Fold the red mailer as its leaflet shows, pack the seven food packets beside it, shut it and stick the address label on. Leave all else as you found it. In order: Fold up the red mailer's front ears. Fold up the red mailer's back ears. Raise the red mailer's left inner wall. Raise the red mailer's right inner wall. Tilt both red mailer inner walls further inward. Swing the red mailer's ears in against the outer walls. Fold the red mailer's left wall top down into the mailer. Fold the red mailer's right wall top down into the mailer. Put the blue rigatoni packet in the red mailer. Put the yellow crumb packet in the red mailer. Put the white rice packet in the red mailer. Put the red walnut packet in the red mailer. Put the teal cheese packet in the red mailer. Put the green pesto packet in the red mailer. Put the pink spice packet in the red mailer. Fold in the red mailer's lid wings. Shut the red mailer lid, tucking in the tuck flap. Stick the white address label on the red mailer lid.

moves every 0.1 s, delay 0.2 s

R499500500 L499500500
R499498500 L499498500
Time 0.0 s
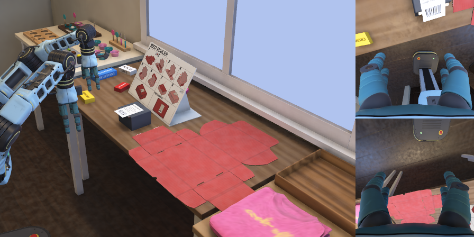C530 R407685561500600500463500593112t519434631i519566631m481566631r481434631e373658498 L406697666500600500537500407112t519566631i519434631m481434631r481566631e338676680

R499496500e501496501 L499496500e501497499
R499492499e501492500 L499491500e501492500
R499487499e501487500 L499487500e500487500
R499483499e501483500 L498483499e500483500
R499478500e501479501 L498479499e501479500
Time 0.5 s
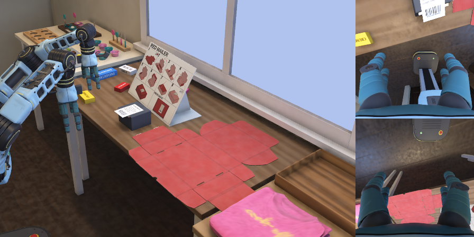C530 R407684561500600500463500593112t519434631i519566631m481566631r481434631e373657499 L406696666500600500537500407112t519566631i519434631m481434631r481566631e339675680

R499474500e500475501 L499474500e501476499
R499471500e500473502 L499470500e502473498
R499467500e500472503 L499467500e502472496
R498470500e500473502 L499470499e502473497
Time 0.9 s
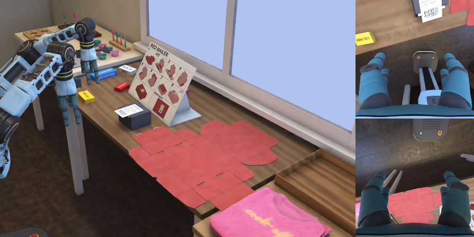C530 R407676561500600500463500593112t519434631i519566631m481566631r481434631e374650499 L405689666500600500537500407112t519566631i519434631m481434631r481566631e338668680

R498471500e500474502 L499471499e502474498
R499474500e501475501 L499474500e501475499
R499475500e501475501 L499475500e501475500
R499475500e501475500 L499475500e500475500
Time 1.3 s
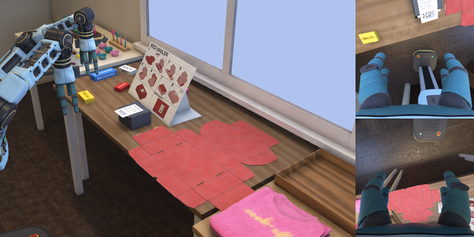C530 R407666561500600500463500593112t519434631i519566631m481566631r481434631e373640499 L405678666500600500537500407112t519566631i519434631m481434631r481566631e339658679

R499474499e500474500 L499474500e501475500
R499473499e500474501 L499473499e501474499
R499474499e501474501 L499474499e501475499
R499474500e501474501 L499473499e501474499
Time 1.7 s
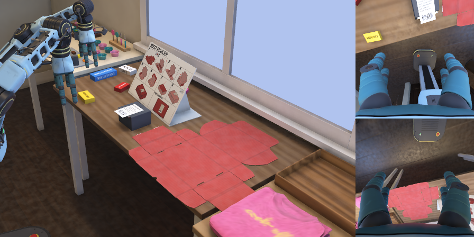C530 R407656561500600500463500593112t519434631i519566631m481566631r481434631e373631499 L406669666500600500537500407112t519566631i519434631m481434631r481566631e339649679

R499474500e501474501 L498474500e500475500
R499475500e501475501 L498475500e500475500
R498476500e501476500 L498476500e500476500
R498474500e501475501 L499474500e501475499
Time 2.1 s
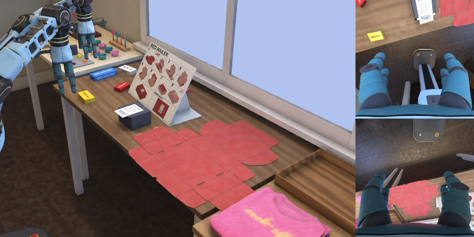C530 R407647561500600500463500593112t519434631i519566631m481566631r481434631e373622499 L406659666500600500537500407112t519566631i519434631m481434631r481566631e339640679

R499474500e501474501 L499474500e501475499
R499473499e501474501 L499473499e502475499
R499474499e501474501 L499475499e501475500
R498474500e501474501 L499474500e501474499
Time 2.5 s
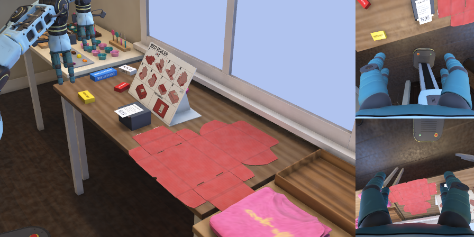C530 R407638561500600500463500593112t519434631i519566631m481566631r481434631e373613499 L406650666500600500537500407112t519566631i519434631m481434631r481566631e339631679

R498475500e501474501 L499475500e501475500
R499474500e501474501 L498474500e501475500
R499474499e501474501 L498474499e501475500
R499473499e501474501 L498472500e501474499
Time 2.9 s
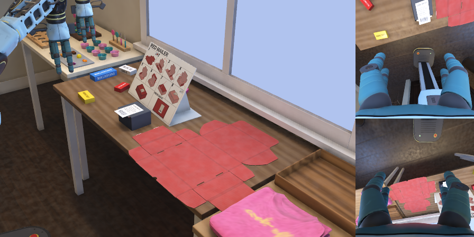C530 R407629561500600500463500593112t519434631i519566631m481566631r481434631e373604499 L406641666500600500537500407112t519566631i519434631m481434631r481566631e339622679

R498474500e501474501 L499473500e501474499
R499473500e501474501 L499473500e501474499
R499474500e501474501 L499474499e501474499
R499473500e500474501 L499473499e501474499
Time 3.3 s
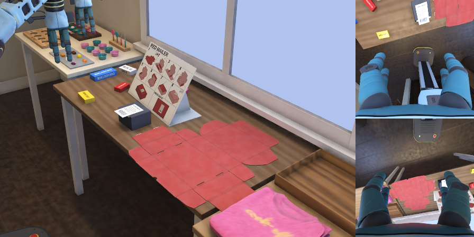C530 R407620561500600500463500593112t519434631i519566631m481566631r481434631e373594499 L406632666500600500537500407112t519566631i519434631m481434631r481566631e339613679

R498474500e500474501 L498474499e501475499
R498474499e501475501 L498474500e501475499
R498475499e501475501 L498475500e501476500
R499477500e501475500 L499477500e501476501
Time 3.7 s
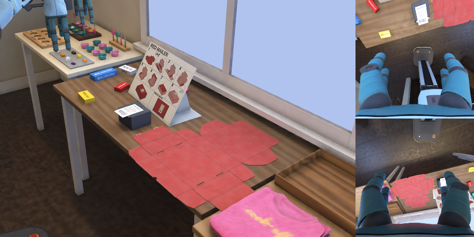C530 R407611561500600500463500593112t519434631i519566631m481566631r481434631e373585499 L406623666500600500537500407112t519566631i519434631m481434631r481566631e339603679

R499480500e502476499 L499481500e500477503
R499485500e502481499 L499485500e500482502
R499489499e501488500 L498489500e500488501
hold
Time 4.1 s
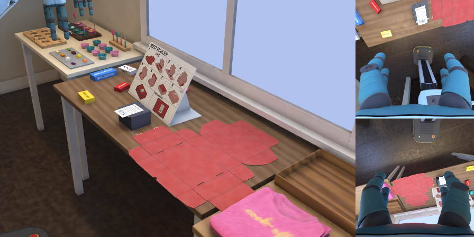C530 R407602561500600500463500593112t519434631i519566631m481566631r481434631e373574498 L406614666500600500537500407112t519566631i519434631m481434631r481566631e338593680

hold
hold
R498499500
B502498500
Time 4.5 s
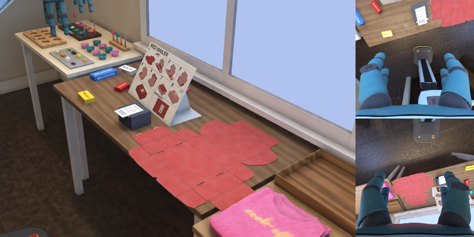C530 R407600561500600500463500593112t519434631i519566631m481566631r481434631e373573498 L406612666500600500537500407112t519566631i519434631m481434631r481566631e338592680

R498499500 B506493501
B512487502
B518481503
L504500496 B523476503
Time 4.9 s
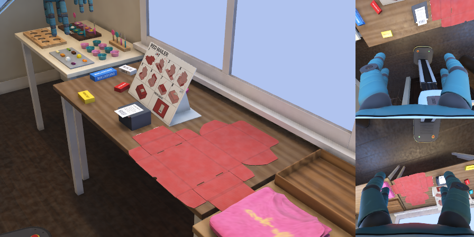C530 R408599561500600500463500593112t519434631i519566631m481566631r481434631e375573498 L407612666500600500537500407112t519566631i519434631m481434631r481566631e340591679

B528471504
B533466505
B537462506
B540458506
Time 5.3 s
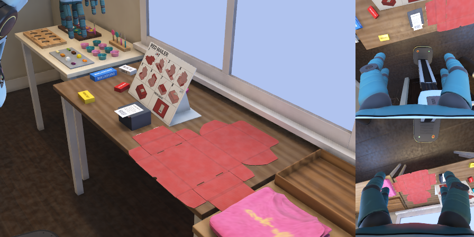C530 R423600555500600500462500592112t519434631i519566631m481566631r481434631e388573493 L421612660500600500538500408112t519566631i519434631m481434631r481566631e351592674

B543455506
B546452507
B548450507
B549449507
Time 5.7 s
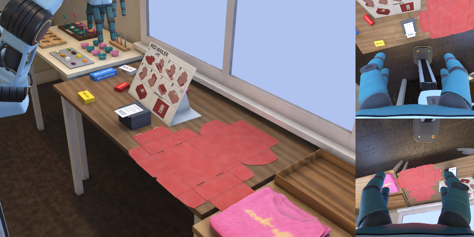C530 R447600547500600500460500592112t519434631i519566631m481566631r481434631e412573484 L442612652500600500540500408112t519566631i519434631m481434631r481566631e372592664

B549448507
B549448507
B549449507
B548450507
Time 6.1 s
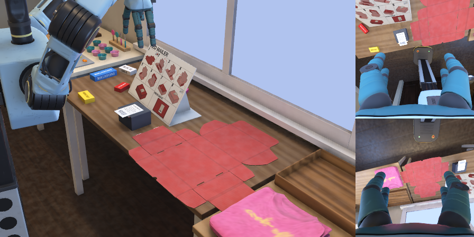C530 R476600537500600500458500591112t519434631i519566631m481566631r481434631e441573474 L469612642500600500542500409112t519566631i519434631m481434631r481566631e397591653

B546452507
B543455507
B540458506
B537461506
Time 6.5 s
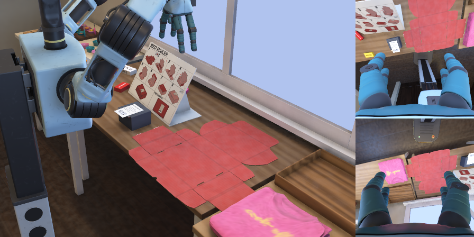C530 R503600529500600500456500590112t519434631i519566631m481566631r481434631e471573465 L494612633500600500544500410112t519566631i519434631m481434631r481566631e423591643

B533466505
B528471504
B523476503
B518481503
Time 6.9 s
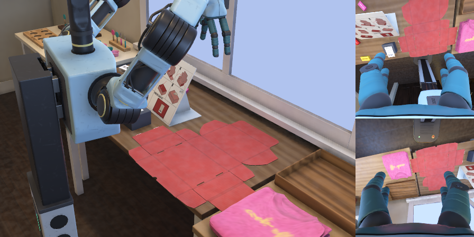C530 R524600523499600500455499589112t519434631i519566631m481566631r481434631e494573458 L514612627500600500545500411112t519566631i519434631m481434631r481566631e443591636

B513487502
B507493501
hold
hold
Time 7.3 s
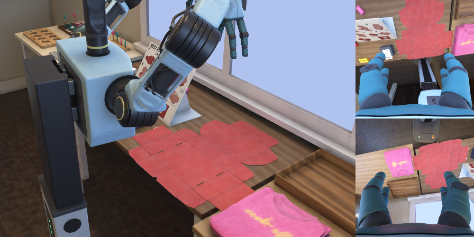C530 R534600520499600500454500589112t519434631i519566631m481566631r481434631e505573455 L522612625500600500546500411112t519566631i519434631m481434631r481566631e453591632

hold
hold
hold
hold
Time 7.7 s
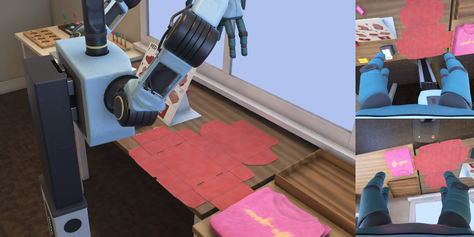C530 R533600520500600500454500589112t519434631i519566631m481566631r481434631e506573454 L521612625500600500546500411112t519566631i519434631m481434631r481566631e454591632

hold
hold
hold
L498500499
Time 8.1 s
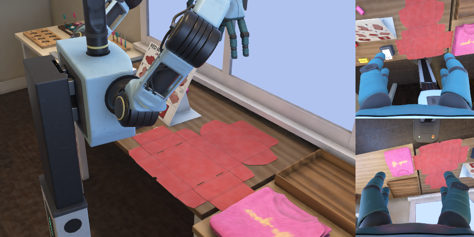C530 R534600520500600500454500589112t519434631i519566631m481566631r481434631e506573455 L522612625500600500546500411112t519566631i519434631m481434631r481566631e454591632

L498506498498502502500
L495515494494504504500
L490527489488507508500
L484538484481511512500e500521514
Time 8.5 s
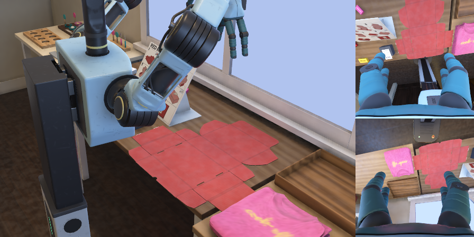C530 R534600520500600500454500589112t519434631i519566631m481566631r481434631e506573455 L522614624498600497544499410112t519566631i519434631m481434631r481566631e454593632

L476546478474514516500e498528517
L467551473467516518500e495535521
L456552467460517521500e492543524
L447548463453517523500e487549525
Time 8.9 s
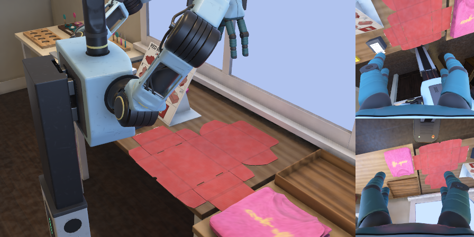C530 R534600520500600500454500589112t519434631i519566631m481566631r481434631e506573455 L516627618482596477534484407112t519566631i519434631m481434631r481566631e454598637

L442538460445515524500e482554524
L448523458437507520500e475556522
L470505458430490514500e467555519
L504487465429467510500e460552515
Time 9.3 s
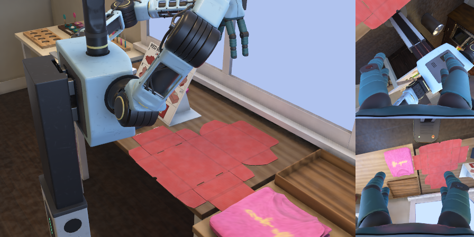C530 R534600520500600500454500589112t519434631i519566631m481566631r481434631e506573455 L497642604452561437526441424112t519566631i519434631m481434631r481566631e449614645

L538478485434446512500e453544512
L563482516443433519500e448536508
L575501549453426529500e445531504
L572531578461426540500
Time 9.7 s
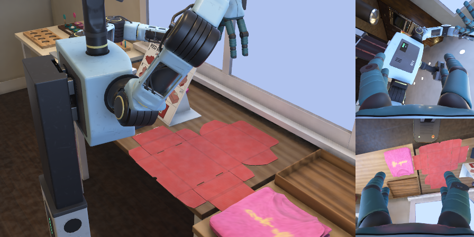C530 R534600521500600500454500589112t519434631i519566631m481566631r481434631e506573454 L501637592484485402549413505112t519566631i519434631m481434631r481566631e436632651

L555568596468429552500
R499500499 L528605601473436562500
L493633592476445570500
L455647572475456574500
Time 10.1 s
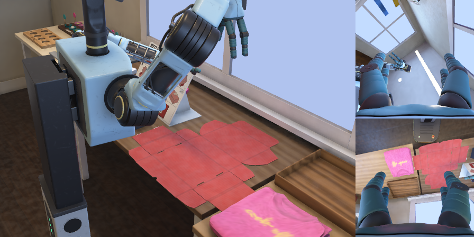C530 R534600521500600500454500589112t519434631i519566631m481566631r481434631e506573455 L527649620573463443542459581112t519566631i519434631m481434631r481566631e417641652

L425639544473466572500
L408616516470475566500
L403588491468483557500
L406562474467488549500
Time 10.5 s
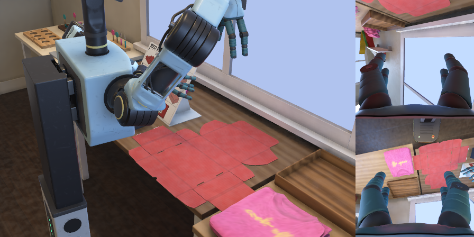C530 R533600521500600500454500589112t519434631i519566631m481566631r481434631e506573455 L512699645595531492505511599112t519566631i519434631m481434631r481566631e399638650

Re499500501 L413542463467492542500e482472493
L422524456468495536500e489473494
L433511453470497530500e495473496
L445500456473498525500
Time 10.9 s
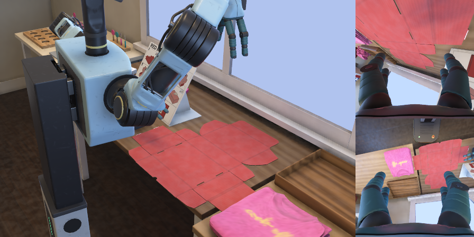C530 R533600521500600500454500589112t519434631i519566631m481566631r481434631e506573455 L479722636565574482474543587112t519566631i519434631m481434631r481566631e389629647

L457495461476499520500
L468492468481499515500
L477492476486500510500e501489499
L486494484491500506500e502493500
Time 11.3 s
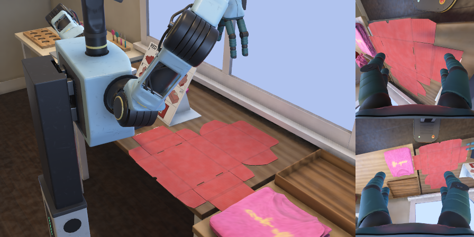C530 R534600521500600500454500589112t519434631i519566631m481566631r481434631e506573455 L459722620541581458456559568112t519566631i519434631m481434631r481566631e387619645

L493496492
hold
hold
hold
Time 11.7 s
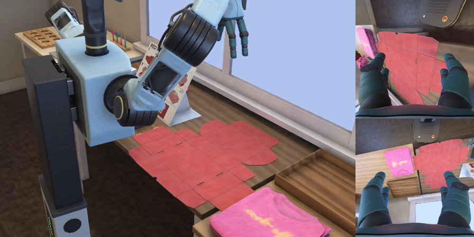C530 R534600521500600500454500589112t519434631i519566631m481566631r481434631e506573455 L455720616537579452452561563112t519566631i519434631m481434631r481566631e387617645

hold
hold
L499500498
L499499498
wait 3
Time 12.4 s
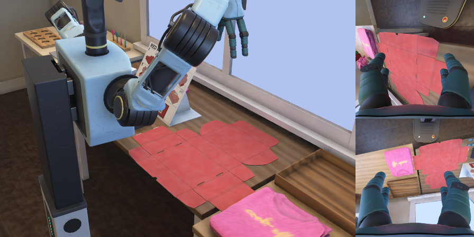C530 R534600521500600500454500589112t519434631i519566631m481566631r481434631e506573455 L455720616537579451452561563112t519566631i519434631m481434631r481566631e387617645

hold
R501502498501501500500
R506507495503504501500
R513516492507508502500
R521526488511512504500e505518476
R526538485515516506500e505525467
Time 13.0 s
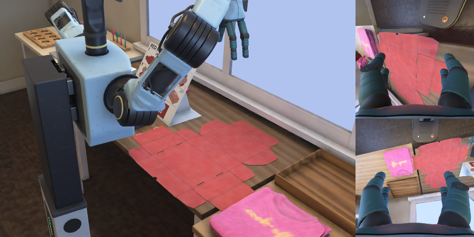C530 R535601520499600502456498590112t519434631i519566631m481566631r481434631e507573454 L455720616537579451452561563112t519566631i519434631m481434631r481566631e387617645

R529549483519520508500e505533460
R530561482522522510500e506543455
R530572482523522511500e504553453
R527582482522518511500e503560457
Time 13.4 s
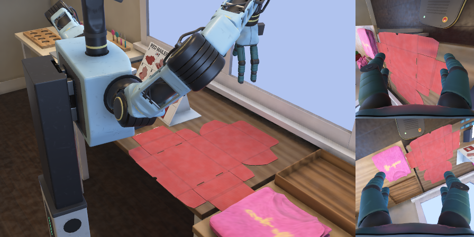C530 R544616516494597522477477595112t519434631i519566631m481566631r481434631e509582444 L455720616537579451452561563112t519566631i519434631m481434631r481566631e387617644

R522588483519513509500e501563463
R514592487516508507500e501567470
R504595493512502504500e501567478
R493596502510496502500e503564488
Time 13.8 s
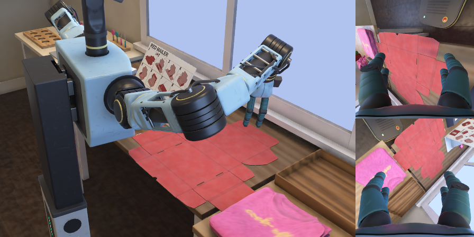C530 R554644511488587548501452587112t519434631i519566631m481566631r481434631e510602428 L455720616537579451452561563112t519566631i519434631m481434631r481566631e387617644

R483594510507490500500
R475590516505486499500e507555503
R468585520503483497500e508549508 L499500500
R462577523502480495500e509543512
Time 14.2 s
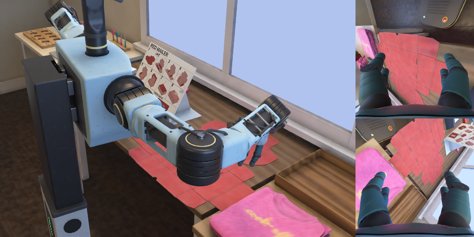C530 R551678512482579558498441581112t519434631i519566631m481566631r481434631e511625422 L455720616537579451452561563112t519566631i519434631m481434631r481566631e387617645

R457568524502478494500e509539515
R455557524502477494500e509533516
R457547522502479495500e509527516
R462537519502481495500e509521515
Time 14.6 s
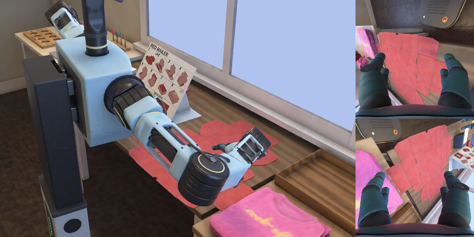C530 R538705520472578555476438575112t519434631i519566631m481566631r481434631e514642426 L455720616537579451452561563112t519566631i519434631m481434631r481566631e387617645

R468528514502484496500e507516513
R476519510502488497500e505511510
R485511505501493498500
hold
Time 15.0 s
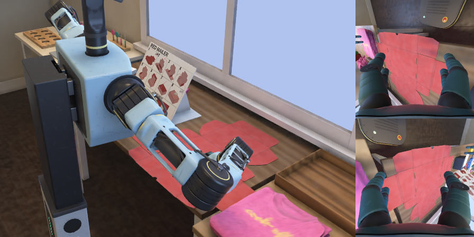C530 R525718527464579550456438565112t519434631i519566631m481566631r481434631e517650432 L455720616537579451452561563112t519566631i519434631m481434631r481566631e387617645

R497501500
hold
hold
hold
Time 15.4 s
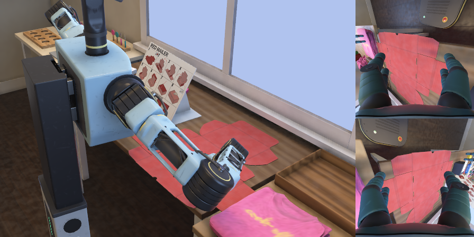C530 R522720528463579549452438563112t519434631i519566631m481566631r481434631e517652433 L455720616537579451452561563112t519566631i519434631m481434631r481566631e387617645

hold
hold
R499499498
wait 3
R499504500t500507500i500493500m500493500r500507500 L499503499t500493500i500507500m500507500r500493500
R499507500t500512500i500488500m500488500r500512500 L499507500t500488500i500512500m500512500r500488500
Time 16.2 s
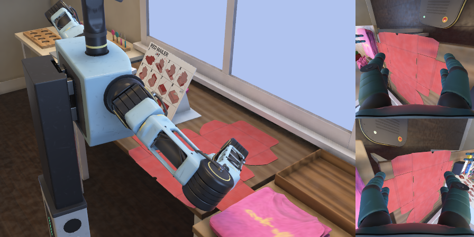C530 R522720528463579549453438563112t519434631i519566631m481566631r481434631e517652433 L455720616537579451452561563112t519566631i519434631m481434631r481566631e387617645

R499510499t500512500 L500510500t500488500i500512500m500512500r500488500
R499510499t500511500i500489500m500489500r500511500 L500510500t500489500i500511500m500511500r500489500
R499511499t500511500i500489500m500489500r500511500 L499510500t500489500i500511500m500511500r500489500
R499511499t500511500i500489500m500489500r500511500 L499510500500500500500t500489500i500511500m500511500r500489500
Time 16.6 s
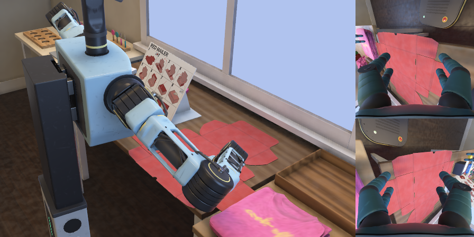C530 R522723528463579549453438563091t519447631i519554631m481554631r481446631e517653433 L455723616537579451453561563090t519553631i519446631m481446631r481554631e388619645

R499511499t500511500i500489500m500489500r500511500 L499510500t500489500i500511500m500511500r500489500
R499510499t500511500i500489500m500489500r500511500 L499511499t500489500i500511500m500511500r500489500
R500511499t500511500i500489500m500489500r500511500 L499511500500500500500t500489500i500511500m500511500r500489500
R500511499t500512500i500489500m500489500r500511500 L499510500t500488500i500511500m500511500r500489500
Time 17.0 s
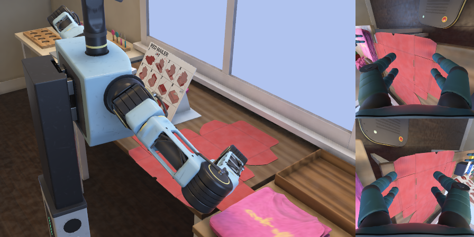C530 R522727528463579549453438563068t519459631i519543632m481543632r481457632e517655434 L455727616537579451453562563068t519541631i519457631m481457631r481543631e388622646

R500511500500500500500t500512500i500489500m500489500r500511500 L500510500t500488500i500512500m500512500r500488500
R499510500t500506500i500488500m500488500r500512500 L500510500500500500500t500494500i500512500m500512500r500488500
R499510499t500506499i500494499m500494499r500506499 L500510500t500494500i500506500m500506500r500494500
R499510499i500494499m500494499r500506499 L499510500i500506499m500506499r500494499
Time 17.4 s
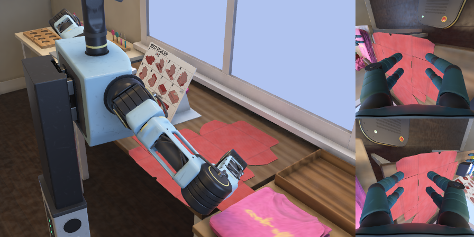C530 R522731528463579549453438563042t519473632i519531632m481531632r481469632e517657435 L455730616537579451453562563041t519527632i519470632m481470632r481530632e389625647

R499510499t500505499i500495499m500495499r500505499 L499510499t500493498i500508498m500508498r500492498
R499510500t500508498i500488497m500488497r500512497 L499510500t500499499i500502499m500502499r500498499
R500511499t500502499i500496499m500496499r500504499 L499510500i500501500m500501500r500499500
R500510499t500498501i500501501m500501501r500499501 L499509500t500502501
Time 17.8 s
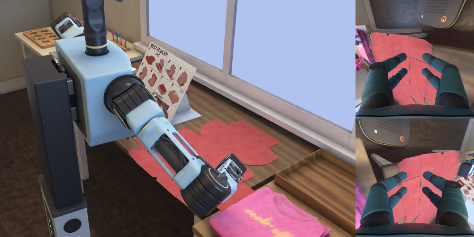C530 R522734528463579549453438563029t519478631i519523631m481523631r481477631e517658436 L455734616537579450453562563027t519521631i519478631m481478631r481522631e390629647

R499507499 L499507500
hold
hold
hold
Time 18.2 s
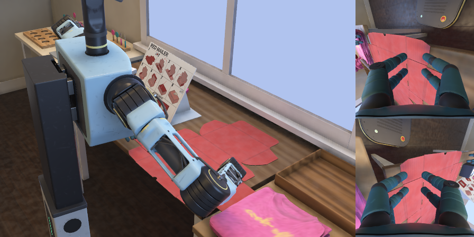C530 R522738528463579549453438563028t519478631i519522631m481522631r481478631e516660437 L455737617537579450453562563029t519523631i519477631m481477631r481523631e390632647

R499516500 L500516498
R499530501 L501530497
R499531501 L500531497
R500520500 L500520499
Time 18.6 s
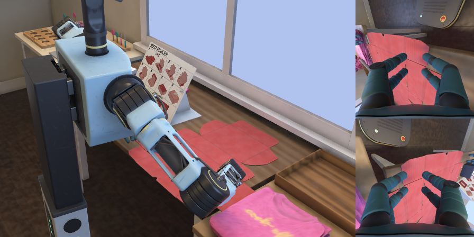C530 R522741528463579549453438563029t519478631i519522631m481522631r481478631e516661438 L455740616537579451453562563029t519523631i519477631m481477631r481523631e391633647

R500511499 L499511499
R499508499 L499507499
L499506498
Rt500496501r500496501 Lt500504501r500503501
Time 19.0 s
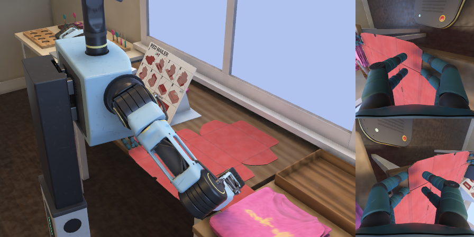C530 R522747528463579549453438563027t519480630i519522631m481522631r481480631e515665441 L455747616537579451453562563027t519520631i519477631m481477631r481520630e393640647

Rt500494502r500494502 L500504498t500506501r500505502
R498504501t500493502r500493502 Lt500507502r500507502
Rt500492502r500492502 Lt500508502
Rt500491503r500491503 Lt500509503r500509503
R496502504t500490503r500490503 L503501495t500510503r500510503
R493501507t500489503r500489503 L505500493t500511503r500511503
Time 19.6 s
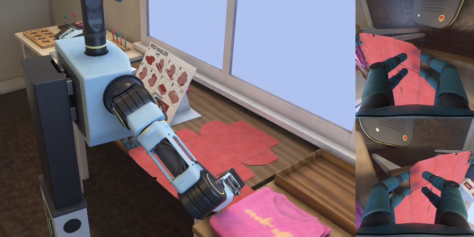C530 R522748528463579549452439563024t519482630i519522631m481522631r481482630e515666441 L455748616537579451453561563024t518518629i519477631m481477631r481518629e393641647

R491500510t500489503r500489503 L506499490t500512503r500511503
R491500511t500490502r500489502 L507499490r500510502
R493501509t500491502 Lt501510502r500509502
hold
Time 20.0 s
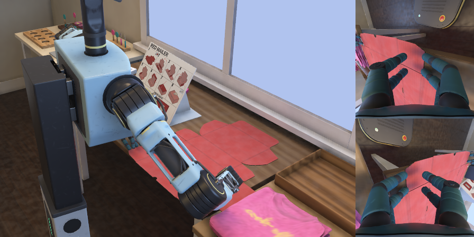C530 R521747530463579549452439563029t519478631i519522631m481522631r481478631e516666441 L456747615537579451452561563029t518522631i519477631m481477631r481522631e393641647

R496502504501499501500 L503501496t500503501i500501500m500501500r500502501
R497501504t500502500i500496499m500496499r500503500 L503500496t500495499i500507498m500507498r500492498
R497498504t500507498i500491497m500491497r500511497 L503497496t500489497i500513496m500513496r500484496
R497495504t500512496i500486495m500486495r500517495 L503493496t500485495i500518494m500518494r500478493
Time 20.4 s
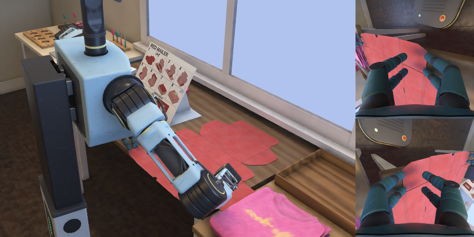C530 R520746531463580548452440564033t519473632i519522631m481522631r481473632e516666442 L457746614536579452452561563032t519526632i519478631m481478631r481526632e393640647

R496490504t500511497i500489496m500489496r500515496 L503488495t500490497i500508497m500508497r500485495
R494485504t500507499i500498500m500498500r500510498 L504485492t500496499i500498501m500498501r500493498
R491482507 L505482490
R490480509t500505499 L507480488i500493503m500493503r500496500
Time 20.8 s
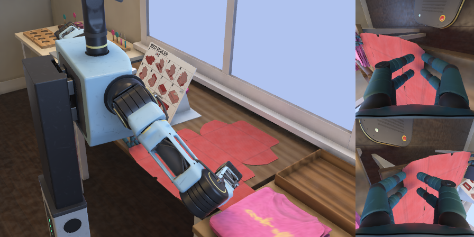C530 R521744531464580548452440564018t519476630i519511627m481511627r481476630e516665441 L457744615536580452452560563012t519520629i519492626m481492626r481520629e392638647

R488477513t500505499i500502501m500502501 L509477486t500498500i500494502m500494502r500497500
R486475516t500504499i500503501m500503501r500506499e506495501 L512475483t500499500i500495501m500495501r500497500
R483476520i500505501m500505501 L515476479t500498500i500496501m500496501
R482480522t500503500i500505501m500505501r500504500 L516480477i500499501m500499501r500496500
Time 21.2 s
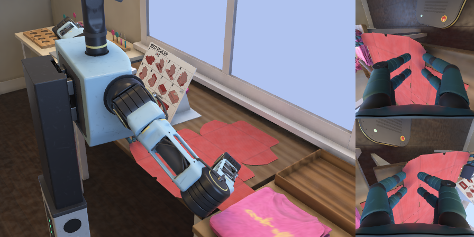C530 R519736533464580548451440564021t519476631i519513629m481513629r481476631e517663440 L458736612536580452452560564022t519523630i519484629m481484629r481523630e391634647

R483487520 L515486479t500496500i500502500m500502500r500494499
R487494515t500500501 L511493484
R496504504i500502500m500502500 L502503496t500500501i500501500m500501500
R504512493i500502501m500502501 L494511506t500503501i500499500m500499500r500502501
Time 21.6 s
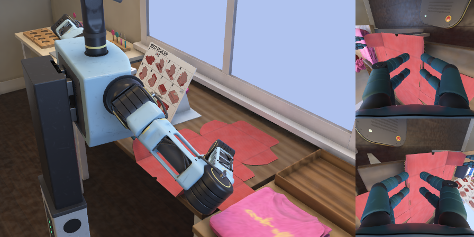C530 R514728539464580548452440564020t519482629i519518630m481518630r481482629e519662441 L463729606536580452452561564017t519517629i519483630m481483630r481517629e391631647

R510521485i500502501m500502501r500496502 L488519514t500505502i500497500m500497500r500504502
R511526483m500502501 L487525516
R512525482i500501500r500495502 L486523518t500506503i500497501m500497501r500506503
R512519482t500496502i500501500 L486518517r500505502
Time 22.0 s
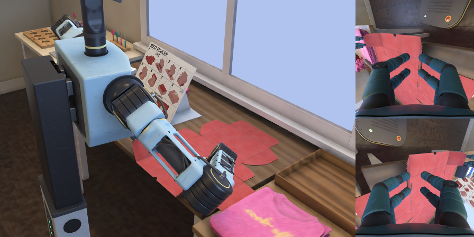C530 R517732536463579548452439563021t519483629i519520631m481520631r481483629e519662440 L461732609537579451452561563017t519515628i519482630m481482630r481515628e391631647

R509510486m500501500 L489510513t500503501i500498501m500498501
R506503490t500498501i500502500m500502500r500499501 L492503508t500502500i500497500m500497500r500502500
Rt500499500 Li500498500m500498500
L498500500i500498500m500498500
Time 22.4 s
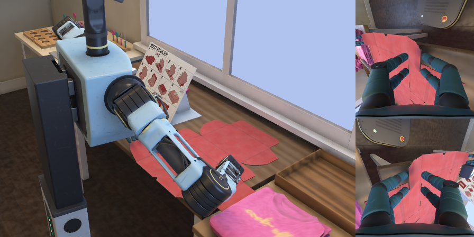C530 R521738530462579549452438563026t519478631i519521631m481521631r481479631e517662439 L457738615537579450453562563025t518521631i519480631m481480631r481521631e391633647

hold
hold
hold
R503516495 L496516504
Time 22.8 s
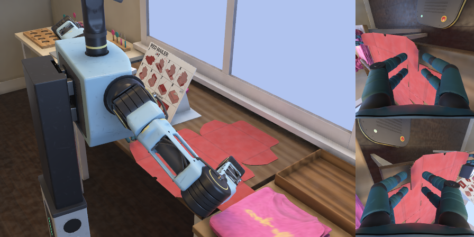C530 R521738530462579549452438563029t519478631i519522631m481522631r481478631e517661438 L456738616537579451453562563029t519522631i519478631m481478631r481522631e391632647

R506529491 L494529508
R504528494 L496528505
R498516501 L502516498
R489507513 L509507486
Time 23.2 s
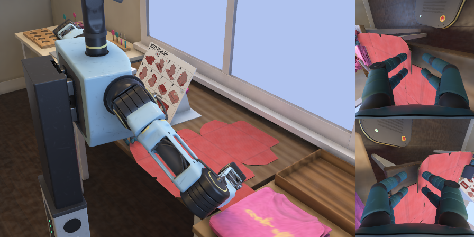C530 R523745528462579549452438563029t519478631i519522631m481522631r481478631e516664440 L455745617537578450453562562029t519522631i519478631m481478631r481522631e392638647

R483502520 L515502478
R484493519 L514492479
R490482513 L510482486
R491472511 L508472488
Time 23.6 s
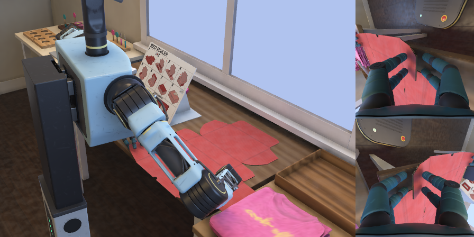C530 R519747533462579549452438563029t519478631i519522631m481522631r481478631e516667442 L458747612537579450453562563029t519522631i519478631m481478631r481522631e393641647

R488468514 L511468484
R482468521 L516468477
R478472528 L521472471
R474480534 L525480466
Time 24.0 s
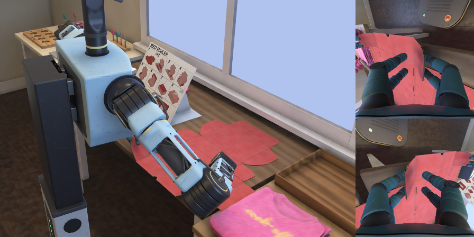C530 R514736539463579549452439563029t519478631i519522631m481522631r481477631e518665442 L463736607537579451452561563029t519522631i519478631m481478631r481523631e392636648

R472490536e505514524 L528489463r500500501
R472501536r500500499 L528500463
R473509533 L526509465
R476516528 L521516470
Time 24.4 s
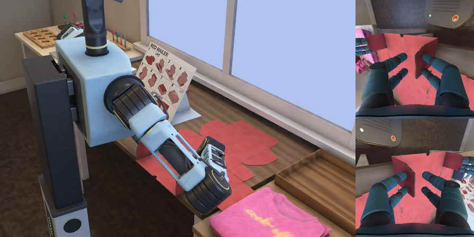C530 R507731550463579549452439563029t519477631i519522631m481522631r481477631e519668448 L471731596537579451453561563029t519523631i519478631m481478631r481523631e394640648

R480521523r500501500 L517521474e520532495
R485523517 L513523480
R489523512 L510522485r500498499
R493520508r500501500 L506519490
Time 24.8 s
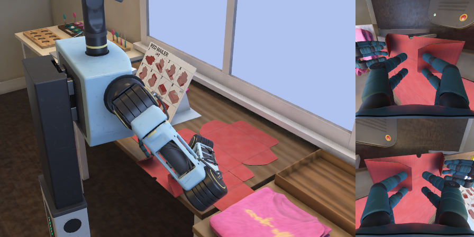C530 R499737560462579549452438563029t519477631i519522631m481522631r481477631e518675457 L479737586537579451453562563029t519523631i519478631m481478631r481523632e401653646

R495516505 L503516494
R497510502 L501510497
Lr500501500
Rr500498501
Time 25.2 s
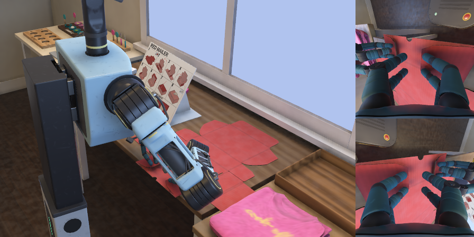C530 R496744563462579549452438563028t519478631i519522631m481522631r481479631e516679462 L481744583537579451453562563029t519522631i519478631m481478631r481522631e406660644

Rt500497501r500497501
Lt500502501r500502501
R498497500499500499500t500496502r500496502 L500496499500500501500r500503501
R498473500494500495500r500495502 L500472498506500505500t500503501
R500447499487500491500t500496501 L499446500513500510500
R509434488483501487500r500499500 L491434511518500513500t501500500r500501500
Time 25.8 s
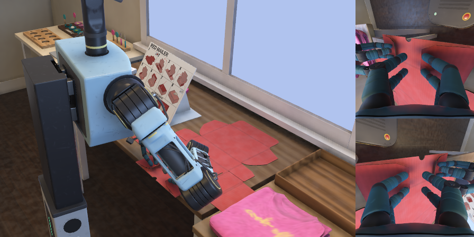C530 R496744563463579548452439563027t519479630i519522631m481522631r481480630e516679463 L481744582537579451452561563028t518522631i519478631m481478631r481521631e406660644

R519441475481501485500t500501499r500501499 L481442525520500514500t500499500
R531467460481500485500 L470468540520500514500r500499500
R536492454481500486500 L465492546518500514500
R529504462486500491500 L472504537513500510500
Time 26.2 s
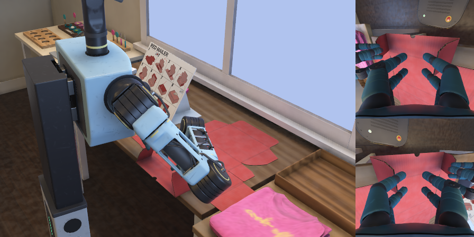C530 R499725559475591534445458572031t519476631i519522631m481522631r481476632e522674465 L479725587525591466445542572030t519523631i519477631m481477631r481523631e405653647

R517504478492500495500 L484505521507500506500
L493502508
hold
R500500498
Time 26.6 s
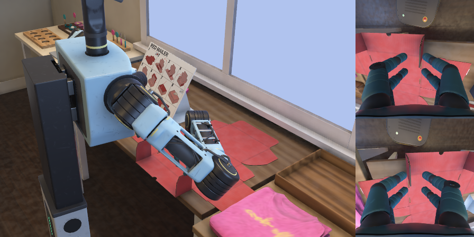C530 R509724546486597518441478578030t519477631i519522631m481522631r481477631e526668460 L469724600514597482441523578029t518523631i519477631m481477631r481523631e401645649

hold
hold
R498511499497500497500t500503500i500497500m500497500r500503500 L499511498503500503500t500499500r500499500
R498522500494500495500t500505499i500493498m500492498r500508498 L499522498507500505500t500495498i500507498m500507498r500492498
R498530500491500493500t500504500i500496500m500495500r500504500 L500530497509500506500t500495500i500504500m500504500r500495500
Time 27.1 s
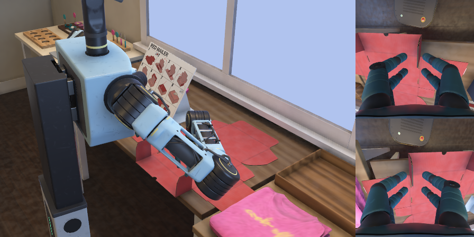C530 R510724545487598516441479578029t519477631i519522631m481522631r481477631e526668461 L468724601513598483441521578029t518523631i519477631m481477631r481522631e401646649

R498529500491500493500t500504500i500496500m500496500r500504500 L500529498509500506500t500495500i500504500m500504500r500495500
R498520500t500503501i500497501m500497501r500503501 L500520498506500504500t500497501i500503501m500503501r500497501
Rt500504501i500497501m500496501 Lt500496500i500503500m500503500r500496500
Rt500504500i500496500m500496500r500504500 Lt500495500i500504500m500504500r500495500
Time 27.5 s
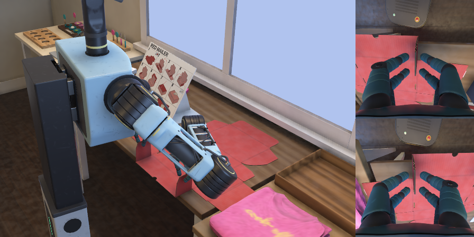C530 R510733546494600508440490579020t519482631i519518630m481517631r481482630e525672466 L468733600506599491440511579020t518518631i519481630m481481630r481517631e406654647

Rt500505500i500495500m500495500r500505500 Lt500495500i500504500m500504500r500495500
R499500499t500506500i500495500m500494500r500505500 Lt500495500i500504500m500504500r500495500
Rt500505500i500495500r500504500 Lt500495500i500504500m500504500r500495500
Rt500505500i500495500m500495500r500505500 Lt500495500i500504500m500504500r500495500
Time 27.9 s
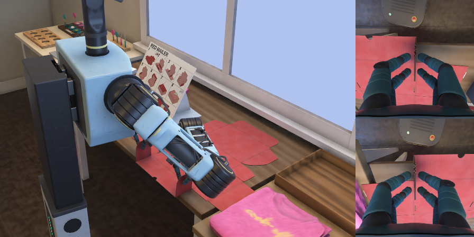C530 R510735546496600506440493580011t519486631i519514631m481513631r481486631e524673467 L468735600504600494440508580011t518513631i519485631m481485631r481513631e407656646

Rt500506500i500495500m500494500r500505500 L499500499t500495500i500504500m500504500r500495500
Rt500501500i500495500r500505500 Lt500496500i500504500m500504500r500495500
Rt500504498i500496498m500495497r500504498 Lt500499500i500504500m500502500
Rt500513493i500482490m500481489r500517490 Lt500492495i500512494m500513494r500487493
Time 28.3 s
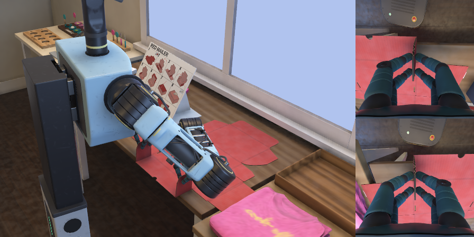C530 R510736546496600506440493580000t519492632i519508631m481508632r481491631e524673467 L468735600505600494440508580001t518507631i519490631m481489631r481507631e407656646

Rt500521487i500471480m500470479r500529480 Lt500483490i500525485m500525485r500475484
Rt500524485i500467476m500465474r500533476 Lt500477485i500534476m500534476r500466474
Lr500468475
Lr500468476
Lt500479487
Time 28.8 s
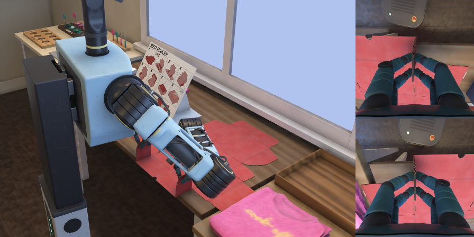C530 R510736546495600506440493580000t519494630i519506630m481506631r481494630e524673467 L468735600505600494440508579000t518504630i519492630m481492630r481504630e407656646

Lr500469476
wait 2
R498499498 L498499498
R493499494 L493499494
R486500489 L486500489
R481500485 L481500485
R479500484 L479500484
R479499484 L479499484
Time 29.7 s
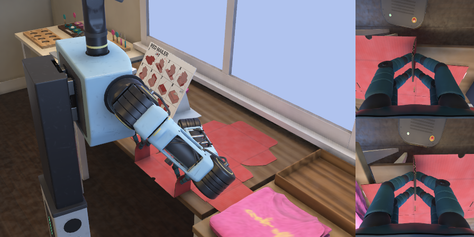C530 R508736544495600506440493579000t519494630i519506630m481506631r481494630e524673466 L466735599504600494440508580000t518504630i519492630m481492630r481504630e406656646

R479500484 L480499484
R480499484 L479500484
R480500484 L479500484
R479500484 L479500484
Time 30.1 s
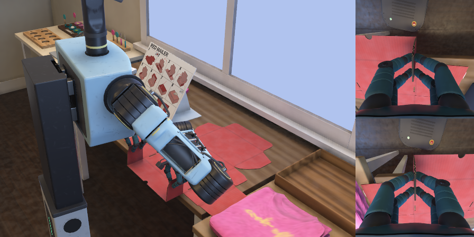C530 R500735539496600506440493579000t519494630i519506630m481506631r481494630e522673462 L459735593505600494440508580000t518504630i519492630m481492630r481504630e404656646

R480500485 L480499485
R486499489 L486499489
Rt500517490i500474483m500473482r500525484 Lt500484492i500526484m500526484r500475484
Rt500506498i500491496m500490496r500509496 Lt500495498i500510496m500509496r500491496
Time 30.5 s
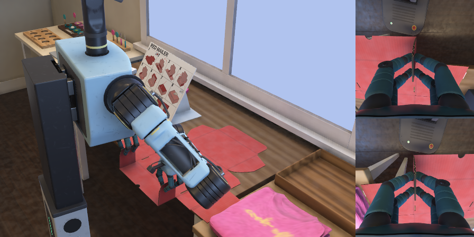C530 R493736533496600506440493579000t519494630i519506630m481506631r481494630e520674458 L452735588505600494440508580000t518504630i519492630m481492630r481504630e401656645

Rt500499500i500501500m500501500r500499500 Lt500501500i500499500m500499500r500501500
Rt500497500i500503500m500503500r500497500 Lt500503500i500497500m500497500r500503500
Rt500495500i500505500m500505500r500495500 Lt500505500i500495500m500495500r500505500
Rt500485500i500515500m500516499r500485500 Lt500516500i500485500m500485500r500517500
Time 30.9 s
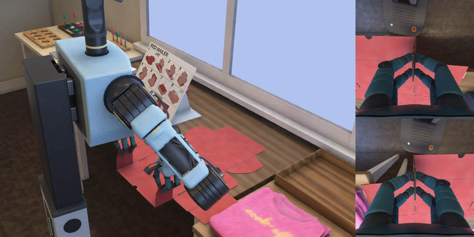C530 R492735532495600506440493580000t519493631i519507631m481507631r481492630e519674457 L450735587504600494440508579000t518506630i519491631m481491630r481505631e400656645

hold
Rt500491500i500510500m500511499r500490500 Li500492500m500492500r500512500
Rm500504500r500496500 Lt500504500m500498500
Lt500501501
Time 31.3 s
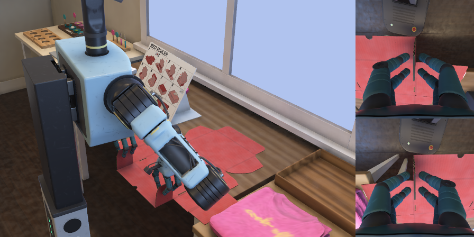C530 R492735532495600506440493580026t519479631i519520631m481521631r481480631e519674457 L450735587505600494440508580026t518520630i519478631m481478631r481520631e400656645

hold
hold
R503499502 L503499503
R524495517 L523495519
R549490532e518491523 L545490538
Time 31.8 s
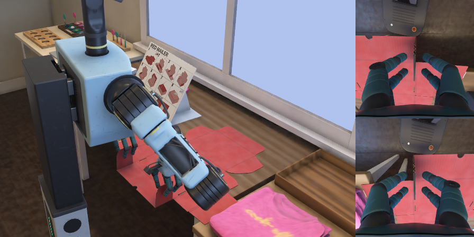C530 R492735532495600506440493580029t519478631i519522631m481523631r481478631e519674457 L450735587505600494440508580029t518522631i519477631m481477631r481523631e400656645

R570487538503500503500 L556487556496500498500
R580486534508500506500 L555486567492500494500
R585486526514500510500 L547486574486500490500
R587486519519500513500 L541486578482500485500
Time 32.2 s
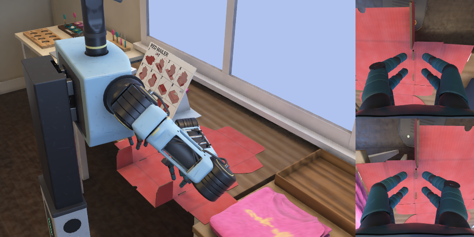C530 R509732542493600507440490579029t519478631i519522631m481523631r481478631e524671463 L465732601505599491440510579029t518522631i519477631m481477631r481523631e404653647

R588488515522501515500 L539488580480499483500
R585496514523501516500 L538495579479499481500
R567521511523501515500 L530521562479499482500
R544545507522501514500 L519545541481499483500
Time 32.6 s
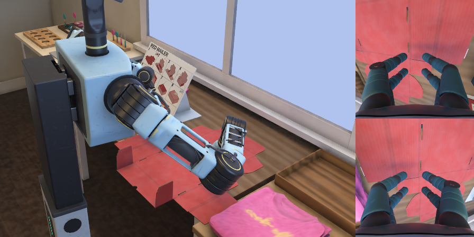C530 R539728550477593527444464575029t519478631i519522631m481523631r481478631e528665463 L480728627520593470444536574029t518522631i519477631m481478631r481523631e401643649

R521545501515501509500 L508545519487499488500
R507528498508501504500 L501528506494499493500
R500511497 L497511499
R498504497
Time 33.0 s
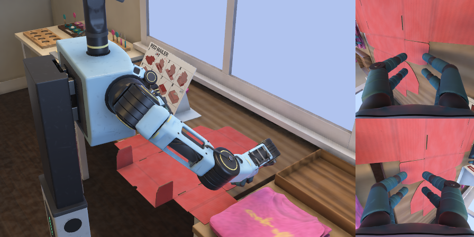C530 R555740554462580547452439564029t519478631i519522631m481523631r481478631e527670472 L488740642536579451452561563029t518522631i519477631m481478631r481523631e407653648

hold
R499501499500500500500
hold
hold
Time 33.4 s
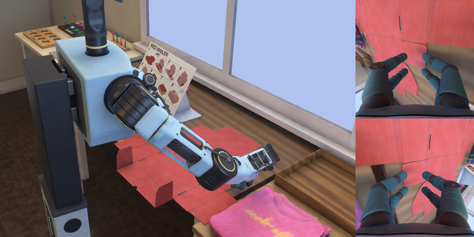C530 R554741553463579549452439563029t519478631i519522631m481523631r481478631e526671473 L488741641537579451453562563029t518522631i519477631m481478631r481523631e407655647

R499508499 L500508497e507504500
R498516499 L500516495
R498518499 L501518496
R499513499 L500514498
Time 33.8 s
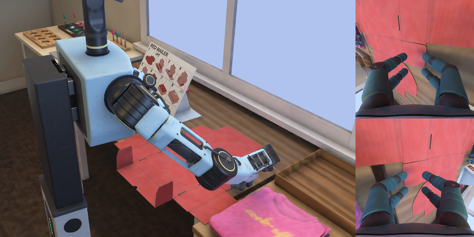C530 R554743553463579549452439563029t519478631i519522631m481523631r481478631e526672474 L488743641537579451453562563029t518522631i519477631m481478631r481523631e407655647

R499507499
R499502500 L499502498
R497501502 L501501496
R495501505t500498501r500498501 L504501493t500502500
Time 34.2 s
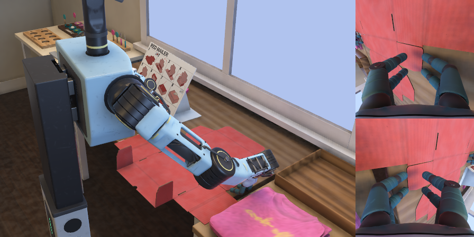C530 R554747553462579549453439563028t519479631i519522631m481523631r481479630e525673476 L488747641537579451453562563028t518521631i519477631m481478631r481522631e410658646

R494501507 L506501491
R494501507 L506500491
R494501506t500497501r500497501
Rr500498501 Lt500501501r500500501
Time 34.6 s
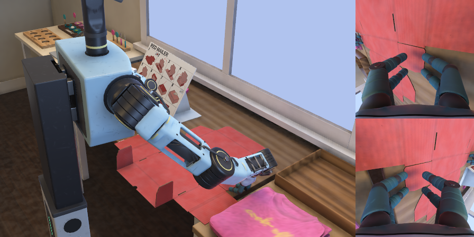C530 R553747555463579548452439563028t519478631i519522631m481523631r481478631e525673477 L489747639537579451452561563029t518522631i519477631m481478631r481522631e410659646

R496501504 L503500494t500498499i500504499m500503499r500496499
R496499504t500503499i500496499m500496499r500504499 L503498494t500493499i500509498m500509498r500490498
R496496504t500507499i500491498m500491498r500509498 L503496495t500489497i500515495m500515495r500483495
R496493503t500510497i500487496m500486496r500515496 L503492495t500492498i500508498m500508498r500488497
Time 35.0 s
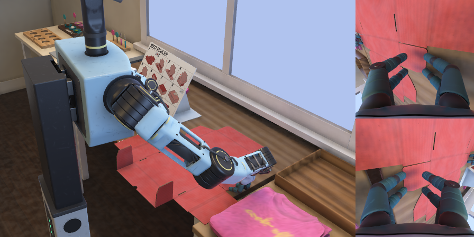C530 R553747555463580548452440564031t519475631i519522631m481523631r481475631e525673477 L490747639537580452452561564030t518525631i519479631m481479630r481525631e410658646

R495489504t500507499i500495499m500494499r500510498 L503488493t500495499i500501500m500501500r500491498
R493485505 L504484491
R491482507t500506499 L505482490498500499500
R491479509t500506499i500502501m500502501r500508499 L507479489t500496500i500497501m500497501r500494499
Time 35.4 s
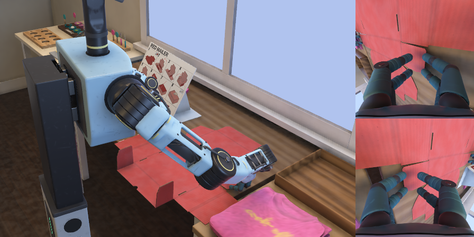C530 R553744555464580548452440564021t519476631i519513628m481513629r481476631e526673475 L490744639537580452452560564019t518523630i519488628m481488628r481523630e409657647

R489477512t500504499i500503501m500504501r500506499 L509477486t500497500i500496501m500496501r500496499
R486475516i500504501m500505501r500505499 L512475482t500498500i500495501m500495501r500497499
R483477520i500504501e504495501 L514477479t500497500m500496501r500496500
R482480522i500504501m500504501r500504500 L516480477m500498501
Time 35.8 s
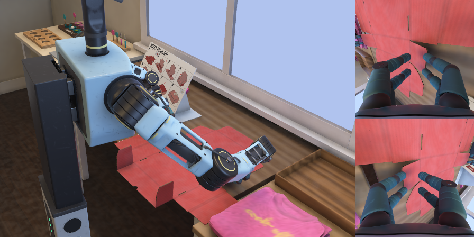C530 R551736557464580547452440564024t519476631i519515630m481515630r481476631e527671473 L491736637536580452452560564024t518524631i519484630m481484629r481524631e408653648

R483488520t500504500i500501500m500501500r500505500 L514487479t500494499i500503499m500503499r500492498
R487495515i500499499m500499499r500504500 L511494484
R496504503i500499500m500499500r500501501 L502504495t500499501i500502500m500502500r500498500
R504512492t500496501i500501500m500501500r500497501 L493511506t500503502i500498501m500499501r500502502
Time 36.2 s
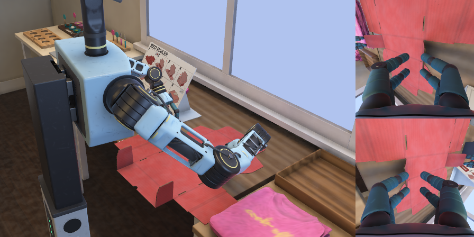C530 R547729563464580548452440564020t519482629i519519630m481519630r481482629e528669473 L496729630537580452452561563019t518518629i519482630m481482630r481518629e408651649

R510521485t500495502i500502501r500495502 L488520514t500506502i500497501m500497501r500505502
R511526483t500494502m500502501 L486525516i500497501m500497501
R512525481i500502500r500495502 L485524517i500497500m500497500r500506502
R512520482t500495502i500502500m500502500r500496502 L485519517t500505502
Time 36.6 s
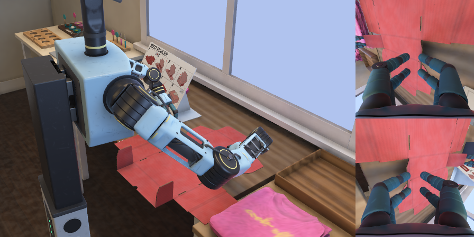C530 R549732560463579548452439563019t519484629i519519630m481519630r481484629e528669472 L493731634537579451452561563017t518515629i519482630m481482630r481515629e407651648

R509511486r500498501 L489511513i500498500m500498500r500502501
R505502490t500498501i500503501m500503501r500498501 L491503508t500502501i500497501m500497501r500503501
R501499494i500502501m500502501
Rt500499500
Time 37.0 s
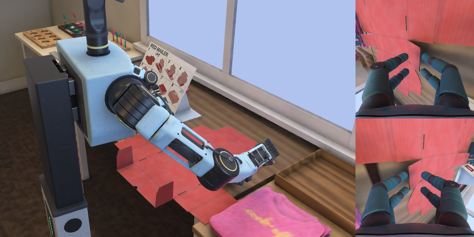C530 R554738555462579548453439563026t519478631i519521630m481521630r481479631e527671472 L489738640537578450452562562025t518521631i519480630m481480630r481520631e407653648

Lr500501500
hold
hold
R503515494 L497515503e507507498
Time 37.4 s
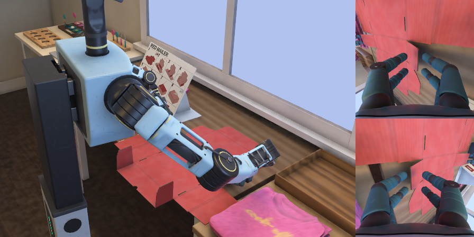C530 R554738554462579549452439563029t519477631i519522631m481522631r481478631e527671472 L488738640537579451452562562028t518522631i519478631m481478631r481522631e406653648

R506529490 L494529506e512515496
R503528493 L496528504
R498517501 L502516497
R489507512 L510506486
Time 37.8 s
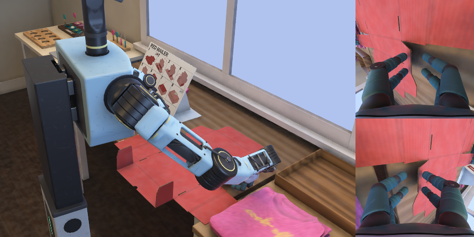C530 R555744552462579549453438563029t519477631i519523631m481522631r481478631e526672474 L487744641537578450452562562028t518522631i519478631m481478631r481523631e408655647

R483502520 L515501477
R484492519 L514492479
R489482513 L510482486
R491472511 L508472487
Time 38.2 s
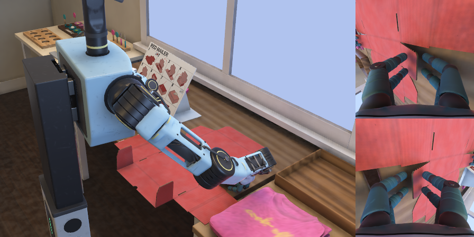C530 R552747557462579549452439563029t519477631i519523631m481522631r481478631e525674477 L491746637537579451452562562028t518522631i519478631m481478631r481523631e411658646

R488467514 L511467484
R482468521e506492499 L516468477
R478472527 L521472471
R474480532 L525480466
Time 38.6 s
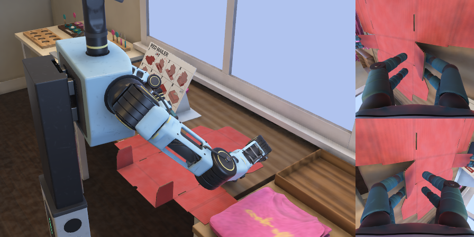C530 R548737562463579548452439563029t519477631i519523631m481522631r481478631e526672475 L495737632537579451452561563029t518523631i519478631m481478631r481523631e409655647

R472489535 L527488463
R472500535 L527499463
R473509533 L526508464
R477517528 L522517469e525517492
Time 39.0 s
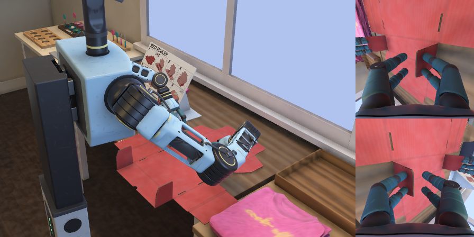C530 R539731574463579548452439563030t519477631i519523631m481522631r481477631e527671478 L504731620537579451452562563029t518523631i519478631m481478631r481523631e413655648

R481521523 L518521474
R485523517 L513523481
R488523512r500501499 L509523485t500499499
R492520508 L506519490
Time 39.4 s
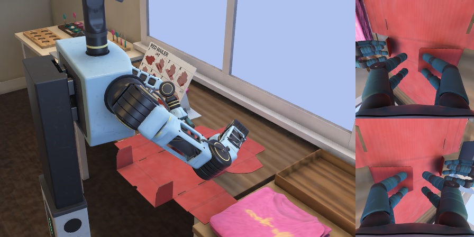C530 R531737584462579548452439563029t519477631i519523631m481522631r481477631e524674487 L512737610537579450452562562029t518523631i519478631m481478631r481523631e421661645

R495515504 L503515493
R498509501 L501509496t500501500
Rr500499501 L500504498
Lt500501501
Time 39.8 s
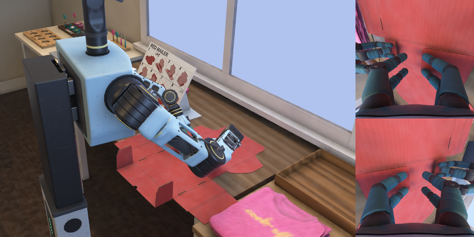C530 R529744587462579549453439563028t519478631i519523631m481522631r481478630e521676493 L514744607537578450452562562028t518522630i519478631m481478631r481522631e425665642

Rt500498501
Lr500502501
R499497500499500499500t500496502i500501500m500501500r500495502 L500496499
R498472501495500496500t500495502 L500469499t500503501r500503501
R497444499489500492500t500494501i500502500m500502500r500493501 L497440501
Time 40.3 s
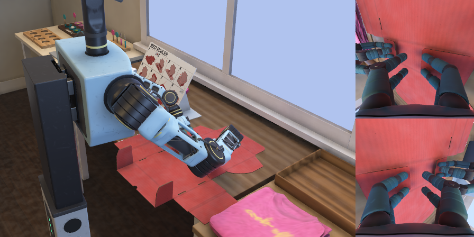C530 R529744587463579548452439563027t519479630i519523631m481522631r481480630e521676493 L514744607537579451452562563027t518521631i519478631m481478631r481521631e426666642

R487431488485500488500t500497500r500497500e528471486 L479428506t500501500r500501500
R475439473483500487500t500499499i500503500m500503500r500498499 L458436513t500499500r500499500
R460465456483500487500r500500499 L435461520r500499500
R450491445482500488500t500499500i500503500m500503500r500499500 L421482525
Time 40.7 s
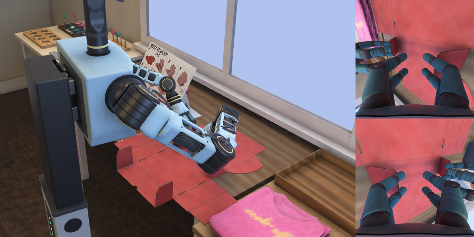C530 R527727585472588538447453570035t519474632i519524631m481524631r481474632e526671490 L511726608538579451452561563030t518524631i519478631m481478631r481523631e420658646

R446512440482500488500t500499500r500499500 L414496528
R448526442482499488500t500498500i500502500m500502500r500498500 L412501529
R462546458482499487500 L412502530
R477560475483500488500 L412504531e467445484
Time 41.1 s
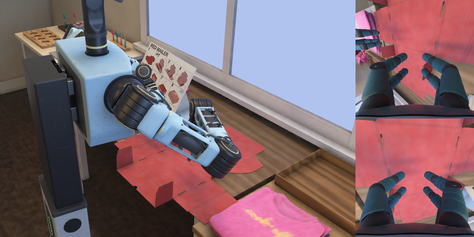C530 R508726564489598516441480578038t519473631i519527631m481527632r481473631e529668480 L479719619538579451452562562029t518522631i519478631m481478631r481522631e394634649

R490549489488500492500 L415511530e475462484
R496525495494500496500 L422523528
L445545518
R499501498 L470562509
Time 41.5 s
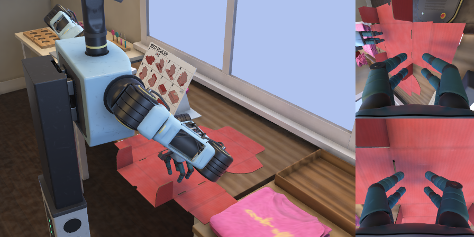C530 R503742558499600501440499580040t519472631i519528631m481528631r481472631e525673485 L453722628538578451452562562029t518522631i519478631m481478631r481522631e386620644

L488553502
L496532500
hold
hold
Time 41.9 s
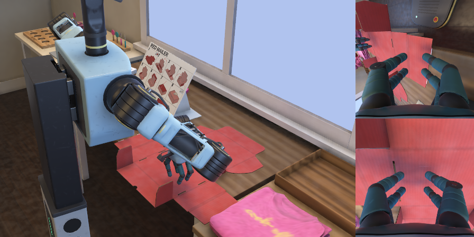C530 R503743558500600500440500580040t519472631i519528631m481528631r481472631e525674485 L443740632538578450453563562029t518522631i519478631m481478631r481522631e388630646

hold
hold
hold
hold
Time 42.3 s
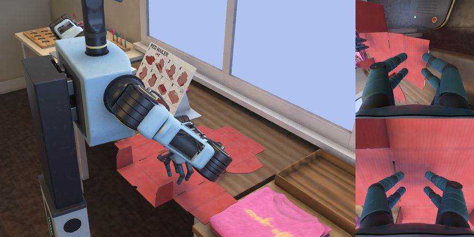C530 R502743557500600500440500580040t519472631i519528631m481528631r481472631e525674485 L442741632537578450452562562029t518522631i519478631m481478631r481522631e388630646

hold
R499511499 L499508499
R499521500 L499516500
R499523500 L499518500
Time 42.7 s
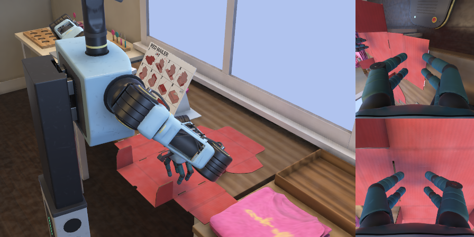C530 R502743558500600500440500580040t519472631i519528631m481528631r481472631e524674486 L442742632537578451452562562029t518522631i519478631m481478631r481522631e389631646

R500517500 L500514500
R500512499
R500511498m500501500
R500512498i500501500 L502501495
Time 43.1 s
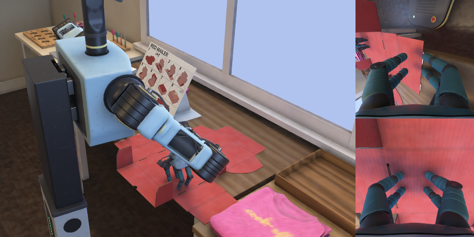C530 R502749558500600500440500580040t519472631i519527631m481527631r481471631e523676486 L442747633537578450453562562028t518522631i519478631m481478631r481522631e391635647

Rm500502500 L505501493t500502500r500502500
Ri500502500 L508501490
L509500489
Ri500502501m500503501 L508501490
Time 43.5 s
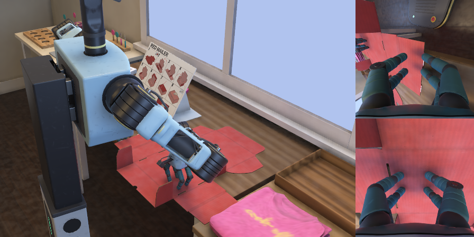C530 R502749558500600500440500580040t518471631i519527630m481527630r481471631e522676487 L443747631537579451452562563028t518521631i519478631m481478631r481521631e391635647

Ri500503501 L507501491
Ri500501501m500501501 L507500492t501499501
Rt500504500i500495500m500495500r500506499 L506498492
Rt500507499i500491499m500491499r500510498 L506496493t501497501r500499500
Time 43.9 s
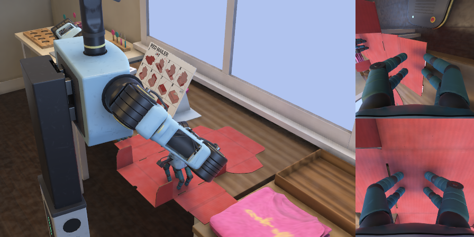C530 R502749558500600500440501580040t519471631i519527630m481527630r481471631e522676487 L443747631536580452452560564031t518525630i519478631m481478631r481523631e391635647

L506494493
L506490493t500494500r500499500
Rt500507499i500496499m500493499r500503500 L506487492t500492500
Rt500506500i500501500m500495500r500499501 L507482492t500488499
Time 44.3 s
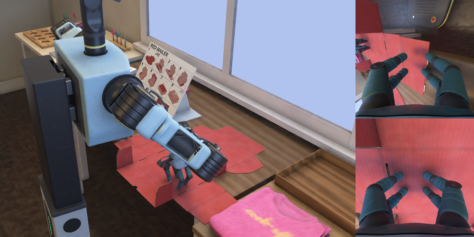C530 R502749559500600500439500580035t519470630i519521630m481526630r481478629e522676487 L444745630536580451452561564036t519530632i519478631m481478631r481523631e390634647

Rt500505500i500504501m500497500r500497501 L508480490t500486498
Rt500504500i500505501m500498500r500496501 L510477487t500483497
Rt500503501i500505501m500499501r500496501 L513476483t500481496
Rm500500501r500495501 L517476479t500480496
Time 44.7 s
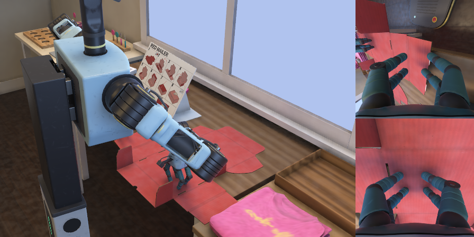C530 R502749558500600500439500579034t519470630i519520629m481526630r481479630e523676487 L444739629536580452452560564038t519532633i519478631m481478631r481522631e388630646

Ri500506501 L517480480t500491498
Rt500502501m500500501 L513484485t500505501
Ri500504501r500496501 L508491490t500508501
Rt500501501 L501499500t500507501
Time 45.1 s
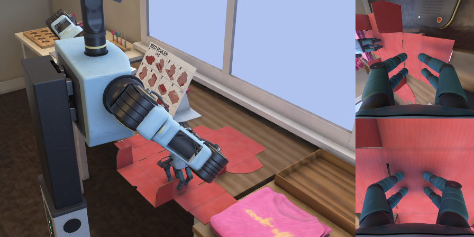C530 R502749558500600500439500580035t519472630i519523630m481527630r481477630e523676487 L450732622537579451452561563020t519514630i519478631m481478631r481522631e387625645

Rm500500501 L494508509
L489516515
L488520517
Rr500496501 L485518520
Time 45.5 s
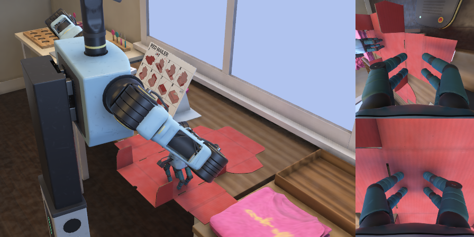C530 R502749558500600500439500580037t519471630i519524630m481527630r481476630e522676487 L449732623537579451452562562028t519522631i519478631m481478631r481522631e386625645

L485513521
L488507516
L494503508
L498501503
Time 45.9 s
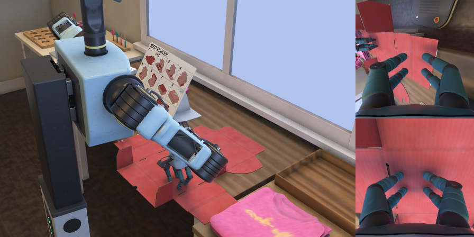C530 R502749558500600499439501580037t519471631i519524630m481527630r481476630e522676487 L444738630538578450453562562028t519522631i519478631m481478631r481522631e387628646

hold
hold
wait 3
L502500499
hold
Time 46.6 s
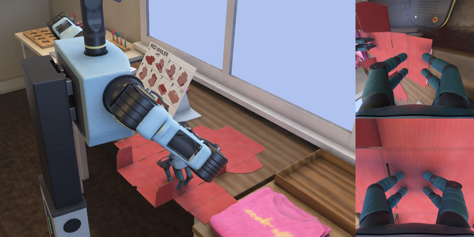C530 R502749558500600499439501580037t519471631i519524630m481527630r481476630e522676487 L443738632537578451452562562028t519522631i519478631m481478631r481522631e387628646

hold
hold
L489508492
L477515484
L469521478
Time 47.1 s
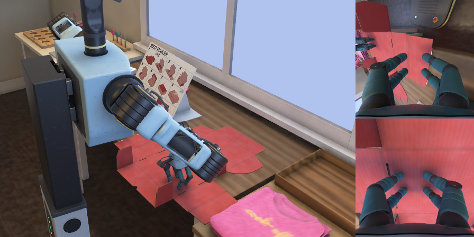C530 R502749558500600499439501580037t519471631i519524630m481527630r481476630e522676487 L443738631537578451452562562028t519522631i519478631m481478631r481522631e388628646

L469521478
L478518485
L489514492
L498512497
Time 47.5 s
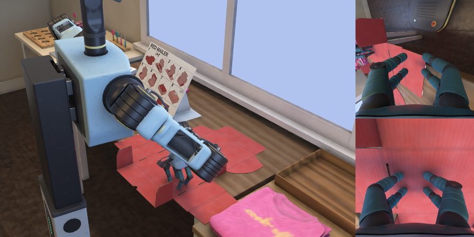C530 R502749558500600499439501580037t519471631i519524630m481527630r481476630e522676487 L434744625538578450453562562028t519522631i519478631m481478631r481522631e387630646

L501511498
L502509499
L503506498
L504503496
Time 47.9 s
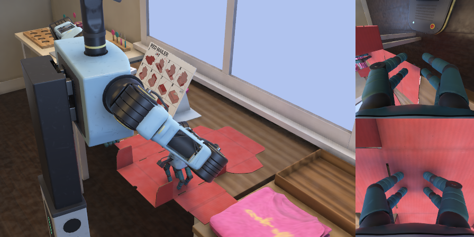C530 R502749558500600499439501580037t519471631i519524630m481527630r481476630e522676487 L431749623538578450453562562028t519522631i519478631m481478631r481522631e389633646

L505501493
L507500492
L507500492
L507497492
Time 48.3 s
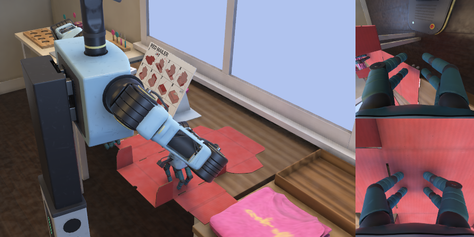C530 R502749558500600499439501580037t519471631i519524630m481527630r481476630e522676487 L432751622537578450452562562028t519522631i519478631m481478631r481522631e389635646

L507491492
L509487492e495492498
L512487491e495493497
L521490496e499498499
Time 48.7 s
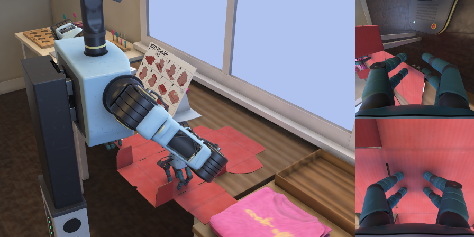C530 R502749558500600499439501580037t519471631i519524630m481527630r481476630e522676487 L434750619537578451452562562028t519522631i519478631m481478631r481523631e389634646

L530492503e504503501
L537496509e510508504
L539499510t500498500i500502500m500503500e515512506
L532497505t500497499i500506498m500506498r500494498e511508505
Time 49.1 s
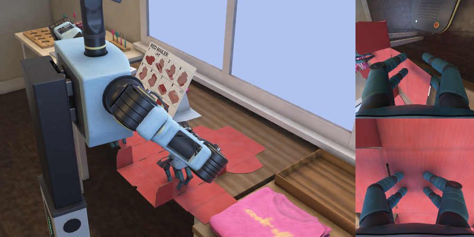C530 R502749558500600499439501580037t519471631i519524630m481527630r481476630e523676487 L440746618537579451452562562028t519522631i519478631m481478631r481523631e389633646

L520491500t500487495i500521492m500521492r500479492
L511483495t500479491i500532484m500532484r500467484
Rr500497501 L507477492t500478490i500531482m500531482r500469482
L509471489t500487495i500519490m500519490r500478489
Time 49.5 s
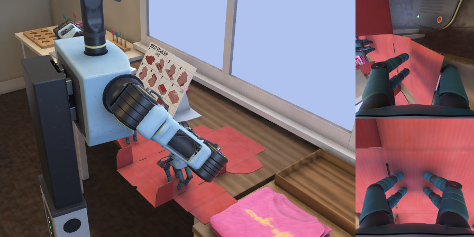C530 R502749558500600499439501580037t519471631i519524630m481526630r481475630e522676487 L451744620537578450452562562010t519515628i519488628m481489628r481513628e391635647

Re497504499 L511468486t500486494i500520489m500521488r500475486e483488492
L515466482501500501500
L518465477502500502500t500488495i500520488m500521487r500478487
Ri500503501 L520470472508501507500t500491496i500517490m500518489r500481489
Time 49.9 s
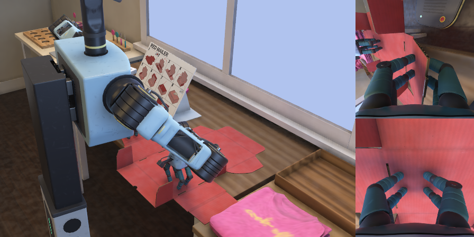C530 R502749558500600499439501580037t519471631i519524630m481526630r481476630e522676487 L454736617537579451452562563000t519508627i519495626m481494626r481508627e388631646

L521476469514502512500t500494497i500514492m500515491r500485492
Rt500502500 L523481470519501515500t500496499i500510494m500511494r500489495
L522484474520499514500t500498499i500509495m500509495r500491496
L519487479517499511500t500499500i500509495m500508495r500492497
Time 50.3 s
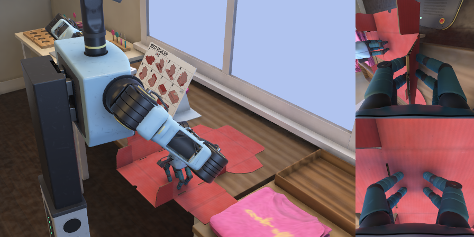C530 R502749558500600500439500579037t518471631i519524630m481526630r481475630e523676487 L460726608530585457449552568000t519508627i519494627m481494627r481507627e387630646

Ri500503501r500498500 L514491485512499507500t500499500i500507496m500507496r500493497
Rt500503500m500500501r500499500 L509495491i500505497m500505497
Ri500502501 L505497496503500501500i500504498m500504498
Ri500501501m500499501r500499500 Lt500498499i500503499m500503499r500492497
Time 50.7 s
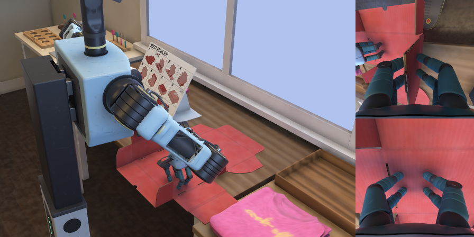C530 R502749558499600501439499579037t519470631i519523629m481526630r481475630e523676486 L466722600517596477442529576000t519510628i519494627m481494627r481510629e399637650

Rm500498501r500500501 Li500502499m500503499r500493497
Rt500503501i500500501 Lm500502499
Lt500499499r500494497
Rt500503500 L500501500498500499500t500499500i500502499m500502499r500496498
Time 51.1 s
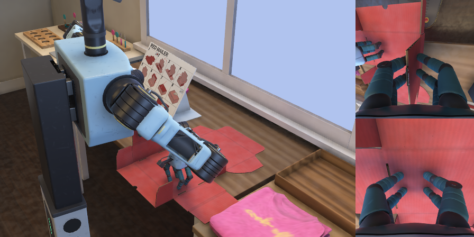C530 R502749558500600500439500580037t519471630i519524630m481526630r481475630e522676487 L467722600516596479442526577001t519511629i519494628m481493628r481510629e401638650

Ri500502500m500499500r500499500 L492503508488501493500t500499500i500501499m500501499r500499499
Rt500502500r500498500 L483505519478501486500t500501500i500499500m500499500r500501500
R501509497i500503501m500500501 L478506529480500484500t500503500i500498500m500497500r500503500
R501506497i500501501m500499501 L478506535t500505500i500496500m500495500r500505500
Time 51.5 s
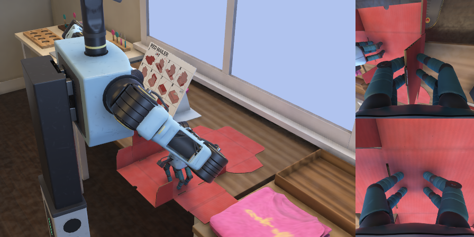C530 R502749558500600500439500580037t519471630i519524630m481527630r481476630e522676487 L467722600518595475443531576002t519511629i519493628m481493628r481510628e398636650

R497505502t500503501i500499501m500497501r500500501 L475507540498499496500t500516502i500483502m500483502r500517502
R491505509500501500500t500503500 L471508545501500500500t500518502i500479503m500479503r500523502
R485505515500502500500t500503500i500501500m500498500 L470500545501501501500i500481503m500482503r500516502
R481506519t500504500m500501501r500499500 L472489542501502500500t500508501m500488502e479487484
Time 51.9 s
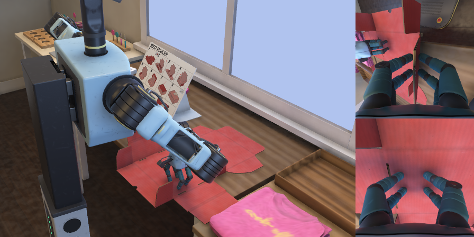C530 R502749558500600500439500580037t518471631i519524630m481527630r481475630e522676487 L459724611531586459448551569013t519517629i519488628m481487628r481516629e384628644

R480505521501502501500i500504501m500504501r500502500 L476480537i500494500e478488482
R480505521501502501500i500504501 L478477534500502500500i500497500e479491482
R481505520501502501500t500501500i500504501m500505501r500504500 L479476533500502500500i500498500m500498500e483491484
R481506520501502501500r500503500 L480475532i500499500m500499500r500499500e485492485
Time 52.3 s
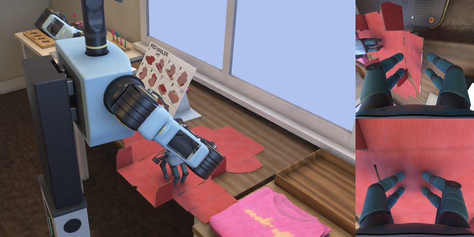C530 R497749565501600499441501581036t518471631i519523630m481521630r481470631e518678496 L448720628530586459449550570046t519532631i519469631m481469631r481532631e375622637

R485505515m500505501 L495480511501490505500
R490505509r500503500 L515489480502473512500t500499500i500501500m500501500
R495501503 L531500458502460517500r500499500
R498495500 L539509449501455518500
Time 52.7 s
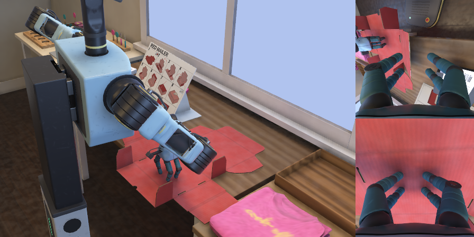C530 R492749571501600498443502582037t518470631i519523630m481522630r481469631e515678501 L443713637530587460448550569048t519532631i519468631m481468631r481532631e371619633

R501481494504500503500t500506499i500497500m500498500r500509499 L541517451501455518500t500497499i500504499m500504499r500496499
R505463485509500506500t500501500i500502501m500503501r500501500e524491467 L542522453501455518500t500494499i500509499m500509499r500491499
R511456469514500509500t500501500i500498500m500498500r500502500 L540527457503454518500t500498500i500503500m500503500r500497500
R517466448516500511500i500502501m500502501r500499501 L537535460506451517500i500499500m500499500r500501500
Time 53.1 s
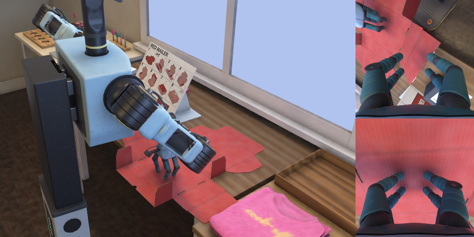C530 R491746571499600501443498582034t518474631i519524630m481524630r481475631e518678497 L456717620523595478409529528043t519530631i519470631m481470631r481530631e383624643

R523480431517500513500t500501500i500498500m500498500r500502500 L531545467508450516500i500497501m500497501r500503501
R525490422517500513500t500505499i500493498m500493498r500507498 L521555478508449516500m500498500e570559503
R525493420517500513500t500501500i500498500m500498500r500502500 L509554489506456515500e553546495
R524493420517500513500t500505499i500492498m500492498r500508498 L501537496503471510500
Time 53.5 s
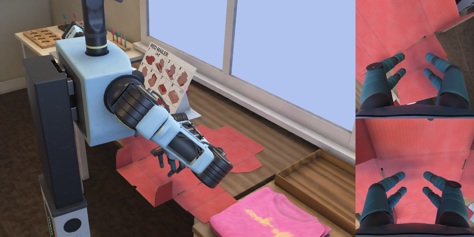C530 R496735557487597518445478580035t518474631i519525631m481525631r481475631e525673474 L467728608512599492403510480040t519528631i519472631m481472631r481528631e402641650

R522499425517500513500t500499501i500501501m500501501r500499501
R520512435517500512500t500504500i500495499m500495499r500506499
R518521450515500510500t500499501i500503501m500504501r500497501
R513518469510501506500i500503501m500503501
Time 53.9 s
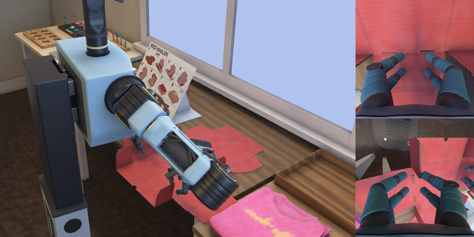C530 R504733530472588538450453573025t518478630i519519630m481519630r481480630e520656438 L470742605500600499418500443041t519529631i519471631m481472631r481529631e416653649

R507510485505501503500i500504501
hold
hold
hold
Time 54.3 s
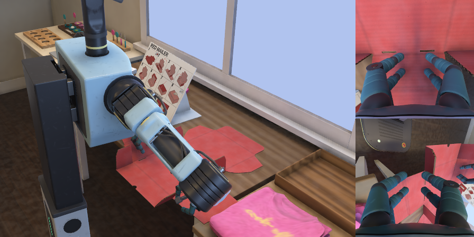C530 R508738517465579550456439565028t518477631i519522631m481522631r481478631e515649430 L470742606500600499418500443041t519529631i519471631m481472631r481529631e416653649

L499500500
hold
hold
hold
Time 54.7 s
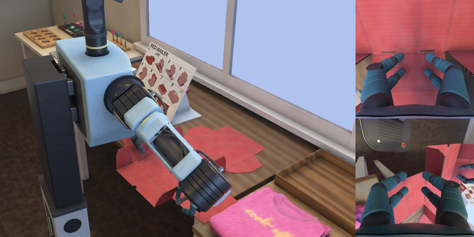C530 R508739517465579550456438565029t518477631i519522631m481522631r481478631e515649429 L470742606500600499418500443041t519529631i519471631m481472631r481529631e416653649

R499500500 L498500500
R499500501
hold
hold
L499500500
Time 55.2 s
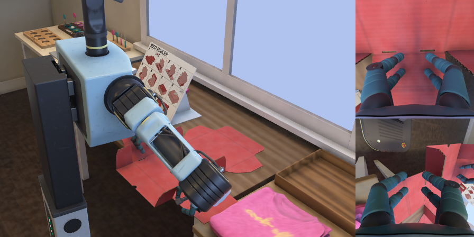C530 R509739517465579550456439565029t518477631i519522631m481522631r481478631e515649430 L470742606500600499418500443041t519529631i519471631m481472631r481529631e416653649

hold
L500500499
R494496502500499499500 L509500487500499500500
R487492506 L520502471500498500500
R482489508501498500500 L527509462500497500500
R480488509501497500500 L526518463500496500500
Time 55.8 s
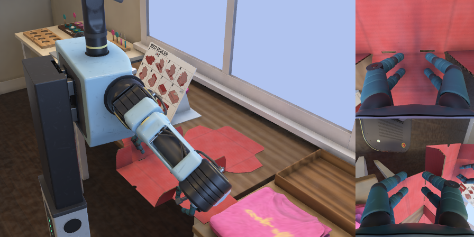C530 R508738517465579550455439565029t518477631i519522631m481522631r481478631e515649430 L470743605500600499418500443041t519529631i519471631m481472631r481529631e417654649

R479487509 L517520475
R478487511500497500500 L508516487
R474489521 L501511496
R469492533 L499509500
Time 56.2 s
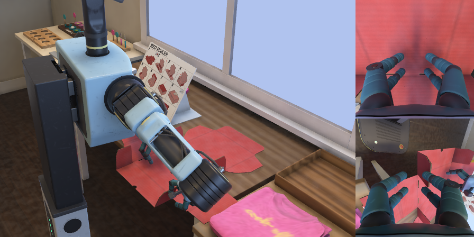C530 R502735520464579550453438563029t518477631i519522631m481522631r481478631e515649430 L479748593499600500420499440041t519529631i519471631m481472631r481529631e429664643

R467494541 L499509501
R469496541e508531528 L499509501i500501500
R472501539 Lt499500500
R474508536 Lr500499500
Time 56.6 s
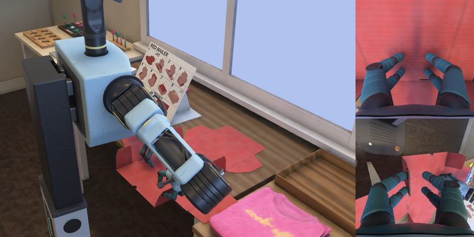C530 R492731530463579549452439563029t518477631i519523631m481522631r481478631e517655434 L480749592500600500420500439041t519528631i519471631m481471631r481529631e430665642

R477515531 Lm500501501
R480520525
R485522519 Lt500498500i500503500m500502500r500497500
R489523514 Lt500495499i500508499m500507499r500492499
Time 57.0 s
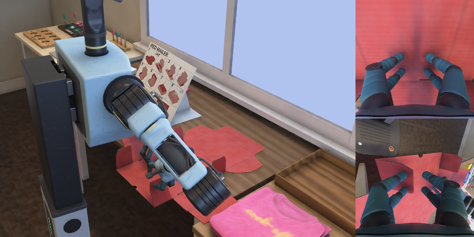C530 R482734543462579549452438563030t518477631i519523631m481522631r481477631e518667445 L480749592500600500420500439041t519529631i519471631m481471630r481529631e430665642

R492521510 Lt500493499i500511498m500511498r500489498
R495519506
R497513504t500501500 Li500509499m500509499r500490499
R499508501 Lt500500501i500503500m500502500r500494500
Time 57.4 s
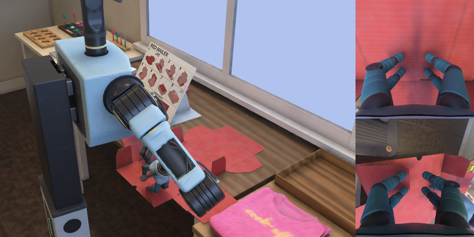C530 R478742549462579549452438563030t518477631i519523631m481522631r481477631e516674452 L480749592500600500420500439036t519525630i519473630m481473630r481529630e430665642

Lt500502501i500498501m500498501r500499501
R499501502r500495502 Li500497501m500497501r500501501
R499476502t500499500 Lt500503501i500496501m500496501r500502501
R500445501r500493503 Li500495501r500503501
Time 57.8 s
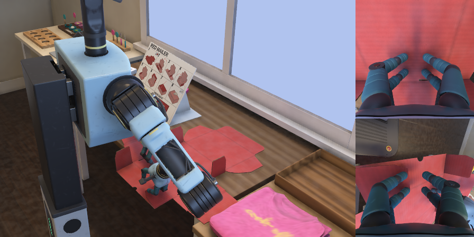C530 R477745549463579549452439563028t518479631i519523631m481522631r481482629e515675453 L480750591500600499420499440028t518523630i519479629m481479629r481523629e430665642

R512429488t500499500r500496501 Lt500504501
R526434471500501500500r500499500 Li500494502m500495502r500504501
R542457453500513502500r500501499
R552481440501529504500 Lm500494502
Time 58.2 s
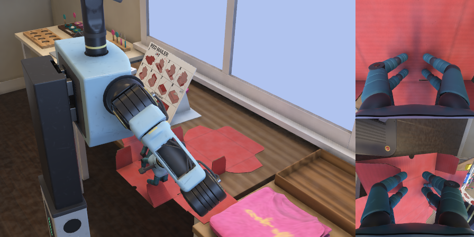C530 R478730548463579549452439563029t518478631i519523631m481522631r481476632e518671449 L480750591500600499420499440028t518523630i519479629m481479629r481523629e430665642

R554507438500543502500r500501500
R551526442499549499500
R542543455499548498500 Lt500504501
R532557468500545498500 Li500494502
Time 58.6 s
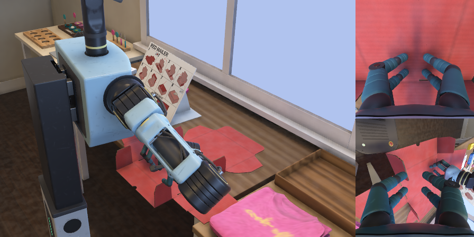C530 R495721530477578558474438574029t518477631i519523631m481522631r481477631e514648428 L480750591500600499420499440029t518524630i519479629m481479629r481523629e430665642

R521556480500538499500 Lr500504502
R512539489500526499500
R505519495
R502507499500505499500
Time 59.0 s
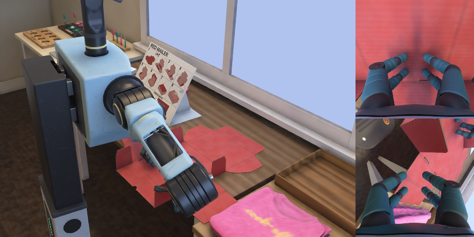C530 R509741517514579560519439577029t518477631i519523631m481522631r481477631e506651424 L480750591500600499420500440029t518524630i519479629m481479629r481523629e430665642

hold
hold
hold
hold
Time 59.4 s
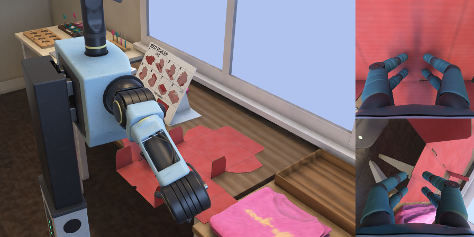C530 R510744516519579559524438575029t518477631i519523631m481522631r481477631e505653424 L480750591500600499420500440029t518524630i519479629m481479629r481523630e430665642

hold
R501500501
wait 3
R500512502
R500522504
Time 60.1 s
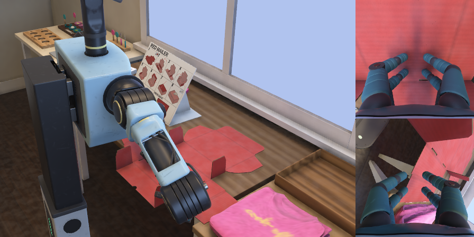C530 R510744516519579559524438575029t518477631i519523631m481522631r481477631e505653424 L480750591500600499420500440029t518524630i519479629m481479629r481523630e430665642

R501523505
R503515505
R505507507
R508503508
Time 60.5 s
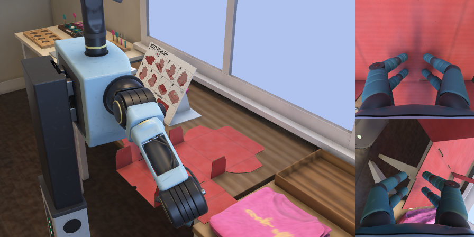C530 R511750517519579559524438575029t518477631i519523631m481522631r481477631e504658426 L480750591500600499420500440029t518524630i519479629m481479629r481523630e430665642

R509500509
R510498508
R508493505
R506489502499499500500
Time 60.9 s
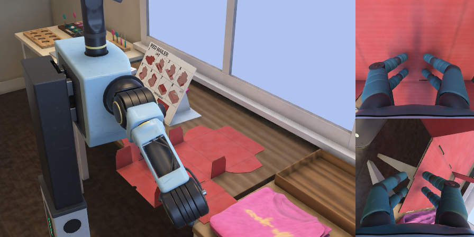C530 R514751520519579559524438575029t518477631i519523631m481522631r481477631e505660428 L480750591500600499420500440029t518524630i519479629m481479629r481523630e430665642

R504484498499490500500
R503483497500481501500
R502484496500473501500r500501499
R501486498500471500500r500502499
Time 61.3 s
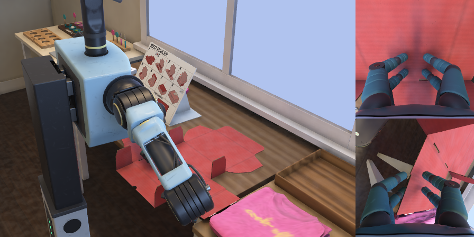C530 R515747520515579559519439577029t518477631i519523631m481522631r481476631e507657428 L480750591500600499420500440029t518524630i519479629m481479629r481523630e430665642

R501487499500470500500
R501488499500470500500
R502487499500466500500r500503500
R501485501500462500500
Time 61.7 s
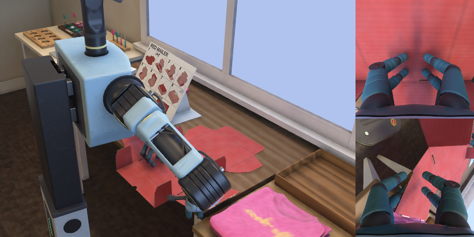C530 R515742518494579561492439579029t518477631i519523631m481522631r481477631e515648429 L480750591500600499420500440029t518524630i519479629m481479629r481523630e430665642

R500482504501459501500
R503479514501468502500
R509476525
R515474536500493501500e519498522
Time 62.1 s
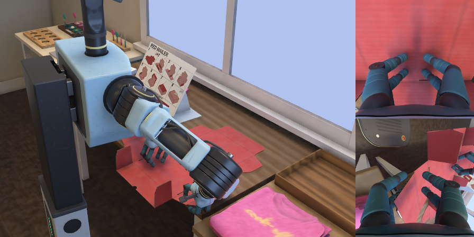C530 R515737518468579552459439568029t518477631i519523631m481522631r481477631e521643433 L480750591500600499420500440029t518524630i519479629m481479629r481523630e430665642

R517474543500498500500i500497500m500496500
R512479540499499499500i500495500m500495500r500501500
R502486532497500497500m500495500
R488488530488500492500i500495500m500495500
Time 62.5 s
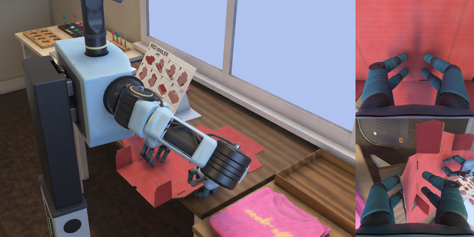C530 R520729530462579549453438563029t518477631i519522631m481521631r481477631e528642440 L480750591500600499420500440029t518524630i519479629m481479629r481523630e430665642

R477485533480500485500i500495500m500495500
R476486533477500482500t500508498i500490496m500490496r500513496
R480489529481500483500t500517494i500478489m500478489r500527489
R487494520488501488500t500525489i500468480m500468480r500537480
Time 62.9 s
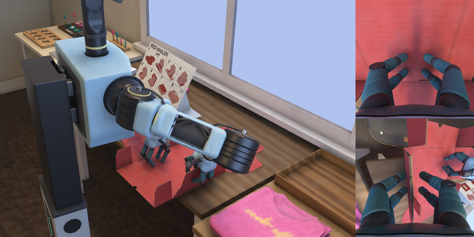C530 R516724541471589535446455571023t518477631i519516631m481515631r481477632e535641451 L480750591500600500420500440029t518524630i519479629m481479629r481523630e430665642

R492497511494500494500i500474483m500474483
R503500495507500505500t500510495i500484490m500484490r500521488
R514502479520499517500t500500501i500501500m500500499r500506498
R527508462527500521500t500492504i500514505m500515505r500493503
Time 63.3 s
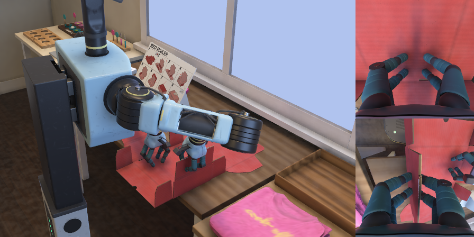C530 R512722547483596522442473577000t518489627i519503625m481503626r481489628e540639468 L480750592500600499420499439029t518525630i519479629m481479629r481523630e430665642

R536515452526501519500t500490504i500517505m500518505r500490503 L499506501m500494502
R535517456518501511500t500489503i500519505m500520505r500487503 L499489501
R527515467t500495501i500510502m500510502r500492502 L499466502t500502501e498485509
R519512476503500501500t500497501 L498444503m500497501e496476514
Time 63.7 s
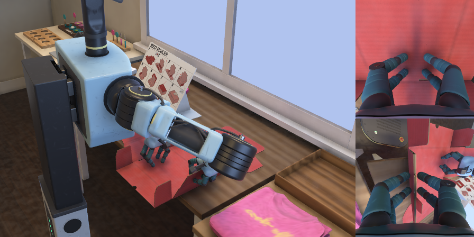C530 R521725534463580547452440564018t518482631i519515630m481516630r481483630e532641447 L480749591500600499420499440031t518525630i519479630m481478630r481524630e430665642

R515511479t500499500r500499500 L495435504500501499500t500499500i500499500m500500501r500499500e493472515
R510508484 L487439512499513494500t500497500i500506499m500506499r500494499
L478447523497529487500t500498500i500501500m500502500r500498500
L469462534493542482500t500497500i500505499m500505499r500495499
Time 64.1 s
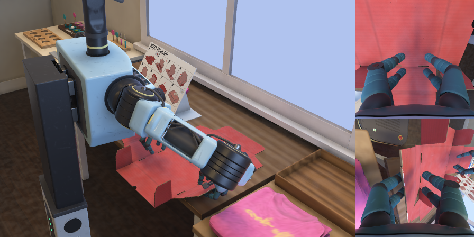C530 R528730526461576551454436561029t518477631i519522631m481523631r481477631e527643440 L479731593502600499420501440037t518527631i519474631m481474631r481526631e428658646

L464477540488546481500t500500501i500499500m500498500r500501500
L463486543488546479500t500499500m500499500
R499500500 L464490544495542475500
L465491543502539471500i500499500r500501500
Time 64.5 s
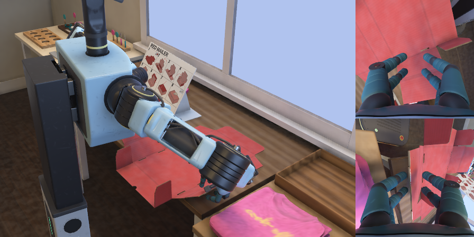C530 R529730524461577551454436561029t518477631i519522631m481523631r481477631e527643439 L469719604517597484402515484031t518524631i519477631m481477631r481523631e403640651

L466495541504536473500i500501500m500501500r500499500
L469498539503533477500
L473500537501532480500e480496483
L474508536499532482500t500498500i500503500m500503500r500498500e487513491
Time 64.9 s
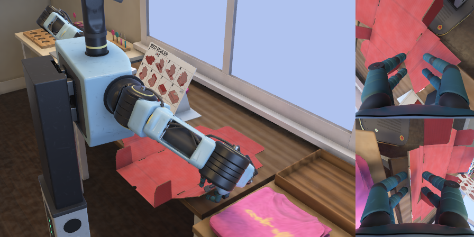C530 R529731524461577551454436561029t518477631i519522631m481523631r481477631e527643439 L457716618536588470415544528032t518524631i519476631m481476631r481524631e380620640

L472519536498533482500t500494499i500508498m500509498r500492498
L476523531498528485500t500498500i500503500m500503500r500497500
L484517520499518490500t500501501i500499501m500498501r500501501
L493508509t500503501i500496501m500496501
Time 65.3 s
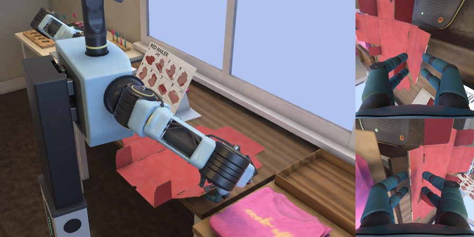C530 R529731524461577551454436561029t518477631i519522631m481523631r481477631e527643439 L448720631540579453443561555024t518520630i519480630m481481630r481520630e374622637

hold
hold
Lr500501500
hold
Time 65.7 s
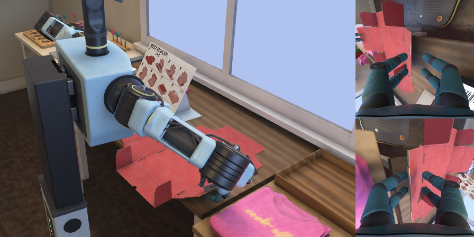C530 R529731524461577551454436561029t518477631i519522631m481523631r481477631e527643439 L445723635539576448454565560029t518523631i519478631m481478631r481522631e377626639

hold
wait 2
R499500498 L499499498
hold
R499500498
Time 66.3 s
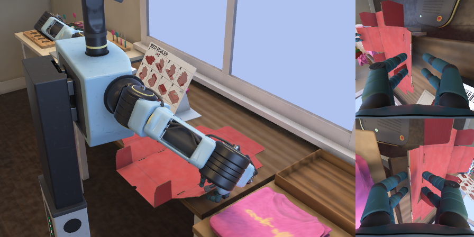C530 R529731524461577551454436561029t518477631i519522631m481523631r481477631e527643439 L445723635539577449453564561029t518523631i519477631m481478631r481523631e377625639

L500500499
hold
hold
Rm500499500r500501500 L506507491t500499500r500499500
R499500498t500505499i500493498m500492498r500508498 L512515482500501500500t500495498i500507498m500507498r500492498
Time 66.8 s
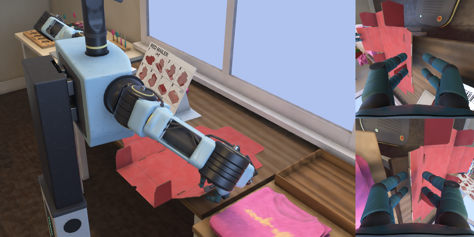C530 R529731524461577551454436561029t518477631i519522631m481523631r481477631e527643439 L445723634539577449453564561029t518523631i519477631m481478631r481523631e377625639

R499500497t500505500i500495500m500495500r500505500 L517521476t500495500i500504500m500505500r500495500
R500500497t500505500m500495500r500505500 L517521477t500495500i500504500r500495500
R500500498t500504501i500497501m500497501r500503501 L511514484t500497501i500503501m500503501r500497501
Rt500505500i500496500m500496500r500504500 L504506491t500495500i500503500m500504500r500496500
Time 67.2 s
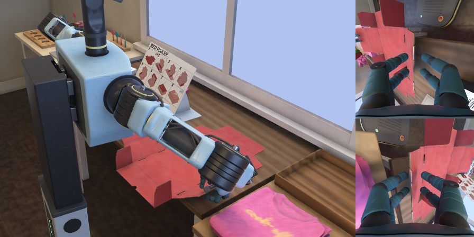C530 R529731523461577551454436561021t518481631i519518630m481518631r481482630e526643439 L450729629538576448454565561021t518519631i519481630m481482630r481518631e382629643

Rt500505500i500496500m500495500r500504500 L500501497t500495500i500504500m500505500r500495500
Rt500506500i500495500m500495500r500505500 Lt500495500i500504500m500505500r500495500
R499500499t500505500i500496500m500495500r500504500 Lt500495500i500504500m500504500r500495500
Rt500505500i500496500m500495500r500504500 Lt500495500i500504500m500505500r500495500
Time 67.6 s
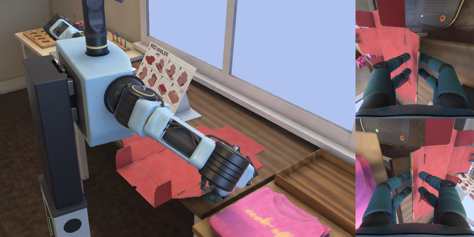C530 R529731523461577551454436561013t518486631i519515631m481514631r481485631e526643438 L452731626538576448454564561014t518514631i519484631m481485631r481514631e384629644

Rt500506500i500495500m500495500r500505500 Lt500495500i500504500m500505500r500495500
Rt500505500m500495500 Lt500495500i500504500m500505500r500495500
Rt500500499i500495500m500500499r500505500 Lt500499500i500504500m500499500r500495500
Rt500504498i500497499m500496498r500503499 Li500504501m500499500r500499500
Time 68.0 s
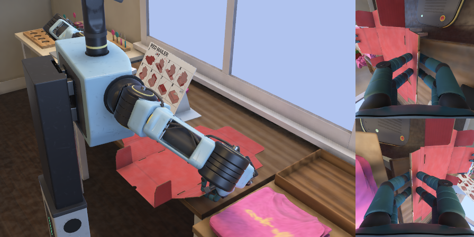C530 R529731523461577551454436561003t518492631i519510631m481509631r481490631e526643438 L452731626538577448454564561004t518508631i519488631m481490631r481509631e384630644

Rt500513494i500484492m500482491r500516492 Lt500495498i500505498m500508497r500493497
Rt500522488i500472482m500470482r500528482 Lt500485493i500519490m500523489r500480489
Rt500525484i500466475m500465475r500533475 Lt500477486i500530479m500533479r500468478
Rt500524485r500532477 Lt500476484i500533476m500535475r500466474
Ri500467476m500466476
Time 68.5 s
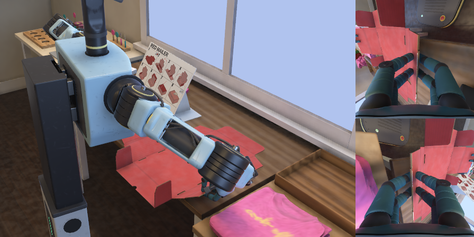C530 R529731523461577551454436561000t518494631i519508631m481508631r481494630e526643439 L452731626538576448454564561000t518506631i519492631m481492631r481506631e384630644

Lm500534476
Lt500477486
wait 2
R499498500 L500498498
R494490506 L505489491
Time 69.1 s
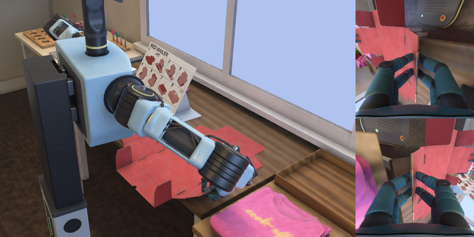C530 R529731523461577551454436561000t518495631i519507630m481507630r481494630e526643438 L452731626539576448454565561000t518505630i519493630m481493631r481505631e384630644

R488482514499500499500e504491502 L511480484501500501500
R483480520492500495500 L515479478508501506500
R482484522484500489500 L516484476515501512500
R482493521475500482500 L514493476523501519500
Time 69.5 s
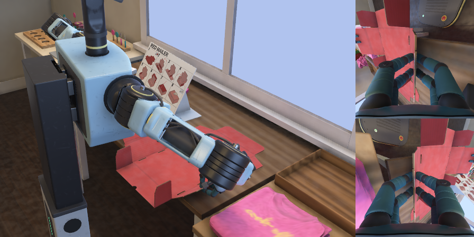C530 R527727526462578550453437562000t518495630i519507630m481507630r481494630e527642438 L454727622538577449453563562000t518505630i519493630m481493631r481505630e382628643

R483502519469500477500 L514501477529501523500
R486507516471501477500 L513507483530499521500
R492507511479501483500 L511507490523499514500
R499505503494501495500i500466475m500465474 L504505498508499504500m500535475r500469478
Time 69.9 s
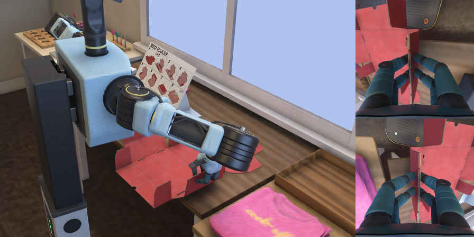C530 R522724532480595524442469576000t518496630i519508631m481508631r481496629e534637448 L458724615517595473443531576000t518504629i519491631m481492631r481504629e385628645

R504505492512500510500 L495504505487500491500
R510504484526500520500 L488503511473500481500
R513504479532500524500 L488503515468500476500
R515503479532501523500 L491502516471498475500
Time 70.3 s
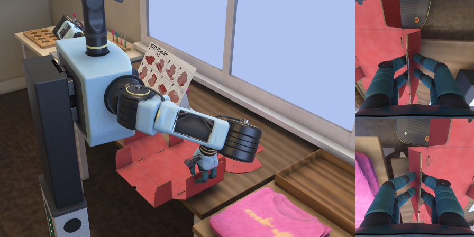C530 R522726533482596520442473577000t518496630i519508631m481508631r481496629e537637456 L459726616515596477442527577000t518503629i519491631m481492631r481504629e391632647

R514502485523502515500e483509478 L498502512480498482500i500535475m500536474e493503496
R511501492t500517491i500472482m500472482r500523486 L503502507t500484491i500528483m500529482r500476485
R506500496t500506497i500490495m500490495r500508496 L504501501t500494497i500510495m500511495r500492496
R502501498501500501500t500499500i500501500m500501500r500499500 Lt500501500i500499500m500499500r500501500
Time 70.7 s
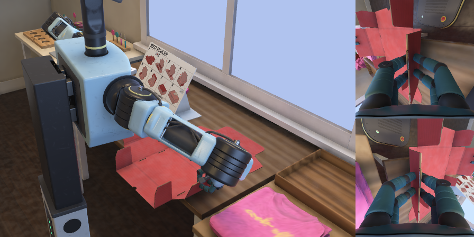C530 R526726527462578550453437562000t518496629i519508631m481508631r481496629e528640440 L456726619537578450453563562000t518503629i519491631m481491632r481503629e383628643

Rt500497500i500503500m500503500r500497500 Lt500503500i500497500m500497500r500503500
R499500499t500495500i500504500m500504500r500495500 Lt500505500i500495500m500496499r500505500
Rt500481501i500516499m500516499r500481501 Lt500520501i500484499m500485499r500519501
Rt500472501i500524499m500524499r500471501 Lt500529501i500476499m500476499r500530501
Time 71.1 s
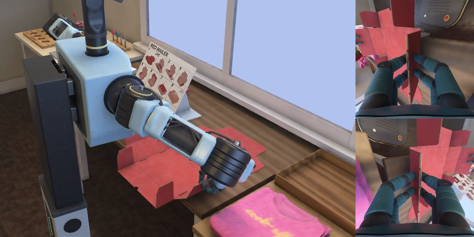C530 R527726527461577551454436561002t518494630i519511632m481511632r481494629e527640439 L457726619538577448454564561002t518506629i519488632m481488632r481506629e383629643

Rt500477501i500520500m500520500r500477502 Lt500523501i500482499m500481499r500524501
Rt500488500i500511500m500512500 Lr500514500
Rm500504500r500495500 Li500497500m500496500
hold
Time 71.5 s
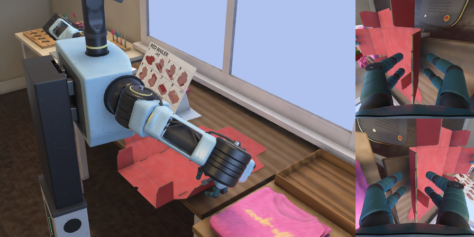C530 R527726527461577551454436561048t518468631i519532631m481531631r481469631e527640439 L457726619538577448454564561048t518532631i519468631m481468631r481531631e383629643

R498499500496500497500 L500499498504500502500
R497498502492500494500 L501498497507500505500
R496497503490500492500 L502497496510500507500
R497497504490500492500 L502497496510500508500
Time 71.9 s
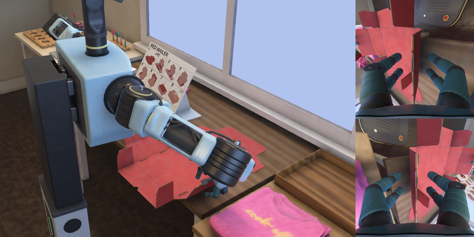C530 R527726527462579549453438563050t518467631i519533631m481534631r481467631e528640439 L457726619537578450453562563051t518533631i519466631m481466631r481533631e383629643

R498498502493500494500 L502498497508500505500
L501499498504500503500
L500499498
hold
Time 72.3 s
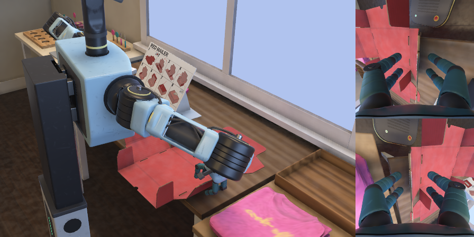C530 R526726528470586540448450569051t518467631i519533631m481534631r481466631e530638442 L458726618530586459448551569051t518534631i519466631m481466631r481533631e384628644

hold
hold
R492505493498500499500 L496486504504500503500
R484511486497500498500 L493473509508500506500
R470514478 L490463512511500508500
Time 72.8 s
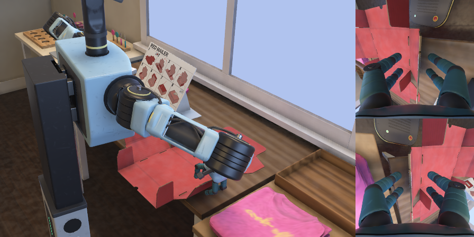C530 R526726528470587540448450569051t518467631i519533631m481534631r481466631e530638442 L458726618530586459448551569051t518534631i519466631m481466631r481533631e384628644

R459514473 L491463511510496509500m500501500
R451514471 L505474508505479516500t500495499i500508499m500508498r500492499
R451515472499500499500t500506500i500494500m500494500r500506500 L522488506500461522500t500495500i500505500m500505500r500496500
R461515479496501490500t500512500i500488500m500488500r500512500 L532498505497451524500m500504500r500496500
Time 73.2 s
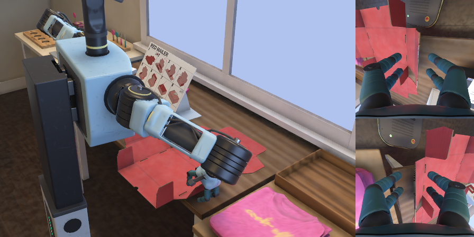C530 R518730521471588538447453570051t518467631i519533631m481534631r481466631e527639438 L455715622523592469444538573051t518534631i519466631m481466631r481533631e378623640

R473515487492503479500t500503500i500498500m500497500r500502500e491515495 L534501505496450523500t500493499i500510498m500510498r500490498
R481515492490505470500t500508498i500486497m500486497r500514497e496526504 L533501505496449523500t501500500i500501500m500501500r500499500
R484515494489506463500t500502500i500497500m500497500r500503500e501541518 L534501504496445524500t500492498i500513497m500513497r500488497
R481511497494507462500t500511497i500483495m500483495r500516496 L536500504496442526500t500498501i500501501m500501501r500499501
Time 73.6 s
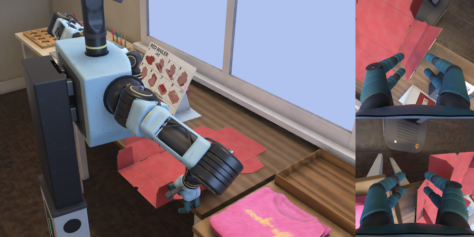C530 R503736513481592533443462573035t518475631i519526631m481526632r481474631e521641432 L464712624511597476408518533039t518528631i519473631m481472631r481528630e388629646

R474503501503506465500t500501501i500500501m500500501r500500501 L537501504495440527500t500497501i500501501m500502501r500498501e553517511
R467496502511504471500t500505499i500491498m500491498r500509498 L538501504499440528500t500498500i500504500m500504500r500497500e556515507
R462493502515502474500t500497502i500506502m500505502r500495502 L539503503506441529500t500490497i500516495m500516495r500484495e560513503
R461492504516501475500 L538505501512443531500t500498500i500503500m500503500r500497500e565514498
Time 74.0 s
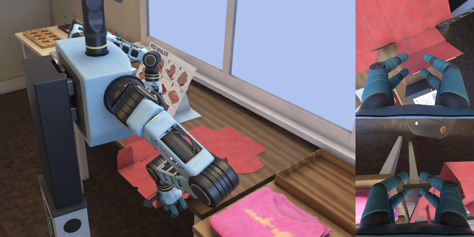C530 R497741511523594525439494579019t518481629i519516629m481516629r481483629e521656439 L476713626496596473407487466029t518523631i519478630m481478630r481522630e406636652

R464490509517501475500e468547516 L539506501515444532500t500502502i500495502m500495502r500504502e568513492
R470488516517500476500i500503501e461543514 L538509501516444533500t500505502i500490503m500490503e569513485
R477486523516500476500e458537511 L537513499517444533500r500507502
R485487523513501479500m500501500e464528509 L534517498517445533500
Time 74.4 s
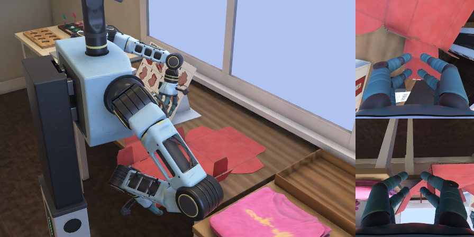C530 R485737513550577540439498580026t518479631i519520631m481520631r481480631e512672444 L490714627479594474462467414019t519520630i519484630m481484630r481516629e429641652

R492491515508501487500 L530521496516447532500
L522520495513455527500
L513515496509471517500
L505508498505486508500
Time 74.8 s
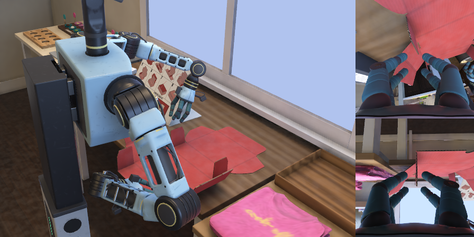C530 R479732521567555550440500580027t518478631i519521631m481521631r481479631e500682447 L502719627459586470536485408028t519522631i519478631m481478631r481522631e453647642

hold
hold
hold
hold
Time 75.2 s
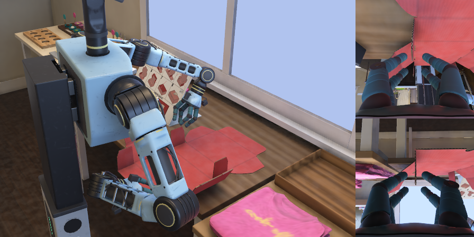C530 R479732521567554551440500580027t518478631i519521631m481521631r481479631e499683447 L506723626454581465560500420028t519522631i519478631m481478631r481523631e460650635

hold
R501504502501500499500 L499505500
R504508505502500498500t500501500i500499500m500499500r500501500 L498511500i500501500m500501500r500499500
R508511509502500497500t500505498i500493498m500493498r500507498 L498519500t500495499i500507498m500507498r500492498
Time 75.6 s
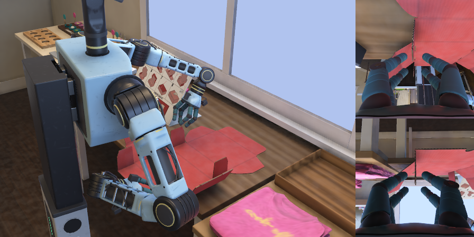C530 R479732521567554551440500580027t518478631i519521631m481521631r481479631e499683447 L506723626454582465560500420028t519522631i519478631m481478631r481523631e460650635

R513512511502500497500t500505500i500495500m500496500r500505500 L499524499t500495500i500505500m500505500r500495500
R516512512502500497500t500507498i500489497m500490497r500511497 L499527499r500496500
R516511512502500497500t500502501i500497501m500498501r500502501 L499526499t500498499i500504499m500504499r500496499
R510508508t500503501i500497501m500497501r500503501 L499518499t500489496i500517494m500517494r500483494
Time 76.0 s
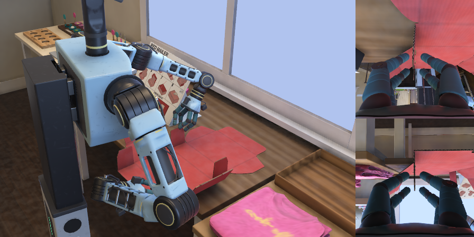C530 R483736525569550552440500580018t518483630i519517630m481517630r481483630e500684449 L505730626454581465560499420020t519518631i519482630m481482630r481518630e462653632

Rt500502501i500498501r500501501 Lt500496500i500504500m500504500r500496500
Rt500504501i500496501m500497501r500503501 Li500501502m500501502r500499502
Rt500505500i500495500m500496500r500504500 Lt500500503i500494503m500494503r500507503
Rt500505500i500495500m500495500r500504500 Lt500498501
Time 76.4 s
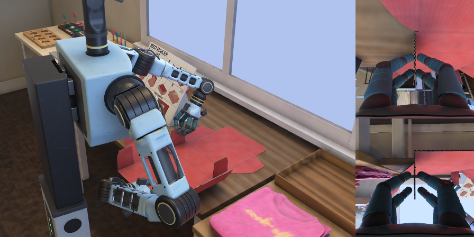C530 R487739527570547553440500580010t518486631i519512631m481514631r481487631e500684451 L505736626454581465560499420005t519512629i519491629m481491629r481509629e465657628

R500499500t500506500i500495500m500495500r500505500 L499499500t500496500
Rt500506500i500495500m500495500r500505500 Lt500495500i500498500r500501500
Rt500501500i500499500m500495500r500505500 Lt500495500m500499500
Rt500506496i500490495m500491496r500508496 Lt500495500
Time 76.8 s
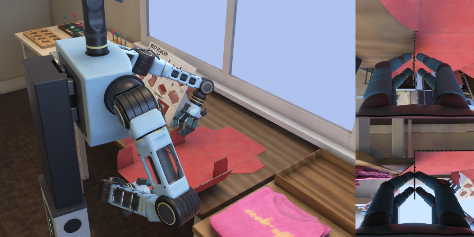C530 R487739527570548553440500580000t518492632i519508632m481509631r481491631e501684451 L505736626454582465560500420008t518510631i519486631m481486631r481515631e464657628

Rt500515491i500476486m500478487r500521488 Lt500495498i500509497m500509497r500491497
Rt500523485i500466475m500468476r500532477 Lt500487492i500524489m500524489r500477489
Rt500524485i500465474m500467475r500533475 Lt500501500i500504500m500499500r500496500
Rt500523486m500468476 Li500496502r500500503
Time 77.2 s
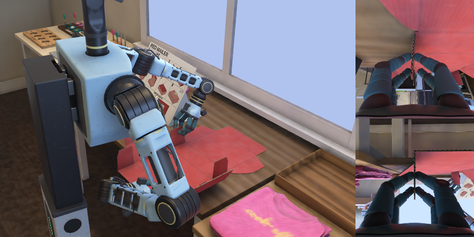C530 R487739528570548553440500580000t518493630i519507631m481506631r481493631e501684451 L505736626454582465560499420000t518505631i519488630m481488630r481512630e464657628

Lt500493497i500508497m500509497r500495499
R499500499r500532476 Lt500483491i500523487m500525487r500480488
Lt500477486i500534477m500535478r500471478
Lt500478486i500531479m500531480r500473480
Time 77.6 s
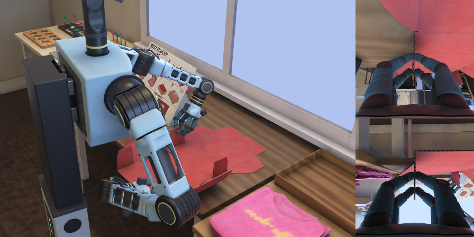C530 R487739528570548553440500580000t518494630i519506631m481506630r481494630e501684451 L505736626454582465560499420000t518505630i519490630m481490630r481506630e464657628

Lr500474481
hold
L499499500501500500500i500530479
R501498501498500503500 L498498499502500498500
R503495502495500506500 L497497498503500497500
R506492505491500511500 L495496497504500494500
R509490507488500515500 L494495496506500492500
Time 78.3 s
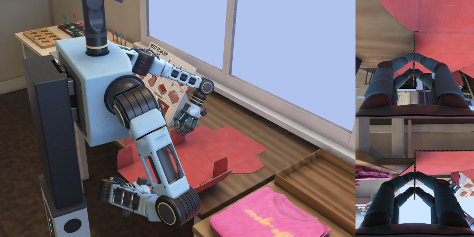C530 R487739528570549553440500580000t518494630i519506631m481506630r481493630e501684451 L505736626454582466560500420000t518505630i519492629m481492629r481504629e464657629

R513488510485500520500 L491493494508500490500e471486528
R516487512482500524500 L490492493509499488500e469484528
R520488515479500528500 L489492491510499486500
R522490517477500530500e530489520 L487493490510500485500
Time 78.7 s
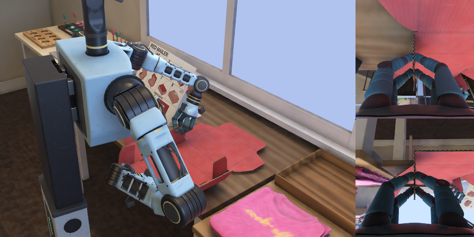C530 R491736530558569543440500580000t518494630i519506631m481506630r481494630e507679450 L503735625463589474560501420000t518504630i519492629m481492629r481505629e453652640

R523493519476500532500e530490528 L487493490511500484500i500531478r500474482
R524497519476500532500e528492534 L486495489511500484500
R525501520476501533500 L486496488512500483500
R525506519476501533500 L485497487512501482500
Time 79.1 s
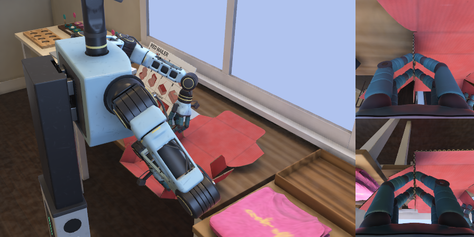C530 R498733535528594520440501580000t518494630i519506631m481506630r481494630e517676458 L500733622481597486560501420000t519504630i519492629m481493629r481505629e441647647

R523509518477501532500 L484497487513501482500
R520512516479501529500 L484498487513500482500
R516512512482501524500 L485500486512500483500i500531477m500528481
R512512509485501519500 L487502485511501483500e470522497
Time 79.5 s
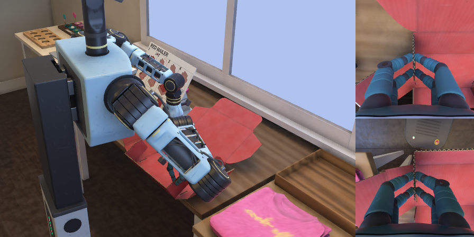C530 R505734541495600495439501579000t518494630i519506631m481506630r481494630e522675468 L496732619499600499560500420000t519504630i519492629m481493629r481505629e433645650

R508510506489501515500t500522487r500531477 L487503486512501483500e459542488
R505508504492501510500 L485504488513501483500e449553479
R503506502495501506500 L484505489515500482500e446551472
L483507489516500480500e446546466
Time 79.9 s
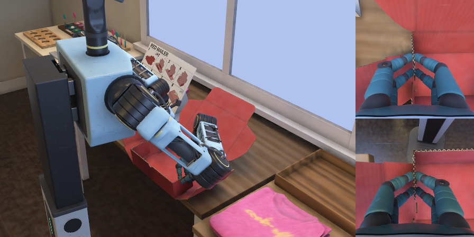C530 R509737545469592476439500579000t518494630i519506631m481506630r481494630e523676482 L492732615519597513560499420000t519504629i519491630m481493629r481506629e423652649

L483509489516499479500e445540460
L483511489517499479500i500532476m500527482e444536453
L484512490516499479500e445531445
L485513490516500480500e445526435
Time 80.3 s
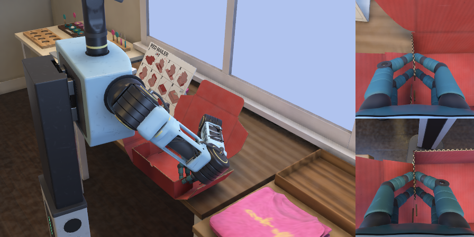C530 R510738545463589472439500580000t518493630i519506631m481506630r481494630e523676485 L487734612541587529560499420000t519504630i519491629m481493629r481506629e404668639

L486513492515500482500e447520427
L487513493514499484500e452514416
L489512495512499487500e462508416
L490510496509499491500e473503423
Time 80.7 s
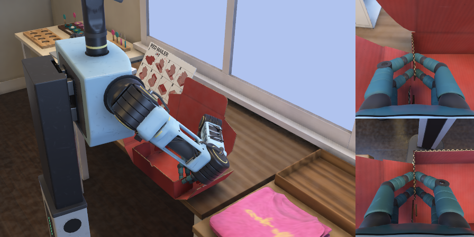C530 R510738545463589472440500580000t518493630i519506631m481506630r481494630e523676485 L484737608560568542560497420000t519504630i519492629m481493629r481505629e385678618

L491508498506500495500e484500444
L493506499504500498500
hold
hold
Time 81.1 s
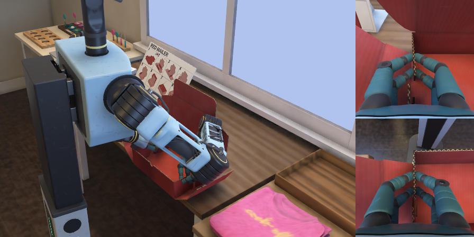C530 R510738545463589473440500580000t518494630i519506631m481506630r481494630e523676486 L481739607567555549560498420000t519504630i519492629m481493629r481505629e375680593

hold
Rt500516492i500474484m500476486r500523486
Rt500505498i500492496m500493497r500507497
Rt500499500i500501500m500501500r500499500
Rt500497500i500503500m500503500r500497500
Rt500495500i500506500m500505500r500495500 Li500532476m500527483r500474483
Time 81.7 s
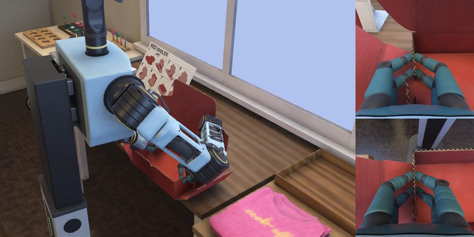C530 R510738545463589473440500580000t518493630i519506631m481507630r481493630e523676486 L481740607568555549559499420000t519504630i519492629m481493629r481506629e374679590

Rt500487500i500514500m500513500r500487500
hold
R499500499500500500500t500493500i500508500m500508500r500492501
hold
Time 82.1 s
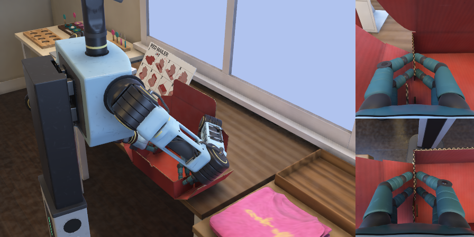C530 R510738545463589472440500580010t518487631i519512631m481512631r481488630e523676486 L481740607567555549559499420000t519504630i519492629m481493629r481506629e374680590

hold
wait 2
R500501499502500497500
R501503499509500488500
R503505500515500480500
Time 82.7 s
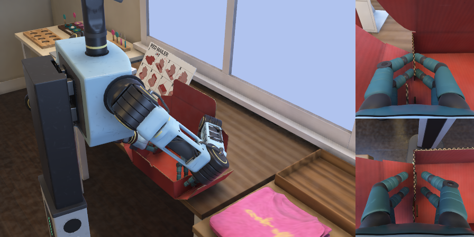C530 R510738545463589472440500580025t518480631i519520631m481520631r481480631e522676485 L481740607567555549559499420000t519504630i519492629m481493629r481506629e374679590

R506505504517500478500
R510505508515500481500
R513506511513500484500
R513506511511500486500t500504500i500495500m500496500r500505500
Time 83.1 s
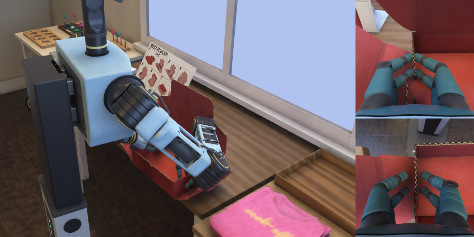C530 R512740546481597485440500580025t518480631i519520631m481520631r481480631e523676478 L480740607568555550559499420000t519504630i519492629m481493629r481506629e374679590

R509504507507500490500
Rt500504501i500495500r500505500 Li500533475m500526484
Rt500504501i500495500m500496501r500505500
Rt500505500i500495500m500496501r500505500
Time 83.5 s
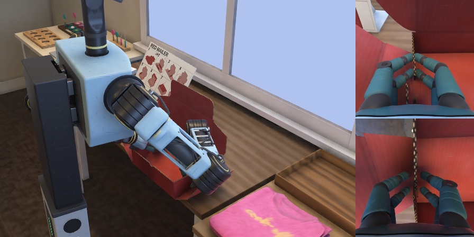C530 R516742550498600499440500580019t518482631i519518631m481518631r481483631e523676475 L480740607568555550560499420000t519504630i519492629m481493629r481506629e374679590

Rt500506500i500495500r500505500
Rt500506500i500495500m500495500r500505500
Rt500505500i500495500m500494500r500505500
Rt500506500i500495500m500494500r500505500
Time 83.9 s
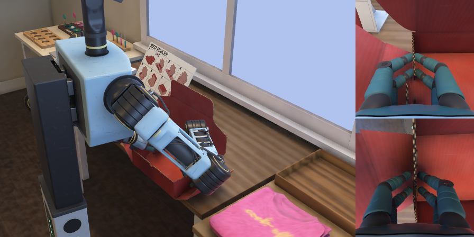C530 R517742550500600499440500580008t518488631i519512631m481514631r481488631e522676475 L480740607568555550560499420000t519504630i519492629m481493629r481506629e374679590

Ri500495500m500494500r500505500
Rt500502499i500498499m500498499r500502499
Rt500510494i500483491m500484492r500516492
Rt500519488i500471481m500472482r500528482
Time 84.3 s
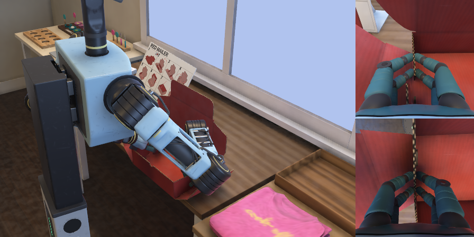C530 R517742550500600499440500580000t518493632i519509632m481509632r481492632e522676475 L480740607568555550560499420000t519504630i519492629m481493629r481506629e374679590

Rt500524485i500465474m500465475r500534475
hold
Rm500467476
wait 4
R499500500501500499500 Lt500484490i500525483m500519490r500482489
R499503500503500496500 Lt500495498i500508497m500506498r500494498
R499506500505500494500 Lt500501500i500499500m500499500r500501500
R499505499505500495500 Lt500503500i500497500m500497500r500503500
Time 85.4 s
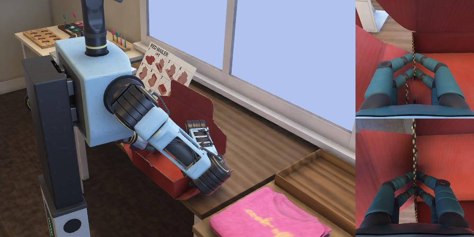C530 R517742550500600500440500580000t518494630i519507631m481507631r481494631e522676475 L480740607568555550560499420000t519504630i519492629m481493629r481506629e374679590

L498500501499499502500t500506500i500495500m500495500r500505500
R499504499 L497492502491498513500t500514500i500488500m500488501r500512501e500500501
L497482501482498524500i500489501
L497475498475500533500t500508500i500495501m500494501r500508501
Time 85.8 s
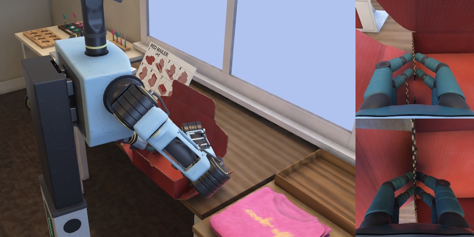C530 R517743550506600505440500580000t518495630i519507630m481507631r481494631e522676473 L480740607567555550560499420003t519508630i519488630m481490629r481509629e374679590

L497473494473502536500t500502501
L494468491477502531500r500501501e540524519
L491463491483500526500e540522511
L489461493487499525500e546522506
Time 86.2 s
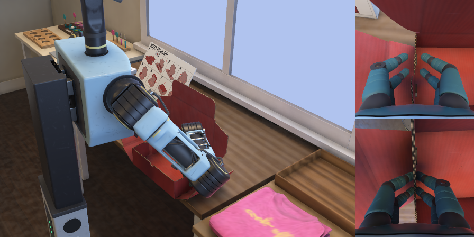C530 R517743550506600505440499580000t518495630i519507630m481507631r481494630e522676473 L479733607543584534562500422024t519520630i519480631m481481631r481519630e379683596

L488462496486499525500m500499500e551517521
L484465508480501520500e535502541
L481469520476502513500e512489548
L483477521480502506500e498485537
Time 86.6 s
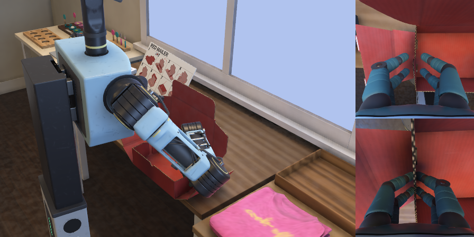C530 R517743550506600505440499580000t518495630i519507630m481507631r481494630e522676473 L475720604515598516562504421022t519519631i519481631m481481631r481519631e394690600

L489487512488501502500e496489522
L495495504e498494511
L499498500498500501500
hold
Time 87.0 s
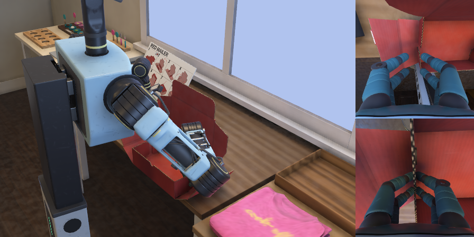C530 R517743551506600505440500580000t518495630i519507630m481507631r481494630e522676473 L469712610505600493560492420022t519519631i519481631m481480631r481519631e396686613

hold
Rt501522487
Lt500501500i500499501r500501500
Lt500507502i500493503m500494503r500507502
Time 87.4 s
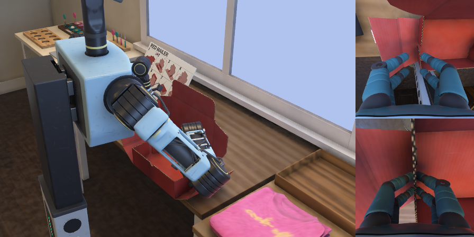C530 R517743550506600505440499580000t518495630i519507630m481507631r481494630e522676473 L469711610504600492560491420022t519519631i519481631m481480631r481519631e396686615

Lt500522504i500478504m500479504r500522504
Lt500535502i500464502m500465503r500536502
Lt500536498i500460498m500462499r500540498
Lt500527496m500470496r500530496
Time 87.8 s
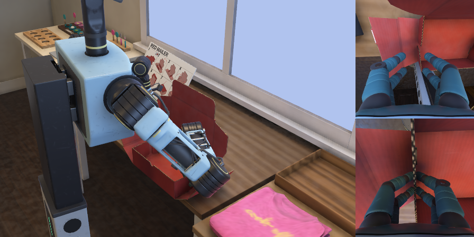C530 R517743550506600505440499580000t519495630i519507630m481507631r481494630e522676473 L469711610504600492560491421059t519539635i519464635m481464635r481536635e396686615

hold
Li500493498
Ri500467475r500532476
L498501501t500497500i500503500m500503500r500497500
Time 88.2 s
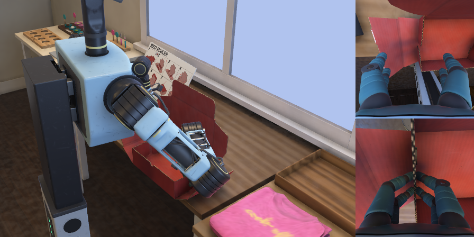C530 R517743550506600505440499580000t519495630i519507630m481507631r481494630e522676473 L469711610504600492560491421112t519565631i519436632m481436632r481564632e396686615

L487504511496499497500t500493502i500510503m500511503r500490503e474486503
L475507521492499493500t500496500i500504500m500505500r500496500e452473501
L466509529491498489500t500497499i500503499m500503499r500497499e439469487
L463509531493497486500t500493498i500506498m500501498r500494498
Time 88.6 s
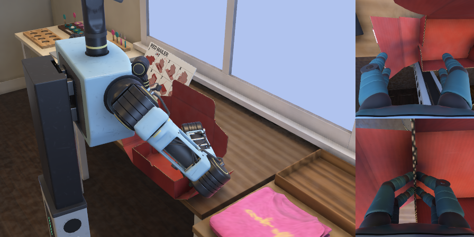C530 R517743550505600505440499580000t519495630i519507630m481507631r481494630e522676473 L467712612506599489560488421105t519561632i519440633m481440632r481561633e394685615

L462510532495497485500t500497499i500502499m500503499r500498499
L462511532496496485500t500495500i500508500m500504500r500492500
L462511532496496486500t500494500i500504500m500505500r500496500
L463512531495496487500t500494500i500510500m500511500r500490500
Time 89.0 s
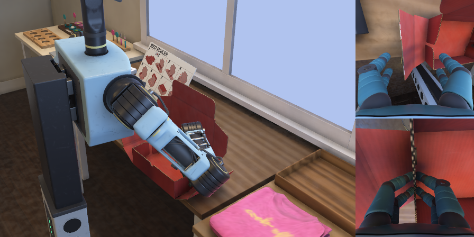C530 R517743551506600505440499580000t519494630i519507630m481507631r481494630e522676473 L455716623523595479559469425096t519556631i519444631m481443631r481556631e374675606

L472517523494498490500t500495500i500503500r500496500
L483524514494499492500t500494500i500508498m500509499r500491498
L492528508493500494500t500494500i500504499m500505500r500496500
L496529505493500494500t500494498i500507495m500505495r500492494
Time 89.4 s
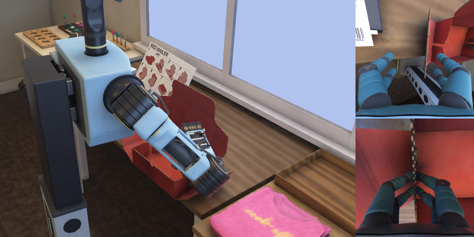C530 R517743551506600505440499580000t519494630i519507630m481507631r481494630e522676473 L443722633539588473555454431081t519549631i519452631m481453631r481548631e368673594

L501528499492500494500t500495494i500507491m500506491r500493491
L505528493491500493500t500494491i500506491m500505491r500494491
L509528488490500492500t500495491i500505492m500505492r500495492
L512525486489499491500t500495492i500506493m500506493r500495493
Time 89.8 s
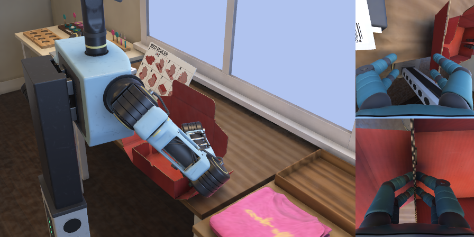C530 R517743551506600505440499580000t519494630i519507630m481507631r481494630e522676473 L443732634546581464551442436064t519541626i519460624m481460624r481539624e371676594

L521512481485499488500t500498499i500503499m500504499r500497499
L531498476481500484500t500494499i500510497m500510497r500490497
L537492472478500482500t500499500i500501500m500501500r500498500
L538494471478500482500t500497498i500504498m500504498r500496498
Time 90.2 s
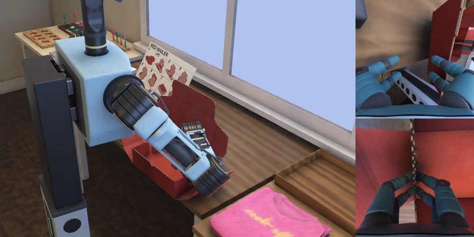C530 R517743551506600505440500580000t519494630i519507630m481507631r481494630e522676473 L448738629555569453543428446055t519536620i519465619m481465619r481535619e375680594

L534499470485500488500t500502499i500495500m500495500r500505500
L528503471t500496495i500502496m500502496r500499496
L522506472499500500500t500498499i500503498m500503498r500497498
Rt500521487m500467475r500533475 L520506475502500502500t500492497i500513495m500513495r500488495
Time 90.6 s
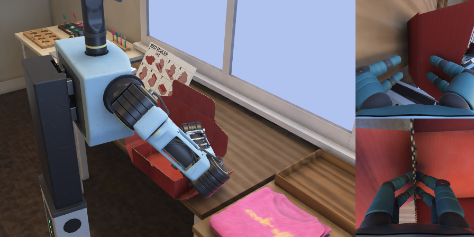C530 R517743551506600505440500580000t519494630i519507630m481507631r481494630e522676473 L461736618566545439528411465051t519534619i519467618m481467618r481532618e383686593

L518500477504499503500t500487495i500520491m500520491r500480491
L517493478505499503500t500486493i500519490m500519490r500481490
L516490478t500491494i500512492m500512492r500488493
L517491477501500500500t500505498i500490500m500490500r500508500
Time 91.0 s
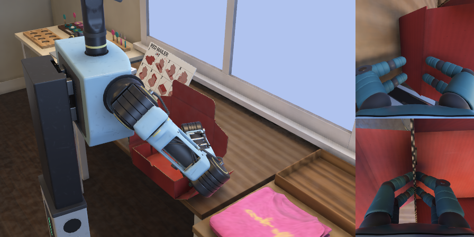C530 R517743551506600505440500580000t518494630i519507630m481507630r481494630e522676473 L468737610565547440530412463026t519523614i519481612m481481612r481521611e385687588

L517492479501500500500t500508499i500487502
L514495482503500503500t500504500i500492502m500492502r500512503
L511500484514500512500t500503500i500493501m500493501r500513503
L508505487527500521500t500502501i500496501m500496501r500512504
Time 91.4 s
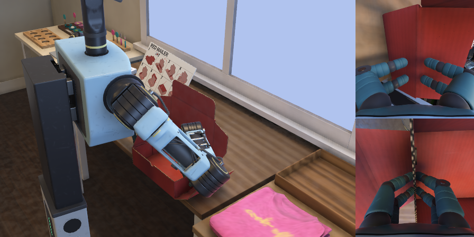C530 R517743550506600505440500580000t518494630i519507630m481507630r481494630e522676473 L474734602564550442532414461030t519524610i519478609m481478610r481520608e385687584

L506508490534500527500r500512504
L505510494536500528500t500501500i500499500m500499500
L503514498534500526500r500509502
L501517501531500523500r500504501
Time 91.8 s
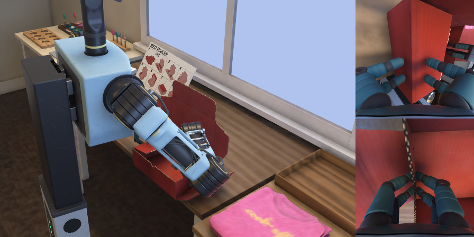C530 R517743550506600505440500580000t518494630i519507630m481507630r481494630e522676473 L476736598547579461550439438036t519526610i519474610m481474610r481526610e383686584

L499520502525499518500t500498499i500504498m500503498r500496498
L498521503519499514500t500497499i500505498m500505498r500494497
L497521503512500509500
L497519504
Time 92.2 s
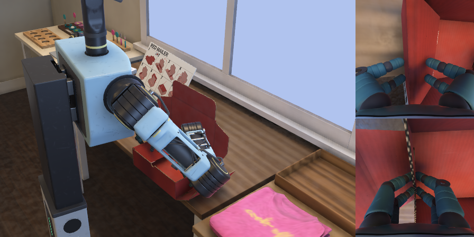C530 R517743550506600505440499580000t518494630i519507630m481507630r481494630e522676473 L476743599524597492561479424033t519525610i519476609m481475609r481526610e388689586

L497514504504500502500m500501500
L497508504503500502500t500496498i500504498m500504498r500494498
L497503503503500502500i500505498m500504498r500493498
L497502502503500502500t500496498i500505498m500505498
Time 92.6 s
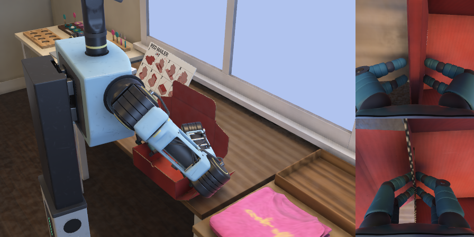C530 R517743550506600505440499580000t518494630i519507630m481507630r481494630e522676473 L475749601517599501562490422027t519522609i519480608m481479608r481522608e391691586

Lt500496498i500505498m500504498r500493497
L497501502501500501500t500496498m500504498r500492497
Li500504498m500504498
L498501502t500496499i500504498m500504498r500492497
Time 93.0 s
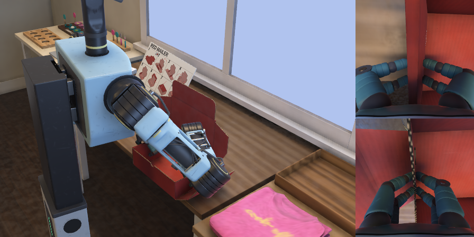C530 R517743550506600505440499580000t518494630i519507630m481507630r481494630e522676473 L475749601515599503562493422019t519519607i519484606m481483606r481520607e392691586

Li500505498m500505498r500492497
Li500506497m500505497r500491496
R499502499 L498500501t500496498m500506496
R499501501 L498500503i500507496m500507496r500490496
R497501509t501521488i500467476 L497499511t500495497i500507495m500507495r500490495
R496501518 L495499520i500508495m500508495r500489495
R495501525500500499500 L494500526t500495497i500509494r500489494
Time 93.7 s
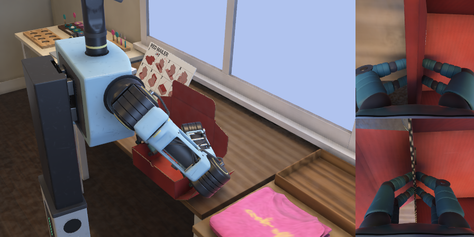C530 R517743550505600505440499580000t518494630i519507630m481507630r481494630e522676473 L475749601515599504563494422018t519518608i519484607m481484607r481519607e392691586

R495501528 L494500528t500494497m500509494r500488494
R495501528 L495500528i500510493m500510493r500488493
R496502526 L496500526r500487493
R497503517 L497501518t500494496i500511492m500511492r500487492
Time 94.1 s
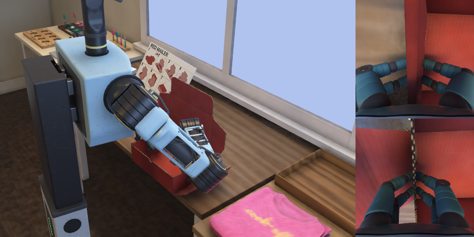C530 R515743559506600504440500580000t519494630i519507630m481507630r481494630e521678483 L473749610515599503563493422017t519518607i519485606m481484607r481518607e391691590

R498504508
L498502502i500512491m500512491r500486491
R500504500 Lt500493496
L499501500i500512491m500512491
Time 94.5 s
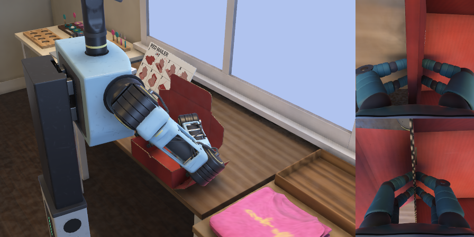C530 R514743565506600504440500580000t519494630i519507630m481507630r481494630e520678487 L473749616515599503562493422016t519517607i519485606m481485606r481518607e392690592

Li500512490r500486491
Lm500512490
Lr500487492
Lm500511491
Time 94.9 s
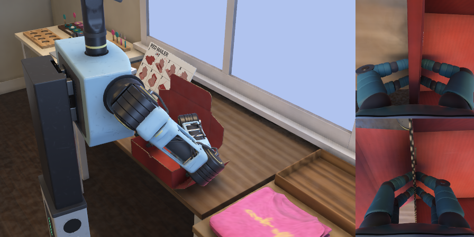C530 R514743565506600505440500580000t519494630i519507630m481507630r481494630e520678487 L472749616515599503563493422013t519516607i519487606m481486606r481515606e392690592

Lr500489493
Lr500490494
hold
hold
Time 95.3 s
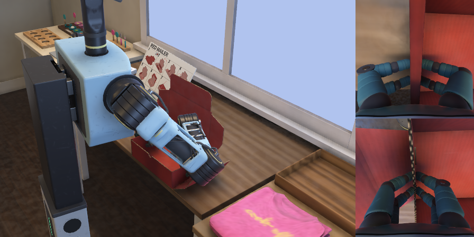C530 R514743565506600505440500580000t519494630i519507630m481507630r481494630e520678487 L472749617515599503563493422010t519514606i519488605m481487605r481513605e392690592

L500504499503501502500
L499507500506501504500
L499511500506501505500
L499513500504500504500r500491496
Rt500520489r500533474 L499512500i500509494m500508494r500493499
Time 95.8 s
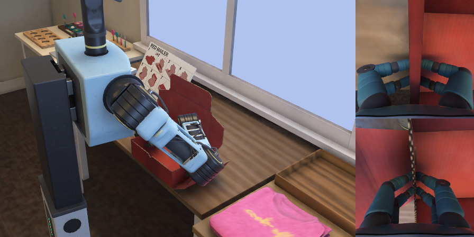C530 R514743565506600505440500580000t519494630i519507630m481507630r481494630e520678487 L472750617513599506562496422009t519514606i519488604m481488604r481513604e392691592

L500508499i500505497m500505498
Lt500497496i500504499r500492496
L500506499501501500500
L500502499502501501500
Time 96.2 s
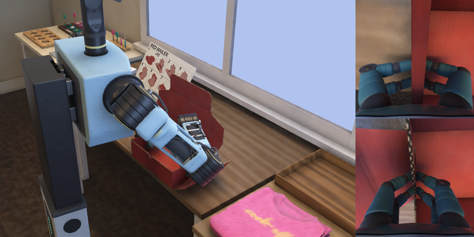C530 R514743565506600505440500580000t518494630i519506630m481507630r481494630e520678487 L472751617510599509563501422005t519512606i519492601m481491601r481511603e393691592

L499498500i500505498
L499497500
Lr500492495
hold
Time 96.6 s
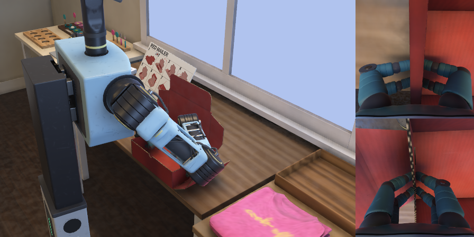C530 R514743565506600505440500580000t518494630i519506630m481507630r481494630e520678487 L472751617509599510563502422005t519512606i519491602m481491602r481511604e393691592

Li500506496m500505496r500491494
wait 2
L501500499501501501500t500499498i500503498m500503498r500494496
L501502498t500500498i500501499m500501499r500496497
L501505498t500501499i500499500m500499500r500497498
L500508498t500502499m500499500r500499499
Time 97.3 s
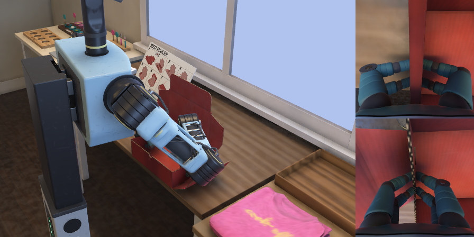C530 R514743565506600505440500580000t518494630i519506630m481507630r481494630e520678487 L472751617509599511563503422005t519513606i519491603m481491603r481511604e393691592

L500510499i500498502m500498502r500500501e500500503
L500511499t500501500m500498502r500501502
L500511500t500496499i500503501m500502501r500497501
L500511500501500500500i500503500
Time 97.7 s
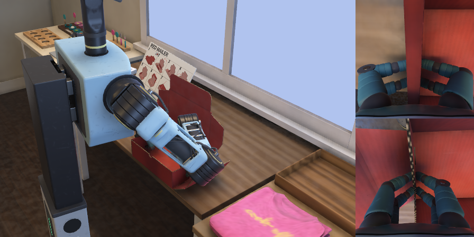C530 R514743565506600505440500580000t518494630i519506630m481507630r481494630e520678487 L472752617508599511562503422010t519515607i519489603m481489603r481511603e394691592

L500512500i500503500m500503500r500497500
L500512500t500498500i500503500
hold
L500512500
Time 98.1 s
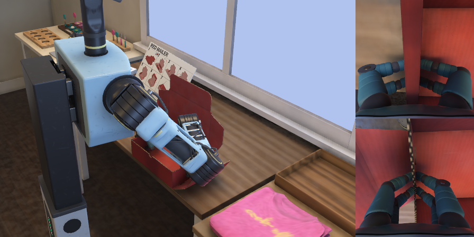C530 R514743565506600505440500580000t518494630i519506630m481507630r481494630e520678487 L472752617508599511562504422007t519512606i519489605m481489605r481511605e394691593

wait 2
Rt500511495i500481490m500481489r500519489 L500510500r500498500
Rt500501500i500501500m500501500r500501500 L500507500500500498500
Rt500498500i500502500m500502500r500498500 L500505500
R500499500t500496500i500504500m500504500r500496500 L500503500500500497500
R500474500t500489500i500510500m500510500r500489500 L500502500500500498500
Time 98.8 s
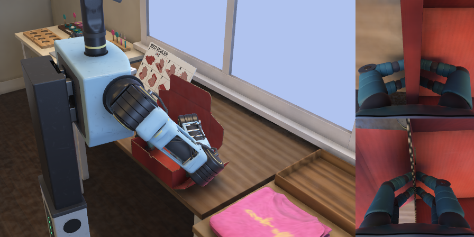C530 R514743565506600505440500580000t518493631i519508631m481508631r481493631e520678487 L472752617508599510562503422006t519511606i519489606m481489605r481511605e394691593

R500448500500504500500t501485500i500514500m500513500r500485500
R500447499501521501500t500490500i500510500m500510500r500489500
R500463497503541502500i500505500m500505500r500494500
R500477497504556503500m500501500
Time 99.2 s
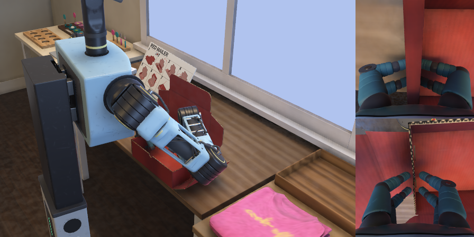C530 R514733565506600505442499582021t518481631i519518631m481518631r481483631e521677487 L472752617509599509563502422006t519511606i519489606m481489606r481511606e393691592

R500482497504562503500
R499484497504563503500
R499485496504563503500e484513500
R499484496505562503500
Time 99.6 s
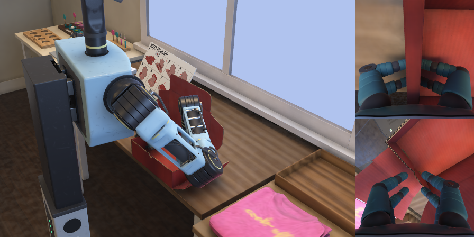C530 R515724564506600506505494600026t518479631i519521631m481521631r481479631e519679486 L472752617509599510563502422006t519511606i519489606m481489606r481511606e393691592

R500484496505562503500
R502487495507563504500
R504490493509563506500
R506492491510563507500
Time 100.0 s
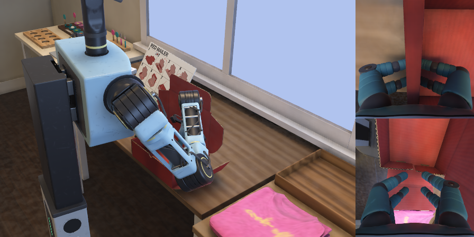C530 R515718563506600507573491568026t518479631i519521631m481521631r481479631e513684486 L472752617509599510563502422006t519511606i519489606m481489606r481511606e393691592

R506492490511563507500
R506493490511563507500
R505493491511563506500
R506493491511562506500
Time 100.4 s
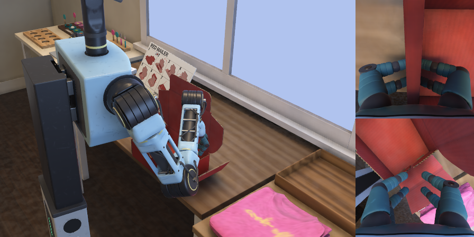C530 R517715560506599515600495496026t518479631i519521631m481521631r481479631e502690484 L472752617509599510563502422006t519511606i519489606m481489606r481511606e393691592

R505493492510557506500e466510501
R503495495507540504500
R502498498504522502500
hold
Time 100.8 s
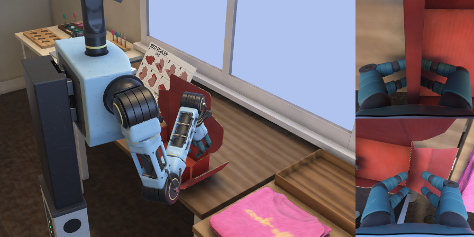C530 R519712557511597522571508430026t518479631i519521631m481521631r481479631e489695483 L472752617509599510563502422006t519511606i519489606m481489606r481511606e393691592

R500500500 Li500503498
hold
hold
Rt501498501i500502501m500502501r500498501
Rt501487503i500513503m500513503r500487503
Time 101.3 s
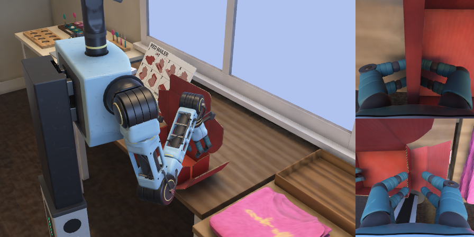C530 R519712557512597523562510422026t518479631i519521631m481521631r481479631e486696483 L472752617509599510563502422006t519511606i519489606m481489606r481511606e393691592

Rt500471504i500529504m500529504r500471504
Rt500461500i500536501m500536501r500464501
Ri500535497m500535497r500465497
Rt500481496r500477496
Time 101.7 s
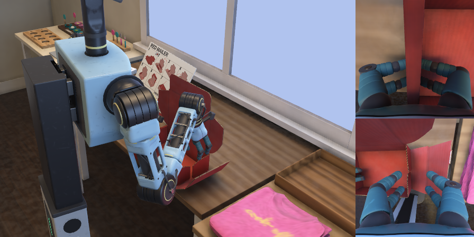C530 R519712557512597523562510422061t519460635i519537635m481537635r481463635e486696483 L472752617509599510563502422006t519511606i519489606m481489606r481511606e393691592

hold
Rt500496499
hold
R503501496501500501500t500503501i500496501m500496501r500503501
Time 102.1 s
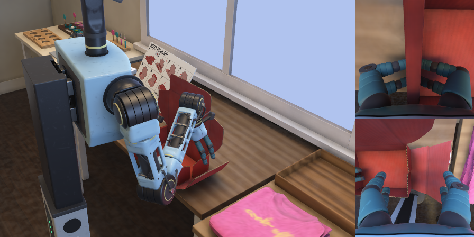C530 R519712557512597523562510422112t519435631i519565631m481565631r481435631e486696483 L472752617509599510563502422006t519511606i519489606m481489606r481511606e393691592

R508503490502500503500t500511503i500484504m500484504r500516504
R512505484504500505500t500504500i500495500m500495500r500505500
R515506481504500506500t500502499i500498499m500498499
R515506480505500507500t500503498i500502498m500502498r500498498
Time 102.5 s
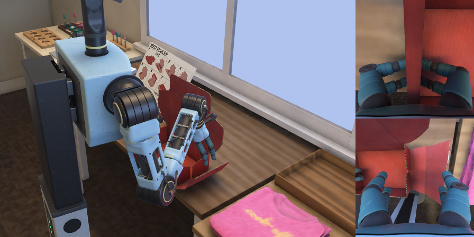C530 R521712555510597524562513423102t519440633i519559633m481558633r481441633e486696482 L472752617509599510563502422006t519511606i519489606m481489606r481511606e393691592

R515506481504500507500t500502499i500499499m500499499r500501499
R515506480504500506500t500506500i500496500m500496500r500505500
R515506481504500506500t500507502i500487502m500487502r500513502
R515506481505500506500t500504500i500497500m500497500r500502500 Lt500501500
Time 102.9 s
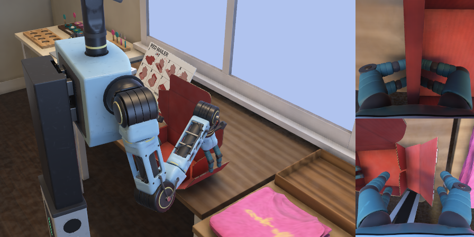C530 R526715548502595530561522424099t519443631i519558632m481558632r481442632e485696477 L472752617509599510563502422006t519511606i519489606m481489606r481511606e393691592

R515507481505500506500t500506499i500494499m500494499r500506499
R515507481504500506500t500505500i500493500m500493500r500507500
R515506481504500506500t500501499i500499499m500499499r500500499 Lt500499500
R515506481504500507500t500508495i500491493m500491493r500508494e506497490
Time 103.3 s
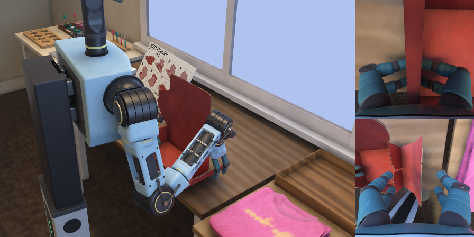C530 R531717542495593535559532425085t519450631i519551632m481551632r481449632e484696473 L472752617509599510563502422007t519512606i519489606m481489606r481511606e393691592

R515506481505500507500t500510489i500491489m500491489r500508490e508496487
R514510483505499506500t500515485i500486485m500486485r500512487e508496486
R510517487506500506500t500506492i500494492m500494492r500507492e502498489
R507523491507500506500t500506494i500494493m500494493r500513488
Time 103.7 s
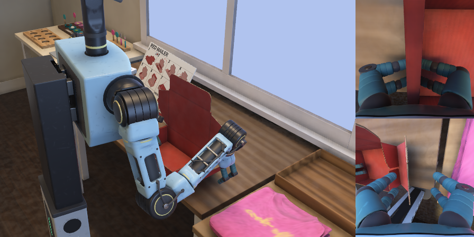C530 R536719535487590541556541428065t519460625i519541625m481541625r481458626e486695470 L472752617509599510563502422007t519512607i519489606m481489606r481511606e393691592

R506526493507500506500t500506494i500494494m500494494r500506494
R502526497508500506500i500493494m500493494r500509491
R497526503509500507500t500505495i500494495m500495495r500504495
R492526509510501508500t500503497i500496496m500496496
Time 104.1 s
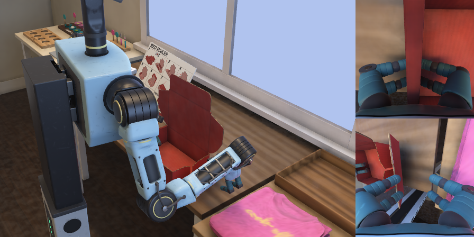C530 R539727532479585548553551432047t519469615i519532616m481532616r481469615e486694467 L472752617509599510563502422007t519512607i519489606m481489606r481511606e393691592

R491526511511501508500t500503497i500497497m500497497r500503497
R488518516514501510500t500503499i500496498m500496498r500504498
R482505522518500513500t500500501i500499499m500499499r500501500
R478495528522500516500t500497503i500502502m500502502r500497503
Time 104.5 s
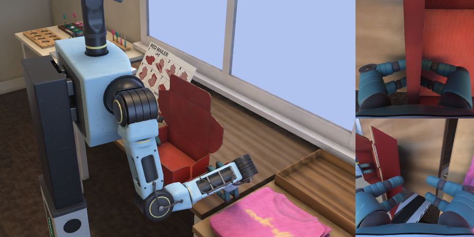C530 R537736535471576559546564439037t519474610i519527611m481527611r481474610e484695469 L472752617509599510563502422007t519512607i519489606m481489606r481511606e393691592

R475494530524500518500i500503502m500503502
R477498528520500515500t500494504i500507505m500507505r500491506
R483502521r500492505
R488504515t500493505i500508506m500508506r500489507
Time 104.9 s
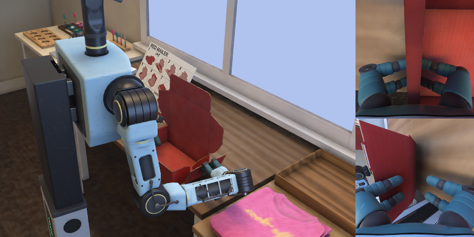C530 R529735545459551575531586459040t519472613i519528612m481528612r481472613e482696474 L472752617509599510563502422007t519512607i519489606m481489606r481511606e393691592

R490505512m500505504r500490506
R488506513499500499500t500502499i500497499m500497499r500502500
R486507518498500498500t500507497i500490496m500490496r500511496
R484504521496501498500t500512495i500483493m500483493r500520492
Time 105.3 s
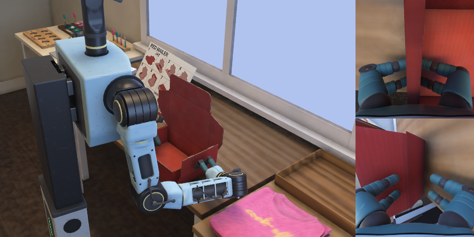C530 R524736551456544578527590465055t519465618i519535618m481535618r481461620e480696478 L472752617509599510563502422007t519512607i519489606m481489606r481511606e393691592

R484497521495501497500t500514493i500479489m500479489r500524488
R483491521t500512493i500483490
R482490522t500505496i500492495m500492495r500511494
R482493522t500500499i500499499m500499499r500505498
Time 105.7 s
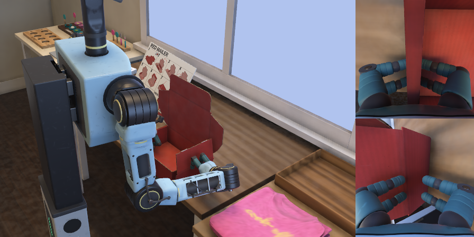C530 R519736558458548577529587461022t519479611i519517610m481517610r481479611e476697480 L472752617509599510563502422007t519512607i519489606m481489606r481511606e393691592

R484494521499500498500t500496501i500507502m500506502r500495502
R487498516491499493500t500493502i500512504m500512504r500488504
R489502513479499483500t500493501i500513503m500513503r500486505 L500503499
R491507511469500476500t500494501r500483507
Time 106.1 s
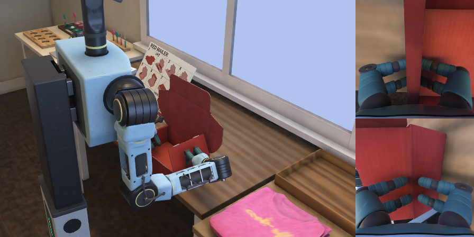C530 R514734565459551576531586459019t519480609i519515608m481515608r481488605e472697483 L472752617509599510563502422007t519512607i519489606m481489606r481510606e393691592

R492510510465500472500t500495501i500505501m500505501r500480509
R494514509465501472500t500499500m500502500r500478510
R498518505468501473500r500482508 Li500504498
R502519500473501477500t500501499i500498499m500498499r500501500
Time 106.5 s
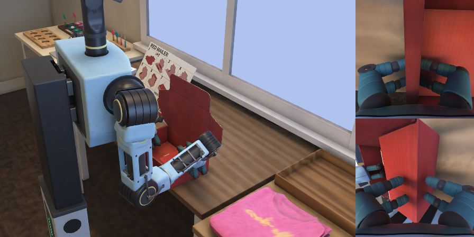C530 R511738568480586546554549431036t519474610i519526610m481526610r481475609e473697485 L472752617510599509562501422007t519511607i519488606m481488606r481510606e393691592

R502520497479501482500t500503499i500495498m500495498r500508496
R503521496485500488500t500503499r500509495
R503521495
R503518495497500497500
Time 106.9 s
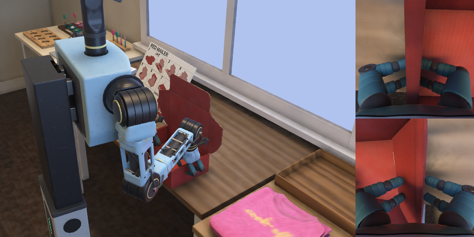C530 R512744568500598522560517422032t519476609i519523609m481524609r481476609e474696489 L472752617510599510563501422007t519511607i519488606m481488606r481510606e393691592

Ri500500501m500500501r500499502
hold
hold
Ri500501500r500499502
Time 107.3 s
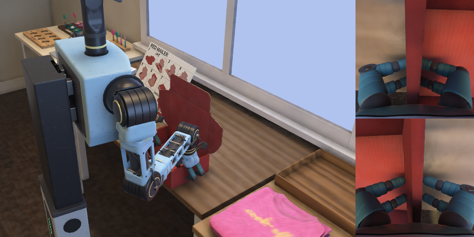C530 R512749566504598517561511421028t519477609i519522609m481522609r481478608e475696489 L472752617509599510563502422007t519511607i519489606m481488606r481510606e393691592

hold
R501501499499500500500t500505500i500495499m500495499r500500501
R502501498498500499500t500503500r500501499
R502501498497500498500t500499500i500495500m500495500
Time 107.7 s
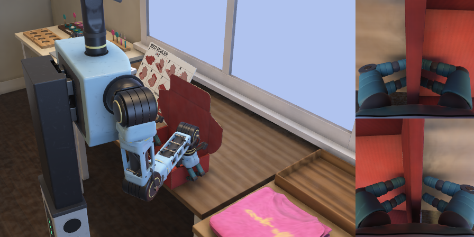C530 R513749566504598517561511421029t519477609i519522609m481522609r481476610e475696489 L472752617509599510563502422007t519511607i519489606m481488606r481510606e393691592

R502501497497500497500t500498500i500495500m500495500
R502501497i500495500m500500501
Ri500495500m500501500
Rt500505497i500494496m500494496r500508496
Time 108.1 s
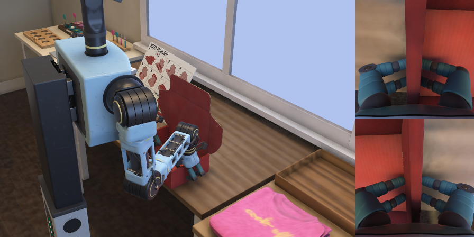C530 R513749566507599514561507421023t519477609i519517609m481517609r481476609e475696490 L472752617509599510563502422007t519511607i519489606m481488606r481510606e393691592

Rt500511494i500489491m500486490r500516491
Rt500514490i500484485m500481485r500521485
Rt500511493m500484488r500519487 L500503499m500503499
Ri500485488r500517489
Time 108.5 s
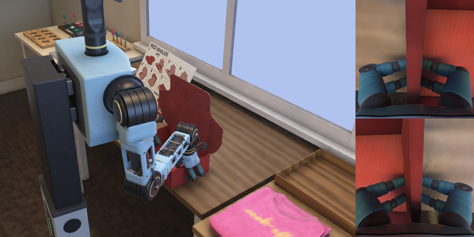C530 R513750565507599513561506421018t519480607i519514608m481514608r481479608e475696490 L472752617509599510563502422007t519512607i519489606m481488606r481510606e393691592

Rm500487490r500513491
Rt500505495i500489491m500489492r500510494
Rt500508495i500489493m500488494r500511494
R497500502499500499500
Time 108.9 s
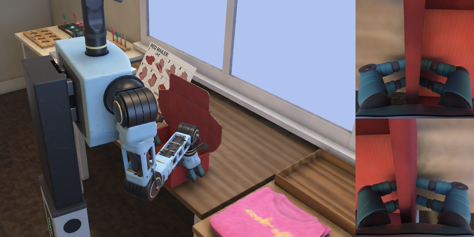C530 R514750565507599513561506421005t519487606i519507604m481508603r481488604e475696489 L472752617510599509562501422007t519511607i519489607m481488606r481510606e393691592

R498503502497499498500
R498506501495499496500i500488492m500488492r500511492
R499509501495500496500i500488491m500488491
R499510500496500496500t500506495
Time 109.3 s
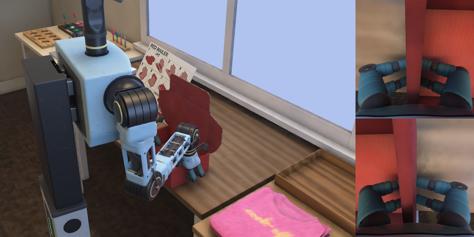C530 R514750564508599511561504421004t519488606i519507605m481507605r481488605e475696490 L472752617510599509562501422007t519511607i519489607m481488606r481510606e393691592

R498510500
hold
hold
hold
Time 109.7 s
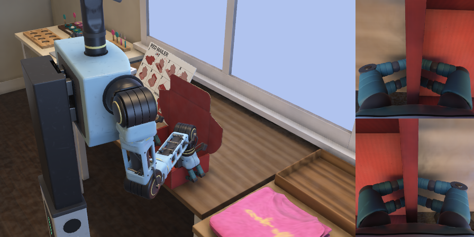C530 R514751564512599508561499421003t519488606i519507604m481507604r481488603e476696491 L472752617510599510562502422007t519511607i519489607m481488606r481510606e393691592

R498504500498500499500
R499500500
R499499500
hold
hold
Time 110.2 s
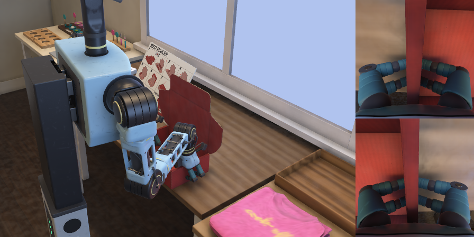C530 R515751564512599506561498421003t519488606i519507605m481507604r481488604e476696491 L472752617509599509562501422007t519511607i519489607m481488606r481510606e393691592

hold
R498501501499499499500t500505497i500491494m500491494r500509496
R498503502t500503498i500493495m500493495r500507497
R498506502t500502499i500494496m500494497r500505498
R498509502t500501499i500495496m500495497
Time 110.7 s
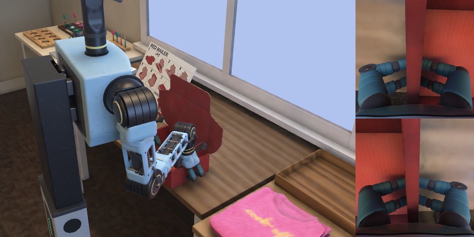C530 R515751564513599505561497421004t519488606i519507605m481507605r481488605e476696491 L472752617509599510562502422007t519511607i519489607m481488606r481510606e393691592

R498512501i500495498m500496498r500504499
R498515501t500501500i500496499m500496499r500503500
R498515501t500501500i500497500m500497500r500502501
R498514501
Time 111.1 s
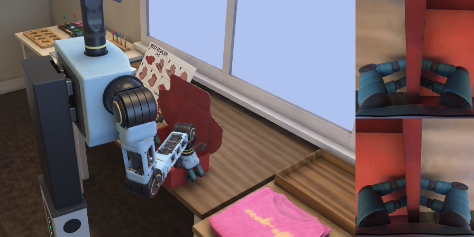C530 R515752564513599506561497421005t519487606i519508605m481508604r481487604e476696492 L472752617510599510562502422007t519511607i519489607m481488606r481510606e393691592

R498515501
R498515501m500497500
R501501501500500500500 L501501501500500500500
hold
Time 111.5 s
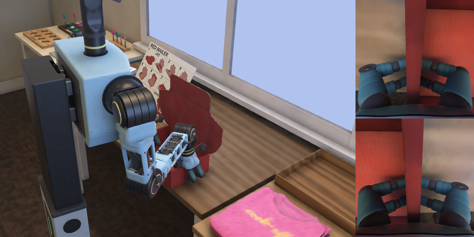C530 R514752564512599506561497421005t519487606i519508605m481508605r481487605e476695492 L472752617510599510562502422007t519511607i519489607m481488606r481510606e394691593

hold
Rt500501499
hold
R499501501
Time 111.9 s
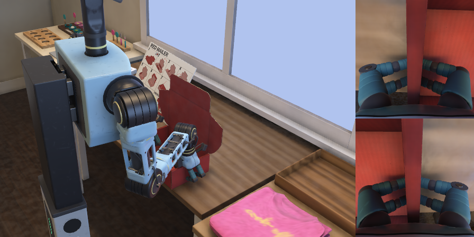C530 R515752564512599505561497421006t519487607i519508606m481508606r481487606e476696492 L472752617509599509563502422007t519512607i519489607m481488606r481510606e393691593

R498499502501500499500 L502504501500501500500
R497497503 L504506503501502499500
R497497503501500499500
R497499503
R498504503500500499500 L502505501500501500500
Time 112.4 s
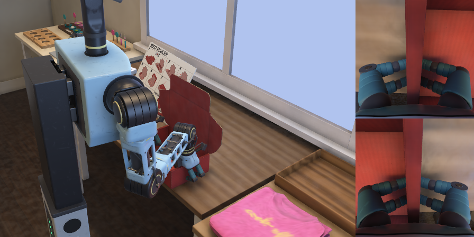C530 R514751564513599506561497421006t519487606i519509607m481508607r481487607e475696492 L473752618510599510561502421007t519512607i519489606m481488606r481510606e394691593

R499508503499500498500t500501500m500496497
R499510502498500498500t500500501
R499512502498500498500i500496497
R499513502t500500499i500496498m500497499r500502499
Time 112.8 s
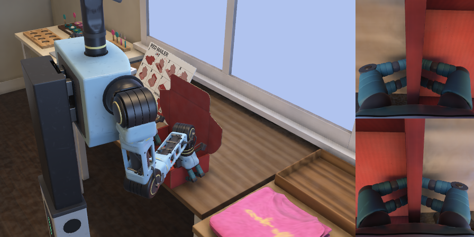C530 R514752564514599506561496421006t519487606i519509607m481508606r481487606e475696492 L473752618510599510561502421007t519512607i519489606m481488606r481510606e394691593

R499514502498500499500t500501499
R499515502i500497499
R499515502498500498500
R502501502500500500500 L502501502500500500500
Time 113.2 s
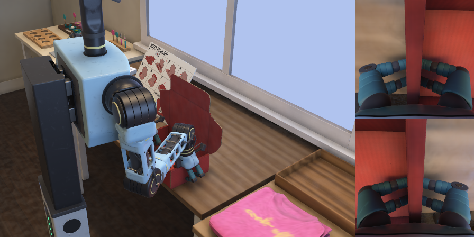C530 R514752564514599504561495421006t519487606i519508606m481508606r481487606e476695493 L473752618510599510561502421007t519512607i519489606m481488606r481510606e394691594

hold
hold
hold
hold
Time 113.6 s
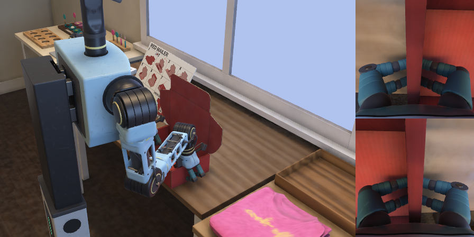C530 R515752565513599504561495421006t519487607i519509606m481508606r481486606e476696493 L473752619509599509561502421007t519512607i519489606m481488606r481510606e394692594

Re507499497
Re518499492
Re529499488
Re532498488
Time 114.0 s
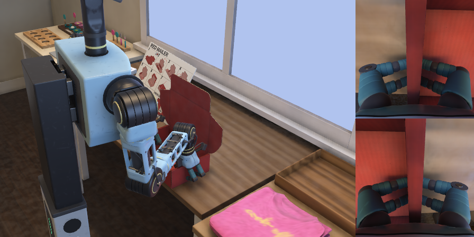C530 R515752565514599504561495421006t519487607i519509607m481508606r481486606e476695493 L473752619509599510561502421007t519512607i519489606m481488607r481510606e394692594

R499502500502500501500 L500501499
R498501500503500501500 L500501499499500499500
R497501500504499502500 L500500498499500498500
R495501501504500501500m500497498 L501500500499501498500
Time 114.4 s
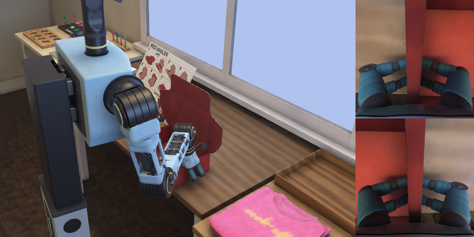C530 R515752565513599505560496420006t519487607i519509607m481508607r481486606e485695489 L473752619509599509561502421007t519512607i519489607m481488607r481510606e394691594

R493501505503503501500 L504500508500505498500r500498498
R490501509502507500500i500496497 L507500518500508499500
R488501513501509500500 L509500524500510499500m500503498
R488501515500510500500 L510500526500510500500
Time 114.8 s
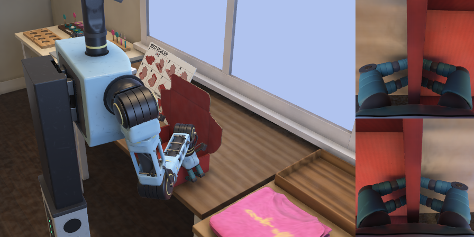C530 R514752565512599508559500419006t519487607i519509607m481508607r481487607e485695488 L474752620511599508559500419007t519512607i519489607m481488607r481510606e394691594

R488501516500510500500 L511500526501510500500
R488501516501510500500 L512500526501510499500r500498499
R487501516501510500500e494497515 L512500525500511499500
R488501515501509499500 L511500523500510499500
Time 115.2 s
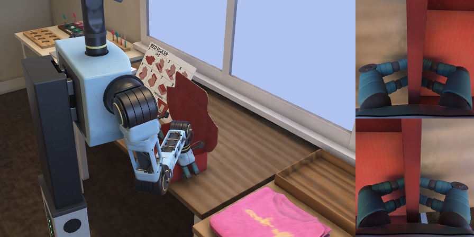C530 R510752570513599506548499413006t519487607i519509607m481508607r481487607e482695493 L477752629512599507549500413007t519512607i519489607m481488607r481510606e398691601

R491501511 L507500515
Rt500500499i500497498m500497498r500502499 Li500502499m500502499r500499499
R497502502501501500500t500499500i500499500m500499500r500501500 Li500501500m500501500
Ri500501500m500501500r500499500 Lt500501500i500499500m500499500r500501500
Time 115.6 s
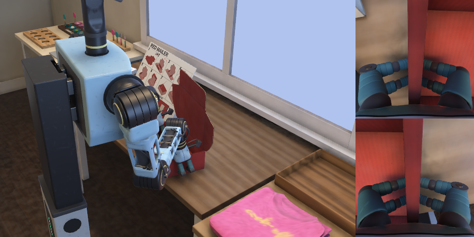C530 R507752575514599505540500408006t519487606i519509607m481508607r481487607e480694498 L480752637513599505540500408007t519512607i519489607m481488607r481510606e402690607

Rt500497500i500503500m500503500r500496500 Lt500504500i500497500m500497500r500504500
Rt500495501i500507500m500507500r500494500 Lt500506501i500494500m500495500r500506501
Rt500492502i500515501m500515501r500489502 Lt500510502i500488501m500488501r500513502
Rt500493502i500514501m500516501r500492502 Lr500511502
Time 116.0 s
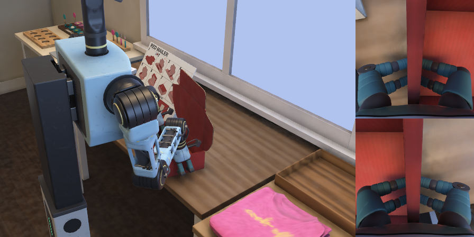C530 R507752575513599506539500408011t519485606i519511607m481511607r481485607e480694498 L481752637513599505540500408011t519514607i519487607m481486607r481512606e402690607

Rt500495502i500509502m500510502 Lt500506501i500493501m500493501r500508502
Rt500497501i500503501m500503501
hold
Lm500500501
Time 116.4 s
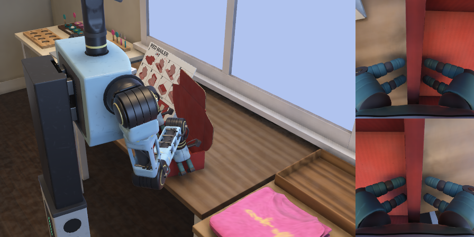C530 R507752575513599506539501408032t519477609i519525609m481524609r481476609e480694498 L481752637513599505539500408031t519523609i519476609m481476608r481523608e402690607

Lt500501501
R499501499
R499496499 L500495500
R499491499 L499490499
R499486499 L499485499
R499486499 L499485499
R499490498 L500490499
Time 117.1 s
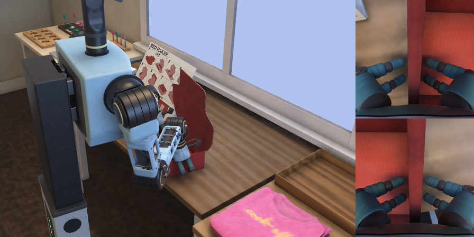C530 R507751575513599506539500408032t519476609i519525609m481524609r481476609e480694498 L481751637513599505540500408032t519524610i519476609m481476609r481524609e402690607

L500495499
R500498499
hold
hold
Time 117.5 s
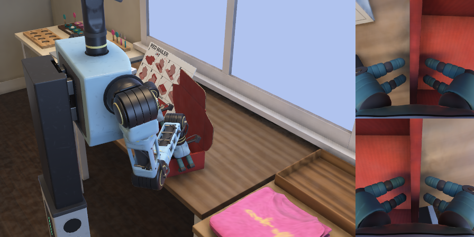C530 R507747575514599506539500408032t519476609i519525609m481524609r481476609e480694497 L480747637513599506540500408032t519524610i519476609m481476609r481524609e401690608

Li500499501m500499501r500501501
Lt500506508i500494509m500494508r500506509
Lt500519518i500480519m500480519r500520519
Lt500532520i500466521m500467521r500534521
Lt500535513i500465514m500465514r500535514
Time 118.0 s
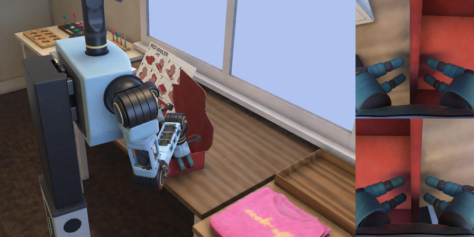C530 R507747575514599506539500408032t519476609i519525609m481524609r481476609e480694498 L481747637513599506540500408038t519527614i519473613m481473613r481527613e401690608

Lt500523505i500477506m500477506r500523506
Li500487501m500487501r500513501
Lt500503500
Lm500497500
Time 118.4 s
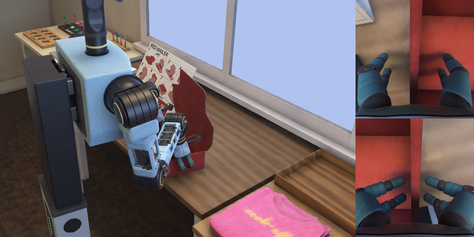C530 R507747575514599506539500408032t519476609i519525609m481524609r481476609e480694498 L481747637513599506540500408110t519564631i519438631m481438631r481562631e401690608

Rt500499501i500500501m500500501r500499501
Rt500494508i500506508m500506508r500494508
Rt500481518i500519519m500520519r500480519
Rt500468520i500533521m500534521r500467521
Rt500465514i500535515m500535515r500465515
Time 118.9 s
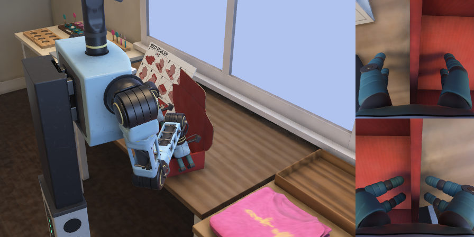C530 R507747575514599506539500408039t519473614i519527613m481527613r481473613e480694498 L481747637513599506540500408112t519566631i519434631m481434631r481566631e401690608

Ri500523506m500523506r500477506
Ri500514501m500513501r500486501
hold
Rr500497500
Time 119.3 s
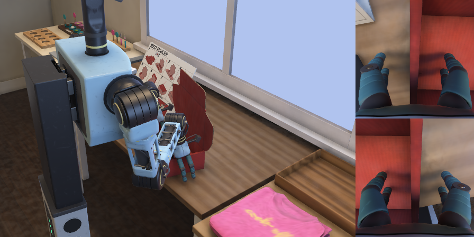C530 R507747575514599506539500408111t519435632i519562632m481562631r481438631e480694498 L481747637513599506540500408112t519566631i519434631m481434631r481566631e401690608

R499497499 L500496499
R499487499 L500486499
R499473499 L500472499500501500500
R500459499 L499455499500501501500e501495512
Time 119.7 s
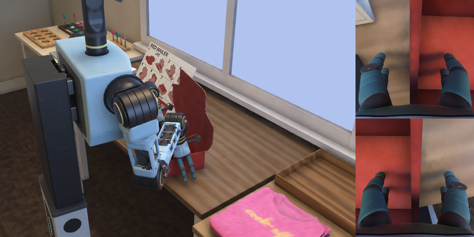C530 R507746575514599506539500408112t519434632i519567632m481566631r481434631e480694498 L481746637513599506540500408112t519566631i519434631m481434631r481566631e401690608

R498451499499496500500e511497506 L496444498499502503500e503494516
R491449501498483501500e521495507 L484443497498503505500e498492517
R480453503496468502500t500507500i500492500m500493500r500507500e526494509 L469452496497505508500t500493500i500507500m500507500r500493500e486486520
R466466506494455502500t500512500i500487500m500488500r500512500e522493511 L452471494497506510500t500488500i500512500m500512500r500488500e465474523
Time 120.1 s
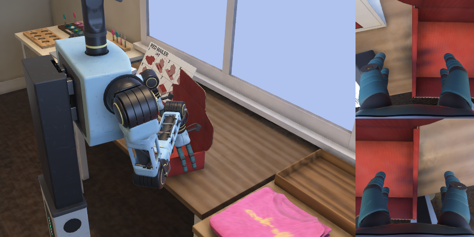C530 R506732575513599507542500409112t519434632i519567632m481566631r481434631e480694498 L480730637512599505538500408112t519566631i519434631m481434631r481566631e401689611

R454479509494447503500t500510499i500489499e519492513 L446486493496506510500t500489500e455465524
R448491510493443503500t500509499i500491499m500490499r500511499e521489515 L459496494497504507500t500489499i500511499m500510499r500490499e466472516
R445497510493441504500t500510499i500491499m500490499r500511499e524486519 Lt500497500i500506500m500507500r500494500e484485509
R446500510493441504500t500503501i500496501m500496501r500505501e522483524 Lt500493500i500511501m500511501r500489501
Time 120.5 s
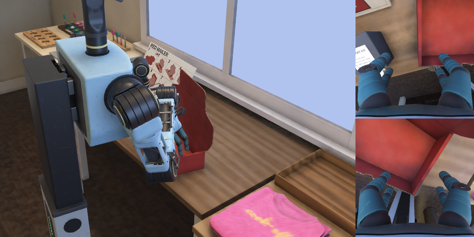C530 R494721578508599506583497444094t519445631i519555632m481555632r481445631e488692501 L464721635503600501532501405093t519554631i519445631m481445632r481555632e391681618

R451501509494446504500t500513501i500480501m500481501r500519501e520480527 Lt500496500i500504500m500504500r500496500
R467501505496464503500t500501500i500499500m500499500r500502500e514484520 Lt500495500i500507500m500507500r500493500
R483500502498482503500t500511499i500485499m500484499r500516499 Lt500484499i500523498m500522498r500478498
Rt500499499i500501499m500501499r500498499 Lt500495500i500507500m500506500r500494500
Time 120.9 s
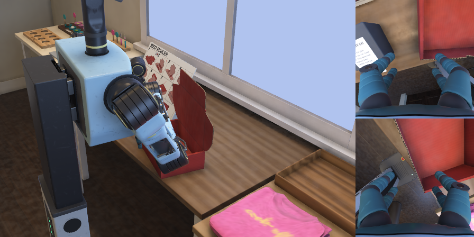C530 R476721582503600501600497509072t519455632i519544633m481543632r481457632e496686509 L461721635500600500531500405078t519547631i519453632m481453632r481547632e387677620

Rt500498499i500503499m500504499r500495499 Lt500503500i500495500m500495500r500505500
Rt500495500 Li500487500m500488500r500512500
hold
hold
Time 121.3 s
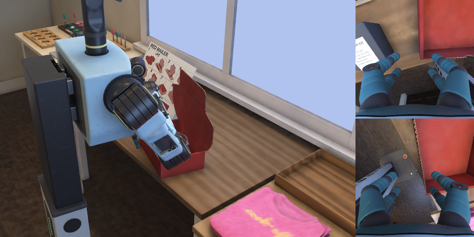C530 R473721582501600500598499518070t519456631i519542632m481542631r481458631e498684512 L461721634500600500531500405067t519543631i519460632m481459632r481541632e387677620

Rm500501500r500499500e505497501 L499499499
Re512493503
Re516490505
hold
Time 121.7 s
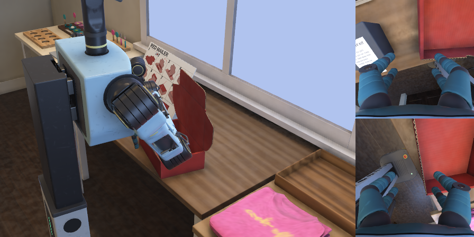C530 R473721582500600500598499518075t519454631i519545631m481546631r481454631e498684512 L461721635500600500531500405077t519547631i519453631m481453631r481546631e387677620

hold
hold
hold
hold
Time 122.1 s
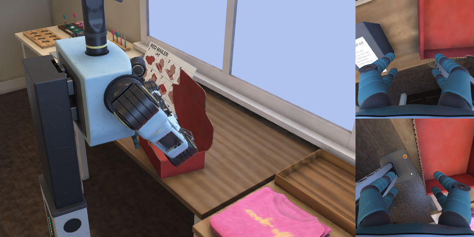C530 R473721582500600500598499518075t519454631i519545631m481546631r481454631e502681513 L461721635500600500531500405077t519547631i519453631m481453631r481547631e387677620

B501504501
B502510504
B504517507
R498500501 B505522509
B507528510
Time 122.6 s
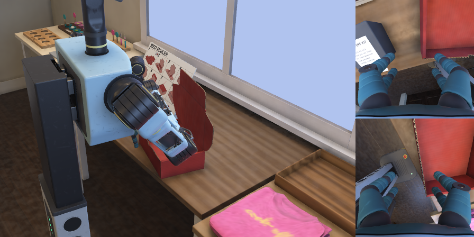C530 R472721585500600500598500519075t519454631i519545631m481546631r481454631e502681515 L460720637500600500532500405077t519547631i519453631m481453631r481547631e386677622

B508533513
B509539515
B509543517
B510547518
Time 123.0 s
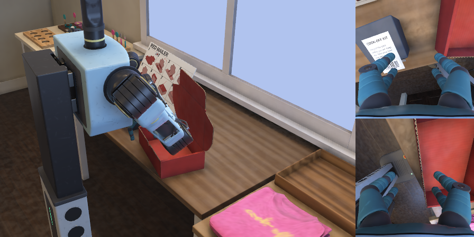C530 R466721601500600500597500523075t519454631i519545631m481546631r481454631e498681534 L451720653500600500536500407077t519547631i519453631m481453631r481547631e378677635

B511551520
B512555521
B513558522
B513561523
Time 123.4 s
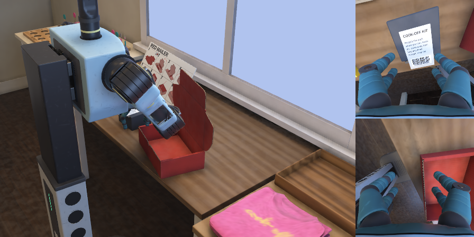C530 R456721621500600500596500528075t519454631i519545631m481546631r481454631e493681552 L439720672500600500540500408077t519547631i519453631m481453631r481547631e369677648

B513563525
B513564525
B514564525
B514564525
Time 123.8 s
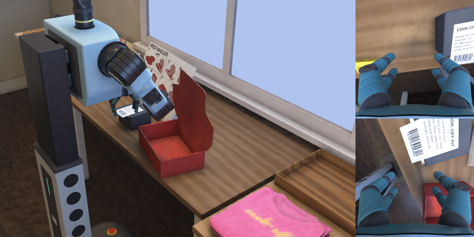C530 R442721649500600500594500535075t519454631i519545631m481546631r481454631e484681582 L421721699500600500547500412077t519547631i519453631m481453631r481547631e353677669

B514564525
B513563524
B513562524
B513560523
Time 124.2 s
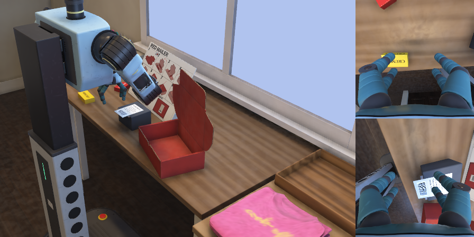C530 R425721677500600500591500541075t519454631i519545631m481546631r481454631e471681613 L401721725500600500553500415077t519547631i519453631m481453631r481547631e334677690

B513557522
B512554521
B511550520
B510546518
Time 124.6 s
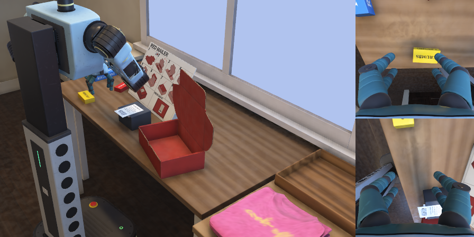C530 R407721701500600500588500548075t519454631i519545631m481546631r481454631e458681641 L380721747500600500559500419077t519547631i519453631m481453631r481547631e316677709

B509541516
B508536514
B507531512
B506526510
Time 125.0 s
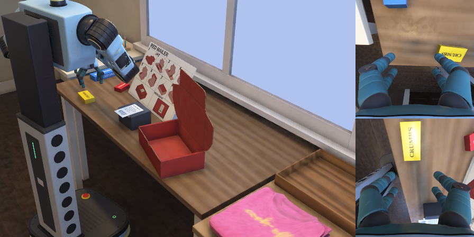C530 R393721718500600500585500552075t519454631i519545631m481546631r481454631e446681662 L363721763500600500563500422077t519547631i519453631m481453631r481547631e300677722

B505520508
B503514505
B502508503
hold
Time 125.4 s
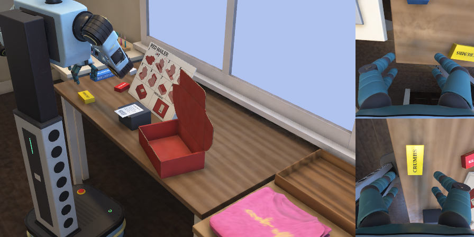C530 R385721728500600500584500554075t519454631i519545631m481546631r481454631e439681674 L353721772500600500565500424077t519547631i519453631m481453631r481547631e291677729

hold
hold
hold
hold
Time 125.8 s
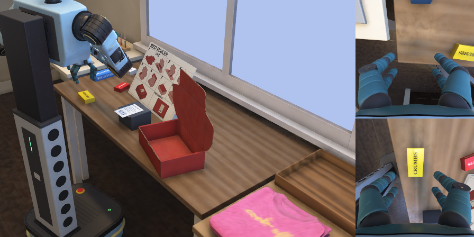C530 R384721728500600500584500555075t519454631i519545631m481546631r481454631e437681676 L353720772500600500565500424077t519547631i519453631m481453631r481547631e290677730

R497514504500501500500 L520504514
R495527507500502500500 L540507527
R496525507 L556510538
R499513504 L559510541
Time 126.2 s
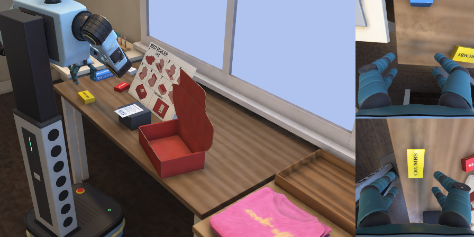C530 R383724729500600500584500554075t519454631i519545631m481546631r481454631e437681676 L356721775500600500565500424077t519547631i519453631m481453631r481547631e291678732

R500503500 L560509541
L559509539501501499500
L558508538
L553508536
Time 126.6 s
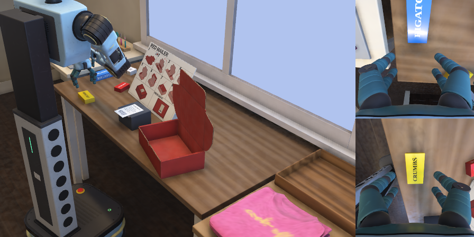C530 R382729731500600500585500553075t519454631i519545631m481546631r481454631e435682676 L376726790499600499565500424077t519547631i519453631m481453631r481547631e311683746

L538505525
L521502513
L508500504
hold
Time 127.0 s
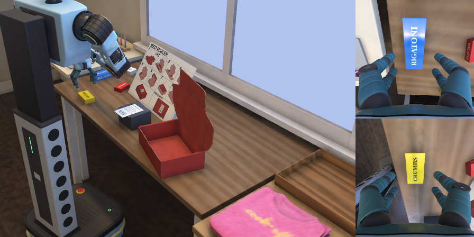C530 R383729731500600500585500553075t519454631i519545631m481546631r481454631e435682676 L393729801499600499565500424077t519547631i519453631m481453631r481547631e332681755

hold
hold
hold
hold
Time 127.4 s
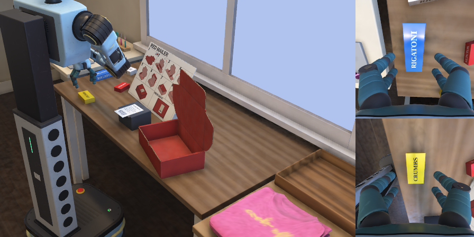C530 R382729731500600500585500553075t519454631i519545631m481546631r481454631e435682676 L394729802500600500565500424077t519547631i519453631m481453631r481547631e334680755

R501521501 L501518501
R501541502500499500500 L501537504
R501550502 L501546503
R501543501r500501500e497501500 L501541501
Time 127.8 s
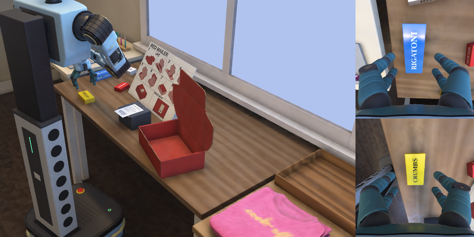C530 R382735732501600500584500554075t519454631i519545631m481546631r481454631e434683675 L395734803500600500565500424077t519547631i519453631m481453631r481547631e335681754

R501530499t500505500i500492500m500492500r500509500e501498503 L500529499t500495500i500508500m500507500r500493500
R501519498i500495500m500495500r500505500e503496504 L500518498t500496500i500504500m500504500r500496500
R501509498t500512500i500488500m500488500r500513500 L500509499t500488500i500511500m500511500r500489500
Rt500511500i500495500m500490500r500505500 L500503499t500498500i500502500m500502500r500498500
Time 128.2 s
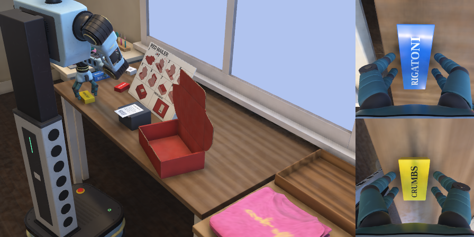C530 R383747732501600500584500554067t519458631i519541631m481542631r481459631e433682676 L395746803500600500565500424070t519543631i519457631m481457631r481543631e338682753

Rt500505500i500495500m500495500r500505500 Lt500490499i500516498m500516498r500484498
Rt500504500i500495500m500496500r500504500 Lt500496500i500504500m500504500r500496500
Rt500508498i500486498m500487498r500514498 Lt500495500i500505500m500505500r500495500
Rt500517496i500474494m500475494r500526494 Lt500492499i500512498m500512498r500487498
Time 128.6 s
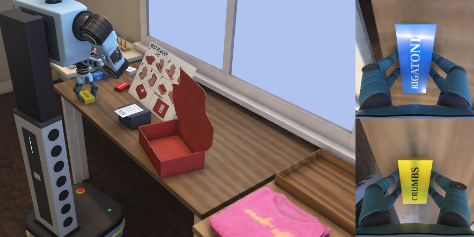C530 R383748732500600500584500554054t519466631i519536631m481535631r481465631e433682676 L395748803500600500565500424056t519536631i519465631m481465631r481536631e338682753

Rt500520494i500469490m500469490r500531490 Lt500483497i500527494m500527494r500473494
Rt500516496i500474492m500474492r500526493 Lt500479495i500533490m500533490r500468490
Rt500512498i500479495m500479495r500520496 Lt500483497i500527493m500527493r500473493
Rt500509499i500483497m500483497r500515497 Lt500487498i500521495m500521495r500478495
Rt500507500i500486498m500486498r500513498 Lt500490499i500517497m500517497r500483497
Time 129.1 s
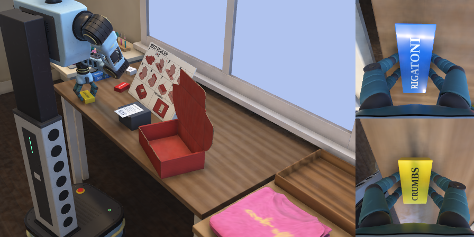C530 R383748732500600500584500554048t519469630i519533631m481532631r481468631e433682676 L395748803500600500565500424051t519534631i519467631m481467631r481534631e338682753

Rt500506499i500489498m500488498r500511498 Lt500492499i500514498m500514498r500486498
Rm500489498 Lt500494499i500512498m500512498r500488498
R500498499i500489498r500510498 L500498499i500511498m500511498r500489498
R500493499r500511498 L500493499t500494499
R500484499t500508499i500488498m500487498r500513498 L500485499t500493499i500512498m500512498r500487498
R500459499i500487498 L500468498t500492499i500514498m500513498r500486498
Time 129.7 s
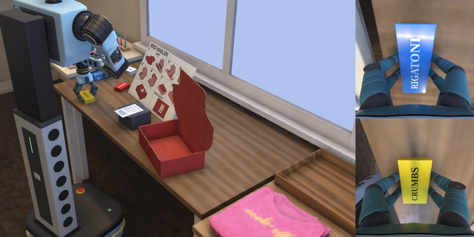C530 R383748732500600500584500554050t519467631i519533631m481533631r481467631e433682676 L395747803500600500565500424053t519535631i519466631m481466631r481535631e338682753

R503436497500499500500r500514498 L500451497500503500500m500514497r500485497
R519429488500496500500e529490503 L502442492500516500500
R539439476500493500500 L504442485500531501500
R559462465499491499500 L510455469500545501500e490491511
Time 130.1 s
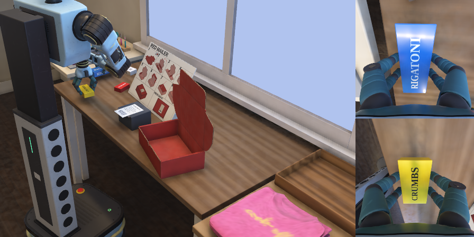C530 R383733732500600501584500555050t519468631i519533631m481533631r481467631e439680676 L395735803500600501563500422053t519535631i519466631m481466631r481535631e335681754

R571483457499490499500 L515470455499552501500
R577496453498490499500r500512498 L517485444499556501500
R578501452499490499500 L518494440499557501500
R578501452499490499500e556477434 L518499438499558500500
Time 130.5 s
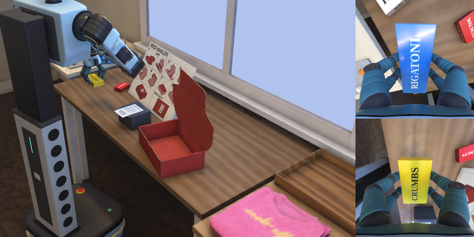C530 R400720722500600501578500562050t519468631i519533631m481533631r481467631e454679668 L398722795500600501523501403053t519535631i519466631m481466631r481534631e332679757

R578502452499490499500 L518500438498558500500
R579501453498490499500 L518501438498558500500
R579501453498490499500 L519501438499558501500
R578501452499491499500 L519500438499558500500
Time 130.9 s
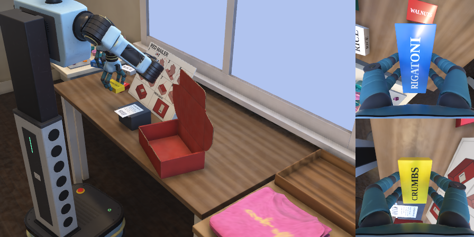C530 R428721705500600501570499571050t519468631i519533631m481533631r481467631e475673645 L404720774500600501455501411053t519535631i519466631m481466631r481534631e330679756

R573501455499493500500 L518500438499557500500
R551500468 L518500438499557500500
R525499484499498499500 L518501439499557500500
L518500440499558500500
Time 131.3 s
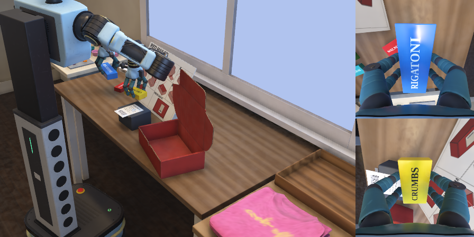C530 R455721689500600500562500579050t519468631i519533631m481533631r481467631e484657618 L411721752500600501408500462053t519535631i519466631m481466631r481534631e335680756

L517500440499556500500
L517500440499548500500
L516500443499536500500
L511500460499521500500
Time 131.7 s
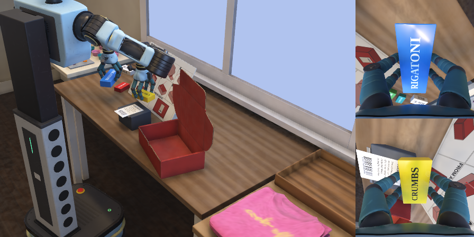C530 R462721685500600500560500580050t519468631i519533631m481533631r481467631e484653613 L417721731500600501405499530053t519535631i519466631m481466631r481534631e346679754

L505499480
L500499495499503499500
hold
hold
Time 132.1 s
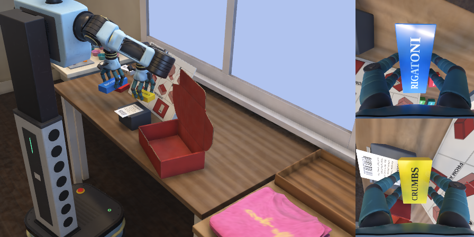C530 R462721685500600500560500580050t519468631i519533631m481533631r481467631e484653614 L422722715499600501420499560053t519535631i519466631m481466631r481534631e355679750

hold
L499499499
hold
R498499500 L498499500
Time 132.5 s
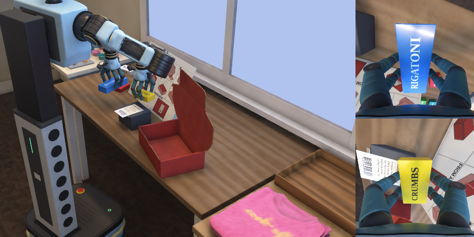C530 R462721685500600500560500580050t519468631i519533631m481533631r481467631e484653614 L422722716500600500420500560053t519535631i519466631m481466631r481534631e355680750

hold
hold
hold
hold
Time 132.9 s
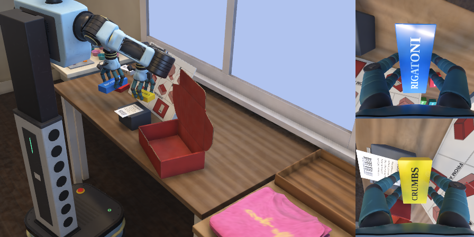C530 R462721685500600500560500580050t519468631i519533631m481533631r481467631e484653614 L422721715500600500420500560053t519535631i519466631m481466631r481534631e355680750

B500495495
B500486485
B500475474
B499465464
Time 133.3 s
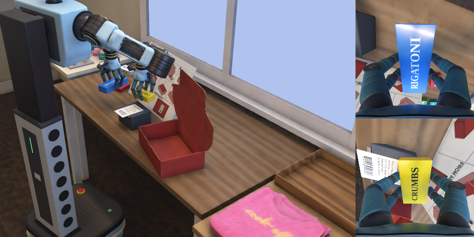C530 R462721684501600499561500579050t519468631i519533631m481533631r481467631e484653613 L423721715500600499421501561053t519535631i519466631m481466631r481534631e356680750

R503501496501500501500 B499457455
B498450448
B498445443
B498441439
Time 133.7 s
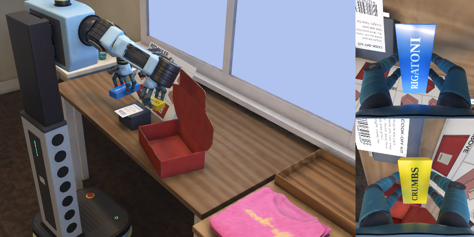C530 R477721661500600500570500572050t519468631i519533631m481533631r481467631e489653591 L441722697500600500428500570053t519535631i519466631m481466631r481534631e375680741

B497440437
B497440437
B497441439
B498445442
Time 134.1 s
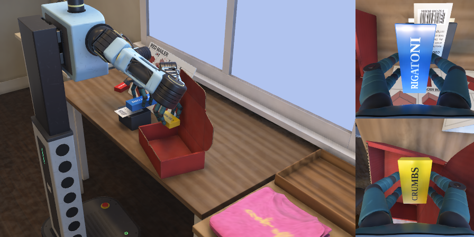C530 R495722619500600500583500556050t519468631i519533631m481533631r481467631e493653543 L467722660500600500444500583053t519535631i519466631m481466631r481534631e415680715

Lm500513498r500486498 B498451448
B499458456
B499466465
B500476475
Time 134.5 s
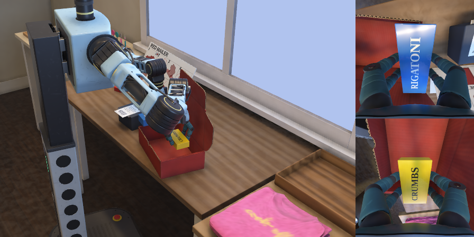C530 R503722584500600500591500542050t519468631i519533631m481533631r481467631e489653510 L482721629500600500458500591053t519535631i519466631m481466631r481534631e439680692

B500486485
hold
hold
hold
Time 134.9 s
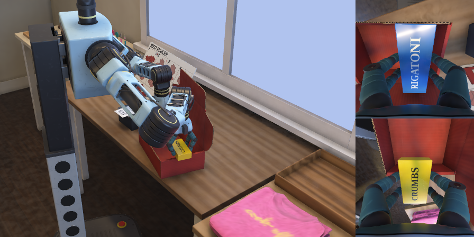C530 R504722572500600500593500537050t519468631i519533631m481533631r481467631e487653500 L486721619500600500463500593053t519535631i519466631m481466631r481534631e445680684

hold
hold
hold
hold
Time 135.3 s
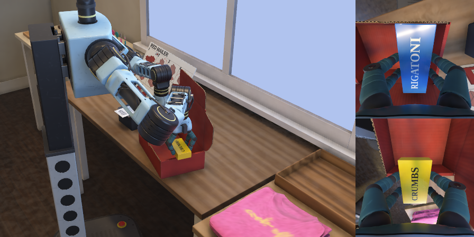C530 R504721573500600500593500537050t519468631i519533631m481533631r481467631e486653500 L485722620500600500463500593053t519535631i519466631m481466631r481535631e446680684

hold
L502512506
L505526509
L505537508
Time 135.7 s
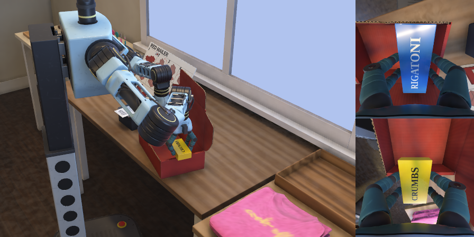C530 R504721573500600500593500537050t519468631i519533631m481533631r481467631e486653500 L485722620500600500463500593053t519535631i519466631m481466631r481535631e446680684

L502540505
L500541502
L499540501
L498531500
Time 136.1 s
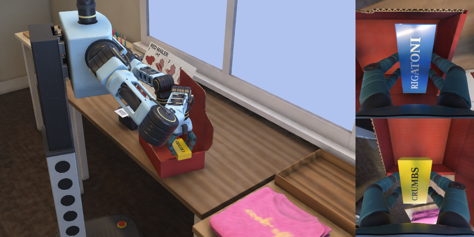C530 R504721573500600500593500537050t519468631i519533631m481533631r481467631e486653500 L487735622499600500463500593053t519535631i519466631m481466631r481535631e444681684

Rt500507500i500488498m500488498 L498521500
L498511501
L499507501t500494499i500510498m500510498r500489498
Lt500498500i500504500m500503500r500496500
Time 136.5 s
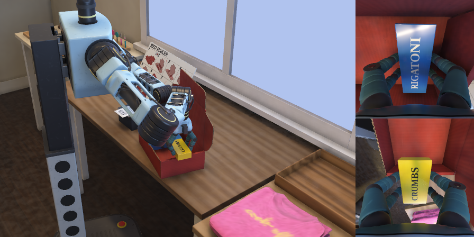C530 R504721573500600500593500537050t519467631i519533631m481533631r481467631e486653500 L487745622500600500463500593053t519535631i519466631m481466631r481535631e441683683

Lt500501500i500499500m500499500r500501500
Rt500506499i500489498m500489498r500511498 Lt500503500i500497500m500497500r500503500
Ri500490498 Lt500505500i500495500m500495500r500505500
Rm500490498 Lt500505500i500494500m500495500r500505500
Lt500505500i500496500
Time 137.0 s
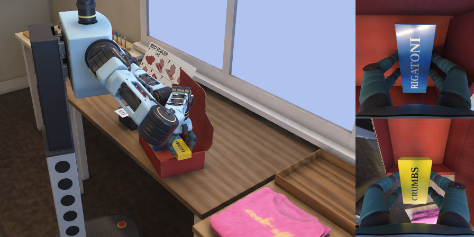C530 R504721573500600500593500537050t519467631i519533631m481533631r481467631e486653500 L487747622500600500463500593056t519536631i519464631m481464631r481536631e441683682

Lt500504500m500498500r500502500
hold
Ri500489498m500488498
hold
hold
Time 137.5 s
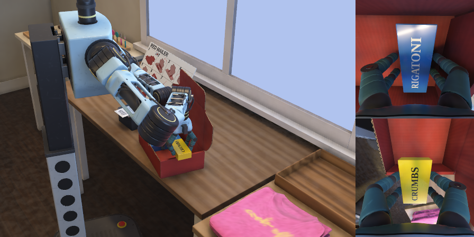C530 R504721573500600500593500537050t519467631i519533631m481533631r481467631e486653500 L487746622500600500463500593067t519543631i519459631m481460631r481541631e441683683

L499498501t500499500
L499492501
L499481501
L498456502
L496435507500501500500
L487434527500509500500t500499500
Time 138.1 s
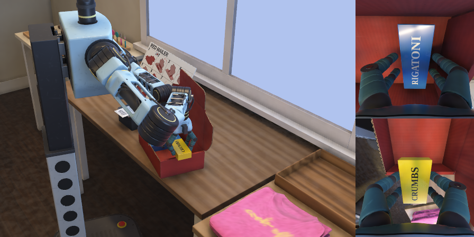C530 R504721573500600500593500537050t519467631i519533631m481533631r481467631e486653500 L487742622500600500463500593066t519542631i519459631m481460631r481541631e441683683

L476449550501520500500t500504500i500495500m500495500r500505500
L467471570501535500500
L462488580501546501500
L460497584501554501500
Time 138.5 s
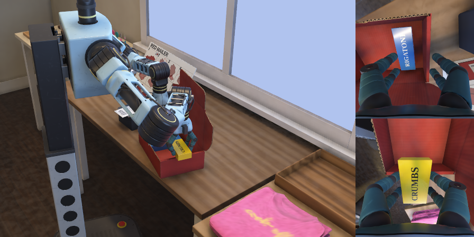C530 R504722573500600500593500537050t519467631i519533631m481533631r481467631e486653500 L482722633501600499477501597069t519543631i519458631m481458631r481542631e441678693

R499499503 L460500585501556501500
R500500520 L460500585501557501500
R502501540 L460500584501556501500
R503502554 L461500583501555501500
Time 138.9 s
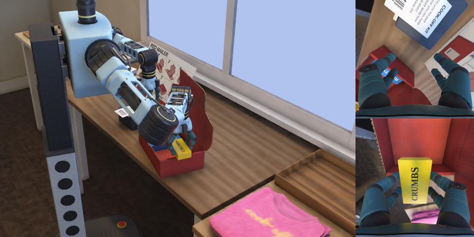C530 R504721574500600500593500537050t519467631i519533631m481533631r481467631e486653500 L469720662501600499540500592075t519545631i519455631m481455631r481545631e422663718

R503501555 L464500577501551500500
R501500540t500507499r500512497 L474500554501536500500
R500500521 L485499529501520500500
hold
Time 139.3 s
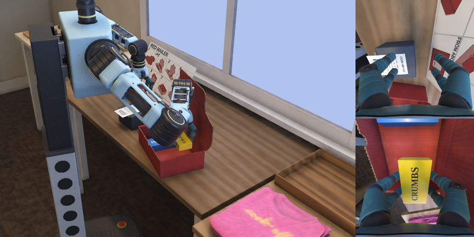C530 R505722592499600499593501537050t519467631i519533631m481533631r481467631e493663514 L456720691500600499587500549075t519545631i519455631m481455631r481545631e397640728

hold
hold
hold
R499499500
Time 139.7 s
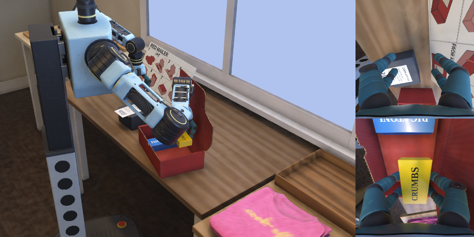C530 R505722595500600500593500537050t519468631i519534631m481533631r481467630e495665519 L454720695500600500592500539075t519545631i519455631m481455631r481545631e392634728

R499501500
R499513499
R500528499
R500537499
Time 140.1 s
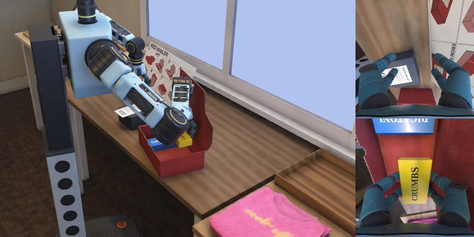C530 R505723595500600500593500537050t519468631i519534631m481533631r481467630e495665519 L454720695500600500592500539075t519545631i519455631m481455631r481545631e392634728

R500540499
R499540499
R499539499
R498531499
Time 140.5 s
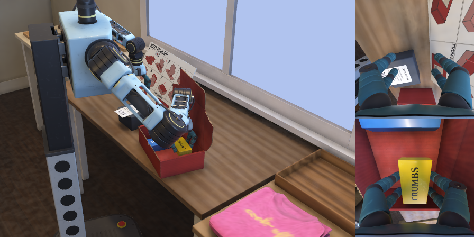C530 R506736595499600500593501537050t519468631i519534631m481533631r481467630e493669520 L454720695500600500592500539075t519545631i519455631m481455631r481545631e392634728

R499521499e499503503
R499512499
R500506499t500505499i500491499m500491499r500509499
Rt500502500i500497500m500497500r500503500
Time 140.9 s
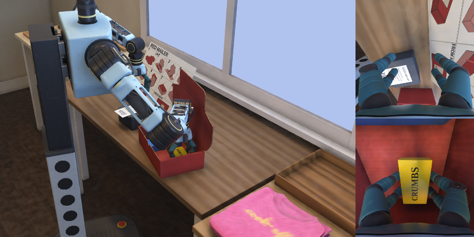C530 R505746595500600499593501537050t519468631i519534631m481533631r481467630e491672522 L454720695500600500592500539075t519545631i519455631m481455631r481545631e392634728

R499501499t500499500i500501500m500501500r500499500
R499500499t500497500i500503500m500503500r500497500
Rt500495500i500505500m500505500r500495500
Rt500494500i500505500m500505500r500495500
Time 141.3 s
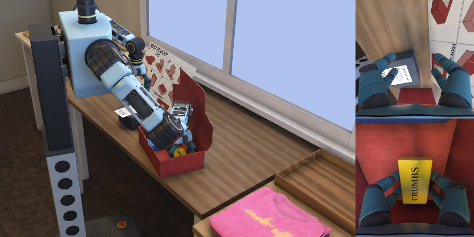C530 R505747595500600500593500537053t519466631i519535631m481535631r481466631e491672522 L454720695500600500592500539075t519545631i519455631m481455631r481545631e392634728

Rt500496500i500503500
Ri500501500m500502500r500498500
hold
hold
hold
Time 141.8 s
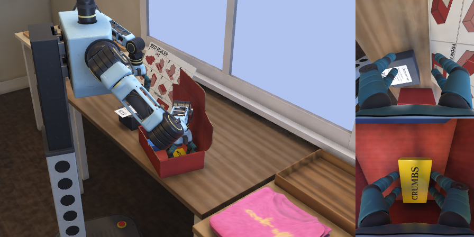C530 R505747595500600500593500537063t519461631i519539631m481539631r481461631e491672522 L454720695500600500592500539075t519545631i519455631m481455631r481545631e392634728

hold
R499498499
R499492499
R499482499
R499457500
R496435504
R481431519500498500500
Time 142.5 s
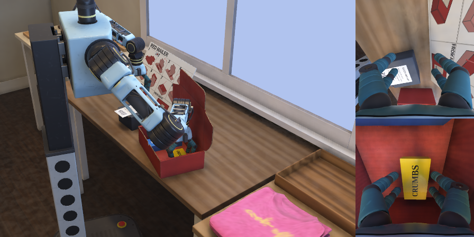C530 R505743595500600500593500537063t519461631i519539631m481539631r481461631e491671522 L454720695500600500592500539075t519545631i519455631m481455631r481545631e392634728

R464445536499496500500t500494500i500506500m500506500r500494500
R449468551499494500500t500482500i500518500m500518500r500482500
R441485560499494500500e505521566
R436496564500493501500r500487500e497521574
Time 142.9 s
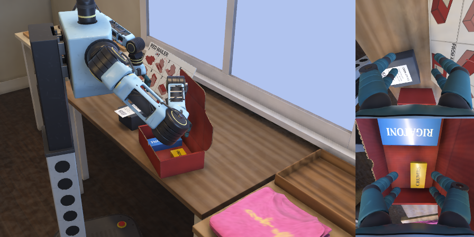C530 R498722603501600500592499540068t519458631i519541631m481542631r481459631e495668524 L454720695500600500592500539075t519545631i519455631m481455631r481545631e392634728

R435499565500493501500e490518577
R434499564501493501500e482514578
R438499560501494500500
R456499541
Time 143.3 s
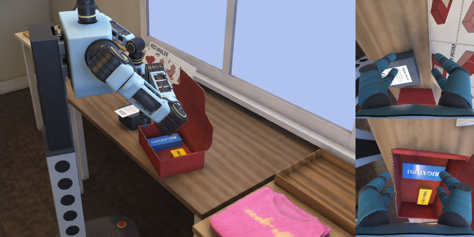C530 R476720626500600499588501547098t519443631i519556631m481557631r481443631e495676549 L454720695500600500592500539075t519545631i519455631m481455631r481545631e392634728

R478499520501498500500
hold
hold
hold
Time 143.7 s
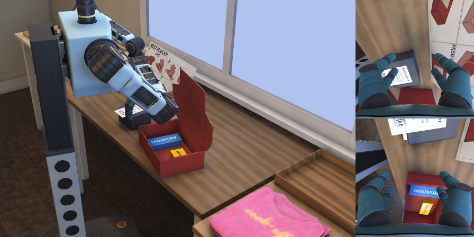C530 R462720639501600499586500551098t519443631i519557631m481557631r481443631e488678569 L454720696500600500592500539075t519545631i519455631m481455631r481545631e392634728

R499500499
hold
B500502502
B501508506
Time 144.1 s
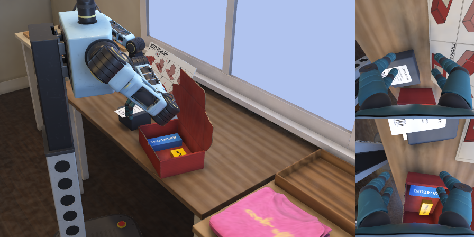C530 R462720639500600499586500551098t519443631i519557631m481557631r481443631e488678569 L454720695500600500592500539075t519545631i519455631m481455631r481545631e392634728

B503517513
B505526521
B506535528
B506542533
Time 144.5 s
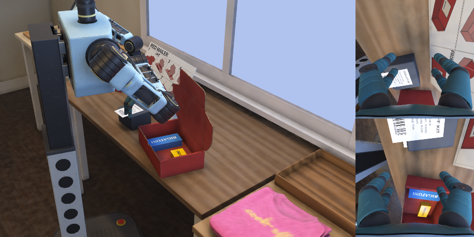C530 R460720644500600500584500554098t519443631i519557631m481557631r481443631e488678574 L451720700500600500591500542075t519545631i519455631m481455631r481545631e389634731

B507548538
B507553542
B508558545
B508560547
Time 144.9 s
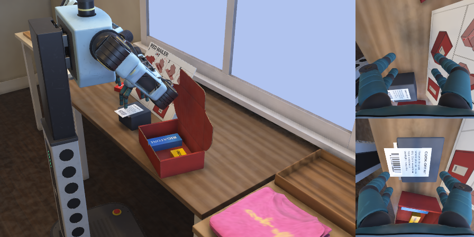C530 R451720669500600500578500562098t519443631i519557631m481557631r481443631e487678599 L436720724500600500586500551075t519545631i519455631m481455631r481545631e373634745

B508560548
B508560547
B508558545
B508554543
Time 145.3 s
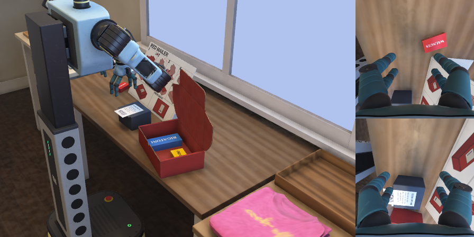C530 R435720700500600499569500573098t519443631i519557631m481557631r481443631e480678634 L412721752500600500578500562075t519545631i519455631m481455631r481545631e347634764

B507549539
B506544534
B505537529
B504528523
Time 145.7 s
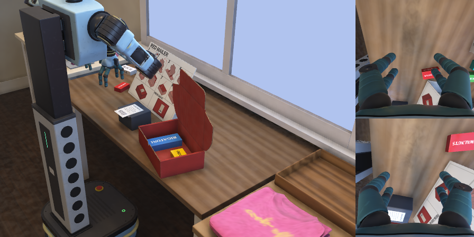C530 R417720724500600499559500581098t519443631i519557631m481557631r481443631e470678666 L388721773500600500570500572075t519545631i519455631m481455631r481545631e321634777

B503519516
B502510508
hold
L501499498
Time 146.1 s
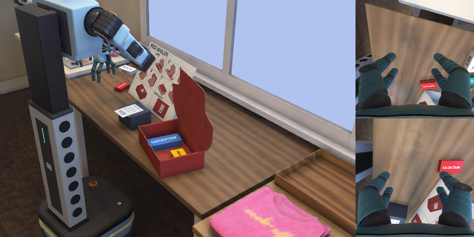C530 R407720735501600499554500584098t519443631i519557631m481557631r481443631e463678683 L375720782500600500565500576075t519545631i519455631m481455631r481545631e307634783

hold
hold
hold
R511505517 L525504518
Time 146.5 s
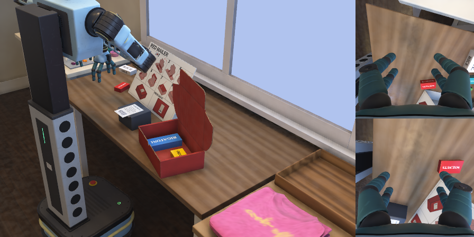C530 R408720735500600500554500584098t519443631i519557631m481557631r481443631e463678684 L376720782500600500565500576075t519545631i519455631m481455631r481545631e306634784

R525510533 L552507535
R535515546 L572510548
R536516550 L576511552
R535515550 L575510552
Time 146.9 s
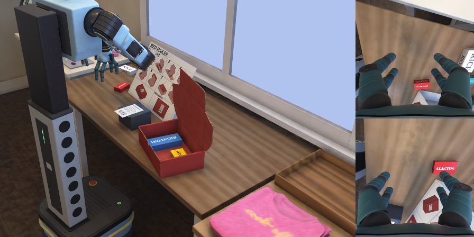C530 R414723745501600499554501584098t519443631i519557631m481557631r481443631e463676687 L389723792500600499565501576075t519545631i519455631m481455631r481545631e317645789

R532513545502501500500 L574509550
R522508530 L573509548502501499500
R512504514 L568508545e580510499
L548505531
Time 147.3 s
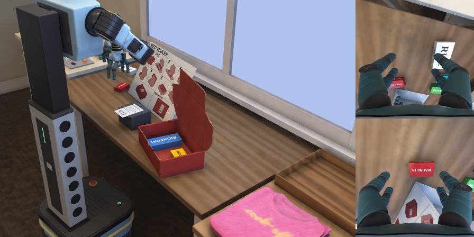C530 R425728760500600498555501584098t519443631i519557631m481557631r481443631e461672692 L412727809499600498565502576075t519545631i519455631m481455631r481545631e336655792

L526502516
L509500505
hold
R499499499
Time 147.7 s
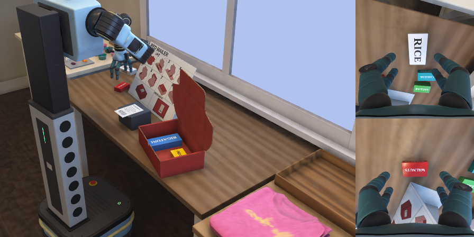C530 R427729762500600500555500584098t519443631i519557631m481557631r481443631e460671693 L428729819500600499566501575075t519546631i519455631m481455631r481545631e359658792

hold
hold
hold
hold
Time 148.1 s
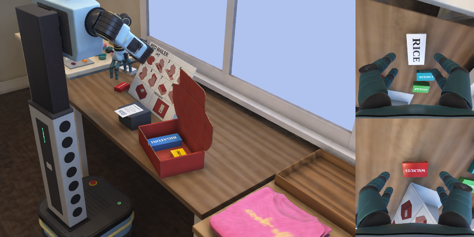C530 R426729762500600500555500584098t519443631i519557631m481557631r481443631e460671693 L428729820500600500566500575075t519546631i519455631m481455631r481545631e359658792

hold
R500499498 L500498498
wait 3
R501521500500499500500 L500520502500499500500
R501541501500498500500 L500540505500498500500
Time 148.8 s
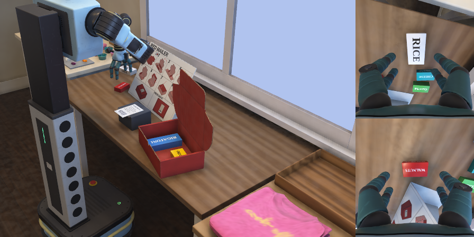C530 R426728762500600500555500584098t519443631i519557631m481557631r481443631e460671693 L429729819500600500566500575075t519546631i519455631m481455631r481545631e358657792

R501549501e485506502 L500550505
R500543500t500501500i500499500r500501500 L500544502t500499500m500501500
R500530499t500505501i500492502m500492502r500509502 L500530500t500495500i500507500m500507500r500493500
R500519498t500504500i500495500m500495500r500505500 L499519498i500504500m500505500r500495500
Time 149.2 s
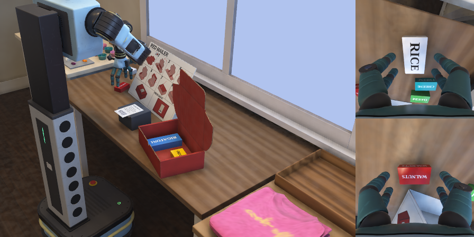C530 R427741763500600499554501584098t519443631i519557631m481557631r481443631e457673693 L429741821500600499565501576075t519545631i519455631m481455631r481545631e363661789

Rt500511500i500489500m500489500r500511500 Lt500488500i500512500m500512500r500488500
R500503498t500510499i500491499m500491499r500509499 Lt500496500i500505500m500505500r500495500
Rt500503500i500496500m500496500r500504500 L500500499t500487498i500520497m500520497r500480497
Rt500512500i500480499m500480499r500521499 Lt500496500i500505500m500505500r500495500
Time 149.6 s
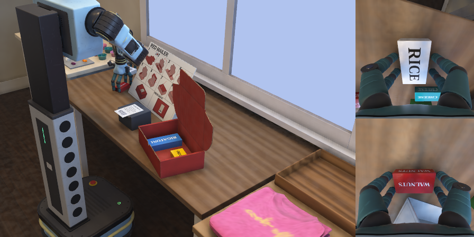C530 R427748763500600500553500585082t519451632i519549632m481549632r481451632e454674693 L429748821500600499565500576059t519537631i519462631m481462631r481538631e367664786

Rt500523498i500464495m500464495r500536495 Lt500496499i500506499m500507499r500494499
Rt500528496i500458491m500458491r500542491 Lt500490499i500516497m500516497r500484497
Rt500525497i500460492m500461492r500540492 Lt500484497i500525494m500525494r500474494
Rt500520498i500466494m500466494r500534494 Li500524494r500475494
Rt500516500i500472497m500472497r500527497 Lt500486498i500522495m500523495r500477495
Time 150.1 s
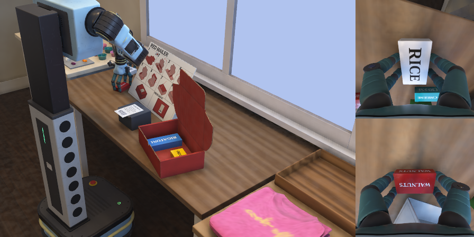C530 R427748763500600500553500585073t519456631i519545631m481545632r481456631e454674693 L429748821500600500565500576049t519533631i519467631m481467631r481533631e367664786

Rt500513500i500477498m500477498r500523498 Lt500488498i500520496m500520496r500480496
Rt500511500i500480499m500480499r500520499 Lt500489498i500518496m500518496r500482496
Rt500511500i500481499m500481499r500519499 Lt500490499i500516497m500517497r500483497
Ri500479499m500480499r500520499 Lt500491499m500516497r500484497
R500499499t500513499i500477498m500478498r500522498 L500498498i500515497r500485497
R500494499t500514500i500475498m500476498r500524498 L500493498
R500484499t500515499m500475497r500525497 L499484498
R500460498500498500500m500476498 L499459499
R501437495500494500500 L499436495500499500500
R510430482500482500500t500514500i500476498m500477498r500523498e537484493 L499428479
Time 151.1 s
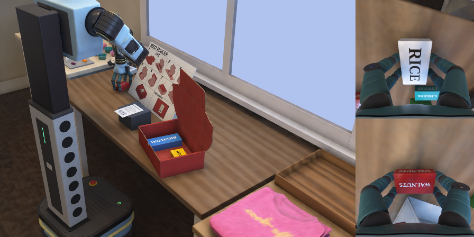C530 R427746763500600500553500585073t519455631i519545632m481545632r481456632e455674693 L429746821500600500565500576050t519533631i519467631m481467631r481533631e366663787

R521438465500470500500t500513500i500477498m500478498r500522498 L498436459
R533461446499461500500 L496459436499499501500e476491507
R541482433498458500500 L496480422499498501500
R545496427498458500500 L495494413
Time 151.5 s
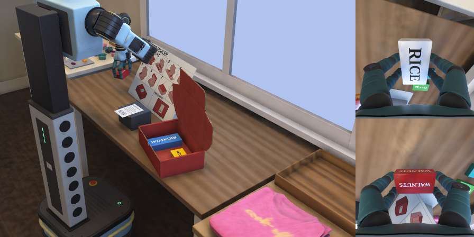C530 R431723756500600502531498595073t519455631i519545632m481545632r481456632e472669686 L428722813501600501564499577050t519533631i519467631m481467631r481533631e353656793

R546501425498458500500 L495499411498498501500
R546502424498458500500 L495500411
R546502424498457499500 L495500411499498500500
R545502424498457499500 L498500410
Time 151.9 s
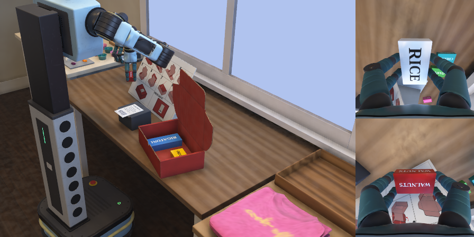C530 R445720734500600502487498599073t519455631i519545632m481545632r481456632e485667668 L427720788501600501562499578050t519533631i519467631m481467631r481533631e350658792

R545501425498458500500 L502501410499499500500
R545502425498463500500 L506502411498499501500
R543501429498470500500 L509503413
R529501450498481500500 L511503413499498500500
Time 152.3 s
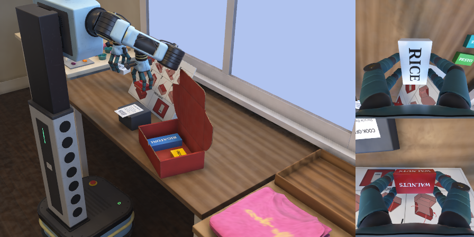C530 R461721708500600502439499579073t519455631i519545632m481545632r481456632e495656639 L426720757501600501561499580050t519533631i519467631m481467631r481533631e356665788

R514500475 L511502418
R503500493499497499500 L507501444
L502500473
hold
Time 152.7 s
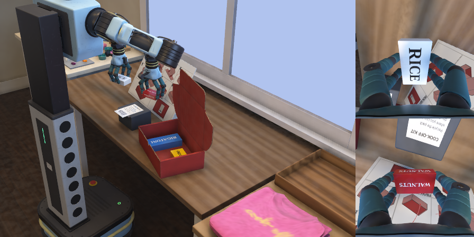C530 R473722689500600501420499559073t519455631i519545632m481545632r481456632e493645619 L430721726500600501559499581050t519533631i519467631m481467631r481533631e373674776

hold
hold
hold
hold
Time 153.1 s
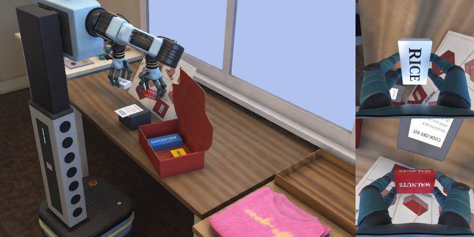C530 R473722689501600500419500559073t519455631i519545632m481545632r481456632e493645619 L431721719500600500559500581050t519533631i519467631m481467631r481533631e376675772

L499500501
R499499501
hold
L498500501
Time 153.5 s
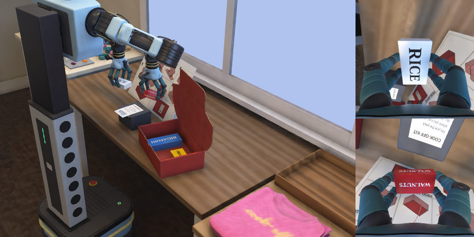C530 R473722689500600500419500559073t519455631i519545632m481545632r481456632e493645618 L431721719500600500559500581050t519533631i519467631m481467631r481533631e376675772

hold
R498500500
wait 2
B500498498
B500496495
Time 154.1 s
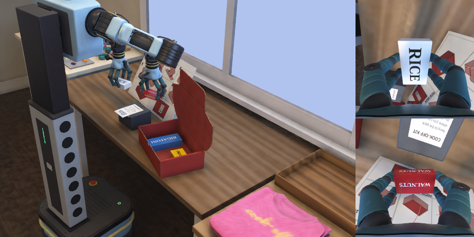C530 R473722689501600500419500559073t519455631i519545632m481545632r481456632e493645619 L431722719500600500559500581050t519533631i519467631m481467631r481533631e376675772

B499494493
B499492492
B499491491
L499499499 B499490490
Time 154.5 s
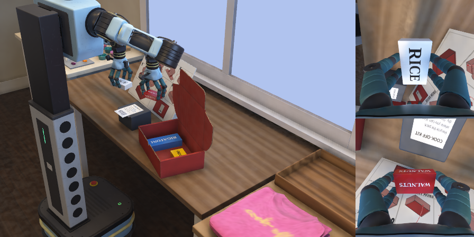C530 R474722687501600500420500560073t519455631i519545632m481545632r481456632e493645616 L432722718500600500560500580050t519533631i519467631m481467631r481533631e378675771

B499490490
R499499500 B499491490
B499492491
B499493492
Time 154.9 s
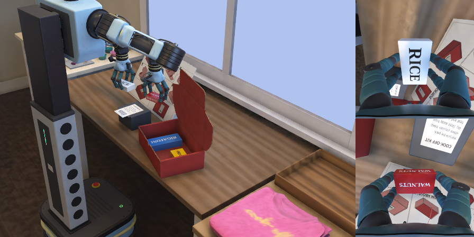C530 R477722681500600500422500562073t519455631i519545632m481545632r481456632e494645610 L436722713500600500562500578050t519533631i519467631m481467631r481533631e383675768

B500494494
B500496496
hold
hold
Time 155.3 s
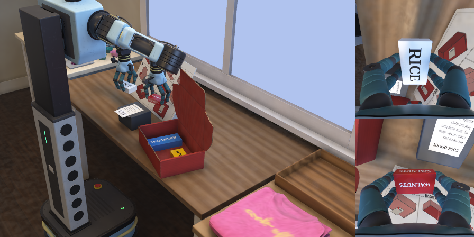C530 R479722676501600500423500564073t519455631i519545632m481545632r481456632e494645605 L439722709500600500564500577050t519533631i519467631m481467631r481533631e387675765

hold
B500499499
hold
B500498498
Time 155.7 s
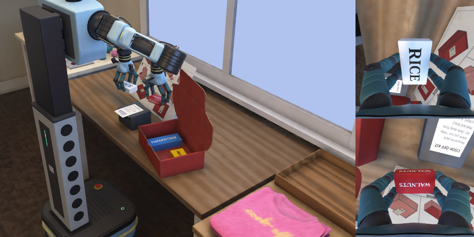C530 R479722676501600500423500564073t519455631i519545632m481545632r481456632e494645604 L439722708500600500564500577050t519533631i519467631m481467631r481533631e388675765

B500498498
B499497497
B499497497
B500497497
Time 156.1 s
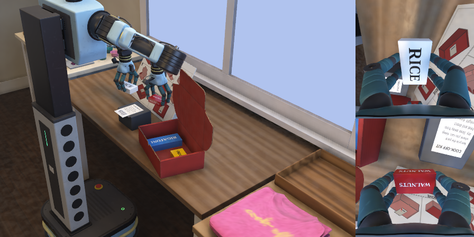C530 R480722674500600500424500565073t519455631i519545632m481545632r481456632e494645603 L440722707500600500565500576050t519533631i519467631m481467631r481533631e389675764

B500497497
B500497496
B500496496
B499496495
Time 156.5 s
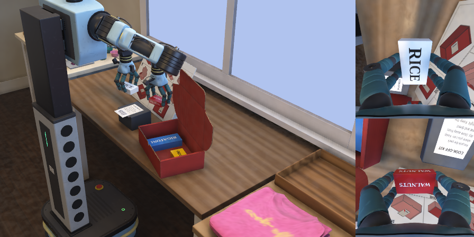C530 R480722672501600500424500565073t519455631i519545632m481545632r481456632e494645601 L441722706500600500565500576050t519533631i519467631m481467631r481533631e391675763

B499495495
B500495495
B500495495
B499495495
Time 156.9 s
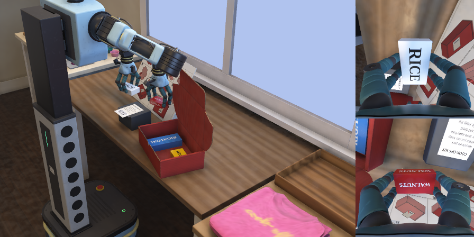C530 R481722670501600500425500566073t519455631i519545632m481545632r481456632e494645598 L443722704500600500566500575050t519533631i519467631m481467631r481533631e393675761

B499495495
B500495495
B500495494
B499495494
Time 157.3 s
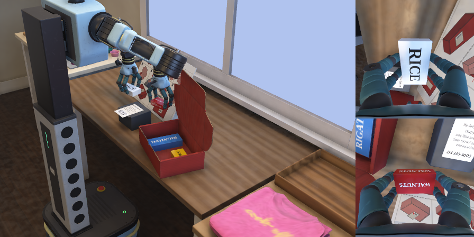C530 R483722666501600500426500568073t519455631i519545632m481545632r481456632e495645594 L444722701500600500568500574050t519533631i519467631m481467631r481533631e396675759

B499494494
B499494494
B500495494
B500495494
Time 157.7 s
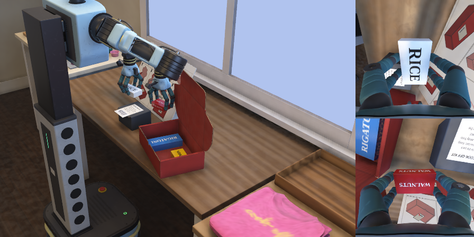C530 R484722663501600500427500569073t519455631i519545632m481545632r481456632e495645590 L446722698500600500569500573050t519533631i519467631m481467631r481533631e398675757

B500494494
B499494495
B499495495
B499495495
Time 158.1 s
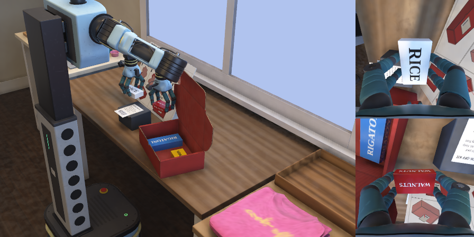C530 R485722659501600500429500570073t519455631i519545632m481545632r481456632e495645587 L448722695500600500570500571050t519533631i519467631m481467631r481533631e402675755

B500495494
B500495495
B499496495
B499496495
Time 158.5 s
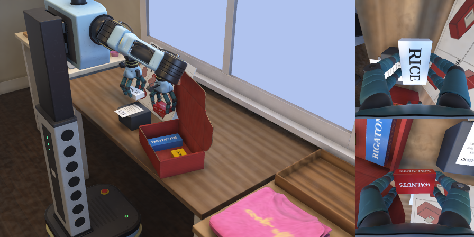C530 R486722655501600500430500571073t519455631i519545632m481545632r481456632e495645583 L450722692500600500571500570050t519533631i519467631m481467631r481533631e404675753

R498499500500500500500 B500496495
B500496496
B500496497
B500496497
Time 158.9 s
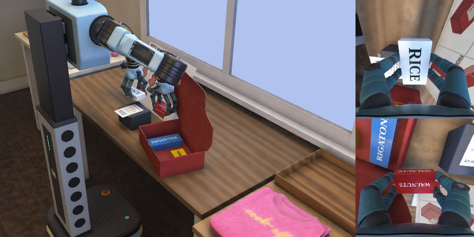C530 R487722653500600500431500572073t519455631i519545632m481545632r481456632e494645580 L451722690500600500572500569050t519533631i519467631m481467631r481533631e406675751

B499497497
B499498497
B500498497
B500498498
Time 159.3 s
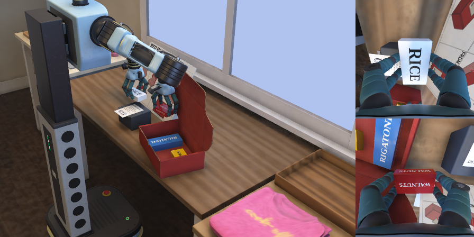C530 R488722650500600500432500573073t519455631i519545632m481545632r481456632e495645578 L453722688500600500573500568050t519533631i519467631m481467631r481533631e408675750

B500498498
hold
hold
B500499499
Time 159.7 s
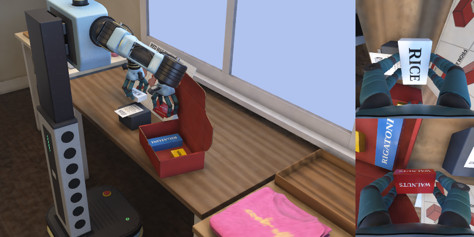C530 R488722649500600500432500573073t519455631i519545632m481545632r481456632e494645576 L453722687500600500573500568050t519533631i519467631m481467631r481533631e409675749

B500498498
B499492492
B498482481
B496469467
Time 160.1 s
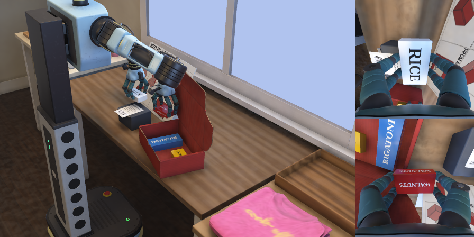C530 R488722648500600500432500574073t519455631i519545632m481545632r481456632e494645575 L453722686500600500574500568050t519533631i519467631m481467631r481533631e410675748

B494459456
B493451448
B492446443
B492445441
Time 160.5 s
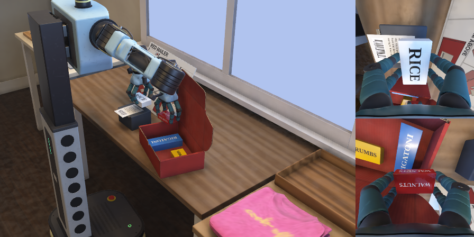C530 R493722630500600499439501579073t519455631i519545632m481545632r481456632e492645556 L461722671501600499579500561050t519533631i519467631m481467631r481533631e423675736

B492447444
B493452449
B495460457
B496471468
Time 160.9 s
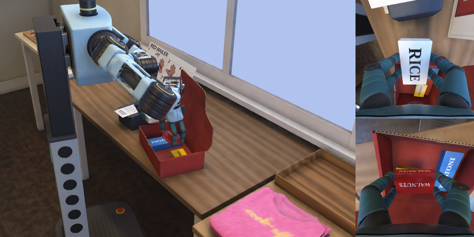C530 R497722591500600500454500589073t519455631i519545632m481545632r481456632e483645519 L472722636500600500589500546050t519533631i519467631m481467631r481533631e446675708

B498483481
hold
hold
hold
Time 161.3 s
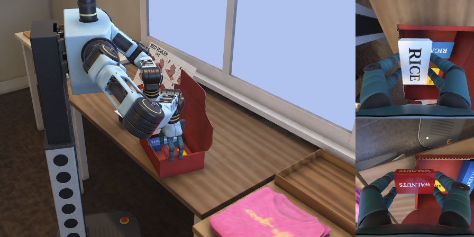C530 R496722568500600500463500593073t519455631i519545632m481545632r481456632e476645499 L476722616500600500593500537050t519533631i519467631m481467631r481533631e457675691

hold
hold
hold
hold
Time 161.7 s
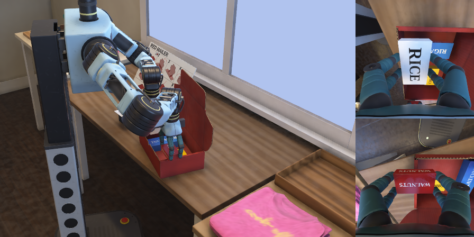C530 R496722570500600500463500593073t519455631i519545632m481545632r481456632e475645499 L476722618500600500593500537050t519533631i519467631m481467631r481533631e457675691

hold
L516503509
L533508515
L545512520
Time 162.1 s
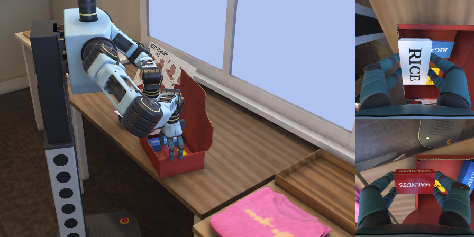C530 R496722569500600500463500593073t519455631i519545632m481545632r481456632e475645499 L476722617500600500593500537050t519533631i519467631m481467631r481533631e457675691

L545515521500501500500
L532527516
L517538509
L505536504
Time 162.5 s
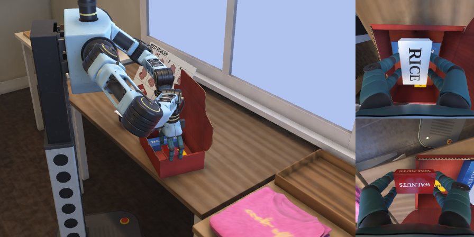C530 R496722569500600500463500593073t519455631i519545632m481545632r481456632e475645499 L489726622499600500593501537050t519533631i519467631m481467631r481533631e459673693

L500525501
L499513501
L499507500t500493499i500511498m500512498r500488498
Lt500498500i500504500m500504500r500496500
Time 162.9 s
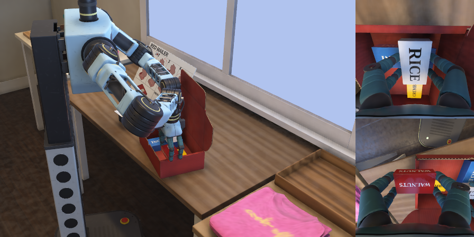C530 R496722569500600500463500593073t519455631i519545632m481545632r481456632e475645499 L494738625499600500593501536050t519533631i519467631m481467631r481533631e458675691

Lt500501500i500499500m500499500r500501500
Lt500503500i500497500m500497500r500503500
Lt500505500i500495500m500495500r500505500
hold
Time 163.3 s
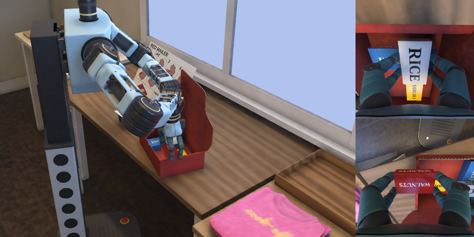C530 R496722569500600500463500593073t519455631i519545632m481545632r481456632e475645499 L494739624500600500593500536053t519534631i519466631m481466631r481535631e457675691

hold
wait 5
L499498501
L499492501
L499482501
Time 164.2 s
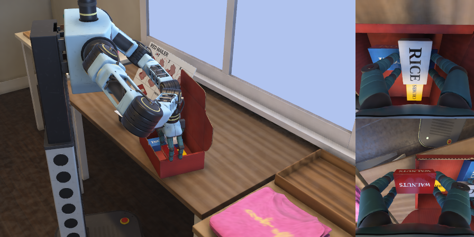C530 R496722569500600500463500593073t519455631i519545632m481545632r481456632e475645499 L494739624500600500593500536061t519539631i519461631m481462631r481539631e457675691

L498463501
L495447504500499500500
L484452518500495500500
L473467534500488500500t500501500i500499500m500499500r500501500
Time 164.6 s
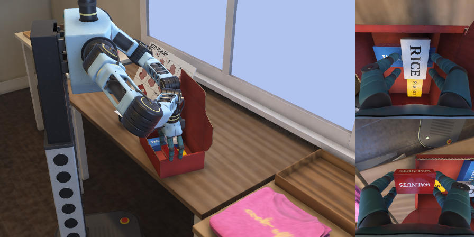C530 R496722569500600500463500593073t519455631i519545632m481545632r481456632e475645499 L494734624500600500593500536061t519539631i519461631m481462631r481539631e458674692

L468485551500473501500
L470494562500458501500
L473499568500448501500
R498499504 L474501570501444501500
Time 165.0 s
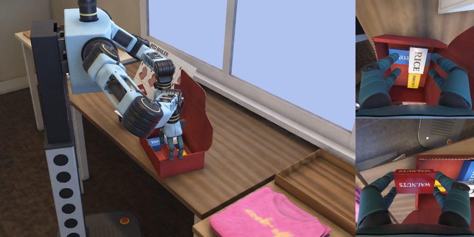C530 R496722569500600500463500593073t519455631i519545632m481545632r481456632e475645499 L487720634501600499587500549062t519539631i519461631m481461631r481539631e454671704

R492500523 L475502571501443502500
R485501544 L475502571501443502500
R480501560500501500500 L475501571500444501500
R479501562 L475501570500444501500
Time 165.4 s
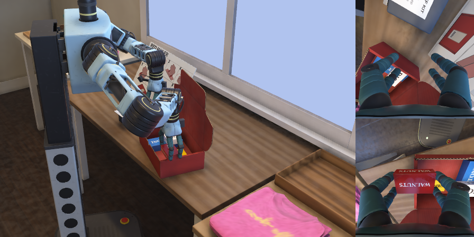C530 R495722571500600500463500593073t519455631i519545632m481545632r481456632e477646500 L478720658501600499539501592063t519540631i519461631m481461631r481539631e434668721

R484500545 L476500568501445501500
L477500562501449501500
L484499543501464500500
L491499523501481500500
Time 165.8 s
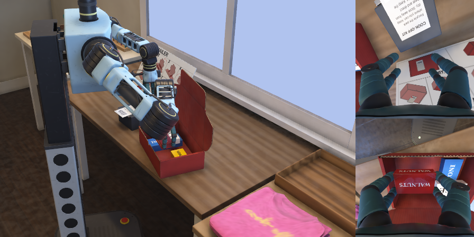C530 R489722591500600499464501593073t519455631i519545632m481545632r481456632e487658516 L470721683500600499471501596063t519540631i519461631m481461631r481539631e414653734

hold
hold
L499500500500500500500
hold
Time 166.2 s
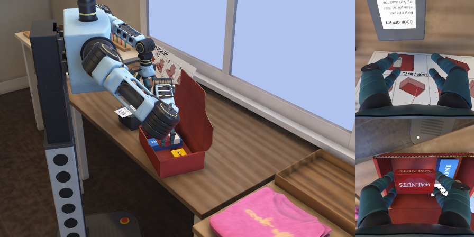C530 R488722593500600500464500593073t519455631i519545632m481545632r481456632e488659517 L465721694500600500442500581063t519540631i519461631m481461631r481539631e406642737

hold
L499499499
hold
L500499499
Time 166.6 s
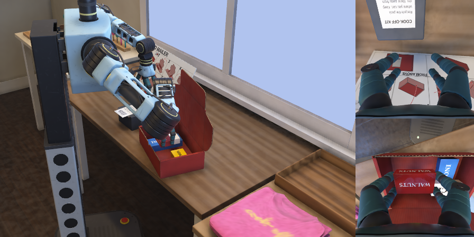C530 R488722593500600500463500593073t519455631i519545632m481545632r481456632e488659517 L465721695500600500442500581063t519540631i519461631m481461631r481539631e406642737

R500500499 L500499498
hold
hold
hold
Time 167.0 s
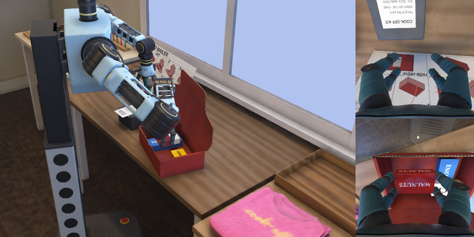C530 R488722593500600500463500593073t519455631i519545632m481545632r481456632e488659517 L466720694500600500442500581063t519540631i519461631m481461631r481539631e406642737

R500514499
R501528500
R501538500
R500540499
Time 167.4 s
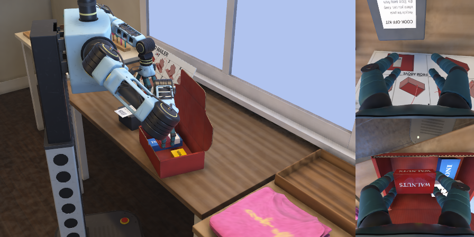C530 R488725593500600500464500593073t519455631i519545632m481545632r481456632e487659517 L466720694500600500442500581063t519540631i519461631m481461631r481539631e406642737

R499540499
R498539499
R499531499e499508506
R499521499
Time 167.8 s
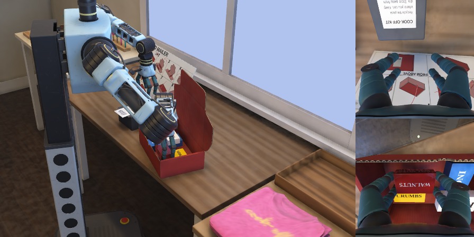C530 R489739593500600500464500593073t519455631i519545632m481545632r481456632e486664519 L466720694500600500442500581063t519540631i519461631m481461631r481539631e406642737

R500511499
R499506499t500510500i500483499m500484499r500516499
Rt500503500i500494500m500494500r500506500
R499501499t500499500i500501500m500501500r500499500
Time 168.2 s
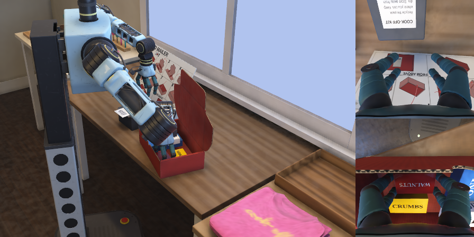C530 R489747593500600500463500593073t519455631i519545632m481545632r481456632e485666521 L466720694500600500442500581063t519540631i519461631m481461631r481539631e406642737

Rt500497500i500503500m500503500r500497500
Rt500496500i500504500m500504500r500496500
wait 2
Rt500499500
Rt500499500r500499500
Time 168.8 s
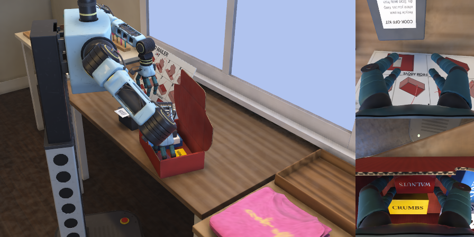C530 R488747593500600500463500593084t519450631i519550631m481550631r481450631e485666521 L466720694500600500442500581063t519540631i519461631m481461631r481539631e406642737

hold
Ri500501500
hold
R500499500
R500493500m500501500
R500482499
R499459499
R498438496
R497433479500502500500
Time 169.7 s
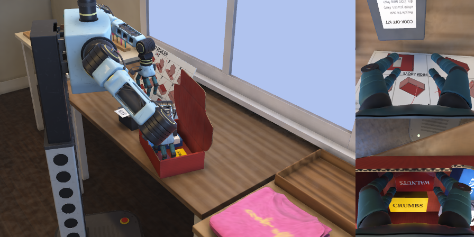C530 R489745593500600500464500593084t519450631i519550631m481550631r481450631e485666520 L466720694500600500442500581063t519540631i519461631m481461631r481539631e406642737

R495441459499504501500
R493462438497510506500
R492480425496516511500
R492492418498520513500
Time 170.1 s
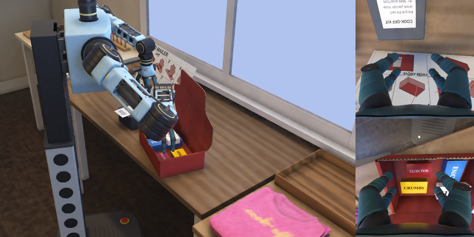C530 R488724587501600500466500594085t519450631i519550631m481550631r481450631e484656511 L466721694500600500442500581063t519540631i519461631m481461631r481539631e406642737

R492495416500521511500
R492495415502521506500
R491495415502521501500
R490495416500521494500e429438491
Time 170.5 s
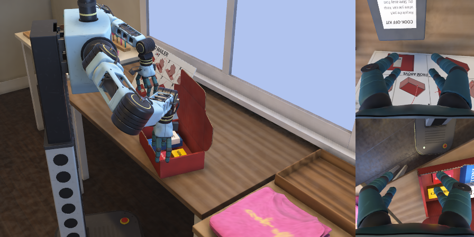C530 R485718559488599500486498599085t519450631i519550631m481550631r481450631e466637492 L466720694500600500442500581063t519540631i519461631m481461631r481539631e406642737

R490495416497521489500
R490495417495521489500
R491495422494520492500
R493496445496514496500
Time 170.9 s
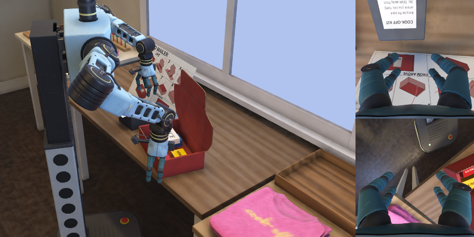C530 R483717530493600504512497599085t519450631i519550631m481550631r481450631e441615488 L466720694500600500442500581063t519540631i519461631m481461631r481539631e406642737

R497498473
hold
R500500499
hold
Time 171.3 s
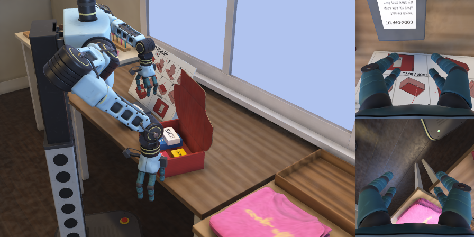C530 R480716509500600501530499595085t519450631i519550631m481550631r481450631e430605491 L465720694500600500442500581063t519540631i519461631m481461631r481539631e406642737

hold
B501507506
B501520516
B502534528
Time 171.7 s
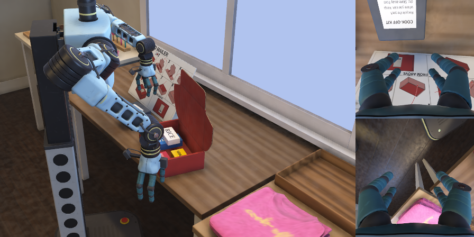C530 R480716508500600500530500595085t519450631i519550631m481550631r481450631e431605491 L466720694500600500442500581063t519540631i519461631m481461631r481539631e406642737

B502546537
B503554544
B503559548
B502559549
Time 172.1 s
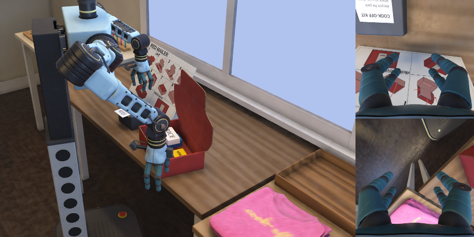C530 R485716526500600500523500597085t519450631i519550631m481550631r481450631e437605505 L457720710500600500436500577063t519540631i519461631m481461631r481539631e394641749

B502556546
B502548540
B502538531
B502526521
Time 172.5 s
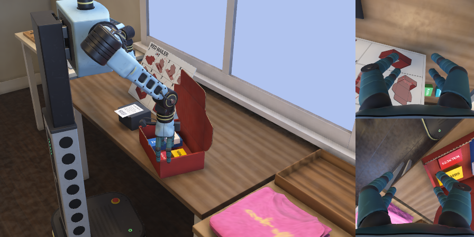C530 R491716563500600500509500600085t519450631i519550631m481550631r481450631e446605535 L436721741500600499426501567063t519540631i519461631m481461631r481539631e369642770

B501512510
hold
hold
hold
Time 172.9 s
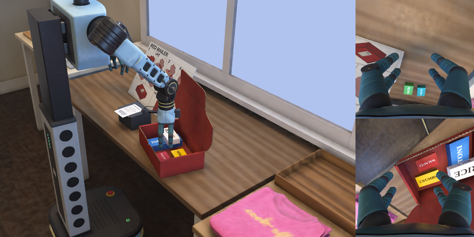C530 R491715581500600499502501600085t519450631i519550631m481550631r481450631e449605549 L424721755500600499421501562063t519540631i519461631m481461631r481539631e356642779

hold
hold
hold
hold
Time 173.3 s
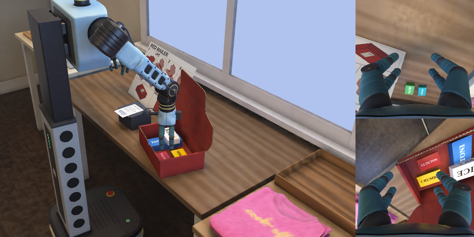C530 R491716579500600500502500600085t519450631i519550631m481550631r481450631e448605549 L425720754500600500421500562063t519540631i519461631m481461631r481539631e356642778

hold
L513503521t500496500i500504500m500504500r500496500
L525506544t500494499i500509499m500509499r500491499
L535508560t500496500i500503500m500503500r500496500
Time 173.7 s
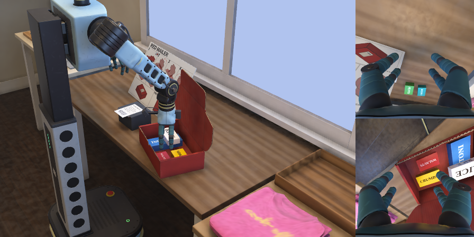C530 R491716580500600500502500600085t519450631i519550631m481550631r481450631e448605549 L425720754500600500421500562063t519540631i519461631m481461631r481539631e356642778

L537509564t500492499i500512498m500512498r500488498
L538508565t500500501i500498500m500498500r500502500
L537508564
L537508563i500495501
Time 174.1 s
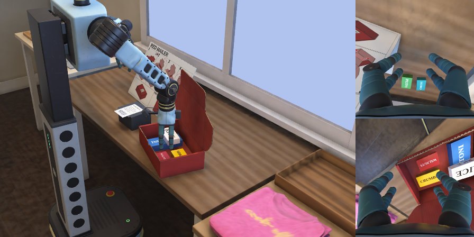C530 R491716580500600500502500600085t519450631i519550631m481550631r481450631e448605549 L436723772500600499421500562051t519534631i519467631m481467631r481533631e362648779

L537508563t500502500
L536508562
L534507558
L523505540
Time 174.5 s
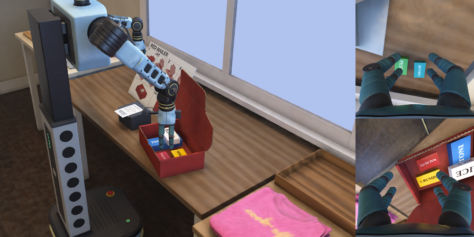C530 R491716580500600500502500600085t519450631i519550631m481550631r481450631e448605549 L449726794500600498421501562054t519535631i519465631m481465631r481535631e376657778

L512502521
L504500508
hold
hold
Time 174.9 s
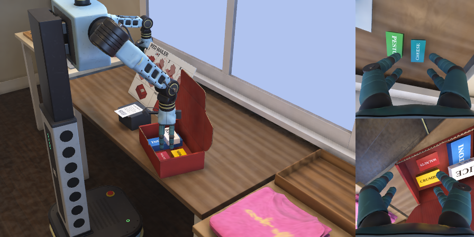C530 R492716580500600500502500600085t519450631i519550631m481550631r481450631e448605549 L458729810500600498421501562055t519536631i519465631m481465631r481536631e392659776

hold
hold
L499500499
L498503499
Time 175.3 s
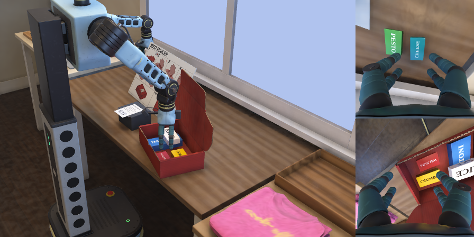C530 R491716580500600500502500600085t519450631i519550631m481550631r481450631e448605549 L459728811500600499421500562055t519536631i519465631m481465631r481536631e392659776

L495520499501501500500
L492539499500502500500
L493547499
L495543500
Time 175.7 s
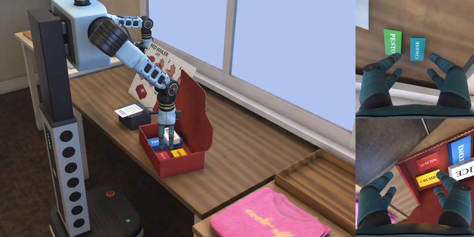C530 R491716580500600500502500600085t519450631i519550631m481550631r481450631e448605549 L458731811500600500422500562055t519536631i519465631m481465631r481536631e392660775

L498531500
L498519500t500494500i500505500m500505500r500494500
L499509500t500490500r500490500
Lt500495500i500505500r500495500
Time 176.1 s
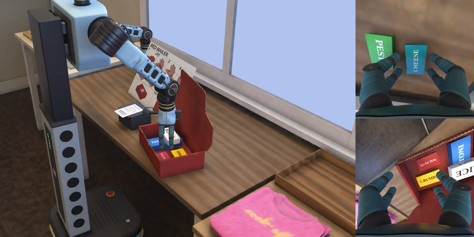C530 R492716580500600500502500600085t519450631i519550631m481550631r481450631e448605549 L457746811500600499422500563055t519536631i519465631m481465631r481536631e397665772

L499501499501500500500t500495500i500505500m500505500r500495500
L499500499t500497500i500505500m500505500r500496500
Lt500499500i500500499r500500501
Lt500495499i500508499m500507499r500493499
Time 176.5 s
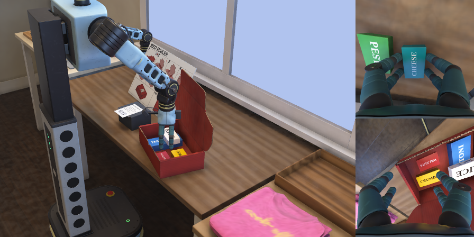C530 R491716580500600500502500600085t519450631i519550631m481550631r481450631e448605549 L457748811500600500422500563044t519529631i519469631m481469631r481529631e398665771

Lt500486496i500522494m500521495r500479494
Lt500478492i500534488m500532488r500467487
Li500532488
Lt500482494i500529490m500528490r500472490
Lt500484495i500527491m500526491r500474491
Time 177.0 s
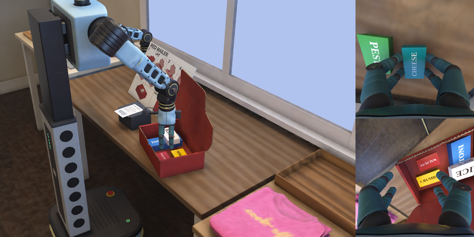C530 R491716580500600500502500600085t519450631i519550631m481550631r481450631e448605549 L457748810500600500422500563039t519526630i519471631m481472631r481527631e397665771

Li500526492m500525492r500476492
Lt500485496i500525492m500524492
L499498500r500477492
L499494500i500524492m500523492
L499484500
L499460500t500486496m500523493
L497438497i500524493r500478493e473478518
L486430486500504500500e459472521
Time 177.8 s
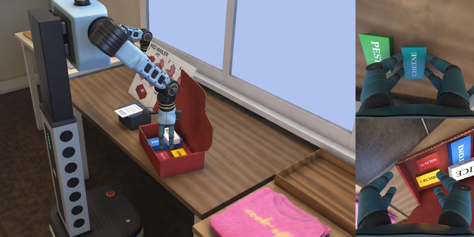C530 R491716580500600500502500600085t519450631i519550631m481550631r481450631e448605549 L457746810500600500423500563039t519526630i519471631m481472631r481527631e396665771

L472438471499509500500e447471518
L457461455499516500500
L446482444499522501500
L441496438498526501500
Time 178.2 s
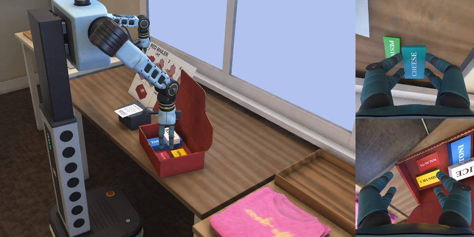C530 R491716580500600500502500600085t519450631i519550631m481550631r481450631e448605549 L451723805501600502427499568039t519526630i519471631m481472631r481527631e376654779

L441500435498528501500
L445501432498528501500
L454501428498528501500
L477501423498527501500
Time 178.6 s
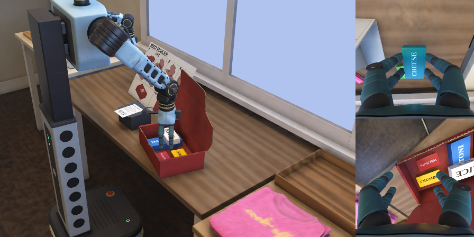C530 R491716580500600500502500600085t519450631i519550631m481550631r481450631e448605549 L434720787501600502447499585039t519526630i519471631m481472631r481527631e360644779

L502501420498527501500
L524501420498527501500
L536501423498527501500
L541500424499527501500
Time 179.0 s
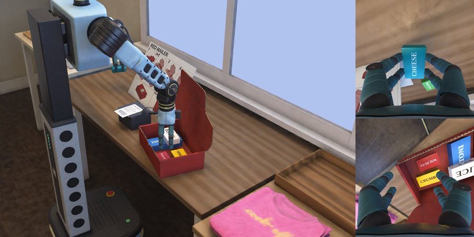C530 R491716580500600500502500600085t519450631i519550631m481550631r481450631e448605549 L425721757501600501482499598039t519526630i519471631m481472631r481527631e358644778

L542500425499527500500e567563478
L542499424499527499500e572552472
L542499424499527499500
L541499424500528499500
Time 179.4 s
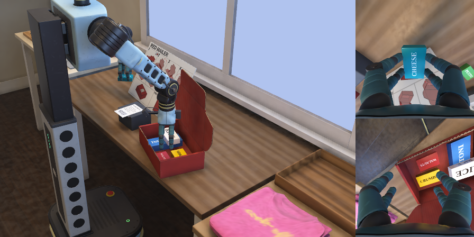C530 R491716580500600500502500600085t519450631i519550631m481550631r481450631e448605549 L437721733499600500511500599039t519526630i519471631m481472631r481527631e373664774

L541499424500528499500
L540499425500527499500
L541499425499527499500
L540499425499527499500
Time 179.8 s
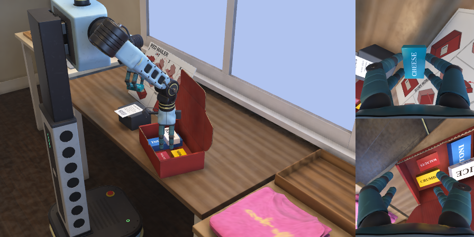C530 R492716580500600500502500600085t519450631i519550631m481550631r481450631e448605549 L453722706499600500544500590039t519526630i519471631m481472631r481527631e400676760

L540499424499526499500
L540499424498521499500
L538499429498515499500
L526498451
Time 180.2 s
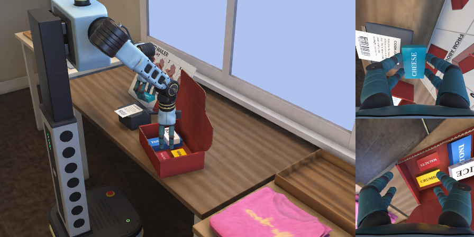C530 R492716580500600500502500600085t519450631i519550631m481550631r481450631e448605549 L467722680499600501571500571039t519526630i519471631m481472631r481527631e423677740

L512498476
hold
hold
L499500502499500499500
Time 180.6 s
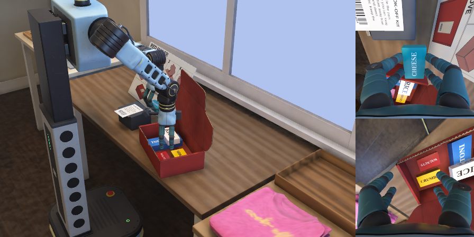C530 R492716579500600500502500600085t519450631i519550631m481550631r481450631e448605549 L478721660499600501580501560039t519526630i519471631m481472631r481527631e433672722

hold
L499500500500500499500
hold
hold
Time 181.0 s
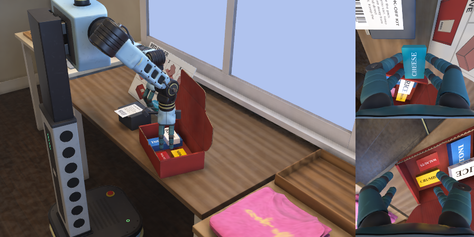C530 R491716580500600500502500600085t519450631i519550631m481550631r481450631e448605549 L478721660500600500580500560039t519526630i519471631m481472631r481527631e433672722

hold
B499494495
B498484486
B497472476
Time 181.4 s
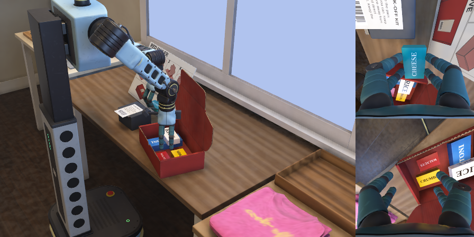C530 R492716580500600500502500600085t519450631i519550631m481550631r481450631e448605549 L478721660500600500580500561039t519526630i519471631m481472631r481527631e433672723

B495462468
B493455462
B492451458
B492449456
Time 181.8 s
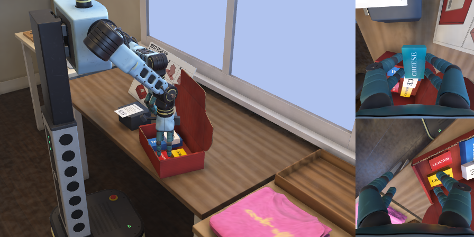C530 R490716564500600500509500600085t519450631i519550631m481550631r481450631e445605536 L482721646501600499583500555039t519526630i519471631m481472631r481527631e441672710

L498499502500500500500 B493449456
B493453460
B494460466
B496469473
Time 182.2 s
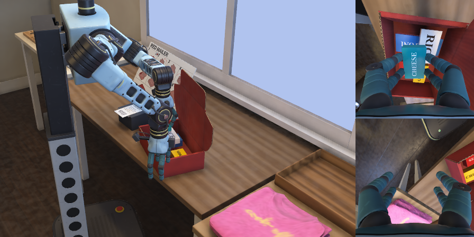C530 R485716531500600500521500598085t519450631i519550631m481550631r481450631e437605510 L487721613500600500590500544039t519526630i519471631m481472631r481527631e455672683

B498479482
B499491492
hold
hold
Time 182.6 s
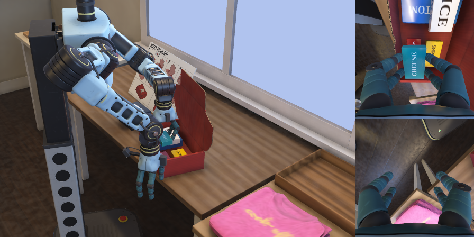C530 R480716510500600500529500596085t519450631i519550631m481550631r481450631e429605493 L489722592500600500593500537039t519526630i519471631m481472631r481527631e462672665

hold
hold
hold
hold
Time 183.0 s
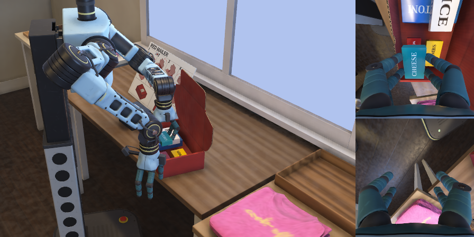C530 R479715511500600500530500596085t519450631i519550631m481550631r481450631e429605493 L489721593500600500593500536039t519526630i519471631m481472631r481527631e462672664

Lt500487497i500524492m500524492r500477492
hold
hold
hold
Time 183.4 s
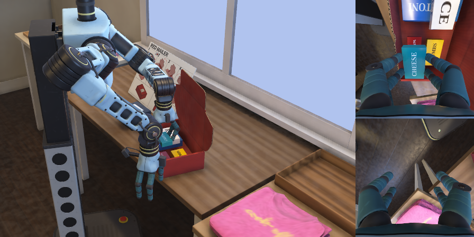C530 R479716510500600500530500596085t519450631i519550631m481550631r481450631e429605493 L489721592500600500593500536039t519526630i519471631m481472631r481527631e462672664

hold
L516504508
L532509516
L543515521
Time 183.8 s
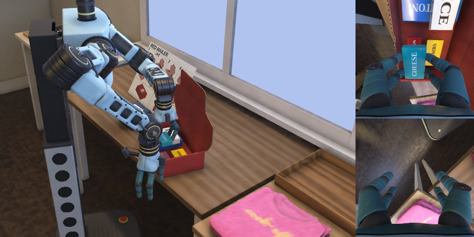C530 R479716510500600500530500596085t519450631i519550631m481550631r481450631e429605493 L489722592500600500593500536039t519527631i519471631m481472631r481527631e463672664

L541521520
L528533513500499499500
L513541506
L502536502
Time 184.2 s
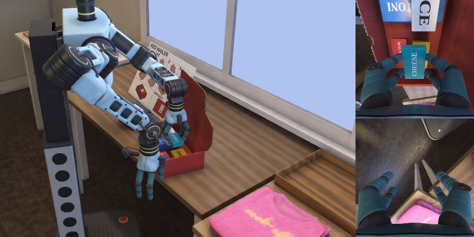C530 R479716511500600500530500596085t519450631i519550631m481550631r481450631e429605493 L501727598499600500593501536039t519527631i519471631m481472631r481527631e464670665

L499524501
L499513501
L499507501t500490498i500518495m500518495r500483495
Lt500497500i500506499m500506499r500494499
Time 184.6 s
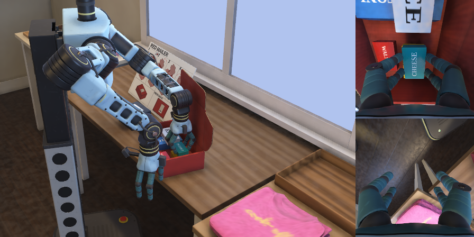C530 R479716510500600500530500596085t519450631i519550631m481550631r481450631e429605493 L505739599500600500593500537039t519527631i519471631m481472631r481527631e462671662

Lt500501500i500499500m500499500r500501500
Lt500503500i500497500m500497500r500503500
Lt500504500i500496500m500496500r500504500
hold
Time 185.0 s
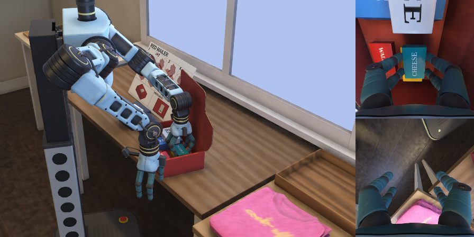C530 R479716511500600500530500596085t519450631i519550631m481550631r481450631e429605493 L505741599500600500593500537041t519528631i519470631m481471631r481528631e462672661

Li500499500m500498500
Lt500502500
Lr500501500
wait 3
L499498501
L499492501
L498482501
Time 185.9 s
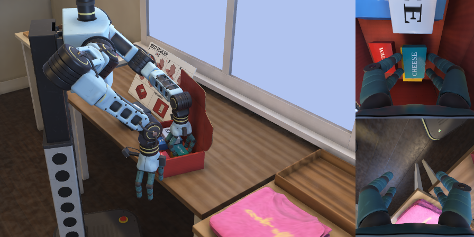C530 R479716511500600500530500596085t519450631i519550631m481550631r481450631e429605493 L505741599500600500593500537049t519533631i519467631m481467631r481532631e462672661

L496460504
L492442510
L481447530
L469464551500497501500t500506500i500494500m500494500r500506500
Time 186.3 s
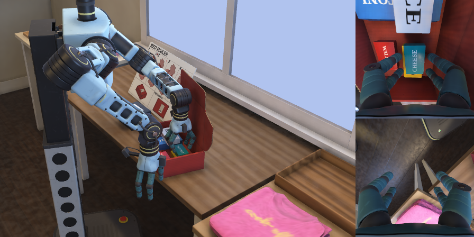C530 R479716510500600500530500596085t519450631i519550631m481550631r481450631e429605493 L505735599501600500593499537049t519533631i519467631m481467631r481532631e463671664

L460483567500484501500t500509500i500491500m500491500r500510500
L457493574501470502500i500491500m500491500r500509500
L459499576501459502500
L462501577501455502500
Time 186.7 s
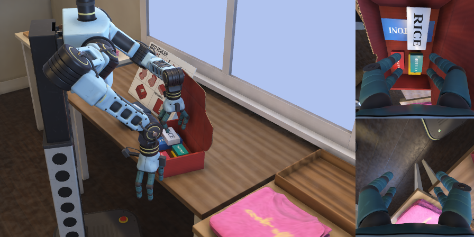C530 R479716511500600500530500596085t519450631i519550631m481550631r481450631e429605493 L496720614502600499591499542058t519537631i519464631m481464631r481536631e461673683

L466501578501454502500
L468501580501454502500
L469501581501454501500
L470502582501454501500
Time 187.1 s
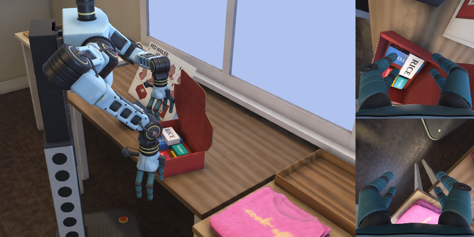C530 R479716511500600500530500596085t519450631i519550631m481550631r481450631e429605493 L483720640501600499558500582067t519542631i519458631m481458631r481542631e444677706

L470502581501454501500
L470501581501454501500
L469500580501454501500
L471500575501457501500
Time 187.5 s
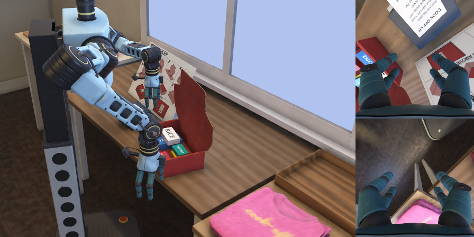C530 R479716511500600500530500596085t519450631i519550631m481550631r481450631e429605493 L473720669501600499505501600067t519542631i519458631m481458631r481542631e421669726

L481499552501471500500
L491499526501486500500
hold
L499500501
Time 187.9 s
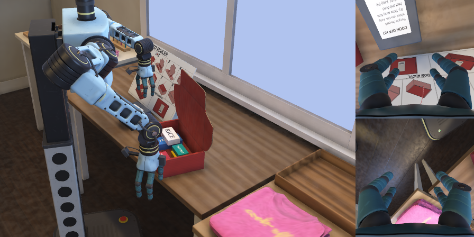C530 R479716511500600500530500596085t519450631i519550631m481550631r481450631e429605493 L463720695500600500455500589068t519542631i519458631m481458631r481542631e403646738

hold
B500501501
B501508507
B502520518
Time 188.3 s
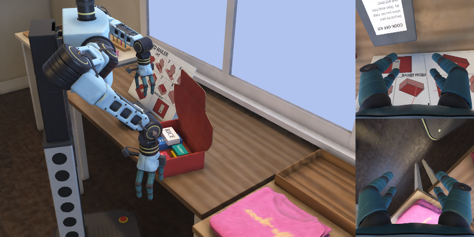C530 R479716511500600500530500596085t519450631i519550631m481550631r481450631e429605493 L463720696500600500452500588068t519542631i519458631m481458631r481542631e403644738

L499501503499500500500 B503535531
B504547542
B505555549
B505558553
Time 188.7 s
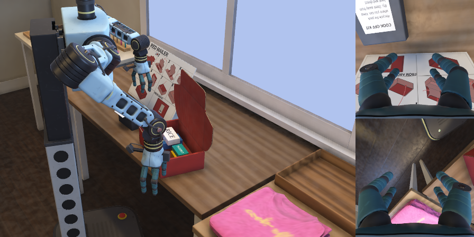C530 R483717521500600501525499597085t519450631i519550631m481550631r481450631e434605502 L457720706500600501448499585068t519542631i519458631m481458631r481542631e395643746

B504557552
B503552547
B503543539
B503531528
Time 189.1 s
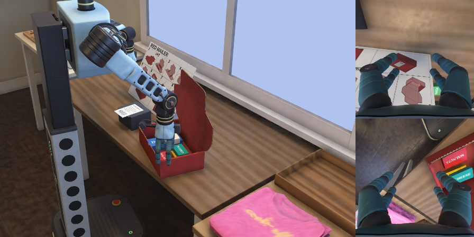C530 R491716560500600500510500600085t519450631i519550631m481550631r481450631e446605531 L437721738500600500436500577068t519542631i519458631m481458631r481542631e370644766

B502516515
hold
hold
hold
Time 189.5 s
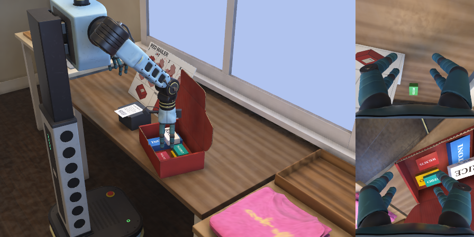C530 R492715581500600499501501600085t519450631i519550631m481550631r481450631e450606549 L423721754500600500429501571068t519542631i519458631m481458631r481542631e354644776

hold
hold
hold
hold
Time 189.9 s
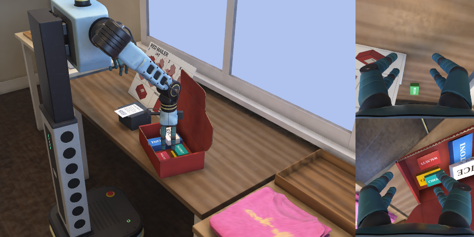C530 R493716579500600500501500600085t519450631i519550631m481550631r481450631e450605549 L424720752500600500429500571068t519542631i519458631m481458631r481542631e354644776

L500499499
hold
hold
hold
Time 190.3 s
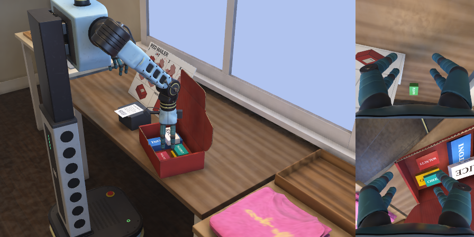C530 R493716580500600500501500600085t519450631i519550631m481550631r481450631e450605549 L424720753500600500429500571068t519542631i519458631m481458631r481542631e354644776

L498500505
L491502527
L486503552
L500504568
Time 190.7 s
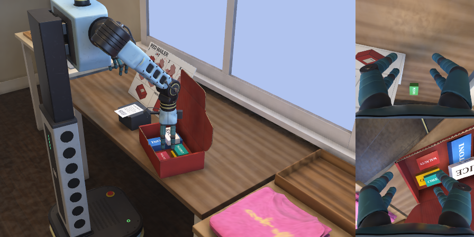C530 R493716580500600500501500600085t519450631i519550631m481550631r481450631e450605549 L424720753500600500429500571068t519542631i519458631m481458631r481542631e354643776

L522504570
L545505565
L557506558
L566508548
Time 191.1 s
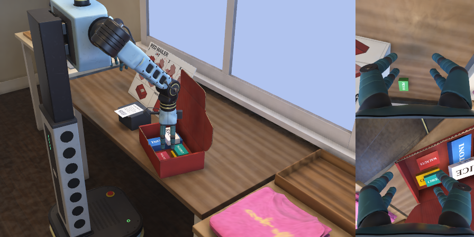C530 R493716580500600500501500600085t519450631i519550631m481550631r481450631e450605549 L426722777500600499429500571068t519542631i519458631m481458631r481542631e356644777

L570510538501501500500
L574513525
L572513514
L552509505
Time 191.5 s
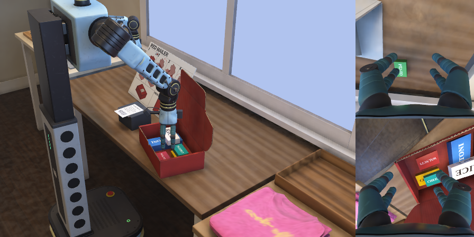C530 R493716580500600500501500600085t519450631i519550631m481550631r481450631e450605549 L446725793500600498429501571068t519542631i519458631m481458631r481542631e372659775

L529504501
hold
hold
hold
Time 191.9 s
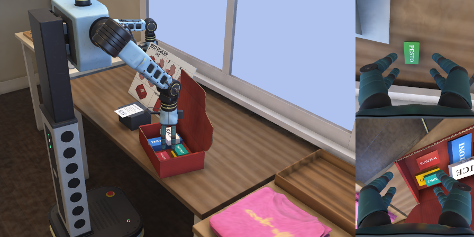C530 R493716580500600500501500600085t519450631i519550631m481550631r481450631e450605549 L465729797499600498430501571068t519542631i519458631m481458631r481542631e394665771

hold
hold
hold
hold
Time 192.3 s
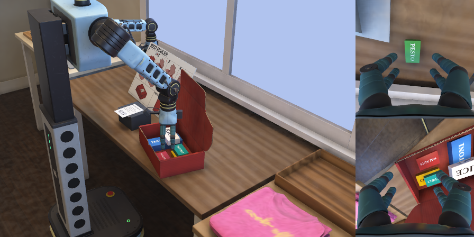C530 R493716580500600500501500600085t519450631i519550631m481550631r481450631e450605549 L466729797500600500430500571068t519542631i519458631m481458631r481542631e394665771

hold
L499500501
hold
hold
hold
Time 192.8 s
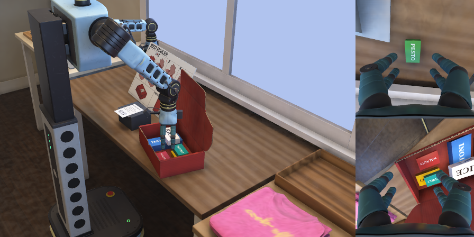C530 R493716580500600500501500600085t519450631i519550631m481550631r481450631e450605549 L466729797500600500430500571068t519542631i519458631m481458631r481542631e395665771

hold
L501521498
L503541497500501500500
L503550497
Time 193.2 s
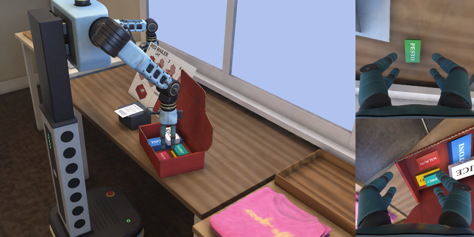C530 R493716580500600500501500600085t519450631i519550631m481550631r481450631e450605549 L466729797500600500430500571068t519542631i519458631m481458631r481542631e395665771

L501543498t500499500i500501500m500501500r500499500
L499530499t500495500i500507500m500508500r500492500
L498519500i500505500m500505500r500495500
L498510500t500488500i500512500m500512500r500488500
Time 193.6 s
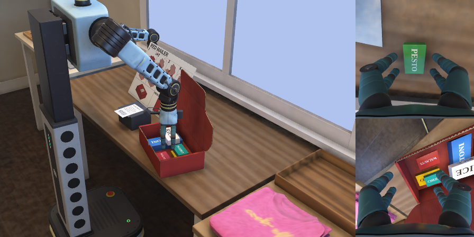C530 R493716580500600500501500600085t519450631i519550631m481550631r481450631e450605549 L467746796500600499430500572065t519541631i519459631m481459631r481541631e401669766

Lt500495500i500508500m500508500r500492500
Lt500485498i500522496m500522496r500478496
Lt500498500i500502500m500502500r500498500
Lt500490498i500514497m500514497r500486497
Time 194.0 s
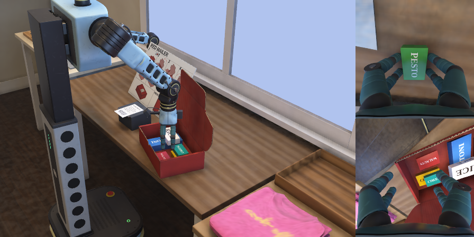C530 R493716580500600500501500600085t519450631i519550631m481550631r481450631e450605549 L467748796500600499430500572047t519532631i519468631m481468631r481531631e401670765

Lt500483496i500524493m500524493r500475493
Lt500481495i500528491m500528491r500472491
Lt500484496i500525492m500525492r500475492
Lt500486496i500522493m500522493r500478493
Lt500488497i500520494m500520494r500481494
Lt500489497i500518495m500518495r500482495
L499498500t500490498r500483496
L499493500i500517496m500517496
L499484500
L499459500
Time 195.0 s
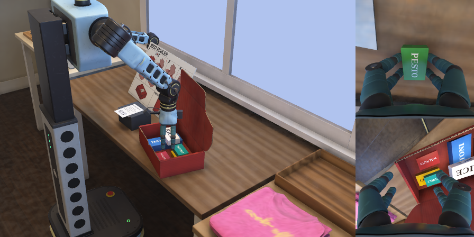C530 R493716580500600500501500600085t519450631i519550631m481550631r481450631e450605549 L467748796500600500430500572043t519529630i519471631m481471631r481529631e401670765

L495437499e478482520
L477432499500499500500
L454445496500498500500
L433469488499496500500
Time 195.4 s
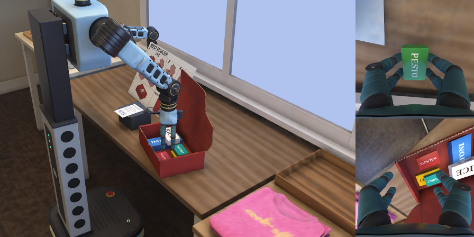C530 R493716580500600500501500600085t519450631i519550631m481550631r481450631e450605549 L467736796500600500430500572043t519529631i519471631m481471631r481529631e397667769

L422488478499495501500
L422498464499495501500
L427498452499495501500
L437495439498495501500
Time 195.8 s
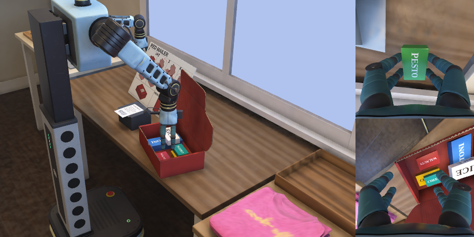C530 R493716580500600500501500600085t519450631i519550631m481550631r481450631e450605549 L448723793501600501427500569043t519529631i519471631m481471631r481529631e373659775

L450494430498495501500
L477496422497495501500
L505498419497495501500
L528500419498494501500
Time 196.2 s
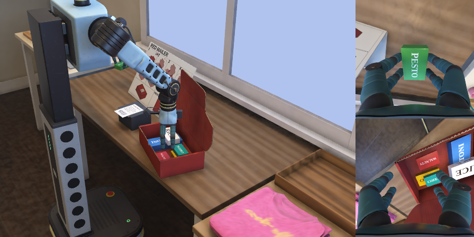C530 R493716580500600500501500600085t519450631i519550631m481550631r481450631e450605549 L425722774501600502423500564043t519529631i519471631m481471631r481529631e353640777

L539500422499494501500e544585480
L544500422499494500500
L545499422500495500500
L545499421500495499500
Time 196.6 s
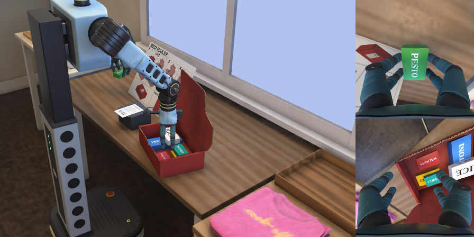C530 R493716580500600500501500600085t519450631i519550631m481550631r481450631e450605549 L430722746500600500419500559043t519529631i519471631m481471631r481529631e360658773

L544499421500495499500
L544498421499495499500e573529456
L543498421499495499500e576512460
L543499422499495499500e572503457
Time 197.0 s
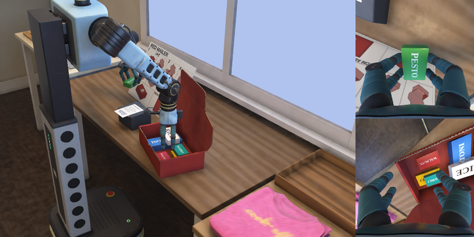C530 R493716580500600500501500600085t519450631i519550631m481550631r481450631e450605549 L448722714499600501415499552043t519529631i519471631m481471631r481529631e390683755

L543499423499495499500
L543499423498496499500
L540499427498497499500
L527499449
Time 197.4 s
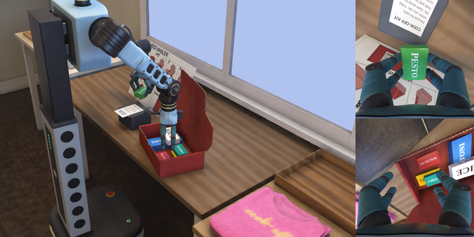C530 R493716580500600500501500600085t519450631i519550631m481550631r481450631e450605549 L462722690499600501412498547043t519529631i519471631m481471631r481529631e410684742

L512499474
hold
hold
L499500502499500499500
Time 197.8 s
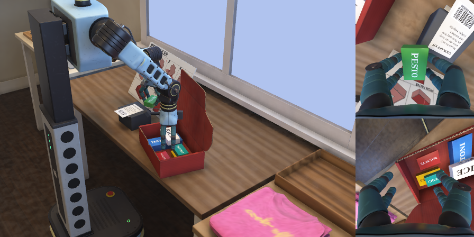C530 R493716579500600500501500600085t519450631i519550631m481550631r481450631e450605549 L473721670499600501411498545043t519529631i519471631m481471631r481529631e422681725

hold
hold
hold
hold
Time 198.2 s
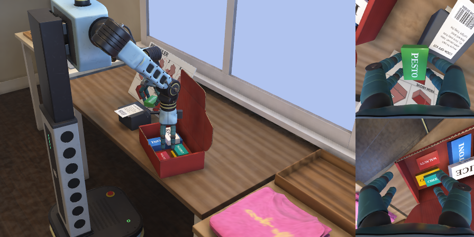C530 R493716580500600500501500600085t519450631i519550631m481550631r481450631e450605549 L473722670500600500411500545043t519529631i519471631m481471631r481529631e422682725

hold
B500500497
B500498489
L499500500 B500496477
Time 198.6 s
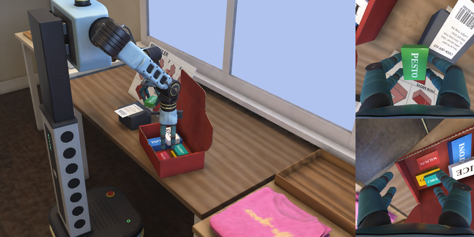C530 R493716580500600500501500600085t519450631i519550631m481550631r481450631e450605549 L474722670500600500411500545043t519529631i519471631m481471631r481529631e422682725

B501494465
B501493454
B501491444
B500490436
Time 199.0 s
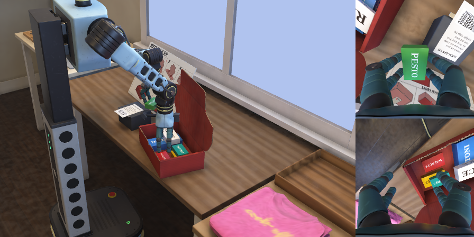C530 R489716573500600500507500600085t519450631i519550631m481550631r481450631e444605544 L475722664500600500414500551043t519529631i519471631m481471631r481529631e427682722

B500489429
B500488425
B501488423
B501488422
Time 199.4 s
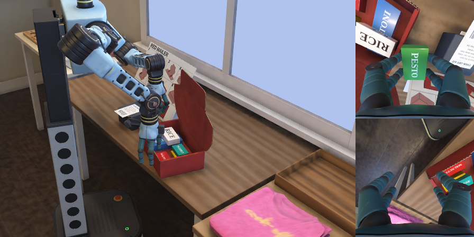C530 R474716553500600500526500597085t519450631i519550631m481550631r481450631e425605533 L478722646500600500425500566043t519529631i519471631m481471631r481529631e441682712

B501488424
B500488428
B500489433
B500491441
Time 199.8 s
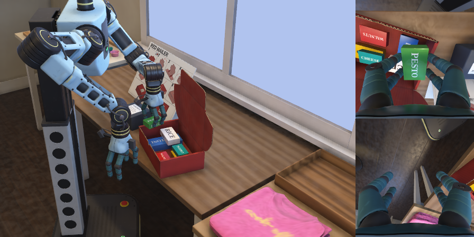C530 R452716533500600500547500588085t519450631i519550631m481550631r481450631e399605525 L476722622500600500442500581043t519529631i519471631m481471631r481529631e456682695

B501493450
B501494461
B500495472
B500497484
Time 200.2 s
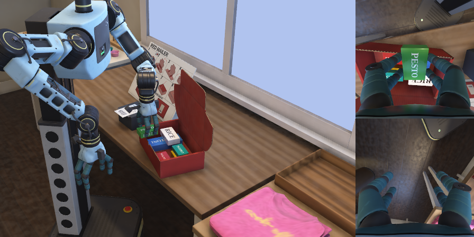C530 R429716521500600500563500577085t519450631i519550631m481550631r481450631e375605523 L470722603500600500459500591043t519529631i519471631m481471631r481529631e465682678

hold
hold
hold
L514502497 B500500500
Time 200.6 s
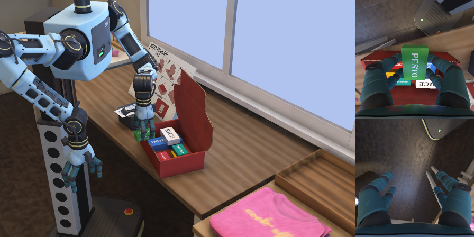C530 R424716518500600500567500575085t519450631i519550631m481550631r481450631e371605523 L469722599500600500462500593043t519529631i519471631m481471631r481529631e466682675

L528505493
L539508490
L541509489
L537514491499501499500
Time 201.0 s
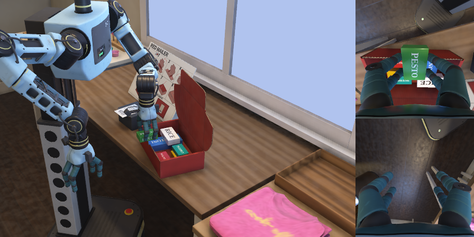C530 R424716519500600500566500575085t519450631i519550631m481550631r481450631e371605523 L473723599499600500462500593043t519529631i519471631m481471631r481529631e467680674

L530521493
L518530497
L508536499
L501531500
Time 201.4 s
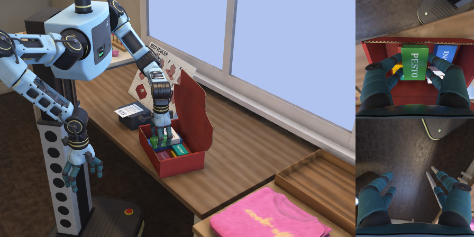C530 R424716519500600500566500575085t519450631i519550631m481550631r481450631e371605523 L487728595499600500463499593043t519529631i519471631m481471631r481529631e470676669

L499521501
L499512501
L499507501t500493499i500513497m500513497r500487497
Lt500498499i500504499m500505499r500496499
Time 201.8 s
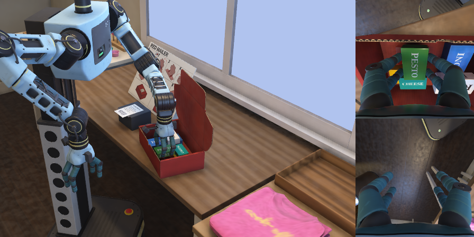C530 R424716519500600500566500575085t519450631i519550631m481550631r481450631e371605523 L489739594500600500463500593043t519529631i519471631m481471631r481529631e468677668

Lt500501500i500499500m500499500r500501500
Lt500503500i500497500m500497500r500503500
Lt500504500i500495500m500495500r500504500
hold
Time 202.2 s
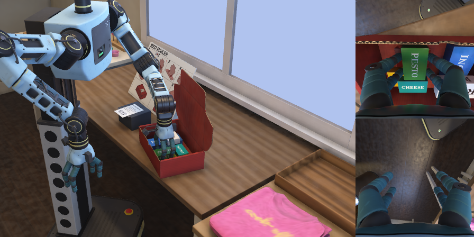C530 R424716519500600500566500575085t519450631i519550631m481550631r481450631e371605523 L489741594500600500463500593046t519531631i519469631m481469631r481531631e468677668

Lr500503500
hold
Lt500501500
hold
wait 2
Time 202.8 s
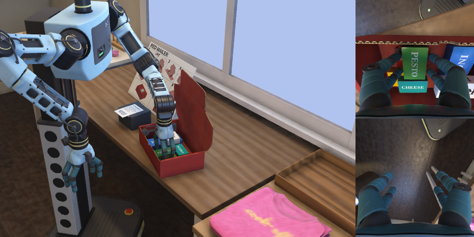C530 R424716519500600500566500575085t519450631i519550631m481550631r481450631e371605523 L489741594500600500463500593054t519535630i519465631m481465631r481535631e468677668

hold
hold
L499499502
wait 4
L499498501
L499492501
L499482502
L498460504
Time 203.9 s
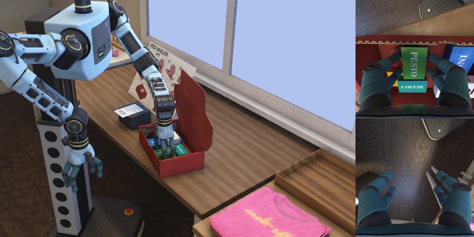C530 R424716519500600500566500575085t519450631i519550631m481550631r481450631e371605523 L489741594500600500463500593054t519535630i519465631m481465631r481535631e468678668

L497440510
L493431523
L491432537t500502500i500498500m500498500r500502500e520493530
L487438550e529485541
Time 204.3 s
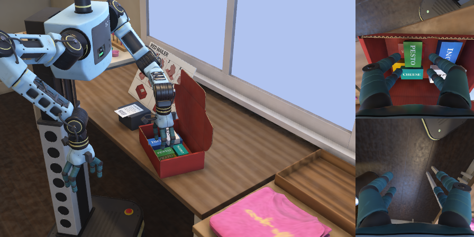C530 R424716518500600500566500575085t519450631i519550631m481550631r481450631e371605523 L488726596500600499463501593054t519535630i519465631m481465631r481535631e470677671

L485443556e536474548
L484446560e537464551
L484446561e534455551
L484446562e530447553
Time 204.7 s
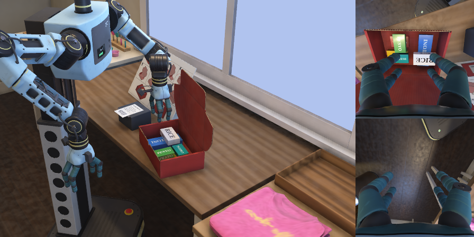C530 R424716519500600500566500575085t519450631i519550631m481550631r481450631e371605523 L484704613502600498463503593057t519537630i519463631m481463631r481536631e479673685

L485447563e523440555
L486450565e514434561
L489453567503500503500e502432565
L491457570505499507500e488434566
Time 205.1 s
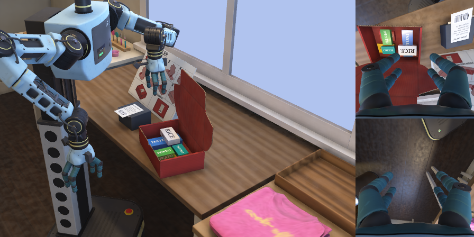C530 R424716519500600500566500575085t519450631i519550631m481550631r481450631e371605523 L479685634502600498463503593058t519537630i519463631m481463631r481537631e490656704

L495459571508497511500e476442566
L500462572507490513500
L507465573505484511500
L516472574501480504500
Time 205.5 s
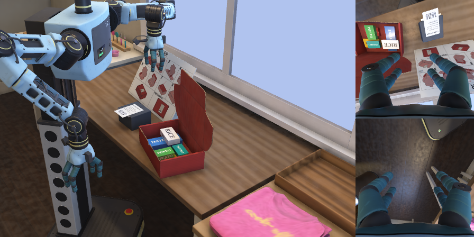C530 R424716519500600500566500575085t519450631i519550631m481550631r481450631e371606523 L477670658495600503461495592058t519537630i519463631m481463631r481537631e487633728

L525477574498479496500
L533483572498479491500
L539488570499479489500
L542495570501478492500
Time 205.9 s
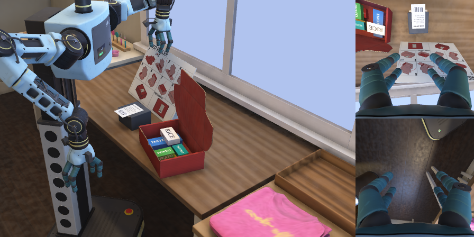C530 R424716519500600500566500575085t519450631i519550631m481550631r481450631e371605523 L483660684491600500441495581058t519537630i519463631m481463631r481537631e467627751

L543501570502478496500
L541509571502478498500
L539515571502479499500
L537519572501481499500
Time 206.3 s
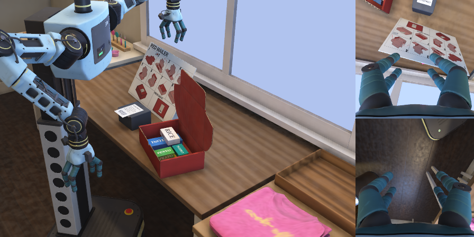C530 R424716519500600500566500575085t519450631i519550631m481550631r481450631e371605523 L498658708499600498422500563058t519537630i519463631m481463631r481537631e448625760

L536522571501485499500
L534527569501490499500
L531535565
L522549554
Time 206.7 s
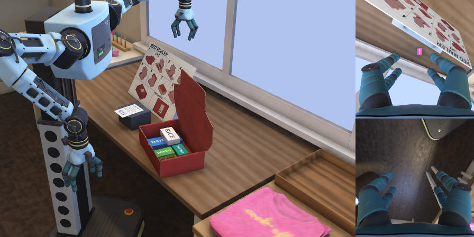C530 R424716519500600500566500575085t519450631i519550631m481550631r481450631e371605523 L511665732499600498411500545058t519537630i519463631m481463631r481537631e442625761

L512563541
L501573526502500498500
L493577515
L488579508
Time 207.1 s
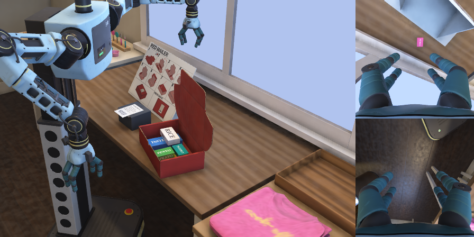C530 R424716519500600500566500575085t519450631i519550631m481550631r481450631e371605523 L519684750498600498409499542058t519537630i519463631m481463631r481537631e444627761

L487579505
L488578504
L488573504
L491552502
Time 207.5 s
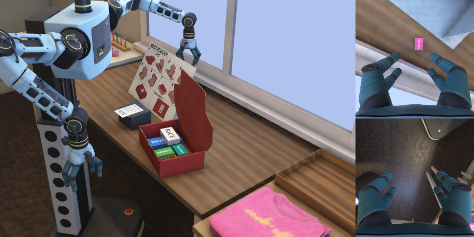C530 R424716519500600500566500575085t519450631i519550631m481550631r481450631e371605523 L516711753499600499409500542058t519537630i519463631m481463631r481537631e445629761

L494528501
L497510500
hold
hold
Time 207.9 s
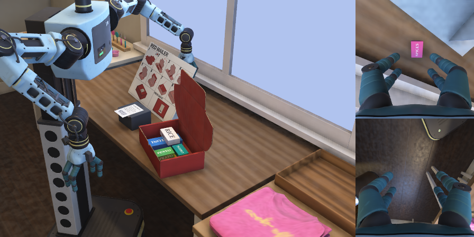C530 R424716519500600500566500575085t519450631i519550631m481550631r481450631e371605523 L513729754500600499409500542058t519537630i519463631m481463631r481537631e448633760

hold
hold
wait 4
L496521500
L492541500500499500500
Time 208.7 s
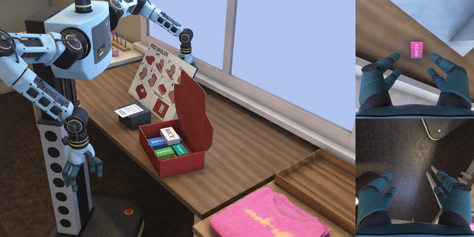C530 R424716519500600500566500575085t519450631i519550631m481550631r481450631e371605523 L513729754500600499409500542058t519537630i519463631m481463631r481537631e448633760

L492550500
L495543500t500499500i500501500m500501500r500499500
L498530500t500495501i500507500m500507500r500493500
L499519500t500499500i500501500m500501500r500499500
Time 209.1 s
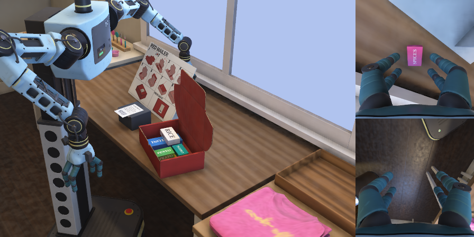C530 R424716519500600500566500575085t519450631i519550631m481550631r481450631e371605523 L511744754500600499409500541058t519537630i519463631m481463631r481537631e453639757

L499509500t500494500i500509499m500509499r500491499
Lt500501500i500499500m500499500r500501500
hold
Lt500495501i500504501m500504501r500496501
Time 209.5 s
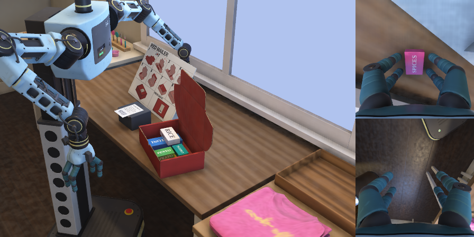C530 R424716519500600500566500575085t519450631i519550631m481550631r481450631e371605523 L511748754500600499409500542049t519533631i519468631m481468631r481532631e455642756

Lt500489500i500505500m500505500r500495500
Lt500495500i500504500m500503500r500499500
Lt500493498i500512497m500512497r500488497
Lt500497500i500505500m500505500r500495500
Li500504500
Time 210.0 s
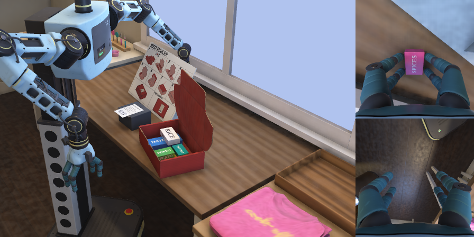C530 R424716519500600500566500575085t519450631i519550631m481550631r481450631e371605523 L511749754500600499409500541039t519526631i519471631m481471631r481529631e455642756

Lt500495499i500507499m500507499r500493499
Lt500486495i500522493m500522493r500479493
Lt500479491i500532486m500532486r500469486
Lt500482493i500529488m500528488r500473489
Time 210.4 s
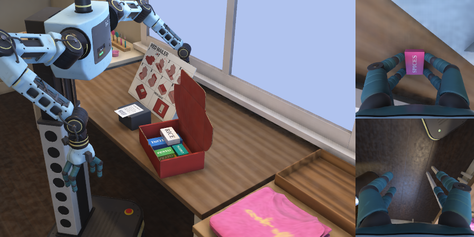C530 R424716519500600500566500575085t519450631i519550631m481550631r481450631e371605523 L511748754500600499409500541034t519524631i519474631m481475631r481525631e455642756

Lt500485495i500525490m500525490r500477491
Lt500486496i500524491m500523491r500478492
Lt500487496i500523492r500479493
Lm500522492
Lt500487496r500480493
hold
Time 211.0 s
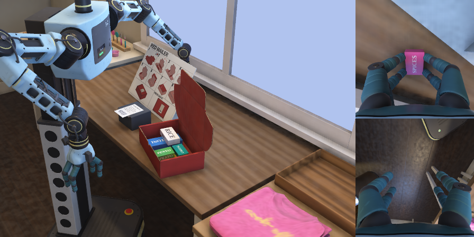C530 R424716519500600500566500575085t519450631i519550631m481550631r481450631e371605523 L511749754500600499409500541031t519523630i519475631m481476631r481524630e455642756

Lt500488496i500522492
Lm500521492
Lr500481493
hold
L499499500t500487496i500523492m500522492r500479493
L499494500
L499484500
L500462500
L500440500
L503426499
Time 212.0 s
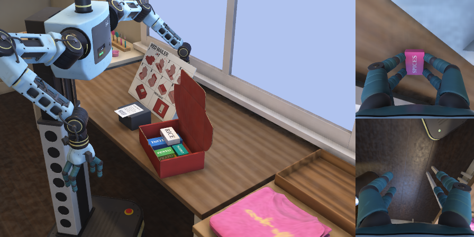C530 R424716519500600500566500575085t519450631i519550631m481550631r481450631e371605523 L511745754500600500409500542032t519523630i519476631m481476631r481524630e452639757

L506421497
L511421495
L515422494
L519423493
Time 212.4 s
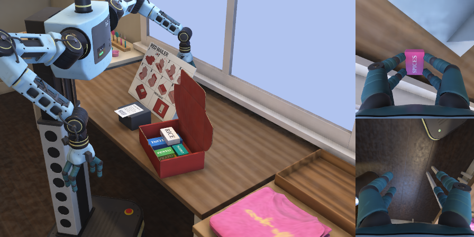C530 R424716519500600500566500575085t519450631i519550631m481550631r481450631e371605523 L513720753501600500409501541032t519523630i519476631m481476631r481524630e444629761

L520423490
L516425482
L510430471
L497445455500504501500
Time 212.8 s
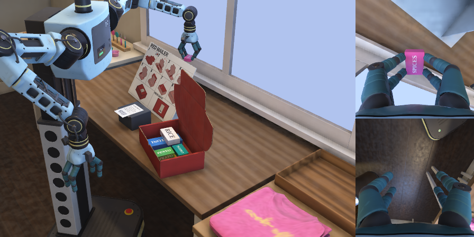C530 R424716519500600500566500575085t519450631i519550631m481550631r481450631e371605523 L519696751501600500409501541032t519523630i519476631m481476631r481524630e444627761

L485461441500509501500
L476476431500513500500
L470486427500515500500
L467492426499516501500
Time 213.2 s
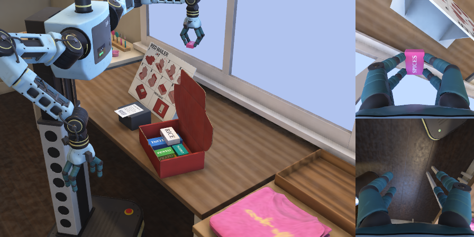C530 R424716519500600500566500575085t519450631i519550631m481550631r481450631e371605523 L519676737500600500411500545032t519523630i519476631m481476631r481524630e446627760

L466495427499516501500
L464503429499517501500
L461511432499517501500e525508491
L457524438499517503500e525509490
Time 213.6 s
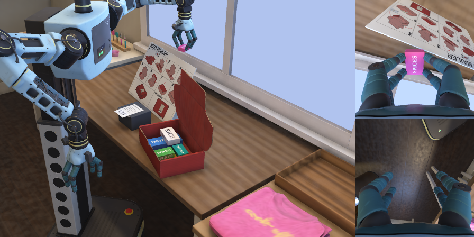C530 R424716519500600500566500575085t519450631i519550631m481550631r481450631e371605523 L509672712501600501421500561032t519523630i519476631m481476631r481524630e450628759

L455534445499516506500
L454543451500516510500
L454547454501516513500
L456550454502516511500
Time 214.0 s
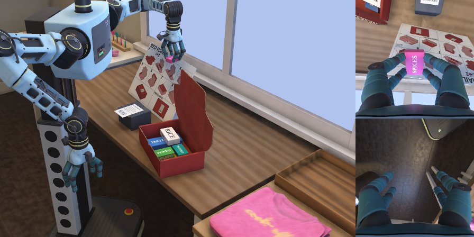C530 R424716519500600500566500575085t519450631i519550631m481550631r481450631e371605523 L495679689499600501435498576032t519523630i519476631m481476631r481524630e459631755

L460550452502516506500
L471546445498516496500
L483542439494515489500
L497537434492510488500
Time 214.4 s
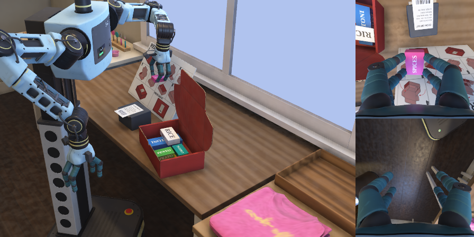C530 R424716519500600500566500575085t519450631i519550631m481550631r481450631e371605523 L479696673487599506451488587032t519523630i519476631m481476631r481524630e472643745

L508533430494505492500
L513529428496502496500
L512527427e517520430
L503526428e510517430
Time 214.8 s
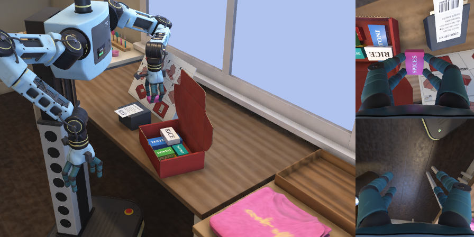C530 R424716519500600500566500575085t519450631i519550631m481550631r481450631e371605523 L478712647499600502463498593032t519523630i519476631m481476631r481524630e484658719

L496523433i500523491m500523491
L493515453
L495508475
L498502492
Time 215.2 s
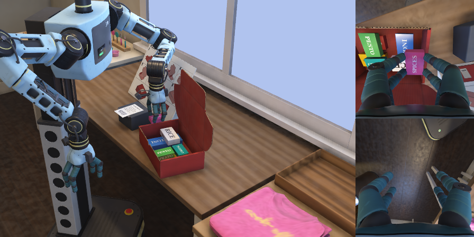C530 R424716518500600500566500575085t519450631i519550631m481550631r481450631e371605523 L479721622499600501464498593032t519523630i519476630m481476630r481524630e486664696

hold
hold
hold
Li500524491r500478492
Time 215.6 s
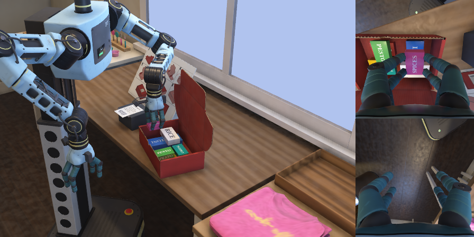C530 R424716519500600500566500575085t519450631i519550631m481550631r481450631e371605523 L478722618500600500464500593032t519524630i519476630m481476630r481524630e486664694

L500502501
L500513503
L501526504
L500536504
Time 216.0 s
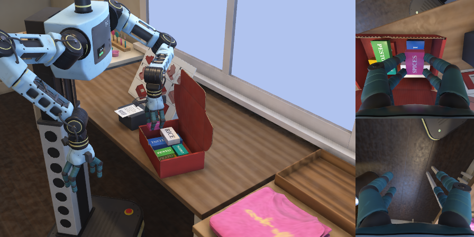C530 R424716518500600500566500575085t519450631i519550631m481550631r481450631e371605523 L478722618500600500464500593032t519524630i519476630m481476630r481524630e486664694

L500538503
L499530502
L499520501
L499511501
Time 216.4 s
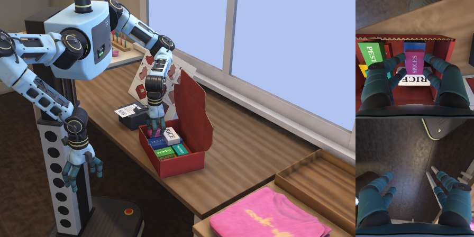C530 R424716519500600500566500575085t519450631i519550631m481550631r481450631e371605523 L479733619500600500463500593032t519524630i519476630m481476630r481524630e483668695

L499506501t500490498i500518494m500518494r500483495
Lt500497499i500506498m500506498r500494498
Lt500501500i500499500m500499500r500501500
Lt500503500i500497500m500497500r500503500
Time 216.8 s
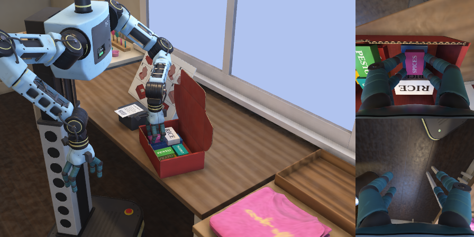C530 R424716519500600500566500575085t519450631i519550631m481550631r481450631e371605523 L479739619500600500464500593032t519524630i519476630m481476630r481524630e482670694

Lt500503500i500496500m500496500r500503500
hold
Lr500502500
Lt500502500m500498500r500502500
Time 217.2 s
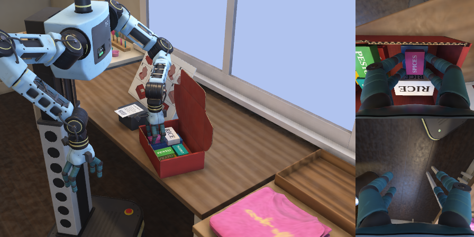C530 R424716519500600500566500575085t519450631i519550631m481550631r481450631e371605523 L479739619500600500464500593039t519527630i519472630m481473631r481527631e482670694

Li500499500
Lt500502501
Li500499501r500501501
Lm500499501
L499499501
L499493501
L499482502
L499459508500503500500e512484509
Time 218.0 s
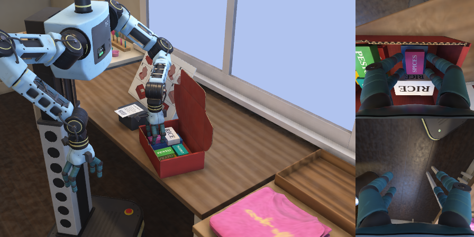C530 R424716519500600500566500575085t519450631i519550631m481550631r481450631e371605523 L479739619500600500464500593044t519530631i519470631m481470631r481530631e482670694

L498441518500508500500
L494447543500514500500
L491466563501517500500
L491485554501513501500
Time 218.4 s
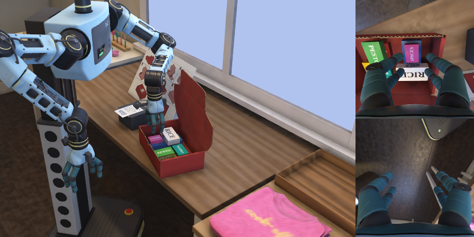C530 R424716518500600500566500575085t519450631i519550631m481550631r481450631e371605523 L478724622501600499469501595044t519530631i519470631m481470631r481530631e485666698

L494494530501507501500
hold
hold
L500500500
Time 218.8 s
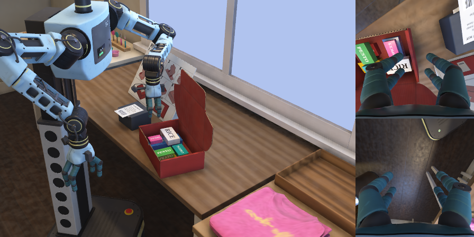C530 R424716519500600500566500575085t519450631i519550631m481550631r481450631e371605523 L476718638500600499482501598044t519530631i519470631m481470631r481530631e485660714

hold
B499495505
B497486513
B496476523
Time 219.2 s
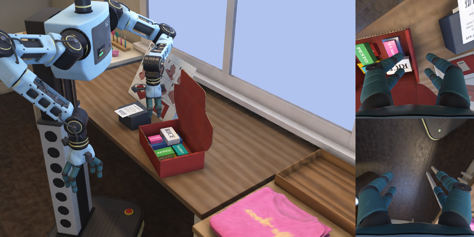C530 R424716518500600500566500575085t519450631i519550631m481550631r481450631e371605523 L476718638500600500482500598044t519530631i519470631m481470631r481530631e485660714

B494467531
B493459539
B492452546
L499500500 B491446552
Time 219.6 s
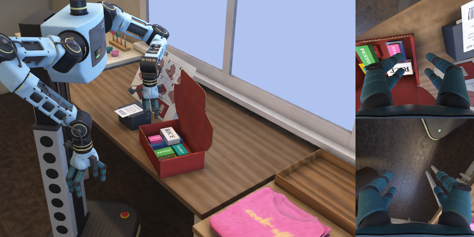C530 R429716510500600500561500580085t519450631i519550631m481550631r481450631e375605513 L472718634500600499475501597044t519530631i519470631m481470631r481530631e477660711

B491442556
B491440559
B491439559
B491440558
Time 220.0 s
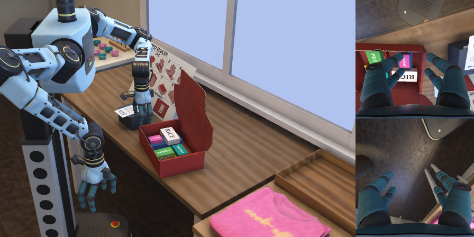C530 R442716494500600500547500588085t519450631i519550631m481550631r481450631e387605489 L465718622500600500460500592044t519530631i519470631m481470631r481530631e458660700

B491442555
B491447551
B492453546
B494460539
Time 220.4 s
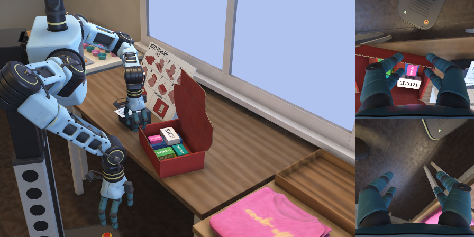C530 R458716478500600500532500595085t519450631i519550631m481550631r481450631e406605464 L459718608500600500445500584044t519530631i519470631m481470631r481530631e439660684

B495468530
B496478521
B497488512
hold
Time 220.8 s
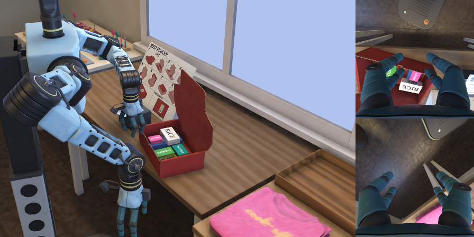C530 R470716470500600500521500598085t519450631i519550631m481550631r481450631e421605449 L457718600500600500436500577044t519530631i519470631m481470631r481530631e428660672

hold
hold
hold
hold
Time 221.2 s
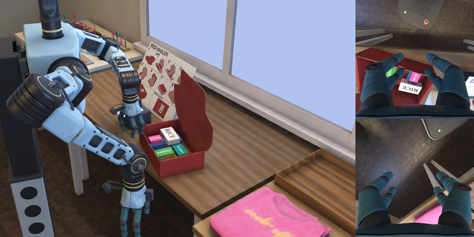C530 R471716470500600500520500598085t519450631i519550631m481550631r481450631e423605447 L456718600500600499435501576044t519530631i519470631m481470631r481530631e426660670

hold
hold
hold
R515493523505485494500t500505500i500496500m500496500r500504500 L506492524498515491500t500495500i500505500m500505500r500495500
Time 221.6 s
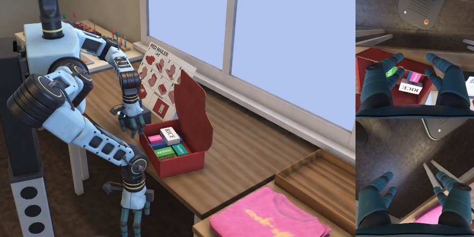C530 R471716469500600500520500598085t519450631i519550631m481550631r481450631e423605447 L456718599500600500435500576044t519530631i519470631m481470631r481530631e426660669

R531488545511470489500t500512500i500489500m500489500r500511500 L514484546497530483500i500506500m500511500r500494500
R543484561515459485500t500512500 L519478563496541477500t500495500m500506500
R545482565516456484500t500512500i500489500m500489500r500511500 L520477567496544475500t500494500i500506500m500506500r500494500
R546482565517456483500t500512500i500489500m500489500r500511500 L520478567496544475500t500494500i500506500m500504500r500494500
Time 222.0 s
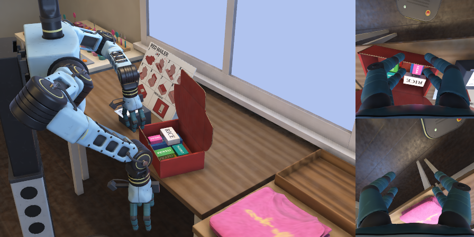C530 R480713482508599511491489599068t519459631i519543631m481543631r481457631e426608446 L461714611515599494460512591035t519526631i519474631m481477632r481525631e415652681

R547483564517456483500t500512500i500489500m500489500r500511500 L521478566497544475500t500496499i500506498m500507498r500493498
R547483563517456484500t500512500i500488500m500488500r500512500 L522478565497543475500t500490497i500516495m500517495r500484495
R548483562517457484500t500511500i500488500m500488500r500512500 L522478565497543474500t500499500i500501500m500501500r500499500
R547483562517458484500t500505500i500489500m500488500r500511500 L523478565496542474500m500497501
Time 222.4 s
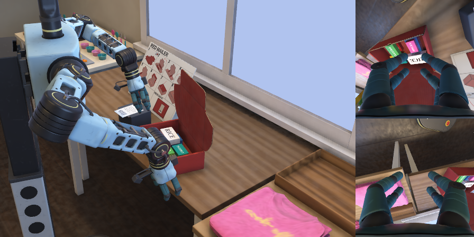C530 R495708502514593534445479581045t519471631i519533632m481533632r481468632e433615445 L468707631533592477511520597024t519520631i519480631m481481631r481519631e394642690

R547484562517458484500t500504500i500494500m500494500r500506500 L524478566496542474500
R547483563517457483500i500497499m500497499r500503499 L527479565496541475500
R548483564517457483500t500507498i500492497m500493497r500508497 L532481560496541475500
R549483565516459484500t500501500i500498500m500498500r500502500e562534546 L544488541497531480500m500499500
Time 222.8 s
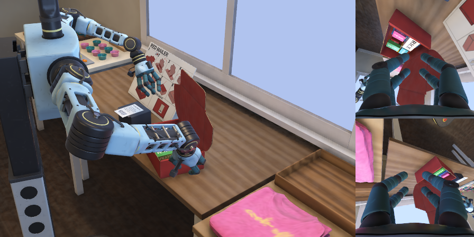C530 R512702524505582557409480537027t519479631i519522632m481522632r481479632e450628448 L476700654541579453562514577022t519519631i519481631m481482631r481518631e381635691

R549484566515463485500e562531558 L555497518498517488500e562517492
R543490568511474489500r500498501e555525563 L546503502
R534497568e545518562 L526503496
R520502552502496497500t500499500
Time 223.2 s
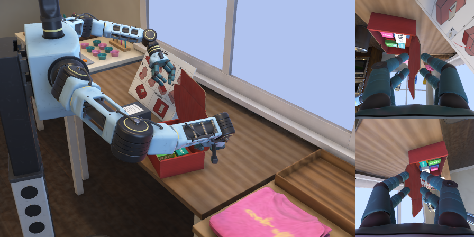C530 R529696547487570570401496486022t519481631i519519631m481519631r481481631e472640463 L493696668538568437586501552023t519519631i519481631m481481631r481519631e395641690

R508501530
R502500511
hold
hold
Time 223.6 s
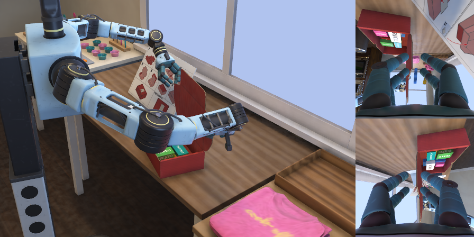C530 R536696564484568571402499479024t519480631i519520631m481520631r481481631e484645479 L497697667538568437586500552023t519519631i519481631m481481631r481519631e402642689

hold
hold
R498499500
hold
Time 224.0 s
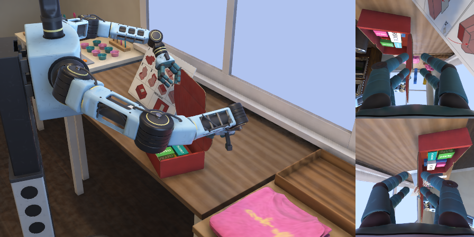C530 R537697564485568571402500479024t519480631i519520631m481520631r481481631e484645480 L497697667538568437586500552023t519519631i519481631m481481631r481519631e402642689

L498499499
L498499499
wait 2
R497503504500499500500 L499503496
R494507508t500501499i500498499m500498499r500502499 L500507491t500499500i500501500m500501500r500499500
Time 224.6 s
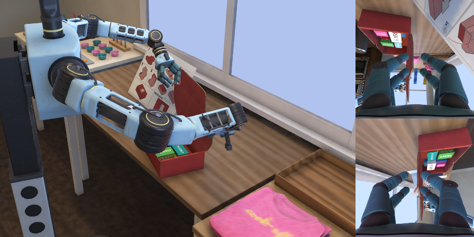C530 R537697564485569571402500480024t519480631i519520631m481520631r481481631e484645480 L496697667538568437586500552023t519519631i519481631m481481631r481519631e402642689

R492513513t500505499i500492498m500492498r500507498 L503513486t500496499i500506498m500506498r500494498
R492516516t500503500i500497500m500497500r500502500 L505516483t500498500i500503500m500503500r500498500
R492518518t500504499i500492498m500493498r500507498 L506518481t500496499i500507498m500506498r500493498
R492517517t500503501i500497501m500497501r500502501 L505517481t500496501i500503501m500502501r500497501
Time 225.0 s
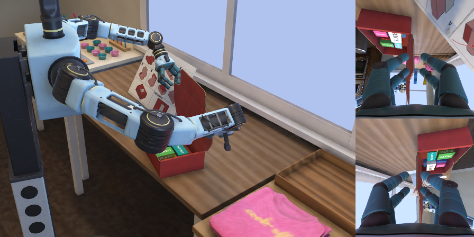C530 R535699567484569571402500479021t519482630i519518631m481518631r481482630e484646481 L497699664538568437586500552021t519518631i519482631m481482631r481518631e402642689

R493512512t500504501i500496501m500496501r500503501 L503512486i500503501m500503501r500497501
Rt500503501i500497501m500497501r500502501 Lt500496500i500503501m500502501r500497501
Rt500505500i500496500m500495500r500503501 Lt500494499i500504500m500504500r500496500
Rt500506500i500495500m500501500r500504500 Lt500494500i500505500m500505500r500495500
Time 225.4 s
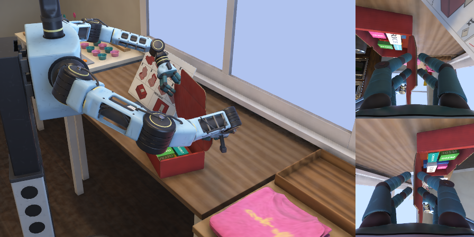C530 R533705573484569571402499478010t519486631i519512631m481513631r481487630e485650485 L499705658537568437586500551011t519514631i519487631m481486631r481513631e405645687

Ri500495500m500501500r500505500 Lt500495500i500505500r500495500
Rt500500499i500495500r500505500 Lt500501500i500505500m500499500r500495500
Ri500500499r500505500 Li500505500m500499500r500495500
Rt500506498i500493497m500493497r500505498 Lt500489495i500513493m500515493r500487493
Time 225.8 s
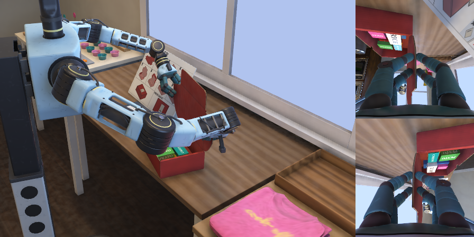C530 R533706573484569571402500479001t519491632i519508631m481512631r481490631e485650485 L499706658538568437586500552001t519509632i519491631m481489631r481509631e405646687

Rt500516493i500481489m500479490r500518490 Lt500479490i500524485m500528485r500476485
Rt500523488i500468479m500468480r500528480 Lt500474484i500532475m500535476r500468475
Rt500524485i500465474m500466477r500531476 Lt500476486i500532476r500469477
Rr500530477 Lm500533477
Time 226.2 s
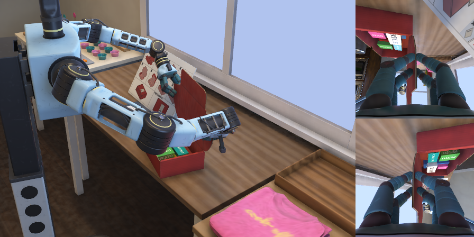C530 R533706573484569571402500479000t519492631i519507631m481510631r481495630e485650485 L499706658538568437586500552000t519507631i519494631m481491630r481505630e405646687

Rt500523486i500466475m500468478
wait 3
R497499498 L495499498
R493499497500502500500 L491499496500497500500
R487499496500514500500 L486499492500485501500
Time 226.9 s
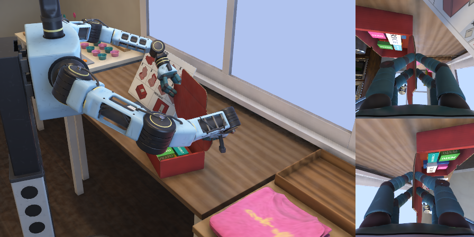C530 R533706573484569571402500478000t519493630i519506630m481509630r481496630e485650485 L499706658538568437586500552000t519507630i519494630m481492630r481504630e405646687

R481500496500527500500 L483499488500473501500
R478500497500534500500e484484465 L482499486500467500500
R478500500500533500500 L485499485500468500500
R481500502501530500500 L489499485500470500500
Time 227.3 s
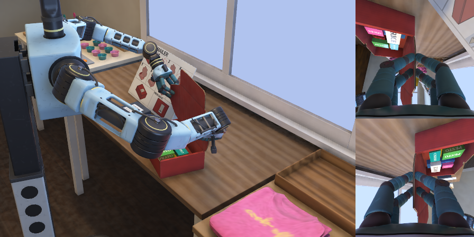C530 R528706572503570572400500504000t518493630i519506630m481509630r481496629e480647475 L494706655552569450569500572000t519507630i519494630m481492630r481504630e394642690

R482500505501528500500 L491499485499471500500
R482500507501528500500e493510495 L492500483499472500500
R483500509501529500500m500469479r500529479 L494500481499472500500
R485499510501530499500 L496499482500471499500
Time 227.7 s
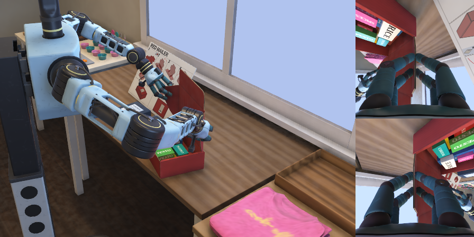C530 R522706573528569566408500539000t519494630i519506630m481508630r481495630e477644470 L491706651566569471540500592000t519507630i519494630m481492630r481504630e388639691

R484500512501534498500 L498500480501466498500
R481502516502540496500t500523486m500471481 L499501477501459496500
R478505516505542492500 L497504474502457491500t500478487i500533475m500531478
R476508515509540487500 L494508474503459486500
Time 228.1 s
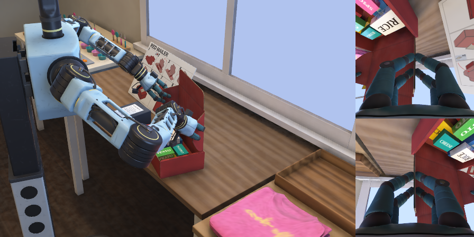C530 R518706575549569553426500567000t519494630i519506630m481507630r481494630e476651471 L489706646572569495508500600000t519506630i519494630m481493630r481505630e388643690

R475513509511532483500 L490512478504468480500
R474517503513521478500 L485517482506478476500
R475522498513512475500e477532514 L481521486508488473500
R476526495512505472500r500532477e478525509 L479525488510494472500
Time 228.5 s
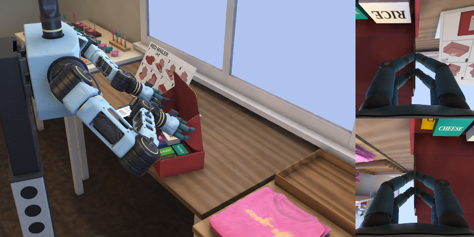C530 R511708579578555531463500593000t519494630i519506631m481507630r481494630e474668485 L487709638578554530463501593000t519506630i519494630m481493630r481505630e399661682

R479529494511501471500 L480528491512498471500
R482531494510500472500 L483529492512499472500
R486528495509499475500 L486526494511501476500e503523476
R489524496507498480500t500522487i500467476m500472482r500530479 L490520495509502481500
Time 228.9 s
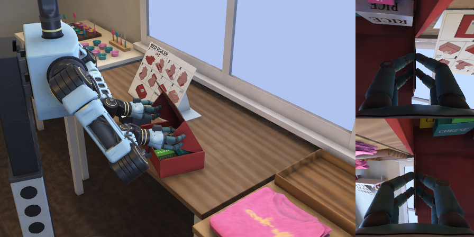C530 R504716577593521531469496595000t519494630i519506631m481507630r481494630e466678488 L480717635589521541457504590000t519506630i519494630m481493630r481505630e397673674

R493516497503497486500t500511495i500483491m500486493r500516492 L494513497506502488500
R496509498500497492500t500499500i500501500m500501500r500499500
R498504498498498497500t500497500i500502500m500503500r500498500 L498501499502500498500
Rt500496500i500504500m500504500r500496500
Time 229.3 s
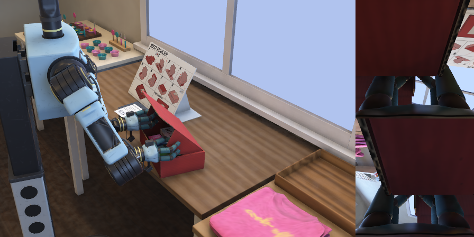C530 R501723576594497534466496594000t519494630i519507631m481507630r481494630e461684493 L477723634591497541460505591000t519506630i519494630m481493630r481505630e398680666

Rt500493500i500508500m500507500r500493500
Rt500493500r500492500 Lm500531479r500468476
Rt500493500r500493500
Rt500497500r500497500
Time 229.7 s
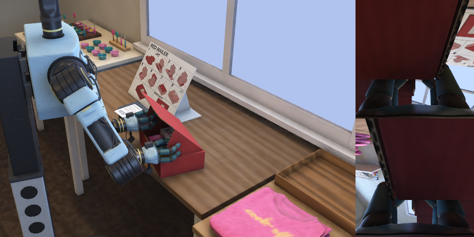C530 R500723576594497535465498594010t518487631i519512631m481512630r481488631e461684493 L477724634591496540460505591000t519506630i519494630m481493630r481505630e398681666

R500500498499499499500t500500501
R500500498499498499500r500501500 L500499499
R492500494498498499500
R478500489
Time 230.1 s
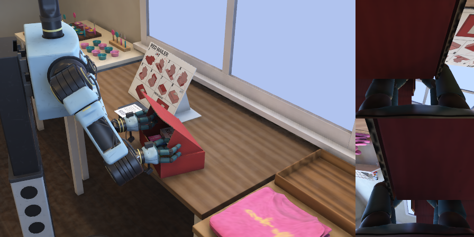C530 R500723575593496536464499593017t518483631i519516631m481515630r481483631e461684493 L477724634591497541460504591000t519506630i519494630m481493630r481505630e398681666

R466501484499499500500m500501501
R460501481499499499500t500499500i500501500m500502501r500499501
R474495470503501507500t500487500i500513500m500514501r500487501e495492476
R498485455509506518500t500475500i500525500m500525500r500475500e504475457
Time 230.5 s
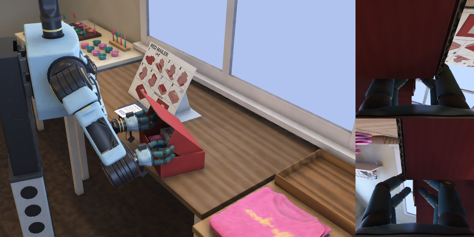C530 R492724572593497538462501593017t518484631i519516631m481516631r481484631e459684490 L477724634591497541460504591000t519506630i519494630m481493630r481505630e398681666

R521468452515512533500t500474500i500527500m500527500r500473500e512458446
R533449464521517546500e515448448
R530441484521519547500t500492499e518456468 Lt500479488i500533474m500531478
R522445500516520541500e521474493
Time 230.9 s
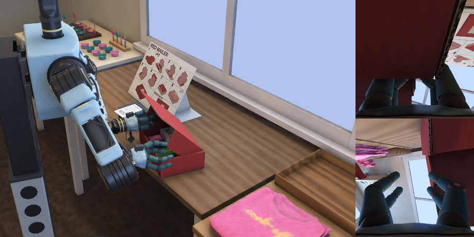C530 R493718557593518530473482595063t518460632i519538632m481539632r481462632e459677477 L477723633591497541460504591000t519506630i519494630m481493630r481505630e398681666

R516453507510521535500e524491514
R514458509507521532500e525499527
R514455516514516536500
R514448526528510542500
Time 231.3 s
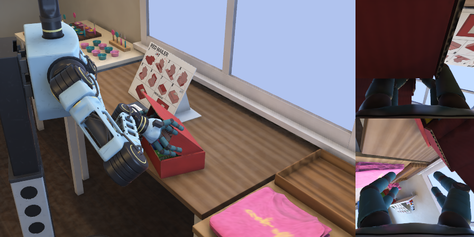C530 R501700556580558515512460591074t518455631i519545631m481545631r481455631e466665471 L477723633591497541460504591000t519506630i519494630m481493630r481505630e398681666

R505450541537511548500
R492462555537515553500
R479478566532518556500
R473489572529518558500
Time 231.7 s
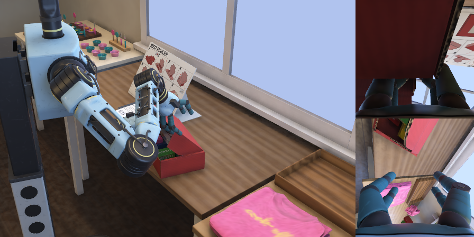C530 R503684569538587532556451567074t518455631i519545631m481545631r481455631e475665481 L477723633591497541460504591000t519506630i519494630m481493630r481505630e398681666

R470494573524516552500
R469496572519513540500
R468496572513509525500
R466496572
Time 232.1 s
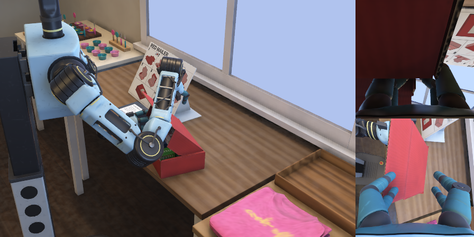C530 R494682592495585553587479543074t518455631i519545631m481545631r481455631e476672497 L477723633591497541460504591000t519506630i519494630m481493630r481505630e398681666

R472500557
R483507533502500501500
R489513510501500500500
R488517498499500500500
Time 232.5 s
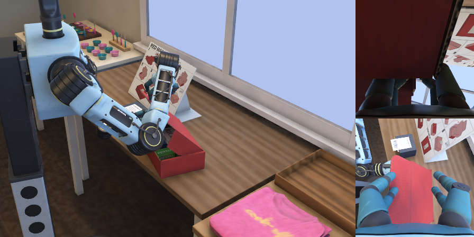C530 R484682615485579559592490537074t518455631i519545631m481545631r481455631e475675516 L477723634591497541460504591000t519506630i519494630m481492630r481505630e398681666

R485521494497501498500
R484526495494501497500
R487531497491501496500r500497500
R491534499490501495500
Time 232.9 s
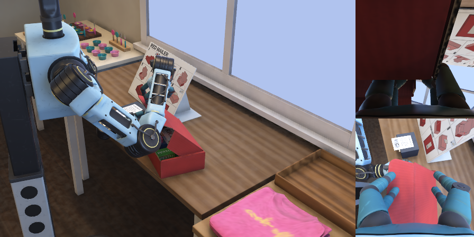C530 R480688615486580558592490537074t518455631i519545631m481545631r481457631e473677517 L477724633591496540460504591000t519506630i519494630m481493630r481505630e398681666

R497534500490501494500r500495500
R501532501491502492500
R504527503493502490500r500494500
R506521504496501490500
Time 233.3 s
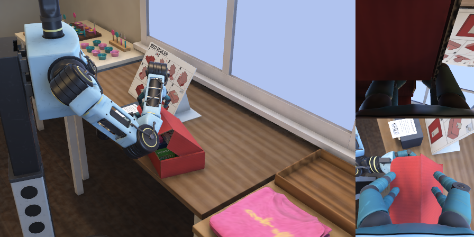C530 R477699615491587548592489537074t518455631i519545631m481545631r481456631e472679518 L477724633591496540460504591000t519506630i519494630m481492630r481505630e398681666

R506514503498501492500r500499500
R504508501
R502504500500500497500r500502500
Rr500503500
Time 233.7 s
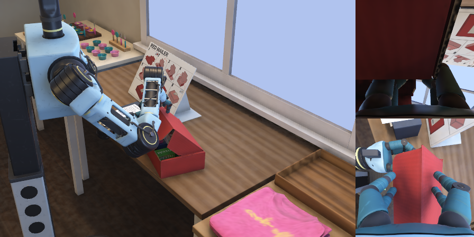C530 R480706616501591542591482537074t518455631i519545631m481545631r481451631e471679520 L477724634591496541460504591000t519506630i519494630m481492630r481505630e398681666

hold
Rr500504501
Rr500505501
hold
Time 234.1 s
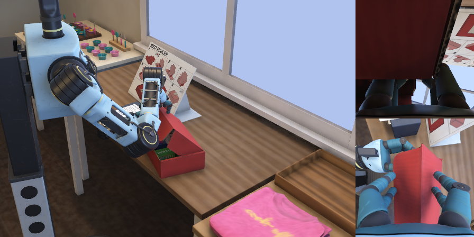C530 R480707616502591542591481537074t518455631i519545631m481545631r481451630e471679520 L477724634591496541460504591000t519506630i519494630m481492630r481505630e398681666

Rr500505501
Rr500506501
L500499498
Rr500506501
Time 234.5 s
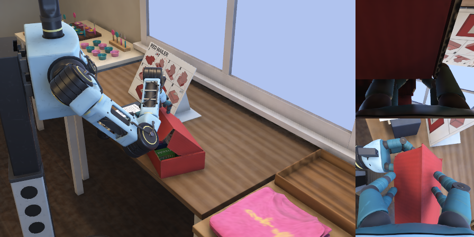C530 R480707616502591542591481537074t518455631i519545631m481545631r481453631e471679520 L477724634591497541460504591000t519506630i519494630m481492630r481505630e398681666

hold
Rr500506501
Rr500506500
hold
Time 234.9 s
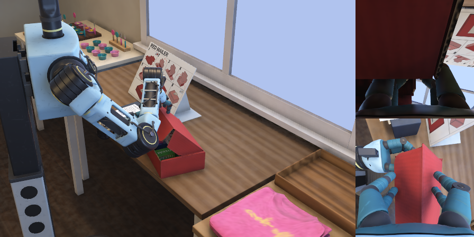C530 R480707616502591542591481537074t518455631i519545631m481545631r481454631e471679520 L477724633591497541460504591000t519506630i519494630m481493630r481505630e398681666

R500498499501500500500r500506500
R497493497502500504500
R494487495502500508500
R493484495503499509500r500506500
R494484496504499507500e503498496 Lt500485492i500525483m500523486r500476484
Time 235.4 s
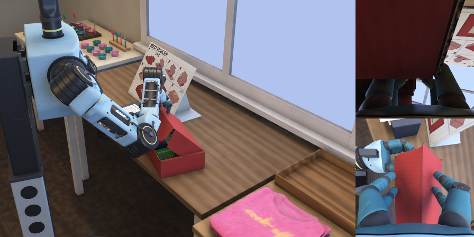C530 R479706616501590543591482537074t518455631i519545631m481545631r481454631e471679520 L477723633591497541460504591000t519506630i519494630m481493630r481505630e398681666

R497489497503499504500 L499499500501501500500t500496498i500508496m500507497r500492496
L498499500502502501500t500501500i500499500m500499500r500501500
L498499501503503501500t500503500i500497500m500497500r500503500
Rr500502501 L495500500503503501500t500505500i500495500m500495500r500506500
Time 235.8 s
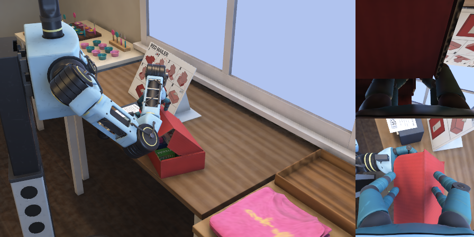C530 R477701615492588546592489537074t518455631i519545631m481546631r481457631e472678518 L477723634592497540460503592000t519507630i519493630m481492630r481506630e398680666

L483500495t500508500i500492500m500492500r500509500
Rr500501501 L470501489502501500500m500495500
L461501485r500505500
Rr500500499 L462502487498503502500t500501500
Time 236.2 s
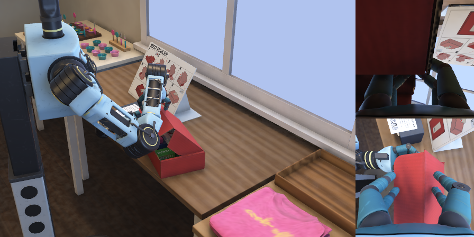C530 R477701615492588546592489537074t518455631i519545631m481546631r481457631e472678518 L475724633593497537463500593008t519512630i519489630m481487631r481511631e397680668

Rr500499500 L475502499485510509500
L488502511471517516500
Rr500498500 L497502519462522520500e478437551
L500502521458524522500
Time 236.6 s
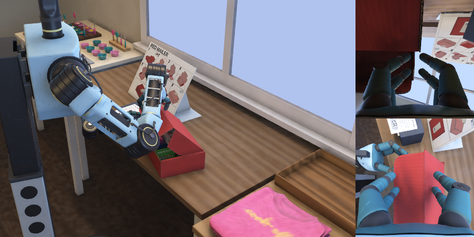C530 R477700614492588546592489537074t518455631i519545631m481546631r481457631e472678518 L463724629594502533467503594016t519516631i519484631m481485630r481516631e390679670

L500502521458524523500
Rr500499500 L499501519462522522500
L498501514474515516500
L498501508487508510500
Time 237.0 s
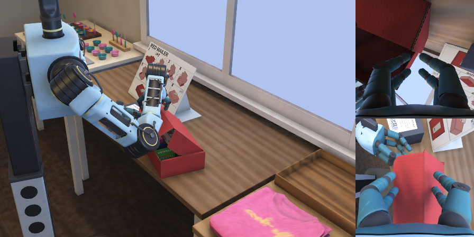C530 R477701615492588546592489537074t518455631i519545631m481546631r481455631e472678518 L463726636594534497487543589016t519516631i519484631m481484630r481516631e382656686

L499500503495503504500
Rr500499500
hold
R499500499
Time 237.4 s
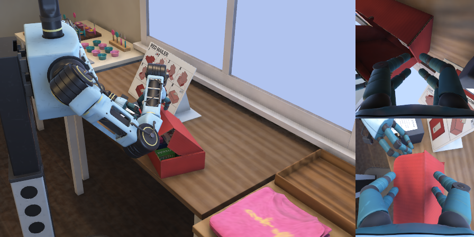C530 R477701615492588546592489537074t518455631i519545631m481546631r481455631e472678518 L462727639586544476491561578016t519516631i519484631m481484630r481516631e377647689

L500500499
hold
L502502497
L503504495
L502507495
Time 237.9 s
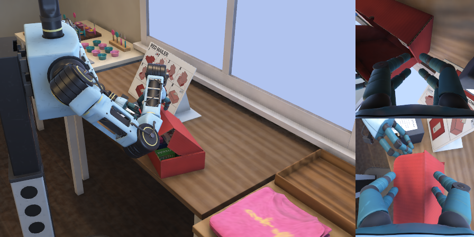C530 R477701615492588546592489537074t518455631i519545631m481546631r481455631e472678518 L462727639586544475491562578016t519516631i519484631m481484630r481516631e377647689

R500500499 L501507497
R503501500500500500500 L500508499
R505504500499500499500 L500507499
R508510502498501495500
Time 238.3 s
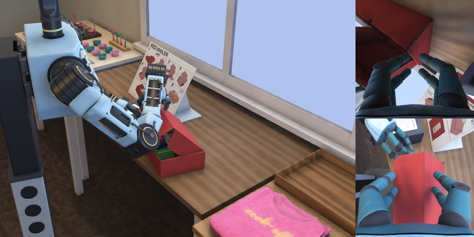C530 R477701615492588546592489537074t518455631i519545631m481546631r481454631e472678518 L463729638586544475491562578016t519516631i519484631m481484630r481516631e379649688

R510516503497501492500r500502500
R513519505496501494500r500503500 L499503498i500502500
R514519505495501497500r500505500 Li500503500
R511518504497501498500 Li500504500
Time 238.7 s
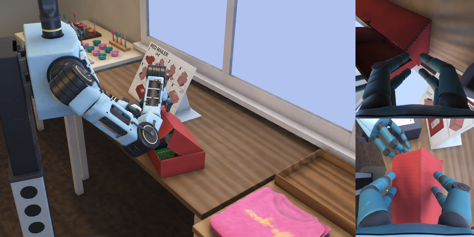C530 R481705616497590543592485537074t518455631i519545631m481546631r481451631e472678520 L463730638587543475491562578019t519516631i519481631m481484630r481516631e379650688

R505518501500500495500r500506500
R496525496504500488500r500506500 Li500505500m500499501
R489530493507500483500r500506501 Li500506500
R488524494506500486500r500506501
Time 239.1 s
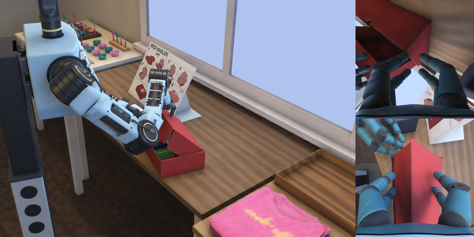C530 R483711617501592540591483537074t518455631i519545631m481546631r481452630e472678522 L463730638587543475491562578019t519516631i519481631m481484630r481516631e379650688

R492513496504500492500m500498500r500506501 Li500507499
R497505498r500506501
Rm500495500r500506501
Li500507498
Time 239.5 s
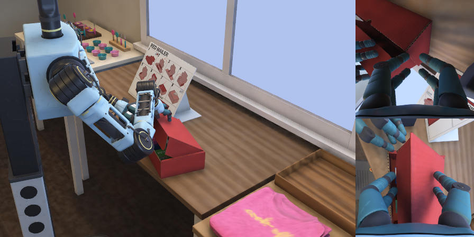C530 R480718616514588545588468535074t518455631i519545631m481549631r481454631e468682516 L463730638587543475491562578018t519516631i519482632m481483631r481516631e379650688

R500501499m500494500
Rm500493500 Li500508498
R500502499
R499505498500499501500m500492500r500506500 Li500508498
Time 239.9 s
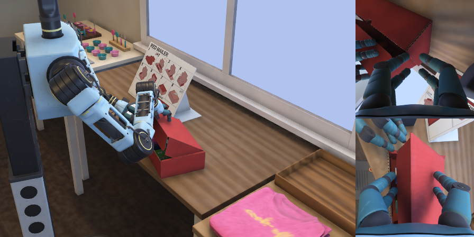C530 R480718616514588546588467535074t518455631i519545631m481548631r481454631e468682515 L463730638587543475491562578018t519516631i519482632m481483631r481516631e379650688

R498509497500499502500m500492501 Li500508497
R497513497500500501500m500491501
R497514497501500498500 Li500509497
R498512498
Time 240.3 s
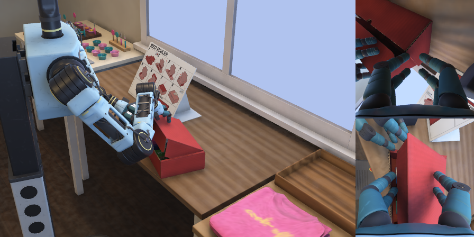C530 R480721616514588546588468536074t518455631i519545631m481547630r481454631e467683515 L463730638587543475491562578018t519516631i519482631m481483631r481516631e380650688

Rm500492501
Rr500507500 Li500509497
hold
Li500510497
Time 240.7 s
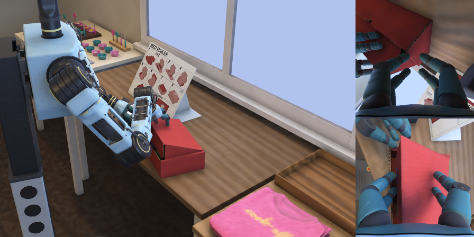C530 R479723615516587546587465536074t518455631i519545631m481545631r481454631e466683514 L463730638587543475491562578017t519516631i519483631m481483631r481516631e380650688

Rm500493501
Rr500508500
R500502498
R496501498499500503500 Li500511497
R492501497498501505500
R488502495497501508500m500493501
R486503494497500511500
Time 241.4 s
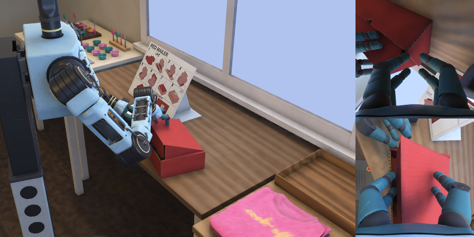C530 R479723615516587546587465536074t518455631i519545631m481545631r481454631e466683514 L463730638587543475491562578017t519516631i519483631m481483631r481516631e380650688

R484505493495500514500m500489501
R485506493494500516500r500501500 L499502499i500512497
R485507494493500518500m500490500r500496500 L498499500
R487507495493500519500m500492500r500494500 L496494502
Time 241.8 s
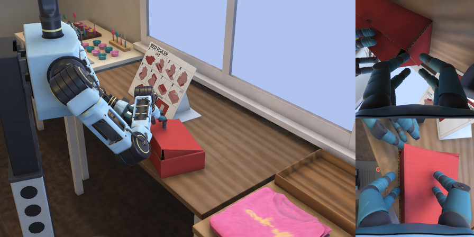C530 R475724614507590542590476536074t518455631i519545631m481546631r481460631e465684514 L463730638587543475491563578017t519516631i519483631m481483631r481516631e379650688

R491506496494500516500 L493489505
R494504497495500512500m500496500 L492483507502501500500t500505500i500502498m500496499r500505500
R496502498497500507500m500498500 L494477506505501500500i500490501
R500498496498500503500t500508500i500493500m500491499r500507500e505496502 L496472503511501501500i500487502
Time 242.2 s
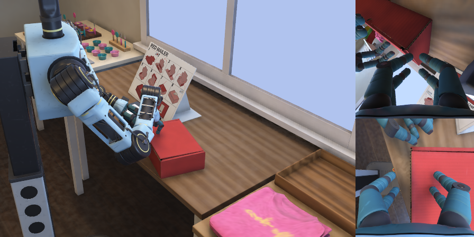C530 R470727612487593535593499537074t518455631i519545631m481540632r481456631e465684517 L462729639586544475491562578009t519516631i519491629m481483631r481516631e378648688

R510486491496500499500t500513500i500488500m500488500r500512500 L493472501526502502500m500498500
R523475484493500496500t500512500m500488500r500512500 L486477502540504503500
R537476476490500494500t500512500i500488500m500488500r500512500 L478487505550505503500
R547486470489500494500t500512500i500488500m500488500r500512500 L473496507553505502500
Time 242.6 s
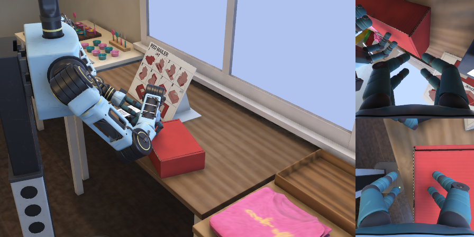C530 R470726611482593531593505537063t518461631i519540631m481534631r481460631e467683518 L460720641585548481491551586023t519521631i519482630m481480631r481521631e372641689

R553494466489500494500t500512500i500488500m500487500r500512500 L471502508556503502500
R555498464489499493500t500512500i500487500m500487500r500512500 L471505508557502503500
R554499464489499493500t500512500i500487500m500492500r500513500 L471506508556502508500e522533496
R554499464489500493500t500511500i500487500m500494500r500512500 L471506509554502512500
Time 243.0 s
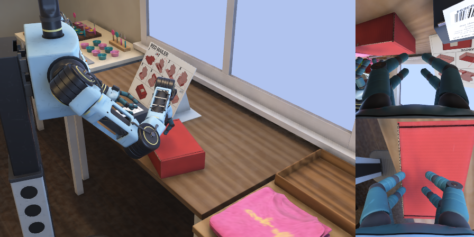C530 R485720601489597519593503537035t518476631i519527631m481521631r481474631e473677517 L452717644584554508496491599025t519521631i519480631m481479631r481521631e371641689

R554499464489500493500t500505500i500494500m500496500r500506500 L472506509553502511500
R550499467490500494500t500503500i500494500r500506500 L471507509554502509500
R533499477493500496500t500503499i500495498m500494498r500505498 L471508509554503507500
Rt500507498i500490496m500490496r500510496 L471507509551504505500e499536481
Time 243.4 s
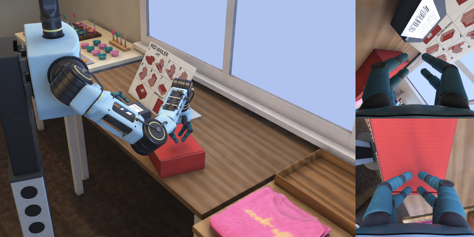C530 R505720588496600506593501537009t518489631i519513632m481512631r481487631e479671514 L442719649579547540504431572025t519521631i519480631m481479631r481521631e378652687

Rt500501500i500499500m500500499r500501500 L471507509538503503500e487524485
Rm500503501 L473506509523501502500e481512490
Rt500497501 L481504506511500501500e486504495
L490502503e491501498
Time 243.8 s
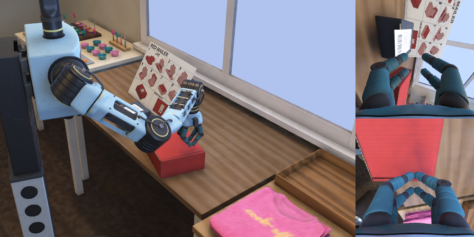C530 R514720583499600500593501537000t518493630i519507630m481506630r481492630e481669513 L432721653579522557513403520025t519521631i519480631m481479631r481521631e378664682

Le496500499
R501500499
hold
hold
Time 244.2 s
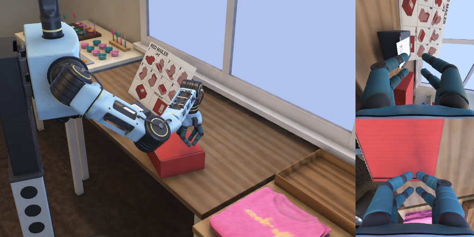C530 R514720583500600500593500537004t518490631i519510631m481510631r481490631e481669513 L427722655579518559514402511025t519521631i519480631m481479631r481521631e374664680

L500501499
L501510500
L503520501
L504527501
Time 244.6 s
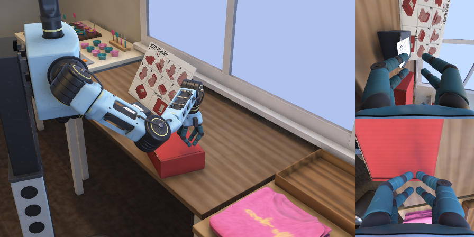C530 R514720583500600500593500537004t518490631i519510631m481510631r481490631e481669514 L427723655579518559514402511025t519521631i519480631m481479631r481521631e374665680

L504528501
L505522503
L506513504
L509506506t500497500i500505499m500505499r500495499
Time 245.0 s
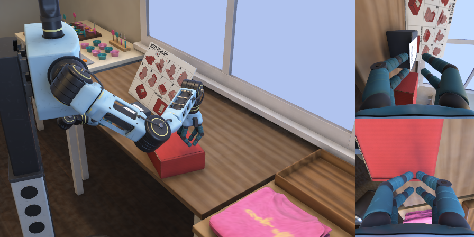C530 R514720583500600500593500537004t518490631i519510631m481510631r481490631e481669514 L429732656579517559513401510025t519521631i519480631m481479631r481521631e376669677

L510501507t500496500i500503500m500503500r500496500
L511500509t500498499i500504499m500504499r500496499
L511499508t500497501i500503501m500503501r500498501
L508499506t500497501i500503501m500503501r500497501
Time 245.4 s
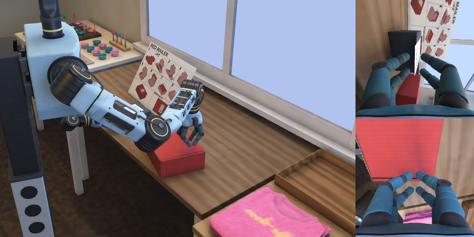C530 R514720583500600500593500537004t518490631i519510631m481510631r481490631e481669513 L433734658579517559514402511019t519518630i519483630m481482630r481518630e377670677

Lt500497501i500503501m500503501r500497501
Lt500495500i500504500m500505500r500496500
Lt500494500i500505500m500505500r500495500
Li500505500m500505500r500495500
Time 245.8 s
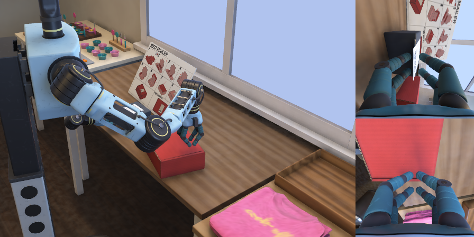C530 R514720583500600500593500537004t518490631i519510631m481510631r481490631e481669513 L435734660579518559514402511014t519515631i519486631m481485631r481515631e378669678

Lt500495500i500505500m500505500r500495500
Lt500494500i500505500m500505500r500495500
Lt500494500i500505500m500505500r500495500
Li500504500m500504500r500495500
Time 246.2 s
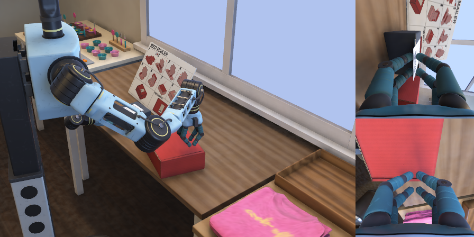C530 R514720583500600500593500537004t518490631i519510631m481510631r481490631e481669513 L435734660579518559514402511002t519509631i519491631m481491631r481510631e378669678

Lt500497498i500504498m500504498r500497498
Lt500494496i500509495m500509495r500492496
Lt500491495i500514493m500513493r500488494
hold
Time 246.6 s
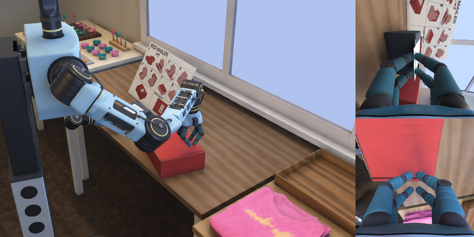C530 R514720583500600500593500537004t518490631i519510631m481510631r481490631e481669513 L435734660579518559514402511000t519506632i519493632m481493632r481507631e378669678

L499498499t500492496i500512494
L499494499
L499486498
L498471498
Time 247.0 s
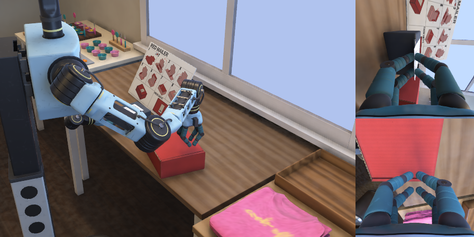C530 R514720583500600500593500537004t518490631i519510631m481510631r481490631e481669513 L435734660579518559514402511000t519506631i519494631m481494631r481506631e378669678

L497457497
L497448498
L502448494
L521463475500503500500e507497503
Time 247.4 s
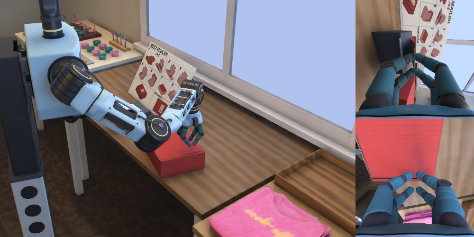C530 R514720583500600500593500537004t518490631i519510631m481510631r481490631e481669513 L434721660578519559515402512000t519506631i519494631m481494631r481506631e375661682

L541481453499506502500e525523491
L556493437499509503500e539540481
L560497431499510503500e544544473
L561498430498510503500e547541468
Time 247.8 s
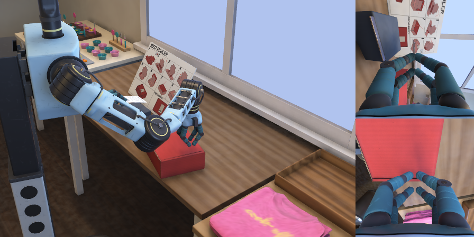C530 R514720583500600500593500537004t518490631i519510631m481510631r481490631e481669514 L443712650580521556517402512000t519506631i519494631m481494631r481506631e377661683

L561498431498510504500e549536463
L563499432497511504500e550530460
L564500433497511504500e549523458
L564501435497510504500e548517455
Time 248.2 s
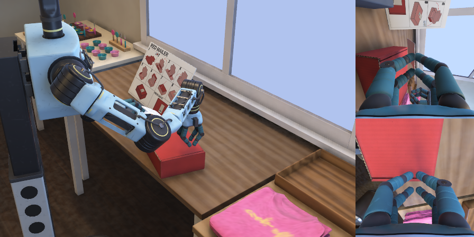C530 R514720583500600500593500537004t518490631i519510631m481510631r481490631e481669513 L465712626585525547522403511000t519506631i519494631m481494631r481506631e393676672

L559501441498508504500
L542500458498506503500
L522500477
R498499500
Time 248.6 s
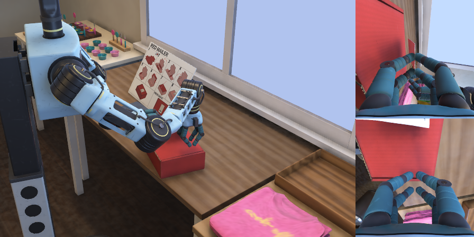C530 R514720583500600500593500537004t518490631i519510631m481510631r481490631e481669513 L487713604588530538527404511000t519506631i519494630m481494631r481506631e410684655

hold
hold
hold
hold
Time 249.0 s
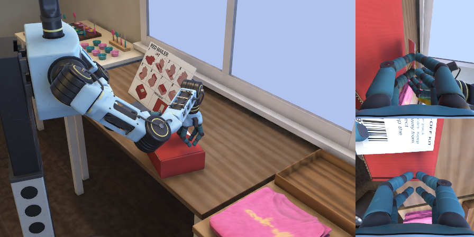C530 R514720583500600500593500537004t518490631i519510631m481510631r481490631e481669513 L491713600588531535529405512000t519506631i519494630m481494631r481506631e414685651

hold
hold
L499500501
hold
hold
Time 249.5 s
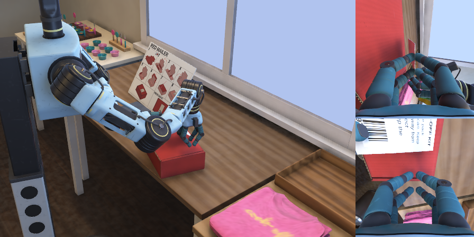C530 R514720582500600500593500537004t518490631i519510631m481510631r481490631e481669513 L491713600588531535529405512000t519506631i519494630m481494631r481506631e414684651

hold
R495500511 L499506500
R491500523 L499513500
R488499531 L498518500
R488499533 L497519500
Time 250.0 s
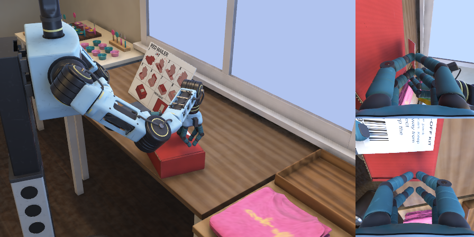C530 R513720583500600500593500537004t518490631i519510631m481510631r481490631e481669514 L491713600588531535529405512000t519506631i519494630m481494631r481506631e414684651

R487499533 L495518498499501503500
R487499533500500499500 L493516497497501507500
R488499532 L492514496495500512500
R488501531 L493512497495500514500
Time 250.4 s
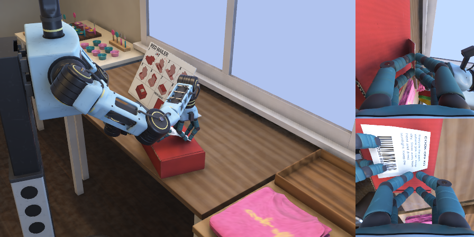C530 R510720595499600500593501537004t518490631i519510631m481510631r481490631e480668524 L490720600588532535529405512000t519506631i519494630m481494631r481506631e413686649

R491514521 L495507497496500510500
R495526510
R499529501
R499524499
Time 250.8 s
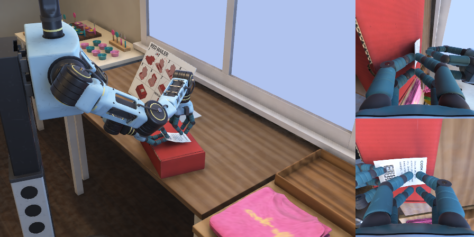C530 R506721605500600499593500537004t518490631i519510631m481510631r481490631e477667534 L488725599583545533542411517000t519506631i519494630m481494631r481506631e412686650

R500515499
R499510499
hold
Ri500502501 Lt500494498i500509496m500508496r500492496
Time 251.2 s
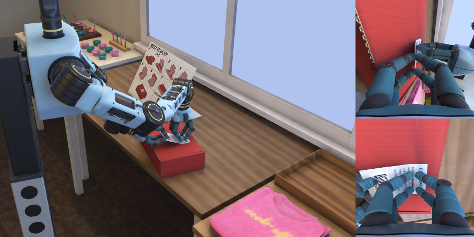C530 R506729606500600500593500537003t518490631i519509630m481509631r481490631e475668536 L488725599582547532543411517000t519506631i519494631m481494631r481506631e412686650

Lt500498499i500503499m500503499r500497499
Rm500502501 Lt500501500i500499500m500499500r500501500
Ri500503501 Lt500503500i500497500m500497500r500503500
Lt500505500i500495500m500495500r500505500
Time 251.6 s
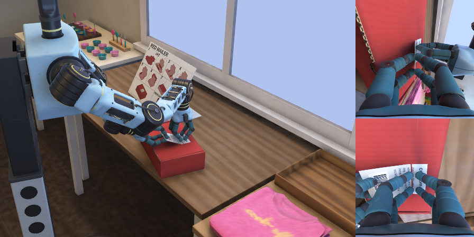C530 R506729606501600500593499537003t518490631i519509630m481509630r481490631e475668536 L488725599582547532543411517000t519506631i519494631m481494631r481507631e412686650

Ri500503502 Lt500511500i500488500m500489500r500511500
Rt500500501m500502502r500499501 Lt500509500i500488499r500509500
Ri500503502 Li500489499m500493500
Ri500504502 Li500493499
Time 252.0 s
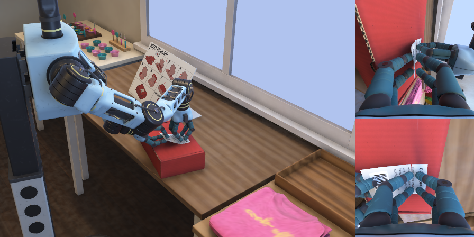C530 R506729606501600500593499537003t518490631i519509630m481509630r481490631e475668536 L488725599582547532543411517007t519512631i519488631m481489631r481512631e412686650

Rm500503502
hold
Li500500499
Ri500505502 Li500501500
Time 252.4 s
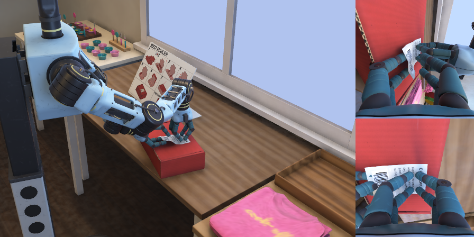C530 R506729606501600500593499537003t518490631i519509631m481509631r481490631e475668536 L488725599583546532543411517024t519518631i519477631m481482631r481518631e412686650

Rr500498501 Li500502500
Rm500504502 Li500503500
L498500500i500504500
Ri500506502 L497500500
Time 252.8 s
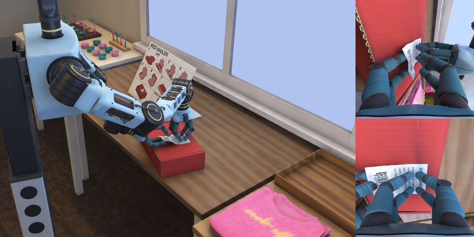C530 R506729606501600500593499537003t518490631i519509631m481509631r481490631e475668536 L488725599583546532543411517024t519518631i519478631m481482631r481518631e412686650

L495500499i500503500
L494500498i500503500
Rt501499501 L492500497i500503500
Ri500506503 L491500497
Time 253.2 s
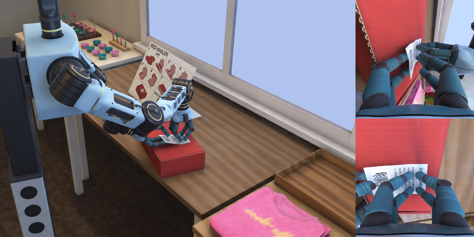C530 R506729606501600500593499537003t518490631i519509631m481509631r481490631e475668536 L487725599583546532543411517021t519518631i519480631m481482631r481518631e411686650

Ri500507503m500505503 L490500497
L489499496
Rr500498501 L486499495
Rt500499500 L483499494i500502497
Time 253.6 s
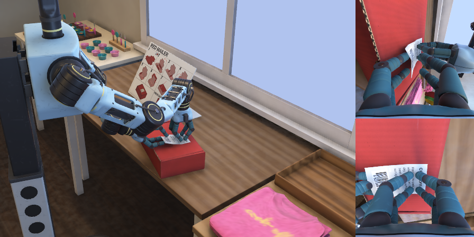C530 R506729606500600500593500537003t519490631i519509631m481509631r481490631e475668536 L486725598583546532543411517020t519518631i519482633m481482631r481518631e411686650

Rm500506502 L479498493i500500499
Ri500507502m500506502r500498500 L480499492
Rm500506502 L485500493
L492500496
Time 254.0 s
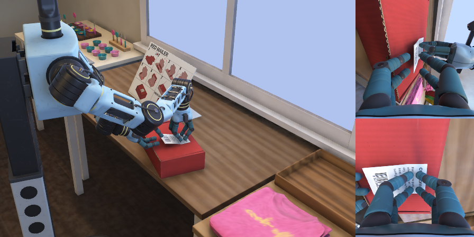C530 R506729606501600500593499537004t519490631i519510631m481509631r481490631e475668536 L480725596583546532543411517018t519518631i519483631m481482631r481518631e409687649

Rm500507502 L497500499i500499500
Ri500507503
hold
Rm500507503r500499501
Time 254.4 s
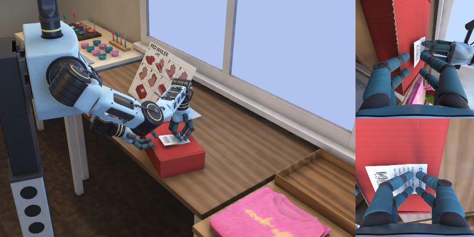C530 R506729606501600500593499537004t519490631i519510631m481509631r481489631e475668536 L476724594583546532543411517019t519518631i519483631m481482631r481518631e407688649

hold
Ri500508503
hold
L502501500
hold
Rm500508503 L502501501
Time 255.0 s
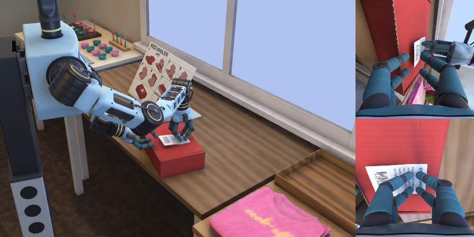C530 R506729606501600500593499537004t519490631i519510631m481510631r481490631e475668536 L476724594582546532543411517020t519518631i519482631m481482631r481518631e407688648

hold
hold
hold
R500500499r500499501e503497499 L485488500t500502500i500498500m500498500r500502500
R497493498 L471478503t500505500i500496500m500496500r500504500
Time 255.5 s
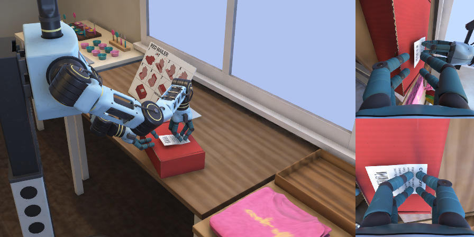C530 R506729606501600500593499537004t519490631i519510631m481510631r481490631e475668536 L476725595582546532543411517020t519518631i519482631m481482631r481518631e407688649

R484491493i500507503 L467477520i500496500r500504500e486492526
R471492488t500501500i500502502m500503501r500501500 L473484539t500505500i500495500m500495500r500505500
R472502488i500496499m500496499 L480492553
R483510493i500494498m500494498r500501499 L484496559t500504500i500495500m500495500r500505500
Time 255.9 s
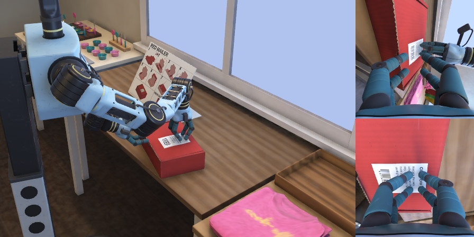C530 R505728606500600500593500537011t519489631i519516633m481516633r481489632e476669534 L469719597582547532544412518026t519522631i519479631m481479631r481521631e404688653

R494513497 L487498561
R499510499 L489498562t500504500i500495500m500495500r500505500
Ri500498499m500498499 L489499561t500503500
R498506498 L488499561t500505500i500495500m500495500r500505500
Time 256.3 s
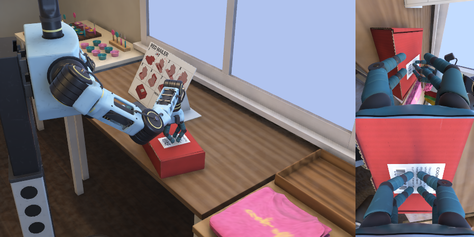C530 R498729603501600500593499537005t519490631i519511632m481512632r481490631e475672530 L463717619583547532543412517036t519526631i519474631m481474631r481526631e392674674

R498499498i500499500m500499500 L488499561i500497500m500497500
R495493497m500498500 L489498557
R482490492i500498500 L492498539t500501500r500501500
R469492486i500499500m500499500
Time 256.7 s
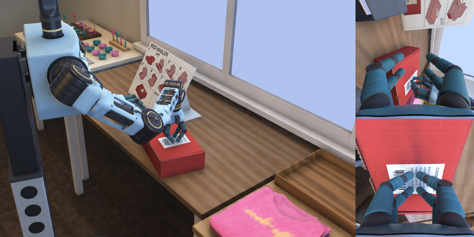C530 R498729603501600500593499537004t519490631i519511631m481511631r481490631e475672530 L459717638583547532543412518045t519531631i519470631m481470631r481530631e383661684

R471502486m500501500
R484511492i500501500m500501500
R495514497 L500500499
R499511500
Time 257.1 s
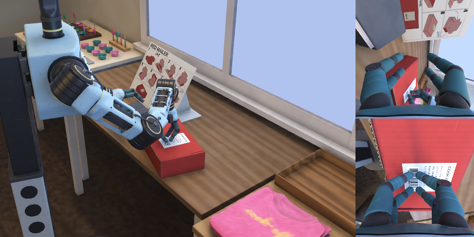C530 R490727600501600500593499537003t519490631i519509631m481509631r481490631e474675525 L457716649583547532543411518046t519531631i519469631m481469631r481531631e377652687

R499507499
R499505499
R499499499t500499500i500501501
R499489498t500492500i500508501m500507501r500493500
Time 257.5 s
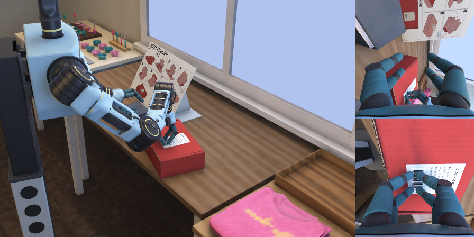C530 R489730599501600500593499537003t519490631i519509630m481510631r481490631e473676524 L457716648583546532543411517046t519531631i519469631m481469631r481531631e377652687

R500473492t500479499i500522500m500522500r500481500e508493493
R501459483t500479500i500522500m500522500r500479500e512490486
R503462466t500486500i500516500m500516500r500484500 L498499498
R506473452i500507500m500507500
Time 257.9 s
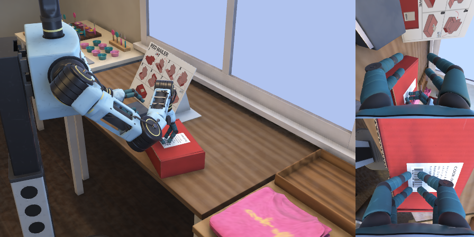C530 R489726599500600500593500537018t519483631i519516631m481516631r481484631e474675524 L458717649582547532543412518046t519531631i519469631m481469631r481531631e377652687

R508484442i500502500m500502500
R508489438
R507491437
R507491438
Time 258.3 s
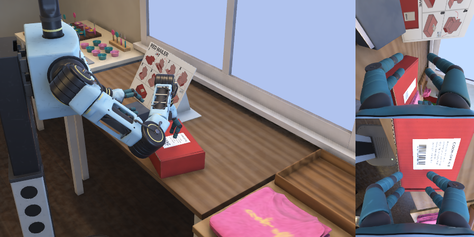C530 R491715585501600501593499537046t519469631i519531631m481531631r481469631e477674510 L457716649582547532543411517046t519531631i519469631m481469631r481531631e377652687

R507491439
R507492443
R505494459
R503497477
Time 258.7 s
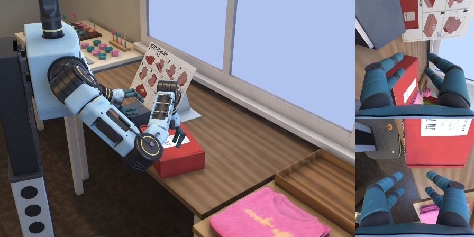C530 R493712564501600501593499537047t519469631i519531631m481531631r481469631e475671490 L457716649582547532543411517046t519531631i519469631m481469631r481531631e377652687

hold
hold
hold
hold
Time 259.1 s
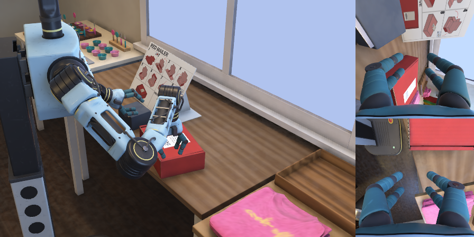C530 R495711553500600500593500537047t519469631i519531631m481531631r481469631e472668481 L458716648582547532543411517046t519531631i519469631m481469631r481531631e377652687

hold
hold
hold
L498499499
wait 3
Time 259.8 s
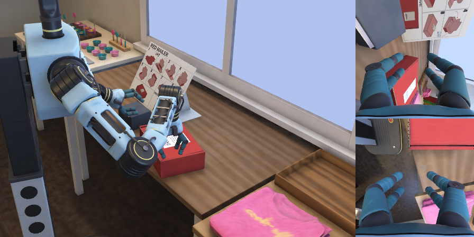C530 R495711553500600500593500537047t519469631i519531631m481531631r481469631e472668481 L457716648582547532543412517046t519531631i519469631m481469631r481531631e377652687

L499500499
hold
hold
hold
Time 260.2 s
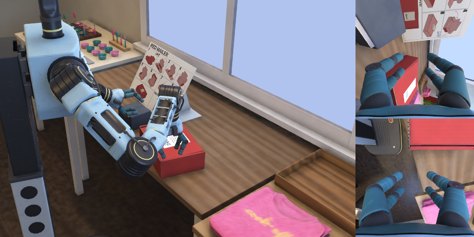C530 R495711553500600500593500537047t519469631i519531631m481531631r481469631e472668481 L457716648582547532543412517046t519531631i519469631m481469631r481531631e377652687

hold
hold
hold
hold
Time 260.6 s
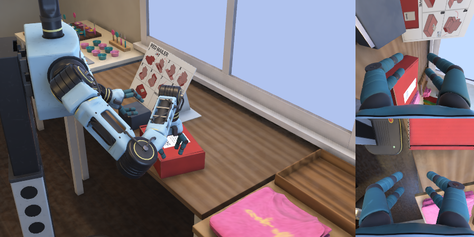C530 R495711553500600500593500537047t519469631i519531631m481531631r481469631e472668481 L457716648582547532543412517046t519531631i519469631m481469631r481531631e377652687

done
